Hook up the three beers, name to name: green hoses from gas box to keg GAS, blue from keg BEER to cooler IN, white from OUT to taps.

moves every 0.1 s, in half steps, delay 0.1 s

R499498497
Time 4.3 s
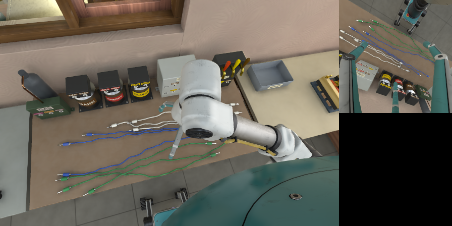C566 R523643296500600500402500478174t500404700i583548700m417548700e598614268

R498492495
R500480491502500501500e502486494
R500462489e499470487
R499446487e497456481
R498434488e491450481
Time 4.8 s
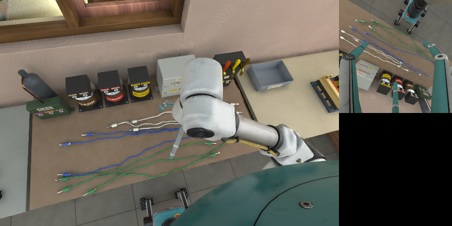C566 R523641296500600500402500478174t500404700i583548700m417548700e598612266

R498434495e488448482
R497438497e489448484
R499444497e494448484
R498446499e496448485
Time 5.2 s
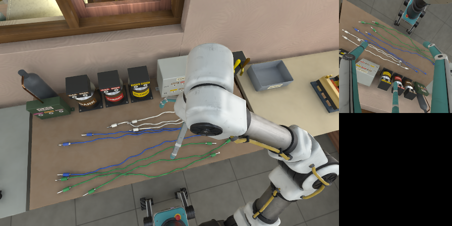C566 R523630294499600501402500478174t500404700i583548700m417548700e596603262

R498446499e493448486
R497446501e493450486
R497446501e492450488
R497446501e492450488
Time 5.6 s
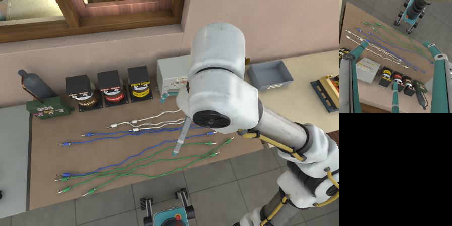C566 R523621295500600500402500478174t500404700i583548700m417548700e595593259

R497448501e491450490
R497452501e492452492
R497460503e496454494
R496474505e501464498
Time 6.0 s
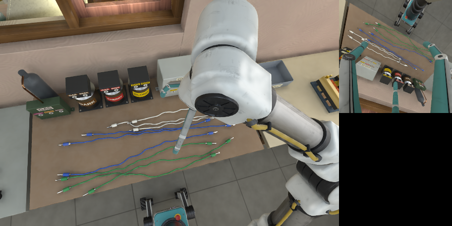C566 R523612295500600500402500478174t500404700i583548700m417548700e593585257

R497488503500500500500e501480503
Re500492504
hold
hold
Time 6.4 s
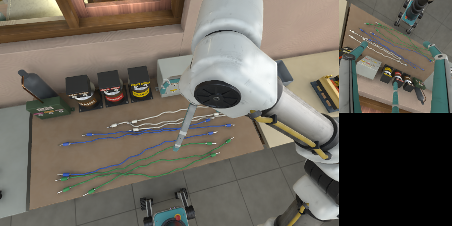C566 R523610296500600500402500478174t500404700i583548700m417548700e593580256

hold
Rt500505500i496498500m504498500
Rt500509501i491495502m509495502
Rt500527506i476486506m524486506
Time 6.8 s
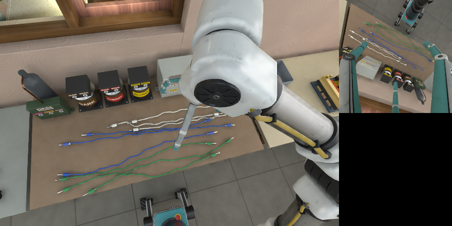C566 R523610296500600500402500478174t500405700i582548700m418548700e593580256

Rt500527506i476486506m524486506
Rt500527504i476486504m524486504
Rt500523501i478488501m522488501
Rt500519500i483490500m517490500
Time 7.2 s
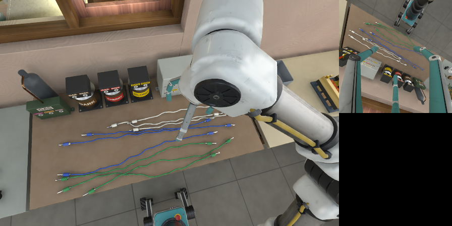C566 R523610296500600500402500478115t500436706i556532706m444532706e593580256

Rt500516499i486492499m514492499
Rt500512498i490494498m510494498
Rt500509497i492495497m508495497
Rt500508497i493496497m507496497
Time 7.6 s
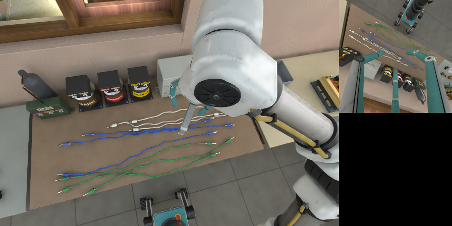C566 R523610296500600500402500478070t500459705i536521705m464521705e593580256

Rt500508496i493496496m507496496
Rt500507497i494497497m506497497
Ri496498498m504498498
hold
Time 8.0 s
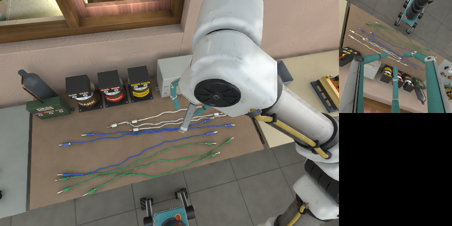C566 R523610296500600500402500478048t500470700i527515700m473515700e593580256

hold
R496496494
R497496492
hold
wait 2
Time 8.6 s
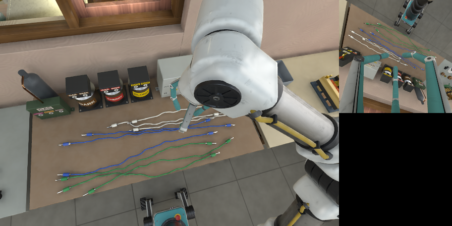C566 R523609296500600500402500478045t500471700i525515700m475515700e593580256

hold
R498498499
R501502503
R507508509501498498500
R514514519502496496500
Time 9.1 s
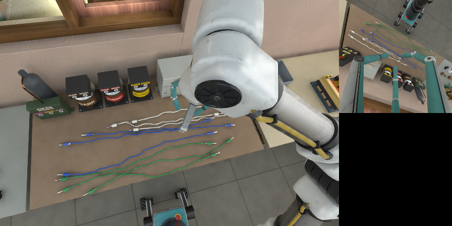C566 R523610296500600500402500478045t500471700i525515700m475515700e594580256

R521522527504494495500
R530530537504492495500
R537538546506490496500
R544546554507488494500
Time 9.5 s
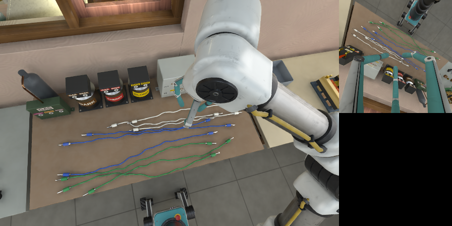C566 R527614302502600502403502474045t500471700i525515700m475515700e596582259

R550554561508486492500
R556562566508484491500e547548542
R564570569509482489500e554556545
R571580572510480487500e561564546
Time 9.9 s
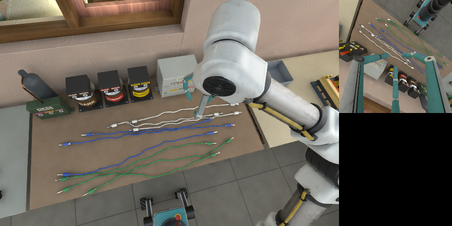C566 R536623313506600507406508467045t500471700i525515700m475515700e603588264

R578588575513478486500e567568542
R584596573513474486500e572574540
R589602571512472483500e576580535
R594608569512468481500e580588532
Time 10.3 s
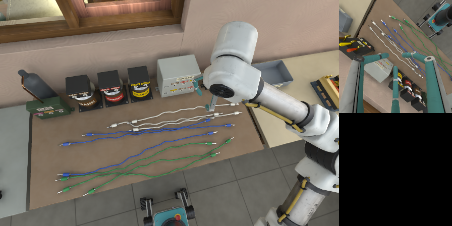C566 R550639326512598514412517455045t500471700i525515700m475515700e613598271

R597614564513466480500e585596526
R600620556514462478500e589600517
R602622546513460475500e593606508
R604624536514456473500e592608499
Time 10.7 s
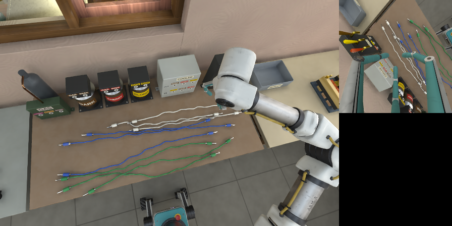C566 R567658338519595524426530440045t500471700i525515700m475515700e627613276

R603624523515454471500e599610484
R601620509514450469500e600612471
R596616494514448467500e599610458
R589608482517448466500
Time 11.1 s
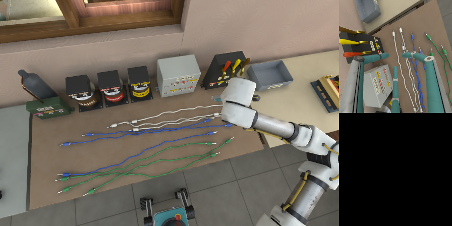C566 R585679344526589538450546426045t500471700i525515700m475515700e643631274

R566588479524452471500
R526552490536464483500e566588448
R475512513552480505500e540578469
R424474535563494530500
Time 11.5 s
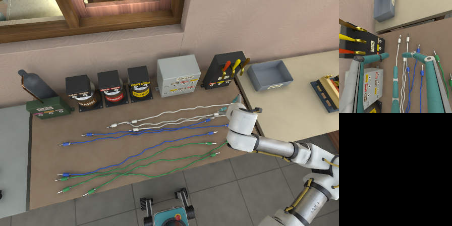C566 R595692343526578557477563426045t500471700i525515700m475515700e658646265

R384442546571498553500
R357420543572498570500
R342410532567492586500
R342412518555484598500e496540505
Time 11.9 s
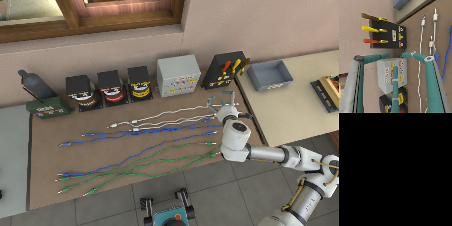C566 R575681352506554584456577454045t500471700i525515700m475515700e658655266

R354426511540476604500e508536491
R374442504523470604500e518530479
R392458497505464598500e526526470
R405472487493460591500e527522468
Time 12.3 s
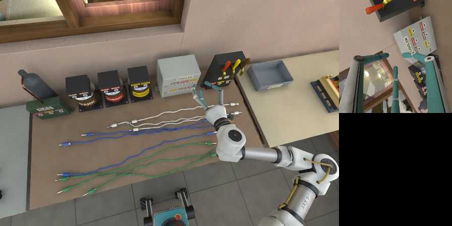C566 R549668355471527592423549460045t500471700i525515700m475515700e657661267

R417480475483456584500e529520464
R423492462475452577500e529518464
R429498447469448567500e526516465
R428498434466444557500e520510474
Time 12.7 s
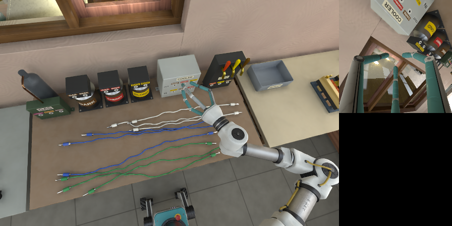C566 R533664350439514578421506438045t500471700i525515700m475515700e660664263

R419486421467440545500e506502492
R402470405471434531500e490486513
R388454392478430515500
R381452383486428498500e456460551
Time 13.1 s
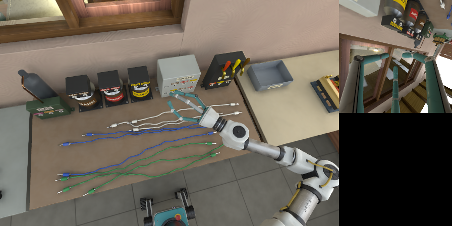C566 R517661336414507551449476417045t500471700i525515700m475515700e661664261

R388466382490430483500e447444556
R408496390490438463500e438436558
R433520408489448450500e439424550
R460540430488462436500e440418542
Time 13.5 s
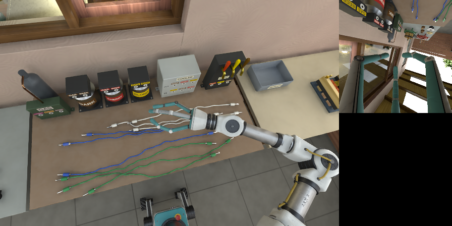C566 R499657314403518515481473406045t500471700i525515700m475515700e653655270

R488554458490476428500e439412535
R515558487492492422500e441410525
R538558512496506418500e445404516
R562558533501520418500e444408508
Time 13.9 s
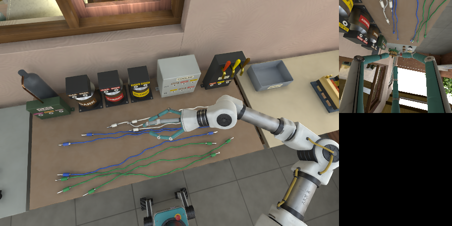C566 R498669307417555500483475405045t500471700i525515700m475515700e643640277

R584562547505528417500e448418504
R603574554510534417500e455438504
R616584555515534419500e457458508
R619592552517530425500e465478511
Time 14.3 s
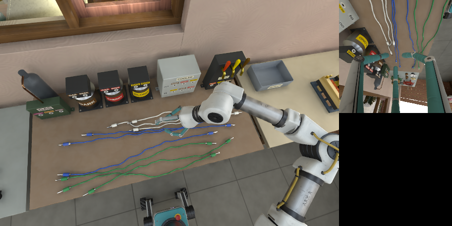C566 R514683316451586513460491409045t500471700i525515700m475515700e634626278

R619590547519526430500e469496515
R614582543521524437500e475510517
R608566538520522443500e478512516
R598552536522522449500e482516516
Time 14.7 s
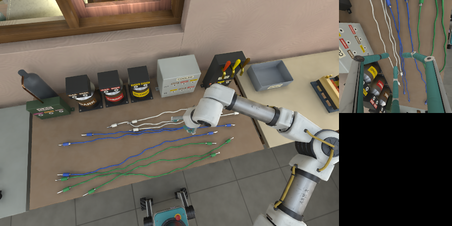C566 R537698325490596527448519416045t500471700i525515700m475515700e629624280

R590538535523520453500e483512514
R580528532523518458500e482518516
R572518531522516464500e486512511
R562510527522516468500e486514511
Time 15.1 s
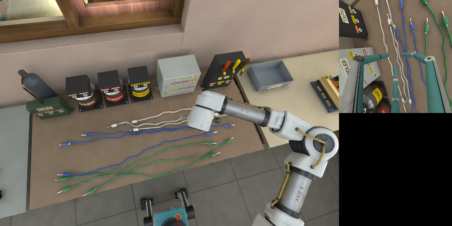C566 R554705332519590538447542426045t500471700i525515700m475515700e626626283

R555502524521514472500e490510509
R546498520519512476500e492510508
R539496517518510479500e492512508
R529494513515510485500e495512507
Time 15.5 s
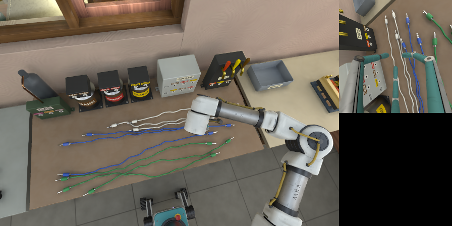C566 R564705337535581546450558436045t500471700i525515700m475515700e624628284

R522494510512508488500
R515494506510506491500
R510496502
R504496500
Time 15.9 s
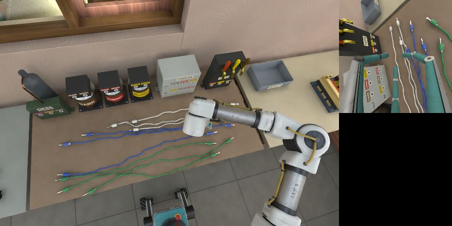C566 R569704340543575550451566443045t500471700i525515700m475515700e622629285

hold
R501496498501500498500
hold
hold
R498510506501508498500t500502500i498499500m502499500
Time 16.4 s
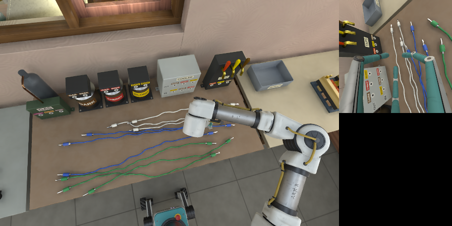C566 R569704340543574551452567443045t500471700i525515700m475515700e622628285

R501522513501518498500t500508500i493496500m507496500
R501538522502530496500i494496500m506496500
R504548530502538494500t500511497i487492496m513492496
R505556535504542495500t500502500i498499500m502499500
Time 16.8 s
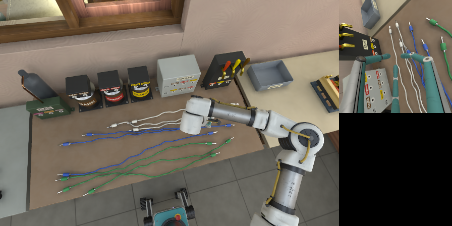C566 R570707342548574547448567448032t500477700i520512700m480512700e618630287

R506560537504544495500t500502499i497498499m503498499e428538530
R507560538504546495500t500515495i482490493m518490493e425534526
R507558538504546495500t500501501i500500501m500500501e424536524
R507556538504544495500t500505499i493496498m507496498
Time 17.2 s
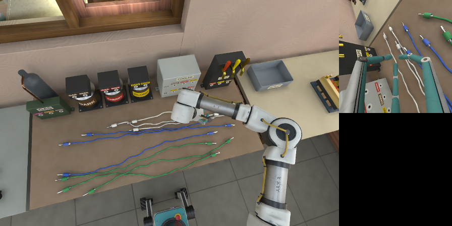C566 R572717347561572534439570463015t500485697i512507697m488507697e607636292

R509556539504542495500t500492503i509506504m491506504
R508550532504538495500t500497501i505503502m495503502
R506540527504532495500t500496502
R503524514
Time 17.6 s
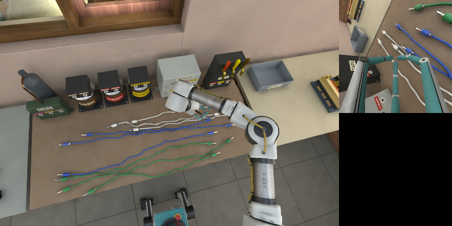C566 R574727353570569519433572481016t500484698i512507699m488507699e595644296

hold
hold
R501498498500500500500
hold
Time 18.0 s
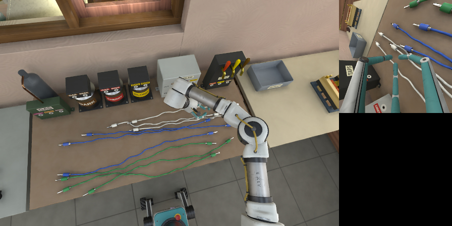C566 R575730355572568513433573488020t500483699i514508699m486508699e591648296

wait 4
R498496499
hold
hold
hold
R519498495500490500500t500503500i498499500m502499500
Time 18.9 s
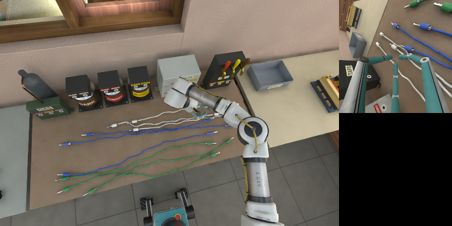C566 R575730355572568513433573487020t500483699i514508699m486508699e591648296

R541500492500478500500t500504498i495497498m505497498
R562502488502468501500t500516494i479488491m521488491
R570506485502464501500t500501500i499499500m501499500
R562520488500472500500t500511497i487492495m513492495
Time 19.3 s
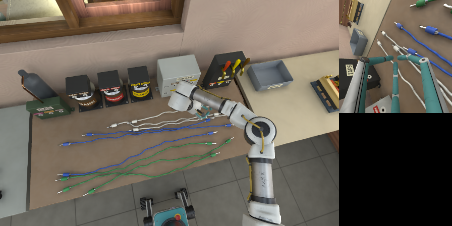C566 R580731355570568520435573481005t500489697i507504697m493504697e599646295

R549538488500482500500t500495503i506504504m494504504
R527544494
R512542497
R508526508
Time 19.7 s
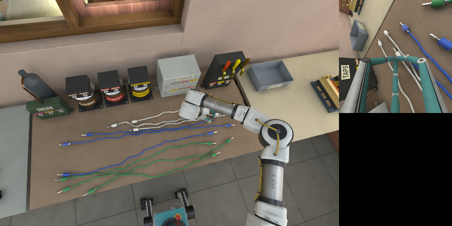C566 R589736354567568530437573473007t500489699i508505699m492504699e610646293

R511512516
R519500526
R523498532
R523498532
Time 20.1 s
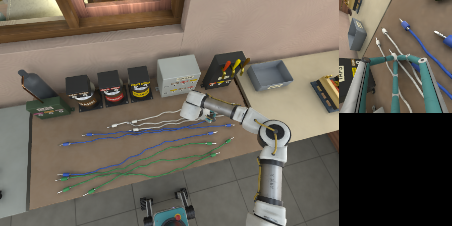C566 R591739357567568530438573473011t500488699i511506700m489506700e610648294

R520498528
R514496519
hold
hold
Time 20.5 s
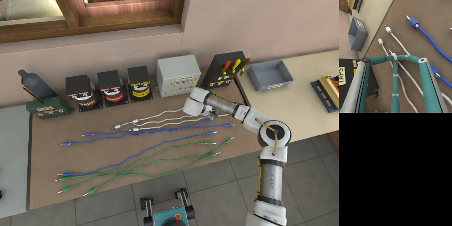C566 R595739362567568530437573473012t500488699i511506700m489506700e611648293

Ri501501499
hold
hold
R497500497t500495500i504502500m496502499
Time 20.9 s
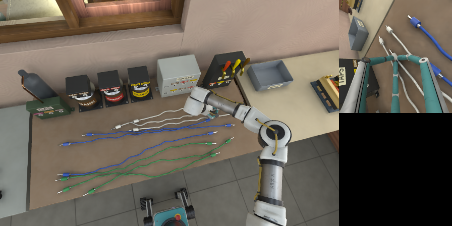C566 R595739362567568530437573473012t500488699i511507699m489506700e611648293

R497504497i503502501m495503500
R497510497m496502500
R499512497m499501500
R501510498
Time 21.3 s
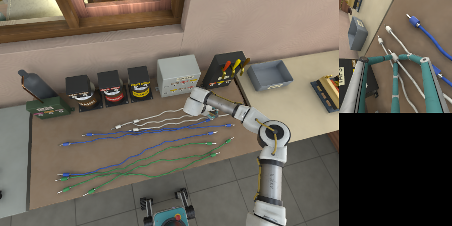C566 R595741362567568530438573473021t500483699i515509700m485509700e611649294

hold
hold
Rm500502501
Ri501504500
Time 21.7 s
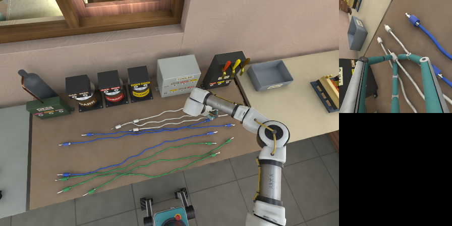C566 R595741362567568530438573473019t500483699i514506699m486507699e610650294

Ri501504501m499503501
Ri501505501m499504501
hold
Ri478490491m522489491
hold
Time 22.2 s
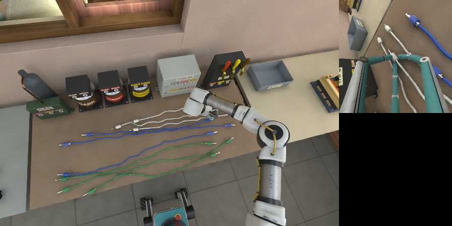C566 R595741362567568530438573473019t500483699i514506699m486506699e611650294

R499500497i482491492m519490492
Rt500505499i486495495m515496494
Rt500507498
hold
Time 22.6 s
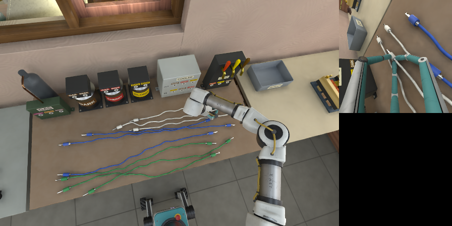C566 R595742362567568530438573473012t500480700i509501696m492501697e611650294

hold
hold
hold
hold
R499480497
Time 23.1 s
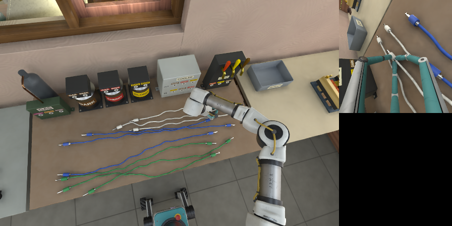C566 R595742362567568530438573473011t500481699i509502697m492501697e610650294

R499464497500496500500e506478496
R502458496501482498500
R502464494503468499500
R502470494503458499500
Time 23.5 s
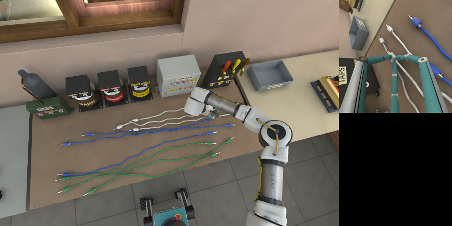C566 R595738362566568532439573471010t500482699i509502697m492501697e612647293

R502474494503454499500
R503474497503452499500
R504474500503452497500
R506476502503452497500
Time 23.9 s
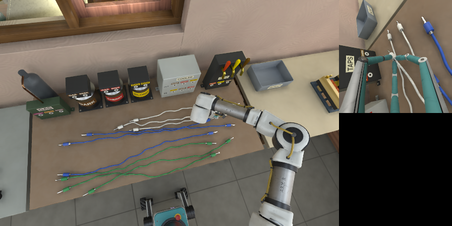C566 R595734363556567549448574458010t500482699i509502697m492501697e622641289

R505478504503452497500
R506480507503452499500
R507482509503452499500e582510451
R508482512504452500500e588516449
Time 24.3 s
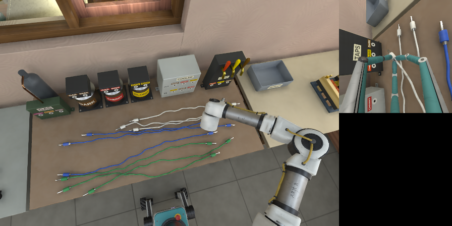C566 R595730365541565564463576447010t500482699i509502697m492501697e634638282

R507484514505450498500
R506488516505450498500
R504494517503450497500e571524446
R504498517503452499500e570536443
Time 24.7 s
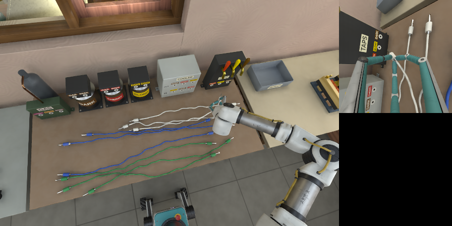C566 R595728369522563574480577440010t500482699i509502697m492501697e647640273

R503500519504452500500
R505502519504450500500e556542446
R504502521504450500500e550536450
R505506519504450500500e541532457
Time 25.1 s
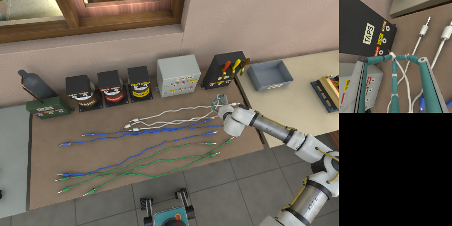C566 R595728372501562578497578438010t500482699i509502697m492501697e658646265

R502506520505452498500e530528467
R497508527505462498500
R495510533504474500500
R494508524502486501500
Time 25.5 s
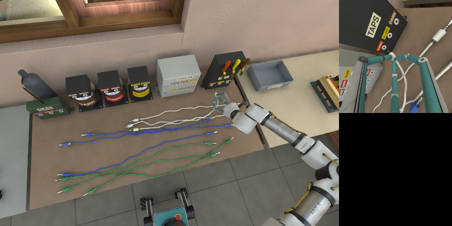C566 R594730376481561577514579441010t500482699i509502697m492501697e663650259

R495504511
hold
hold
hold
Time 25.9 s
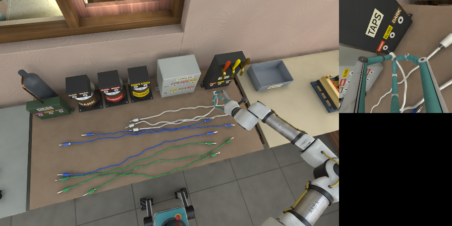C566 R593731380476560576518580442010t500482699i509502697m492501697e662650261

hold
R497498497
hold
R495500496
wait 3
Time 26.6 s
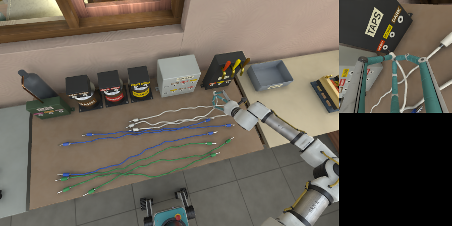C566 R593732380476560576518580442010t500482699i509502697m492501697e662651261

R496496505504498500500
R493496510506498501500
R491496516506498501500
R492496518
R492498518
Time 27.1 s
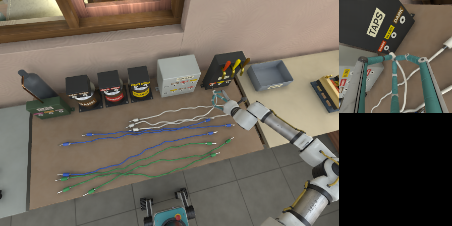C566 R592731381475558577518581445010t500482699i509502697m492501697e661651262

R492498518
hold
R496496505
hold
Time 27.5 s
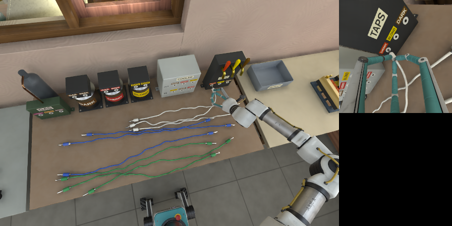C566 R591731385475558578518582445010t500482699i509502697m492501697e659651264

hold
hold
R496496505
R495492511
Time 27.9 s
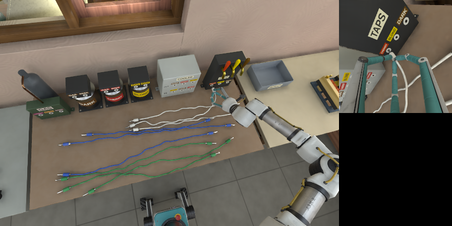C566 R591731385475558578518582445010t500482699i509502697m492501697e659651264

R492492518
R491490520
R490490524
R489492526
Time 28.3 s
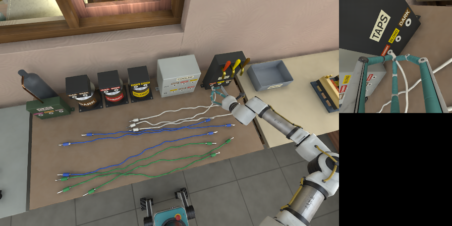C566 R591731388475558578518581445009t500484699i508503697m492502697e657650266

R489490526
R487488529t500501500i487492495m515493494e480504522
R486490533t500499501i488490495m515491494e480508522
R488490528t500501500
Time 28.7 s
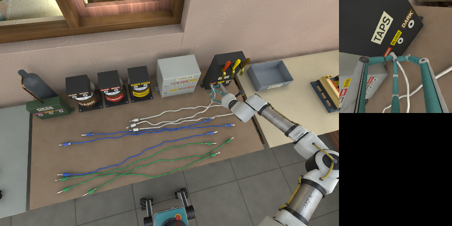C566 R590730391475559577518581444010t500485698i508506697m491505697e655650268

R489488519
R490490518
R493496501
R498502490
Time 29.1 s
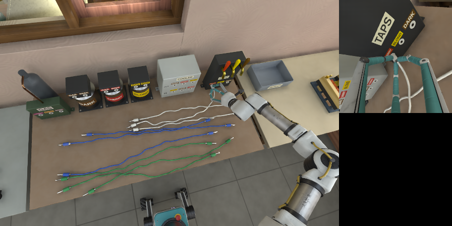C566 R590730392476559577518581444011t500486698i507508696m491507697e654651269

R497502488
R498500490i487491495m515492494
Rt500504499i486494495m514495495
hold
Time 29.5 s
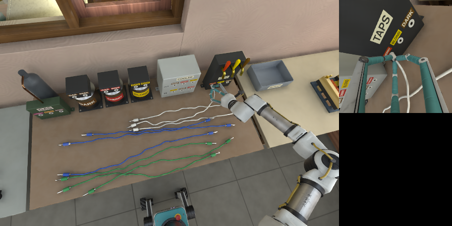C566 R590731391475558578518581445009t500484699i509503697m492502697e655652268

hold
R496490494t500499501i507506503m492507503
R497482492t500498501i509507504m491508503
R500472485500502500500i509507503m490509503
R502470475500504500500t500499500i504502501m496503501
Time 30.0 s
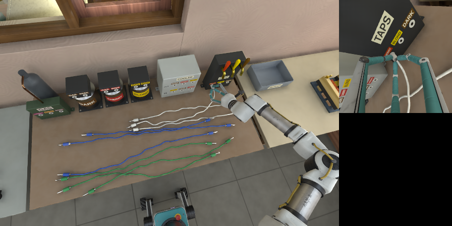C566 R590730391475558578518582445018t500484700i513508699m487507699e656651268

R502472470498512499500i499499500m501499500
R501478468497522501500i497498499
R499478467497532501500
R500480465497538501500e496496505
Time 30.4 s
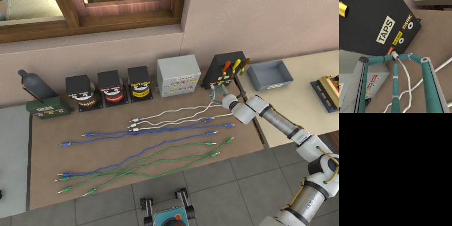C566 R591726387479558579515581444023t500483700i516509700m484510700e658651265

R501476463499544502500e488492512
R500476459499546502500
R501478457497548501500
R501480457497550501500
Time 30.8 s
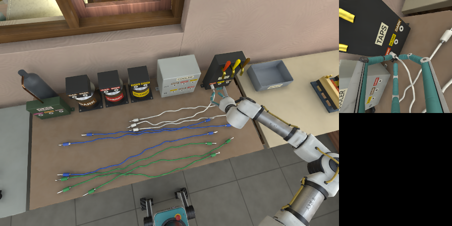C566 R592723381497559580500581441022t500483700i515509699m485509700e657650266

R501484457497550501500
R501486457497550501500
R502488455497550501500e455488539
R502488455497550503500e453486538
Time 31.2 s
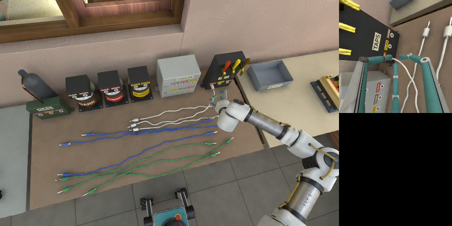C566 R594721374519561577482579442022t500483700i515509699m485509700e652649271

R504488456497548503500
R505486459495548502500
R509480465496548500500
R510474476496550500500
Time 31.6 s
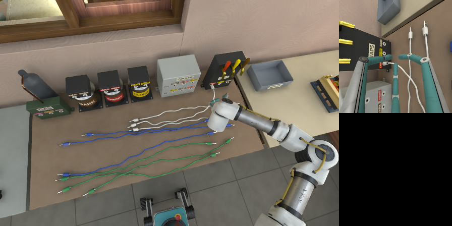C566 R596719367538563568465578448022t500483700i515509699m485509700e644646277

R511470496497550501500
R511470516497550503500
R508476532497548503500
R508486541497548503500
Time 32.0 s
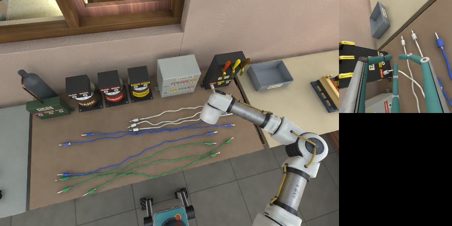C566 R600715364555565553451576458022t500483700i515509699m485509700e635645283

R506500542497548501500
R505514539497548501500
R503524534497546501500
R503530528497544501500
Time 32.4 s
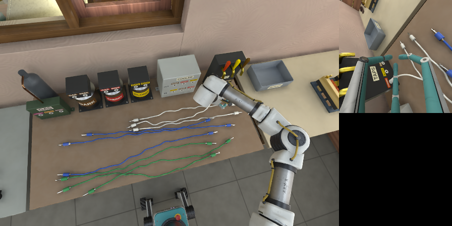C566 R602715370566566534440575472022t500483700i515509699m485509700e621647290

R502530520499540502500
R503526514499534502500
R502522512499528502500
R501518507500522500500
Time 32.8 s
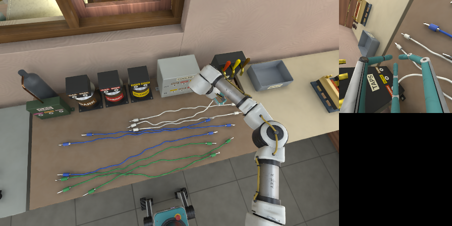C566 R603721374572568516434574486022t500483700i515509699m485509700e608652295

R500510504500514500500
hold
hold
hold
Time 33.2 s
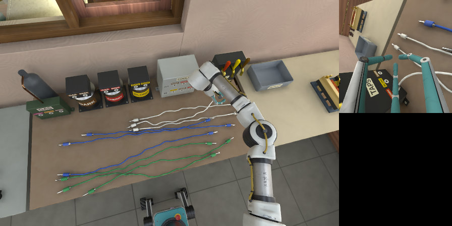C566 R603723374573568508432573492022t500483700i515509699m485509700e601655296

hold
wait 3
R502496496
hold
hold
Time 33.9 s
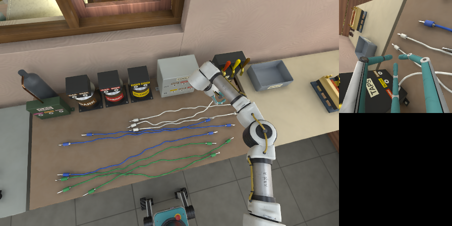C566 R603723374573568509432573492022t500483700i515509699m485509700e601655296

R499496497
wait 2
R522496494500498500500
R546496489
R571496487500496500500
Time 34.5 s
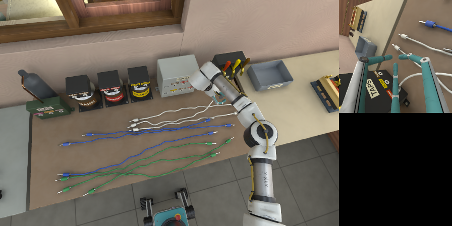C566 R605723374573568509433573492022t500483700i515509699m485509700e602655296

R578500486500494500500
R571518487
R557538490500496500500
R534560493
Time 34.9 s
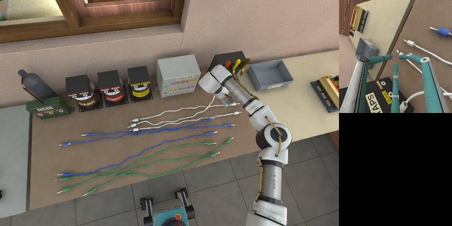C566 R617725373573568511433573490022t500483700i515509699m485509700e614654293

R515572496
R504574495
R500566496
R499546497e483520504
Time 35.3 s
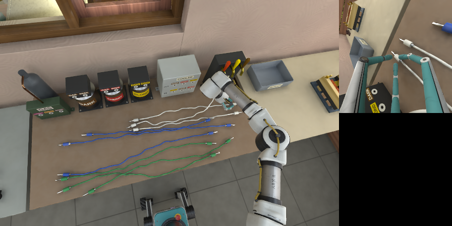C566 R621737372573568511433573490022t500483700i515509699m485509700e616660292

R499524497e488512503
hold
R497502497m500501500
Rm500502500
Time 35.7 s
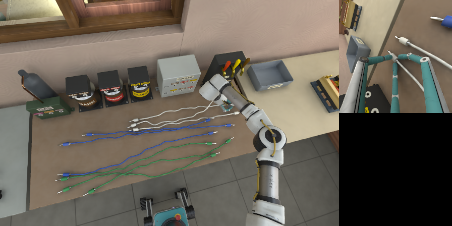C566 R621741372573568511433573490020t500483700i515507699m485507699e615662293

hold
R499500497i500503501m500504500
Ri500504501
Ri478490491m522490491
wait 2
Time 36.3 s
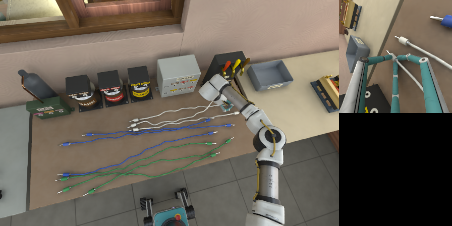C566 R620742372572568511433573490011t500482700i508504697m491504697e615662293

Rt500504499i484496494m516496494
Rt500505499
hold
hold
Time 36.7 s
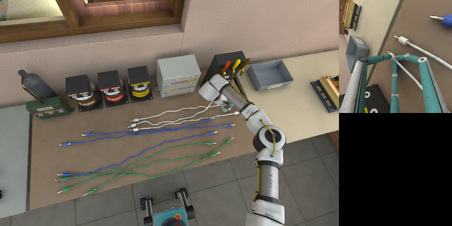C566 R621742372572568511433573490011t500481700i508501697m492502696e615662293

hold
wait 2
R499476497
R497458497500498500500
R497452497500486500500
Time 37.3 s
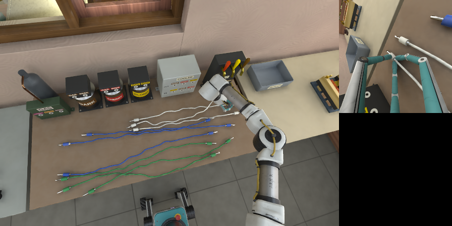C566 R621741372572568511433573490011t500481700i508502697m492502696e615662293

R496460494503470499500
R497470492503460499500
R496474489503454499500
R496474489503454499500
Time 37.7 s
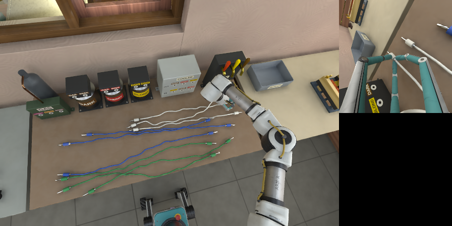C566 R620735373570568521435574482011t500481700i508502697m492502696e622657290

R495474491503454499500
R494474493503454497500
R492474492502454496500
R491476492502452496500
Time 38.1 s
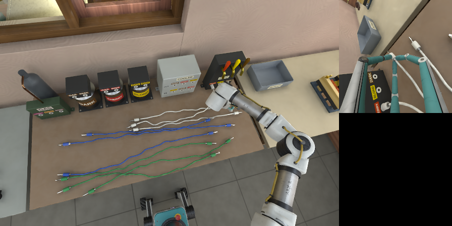C566 R619731373563567541443575466011t500481700i508502697m492502696e635653284

R490476493503452499500
R488478493503452499500
R486480496503452499500e557492453
R485484495503452499500
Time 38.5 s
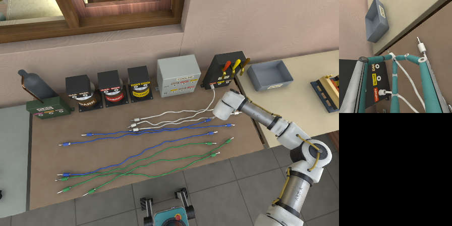C566 R617727374550565557455576453011t500481700i508502697m492502696e645651277

R484484497503452499500
R484488497503452499500
R483490499503452499500
R481494503503452497500
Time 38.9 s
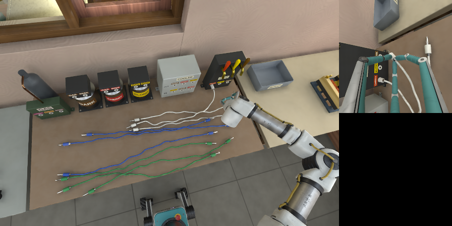C566 R613725374533564569470577443011t500481700i508502697m492502696e655650269

R482496505503452497500
R486500507503452499500
R490504509503452499500e534508458
R493508512504452500500e530508461
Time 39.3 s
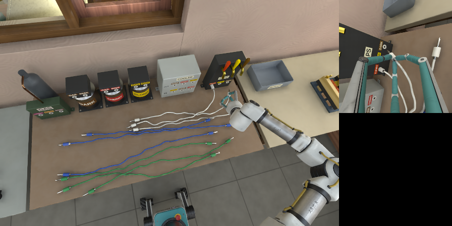C566 R609725376513563577488578439011t500481700i508502697m492502696e662652261

R494510513504452500500e522508470
R494514513503452499500
R497514516503456499500
R497516523504466500500
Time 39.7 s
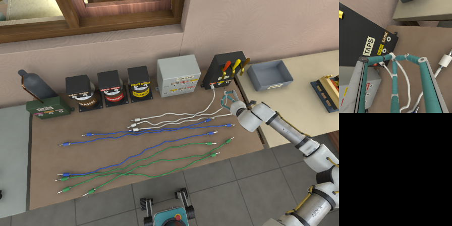C566 R607727378492562578505579438011t500481700i508502697m492502696e666653255

R497520527504476500500
R496518520
R495510511
hold
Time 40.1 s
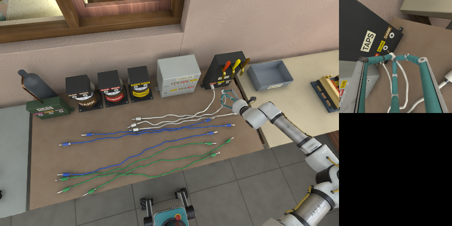C566 R606731383480561577515580441011t500481700i508502697m492502696e666654256

hold
hold
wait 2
R493498495
hold
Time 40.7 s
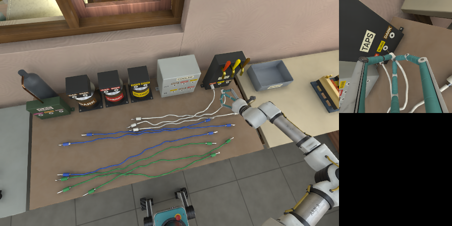C566 R606731383479560577516580442010t500481700i508502697m492502696e665654256

hold
hold
R497498497
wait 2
R498498504504500500500
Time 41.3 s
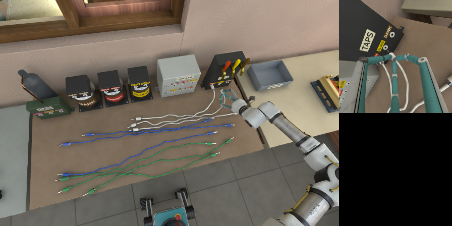C566 R605731383479560577516580442010t500481700i508502697m492502696e665654257

R500498511508500501500
R497498516508500501500
R495498517
R492496518
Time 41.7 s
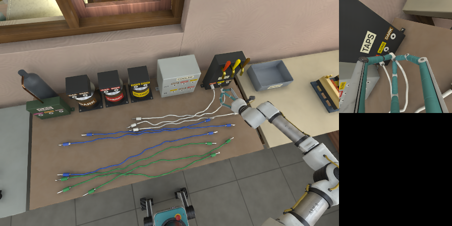C566 R606731386479557579515582445010t500481700i508502697m492502696e665655257

R493498517502500501500
R494498513
hold
R496496498
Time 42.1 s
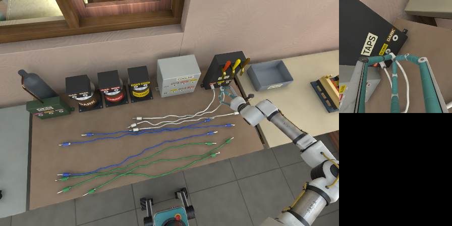C566 R605731389479557580515582445010t500481700i508502697m492502696e663655260

hold
hold
hold
R496496505
R493494510
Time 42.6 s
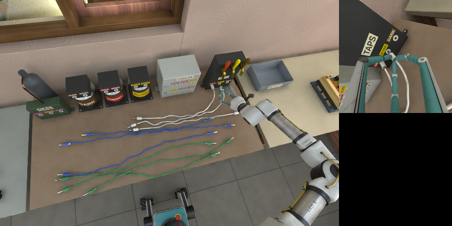C566 R605731389479557580515582445010t500481700i508502697m492502696e663655260

R492492518
R489490519e482494521
R490490524e479490524
R489490526
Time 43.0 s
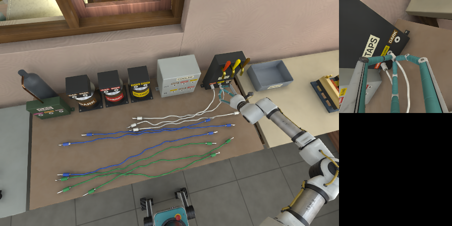C566 R604731392479557579515582445010t500483700i508503697m491503696e661655262

R489490526
R487490529i485493494m516492494
R486492531i486491494
R488490528
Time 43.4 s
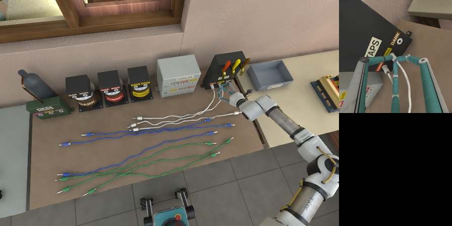C566 R603730395479557579515582445010t500484699i507505697m491506697e659653265

Ri485493494m517492494
R490492518
R494498504
R498502490
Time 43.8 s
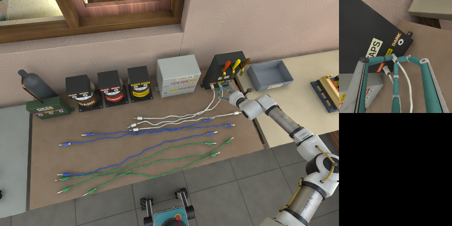C566 R603730396479558579515582444012t500485699i507508696m490508696e657653266

R498504488
hold
hold
Ri484496494
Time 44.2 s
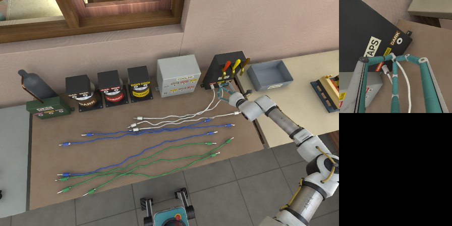C566 R603731395479557579515582445010t500483700i508503696m491503696e659654265

Rt500503499
Rm517495494
R495492496t500500499i509507504m493506504
R496486494t500499500i510508504m492507504
R498478488t500499500i511508504m491508504
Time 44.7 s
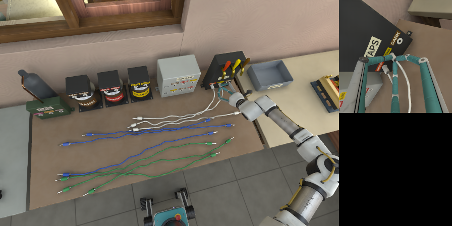C566 R603731395479557580515582445013t500484699i510506698m489506698e659654265

R500472480500502500500i504502501m496503501
R501470472498508499500i499499499m501499499
R498474469497516501500i497498499
R499478467497526501500
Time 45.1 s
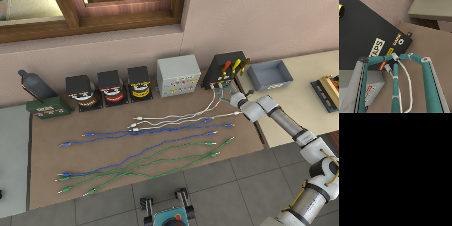C566 R604727392481557580513582445024t500483699i516510700m484510700e661653262

R500478465497534501500e501490498
R501478463497540501500
R500474461497544501500
R501478457497548503500
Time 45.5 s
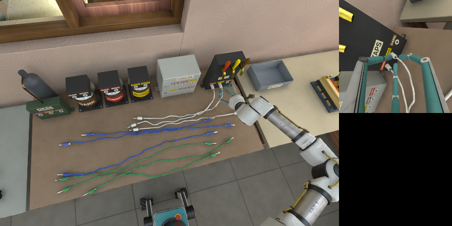C566 R605724387495558581502581442022t500483699i515509699m485509699e662652261

R502478455497548503500
R503482453495550502500
R502484455496548500500
R503486453496548500500
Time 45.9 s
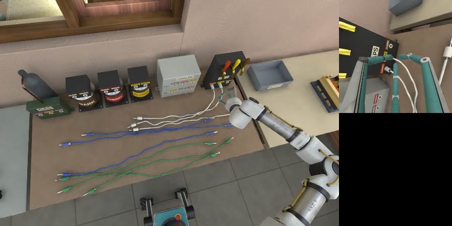C566 R607721379516560578484580442022t500483699i515509699m485509699e659651264

R503488453496548500500e465486535
R505488454497550503500e463486536
R502488455497550503500
R500490454495550502500
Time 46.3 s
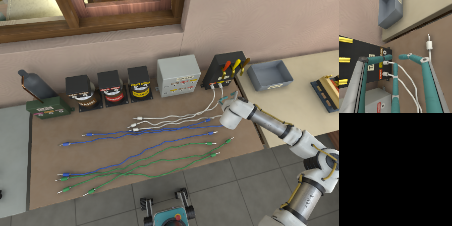C566 R609720371536562569467578447022t500483699i515509699m485509699e653649270

R499488456496548500500
R495490456496548500500
R485492459495548502500
R480502465495548502500
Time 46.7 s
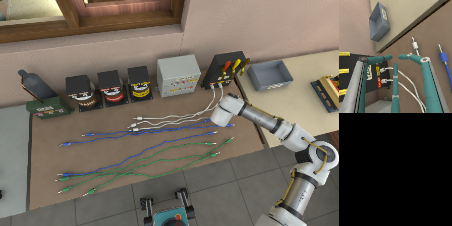C566 R610719363553564555453576456022t500483699i515509699m485509699e646647276

R478518475495548502500
R480530485497548503500e427518547
R486538492497546501500
R489536495497542501500
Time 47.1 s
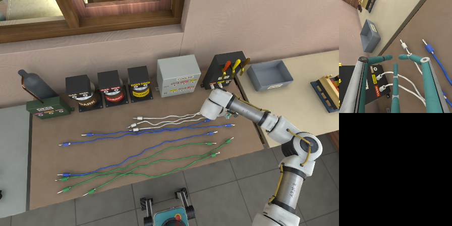C566 R608722359564567537441574469022t500483699i515509699m485509699e635649284

R491532496497536501500
R493526497497530501500
R494522498497524501500
R497516497499518502500
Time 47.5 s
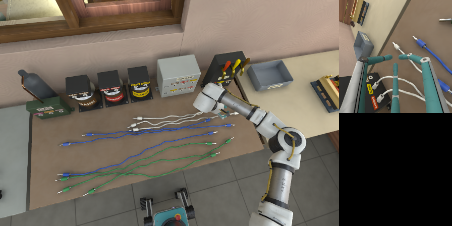C566 R607728357570568522435574480022t500483699i515509699m485509699e625653289

hold
hold
hold
R496498498500500500500
hold
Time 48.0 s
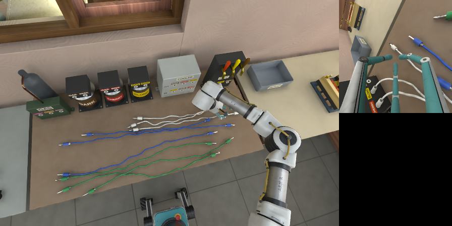C566 R607730357571568517434573484022t500483699i515509699m485509699e623655290

hold
R520496498
R542498499500502500500
R564500499500504500500
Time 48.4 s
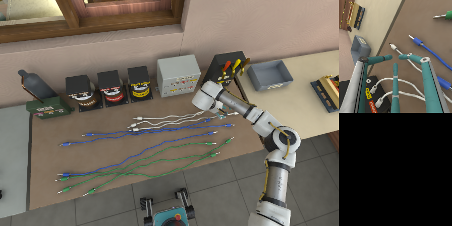C566 R608730357571568517434573484022t500483699i515509699m485509699e623655290

R570506500
R564524499
R549542497498502499500
R528554497
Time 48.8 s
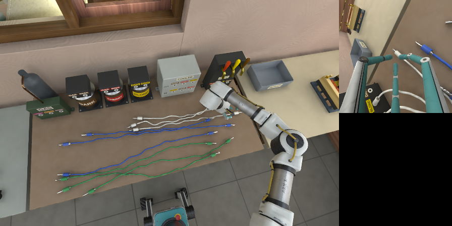C566 R618732357571568516433573485022t500483699i515509699m485509699e629655287

R512554497
R502538496
R499522497
hold
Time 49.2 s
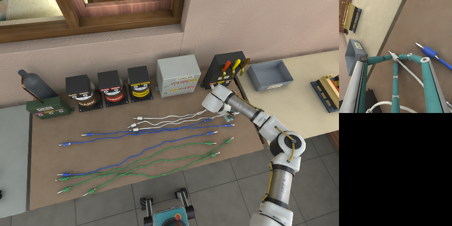C566 R622741357572568515433573485022t500483699i515509699m485509699e630659287

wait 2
Rm500503501
Ri500503501
Ri500504501m500504501
Ri478490491m522490491
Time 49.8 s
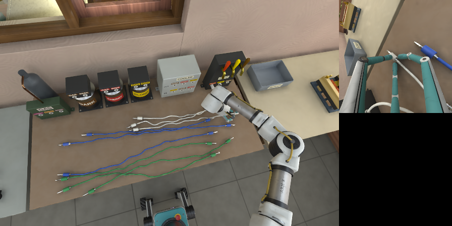C566 R622741357572568515433573485020t500483699i515506699m486506699e630660287

hold
hold
Rt500504500i484496494m515496494
Rt500505499i484498494m515498494
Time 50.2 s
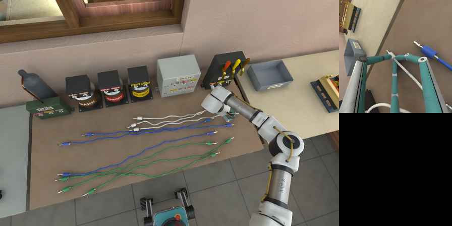C566 R622742357572568515433573485011t500480700i509501696m492501696e630660287

hold
hold
Rm515496494
hold
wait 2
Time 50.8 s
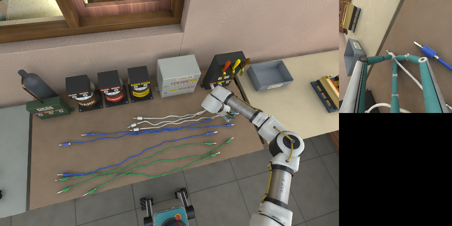C566 R622742357572568515433573485010t500481700i508502696m492502696e630660287

hold
R501496498
hold
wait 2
R499484497502496501500
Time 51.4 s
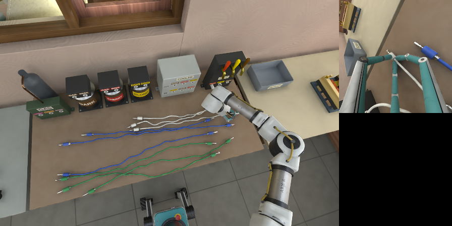C566 R622742357572568515433573485010t500481700i508502696m492502696e630660287

R499472497503490499500
R500462496503478499500
R500460496503466499500
R502460496503458499500e554470467
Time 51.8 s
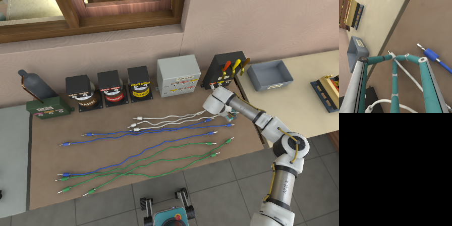C566 R622738358570568521435573481010t500482699i508502696m492502696e633658286

R501458498503454499500
R503460499503452497500
R504462502503452497500
R506464507503452497500
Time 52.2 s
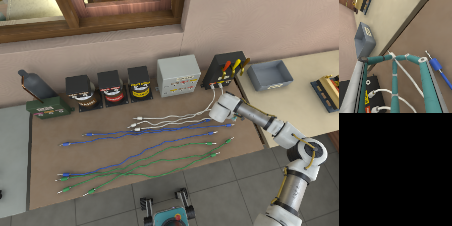C566 R622731359563567540443574466010t500482699i508502696m492502696e642653279

R506466511503452499500
R505470518503452499500
R506474522503452499500
R507480525503452497500
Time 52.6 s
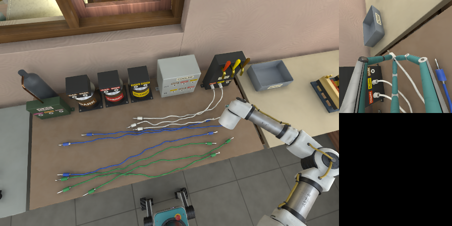C566 R623726363550566557455575452010t500482699i508502696m492502696e653651270

R508486527503450497500
R507492529503450497500
R506496531503450499500e543504447
R504500532503452499500e536508452
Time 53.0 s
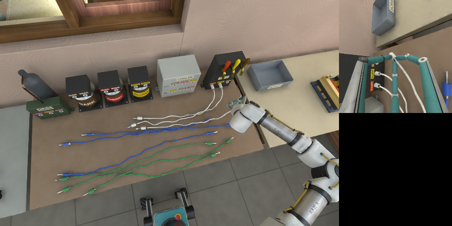C566 R623725369533564569471577443010t500482699i508502696m492502696e662652261

R501504533504452500500e533512455
R500508530504452500500e528514460
R500510530504450500500
R500510530503450499500
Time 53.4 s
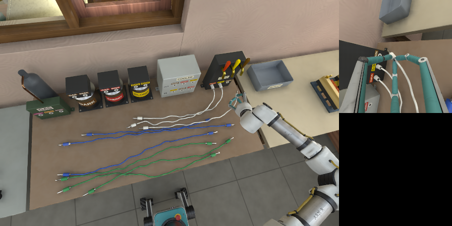C566 R622726375513563577488578438010t500482699i508502696m492502696e667653254

R500512530503450499500
R498512530504450500500
R497512532504452500500
R497512538505462498500
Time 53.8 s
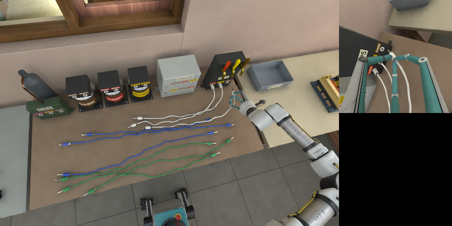C566 R620729380491563577506578438010t500482699i508502696m492502696e669655250

R496512540505474498500
R494506530
R494504513
R496498500502498501500
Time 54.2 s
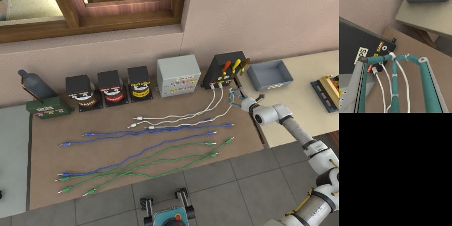C566 R620731387480561576516579441010t500482699i508502696m492502696e668657253

R495498496
hold
hold
hold
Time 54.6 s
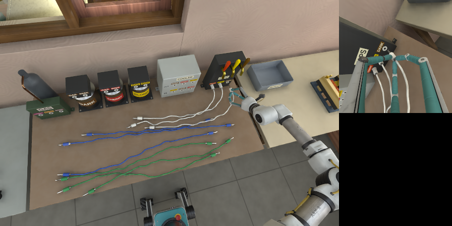C566 R620731387479561577515579441010t500482699i508502696m492502696e668657253

R491496500506496501500
R490498509510494502500
R490498513510494502500
R491496516
R488494517
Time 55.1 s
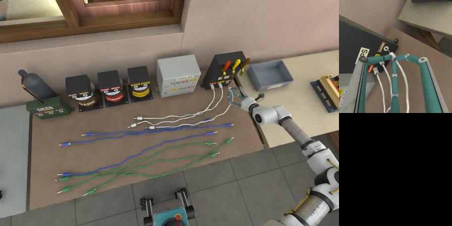C566 R619732389477558578516582445010t500482699i508502696m492502696e667658254

R488494517
hold
hold
R494496498
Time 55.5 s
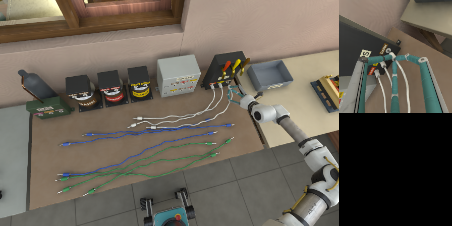C566 R618731392476557579516582446010t500482699i508502696m492502696e666659256

hold
hold
hold
hold
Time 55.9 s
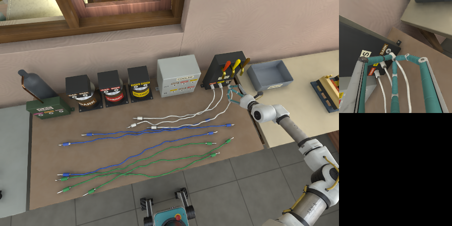C566 R618731392476557579516582446010t500482699i508502696m492502696e666659256

R494496493
R492494492
hold
hold
hold
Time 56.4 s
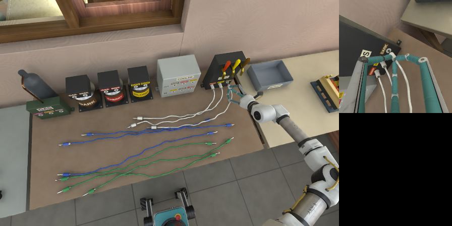C566 R617731392476557579516582446010t500482699i508502696m492502696e666659256

R493494501
R490492509
R489490515
R488488519e485500520
R489488521
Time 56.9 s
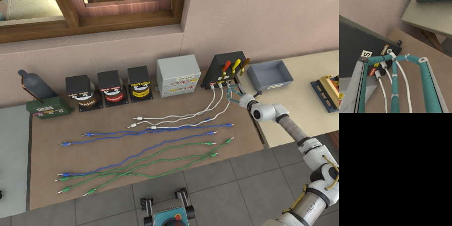C566 R617731394476557579516582446010t500483699i508503696m492502696e665659257

R485488524
R487488525
R485486529i485494494m516493494
R485488530i486492494
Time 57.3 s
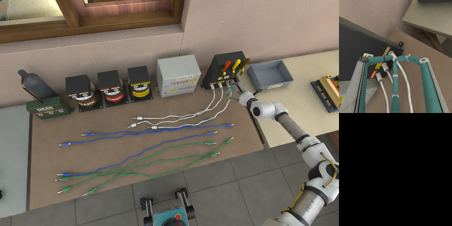C566 R617730396476557578516582445010t500485699i508506696m491505696e663659260

R484488526
Rm515491494
hold
R491494500
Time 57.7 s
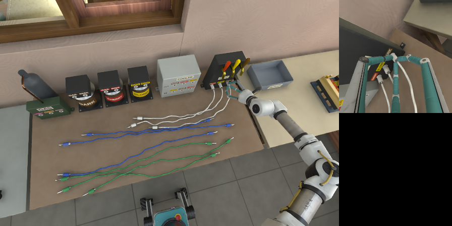C566 R616730399476558578517582445011t500485699i508508696m492507696e661659262

R494498489
R495498487
R494496489
hold
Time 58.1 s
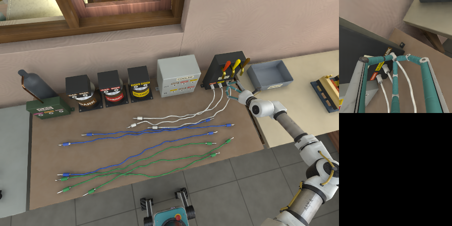C566 R616731398476557579516582445010t500484699i509504696m492503696e662659261

Rt500502499m514494494
Ri484495494
hold
R494490493t500499501i507506504m491507504
R494482493i508507505m490509505
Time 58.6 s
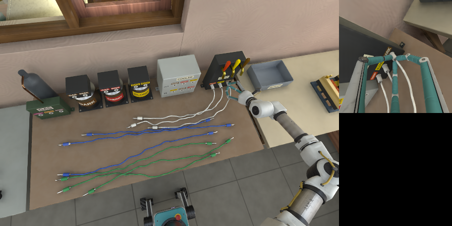C566 R616731398476557579516582446010t500483699i509503696m493502696e662659261

R497474486i509508505m489509505
R502468475i504503501m496503501
R503466462498506499500i499499499m501499499
R500468454498514499500m503497499e517474477
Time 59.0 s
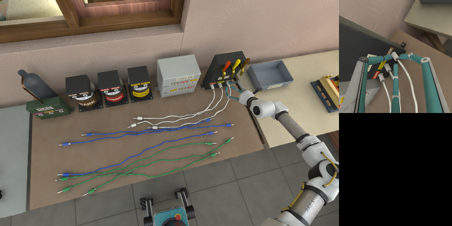C566 R616728397476557579516582446026t500482700i518511701m482511701e663658259

R497472451496526500500i498498499m502498499e513474480
R503474449496536500500
R506472446497542501500
R510472441497548501500
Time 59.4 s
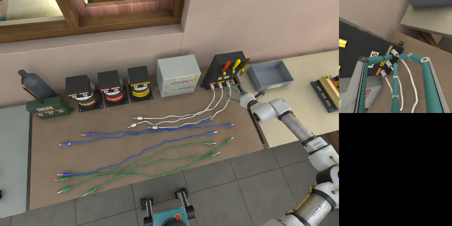C566 R617724389485558580510581443022t500482700i515509699m485509699e666653255

R511474439497550503500
R510478437497550503500
R510482437497550503500
R509486434496550500500
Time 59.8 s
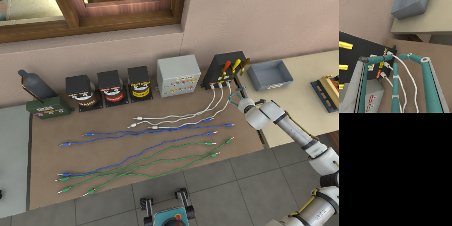C566 R620720379506560580493580441022t500482700i515509699m485508699e668653252

R509488434496550500500
R507490433495550502500e483488525
R506494435495550502500e475484533
R509496434495550502500
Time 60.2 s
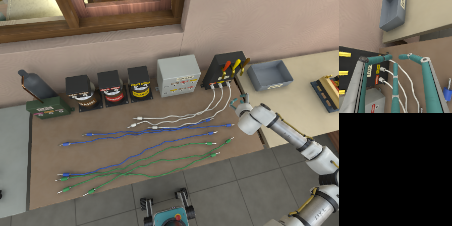C566 R623719368527562574475579443022t500482700i515509699m485508699e666651255

R508496436496550500500
R511498435496550500500
R510500437495550502500e466486538
R510502437495550502500e470486533
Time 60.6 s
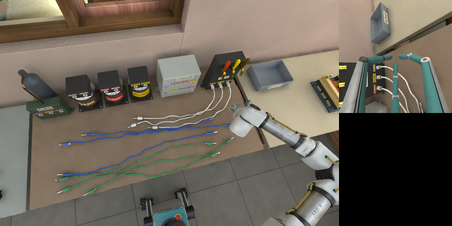C566 R626719357546564562459577451022t500482700i515509699m485508699e662649260

R511500439495550502500e474488530
R510498441495548502500e472494529
R509502445495544502500
R508502451496538500500
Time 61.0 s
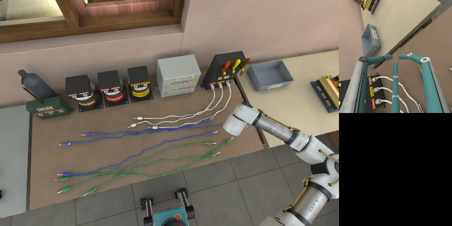C566 R629720346560566545445575463022t500482700i515509699m485508699e657647265

R508500457496532500500
R507498464497526501500
R505498474497520501500
hold
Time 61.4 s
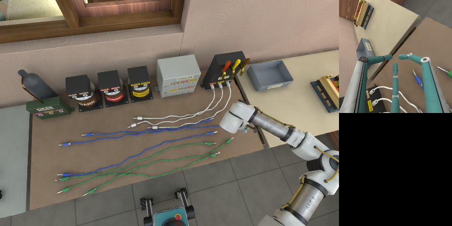C566 R631720338567568531438574472022t500482700i515509699m485508699e655647268

hold
hold
hold
hold
hold
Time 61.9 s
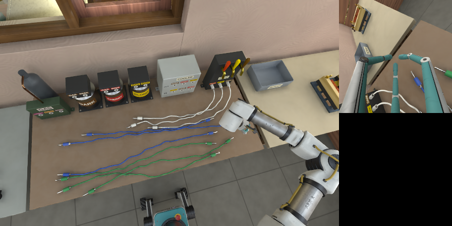C566 R632721336568568527437573475022t500482700i515509699m485508699e654647269

R498498499
R500500500
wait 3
R499496497
B500505500
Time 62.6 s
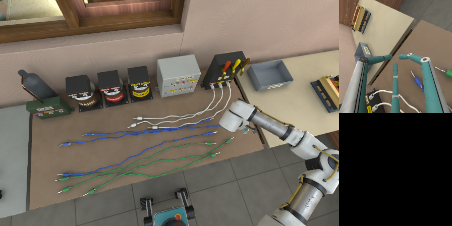C566 R632721336568568527437573475022t500482700i515509699m485508699e654647269

B501515500
B503528500
B504539500
B504549500
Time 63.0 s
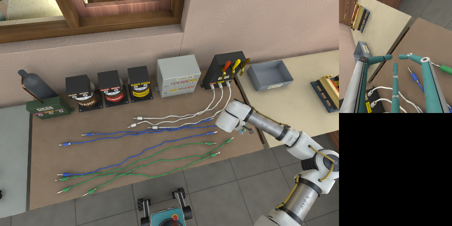C566 R625722335568569527436573475022t500482700i515509699m485508699e648647268

B505556500
B506560500
B506562500
B505563500
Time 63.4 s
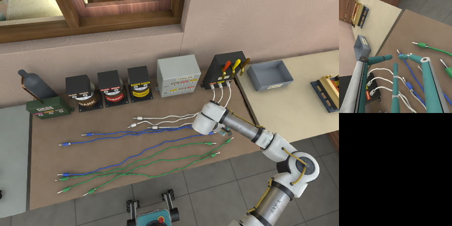C566 R598721332568568527437573475022t500482700i515509699m485508699e624647266

B505562500
B505559500
B505553500
B504546500
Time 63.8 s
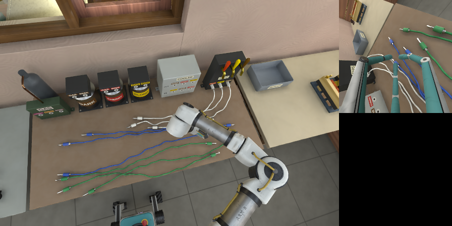C566 R572721328568568527437573475022t500482700i515509699m485508699e597647261

B503536500
B502526500
B502514500
hold
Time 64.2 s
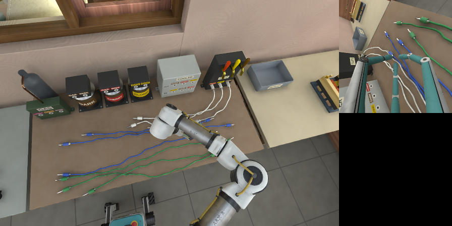C566 R557721326568568527437573475022t500482700i515509699m485508699e581648258

hold
hold
hold
hold
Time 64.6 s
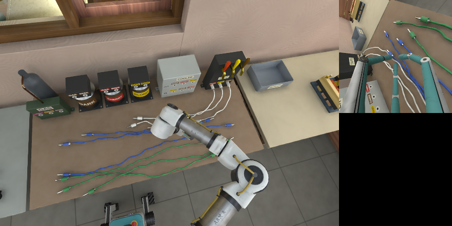C566 R559721327568568527436573475022t500482700i515509699m485508699e581648258

hold
R514492504500504500500 B500500500
R540490513500508500500
R570486524500514500500
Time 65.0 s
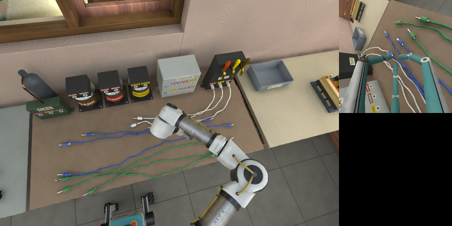C566 R559721327568568526436573476022t500482700i515509699m485508699e580648258

R590486533500520500500
R601492537501522498500
R605504539501522498500
R603522538501522498500e503510499
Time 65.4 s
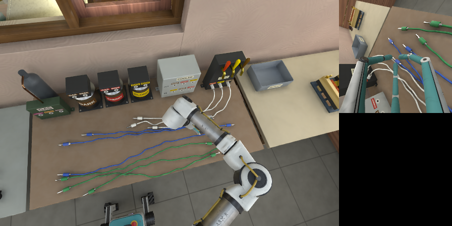C566 R574719332571568518434573482022t500482700i515509699m485508699e583648256

R593536536503522499500
R575546528503518499500
R555544519503514499500
R533530510500508500500
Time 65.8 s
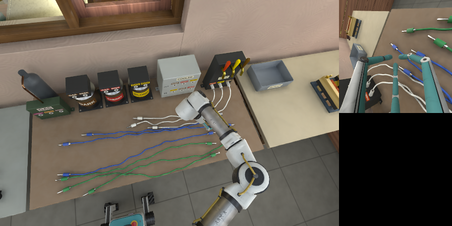C566 R590726338573568510433573491022t500482700i515509699m485508699e582650257

R515514505500504500500
hold
hold
hold
R518500495
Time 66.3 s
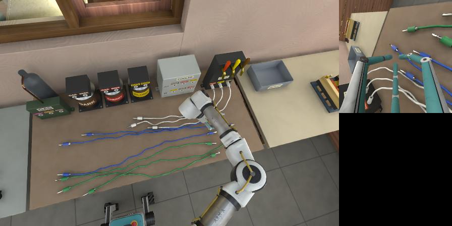C566 R593729339573568508432573493022t500482700i515509699m485508699e581652258

R538502493
R559506489502498501500
R568512488
R561528490
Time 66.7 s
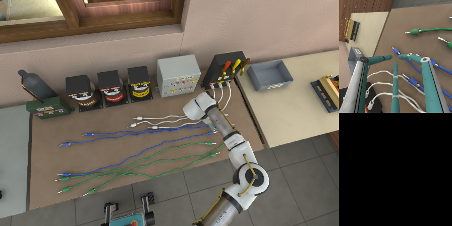C566 R599730338573568508432573493022t500482700i515509699m485508699e584653256

R547542492
R526552496
R511550496
R502536496
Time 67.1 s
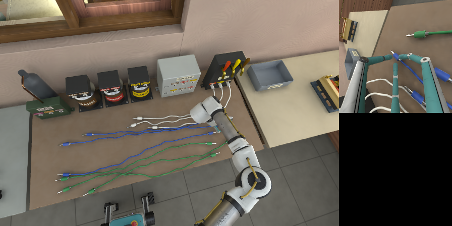C566 R607738337573568509432573492022t500482700i515509699m485508699e586655253

R499520497
R499508497
hold
Ri500502501m500502501
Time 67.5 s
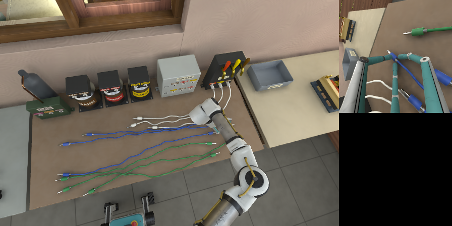C566 R607741337573568509432573493020t500482700i515507699m485507699e586657253

Ri500503501
Rm500503501
Ri500504501m499504501
Ri478490491m522490491
hold
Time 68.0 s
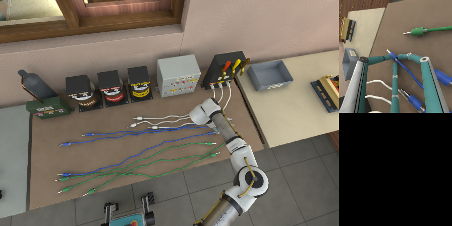C566 R607741337573568509432573493019t500482700i514506699m486506699e586657253

hold
Rt500504499i484496494m515496494
hold
hold
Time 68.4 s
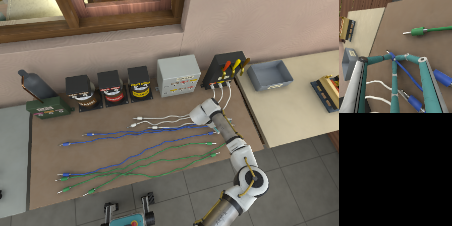C566 R607742337573568509432573493011t500480700i508501696m492501696e586657253

Ri484497494
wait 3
R494476498500498500500e500492500
R490458498500496500500e505486493
R477444497501484498500e515478480
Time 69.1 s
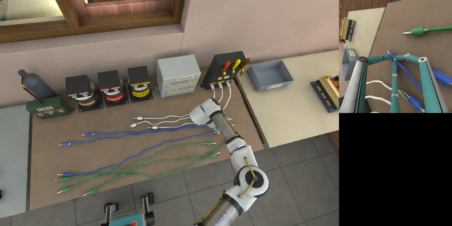C566 R607741337573568509432573492010t500481700i508502696m492501696e586657253

R467444496501470498500e526482465
R454448495503458499500
R447454497503454499500
R440462498503452497500
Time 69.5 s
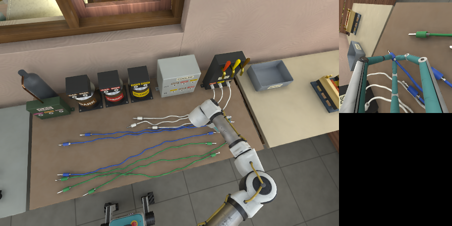C566 R603733338571568520434574483010t500482700i508502696m492502696e590653248

R436468501503452497500
R434474502503452497500
R435478500503452497500
R434482502503450497500
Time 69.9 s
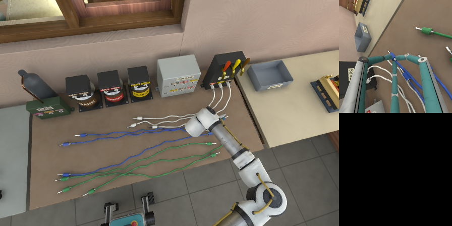C566 R592727340564566540442575467010t500482700i508502696m492501696e595654240

R434486502503450499500
R434488502503450499500
R434490502503452499500
R433492504503452497500
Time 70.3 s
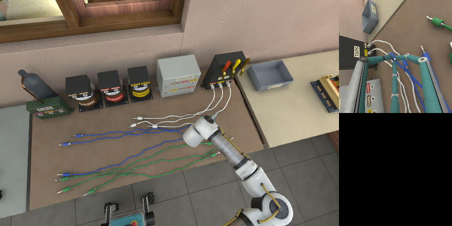C566 R580725341550565557454576454010t500482700i508502696m492502696e599655233

R435492504503452497500
R434494506503450499500
R437494510503450499500
R439498515503450499500
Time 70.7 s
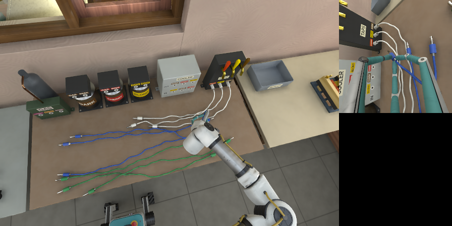C566 R569724343534563570470577444010t500482700i508501696m492501696e602657227

R440500522503450499500
R445504531505450498500
R451508538504452500500
R459512545503452499500
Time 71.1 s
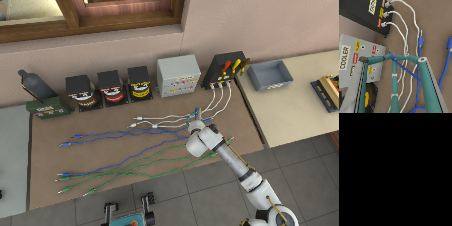C566 R557725348513562577488578439010t500482700i508501696m492501696e603658224

R463514549503450499500
R472516555503450497500
R479518558505454498500
R482516566504468500500e480492552
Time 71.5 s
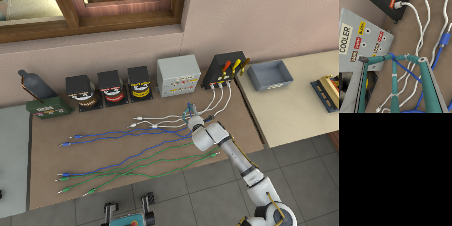C566 R549728356491562578506579439010t500482700i508501696m492502696e602658226

R485516565504482500500
R487508549
hold
hold
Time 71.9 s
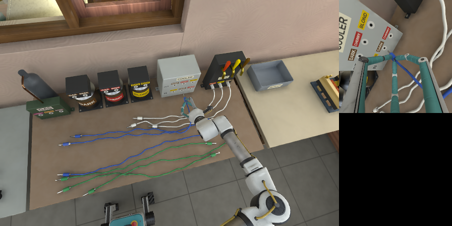C566 R546731367480560577515580442010t500482700i508502696m492502696e598657235

hold
hold
hold
hold
R495498496
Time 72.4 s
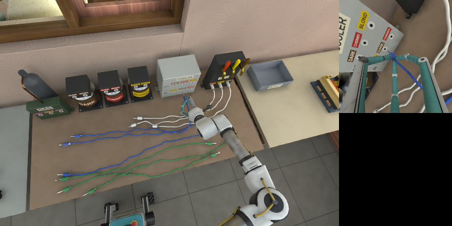C566 R546731368480560578515580442010t500482700i508502696m492502696e598657236

hold
R495498496
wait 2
R493498497504502500500
R491498500506502501500
R488498503510502502500
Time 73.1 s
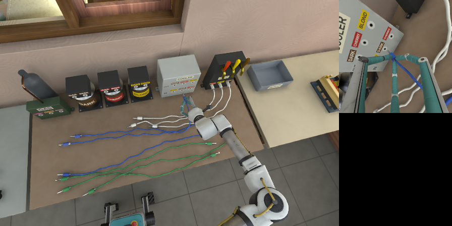C566 R546731368480559578515581443010t500482700i508501696m492502696e598657236

R489498506510502502500
R487498510
R490496513
R491498516
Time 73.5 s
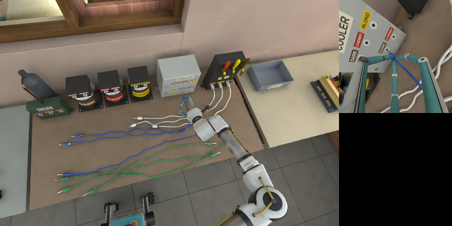C566 R544731370480555581513583447010t500482700i508501696m492502696e597657237

R493496517
R493496512
hold
hold
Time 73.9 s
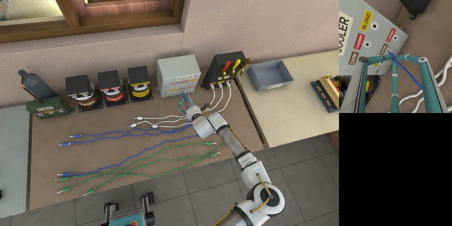C566 R544731373480555581513583447010t500482700i508502696m492502696e596657240

hold
hold
R494496504
R493494512
R490492518
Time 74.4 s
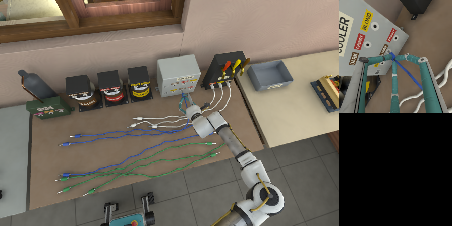C566 R544731374480555581513584447010t500482700i508502696m492502696e595657240

R489490519
R488490523
R488490528
R488490528
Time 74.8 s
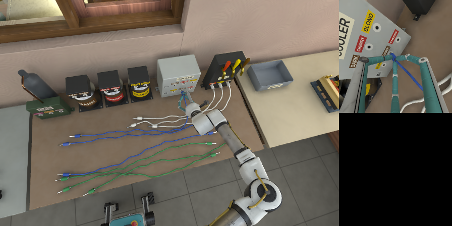C566 R543731377481556581513583446010t500484699i508504696m492504697e594656243

R486488531i485493494m515493494
R486490533m515491494
R486490527
Ri485492494m516492494
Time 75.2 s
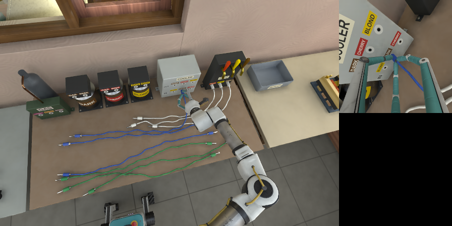C566 R542730380481556581514583446011t500484699i508506696m491507696e591656246

R488492517
R492498503e496496505
R496502489
R497504488504500502500
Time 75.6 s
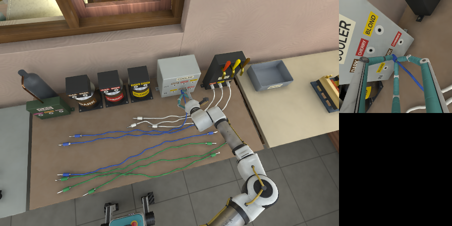C566 R542730380481556581514583446012t500484699i508507696m491508696e591656247

hold
Ri484495494m516495494
Rm515497495
Ri484497495
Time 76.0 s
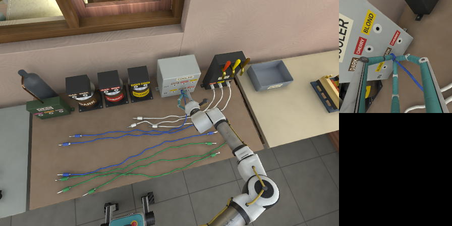C566 R542731379480555581513584447010t500484699i508504696m492504696e592656245

hold
R493492495t500499500i508506504m492505504
R494484493i509507504m491506504
R497476488i510507504m490506504
R501470478500502500500i504502501m496502501
R501470468498508499500i499499499m501499499
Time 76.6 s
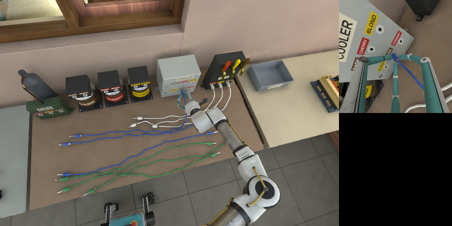C566 R542729379480555581513584447024t500483699i516510700m484510700e592655245

R500472461497518501500m503498499
R499474458496528500500
R502472455495538502500i499499500
R504472451495544502500
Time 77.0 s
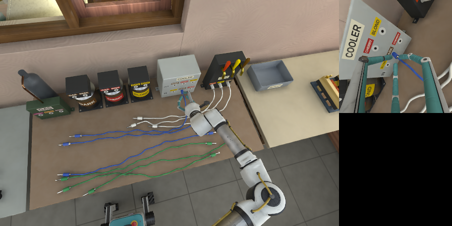C566 R543725373487556582508583445022t500483699i516509699m485509700e595655240

R505474448497548503500
R507476444497550503500
R506478441495550502500
R506480441495550502500e482484527
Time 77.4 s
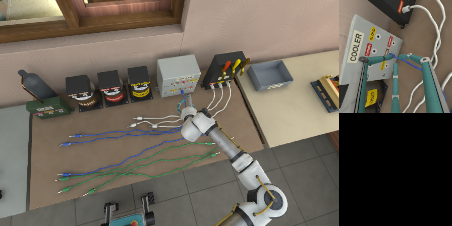C566 R545722365507558581492581442021t500483699i515509699m485508700e595655240

R506484441495550502500
R508486442495550502500
R512486442493552501500
R516486444493552501500
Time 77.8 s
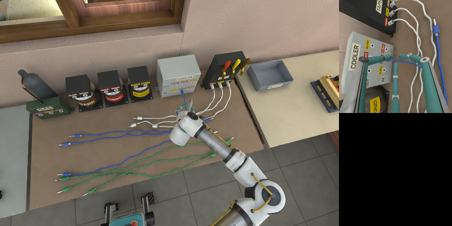C566 R548719355528561574474579445021t500483699i515509699m485508700e593652244

R520488448493550501500
R526494455493550501500
R531504463493550501500
R532520472493550501500
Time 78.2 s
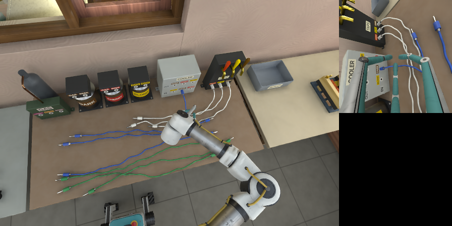C566 R553718346547564561458577452021t500483699i515509699m485508700e588650249

R526532481495548502500e461500544
R519540486495544502500
R512538492497540503500
R508536492496534500500
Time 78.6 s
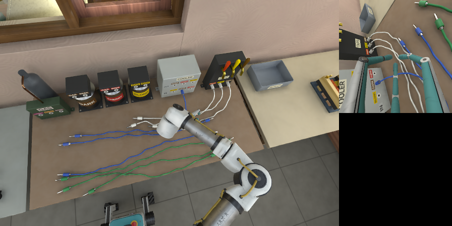C566 R559723341560567544445575463021t500483699i515509699m485508700e583650256

R504530495497528501500
R502520496497520501500
hold
hold
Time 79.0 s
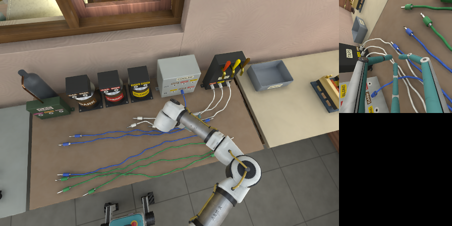C566 R560729340567568531439573471021t500483699i515509699m485508700e577652262

hold
R499498497
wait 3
R501496498
R503496499
hold
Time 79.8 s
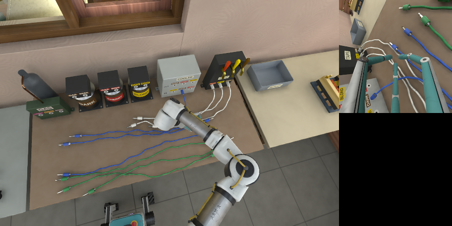C566 R561730340567568530438573472021t500483699i515509699m485508700e576652263

hold
hold
R518498503500508500500
R538502508500518500500
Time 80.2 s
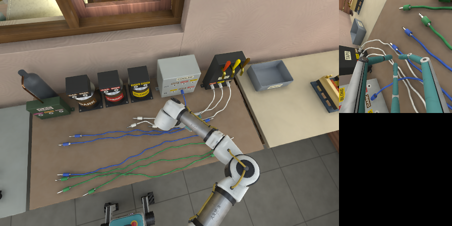C566 R561730340567568530438573472021t500483699i515509699m485508700e577652262

R558504512500526500500
R566508513500528500500
R564520513503520499500
R555532509
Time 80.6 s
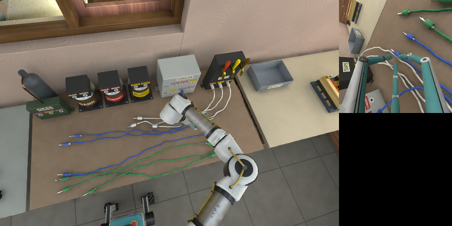C566 R571731342570568520434573481021t500483699i515509699m485508700e576653263

R540540504
R524536500500502500500
R515524487
R511510470
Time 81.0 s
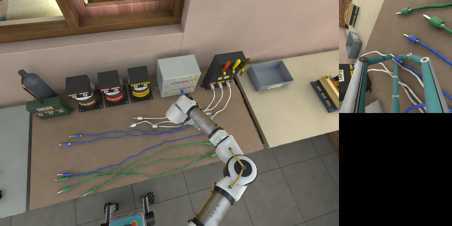C566 R578738343571568518434573483021t500483699i515509699m485508700e577656262

R513500460
R513498455e526494474
R502500470e515498487
R489504486e499500502
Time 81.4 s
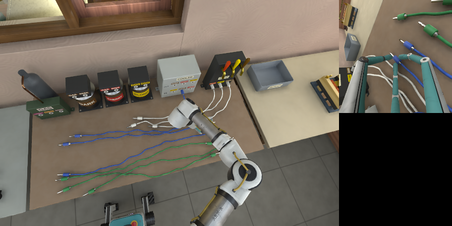C566 R580739337571568518434573483021t500483699i515509699m485508700e580657259

R486510498500500500500
R491516500
hold
hold
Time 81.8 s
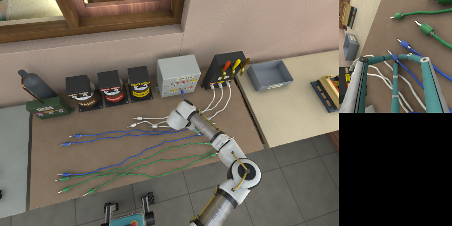C566 R578741336571568518434573483021t500483699i515508699m485508699e580657259

R499502497
hold
Rm500502500
Ri500503500
Ri478489491m522489491
hold
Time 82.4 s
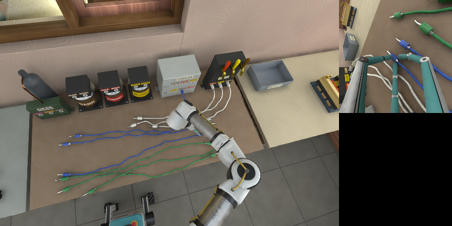C566 R578741336571568518434573483019t500483699i514507699m486507699e580657260

hold
Rt500504499i484497494m516497494
hold
hold
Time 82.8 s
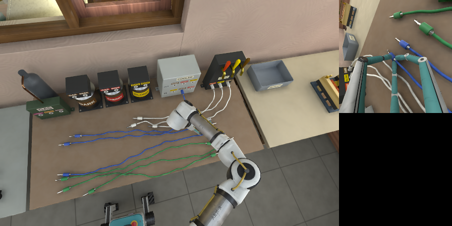C566 R578742336571568518434573483011t500481700i508501696m492501697e580657260

hold
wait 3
R499482497500498500500
R498468499500492500500
R496456498503480499500
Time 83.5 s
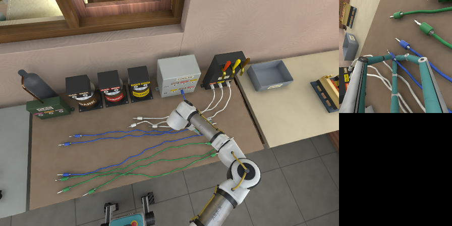C566 R578741336571568518434573483010t500481700i508502697m492501697e580657259

R494452498503468499500
R492452499503458497500
R488452502503454497500
R484456506503452497500
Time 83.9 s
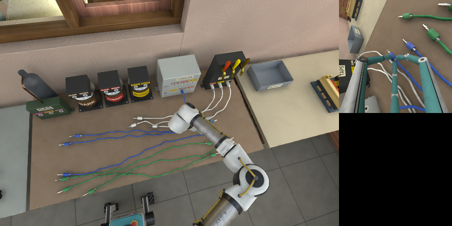C566 R578734337567568529437574474010t500482700i508502697m492501697e586655253

R480460511503452497500
R478466515503452497500
R475470517503452497500
R473476521503452499500
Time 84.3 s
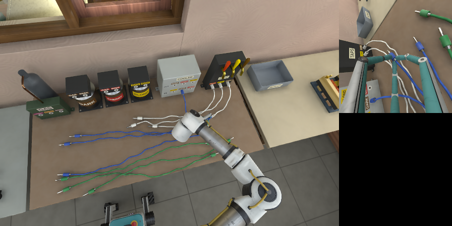C566 R574728341558566548448575459010t500482700i508502697m492501697e593654244

R473482523503452499500
R473486527503452499500
R474492530505452498500
R478496532505452498500
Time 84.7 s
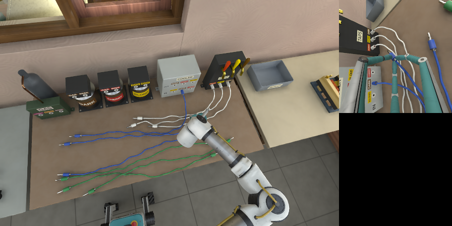C566 R569725346543565563462576448010t500482700i508502697m492501697e597656236

R479500532503452499500
R483504534503452499500
R486506537503452499500
R488508538504452500500
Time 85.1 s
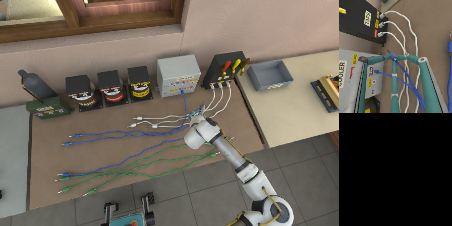C566 R564725352524564573478577440010t500482700i508502697m492501697e600657230

R490510537504450500500
R490512537504450500500
R492512538505452498500e501502503
R494512539505454498500e495500511
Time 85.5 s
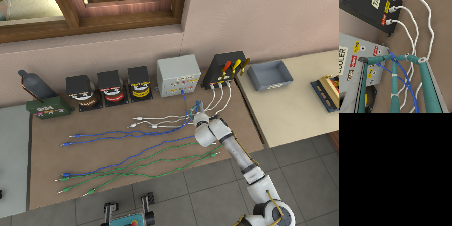C566 R561728359503563578496578438010t500482700i508502697m492501697e602659227

R494508539505456498500
R494508543505464498500
R495510548504476500500
R494508539504486500500
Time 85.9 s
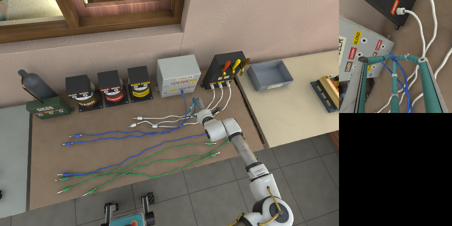C566 R559730366484561577512579440010t500482700i508502697m492501697e601659230

R493504521
hold
hold
hold
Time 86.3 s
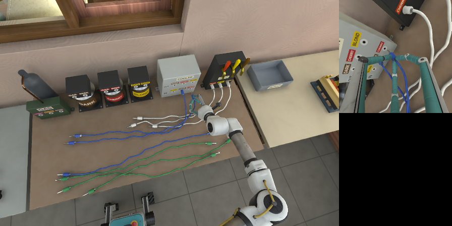C566 R559732372480560577515580442010t500482700i508502697m492501697e599660234

hold
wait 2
R492494494
R490494493
hold
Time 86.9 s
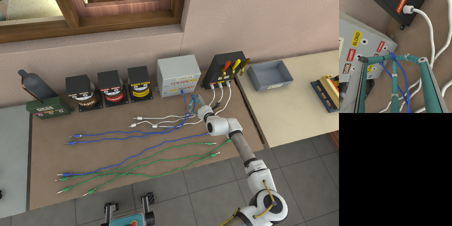C566 R558732372479560577515580442010t500482700i508502697m492501697e599660234

hold
hold
R493494501502498501500
R494492508506496501500
R494494515
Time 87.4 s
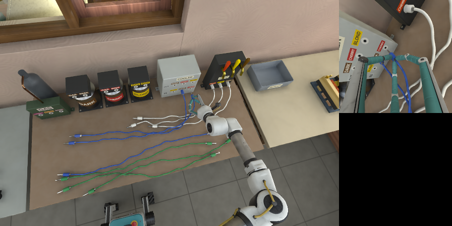C566 R558731372479560577515580442010t500482700i508502697m492501697e599660234

R493494517
R491494516
R489494515
R489494510
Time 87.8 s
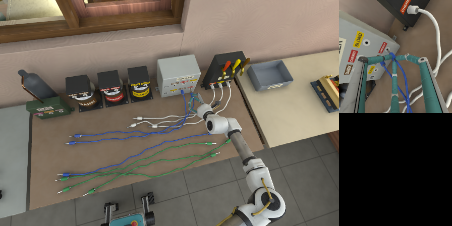C566 R557731375478558578516582444010t500482700i508502697m492501697e598661236

hold
hold
hold
hold
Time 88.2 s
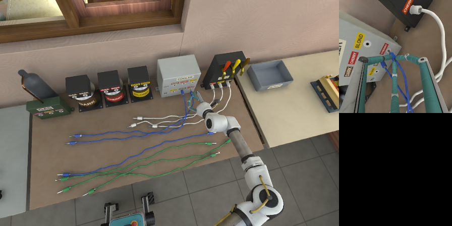C566 R557731377478558579516582444010t500482699i508502697m492501697e597661238

R495496496
hold
R494494499
R493492506
R490490513
R490488518
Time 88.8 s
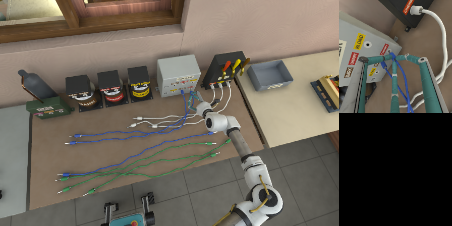C566 R556731378478558579516582444010t500482699i508502697m492502697e596661238

R489488521
R487488525
R487488525t500501500
R486486527i485494494m516494494
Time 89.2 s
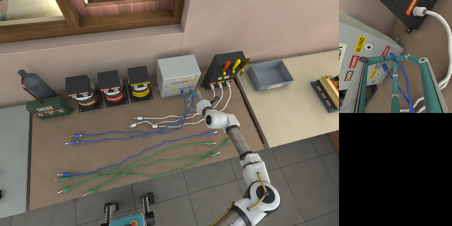C566 R556731381478558578516581444010t500484699i508505697m491505697e595661241

R485488530i485492494m516492494
R482490531i486491494m516490493
R486488522
R488486519
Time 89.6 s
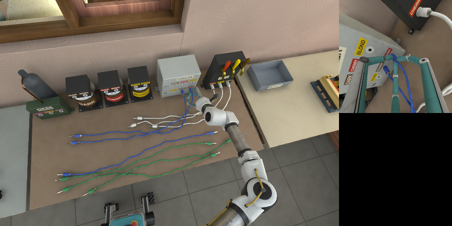C566 R555730383478559578516581443011t500484699i508506696m491506697e593661244

R489490510
R492496494
R495500487
R494498489
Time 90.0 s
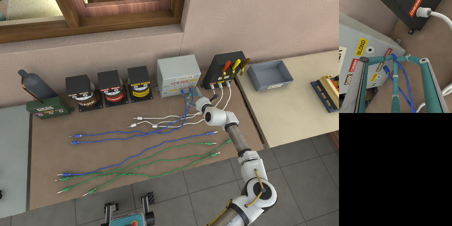C566 R555731383478559578516581444010t500484699i508505696m491505696e593661244

hold
hold
Rm515494494
R493492495
Rt500501500i507506504m493507504
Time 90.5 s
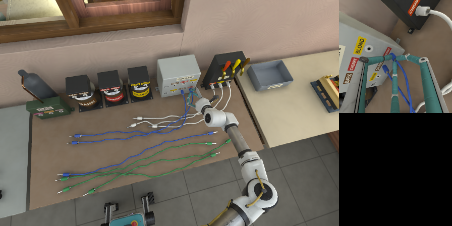C566 R555731383478558578516581444010t500483700i509503696m492502696e594661243

R493484495i508507504m491508504e499496502
R495478491i509508504m490509504
R499470482i504503501m496503501
R503466468500502500500i499500500m501499500
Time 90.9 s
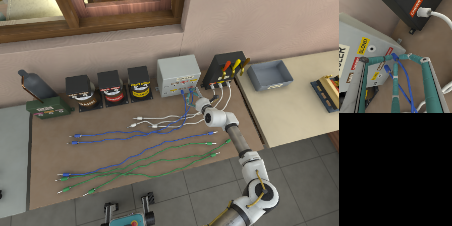C566 R555729382478558579516582445024t500484700i517510700m483511700e594660242

R502464460497510501500t500499500i498498499m502498499
R498470455497518501500m502498499
R497474453497530501500
R500476450496538500500
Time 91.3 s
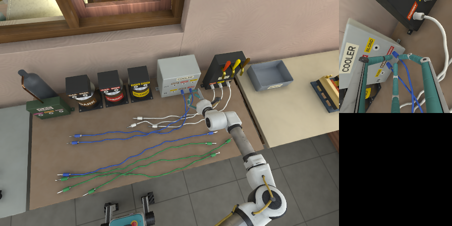C566 R556724377482558579512581443021t500483700i515509700m485509700e597657238

R508474447496544500500
R511474444497548501500
R510478441497550501500
R508478440497552503500
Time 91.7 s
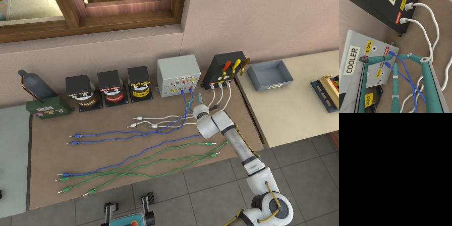C566 R558721368501560580497580440021t500483700i515509699m485508699e599655234

R507480440497552503500
R507484440497550501500
R505486439497550501500
R503488438496550500500
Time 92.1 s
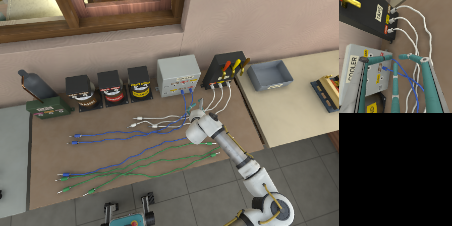C566 R561719358523562576479579442021t500483700i515508699m485508699e599654233

R500490439495550502500
R498490438495550502500
R497492437496550500500
R492494438496550500500
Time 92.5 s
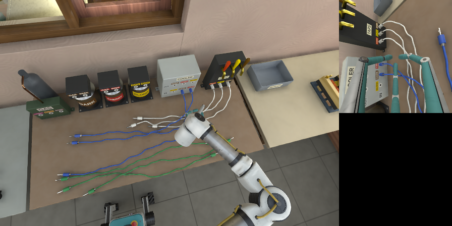C566 R563718347542564565462577449021t500483700i515508699m485508699e596652238

R491498440496550500500e467482551
R491502441497550503500e463478549
R493512445497550503500e461482549
R494520447495548502500e462490547
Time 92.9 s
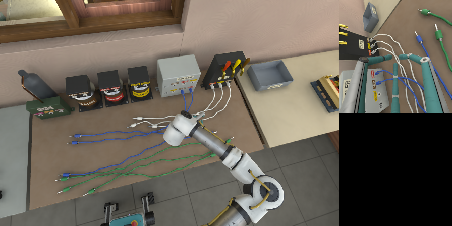C566 R563718336557566549448575460021t500483700i515508699m485508699e591649246

R495530452496548500500e461498549
R493534460496544500500
R494536469496540500500
R496532474497536501500
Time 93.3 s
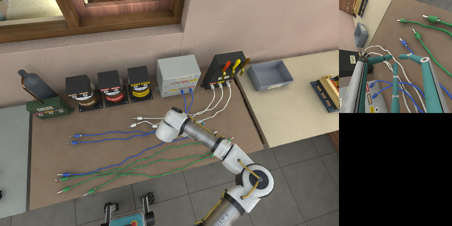C566 R563724328568567531439574473021t500483700i515508699m485508699e584648255

R496528479497530501500
R496522483499524502500
hold
R498504495
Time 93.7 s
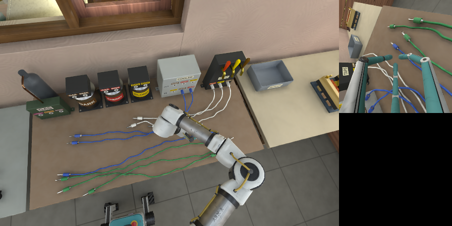C566 R563729324571568518434574483021t500483700i515508699m485508699e579650260

hold
R499498497500502500500
hold
hold
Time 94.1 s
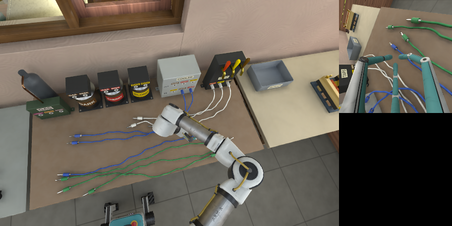C566 R563729323571568517434573485021t500483700i515508699m485508699e579650261

R521500496
R543504497500498500500
R565506496
R572510494
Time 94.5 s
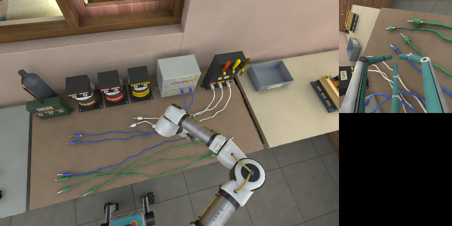C566 R567730323571568517434573484021t500483700i515508699m485508699e580651259

R568524495
R554540495
R534552497e511514490
R514552497e498512504
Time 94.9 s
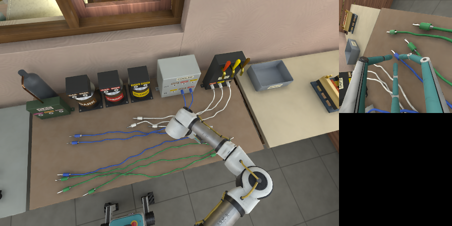C566 R578735323571568517434573484021t500483700i515508699m485508699e586653253

R503540497
R499522497
hold
R499504497
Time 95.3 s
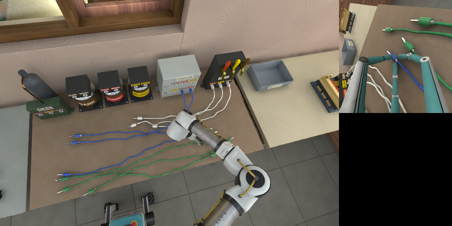C566 R579741323571568517434573484020t500483700i515506699m486506699e586654254

Ri500503501m500503501
hold
Ri499505501m499505501
hold
Ri477491491m522490491
hold
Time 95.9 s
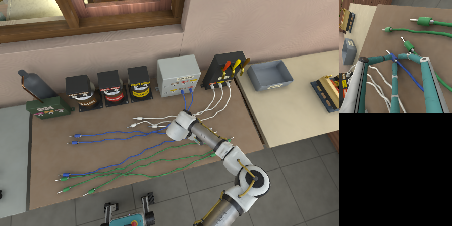C566 R579742323571568517434573484019t500482700i515506699m486506699e585655254

Rm519491492
Rt500504499i485496494m517496494
Rt500506499m516497494
hold
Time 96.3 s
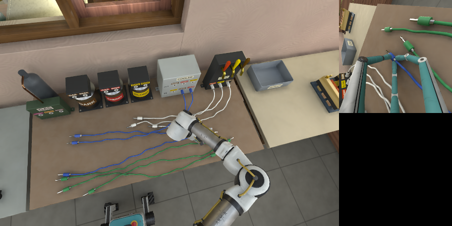C566 R579742323571568517434573484011t500480700i508501696m491501696e585655254

hold
hold
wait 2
R496478498499498502500
R493458501500494500500
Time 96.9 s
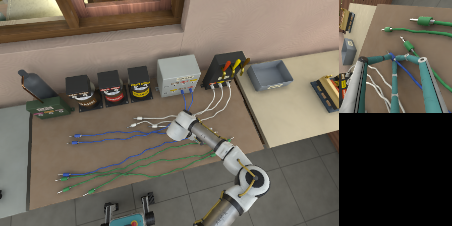C566 R579742323571568517434573484011t500481700i508502696m492502697e585655254

R484444502500482500500
R474442504503468499500
R464446508503458499500
R456452511503454497500
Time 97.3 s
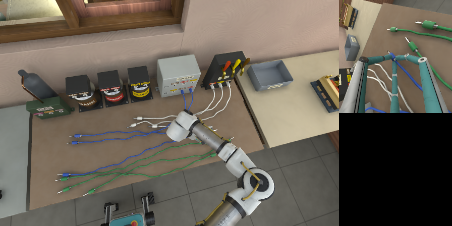C566 R577735324570568523435573479010t500482700i508502696m492502697e588653250

R451460513503452497500
R446468518503450497500
R445474517503450499500
R443478521503450499500e519500471
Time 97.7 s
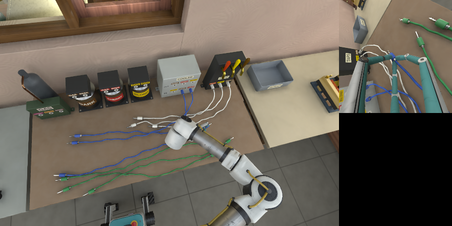C566 R569728328561567542444574463010t500482700i508502696m492502697e592652245

R443482521504452500500e516500472
R441486520505450498500e515504471
R443490521505450498500e517504470
R442492523503450499500e518510469
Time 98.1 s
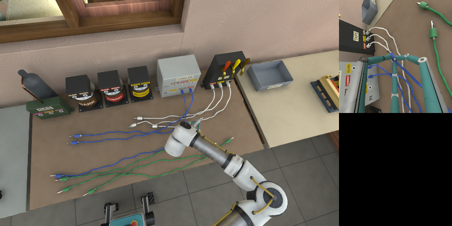C566 R559725333547565559457576451010t500482700i508502696m492502697e594652241

R445494526503450499500e515514470
R446496529503450499500e517512470
R450498535504450500500
R453500538504450500500
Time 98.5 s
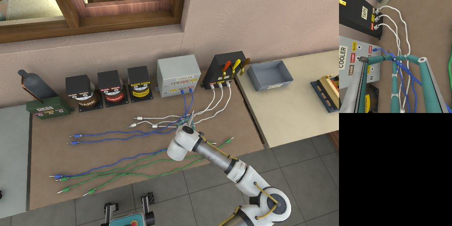C566 R548725338529564571474577442010t500482700i508502696m492502697e597653237

R459504543504450500500
R462508547503450497500
R467510551503450497500
R472512553504450500500
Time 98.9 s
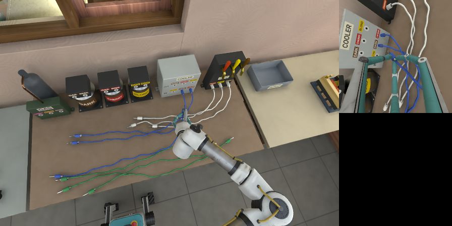C566 R540726346508563578492578438010t500482700i508502696m492502697e599655234

R478516556504450500500
R483518558504454500500
R486516563504466500500
R486516563504480500500e471486551
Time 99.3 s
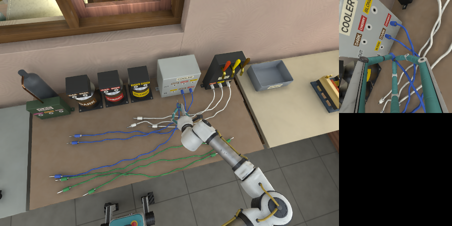C566 R534729356486562578510579439010t500482700i508502696m491502697e598655234

R486512546e475488543
hold
hold
hold
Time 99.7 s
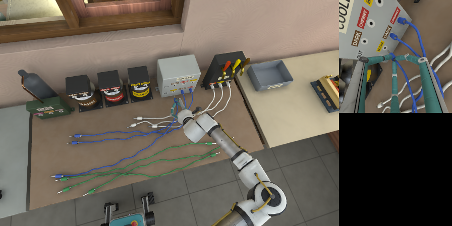C566 R532732365480560577515580442010t500482700i508502696m491502697e595654241

hold
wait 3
R501498498
hold
hold
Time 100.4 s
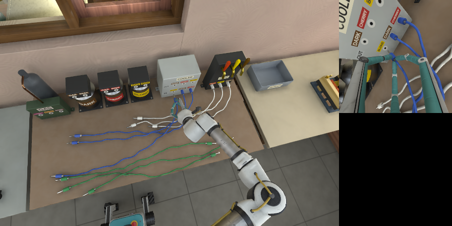C566 R532732365480560577515580442010t500482700i508502696m491502697e595654241

hold
hold
hold
R497496503504500500500
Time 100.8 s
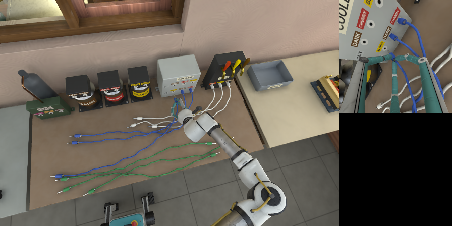C566 R532732365480560577515580442010t500482700i508502696m491502697e595654241

R494496508510498502500
R493496512
R494498515
R492496518
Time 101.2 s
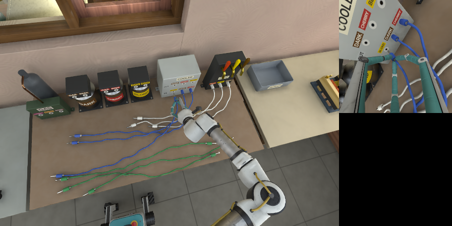C566 R532731366479557579515582445010t500482700i508502696m491502697e595654241

R492496518
R493496512
hold
hold
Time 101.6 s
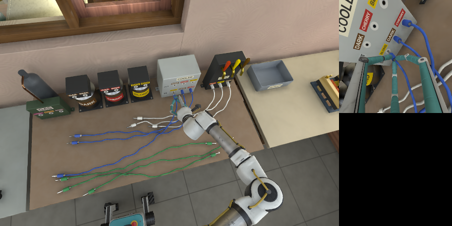C566 R531731370478557580515582445010t500482700i508502696m491502697e593654244

hold
R496496505
R494494513
R492492518
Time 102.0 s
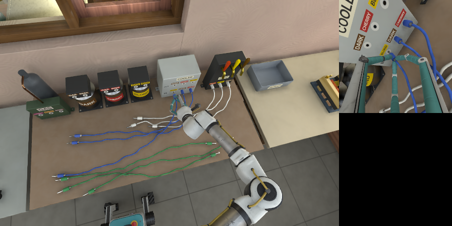C566 R531731371478557580515582445010t500482700i508502696m491502697e593654244

R493490521
R491490525
R491490526
R490490528t500501500
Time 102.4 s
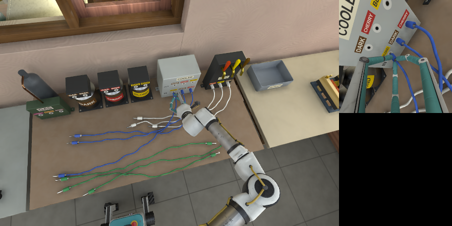C566 R530730374479557579515582445010t500484699i508504697m491504697e591653247

R488490532i486492494m516492494
R488490534t500501500i485492494m516492494
R489490530e485506520
R491488520
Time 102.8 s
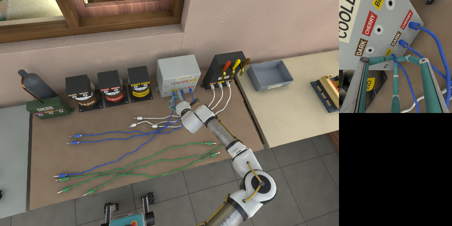C566 R529730377479558579515582444011t500485699i507507696m491507697e588652250

R493492517
R496498505
R500504491
R500504489
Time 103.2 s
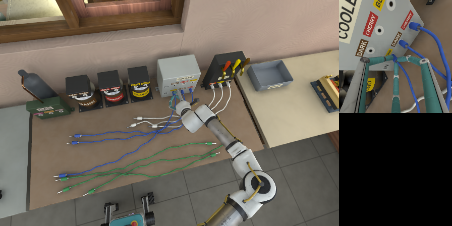C566 R529730377479558579515582444011t500486699i507507696m490508697e588653250

R500500491
hold
Rt500503499i485495494m516495494
hold
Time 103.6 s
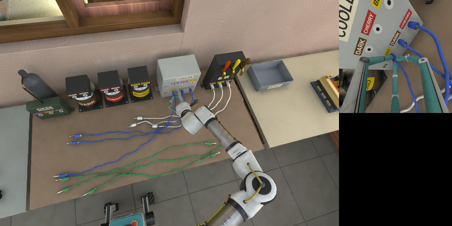C566 R529731376478557579515582445010t500484700i507504696m491504697e590654249

R497496497
R497492497t500499500i509505504m494505504
R498486495i511506504m493506504
R500478489t500498500i512507504m492507504
R501470478t500499500i504502501m496503501
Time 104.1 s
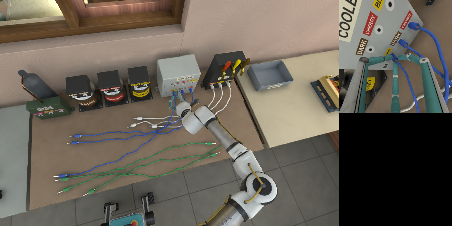C566 R530730376478557580515582445020t500483700i515508700m486509700e590654248

R505466467500496500500i499499499m500499499
R509468460498486499500i497498499m502498499
R511472455497476497500
R514474454497468497500
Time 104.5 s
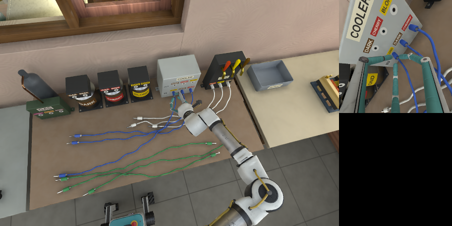C566 R531725371476557578517582445022t500483700i516509699m484509700e593654243

R516472448499464497500i499500500
R520472443499458497500
R521474437499454497500
R521478433499452497500
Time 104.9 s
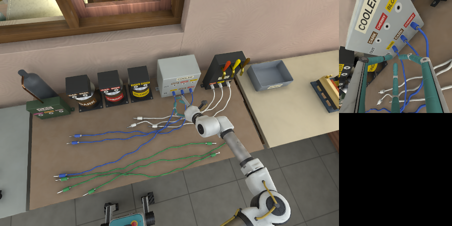C566 R533722362461560570530580448021t500483700i515509699m485509700e599657234

R517478431499452497500
R511480429497452497500
R502482429498452495500
R491484431498450495500
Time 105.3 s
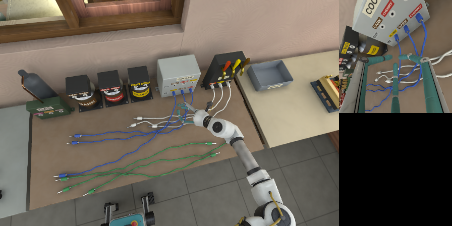C566 R536719350446562557545578457021t500483700i515509699m485509700e603660225

R480486435497450497500
R467490440497452497500
R458498447497452497500
R453508451495452496500
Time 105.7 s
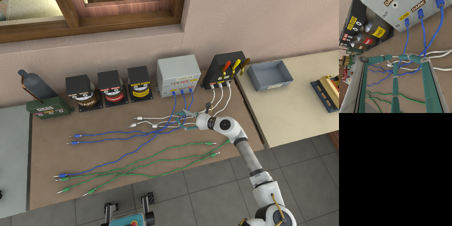C566 R532718339434564539557577470021t500483700i515509699m485509700e603661223

R456518457495454496500
R459530463495456496500
R467536470497458497500
R473538477497462497500
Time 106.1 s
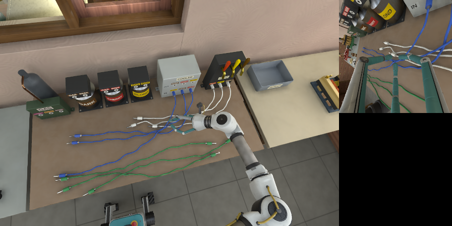C566 R524722330428566519565575485021t500483700i515509699m485509700e601660229

R477536482497468497500
R482532486497474497500
R488522488499482497500
hold
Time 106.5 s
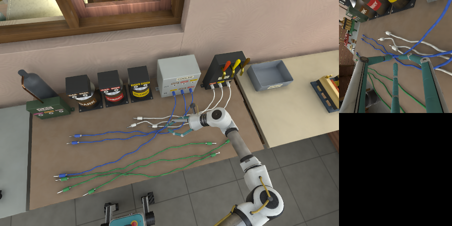C566 R521728327427568504568574496021t500483700i515509699m485509700e597661237

hold
R497498497
hold
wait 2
R488480502500494500500
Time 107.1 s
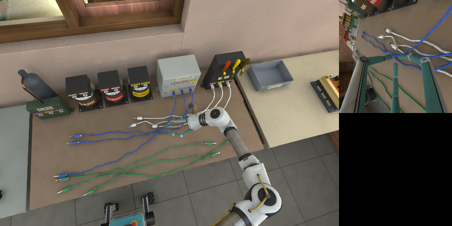C566 R520730326427568502568573498021t500483700i515509699m485509700e596661239

R475460507500486500500e480484531
R453444517501476498500
R433440523501470498500
R411456529501466498500
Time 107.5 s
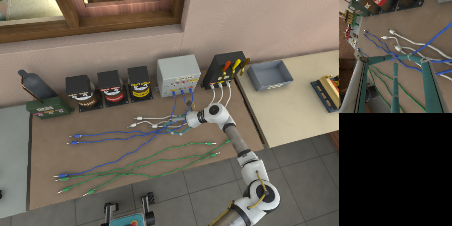C566 R517725327427568498568573502021t500483700i515509699m485509700e593659243

R398476534500466500500
R399510532500466500500
R407538529500466500500
R427552523500470500500
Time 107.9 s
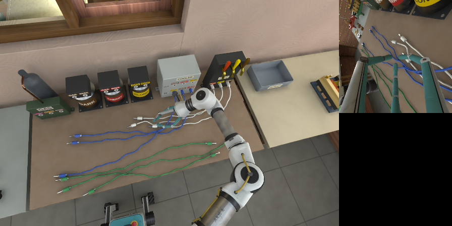C566 R502721332429568483567573515021t500483700i515509699m485509700e581658259

R445550516502476501500
R468534508502486501500
hold
hold
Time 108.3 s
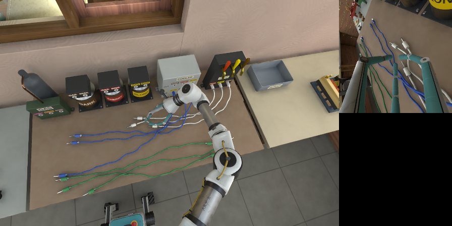C566 R492729335432568472563573525021t500483700i515509699m485509700e568663269

hold
hold
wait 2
R501498498
hold
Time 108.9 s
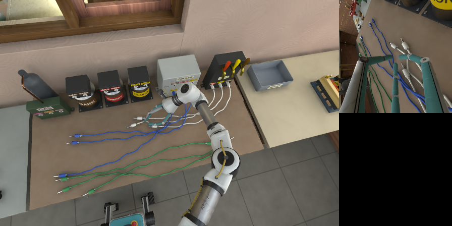C566 R492730335432568472563573526021t500483700i515509699m485509700e567663270

hold
hold
R476498496502494494500t500499500i502501500m499501500e480492515
R450498494505488489500e462484527
R425498492507480483500
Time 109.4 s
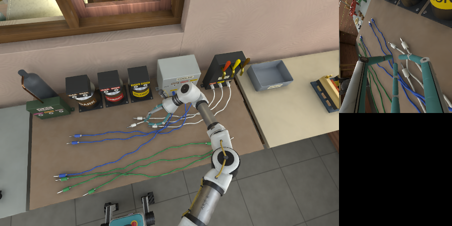C566 R491730335433569472563573526022t500483700i515509699m485509700e567663270

R417502490508480482500t500499500
R424518489506484485500
R439538491504490491500
R461550494
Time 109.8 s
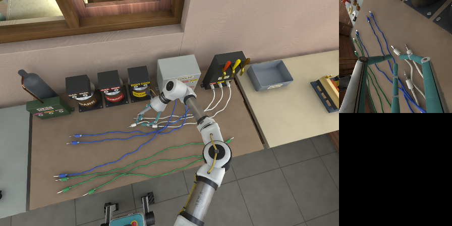C566 R480731334443575468566566536024t500481700i516510699m484510700e558660276

R480554496
R493540497
R497524497
hold
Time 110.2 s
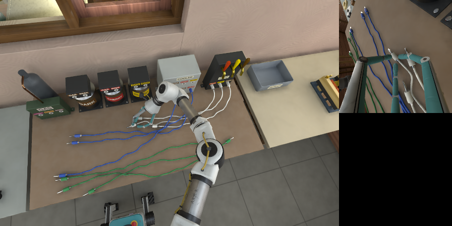C566 R475740333444577468567564538022t500481700i515505698m484510700e554663278

Ri503508502
Ri503510503
Ri504512503
R502506496i505514504
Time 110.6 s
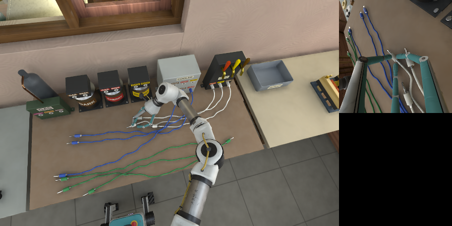C566 R475740334444577468566564539021t500481700i514502698m484510700e554664278

Ri505515503
R502500496i506516503
R502486496i506518503
R498482495498506499500i506518503
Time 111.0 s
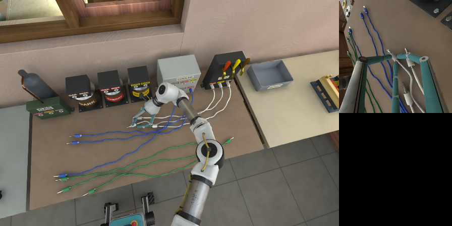C566 R475740334444577469566564539022t500481700i515504699m484510700e554664278

R493486491498518499500i506516503
R486494496498522499500
R484498511498518499500i501507501
R482500527i500504500e472504514
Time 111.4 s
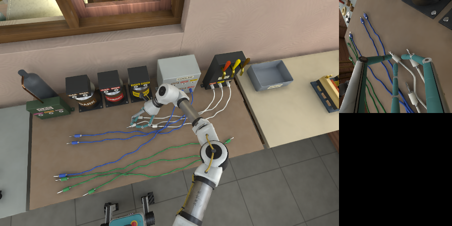C566 R473738333442577473570564533029t500481700i519517701m484510700e558662276

R479500534i500502500
R487500529i498500499
R501502513i498498499
R510508502i498497499
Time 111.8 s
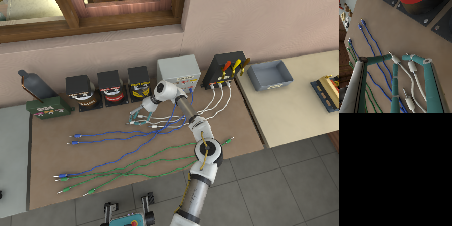C566 R471738339442577474570564531029t500481700i517518701m483508700e553662278

R508516497i499496500
R503518497i500496500
Ri501497500
hold
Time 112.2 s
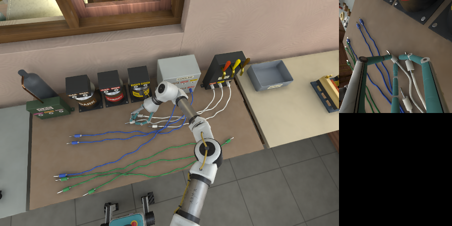C566 R472741339441577474570564531023t500481700i515508699m484509700e553664278

hold
Ri502504501
hold
Ri503505501m499502500
Rm499503500
Ri503506502
Rm499503501
Ri504507502
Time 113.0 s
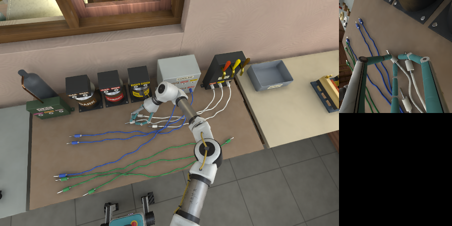C566 R472741339441577474570564531023t500481700i515507699m484508699e553664278

Rm499503501
Ri503508501
R501502494i503508501m499504501
R502498490
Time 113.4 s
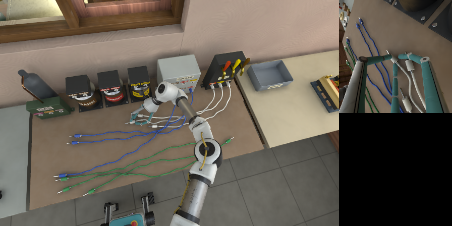C566 R472741339441577474570564531024t500481700i516508700m484509699e553664278

R503500488i503508501
R502502490m498503502
R501504494i501507501
Ri499507501
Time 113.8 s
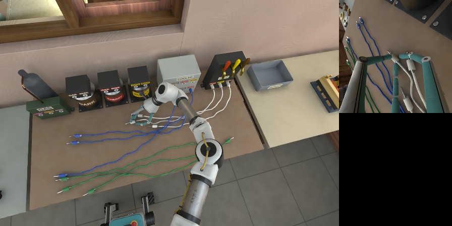C566 R472741338441577474570564531026t500481700i519510700m485510699e554664278

R500506496m497502501
Ri499507501
Ri498507501
Rm497503501
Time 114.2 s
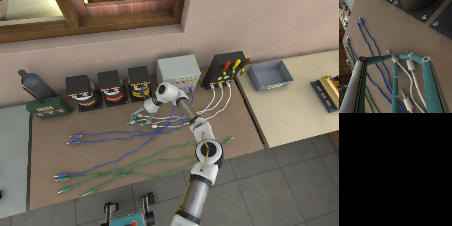C566 R472741338441577474570564531025t500481700i518509700m485509699e554664278

Ri487494500m515491497
Ri478489492m521487491
Ri482490492m519489492
Rt500502500i486495493m513495494
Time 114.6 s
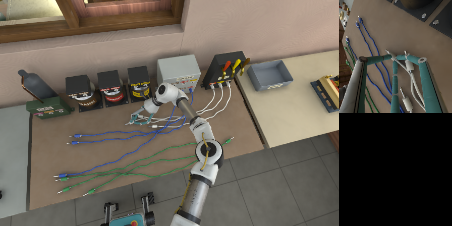C566 R472742338441577474570564531012t500479700i510503698m493502697e554664278

Rt500505499i487499495m512498495
hold
hold
hold
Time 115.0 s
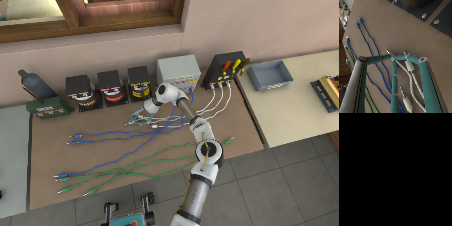C566 R472742338441577474570564530012t500480700i510503697m493502696e554664278

hold
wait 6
R502478496
R509456495
R530428496
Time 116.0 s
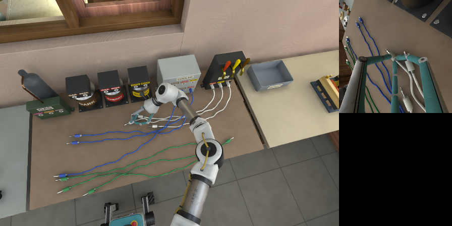C566 R472741338441577474570564530012t500480700i510503697m493502696e554664278

R550410491500502500500
R564412488502514501500e563456464
R565422487501530503500
R566434487501540503500
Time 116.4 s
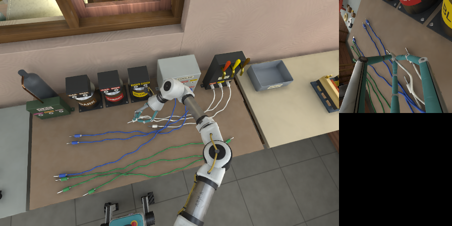C566 R479729337441577476571564529011t500481700i510503697m493502696e561658274

R566440487501546503500
R569448491501546503500t500502499
R573454492500546504500
R576460496500546504500
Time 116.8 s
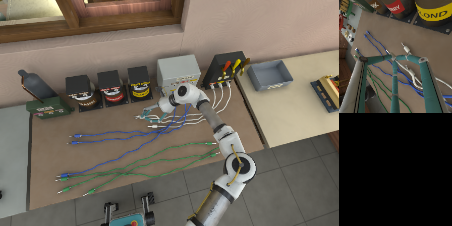C566 R490719337436576492575565511011t500481700i510503697m493502696e577653262

R578466497501548503500
R579472499501548503500
R580476502501548503500
R579480504501546503500
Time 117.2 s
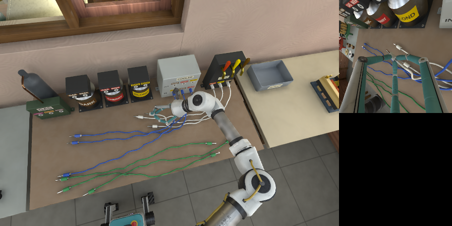C566 R504713338434575510574566491012t500481699i510503697m493502696e589653249

R579482504501546503500
R579482504503548503500
R579484504503548503500
R579484504503548503500
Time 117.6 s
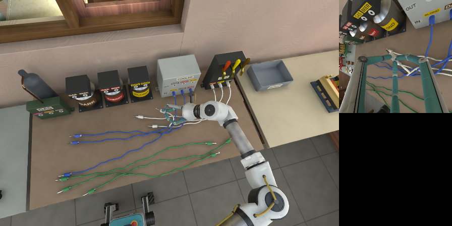C566 R517710340438573528568568472012t500481699i510503697m493502696e597655237

R578484506501546503500
R577486507501546503500
R576486511501548503500
R572488520502548501500
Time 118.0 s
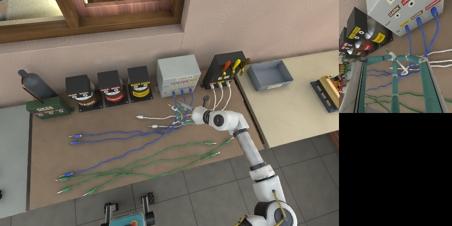C566 R532708343447572545556570456012t500481699i510503697m493502696e602657226

R564494532502548501500
R549500547502546501500
R533508560501548503500
R512514568501548503500e482478547
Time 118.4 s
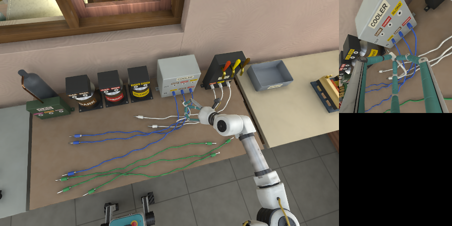C566 R544707349460571559541571443012t500481699i510503697m493502696e603658223

R497518573503546503500
R484520572502534501500
R481520564502520501500
R485514544
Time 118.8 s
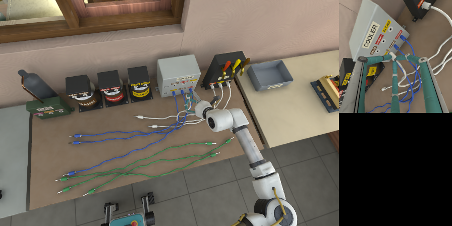C566 R546710362475570567524572435012t500481699i510503697m493502696e600654231

hold
R496498505
hold
hold
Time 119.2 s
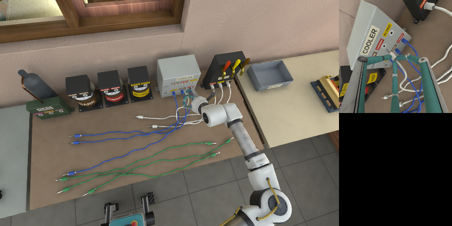C566 R545712368478569568522572434011t500481699i510503697m493502696e597653237

hold
R498496499504502500500
R497496503506504501500
R495498507508506501500
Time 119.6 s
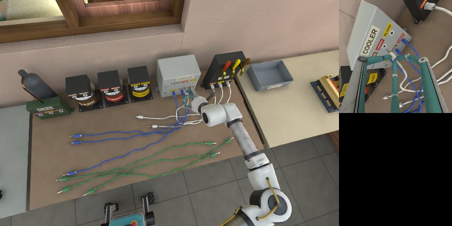C566 R545712368478569569522572434011t500481699i510503697m493502696e597653237

R494498508509506504500
R493498510
R494496515
R495496517
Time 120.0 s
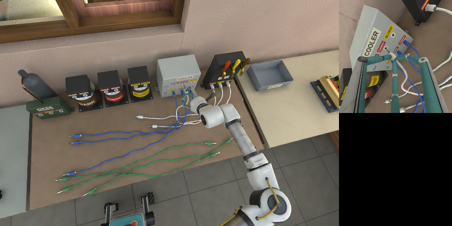C566 R544712370479566573518576437011t500481699i510503697m493502696e597654237

R492496518
R493496512
hold
hold
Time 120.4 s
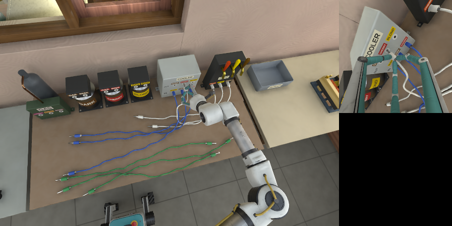C566 R544712374479565573518576437011t500481699i510503697m493502696e595653240

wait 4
R497494497
hold
hold
R494494504
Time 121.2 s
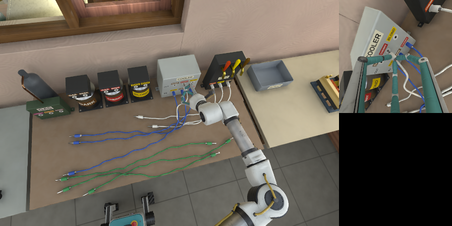C566 R543712374479565573518576437011t500481699i510503697m493502696e595653240

R493492512
R492490518
R491490520
R490490524
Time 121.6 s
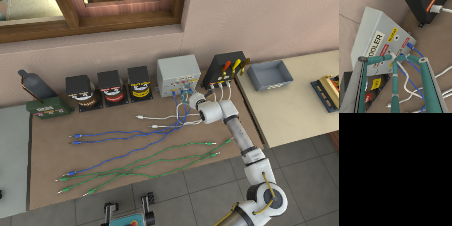C566 R543712375479565573518576437011t500482699i509505697m492503696e594653241

R489490526i488495495
R488490528m512494495
R487490529i489492495m512491495
R486490533i489490496m511489495
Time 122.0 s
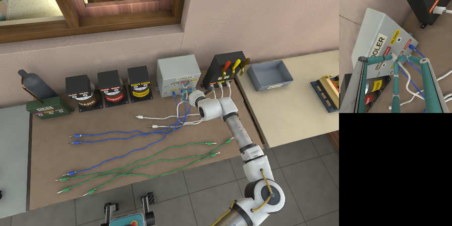C566 R542711378479566572518575437014t500483699i509509697m492507696e592652244

R487490529
hold
R491490516
R495496502
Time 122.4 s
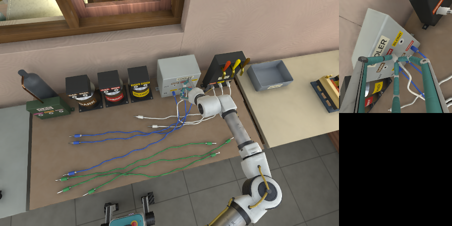C566 R542711381479566572518575436016t500483699i508511697m491509696e591652247

R497502488
R497502486
Ri489492496m512491495
Ri488496496m512495496
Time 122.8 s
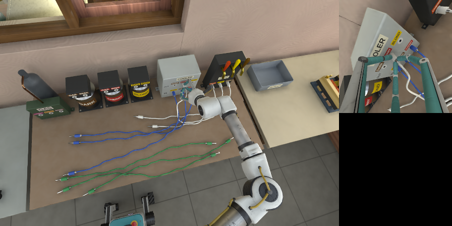C566 R542712380479566572518575437011t500483699i509505697m492504696e592653245

hold
hold
R495486496t500501501i506504503m492506504
R496478494i507505503m490507504
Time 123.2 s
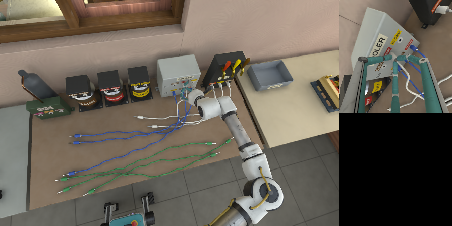C566 R542712380479565573518576437011t500482699i510505698m492504697e592653245

R500470485i508504502m489507504
R506466472i504501501m496502501
R510464456500496500500i500499500m501499500
R512462442500488500500i498499499m503498499
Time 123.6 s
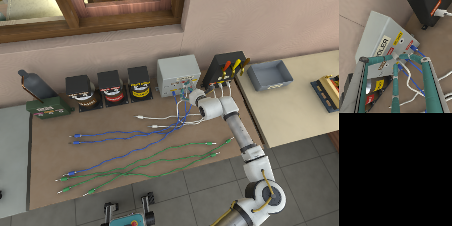C566 R543707377479565573518576437025t500483700i517510700m483510701e593652243

R517464431499478497500
R521468422499468497500
R523472412498460499500i499500500
R522478405500456500500
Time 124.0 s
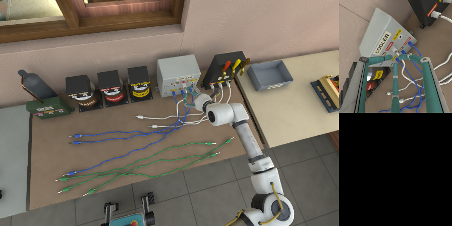C566 R545702366471566569527575440021t500483700i515509699m485509700e599654234

R501488407500452500500
R474500415500452500500
R444512434498452499500
R422522453498452499500
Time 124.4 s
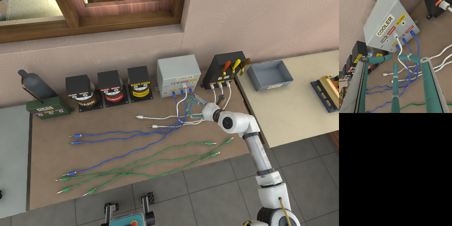C566 R544701350454566559542575449021t500483700i514509700m485509700e603658222

R409528469498452499500
R404532480498452499500
R403536486498452499500e474492565
R406542490499452497500e468492569
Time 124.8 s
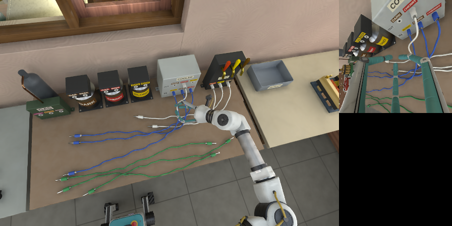C566 R528706344440567543555574461021t500483700i514509700m485509700e602658227

R408548491501452498500
R415556489501454498500
R422560490500456500500
R431562492498458499500
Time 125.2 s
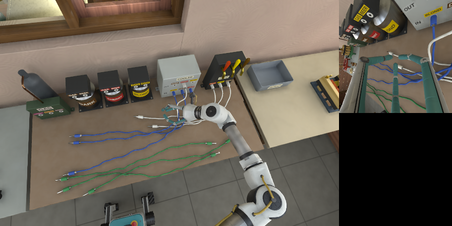C566 R513715342431568525564573477021t500483700i514509700m485509700e596657238

R440558493498462499500
R450554496500468500500
R459546495500474500500
R467536495500478500500
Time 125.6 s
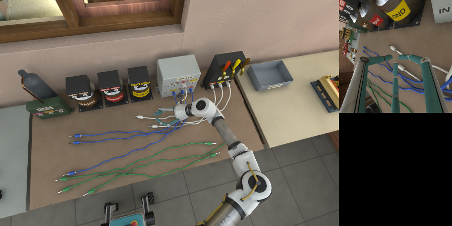C566 R503725340427568510568573491021t500483700i514509700m485509700e589660249

R478522495
hold
hold
hold
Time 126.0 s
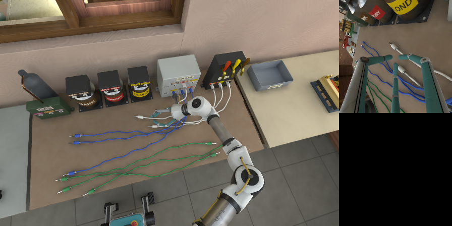C566 R500730340427568504568573496021t500483700i514509700m485509700e585662254

R479498504
R457502510501502498500e480498522
R436504516501504498500e471498531
R427508518501506498500e469502532
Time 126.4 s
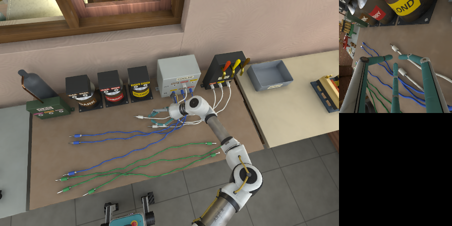C566 R496730341427568504568573496021t500483700i514509700m485509700e584662256

R435524515e466512533
R447540512e468522530
R466552507e477528518
R482552501e484530513
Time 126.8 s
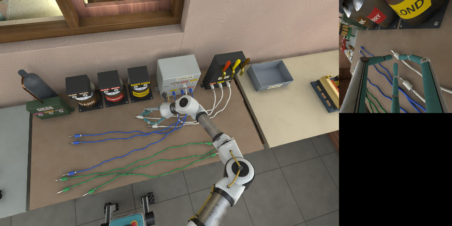C566 R486735344428569506568573494021t500483700i514509700m485509700e578662261

R494540499e491522507
R499522497
hold
R499504497
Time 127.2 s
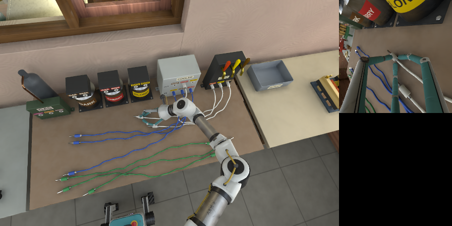C566 R485741344427569506568573495019t500483700i514507699m485507699e577666262

hold
Ri501502501
Ri501503501m500503501
Ri502503501m500504501
Ri478489491m522490491
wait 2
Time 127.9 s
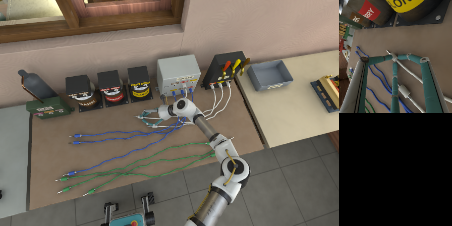C566 R485741344427569506568573495014t500483700i511506698m489506698e576666262

Rt500504499i485496494m516496494
Rm516498494
hold
hold
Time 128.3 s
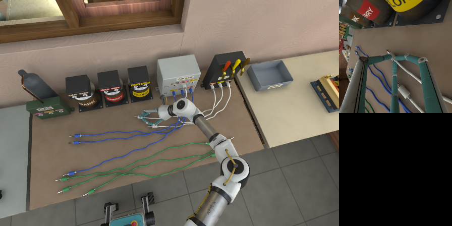C566 R485742344427569506568573494011t500481700i508501697m492501697e576666262

Rm515497494
hold
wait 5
R503478497
R511456496
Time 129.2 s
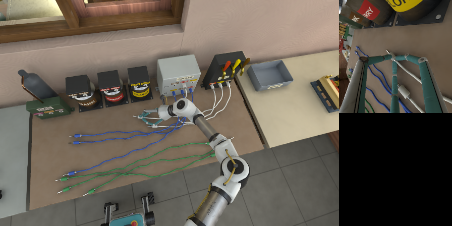C566 R485742344427569506568573494011t500481700i508502697m492502697e576666262

R527428492
R548408486502502501500
R565404480502514501500
R576406476501528503500
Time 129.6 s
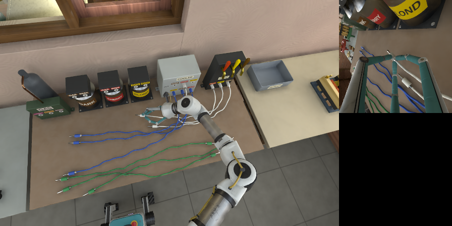C566 R490731343428569507568573494010t500482700i508502697m492502697e580662259

R580416476501538503500
R588424479503544503500
R593434486503546503500
R600444491503546503500
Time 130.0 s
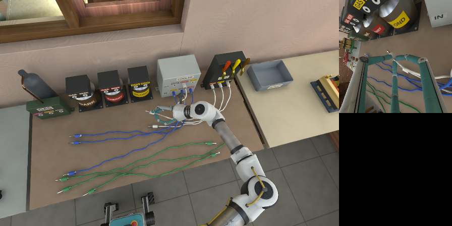C566 R504717341430567524564574481010t500482700i508502697m492502697e592658245

R604458497503546503500
R606468502503546503500
R607476505503546503500
R608480508503548503500
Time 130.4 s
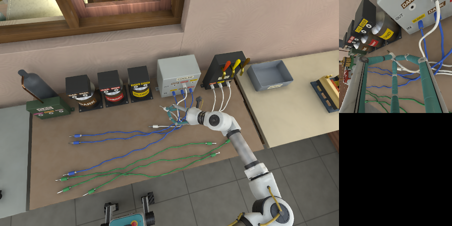C566 R523710343437565543555576465010t500482700i508502697m492502697e601658230

R607482509503548503500
R608482512503548503500
R607484516503548503500
R604486521504546502500
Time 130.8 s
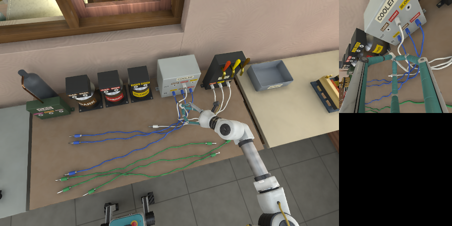C566 R542708346450563560542578453010t500482700i508502697m492502697e605659218

R590494539504546502500
R574502560504548502500
R542514579503548503500
R515522591504546502500
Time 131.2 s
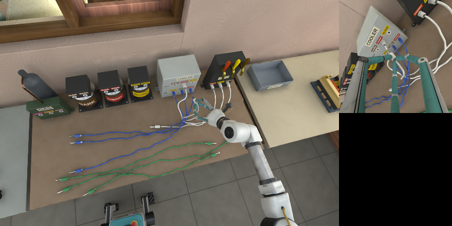C566 R558707354467561572527579445010t500482700i508502697m491502697e606660215

R492524588502534501500e472484584
R484522578502520501500e472482579
R486512548
R492504523
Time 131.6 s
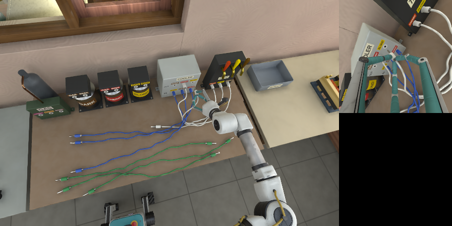C566 R559712369480560577515580442010t500482700i508502697m491502697e602657227

hold
hold
hold
hold
hold
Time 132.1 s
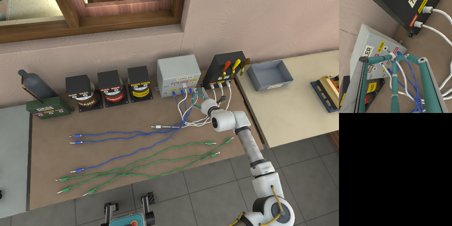C566 R558712371480560578515580442010t500482700i508502697m491502697e600656230

hold
R495494496
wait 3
R497496503498494499500
R497494512496490498500
R497494518
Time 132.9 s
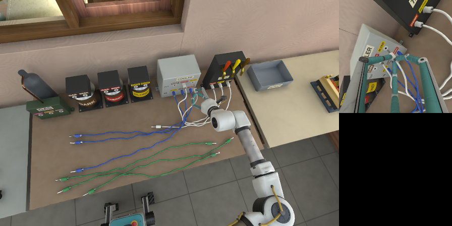C566 R558712371480560577515580442010t500482700i508502697m491502697e600656231

R494496519
R493496517500498500500
R491496516
R493496512
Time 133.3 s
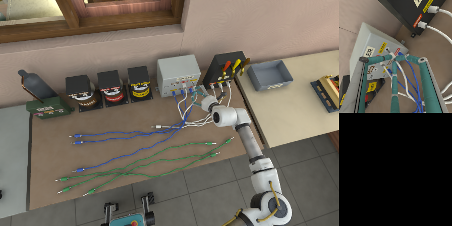C566 R558712375477561576518579441010t500482700i508502697m491502697e598656234

hold
hold
hold
hold
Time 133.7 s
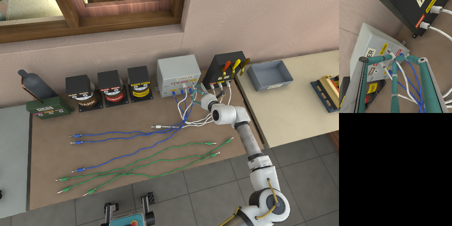C566 R557712377477561576518579442010t500482700i508502697m491502697e598656236

R496494505
R493490510
R492488518
R491488520
R490490522
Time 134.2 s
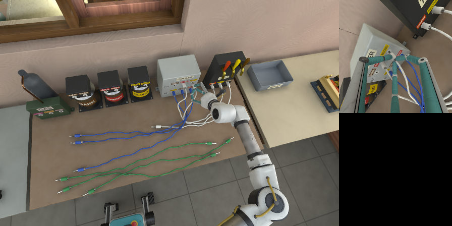C566 R557712378477561575518579441010t500483700i508503697m491503697e597656237

R489490526
R486488527i486493494
R487486529t500499500m516493494
R486488531t500501500i487490494m516491494
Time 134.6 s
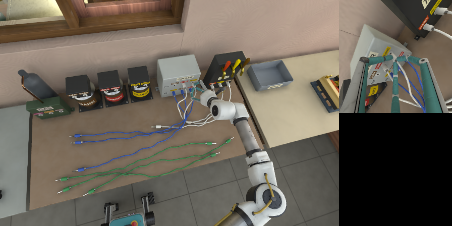C566 R556711381477562575518578441011t500485699i507507697m491506697e595655240

R486488531i488488494
Rt500501500
hold
R495494502
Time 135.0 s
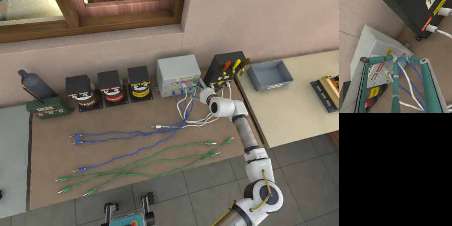C566 R555711384477562575518578440012t500485699i507509697m490508697e593655243

R497498488
R497500486
hold
Rm515494494
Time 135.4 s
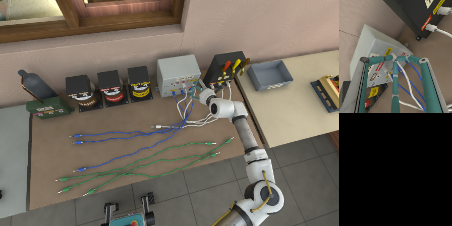C566 R555712383477562575518579441010t500484700i508505697m491504697e594656242

Rt500503499i486493494
hold
hold
R498486495t500499500i507506503m493507503
R499478493i509506504m491508504
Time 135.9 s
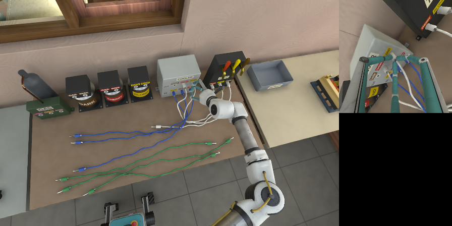C566 R555712383477561576518579441010t500484700i508504697m492503697e594656241

R501468483i510506504m491508504
R505466469i504502501m496502501
R508462456500494500500i499499499m501499499
R513462445500486500500i497498499m502498499
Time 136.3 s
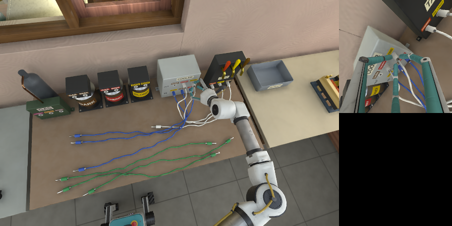C566 R556708381477561576518579442025t500483700i518510701m483511701e596655239

R516464433498476499500
R520468424496466498500m501499500
R523472416497460497500
R524478410499456497500
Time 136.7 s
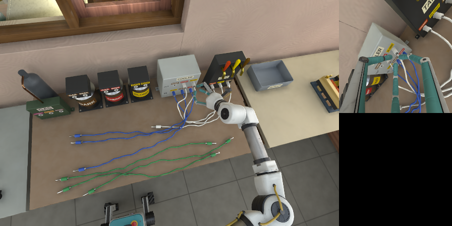C566 R558703371469562572525578443021t500483700i515508700m485509700e600656231

R511484404499452497500
R496496404498452499500
R472508414498452499500
R453518423499452497500
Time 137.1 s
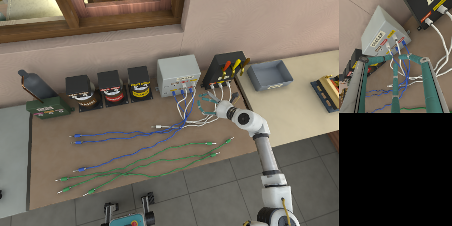C566 R560701355453563561540577451021t500483700i515508700m485509700e604658221

R437526434497452497500
R430530441497452497500
R426538448497452497500
R427544453497452497500
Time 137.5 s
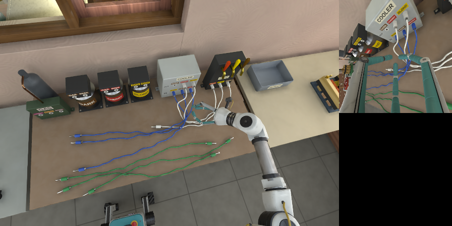C566 R551705342439565546553576463021t500483700i515508700m485509700e604659219

R430552456497452497500
R435558459496452498500
R442562464498454499500e481498555
R446562468498456499500e475500557
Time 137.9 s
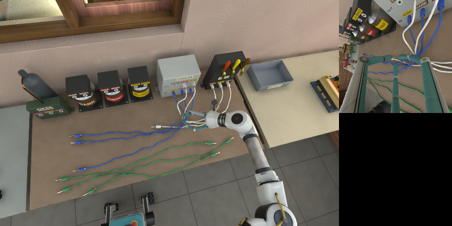C566 R538714334430567526563574478021t500483700i515508700m485509700e602660225

R455558474499462497500
R462554477499466497500
R469546482499472497500
R476536485499478497500
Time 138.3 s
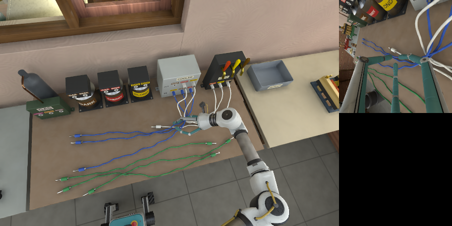C566 R530724328427567509567574492021t500483700i515508700m485509700e599660234

R484522491
hold
R498502495500498500500
hold
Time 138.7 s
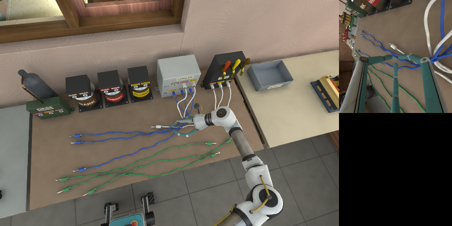C566 R527730327427568502568573499021t500483700i515508700m485509700e596661238

hold
hold
R496496498
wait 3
R476500505
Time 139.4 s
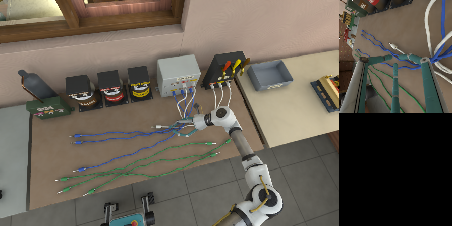C566 R527730326427568501568573499021t500483700i515508700m485509700e596661238

R456502511500502500500
R434504517500504500500
R425506518500506500500
R428518515
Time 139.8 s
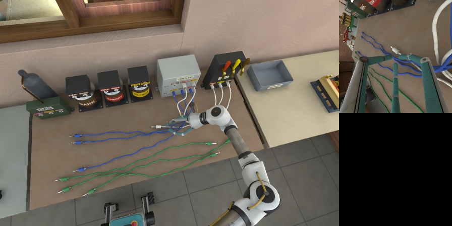C566 R520730329427568502568573498021t500483700i515508700m485509700e595661241

R434532513
R453540508
R472538505
R486526511501502498500
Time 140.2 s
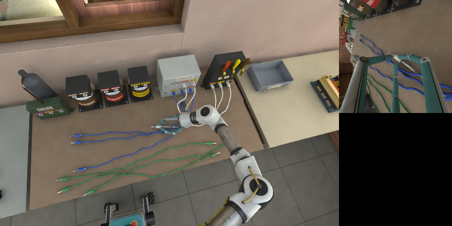C566 R510736331427568503568573497021t500483700i515508700m485509700e591662246

R492512523
R494504534
R497500536
R504500521
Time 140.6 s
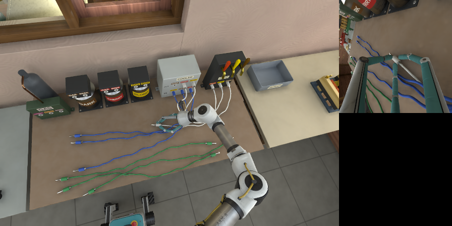C566 R509739335427568503568573497021t500483700i515508700m485508700e589664249

R512504503
R509512493m502502500
R506518492e499502502
R500514496m501500500
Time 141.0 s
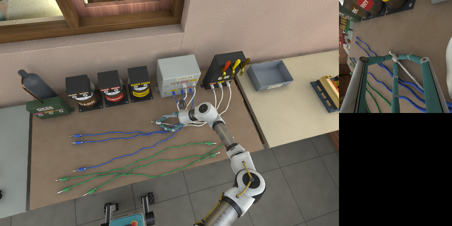C566 R511740337427568503568573496021t500483700i515508700m486509700e588665251

Rm499500500
hold
Ri501503501m499503501
hold
Ri501504501m499504501
Ri478489491m522490491
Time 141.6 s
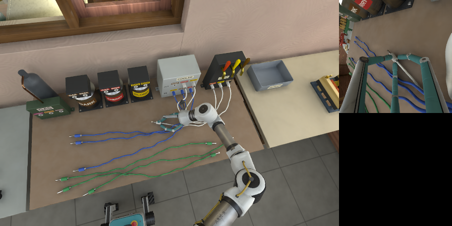C566 R511741337427568504568573497019t500483700i514506699m486506699e587664251

hold
Ri483490493m518491493
Rt500505499i486496495m515497495
Rt500507498
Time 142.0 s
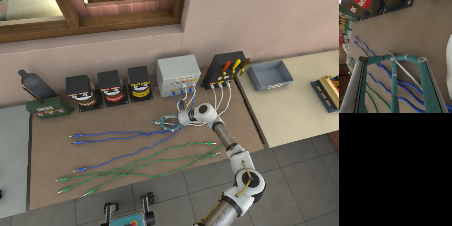C566 R511742337427568504568573497012t500480700i508501697m491501697e587664251

hold
hold
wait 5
R500498496
hold
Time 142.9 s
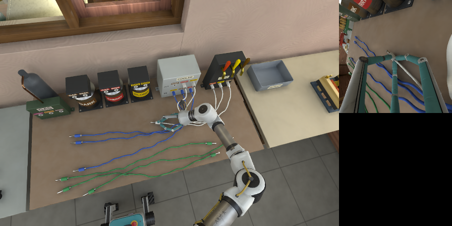C566 R511742337427568504568573497010t500482700i508502697m491502697e587664251

hold
R499498497
hold
hold
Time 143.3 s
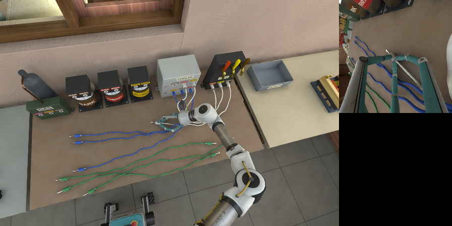C566 R511742337427568504568573497011t500482700i508502697m491502697e588664251

R499476497
R501454498
R507428499502508501500
R514416497502518501500
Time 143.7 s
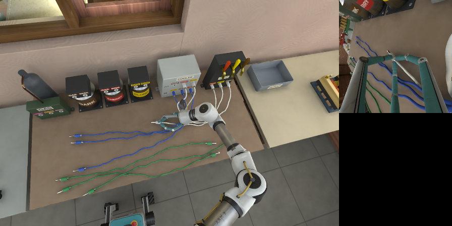C566 R511738337427568504568573496010t500483699i508502697m491502697e588664250

R519414495501530503500
R519418495503540503500
R522426494503546503500
R526432496503548503500
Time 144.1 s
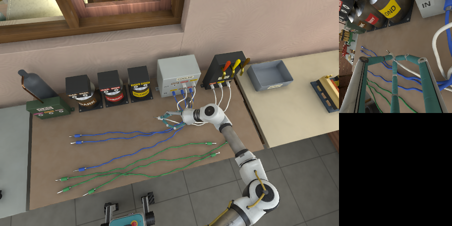C566 R514725338428568517566574485010t500483699i508502697m491502697e594660242

R532436496502548505500
R539440500502548505500
R546448500503548503500
R549454502503548503500
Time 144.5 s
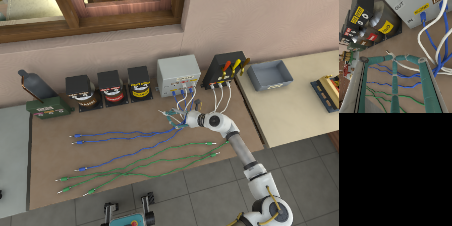C566 R521715339434566538558576469010t500483699i508502697m491503697e601659230

R551460507503548503500
R551468513503548503500
R543478527503548503500
R532486542503550503500
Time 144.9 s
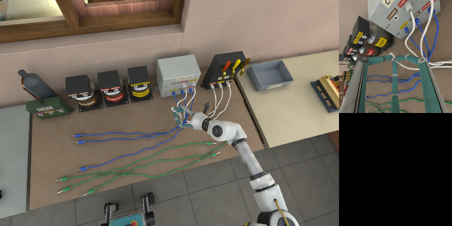C566 R531709342446564556545577456010t500484699i508503697m491503697e604659220

R514498552501550503500
R501506559502550501500
R489512561504548502500
R482514562504546502500e476478566
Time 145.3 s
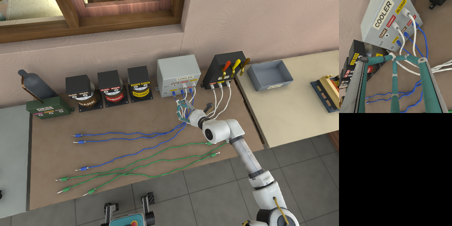C566 R534709352463562569530578446010t500484699i508503697m491503697e604659222

R479516558503538503500e471476568
R481512555503528503500
R489508536502516501500
R495504517
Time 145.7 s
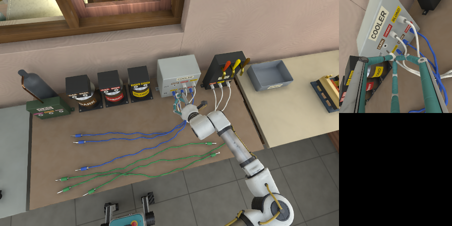C566 R532712363477560576517580442009t500484699i508503697m491503697e599655233

R497500503
hold
hold
hold
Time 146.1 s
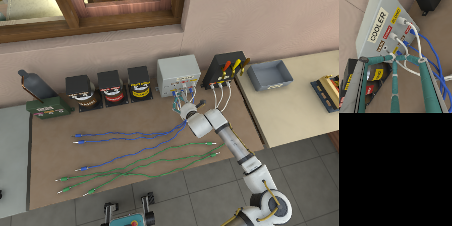C566 R532713364478560577516580442009t500484699i508503697m491503697e598654236

hold
R497494501496504498500
R495492507494506499500
R493488510492506499500
R491490511492506499500
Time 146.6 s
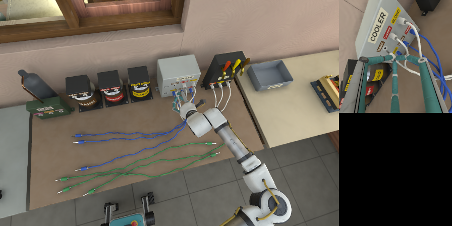C566 R532713365480561576516579441009t500484699i508503697m491503697e597654237

R493492512
R493494517496502498500
R495496517
R495496517
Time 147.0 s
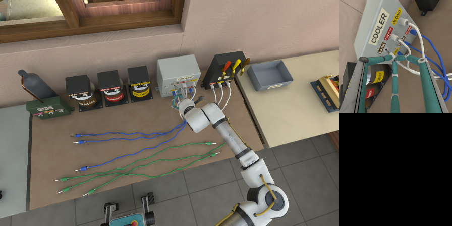C566 R531712367482564574515577437009t500484699i508503697m491503697e595653240

R493496512
hold
hold
hold
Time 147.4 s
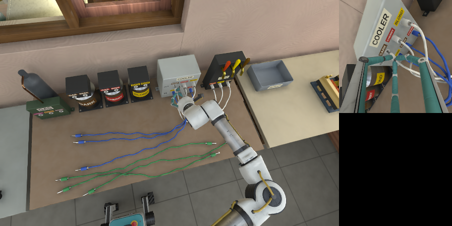C566 R531712370482565574515576437009t500484699i508503697m491503697e593652243

hold
R496494505
R494492513
R492490518
R491490520
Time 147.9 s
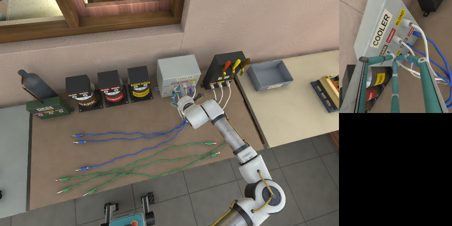C566 R531712371482565574515576437009t500484699i508503697m491503697e593652244

R491490525
R491490526
R490488528t500501500i486493494m514493494
R489488530i486491494m514491494
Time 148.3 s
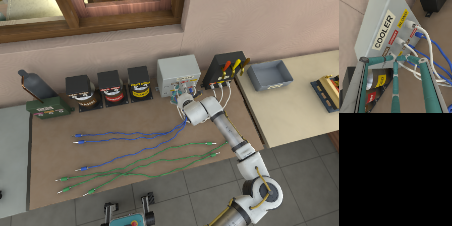C566 R530711374482565574515576436010t500486698i509506698m492506697e591652246

R488490532i485490494m514491494
R488490532
hold
R494490515
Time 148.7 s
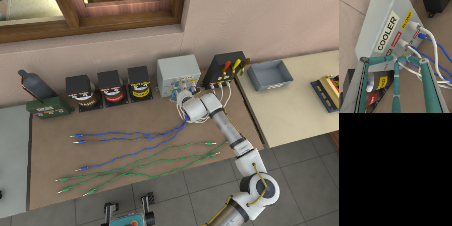C566 R529711377482566573515575436013t500486699i508509698m491510697e589651249

R496498500
R499502487
R500504485
Ri485491494m515492494
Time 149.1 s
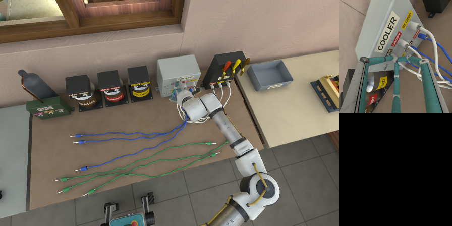C566 R529711377482566573515576436011t500486699i508507698m491508697e589651249

Ri485495495m515496495
hold
hold
R498488495t500497501i508505502m493504502
R499480493i509506502m492504503
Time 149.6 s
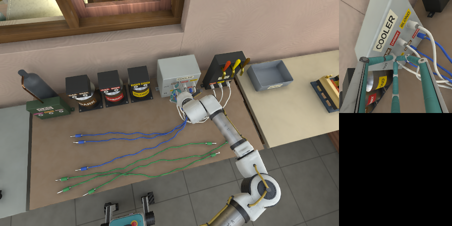C566 R529712376482565574515576437010t500485699i508504698m491505698e590652248

R501470483i510506502m491505503e507488490
R504466471i504502501m496501501e513492480
R509462458500494500500t500501500i499499500m501499499
R513464445500488500500
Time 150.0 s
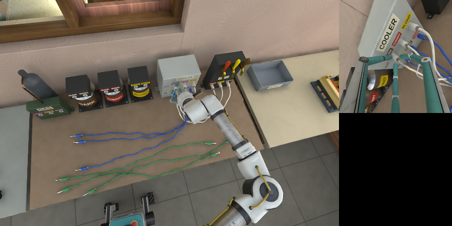C566 R530708374482565574515576437025t500482700i517510700m483510701e591650246

R519464432500476500500
R523468423498468499500
R526474415498460499500
R525478408498456499500
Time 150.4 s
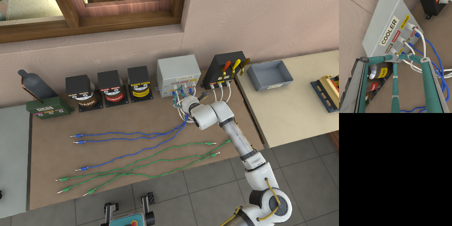C566 R532702364475565572522576439021t500483700i515509700m485508699e597653236

R515488404500454500500
R504496401500452500500
R488510403501452498500
R474520408499450497500
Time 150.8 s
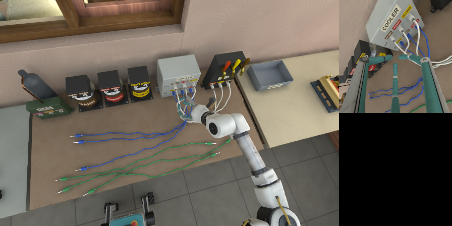C566 R535701348458566562537575446021t500483700i515509700m485508699e604657222

R461528413498450499500
R454534419498452499500
R450536424498452499500
R448538425498452499500
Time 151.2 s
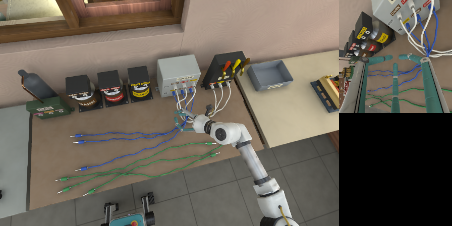C566 R529705333443567548551575458021t500483700i515509700m485508699e606659216

R447538427498452499500
R445538426498452499500
R448536429500454500500
R451534433500456500500
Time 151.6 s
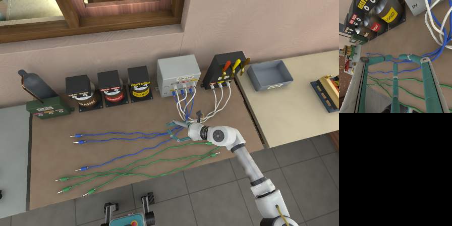C566 R519712319433568530562574473021t500483700i515509700m485508699e605659216

R456530440500462500500
R460526448498466499500
R467522455499472497500
R472518464499478497500
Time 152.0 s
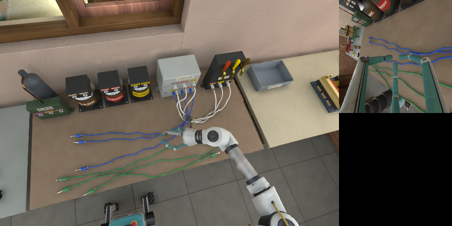C566 R512718308428568514566574487021t500483700i515509700m485508699e605660218

R483510475500486500500
hold
hold
hold
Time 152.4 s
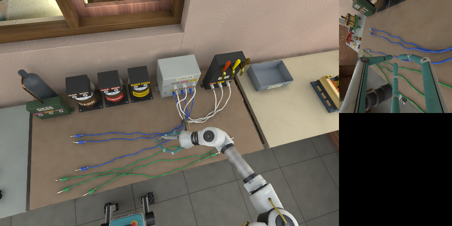C566 R508721303427568507568573494021t500483700i515509700m485508699e604660220

R498498499
hold
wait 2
B499506500
B498516500
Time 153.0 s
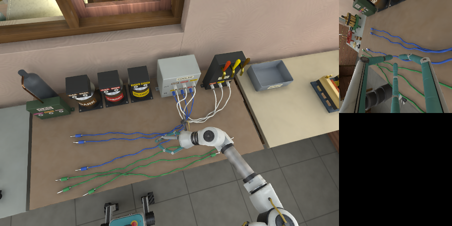C566 R508721303427568506568574494021t500483700i515509700m485508699e604660221

B496528500
R487492494 B494540500
B492549500
B492556500
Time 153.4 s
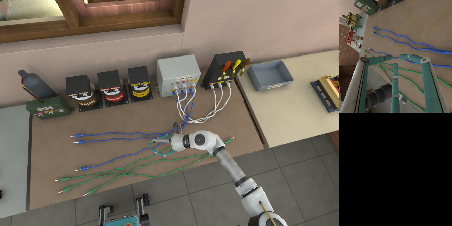C566 R496721299427568506567574494021t500483700i515509700m485508699e594660217

B491560500
B491562499
B490563499
B491561500
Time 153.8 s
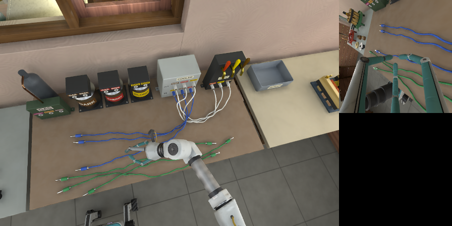C566 R469720288427568507568573494021t500483700i515509700m485508699e569660207

B491558500
B492552500
B493544500
B495535500
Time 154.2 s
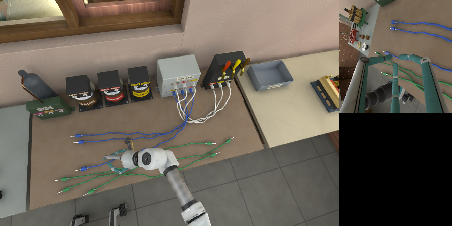C566 R446720279427568507568573494021t500483700i515509700m485508699e545660197

B497525500
B498513500
hold
hold
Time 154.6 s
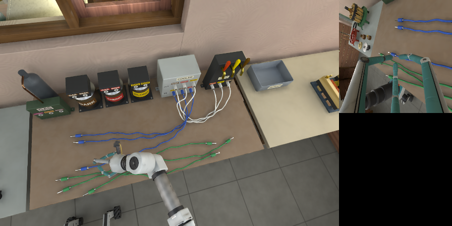C566 R438720276427568507568573494021t500483700i515509700m485508699e534660193

hold
hold
hold
hold
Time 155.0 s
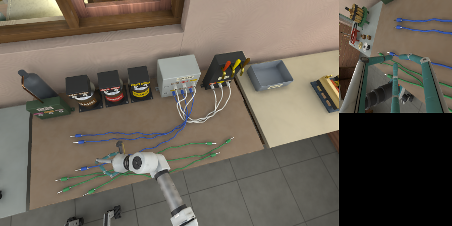C566 R440721276427568507567574494021t500483700i515509700m485508699e535660193

hold
hold
hold
hold
R492506492500492500500
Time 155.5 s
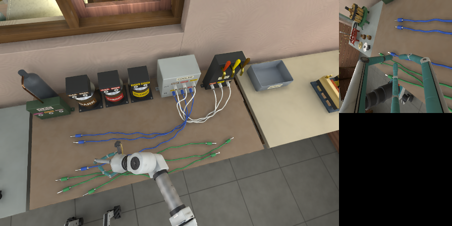C566 R438721276427568507568573494021t500483700i515509700m485508699e534660193

R486518487500484500500
R477530482500472500500
R471538476501466498500
R471538476501466498500
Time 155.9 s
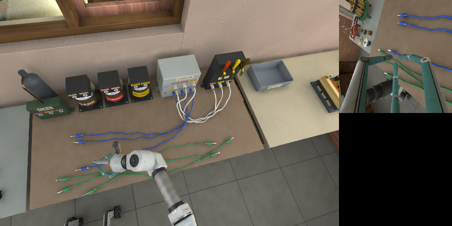C566 R436724274426568499568574501021t500483700i515509700m485508699e533660196

R476532479501470498500
R485520485
R491508490500490500500
hold
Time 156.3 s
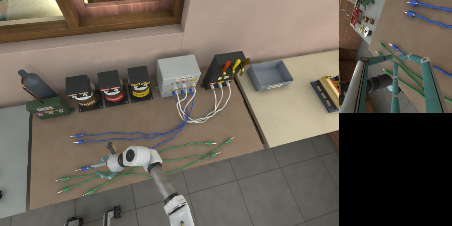C566 R433729270428568488567573511021t500483700i515509700m485508699e530661203

R497498497
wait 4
R496498498
hold
hold
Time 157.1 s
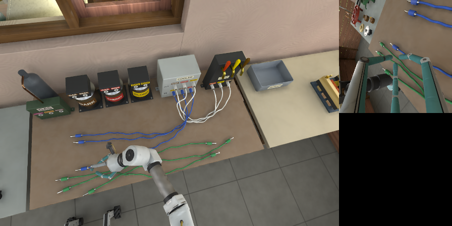C566 R433730270428568487567573512021t500483700i515509700m485508699e530661204

hold
R478500501500498500500
R459502504500494500500
R439506510500492500500
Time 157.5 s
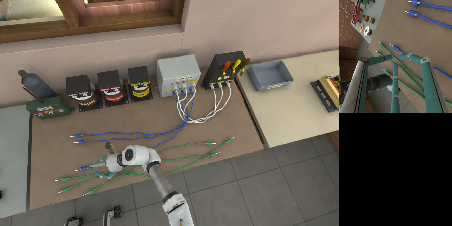C566 R431730270428568487567573513021t500483700i515509700m485508699e530661205

R432510512500490500500
R438526508500492500500
R452542505
R471552502
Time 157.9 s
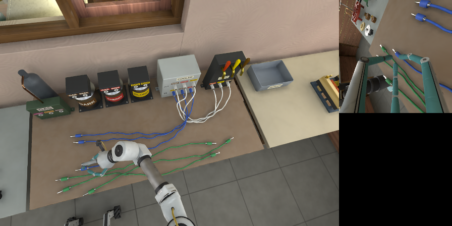C566 R421733272429568483566573516021t500483700i515509700m485508699e525662213

R487550499e488510519
R496536498
R499522497
hold
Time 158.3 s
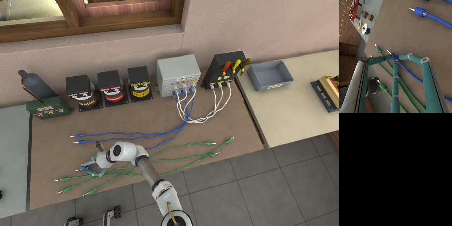C566 R418741272429568482566573516021t500483700i515508700m485508699e522664217

Ri500501500
hold
Rm501503501
Ri501503501
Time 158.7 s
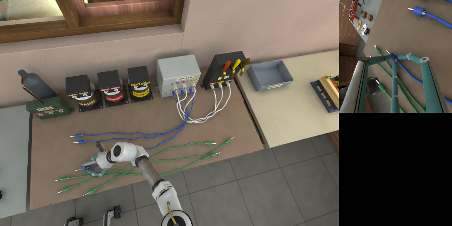C566 R418741273429568483566573516019t500483700i514506699m485506699e522664217

hold
Ri478489491m522490491
hold
hold
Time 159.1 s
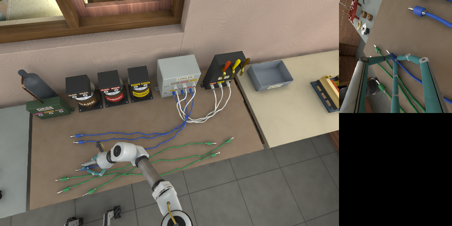C566 R418742273429568483566573516011t500482700i509503697m491504697e522664217

Rt500504499i484496494m516496494
Rt500505498m516498494
hold
Rm516497494
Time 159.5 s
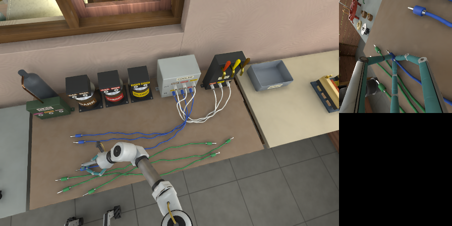C566 R418742272429568483566573516011t500481700i508502697m492502697e522664217

Rt500504499
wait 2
R500478500
R505456504
R520428513500510500500
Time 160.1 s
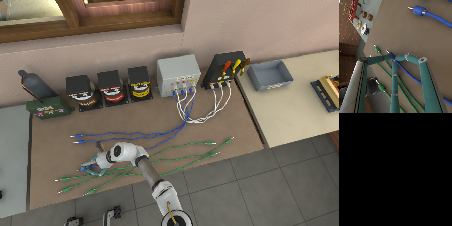C566 R418741272429568483566573516010t500482699i508502697m492502697e522664217

R534410521500522500500
R549400528502534501500
R556398531501540503500
R560400537503544503500
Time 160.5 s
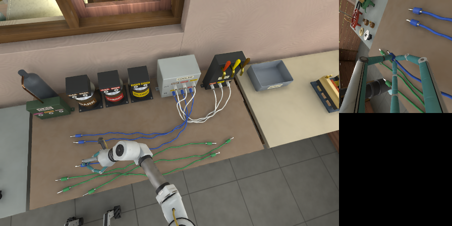C566 R423728276427568490567573510010t500482699i508502697m492502697e526661211

R564404539501546503500
R569412543501548503500
R573420547503548503500
R580434552503548503500
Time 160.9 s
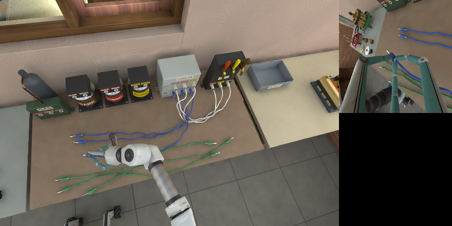C566 R434712285426567510566574492010t500482699i508502697m492502697e532659199

R585444556503548503500
R589458561503548503500
R591466561503548503500
R592472564501548503500
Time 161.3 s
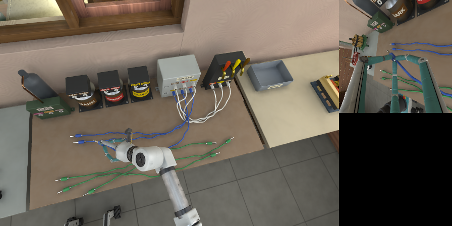C566 R448703296431565531560576476010t500482699i508502697m492502697e535659191

R592476564501548503500
R592476564502548501500
R592478564504548502500
R592476564504548502500
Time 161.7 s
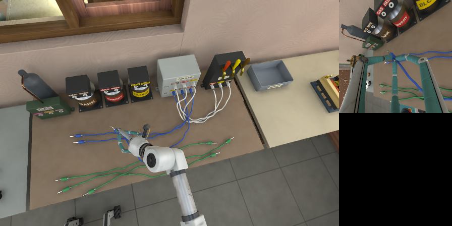C566 R465699308441564549550577461010t500482699i508502697m492502697e536659187

R590476565503548503500
R587476571503548503500
R580480576504548502500
R567490586502548501500
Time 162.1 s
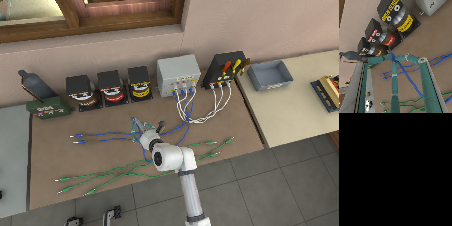C566 R481696321455562565536579450010t500482699i508502697m492502697e536658187

R552498597502548501500
R526510605502542501500e474486580
R504518611504534502500e466482592
R489522600502522501500
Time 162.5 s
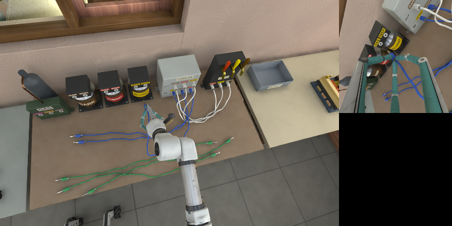C566 R493695337473561575521579443010t500482699i508502697m492502697e533657196

R484522582
R488512552
R492504523
R496498505
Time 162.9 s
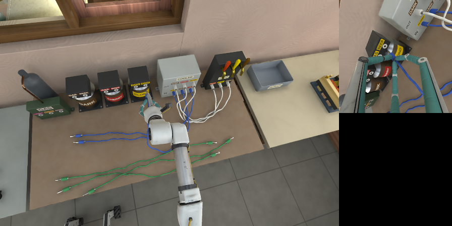C566 R492700353480561577515579441010t500482699i508502697m492502697e527655209

hold
hold
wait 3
R496496494
hold
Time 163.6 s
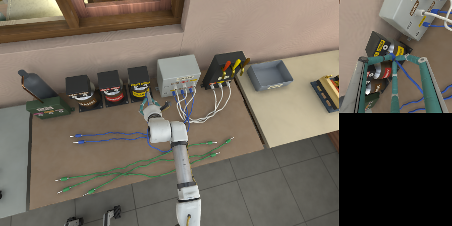C566 R491700354480560577515580441010t500482699i508502697m492502697e527655210

hold
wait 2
R497494501
R499492506
R500492511
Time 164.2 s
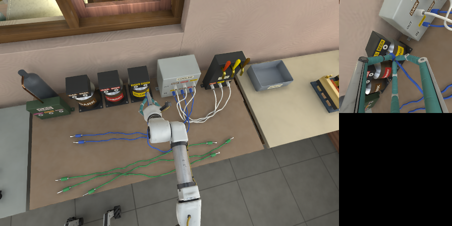C566 R491700354480560577515580441010t500482699i508502697m492502697e527655210

R499492513
R496494514
R494494515
R493496517
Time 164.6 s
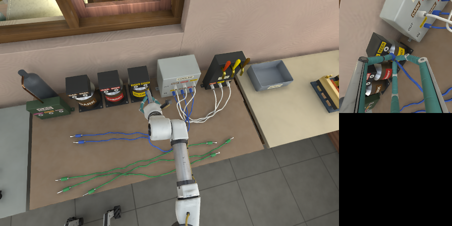C566 R491699356480561577515580441010t500482699i508502697m492502697e526655212

R491494516
R493494512
hold
hold
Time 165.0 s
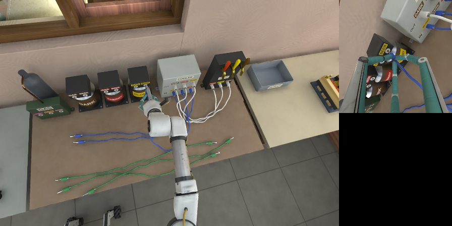C566 R491699359480561577515580441010t500482699i508502697m492502697e524654215

hold
hold
hold
R497494503
R493492510
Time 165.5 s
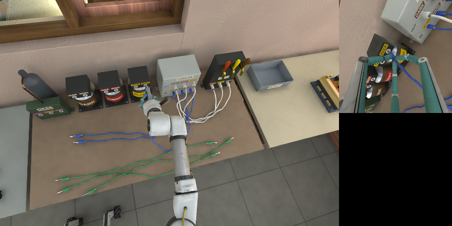C566 R491699360480560577515580441010t500482699i508502697m492502697e524654216

R492490518
R489490519
R490490524
R489490526t500501500i484494494m516494494
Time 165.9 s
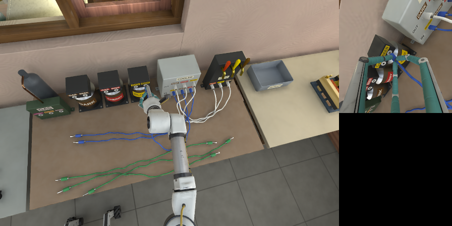C566 R490698362480561577515579441010t500484699i508504697m491504697e522654218

R488488528i485493494
R487488529t500501500i485491494m516491494
R486490533i485491494m517491494
R486492533
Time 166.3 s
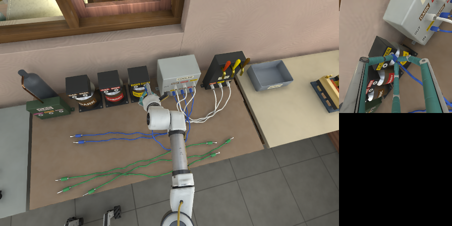C566 R490698365480561576515579441013t500485699i508508697m491509697e520654221

R488490523
R492490514
R494498499
R497502488
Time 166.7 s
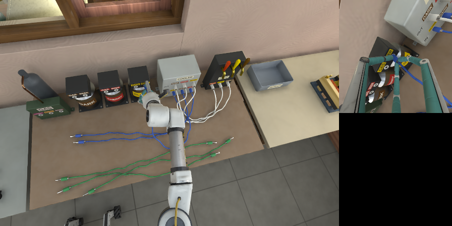C566 R489698367481562576515579440014t500486699i507510697m491511697e518654223

R497502486
hold
R496496494
Ri484495494m516495494
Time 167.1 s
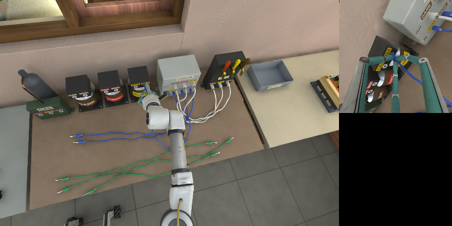C566 R489699366480561577515579441010t500485699i509504697m492505697e520654221

hold
hold
R496486494t500498501i507505503m492505503
R498478490i509506503m491505503
R500466480i509506503m490506503
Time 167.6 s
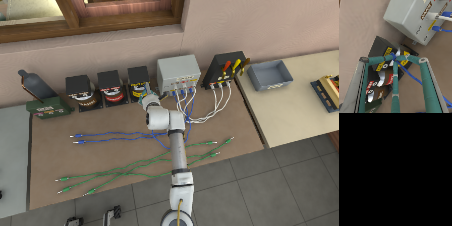C566 R489698365480560577515580441014t500484700i511506698m490507699e520654221

R506464466i504502501m496502501
R510460446500498500500i499499500m501499500
R516458428500492500500t500500499m503498499
R522460409500480500500
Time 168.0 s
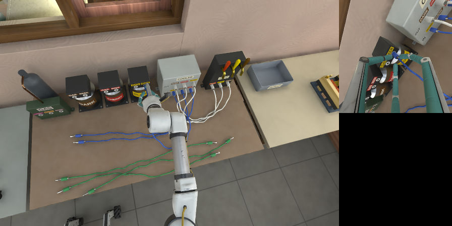C566 R491692360480560577515580442023t500483700i516509700m484509700e523653217

R526466396499468497500
R515476385499458497500
R493488381497454497500
R457500392497450497500
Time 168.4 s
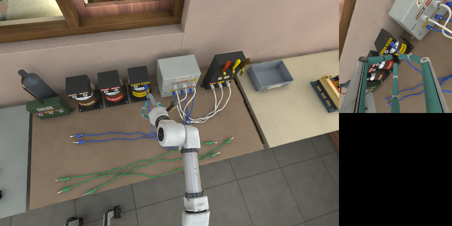C566 R493688343468561572526579445021t500483699i515509700m485508700e530655204

R423512410497450497500
R399522430497448497500
R387526444496450498500
R381528453496450498500
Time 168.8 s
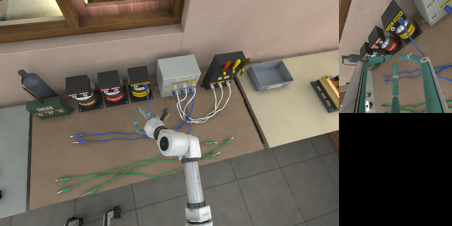C566 R480690327450563560543578454021t500483699i515509700m485508700e533657196

R378528454497450497500
R378528456499450497500e484498543
R378530456499450497500e479498548
R379536456497450497500e474498554
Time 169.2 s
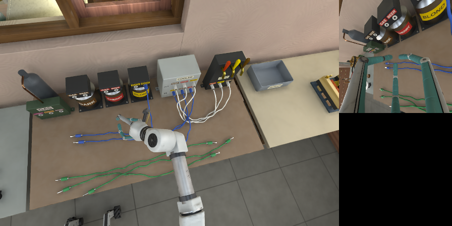C566 R460696319436565542556576467021t500483699i515509700m485508700e531657201

R385546459497450497500e470502559
R392560462497450497500
R401574466497450497500
R415588470497452497500
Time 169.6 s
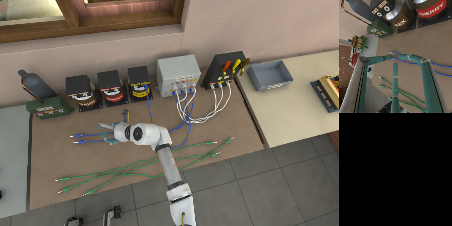C566 R440704311429567522564575483021t500483699i515509700m485508700e527657211

R428594475498454499500
R441592481498460499500
R453582484499464497500
R462568488499470497500
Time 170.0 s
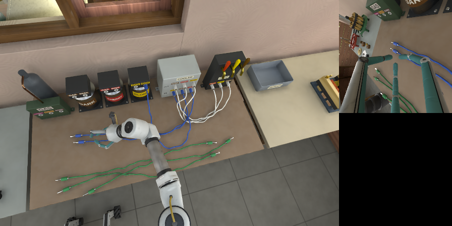C566 R428720306426567502567574499021t500483699i515509700m485508700e519661222

R469554491499476497500
R480534491
R489516495
hold
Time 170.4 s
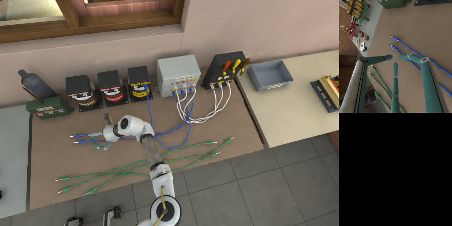C566 R424729304427568492568573508021t500483699i515509700m485508700e513665229

hold
hold
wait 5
R480500502500498500500e488498512
R459502504502496501500
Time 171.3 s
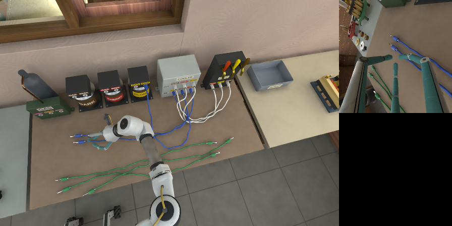C566 R423730304427568492568573508021t500483699i515509700m485508700e513666229

R436504507
R430510507500496500500
R437524505500496500500
R449542502
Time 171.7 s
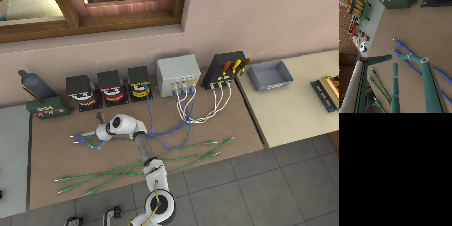C566 R414731306427568490567573510021t500483699i515509700m485508700e509666233

R469552502
R485552500
R494536498
R497522497
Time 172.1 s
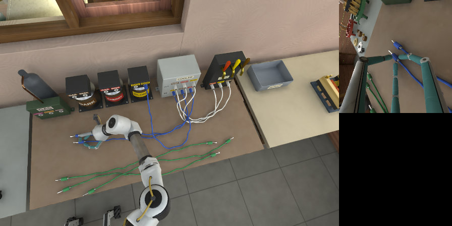C566 R409740306428568489567573510021t500483699i515509700m485508700e504670237

hold
Ri500501500m500501500
hold
Ri500503500
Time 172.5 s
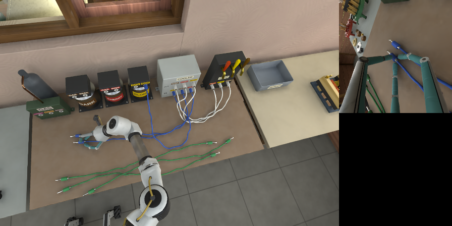C566 R409741306427568489567573510019t500483699i515507699m486507699e504671237

Rm500503500
Rm500503501
Ri478489491m522489491
hold
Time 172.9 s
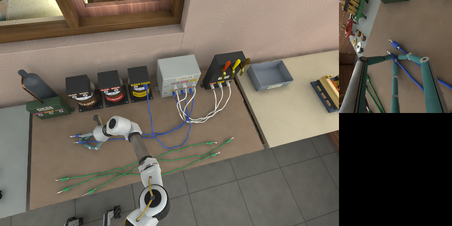C566 R409741306427568489567573510019t500483699i514507699m486507699e504671237

hold
Rt500504500i485497494m516497494
Rt500505499
hold
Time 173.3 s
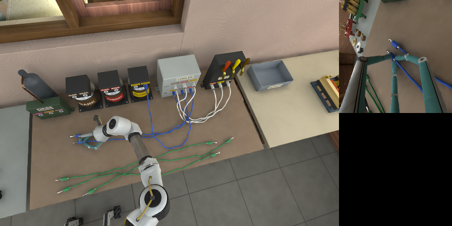C566 R409742306427568489567573510011t500481700i508501696m492501697e504671237

hold
hold
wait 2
R501478498
R504456500500502500500
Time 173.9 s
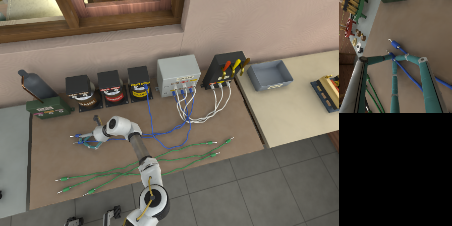C566 R409742306427568489567573510010t500481700i508502696m492502697e504671237

R511434500502514501500e525468483
R519422497502526501500
R525414498504538502500
R531412498503544503500
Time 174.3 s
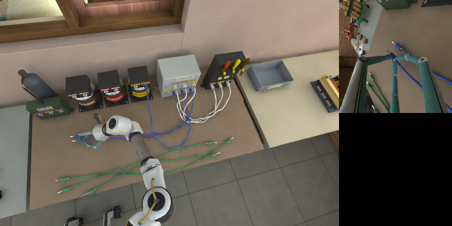C566 R410733307427568494568573506010t500482699i508502696m492502697e508667234

R533412499502546505500
R535412500500546504500
R540416502501546503500
R544420504501546503500
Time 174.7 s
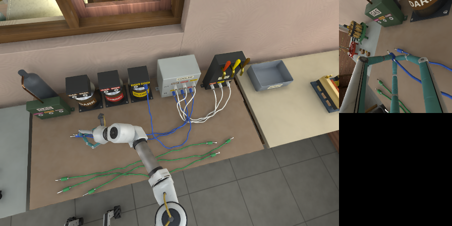C566 R416719309427566514566575490010t500482699i508502696m492502697e518661223

R551428507503546503500
R557434509503546503500
R565442511503546503500
R569448512501546503500
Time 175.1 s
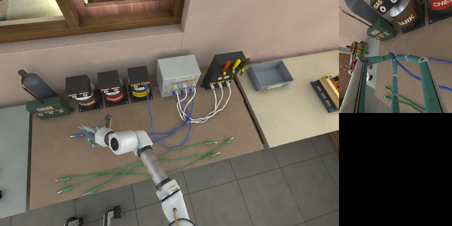C566 R425707311432565534559576474010t500482699i508502696m492502697e525657213

R572456514500546504500
R575462517501546503500
R577470518501548503500
R576470522503548503500
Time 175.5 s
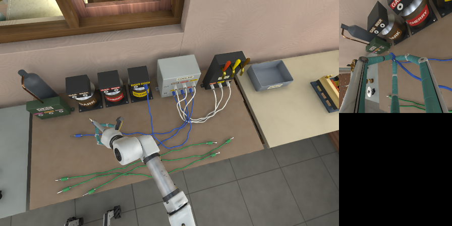C566 R438700315442563552549577460010t500482699i508502696m492502697e530656204

R572474529503548503500
R566478539503548503500
R553488554501548503500
R536496568501546503500
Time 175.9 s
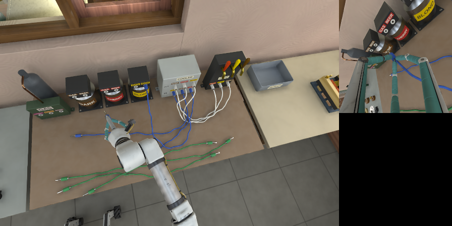C566 R452696321457561566535579449010t500482699i508502696m492502697e532656199

R514506578502546501500
R497514582502542501500e463474575
R487520580502530501500e459474574
R484518572
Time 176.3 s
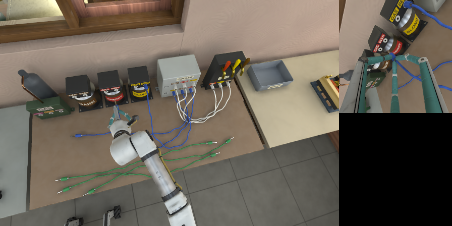C566 R457697335475561575519580443010t500482699i508502696m492502697e528653208

R488512547
hold
hold
hold
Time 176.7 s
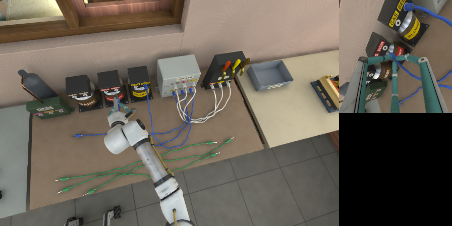C566 R456700344480560577515580442010t500482699i508502696m492502697e523650216

R497498497
hold
hold
hold
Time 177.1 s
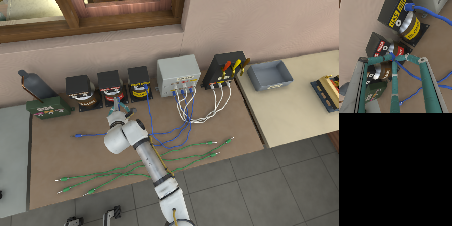C566 R456700345480560577515580442010t500482699i508502696m492502697e523650216

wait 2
R494496504504500502500
R493494510
R493494517504500500500
R492496518
R494496519
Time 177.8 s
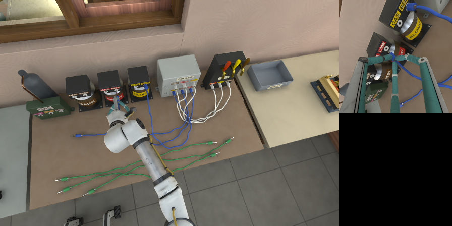C566 R455699346480559578515581443010t500482699i508502696m492502697e522650217

R492496518
hold
R496498505
hold
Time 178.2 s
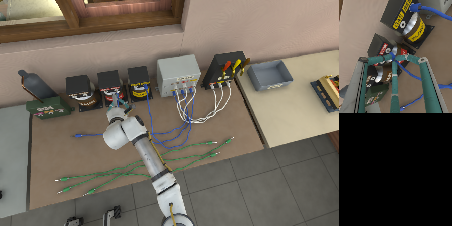C566 R454699350480558579515581444010t500482699i508502696m492502697e520650220

hold
R496494505
R493492512
R492490518
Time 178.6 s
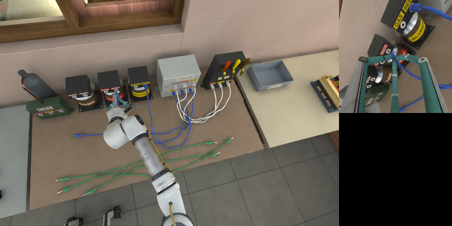C566 R454699350480558579515581444010t500482699i508502696m492502697e520650220

R491490520
R491490525
R491490526502500501500t500501500
R490490528i485494494m515494494
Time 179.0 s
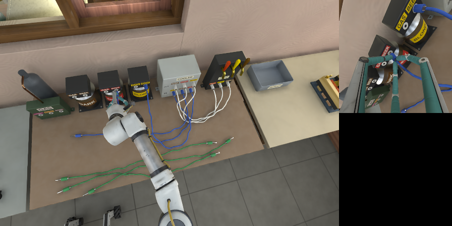C566 R453699353480559578515581443010t500484699i509504697m492504697e518650223

R486490531i485492494m515492494
R488492534i485492494m515491494
R487490529
R491488520
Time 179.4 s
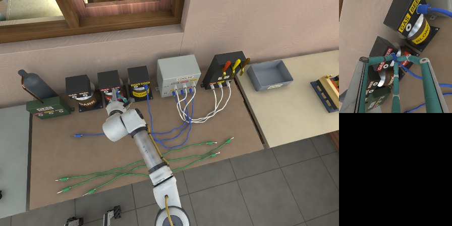C566 R453698357480559578515581443012t500485699i509508696m492508697e516649225

R491492516
R495498502
R498504488
R499504487
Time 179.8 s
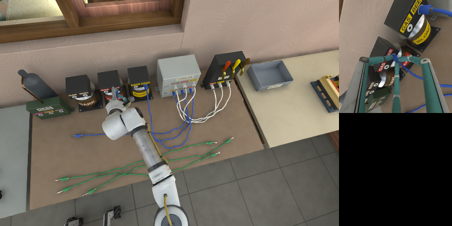C566 R453698357480559578515581443014t500485699i509510696m492510697e515649226

hold
Ri485495494m515494494
hold
hold
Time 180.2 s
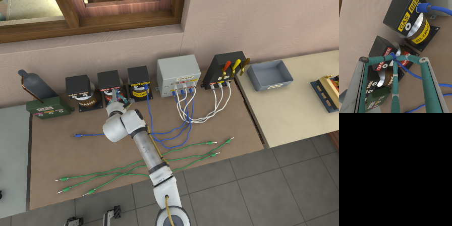C566 R453699356480558579515581444010t500484699i509504696m493504696e517650225

R497486497t500499501i507505504m491505504
R499478493t500499500i508506504m490506504
R502468481t500499500i508506504m489506504e510490487
R505466467i503502501m496502501
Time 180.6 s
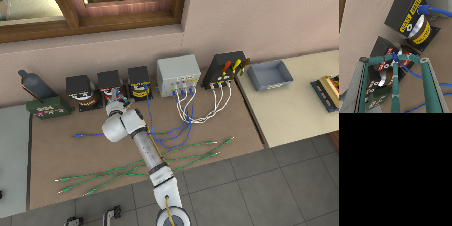C566 R453697356480558579514582444021t500483700i515509700m485509700e517650224

R510462452498494499500i499499500m501499500
R513464440498484499500m503498499
R519466430499472497500i498499499
R525470423497464497500
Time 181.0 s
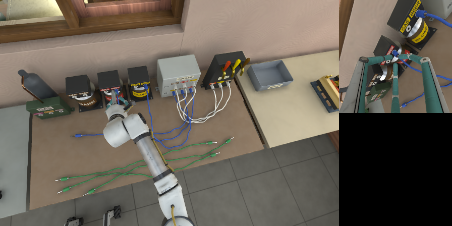C566 R454691348476559578518581444022t500483699i516509700m485509700e521649219

R525474417497456497500
R522480414497452497500
R505492413499450497500
R486502417499450497500
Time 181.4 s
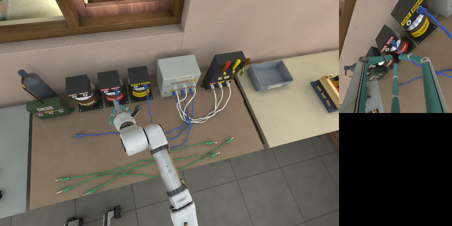C566 R458688334460561569532579449021t500483699i515509699m485509700e528653207

R460518430499450497500
R440528448499450497500
R426538464497450497500
R422542475498450495500
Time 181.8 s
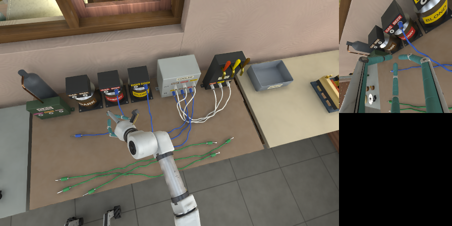C566 R450692322443562554547578459021t500483699i515509699m485508700e531656202

R421546481498450495500e472500555
R424552484498450495500
R429560487497450497500
R433568488497450497500
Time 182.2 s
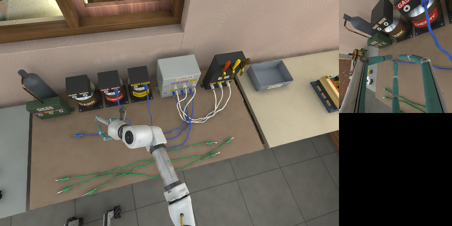C566 R437700318432565535559576474021t500483699i515509699m485508700e526656211

R439574489499450497500
R445576491499450497500
R453578493499452497500
R457576494497454497500
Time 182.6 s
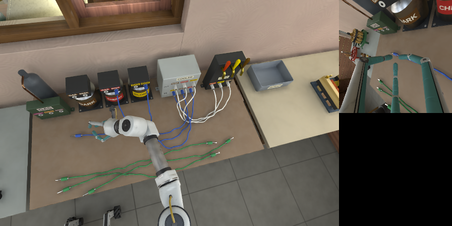C566 R427713316426566513566575491021t500483699i515509699m485508700e519659222

R463570495498460495500e436526566
R467560495500464496500e440522559
R474550495499470497500
R480540496499476497500
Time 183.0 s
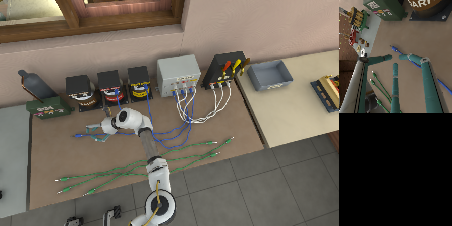C566 R421725314427568495567574506021t500483699i515509699m485508700e509664233

R486526496
hold
hold
hold
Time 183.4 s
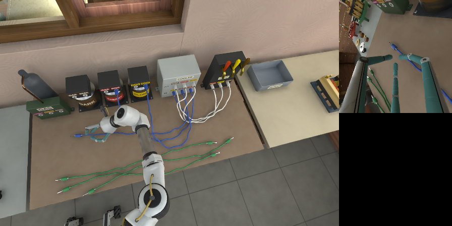C566 R419730313428568488567573511021t500483699i515509699m485508700e503666238

hold
hold
R477498499
R456502501
R434504502500502500500
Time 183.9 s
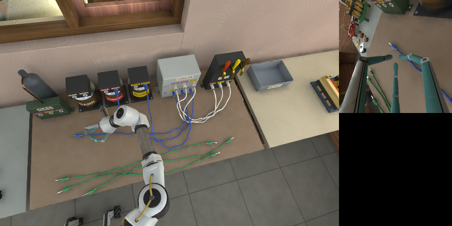C566 R418730314428568489567573511021t500483699i515509699m485508700e503666238

R425510502500504500500
R431524503
R443540501
R464552502
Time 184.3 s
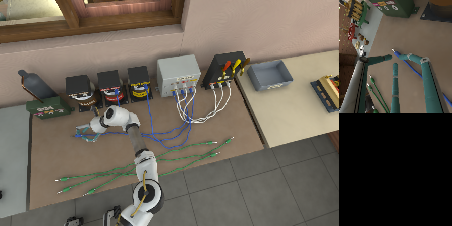C566 R406733314428568489568573510021t500483699i515509699m485508700e498667241

R482552501
R494540498
R497522497
hold
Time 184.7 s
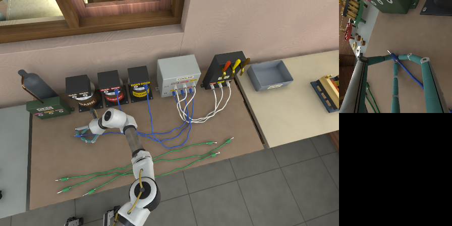C566 R403741315427568490567573509020t500483699i514508699m485508699e495672243

hold
Rm500502500
Rm500503500
Ri501503502m500504501
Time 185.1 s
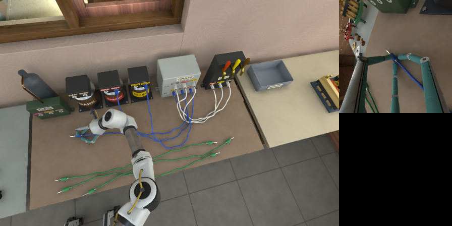C566 R403741315427568490567573510019t500483699i514506699m485506699e495673243

hold
Ri478489491m522490491
hold
hold
Rt500504499i484496494m516496494
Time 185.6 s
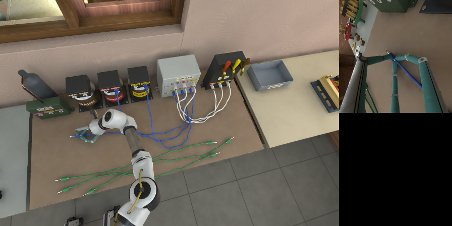C566 R403742315428568490567573509011t500480700i508501697m491501696e495673243

Ri484498494m516498494
Rt500505499
hold
Rm515497494
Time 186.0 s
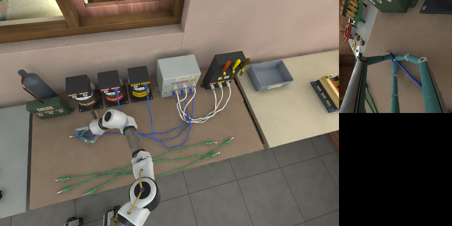C566 R403742315427568490567573509011t500481700i508502697m492502696e495673243

hold
hold
hold
hold
R501498498
Re497498503
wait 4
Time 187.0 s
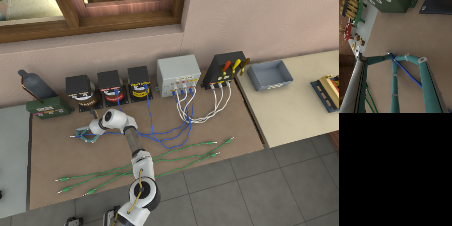C566 R403742315427568490567573510011t500481700i508502697m491502696e495672243

R499478497
R502456496
R504428495502506501500
R508414492502514501500
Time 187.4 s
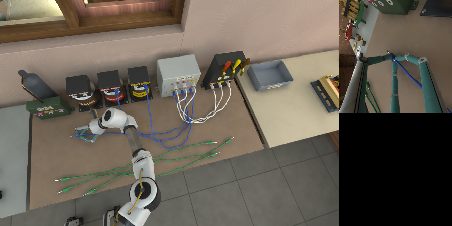C566 R404738315428568490568573509010t500482700i508502697m491502696e495671243

R510414491502528501500
R511422490501538503500
R510430487501544503500
R510432487502546505500e563464445
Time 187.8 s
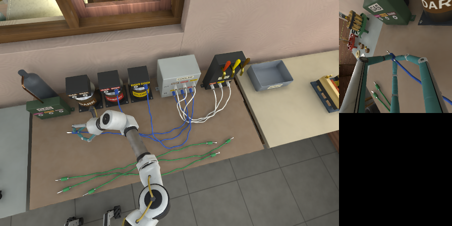C566 R405725315426568503568574499010t500482700i508502697m491502696e504665237

R510432487502546505500
R512434488502546505500
R515434487501546503500
R517436486501546503500
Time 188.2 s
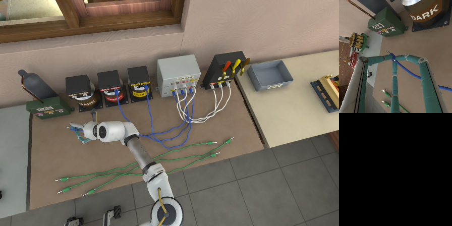C566 R408714315428566523563575482010t500482700i508502697m491502696e514658228

R521436487501546503500
R525440487503548503500
R530444487501548503500
R533448488501548503500
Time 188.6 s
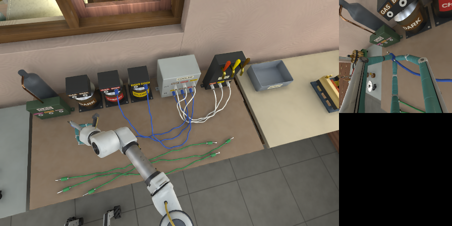C566 R412704314436564543555577467010t500482700i508502697m491502696e520652220

R537454494501548503500
R538458503501548503500e514476473
R531470520501548503500e501472494
R519482537503548503500e487470514
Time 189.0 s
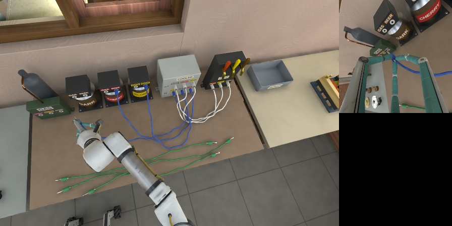C566 R420697315449563559543578454010t500482700i508502697m491502696e524648215

R505496548501548503500e471468536
R496504555501548503500e458470552
R486508557501548503500e444468565
R480512557503546503500e435470570
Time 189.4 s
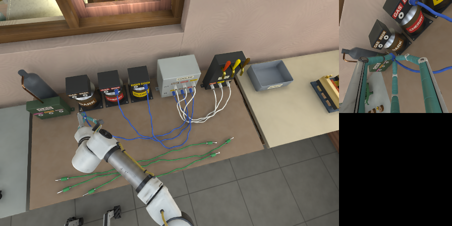C566 R422697324466562571528579445010t500482700i508502697m491502696e519642219

R479514554503538503500
R480512550504526502500
R488508534502514501500
hold
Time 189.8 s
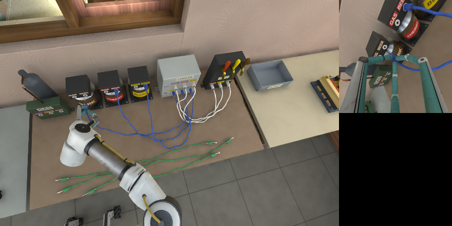C566 R420699334479560577515580442010t500482700i508502697m491502696e509638230

R497498503
hold
hold
R499498497500502500500
R498498499
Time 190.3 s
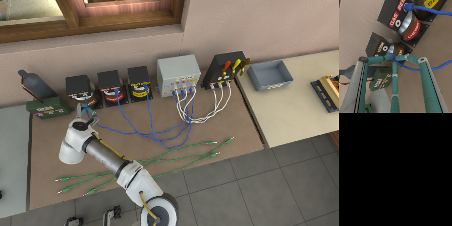C566 R420700335480560578514580442010t500482700i508502697m491502696e507638232

R496496505500504500500
R493494512501506498500
R492494518
R492494518
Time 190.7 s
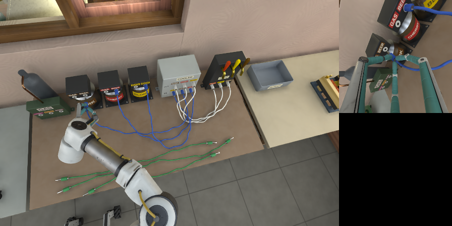C566 R419700336482560578513580441010t500482700i508502697m491502696e506638233

R492496518
R493496517
R494496513
hold
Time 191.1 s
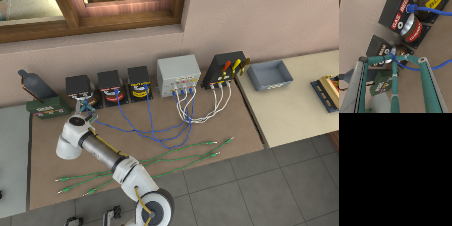C566 R419699340483560578513580441010t500482700i508502697m491502696e503637235

hold
hold
R496496505
R494494513
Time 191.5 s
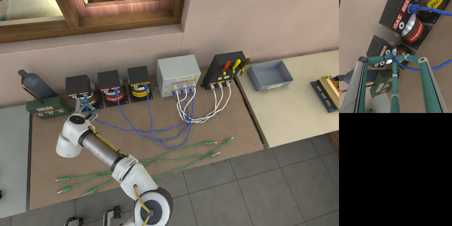C566 R418699341483560578513580441010t500482700i508502697m491502696e503637236

R492492518
R493490521e488494508
R491490525
R491490526t500501500
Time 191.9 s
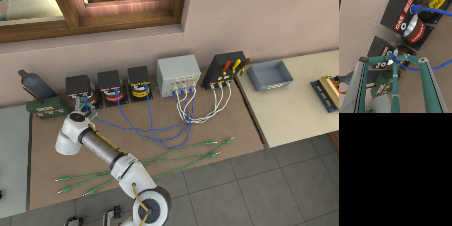C566 R418699343483560578513580441010t500483699i508503697m491504696e501637237

R490490528i484493494m515493494
R490492533t500501500i484491493m514491494
R489492535i485489493m514489494
R492490529
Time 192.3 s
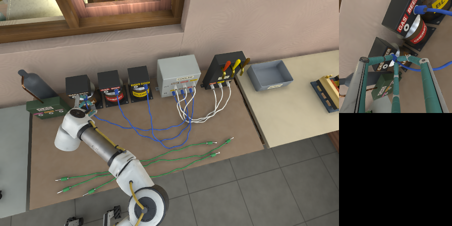C566 R417698347483561578513579441012t500485699i508507697m491508696e499636238

hold
R494494519
R498500506
R501504492
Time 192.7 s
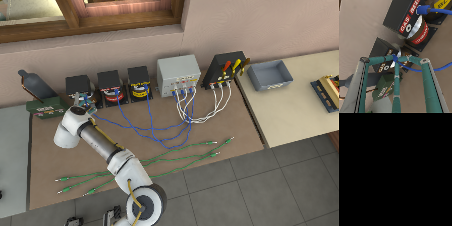C566 R416698348483561577513579440014t500485699i508510697m492511696e498636239

R502504490
hold
hold
Ri485493494m514493495
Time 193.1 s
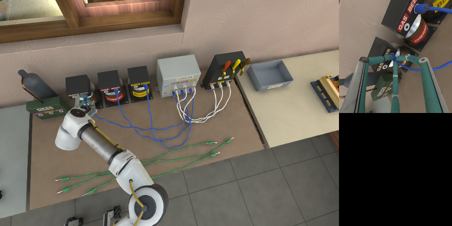C566 R417699347483560578513580441010t500484700i508504696m491504696e499637238

Rt500503499
hold
R498490499t500499500i508506504m493505504
R499484497i509507504m491506504
R500474489i510508504m490506504
R503468477i504503501m495503502
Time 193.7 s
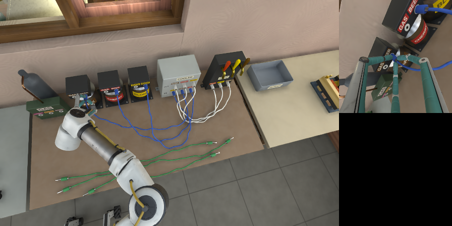C566 R417698347483560578513580441018t500483699i513507699m487508699e499637238

R507462459500498500500i499499499m501500500e526490476
R512460442500494500500m503498499e540490463
R517462431500486500500i498498499
R523466423498474499500
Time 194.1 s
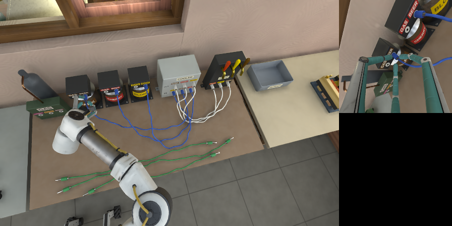C566 R418693342482560578514580442023t500483700i516509700m484510700e503635235

R525474417499464497500
R527478412497456497500
R529486408499452497500
R529492408499450497500
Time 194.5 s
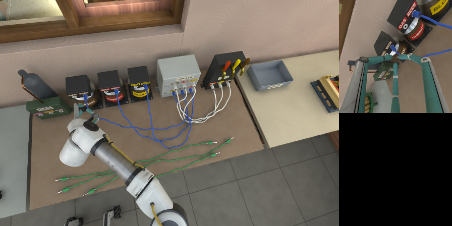C566 R421689328470561573525579444022t500483700i515509699m485509700e515638223

R531500409499450497500
R533506410499450497500
R532510411499450497500
R535518410499450497500
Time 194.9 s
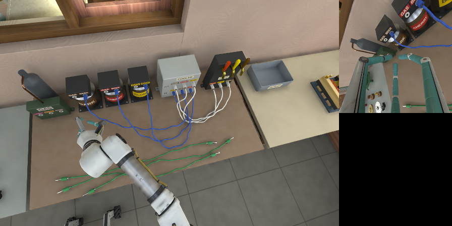C566 R426689313452562562541578453022t500483700i515509699m485509700e527648209

R534520412499448497500
R533522414499448497500
R532522416499448497500
R532522416499450497500
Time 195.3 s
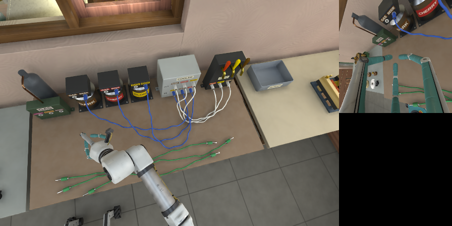C566 R431692297438564545554577465022t500483700i515509699m485509700e533655196

R532524416499450497500
R532526416499450497500
R531532418499450497500
R530538421499450497500
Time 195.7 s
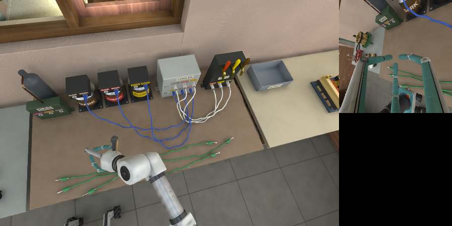C566 R436697282429565526563576482022t500483700i515509699m485509700e536659188

R528548425499450497500
R526554431499450497500
R523562436497450497500
R520570443497450497500
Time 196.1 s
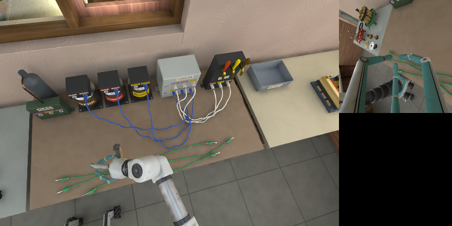C566 R441705268425566504566575500022t500483700i515509699m485509700e536660185

R517574451497450497500
R514576458499452497500
R511572464499456497500
R509564469499462497500
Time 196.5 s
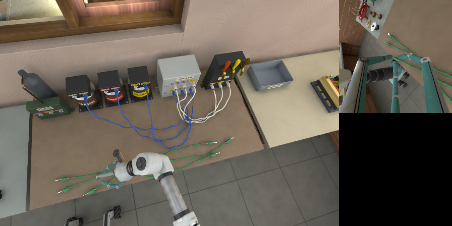C566 R445717258428567482565574518022t500483700i515509699m485509700e535660190

R507556473499468497500
R505546478499474497500
R503532482501480498500
R500516489501488498500
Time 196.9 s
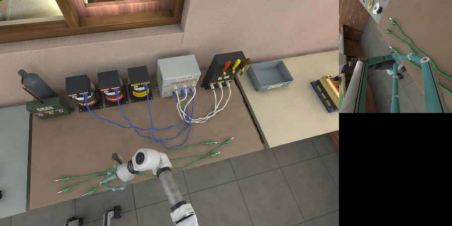C566 R447728253434568468561574530022t500483700i515509699m485509700e533660197

hold
hold
R499498497
hold
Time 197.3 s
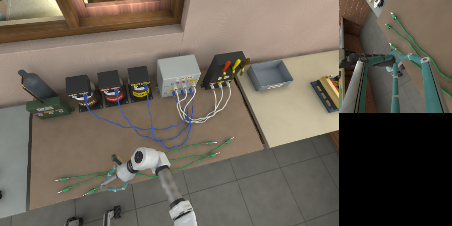C566 R447730252436568465560573533022t500483700i515509699m485509700e532660199

R494498498500502500500
R478500490500508500500
R459500484500516500500
R442502479500524500500
R431506474500526500500
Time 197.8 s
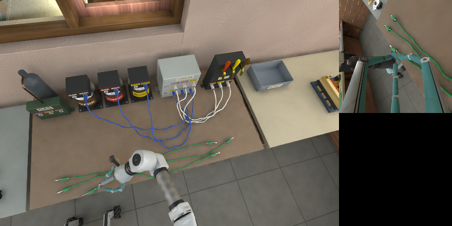C566 R443730251434568468561573530022t500483700i515509699m485509700e533660197

R432520475500520500500
R440534478
R457540484
R474538491
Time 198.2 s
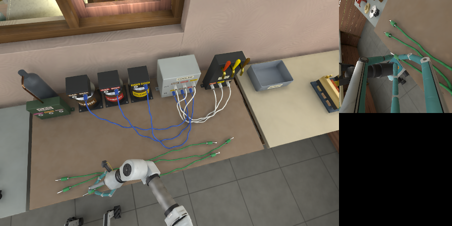C566 R433734248431568475564573523022t500483700i515509699m485509700e533661196

R481524503
R481512518
R479502528
R481500529
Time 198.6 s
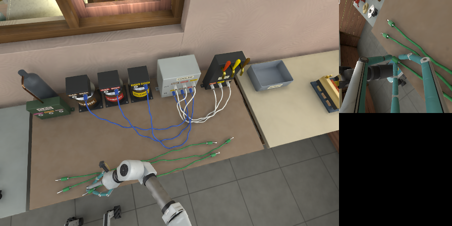C566 R429739249431568475564573523022t500483700i515509699m485508700e532661199

R494500519
R508504506m501501500
R512510498
R506518496
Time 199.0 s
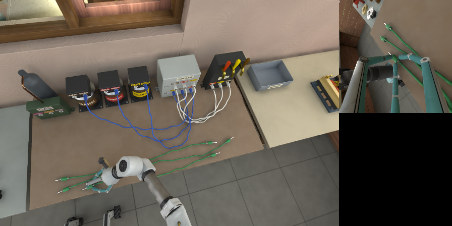C566 R429739252431568475564573523021t500483700i515509699m485509700e530662203

hold
hold
R499504497
hold
R497502497i500503501m499503501
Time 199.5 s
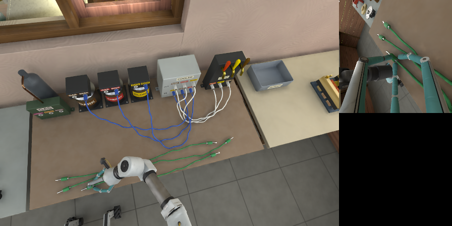C566 R429741252431568475564573523019t500483700i515506699m486506699e530662203

Ri500504501m499504501
Ri478490491m522490491
hold
Rm519491492
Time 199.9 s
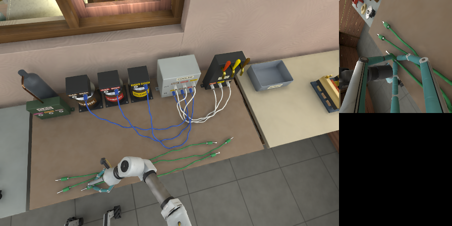C566 R429742252431568475564573523011t500482700i508503697m491503697e530662203

Rt500504499i484497494m516496494
Rt500506498m516498494
hold
Rt500505499
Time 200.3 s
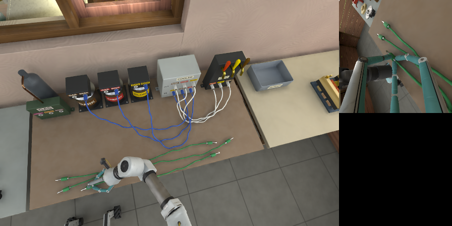C566 R429742252431568475564573523011t500481700i508502696m491502696e530662203

Rt500504500i485496494m516496494
hold
hold
hold
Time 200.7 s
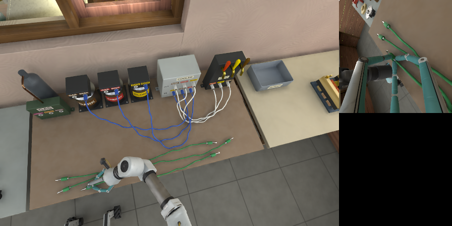C566 R429742252431568475564573523011t500481700i508502696m491502697e530662203

R495478502
R491458507501504498500
R479444517502516501500
R471442527502530501500
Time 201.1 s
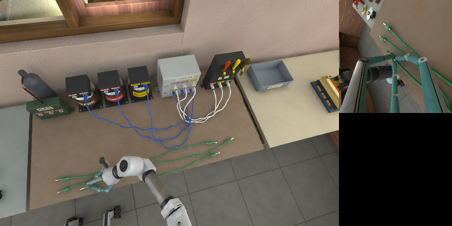C566 R428738253431568476565573522010t500482700i508502696m491502697e531662203

R461448535501540503500
R456454542501546503500
R450462546503548503500
R448468549503550503500
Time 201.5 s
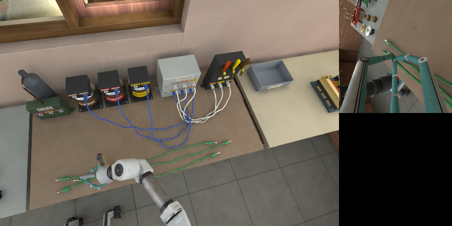C566 R422730260427568492567574508010t500482700i508502696m491502697e532661200

R445474550503550503500e498492510
R445480552503550503500e491488520
R442484553503548503500
R442486553503550503500
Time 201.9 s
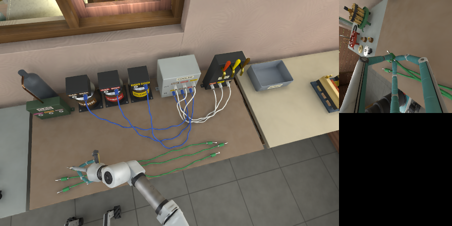C566 R413726271427567514566575490010t500482700i508502696m491502697e531659201

R441488551503548503500
R441490551503548503500
R443490547500546504500
R445492546501546503500e457476569
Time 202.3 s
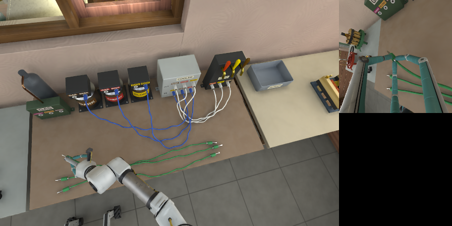C566 R404725281432565535560576474010t500482700i508502696m491502697e527656210

R444492548501546503500e451488573
R442494553501548503500e441492581
R441492560503550503500
R442494564503552503500
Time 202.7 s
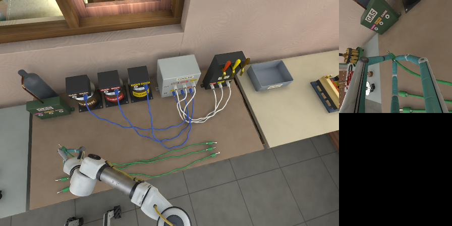C566 R396725290442564551550577460010t500482700i508502696m491502697e519653222

R445496566505552504500
R447498566505552504500
R451502568505552504500e398520580
R453506569503552503500e393518576
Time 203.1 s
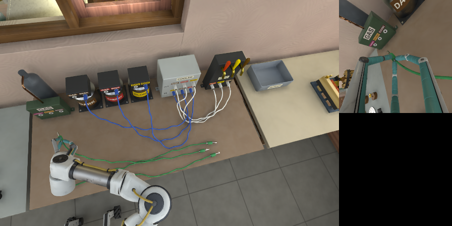C566 R388725303458562566535578449010t500482700i508502696m491502697e504654237

R457512569503550503500e393520567
R463518571503548503500e392528558
R468520573503538503500e409526543
R474522574502524501500e433522530
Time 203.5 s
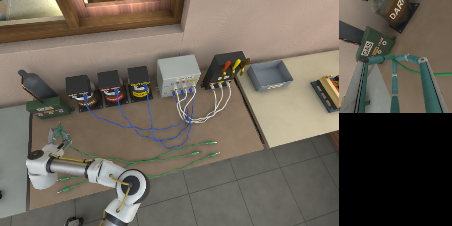C566 R382727316477561576518579442010t500482700i508502696m491502697e486657249

R482518557e462512516
R492510534e482510507
hold
R497498501
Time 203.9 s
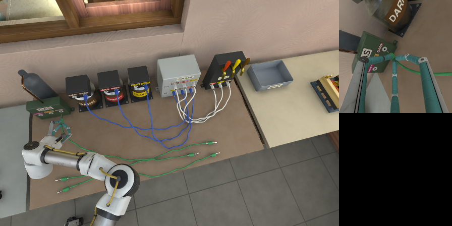C566 R380730325483560578513580441010t500482700i508502696m491502697e477660253

hold
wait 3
R497496503504500502500
R492494508507502503500
R493494512
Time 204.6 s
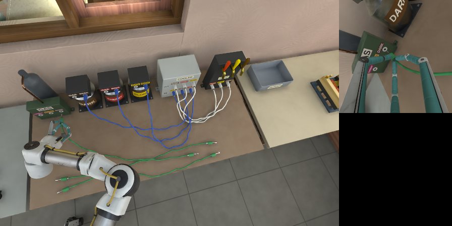C566 R380730326483560578513580442010t500482700i508502696m491502697e476660254

R492496514
R492496518503500499500
R494498519
R496498514
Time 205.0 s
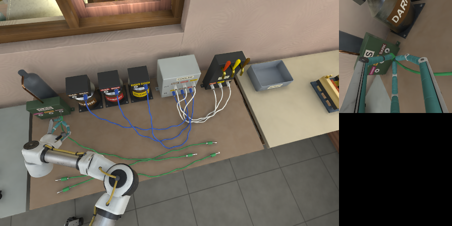C566 R379730328483557580512582444010t500482700i508502696m491502697e475661254

hold
hold
hold
R496494505
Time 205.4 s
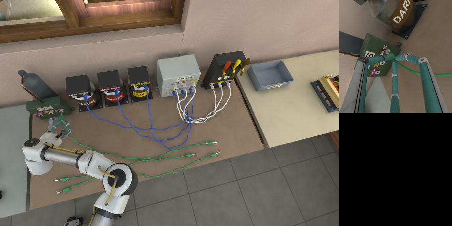C566 R378730330483557580512582444010t500482700i508502696m491502697e474661254

R494492513
R492490518
R493490521
R493490527
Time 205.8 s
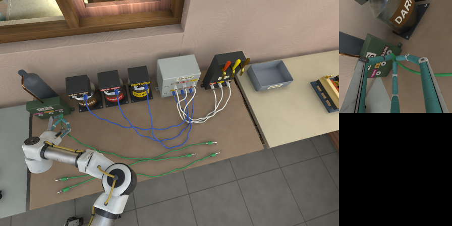C566 R378729332483557580512582444010t500483700i508503696m492503697e474661254

R492490529t500501500i484494494m515494494e489494504
R492490529m515493494e485494504
R489490535t500501500i484491494
R490490537i484492494m515492494
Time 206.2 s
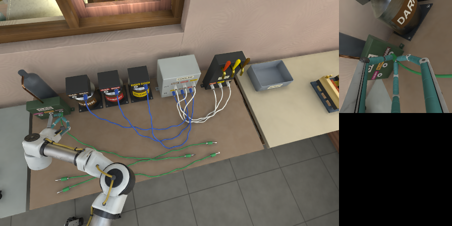C566 R377729335483558580512581443011t500484700i509506697m492507697e472661255

R492490534m515491494
R494490524
R494492519
R498498506
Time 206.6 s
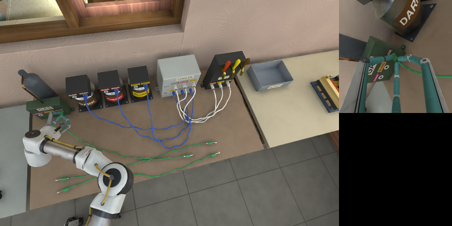C566 R376728337483558579513581443013t500485700i509509697m493509696e471660255

R501504494
R501504492
R501500494
hold
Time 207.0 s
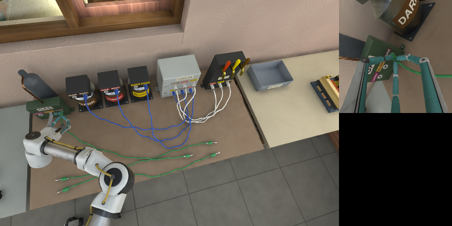C566 R377729336483558580512582444010t500484700i509504697m492505696e471661255

hold
Rt500502499m515494494
hold
R499492497t500499499i507506503m492505503
R499484497i508507504m490506504
R502476490i509507504m489507504
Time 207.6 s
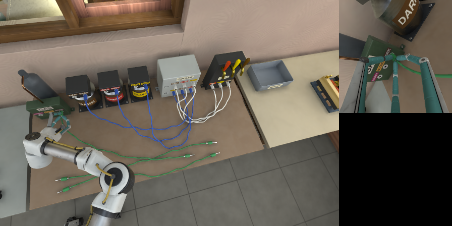C566 R377729336483557580512582444014t500484699i511506698m490506698e472661255

R505470478i504502501m495502501
R507464464500496500500i499499499m501499499
R511462450500490500500m503498499e541476485
R517464442499480497500e558474477
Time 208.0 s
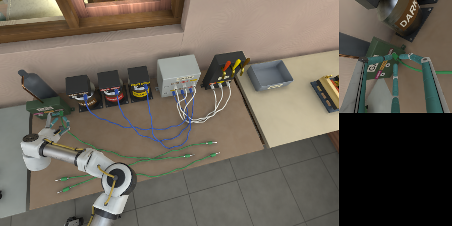C566 R378724333482557580513582444024t500483699i516510700m483509700e474659254

R522470435499470497500i499499500e575474467
R524474430497462497500
R525478423497458497500
R526480420497454497500
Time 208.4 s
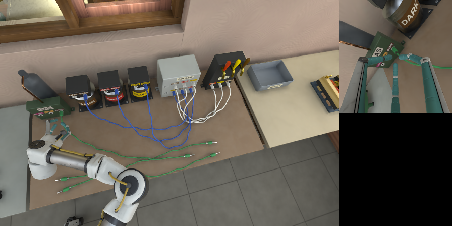C566 R380720322469558575523581447021t500483699i515509700m485509699e485655250

R529484419497452497500
R533488418497450497500e594480430
R535490419495450496500
R539490421497450497500
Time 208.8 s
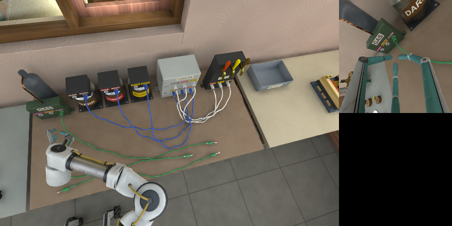C566 R385718308452560564539580454021t500483699i515509700m485509699e501652240

R542492424497452497500
R543494425497452497500
R544494428497452497500
R545496430497450497500
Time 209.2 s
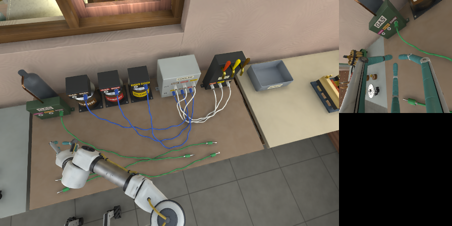C566 R391717294438563547553578465021t500483699i515509700m485509699e514650228

R545498432499450497500
R545502432498450499500
R545504432498450499500
R544510430498450499500
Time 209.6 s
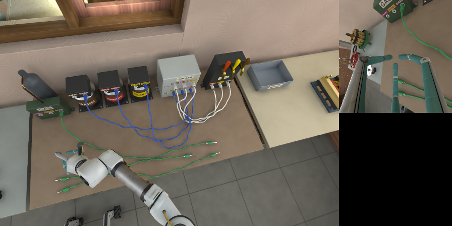C566 R399718282429565528562576480021t500483699i515509700m485509699e523655216

R541516431499450497500
R539524434497450497500
R537530440497452497500
R532534446497456497500
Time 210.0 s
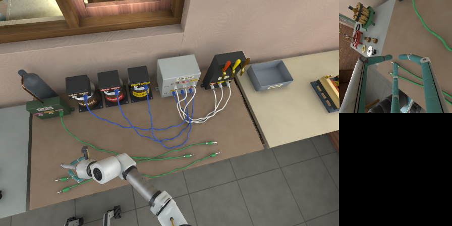C566 R406722270426567506567575497021t500483699i515509700m485509699e528659209

R526534455499462497500
R520530463499468497500
R515526470499474497500
R512520477499480497500
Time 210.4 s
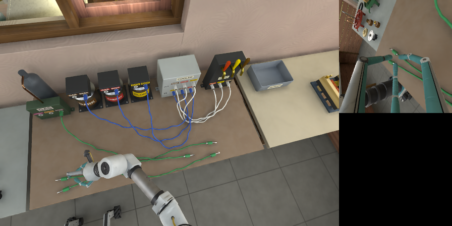C566 R411727261427568490567574510021t500483699i515509700m485509699e528661208

hold
hold
hold
hold
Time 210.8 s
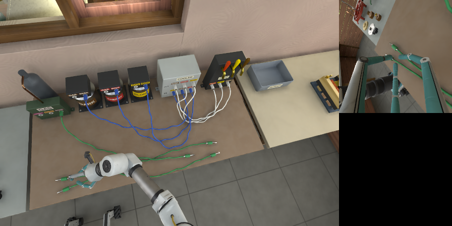C566 R412730259428568484566573515021t500483699i515509700m485509699e527662209

R478500499e491494516
R457504499
R436506501
R428512499
R435526500
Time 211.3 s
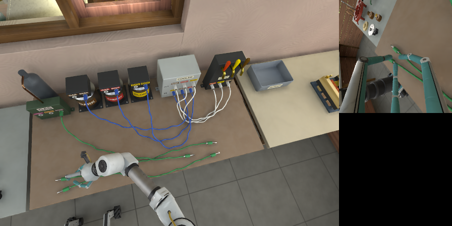C566 R407730259429568484567573515021t500483699i515509700m485509699e525661214

R449542497
R470552498
R486552498
R494538498
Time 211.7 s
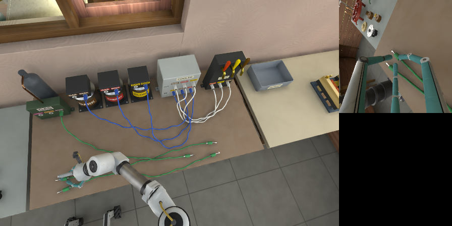C566 R398737259429568484567573514021t500483699i515509700m485509699e520663221

R497522497
hold
hold
Ri501503501m500503501
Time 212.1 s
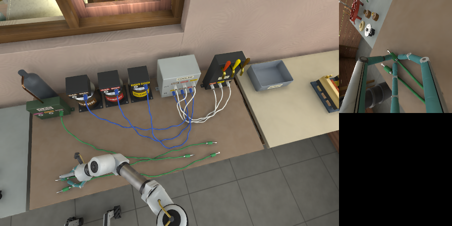C566 R398741259428568484566573514020t500483699i514506699m485506699e519665222

hold
Ri501504501m500504501
hold
Ri501505501m500505501
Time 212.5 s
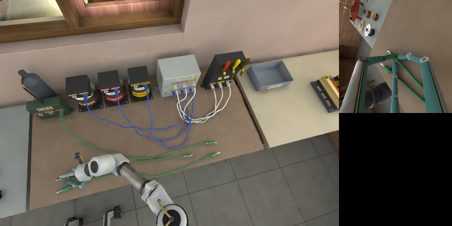C566 R398741260428568484566573514019t500483699i514506699m485506699e519665222

Ri478490491m522490491
hold
hold
R499498497t500504500i484496494m516497494
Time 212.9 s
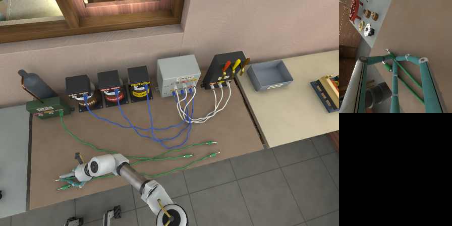C566 R398742260428568484567573514011t500481699i508502696m491502697e519665222

hold
Rt500505499
hold
hold
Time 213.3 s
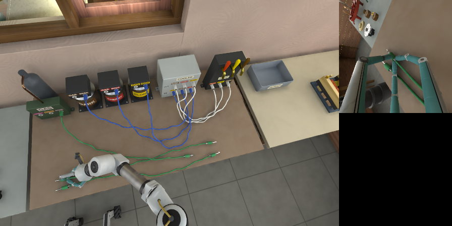C566 R398742259428568484566573514011t500481700i508502696m492501696e519665222

hold
hold
R496480500
R495462502501502498500
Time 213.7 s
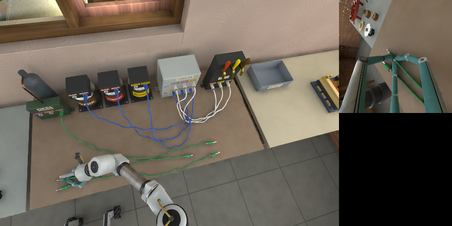C566 R398742259428568484566573514011t500481700i508502696m492501696e519665222

R489446510502514501500e508478491
R484442517502530501500
R477444527501540503500
R470448533501546503500
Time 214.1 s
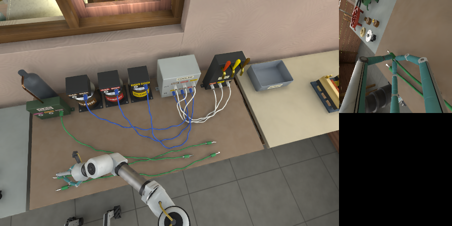C566 R396734262427568492568573508010t500482700i508502697m492502696e520662220

R465456539503548503500t500503499
R463464545503548503500
R460470548503548503500
R458478547503548503500e469452537
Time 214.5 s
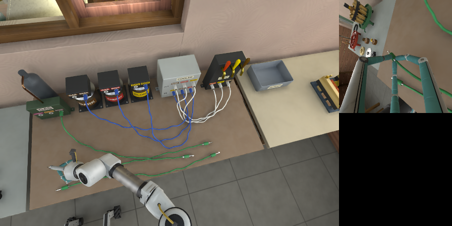C566 R391727271427567513566574491010t500482699i508502697m492502696e520658220

R458482547503546503500e456440546
R459484545501544503500e453442547
R459488545501546503500e448462549
R457490549501548503500
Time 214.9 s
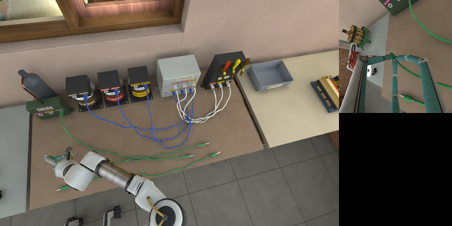C566 R384725280431565532561576475010t500482699i508502697m492502696e514649228

R456492555503550503500
R457492560503550503500
R458494562503550503500
R460496561503550503500e423522558
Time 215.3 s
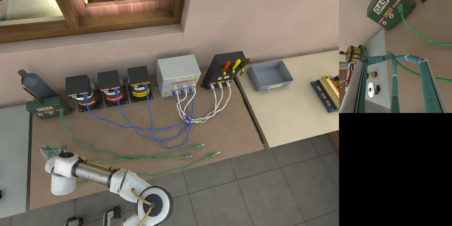C566 R378724291442564550551577461010t500482699i508502697m492502696e504648237

R460500561505550504500e421522557
R462504562505550504500e413522556
R463508560503550503500e410524552
R465510561503550503500e402516549
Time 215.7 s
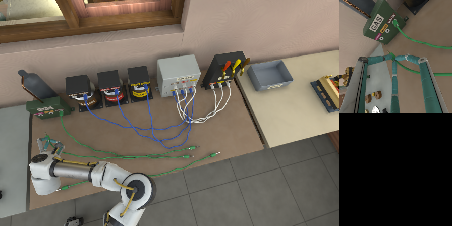C566 R373725302456562565536578449010t500482699i508502697m492502696e491652247

R467516560503550503500e398514545
R472518560503548503500
R474520561504536502500
R477522562502522501500
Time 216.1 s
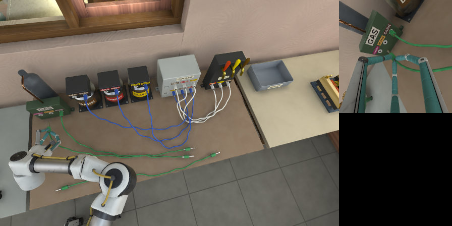C566 R369728314475561575519579442010t500482699i508502697m492502696e474655255

R486516548
hold
hold
hold
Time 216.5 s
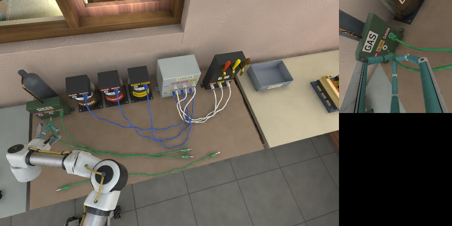C566 R367731321480561577515580441010t500482699i508502697m492502696e466658257

hold
R498496504502502501500
R497494507503504499500
R495492511504506500500
R495494511
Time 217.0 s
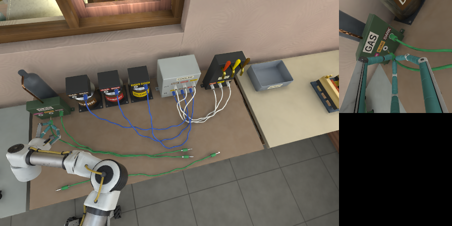C566 R367730322480560578515580442010t500482699i508502697m492502696e466658257

R494494513502504501500
R494496515e490496502
R493496517
R494498519
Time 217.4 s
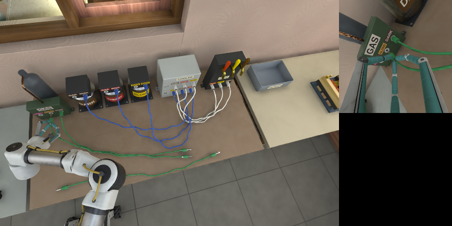C566 R366730325482559579513581443010t500482699i508502697m492502696e464658257

hold
hold
R497496501
hold
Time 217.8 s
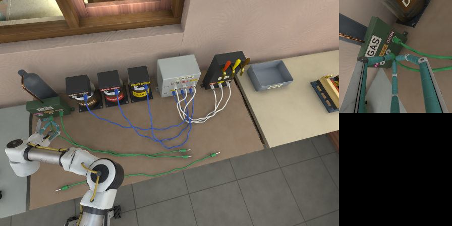C566 R366730328482559579513581443010t500482699i508502697m492502696e463658258

hold
hold
hold
R498496506
R494494513
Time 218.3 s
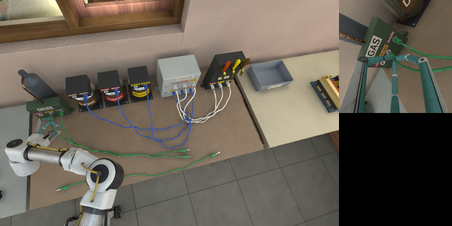C566 R366730328482559579513581443010t500482699i508502697m492502696e463658258

R494492519
R491490525
R493490527
R490490528t500501500
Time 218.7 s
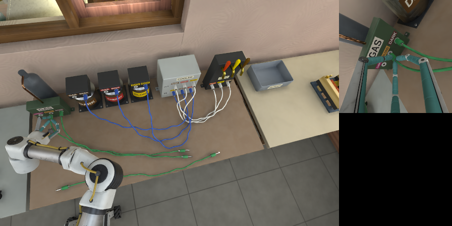C566 R365729330482559578513580442010t500484699i508504697m492504697e462658258

R491490531i484492494m515493494
R490492537i484490493m514491494
R490492537i483491494m515491494
R491490531
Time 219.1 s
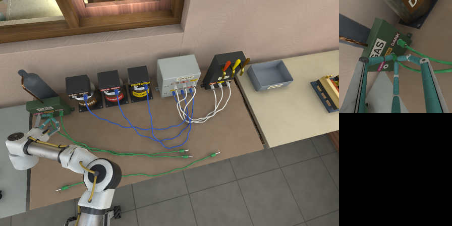C566 R364729333482560578513580442012t500484699i509507697m493507696e460658258

R493490525
R495494522
R499500508
R502506496
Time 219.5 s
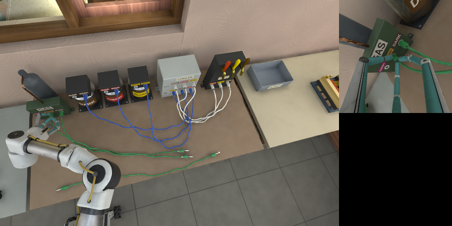C566 R364728334482560578514580441015t500484699i510511697m493511697e459658258

R502506494e507500499
hold
R498498499
hold
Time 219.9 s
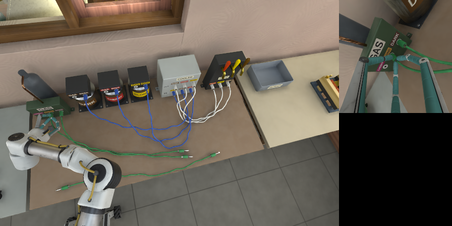C566 R364729333482559579513581442010t500484699i509505697m492505696e460658258

hold
R497488501t500499501i506504503m492504504
R499478497i507505503m490505504
R502468486i508505503m489505504
R507464468m495502501
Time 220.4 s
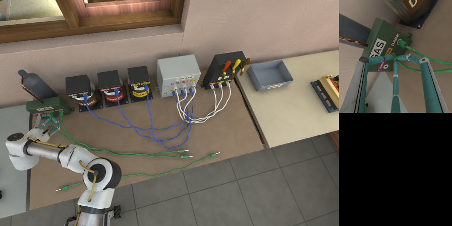C566 R364728333482559579513581443018t500483700i513508699m488508699e460657258

R513462451500494500500i501500500m501500500
R516462439501486498500i498499499m503499499
R521466431499474497500e572474479
R524472425499464497500e584474471
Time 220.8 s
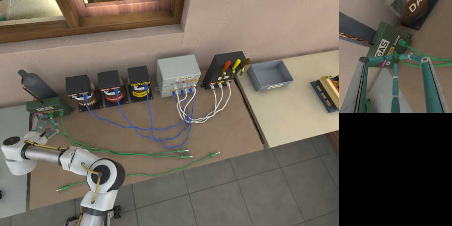C566 R366722327480559578515581443023t500483700i516510700m484509700e465654257

R526478420497456497500
R528480416497452497500
R533484414497450497500
R538488416497450497500e606484441
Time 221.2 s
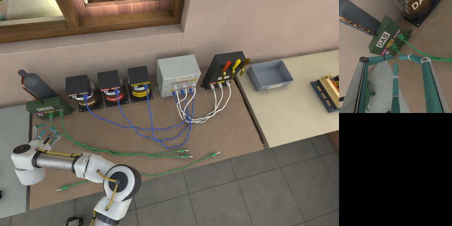C566 R369719314464560571529580447022t500483700i515509699m485509700e481650252

R546492420497450497500e605482434
R551492422497450497500e604480427
R556494426497448497500e600486421
R559494430499448497500e597490418
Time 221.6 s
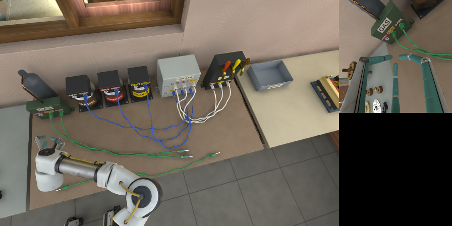C566 R376718300447562558545578457021t500483700i515509699m485509700e498647241

R558496436499452497500e587502420
R556496441498454499500e577524424
R556494446498454499500e575552422
R558496442499452497500
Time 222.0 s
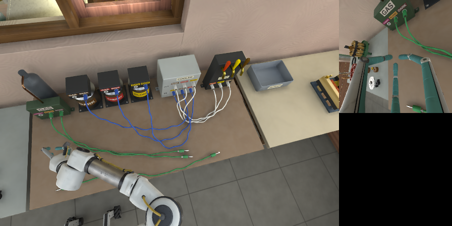C566 R385718287435564540557577470021t500483700i515509699m485509700e513646229

R559496439499450497500
R561498435499448497500
R559500434498446499500
R558504436498446499500
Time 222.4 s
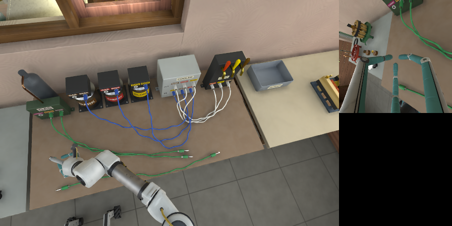C566 R395718277428566521565575486021t500483700i515509699m485509700e523655217

R558510438498448499500
R558516438499448497500
R554524441499450497500
R550532445499452497500
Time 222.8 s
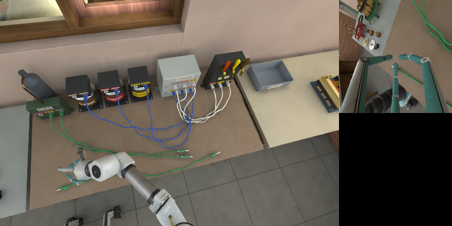C566 R405720265426567498567574505021t500483700i515509699m485509700e527659210

R542536453499456497500
R535536459499460497500
R530534467499466497500
R523528473499472497500
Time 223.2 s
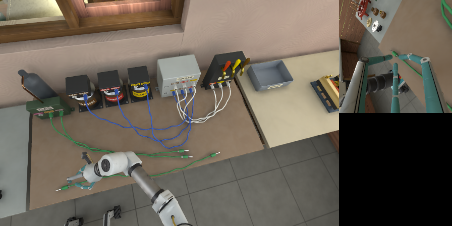C566 R413726256430568479564574521021t500483700i515509699m485509700e527661209

R514520482499482497500
R507510488
hold
R500498496500498500500
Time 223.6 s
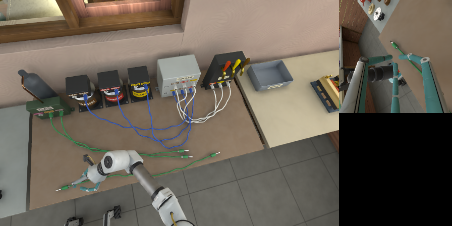C566 R417730252434568469562573529021t500483700i515509699m485509700e526661211

R499498497
hold
hold
R476500496501504498500
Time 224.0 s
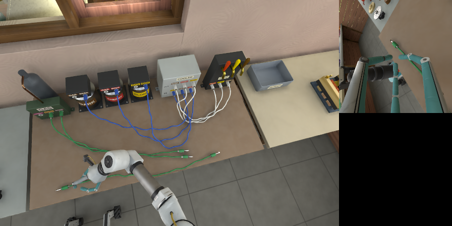C566 R417730252434568469561573529021t500483700i515509699m485509700e526661211

R452502495501508498500e490494518
R430504491500510500500
R423508491500512500500
R428522490
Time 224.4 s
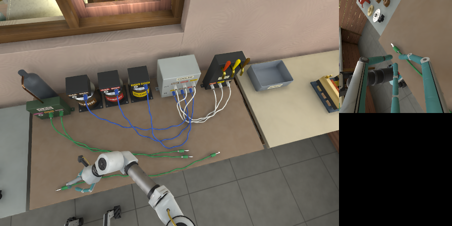C566 R410731251433568471563573527021t500483700i515509699m485509700e525661214

R440538492
R461552494
R480554496500502500500
R493542497
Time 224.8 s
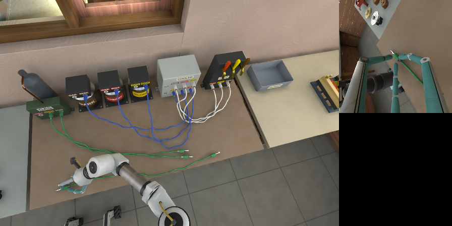C566 R400737250432568473564573525021t500483700i515509699m485509700e520663220

R497524497
hold
R499504497
hold
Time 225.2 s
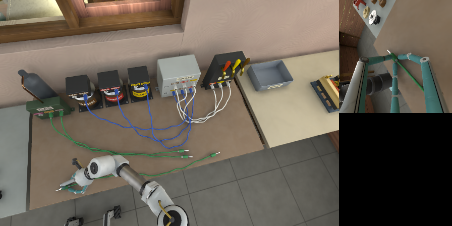C566 R400741250432568474564573525019t500483700i514506699m486506699e519665221

Ri501503501
Rm500504501
Ri501504501
Ri478490491m522490491
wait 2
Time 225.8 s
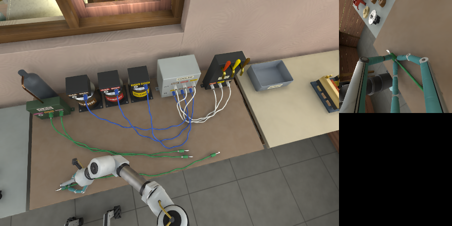C566 R400742250432568474564573524012t500482700i509504697m492504697e519665221

Rt500504499i485495494m516496494
Rt500506498i485497494
hold
Ri485496494
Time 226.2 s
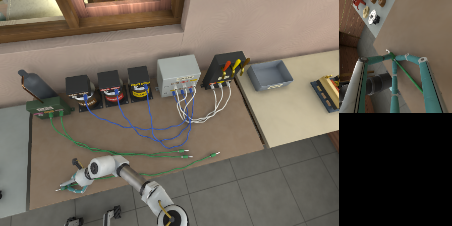C566 R400742250432568474564573524011t500481700i509502696m492502697e519665221

hold
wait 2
R496478500
R491460505500502500500
R483444514502514501500
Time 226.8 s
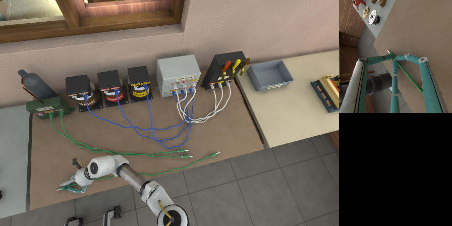C566 R400740251432568474564573524010t500482700i509502696m492502697e520665221

R475442522502528501500
R466444529503540503500e514478482
R461452535503546503500
R456458542503548503500
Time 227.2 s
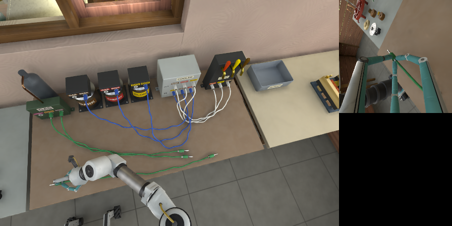C566 R396732256428568486566573515010t500482700i509502696m492502697e521662220

R452466545501548503500
R450472546501548503500
R447478547501548503500
R445484546503548503500
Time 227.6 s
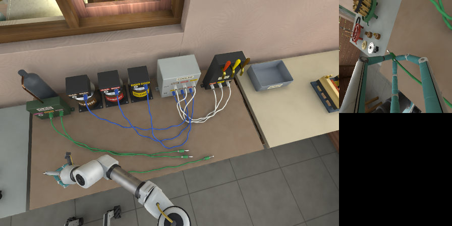C566 R388727265426567507567574497010t500482700i509502696m492502697e520658221

R445486546503548503500
R446488544503546503500
R449490543501544503500
R449492543501544503500
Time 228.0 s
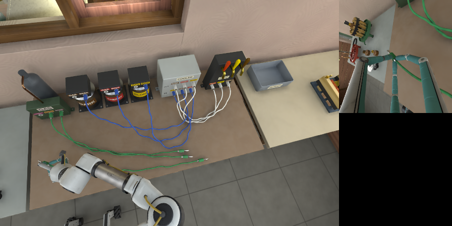C566 R379725274429565527562576480010t500482700i509502696m492502697e512649229

R447492547501546503500
R445492552503550503500
R445492557503552503500
R444492559503552503500
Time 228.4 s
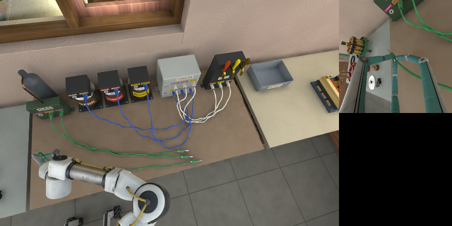C566 R371724283438564544555576466010t500482700i509502696m492502697e501647239

R446494559502550505500
R449498558504550506500e403526554
R452504560505550504500
R456508562505550504500
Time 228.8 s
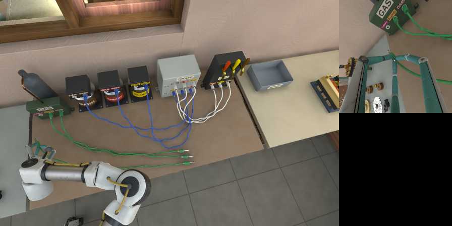C566 R364724295451563561541578453010t500482700i509502696m492502697e486652249

R458512562503550503500
R461514564503548503500
R465518565501548503500e397526527
R471522566502538501500
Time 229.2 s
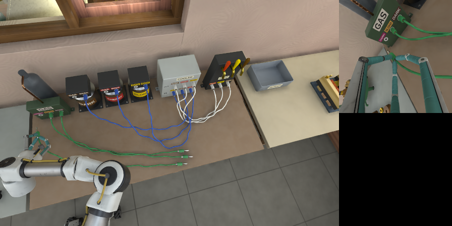C566 R358726307469561573525579444010t500482700i509502696m492502697e468657256

R475522568
R483518554502510501500
R492510534
hold
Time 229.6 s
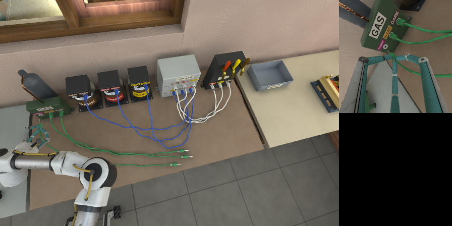C566 R355730318479560577516580442010t500482700i509502696m492502697e456660259

hold
hold
R498498499
R498496504504502500500
R495496511506504501500
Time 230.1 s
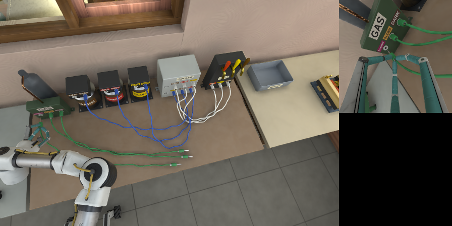C566 R355730319479560577516580442010t500482700i509502696m492502697e456661259

R494496515
R494496519
R494496519
R494498519
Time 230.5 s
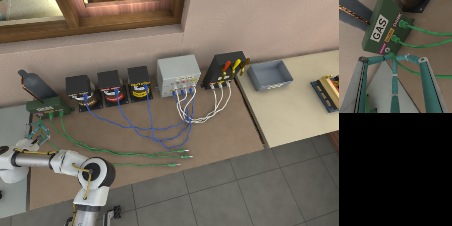C566 R354730322480558579515581444010t500482700i509502696m492502697e455661259

hold
R498498506
hold
hold
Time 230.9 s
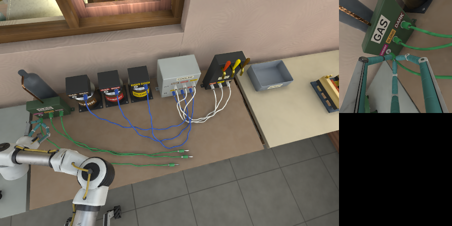C566 R354730324480558579515581444010t500482700i509502696m492502697e454662259

R498494506
R494492513e496494500
R492490518e491494500
R492490523e491494500
R493492527
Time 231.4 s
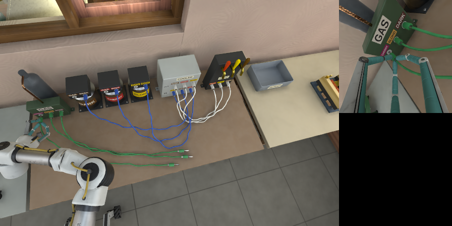C566 R353729325480558579515581444010t500483699i509503696m492503697e453661259

R492492529
R491490531t500501500
R491490535t500501500i485491494m515492494
R490492537i484491494m515492494
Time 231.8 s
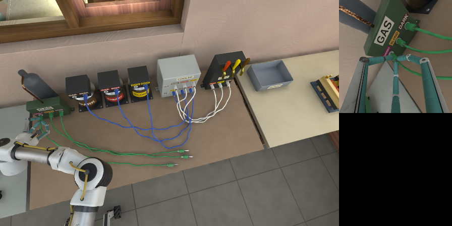C566 R352729328480559578515581443011t500485699i509507697m493506697e452661259

R493490532
hold
R495494522
R499500508
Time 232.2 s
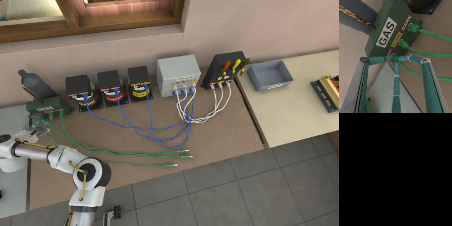C566 R352728331480559578515581443013t500486699i510510697m493509697e451661259

R502504496
R502506494
R502502496
hold
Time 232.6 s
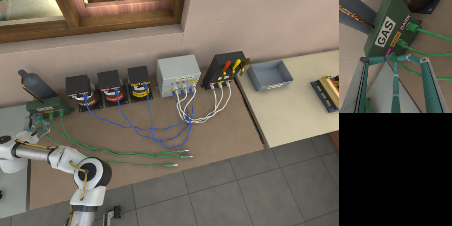C566 R352729330480559578515581443010t500485699i509505697m493505696e452661259

hold
hold
R498488499t500499500i506505503m491506503
R500478496i508506504m490507504
R503468484t500498500i508507504m489507504
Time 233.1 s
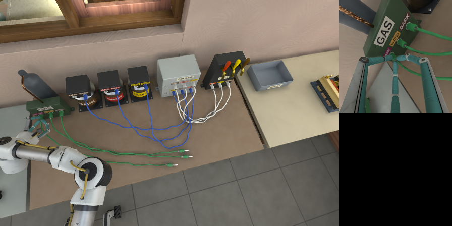C566 R352729330480558579515581444011t500484699i510505697m492504697e452661259

R505462467t500499501i504503502m495502502e518476499
R512454448t500500501i499499499m501499499e520472498
R515446435t500501500i498498499m503498499e523466497
R516430422500506500500
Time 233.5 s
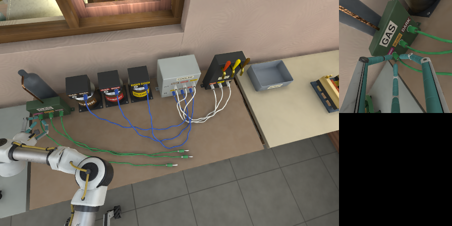C566 R353724326479558579515582444025t500482700i517510701m483510700e454658259

R516414418500514500500
R515400415499524502500
R516390418497532501500e466440498
R528390421497538501500
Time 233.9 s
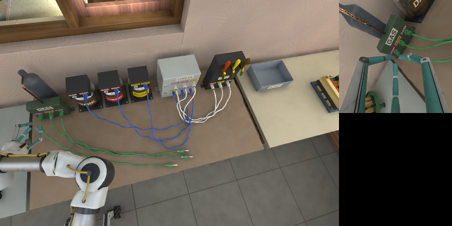C566 R357711313484558580511582443021t500483700i515509700m485509700e455651259

R546396424497540501500
R575420432497540501500e500452491
R602446446497540501500e522438484
R621472463497542501500e540422478
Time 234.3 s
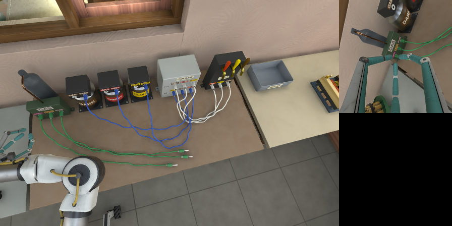C566 R365694301500559581497581441021t500483700i515509700m485509700e451641258

R629492473497542501500e550414470
R633502479497542501500e549408462
R635510480496542500500e552420461
R635510485496542500500e554430460
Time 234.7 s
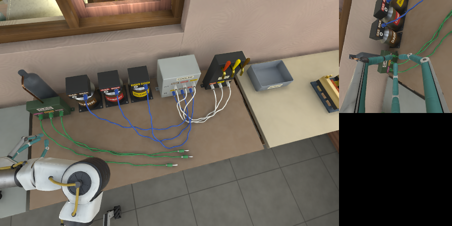C566 R387692295518560578483580443021t500483700i515509700m485509700e459627253

R635510485496542500500e562450464
R635508485497540501500e569472467
R633510484497540503500e570476465
R633510484497540503500e574486465
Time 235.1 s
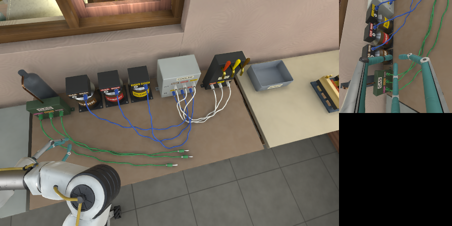C566 R411694293535562571469579447021t500483700i515509700m485509700e468617247

R633510484497542501500e577500468
R633510484497540501500e583516469
R635510485496540500500e587524466
R635510485497540501500e590530463
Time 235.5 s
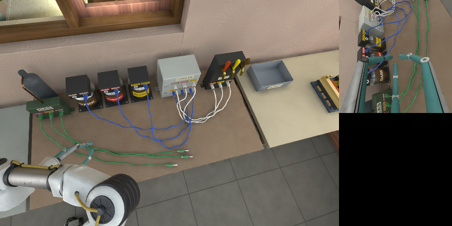C566 R435696290549563560456577454021t500483700i515509700m485509700e481616241

R635510485497542501500e589534460
R635510486497540501500e587534455
R635510486497540501500e584536452
R635516485497540501500e583540449
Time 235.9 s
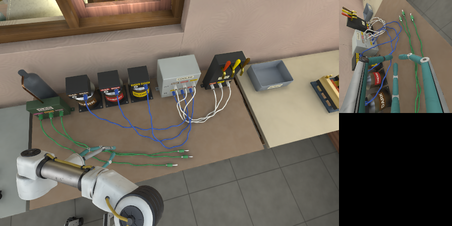C566 R459698287561565546446576464021t500483700i515509700m485509700e496621235

R633526486497540501500e576542450
R626544487497540501500e565558461
R616562489497540501500
R598580490497538501500
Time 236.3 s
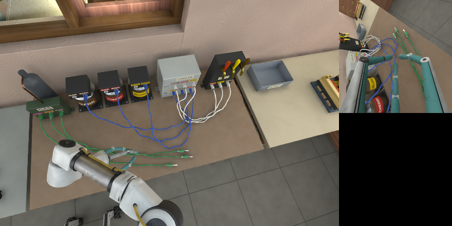C566 R482703284569567530438575476021t500483700i515509700m485509700e509628227

R582592492497536501500
R564592493500534500500
R552586496500530500500
R540572498500524500500
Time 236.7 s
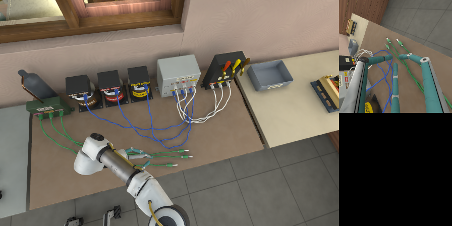C566 R497718282573568513433574489021t500483700i515509700m485509700e513637225

R532556496499518502500
R519534497
R508516497500506500500
R501504498500502500500
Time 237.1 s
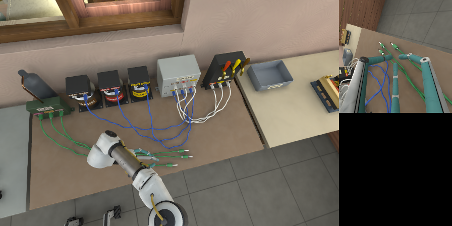C566 R504729281573568504432573497021t500483700i515509700m485509700e513642227

hold
hold
hold
R518498493500504500500e509500489
R540502489500508500500e521506476
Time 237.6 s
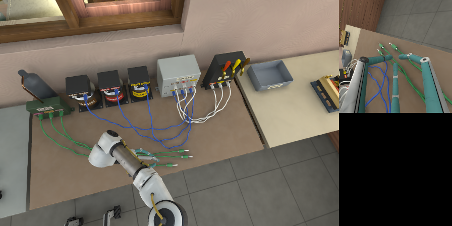C566 R504730281573568503432573497021t500483700i515509700m485509700e513642227

R561504485500512500500e529512469
R571510483502514501500e532518466
R563526486502512501500e531524470
R549542487e521536476
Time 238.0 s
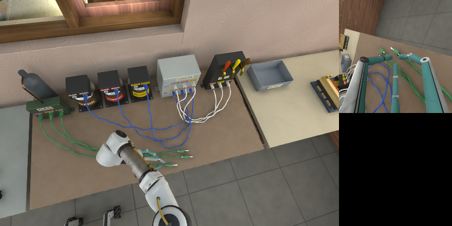C566 R512731279573568499432573501021t500483700i515509700m485509700e517644223

R531552489
R514552493
R503538497500500500500
R499522497
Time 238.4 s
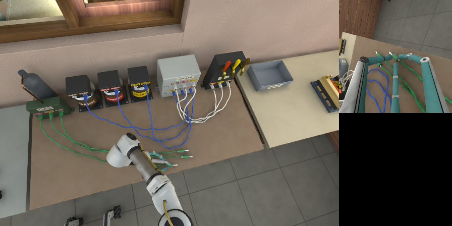C566 R519739278573568497432573504021t500483700i515509700m485509700e520648221

hold
hold
hold
Ri488496499m512495499
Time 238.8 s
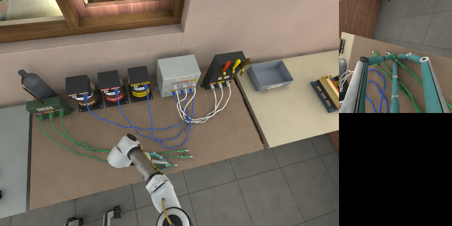C566 R519741278573568497432573504019t500483700i515506699m485506699e519649221

Ri478490491m522490491
Ri480491492m519491492
Ri483493492m516493492
Rt500504499i485497494m515497494
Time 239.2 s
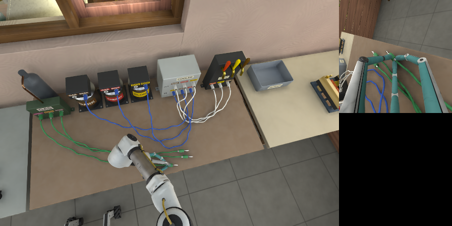C566 R519742278573568496432573504011t500481700i508501697m491501697e519650221

Rt500505499
hold
hold
hold
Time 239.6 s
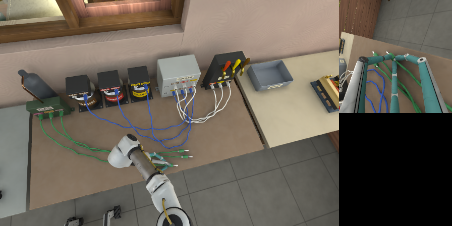C566 R519742278573568496432573504010t500481700i508501697m491501697e519649221

R496476500
R490452502500498500500
R480426506500486500500
R470412509501474498500
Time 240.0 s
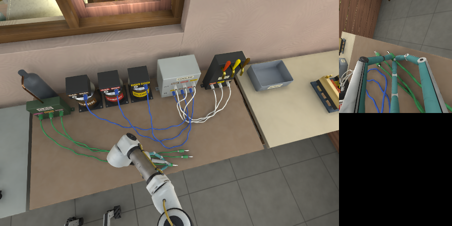C566 R518738278573568497432573503010t500482700i508501697m491501697e519649221

R462408512503462497500
R457408514503456497500
R454408515503452497500e521482461
R453410517502450496500
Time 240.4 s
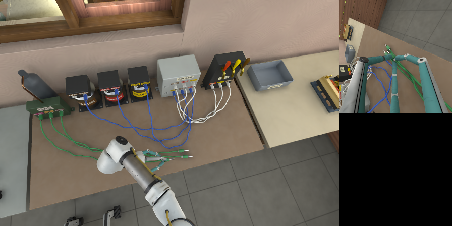C566 R512723282572568514433573489010t500482700i508501697m491501697e523646216

R450414520502450496500
R444420524503450497500
R440428528503450497500
R434436530503450497500
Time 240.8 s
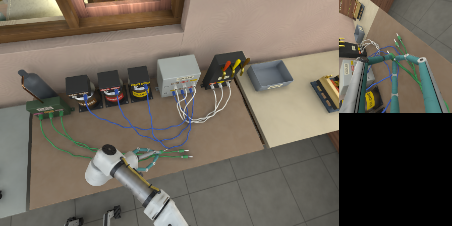C566 R504709287566566535440575472010t500482700i508501697m491501697e526644210

R428446534503450497500
R425456537503450497500
R422464540503450497500
R418472543503450497500e501494498
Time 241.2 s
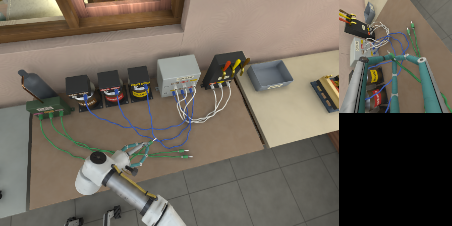C566 R491701295554565554451576457010t500482700i508501697m491501697e526642208

R418476543503450499500e498494499
R417478545503450499500e502494496
R417480545503450499500
R419480546503448499500
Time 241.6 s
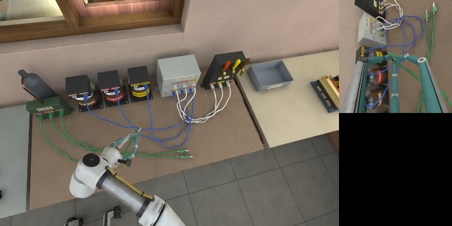C566 R477697303537563568466577446010t500482700i508501697m491502697e526640209

R419480546503448497500
R423482547503448497500
R425486552504450500500
R428490560504450500500e498502504
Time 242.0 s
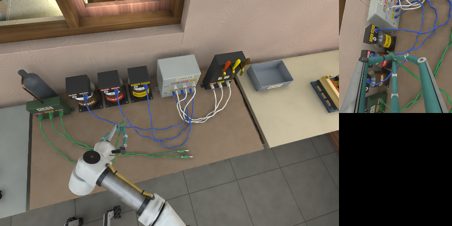C566 R462694312517562576485578440010t500482700i508501697m491502697e525640210

R436496568503450499500e497502507
R443504576503450499500e492502514
R453514584503452499500e489504519
R461520590504458500500e482510531
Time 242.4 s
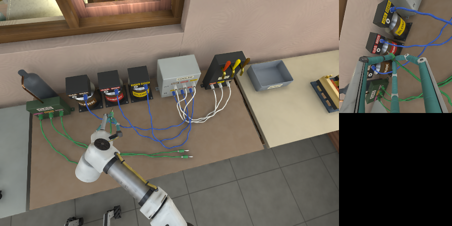C566 R450695324495561579503579439010t500482700i508501697m491502697e523639212

R470524589504472500500e476510540
R477524579e469508547
R483516554e476506535
hold
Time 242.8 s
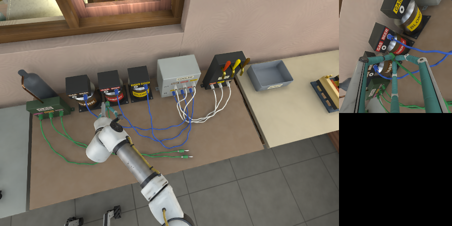C566 R444699339483560578512580441010t500482700i508502697m491502697e519639219

hold
hold
hold
hold
hold
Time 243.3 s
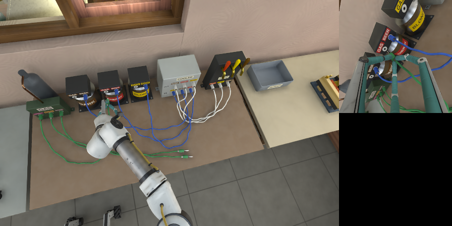C566 R444700341483560578512580441010t500482700i508502697m491502697e517640221

hold
R497496497
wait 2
R496496500500498500500
R496498505503496499500
R496498509504496500500
R496498509504496500500
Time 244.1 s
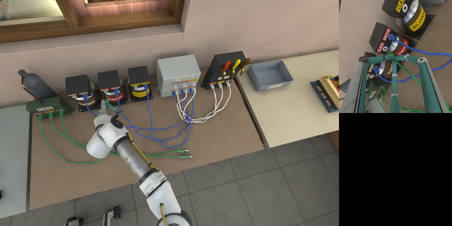C566 R443699342482560578513580442010t500482700i508502697m491502697e517640221

R495496511
R494496515502498501500
R492496518
R492498518
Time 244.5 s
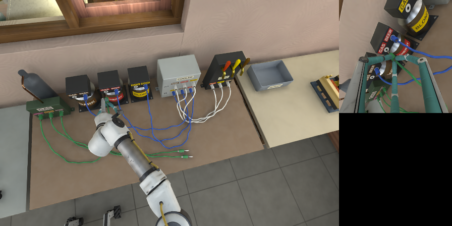C566 R443699344481558579514581443010t500482700i508502697m491502697e517640222

hold
hold
R498496499
hold
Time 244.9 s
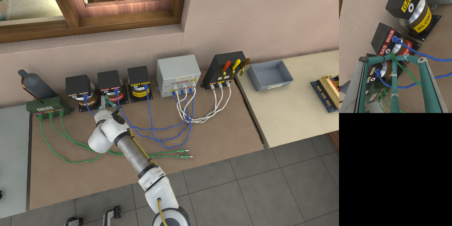C566 R442699347481558579514581444010t500482700i508502697m491502697e515640224

hold
hold
R496496505
R493494512
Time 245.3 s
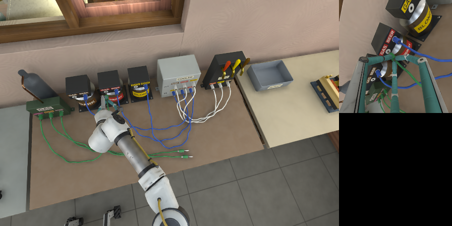C566 R442699347481558579514581444010t500482700i508502697m491502697e515640224

R492492518
R491490520
R492490523
R491490526
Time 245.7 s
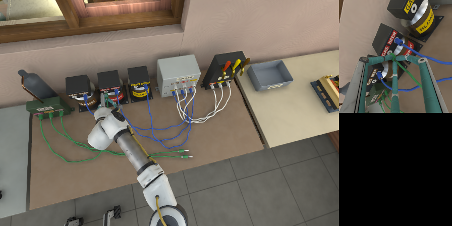C566 R442699349481558579514581443010t500484700i508503697m491503697e514639226

R490490528
R488490532i486492494m515492494e479490519
R489492535i485492494m515492494e478492521
R490490528
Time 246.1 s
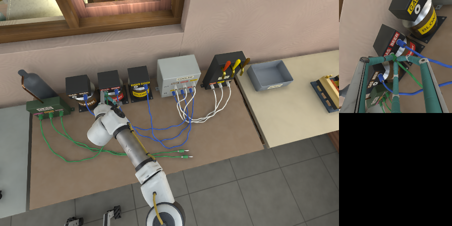C566 R441698353481559579514581443010t500485699i508506697m491506697e511639228

R491488520
R493492517
R497500503
R500504489
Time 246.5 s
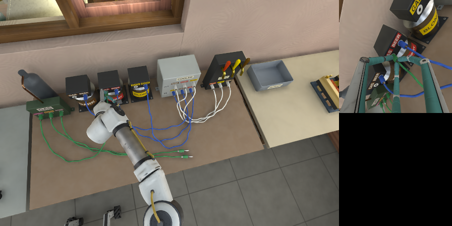C566 R441698354481559578514581443013t500485699i508509697m492510697e509637230

R499504487
hold
Rm515495495
Rt500503500i484496495
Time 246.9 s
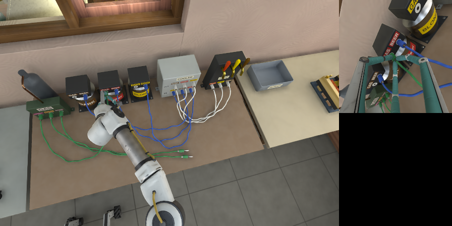C566 R441699353481558579514581443010t500484700i508504697m492504697e511638228

Rt500503499
R497496497i484496494
R497492497t500499500i508506503m492506503
R498484495t500498500i509507503m491507503
R499474487i510507503m490507503
R505468474t500499500i504502501m496502501
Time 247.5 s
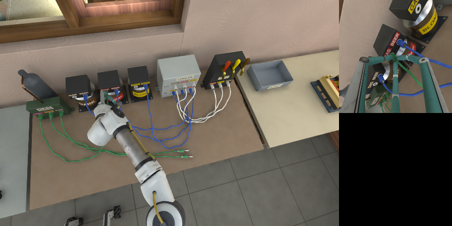C566 R441698353480558579514581444018t500484699i513508699m487508699e511638228

R510462456i499499499m501499499
R514460438500504500500i497498499
R515460421500512500500
R516466409497526501500m501499500e527494462
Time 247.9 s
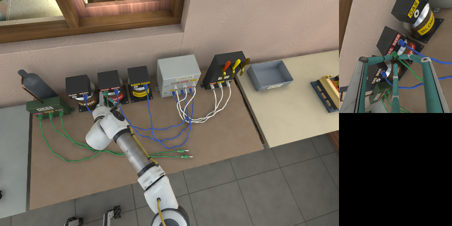C566 R442693347481558579513582444023t500483699i516509700m484509699e515638223

R519470401497538501500e521488468
R525476397497546501500e516488474
R539486401497550501500e514492478
R557496409497552503500e513498480
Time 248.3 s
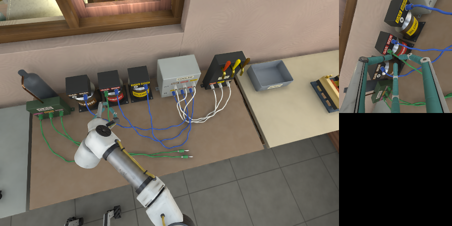C566 R447688331495559581502581441021t500483699i515509699m485509699e520637217

R573506423497552503500
R584514436495552502500
R592518448496550500500
R595520456496550500500
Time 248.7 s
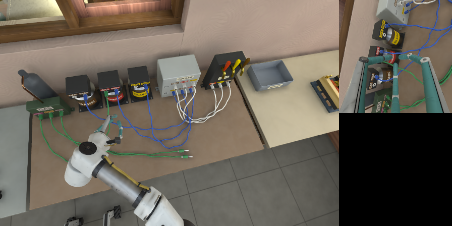C566 R459689318517560578484580442021t500483699i515509699m485509699e522637214

R598522460496550500500
R597522462495552502500
R597524462497552503500e510510487
R597522462497552503500
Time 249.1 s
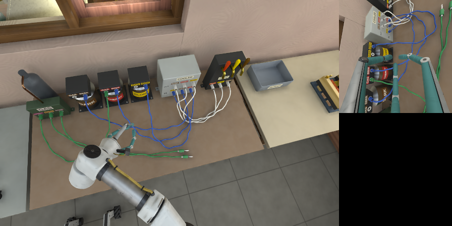C566 R477693311537562569467578447021t500483699i515509699m485509699e524640212

R598524464497550501500
R598526464496550500500
R596536465496550500500
R591544465497552503500
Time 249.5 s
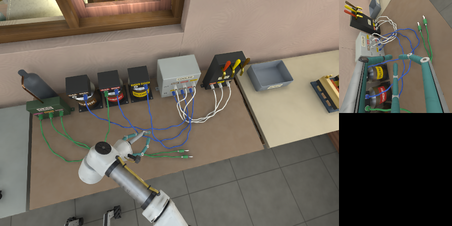C566 R495698304554564554451576458021t500483699i515509699m485509699e525641210

R585558469497552503500
R577568474497550501500e493510517
R567578477496550500500e486508527
R556582481497548501500e478504536
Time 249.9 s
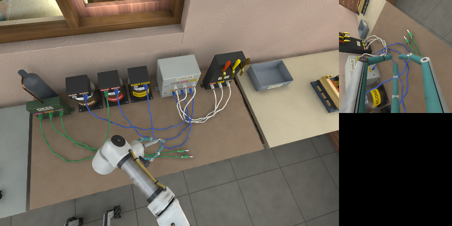C566 R511707298566566534440575472021t500483699i515509699m485509699e525644211

R548582484497544501500
R540576489497538501500
R533564490497532501500
R526552490499528502500
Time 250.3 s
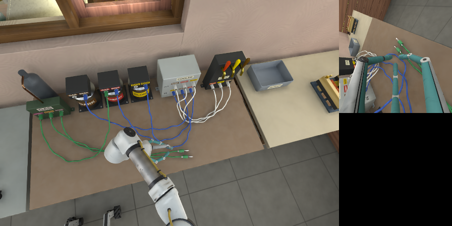C566 R520721294573567515434574487021t500483699i515509699m485509699e522645217

R518536493499520502500
R509520495
hold
hold
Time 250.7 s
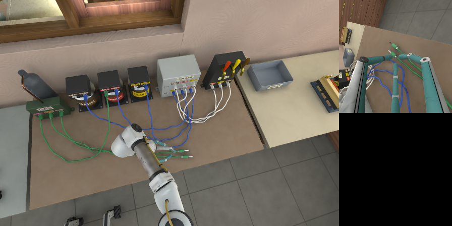C566 R524729293573568505432573495021t500483699i515509699m485509699e519647221

hold
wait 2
R521500492500496500500
R543502486500490500500
R565506480500486500500
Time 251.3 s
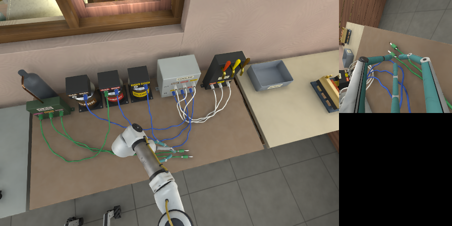C566 R525730293573568505432573495021t500483699i515509699m485509699e520647220

R572510479502482501500
R565524480
R553540484
R533550490501496498500
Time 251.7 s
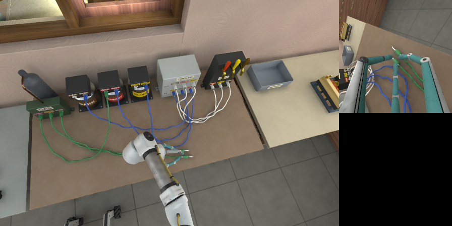C566 R536732290572568511432573490021t500483699i515509699m485509699e527651209

R515552496
R503540497
R499522497
R499508497e501510498
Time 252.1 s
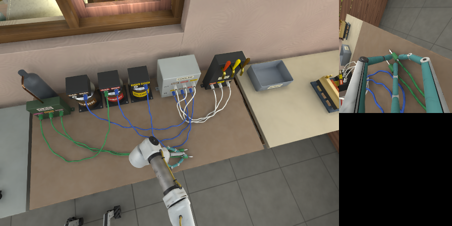C566 R540740289572568512433573489021t500483699i515509699m485508699e528653209

hold
Rm500502501
Ri500503501m500503501
hold
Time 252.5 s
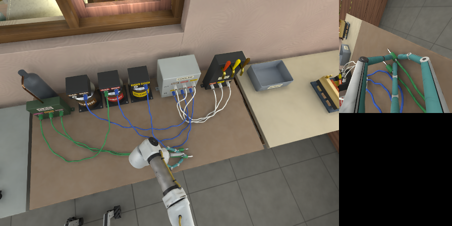C566 R540741289572568513433573489020t500483699i515506699m485506699e528655209

Ri500504501m499504501
Ri478490491m522490491
hold
hold
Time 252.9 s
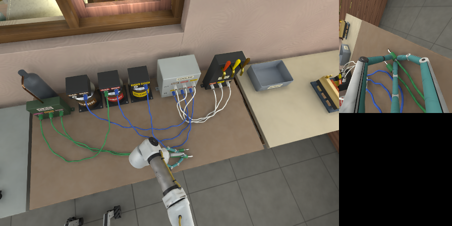C566 R540742289572568513433573489011t500482700i509503697m492503697e528655208

R499498497500500500500t500503499i484496494m515497494
Ri484498494
Rm515498495
hold
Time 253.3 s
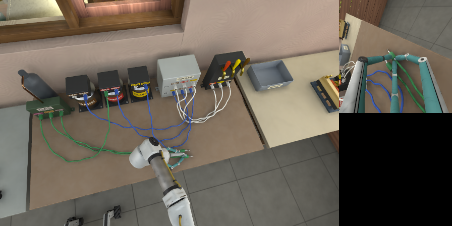C566 R540742289572568513433573489011t500481700i509502697m492501697e528655209

hold
hold
hold
R494476498
R486452498500498500500
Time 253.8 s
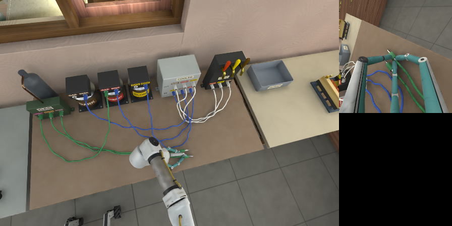C566 R540742289572568513433573489010t500481700i509502697m492502697e528655209

R464424502500490500500
R439404504501480498500
R421394505503470499500
R411392505503462499500
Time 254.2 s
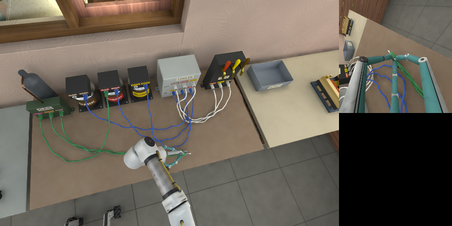C566 R534730290571568518434573484010t500482699i509502697m492502697e529654206

R404394504503456497500
R402398505503452497500
R395406507503452497500
R389416511503452497500
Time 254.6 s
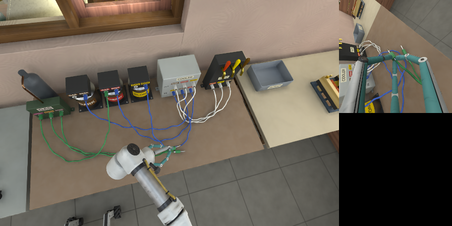C566 R518713293565567536440574470010t500482699i509502697m492502697e531653202

R382432512503452497500e493480510
R374446513503452497500e488476517
R368460513503452499500e485472524
R365472514503452499500
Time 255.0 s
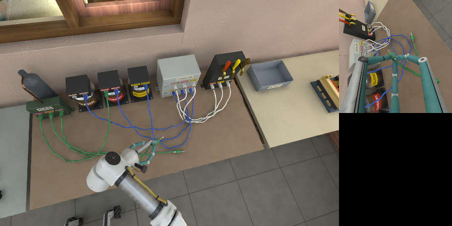C566 R498702297553565554452576456010t500482699i509502697m492502697e530650203

R365478515503452499500
R367482516503452499500
R367482514503452499500
R367482516503452499500
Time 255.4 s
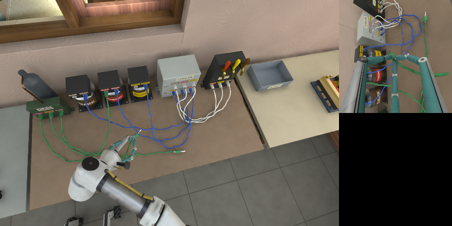C566 R474699300537564568467577446010t500482699i509502697m492502697e526645209

R365482515503450499500e475474533
R366482518503450499500
R366482518503450499500
R366482518503452499500
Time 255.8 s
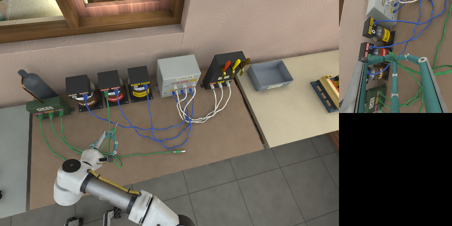C566 R451696304517562576484578440010t500482699i509502697m492502697e521640216

R367484521503452499500e466484538
R369486526503452497500e467480536
R375492542505450498500e468486534
R385500559504452500500
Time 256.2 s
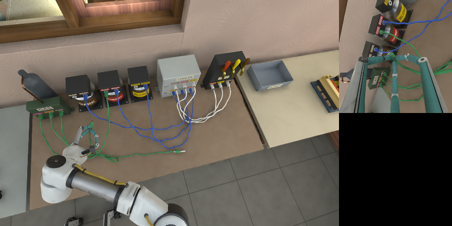C566 R427694309497561579502579439010t500482699i509502697m492502697e514636224

R406514581503460499500
R425526598502468501500
R448530600502480501500e458512543
R467528586
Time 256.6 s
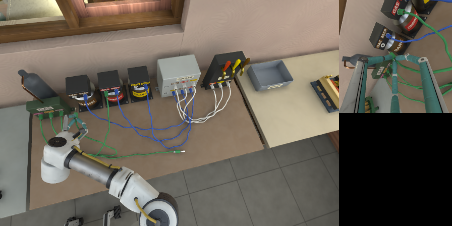C566 R411696323480561577516579441010t500482699i509502697m492502697e507635232

R482516556
hold
hold
hold
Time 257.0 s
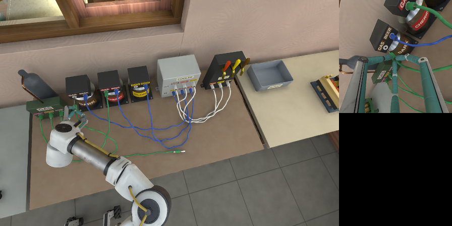C566 R407700332477560576517580442010t500482699i509502697m492502697e501636236

hold
R497498501502502501500
R496496505504504502500
R494496508504506500500
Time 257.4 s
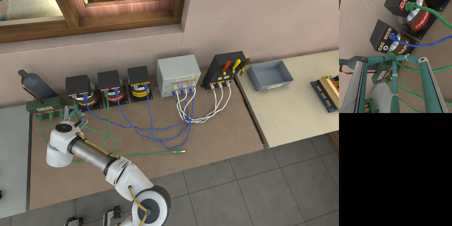C566 R407700332477560577517580443010t500482699i509502697m492502697e501636237

R495494511504506500500
R494494513
R495496515
R495496517502502501500
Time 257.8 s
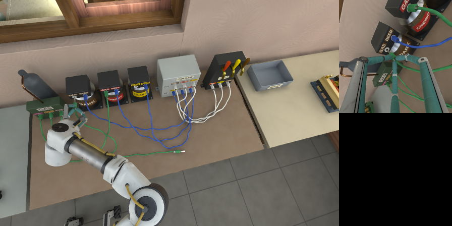C566 R407699335479558579515581444010t500482699i509502697m492502697e499636238

R493498517
R493498512
hold
hold
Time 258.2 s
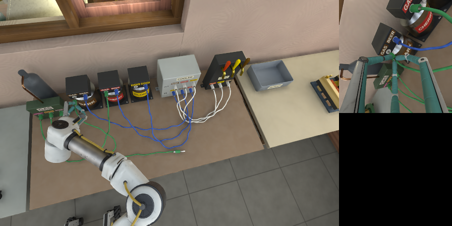C566 R406699338480558579514582444010t500483699i509502697m492502697e498637239

hold
R498494506
R494492513
R494490519
R492490523
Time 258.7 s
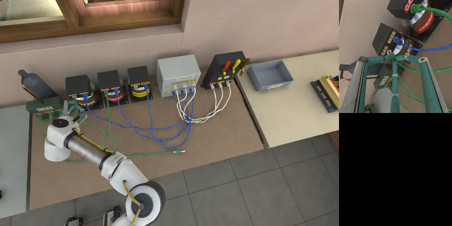C566 R406699339480558579514582444010t500483699i509503697m492503697e497637240

R493492527i484495494m515495495e484498511
R492490529m515494494e483492510
R490490533e483494510
R489490536i485492493m515490494e482500512
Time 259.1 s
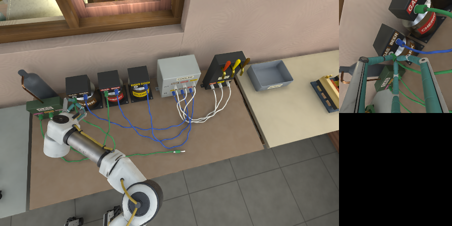C566 R405698342480558579515581444012t500484699i509506697m492507697e495636241

R489492535i485490493m515488494
R492490529
hold
hold
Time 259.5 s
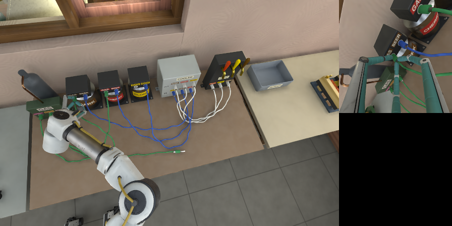C566 R404698344480559578515581443014t500484699i509509696m492510697e493636243

R499498508
R502504496
R501504494
R500500496i485491494m515489494
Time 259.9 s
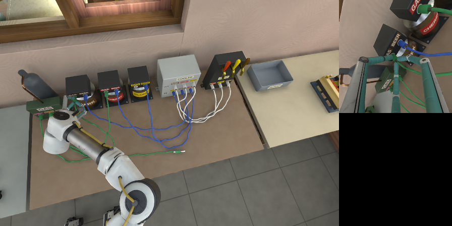C566 R404699344480559579515581443011t500484699i509506696m492506697e493636242

Ri484495494m515493495
hold
hold
R497486501t500499501i507505504m492505503
R499478497i509506505m491506504
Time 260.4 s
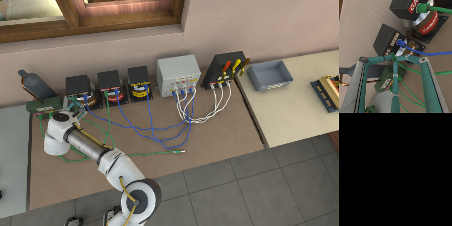C566 R404699343480558579514581444010t500484699i509504696m492505697e494636242

R502468486i510506504m490505503
R506464470i505503501m495502501
R511460450i499499499m501499499e528484475
R514458432500502500500i497498499
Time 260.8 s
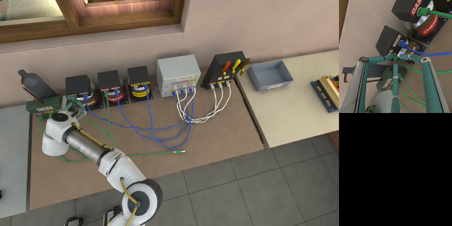C566 R405695342480558579514582444026t500483700i518510701m482510700e496635241

R516462413500512500500
R519468401497524501500
R527474392497536501500e506474485
R540482393497544501500e500472489
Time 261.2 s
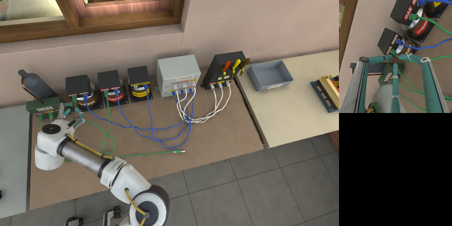C566 R408689329484558580511582443022t500483700i515509700m485509699e500632236

R562492407497548501500e505482489
R584502427497550503500e515494485
R602510451495550502500e523504482
R611516465495550502500e528510480
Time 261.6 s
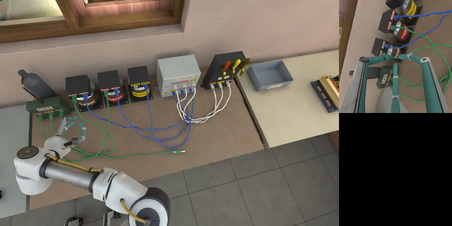C566 R419688314503559581495581441022t500483700i515509700m485509699e501628234

R615518476495550502500e528512480
R615520482497550501500
R616518485497550501500
R616520485497548501500
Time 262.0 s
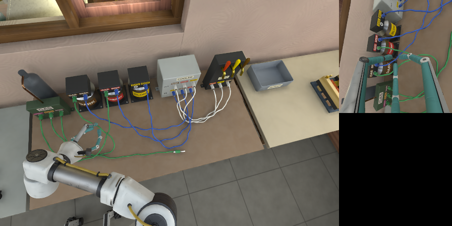C566 R439691309525561575477579443022t500483700i515509700m485509699e506630231

R617520486496548500500
R617518486495548502500e527518477
R617518487497550503500
R617518487497550501500
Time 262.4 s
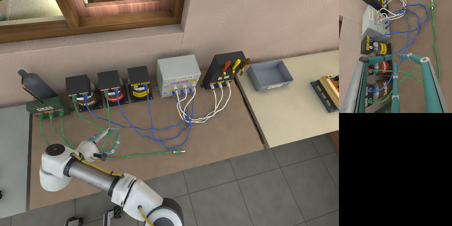C566 R461695306543563564461578450022t500483700i515509700m485509699e510634227

R617520487497548501500
R617524487497548501500
R614532488497548503500
R610542489497548501500e516524487
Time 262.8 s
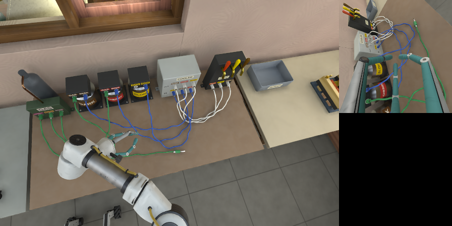C566 R481699304558565549447576462022t500483700i515509700m485509699e515637224

R602558492497548501500e507524499
R591572491497548501500e498524510
R577584494497546501500
R565588496497544501500
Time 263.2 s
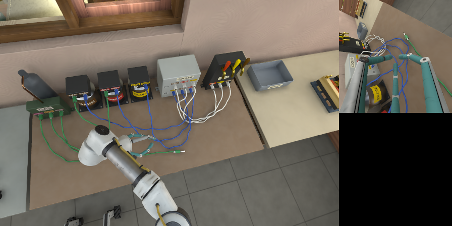C566 R500708301569567529438575477022t500483700i515509700m485509699e516641223

R552584496497540501500
R543574497497534501500
R534562497499528502500
R527550499499522502500
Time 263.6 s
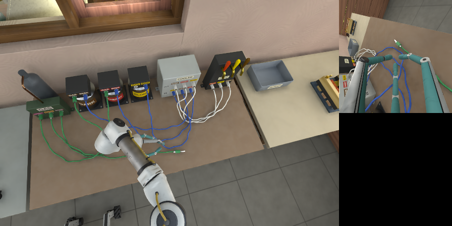C566 R510723300573567511433574491022t500483700i515509700m485509699e513646228

R516530498499514502500
hold
hold
R499498497
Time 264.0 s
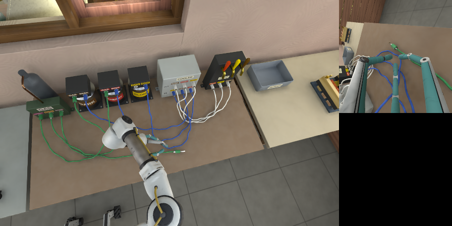C566 R514730300573568503432573497022t500483700i515509700m485509699e512649230

hold
hold
hold
R519498491500498500500
R541500487502494501500
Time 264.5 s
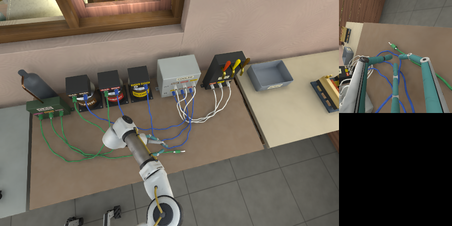C566 R514730300573568503432573497022t500483700i515509700m485509699e512649230

R561502481502492501500
R570506478502490501500
R567520481
R560532487501496498500
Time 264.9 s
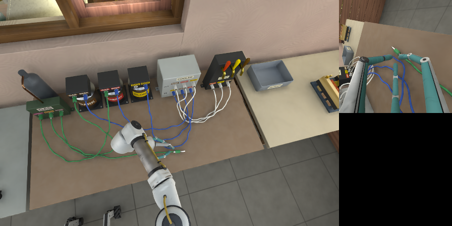C566 R524731297572569507432573494022t500483700i515509700m485509699e518650223

R541540492e508510491
R525538493
R510524487
R504510480
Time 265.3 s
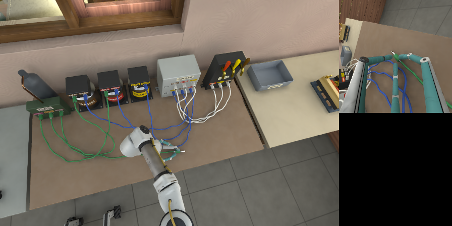C566 R531738296573568508432573494022t500483700i515509700m485509699e520652220

R500500474
R499498473
R491500485
R486504498
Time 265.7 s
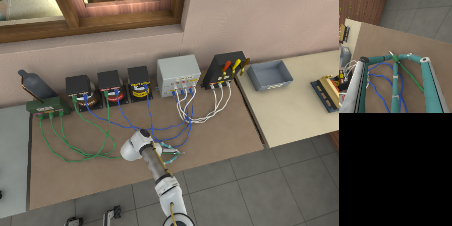C566 R531739292573568508432573494022t500483700i515509700m484509699e522652217

R488510503m501500500
R492516503
R498514499
hold
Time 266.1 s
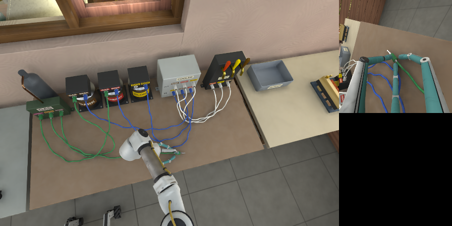C566 R530741293573568508432573494021t500483700i515508699m485508699e521653219

hold
hold
Ri488496499m512495499
Ri478490491m522490491
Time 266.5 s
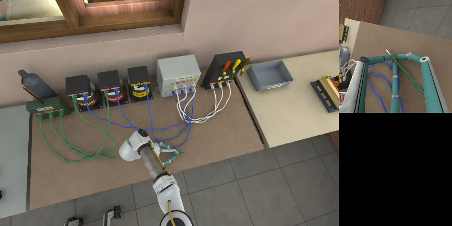C566 R530741293573568508432573494019t500483700i515506699m486506699e521653219

Ri481491492m519491492
Rt500503499i483493491m514495493
Ri484497493m513499495
Ri484497493m513500495
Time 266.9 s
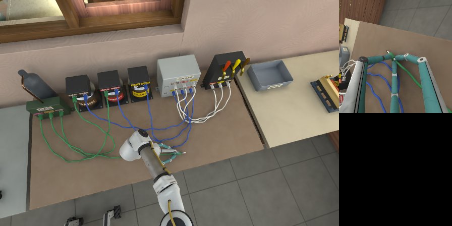C566 R530742293573568508432573494011t500481700i508501697m491501697e521653219

Ri485496493
hold
hold
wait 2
R498498499
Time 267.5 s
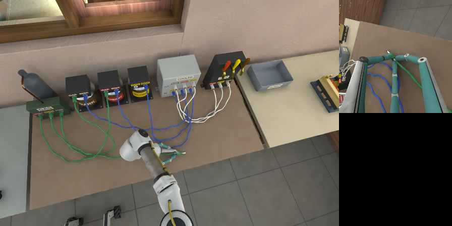C566 R530742293573568508432573494011t500481700i508502697m491502697e521653219

hold
hold
hold
R496476498
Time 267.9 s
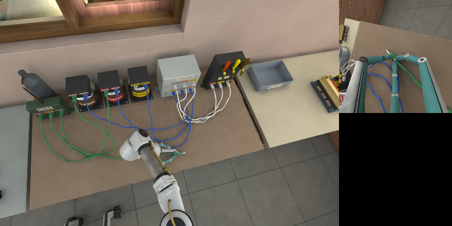C566 R530742293573568508432573494011t500481700i508502697m491502697e521653219

R496456500500498500500
R489434504500488500500
R485424504501474498500
R480418506503464499500
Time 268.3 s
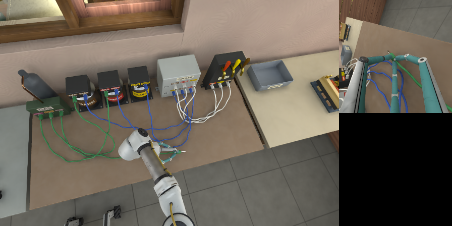C566 R529735294572568510432573491010t500482700i507502697m491502697e522652218

R478416506503458497500
R476416509503454497500
R476420511503454497500
R473420512503452497500
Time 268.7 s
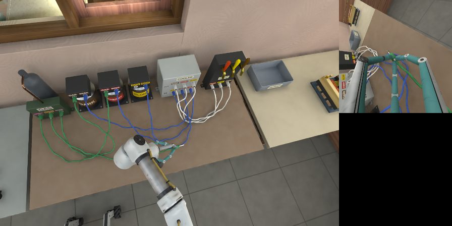C566 R525722297568567529437574476010t500482700i507502697m491502697e528652208

R471424516503452497500
R465426520503452497500
R461432525503454497500
R457438529503454497500
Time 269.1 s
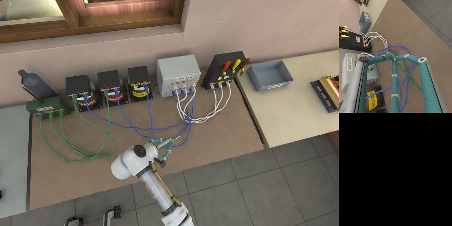C566 R520710301559566547447575461010t500482700i507502697m491502697e533654198

R453444534503454497500
R449452537503452497500
R446458540503452497500
R443466541503452497500
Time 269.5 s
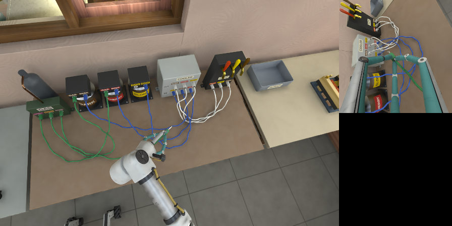C566 R511701309545564562460577450010t500482700i507502697m491502697e534656194

R442470543503452499500
R441474544503452499500
R443476547503452499500
R444480550505452498500
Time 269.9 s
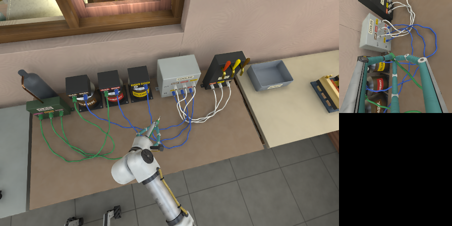C566 R501697317527563573476578442010t500482700i507502697m491502697e534656192

R446484555505452498500
R450490559503452499500
R455492563503452499500
R458498567503452499500e490486528
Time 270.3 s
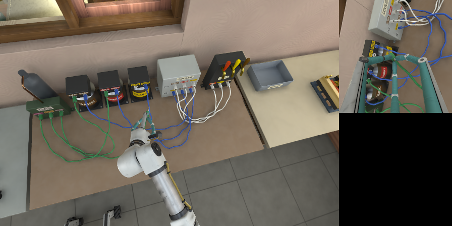C566 R491695327507562578493579438010t500482700i507502697m491502697e534655194

R463504569504454500500
R470510574504456500500
R475516577505460498500
R479520578505472498500
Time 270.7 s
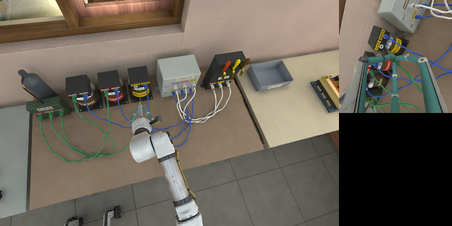C566 R483696339486561578510579440010t500482700i507502697m491502697e532653200

R482518571
R486512546
R490504522
hold
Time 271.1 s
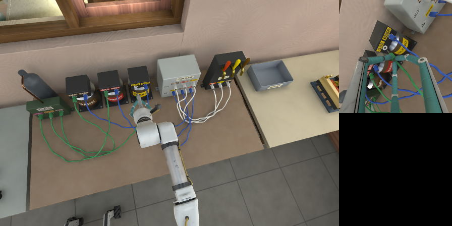C566 R480699350479560577516580442010t500482700i507502697m491502697e527652209

hold
hold
hold
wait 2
R496496494
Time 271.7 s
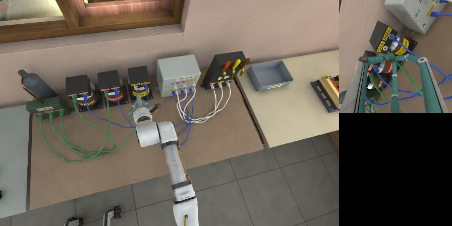C566 R480699351479560578516580443010t500482700i507502697m491502697e527652210

hold
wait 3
R497494501
R496494505502500501500
R494496508504500502500
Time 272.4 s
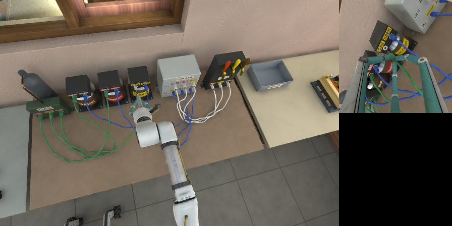C566 R480699351479560578516580443010t500482700i507502697m491502697e527652210

R493496510
R493496512504500502500
R492496514
R493498517
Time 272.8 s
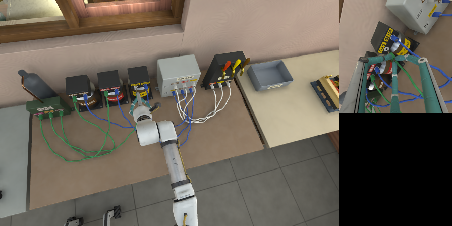C566 R480699353479558579515581444010t500482700i507502697m491502697e526652212

R493496517
R493496512
hold
hold
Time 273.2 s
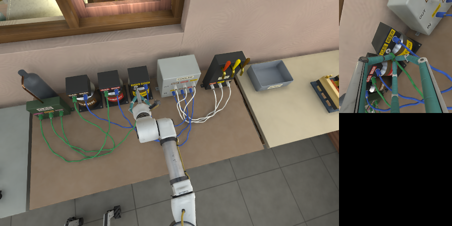C566 R479699356478558579515582444010t500482700i507502697m491502697e524651214

hold
R497494503
R493492510
R490490518
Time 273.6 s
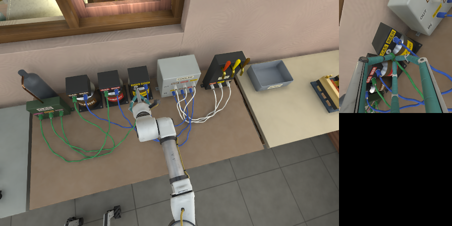C566 R479699357479558579515582444010t500482700i507502697m491502697e524651215

R491490520
R490490524
R488490528i485492493m513495495
R488490528i486491493
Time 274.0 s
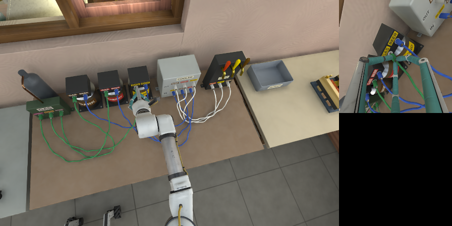C566 R478698360479558579515581444010t500484699i507505696m491505697e522651217

R485488529
R486488533i486491494m514494496
R486488533
R487488525
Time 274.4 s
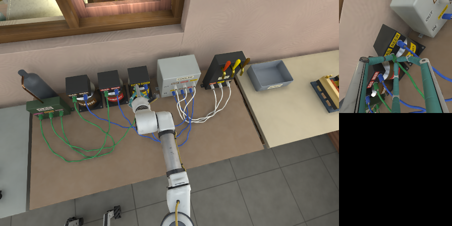C566 R477698363479559578515581443012t500485699i507508696m490509697e520651221

R490488513
R494496499
R497502488
R497502486
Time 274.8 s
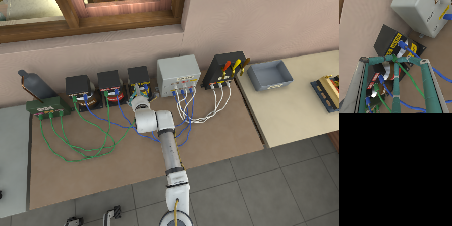C566 R477698363479559578515581443013t500485699i507508696m490509697e519651222

Ri485492494m514494496
R497494492i484495494m514498496
hold
hold
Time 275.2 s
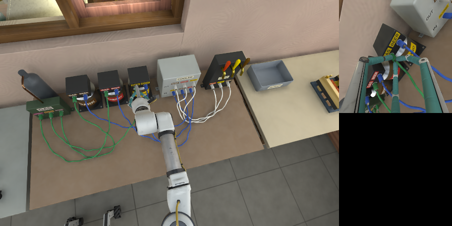C566 R477699362479558579515582444010t500484699i507504696m491506697e520651220

R496486494t500497500i510505503m492504502
R497478492t500490501i517509504m485508503
R500468480t500486500i524513503m479511502
R505464467t500490500i514508501m487507501
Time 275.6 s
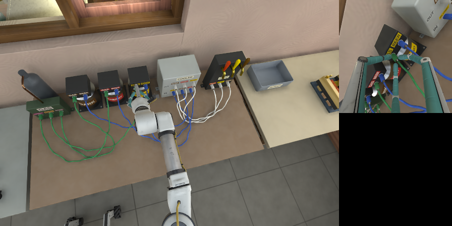C566 R477697362478557579515582445030t500478700i518511699m481511700e521651219

R512460448i503502500m497502500
R512458431
R519462410
R522464394
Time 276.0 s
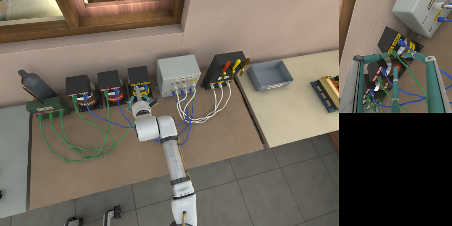C566 R480691354479557579515582445046t500471699i526515700m474515700e525651213

R526470385
R526474380
R524474390
R521474402
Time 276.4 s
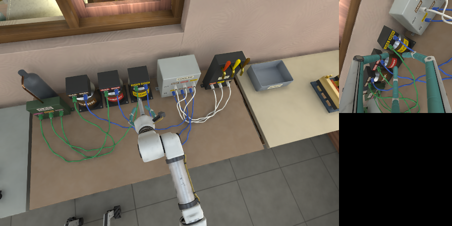C566 R484686335479557579515582445046t500471699i526515700m475515700e533654198

R515476419
R511478435
R508484457
hold
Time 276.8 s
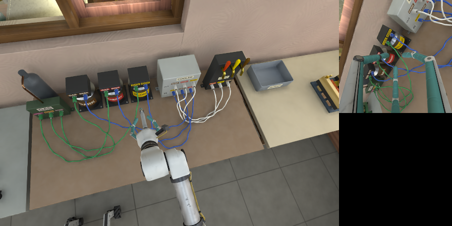C566 R487683322479557579515582445046t500471699i526515700m475515700e536658185

hold
hold
hold
hold
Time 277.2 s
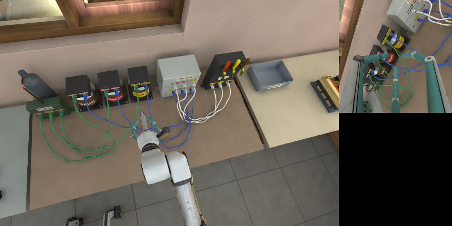C566 R488682321479558579515582444046t500471699i526515700m475515700e537659183

hold
hold
R496496498
hold
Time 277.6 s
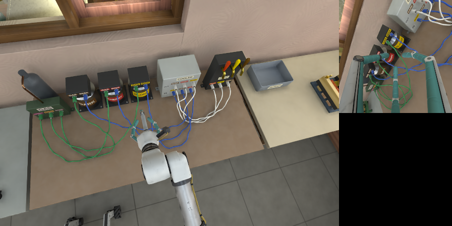C566 R488682321479558579515582444046t500471699i526515700m475515700e537659183

hold
hold
hold
hold
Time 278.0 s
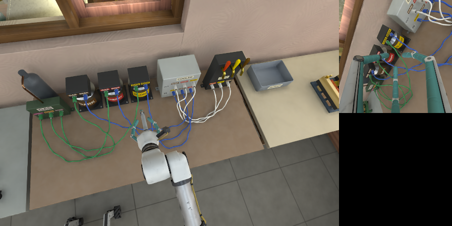C566 R488682321479558579515582444046t500471699i526515700m475515700e537659183

done
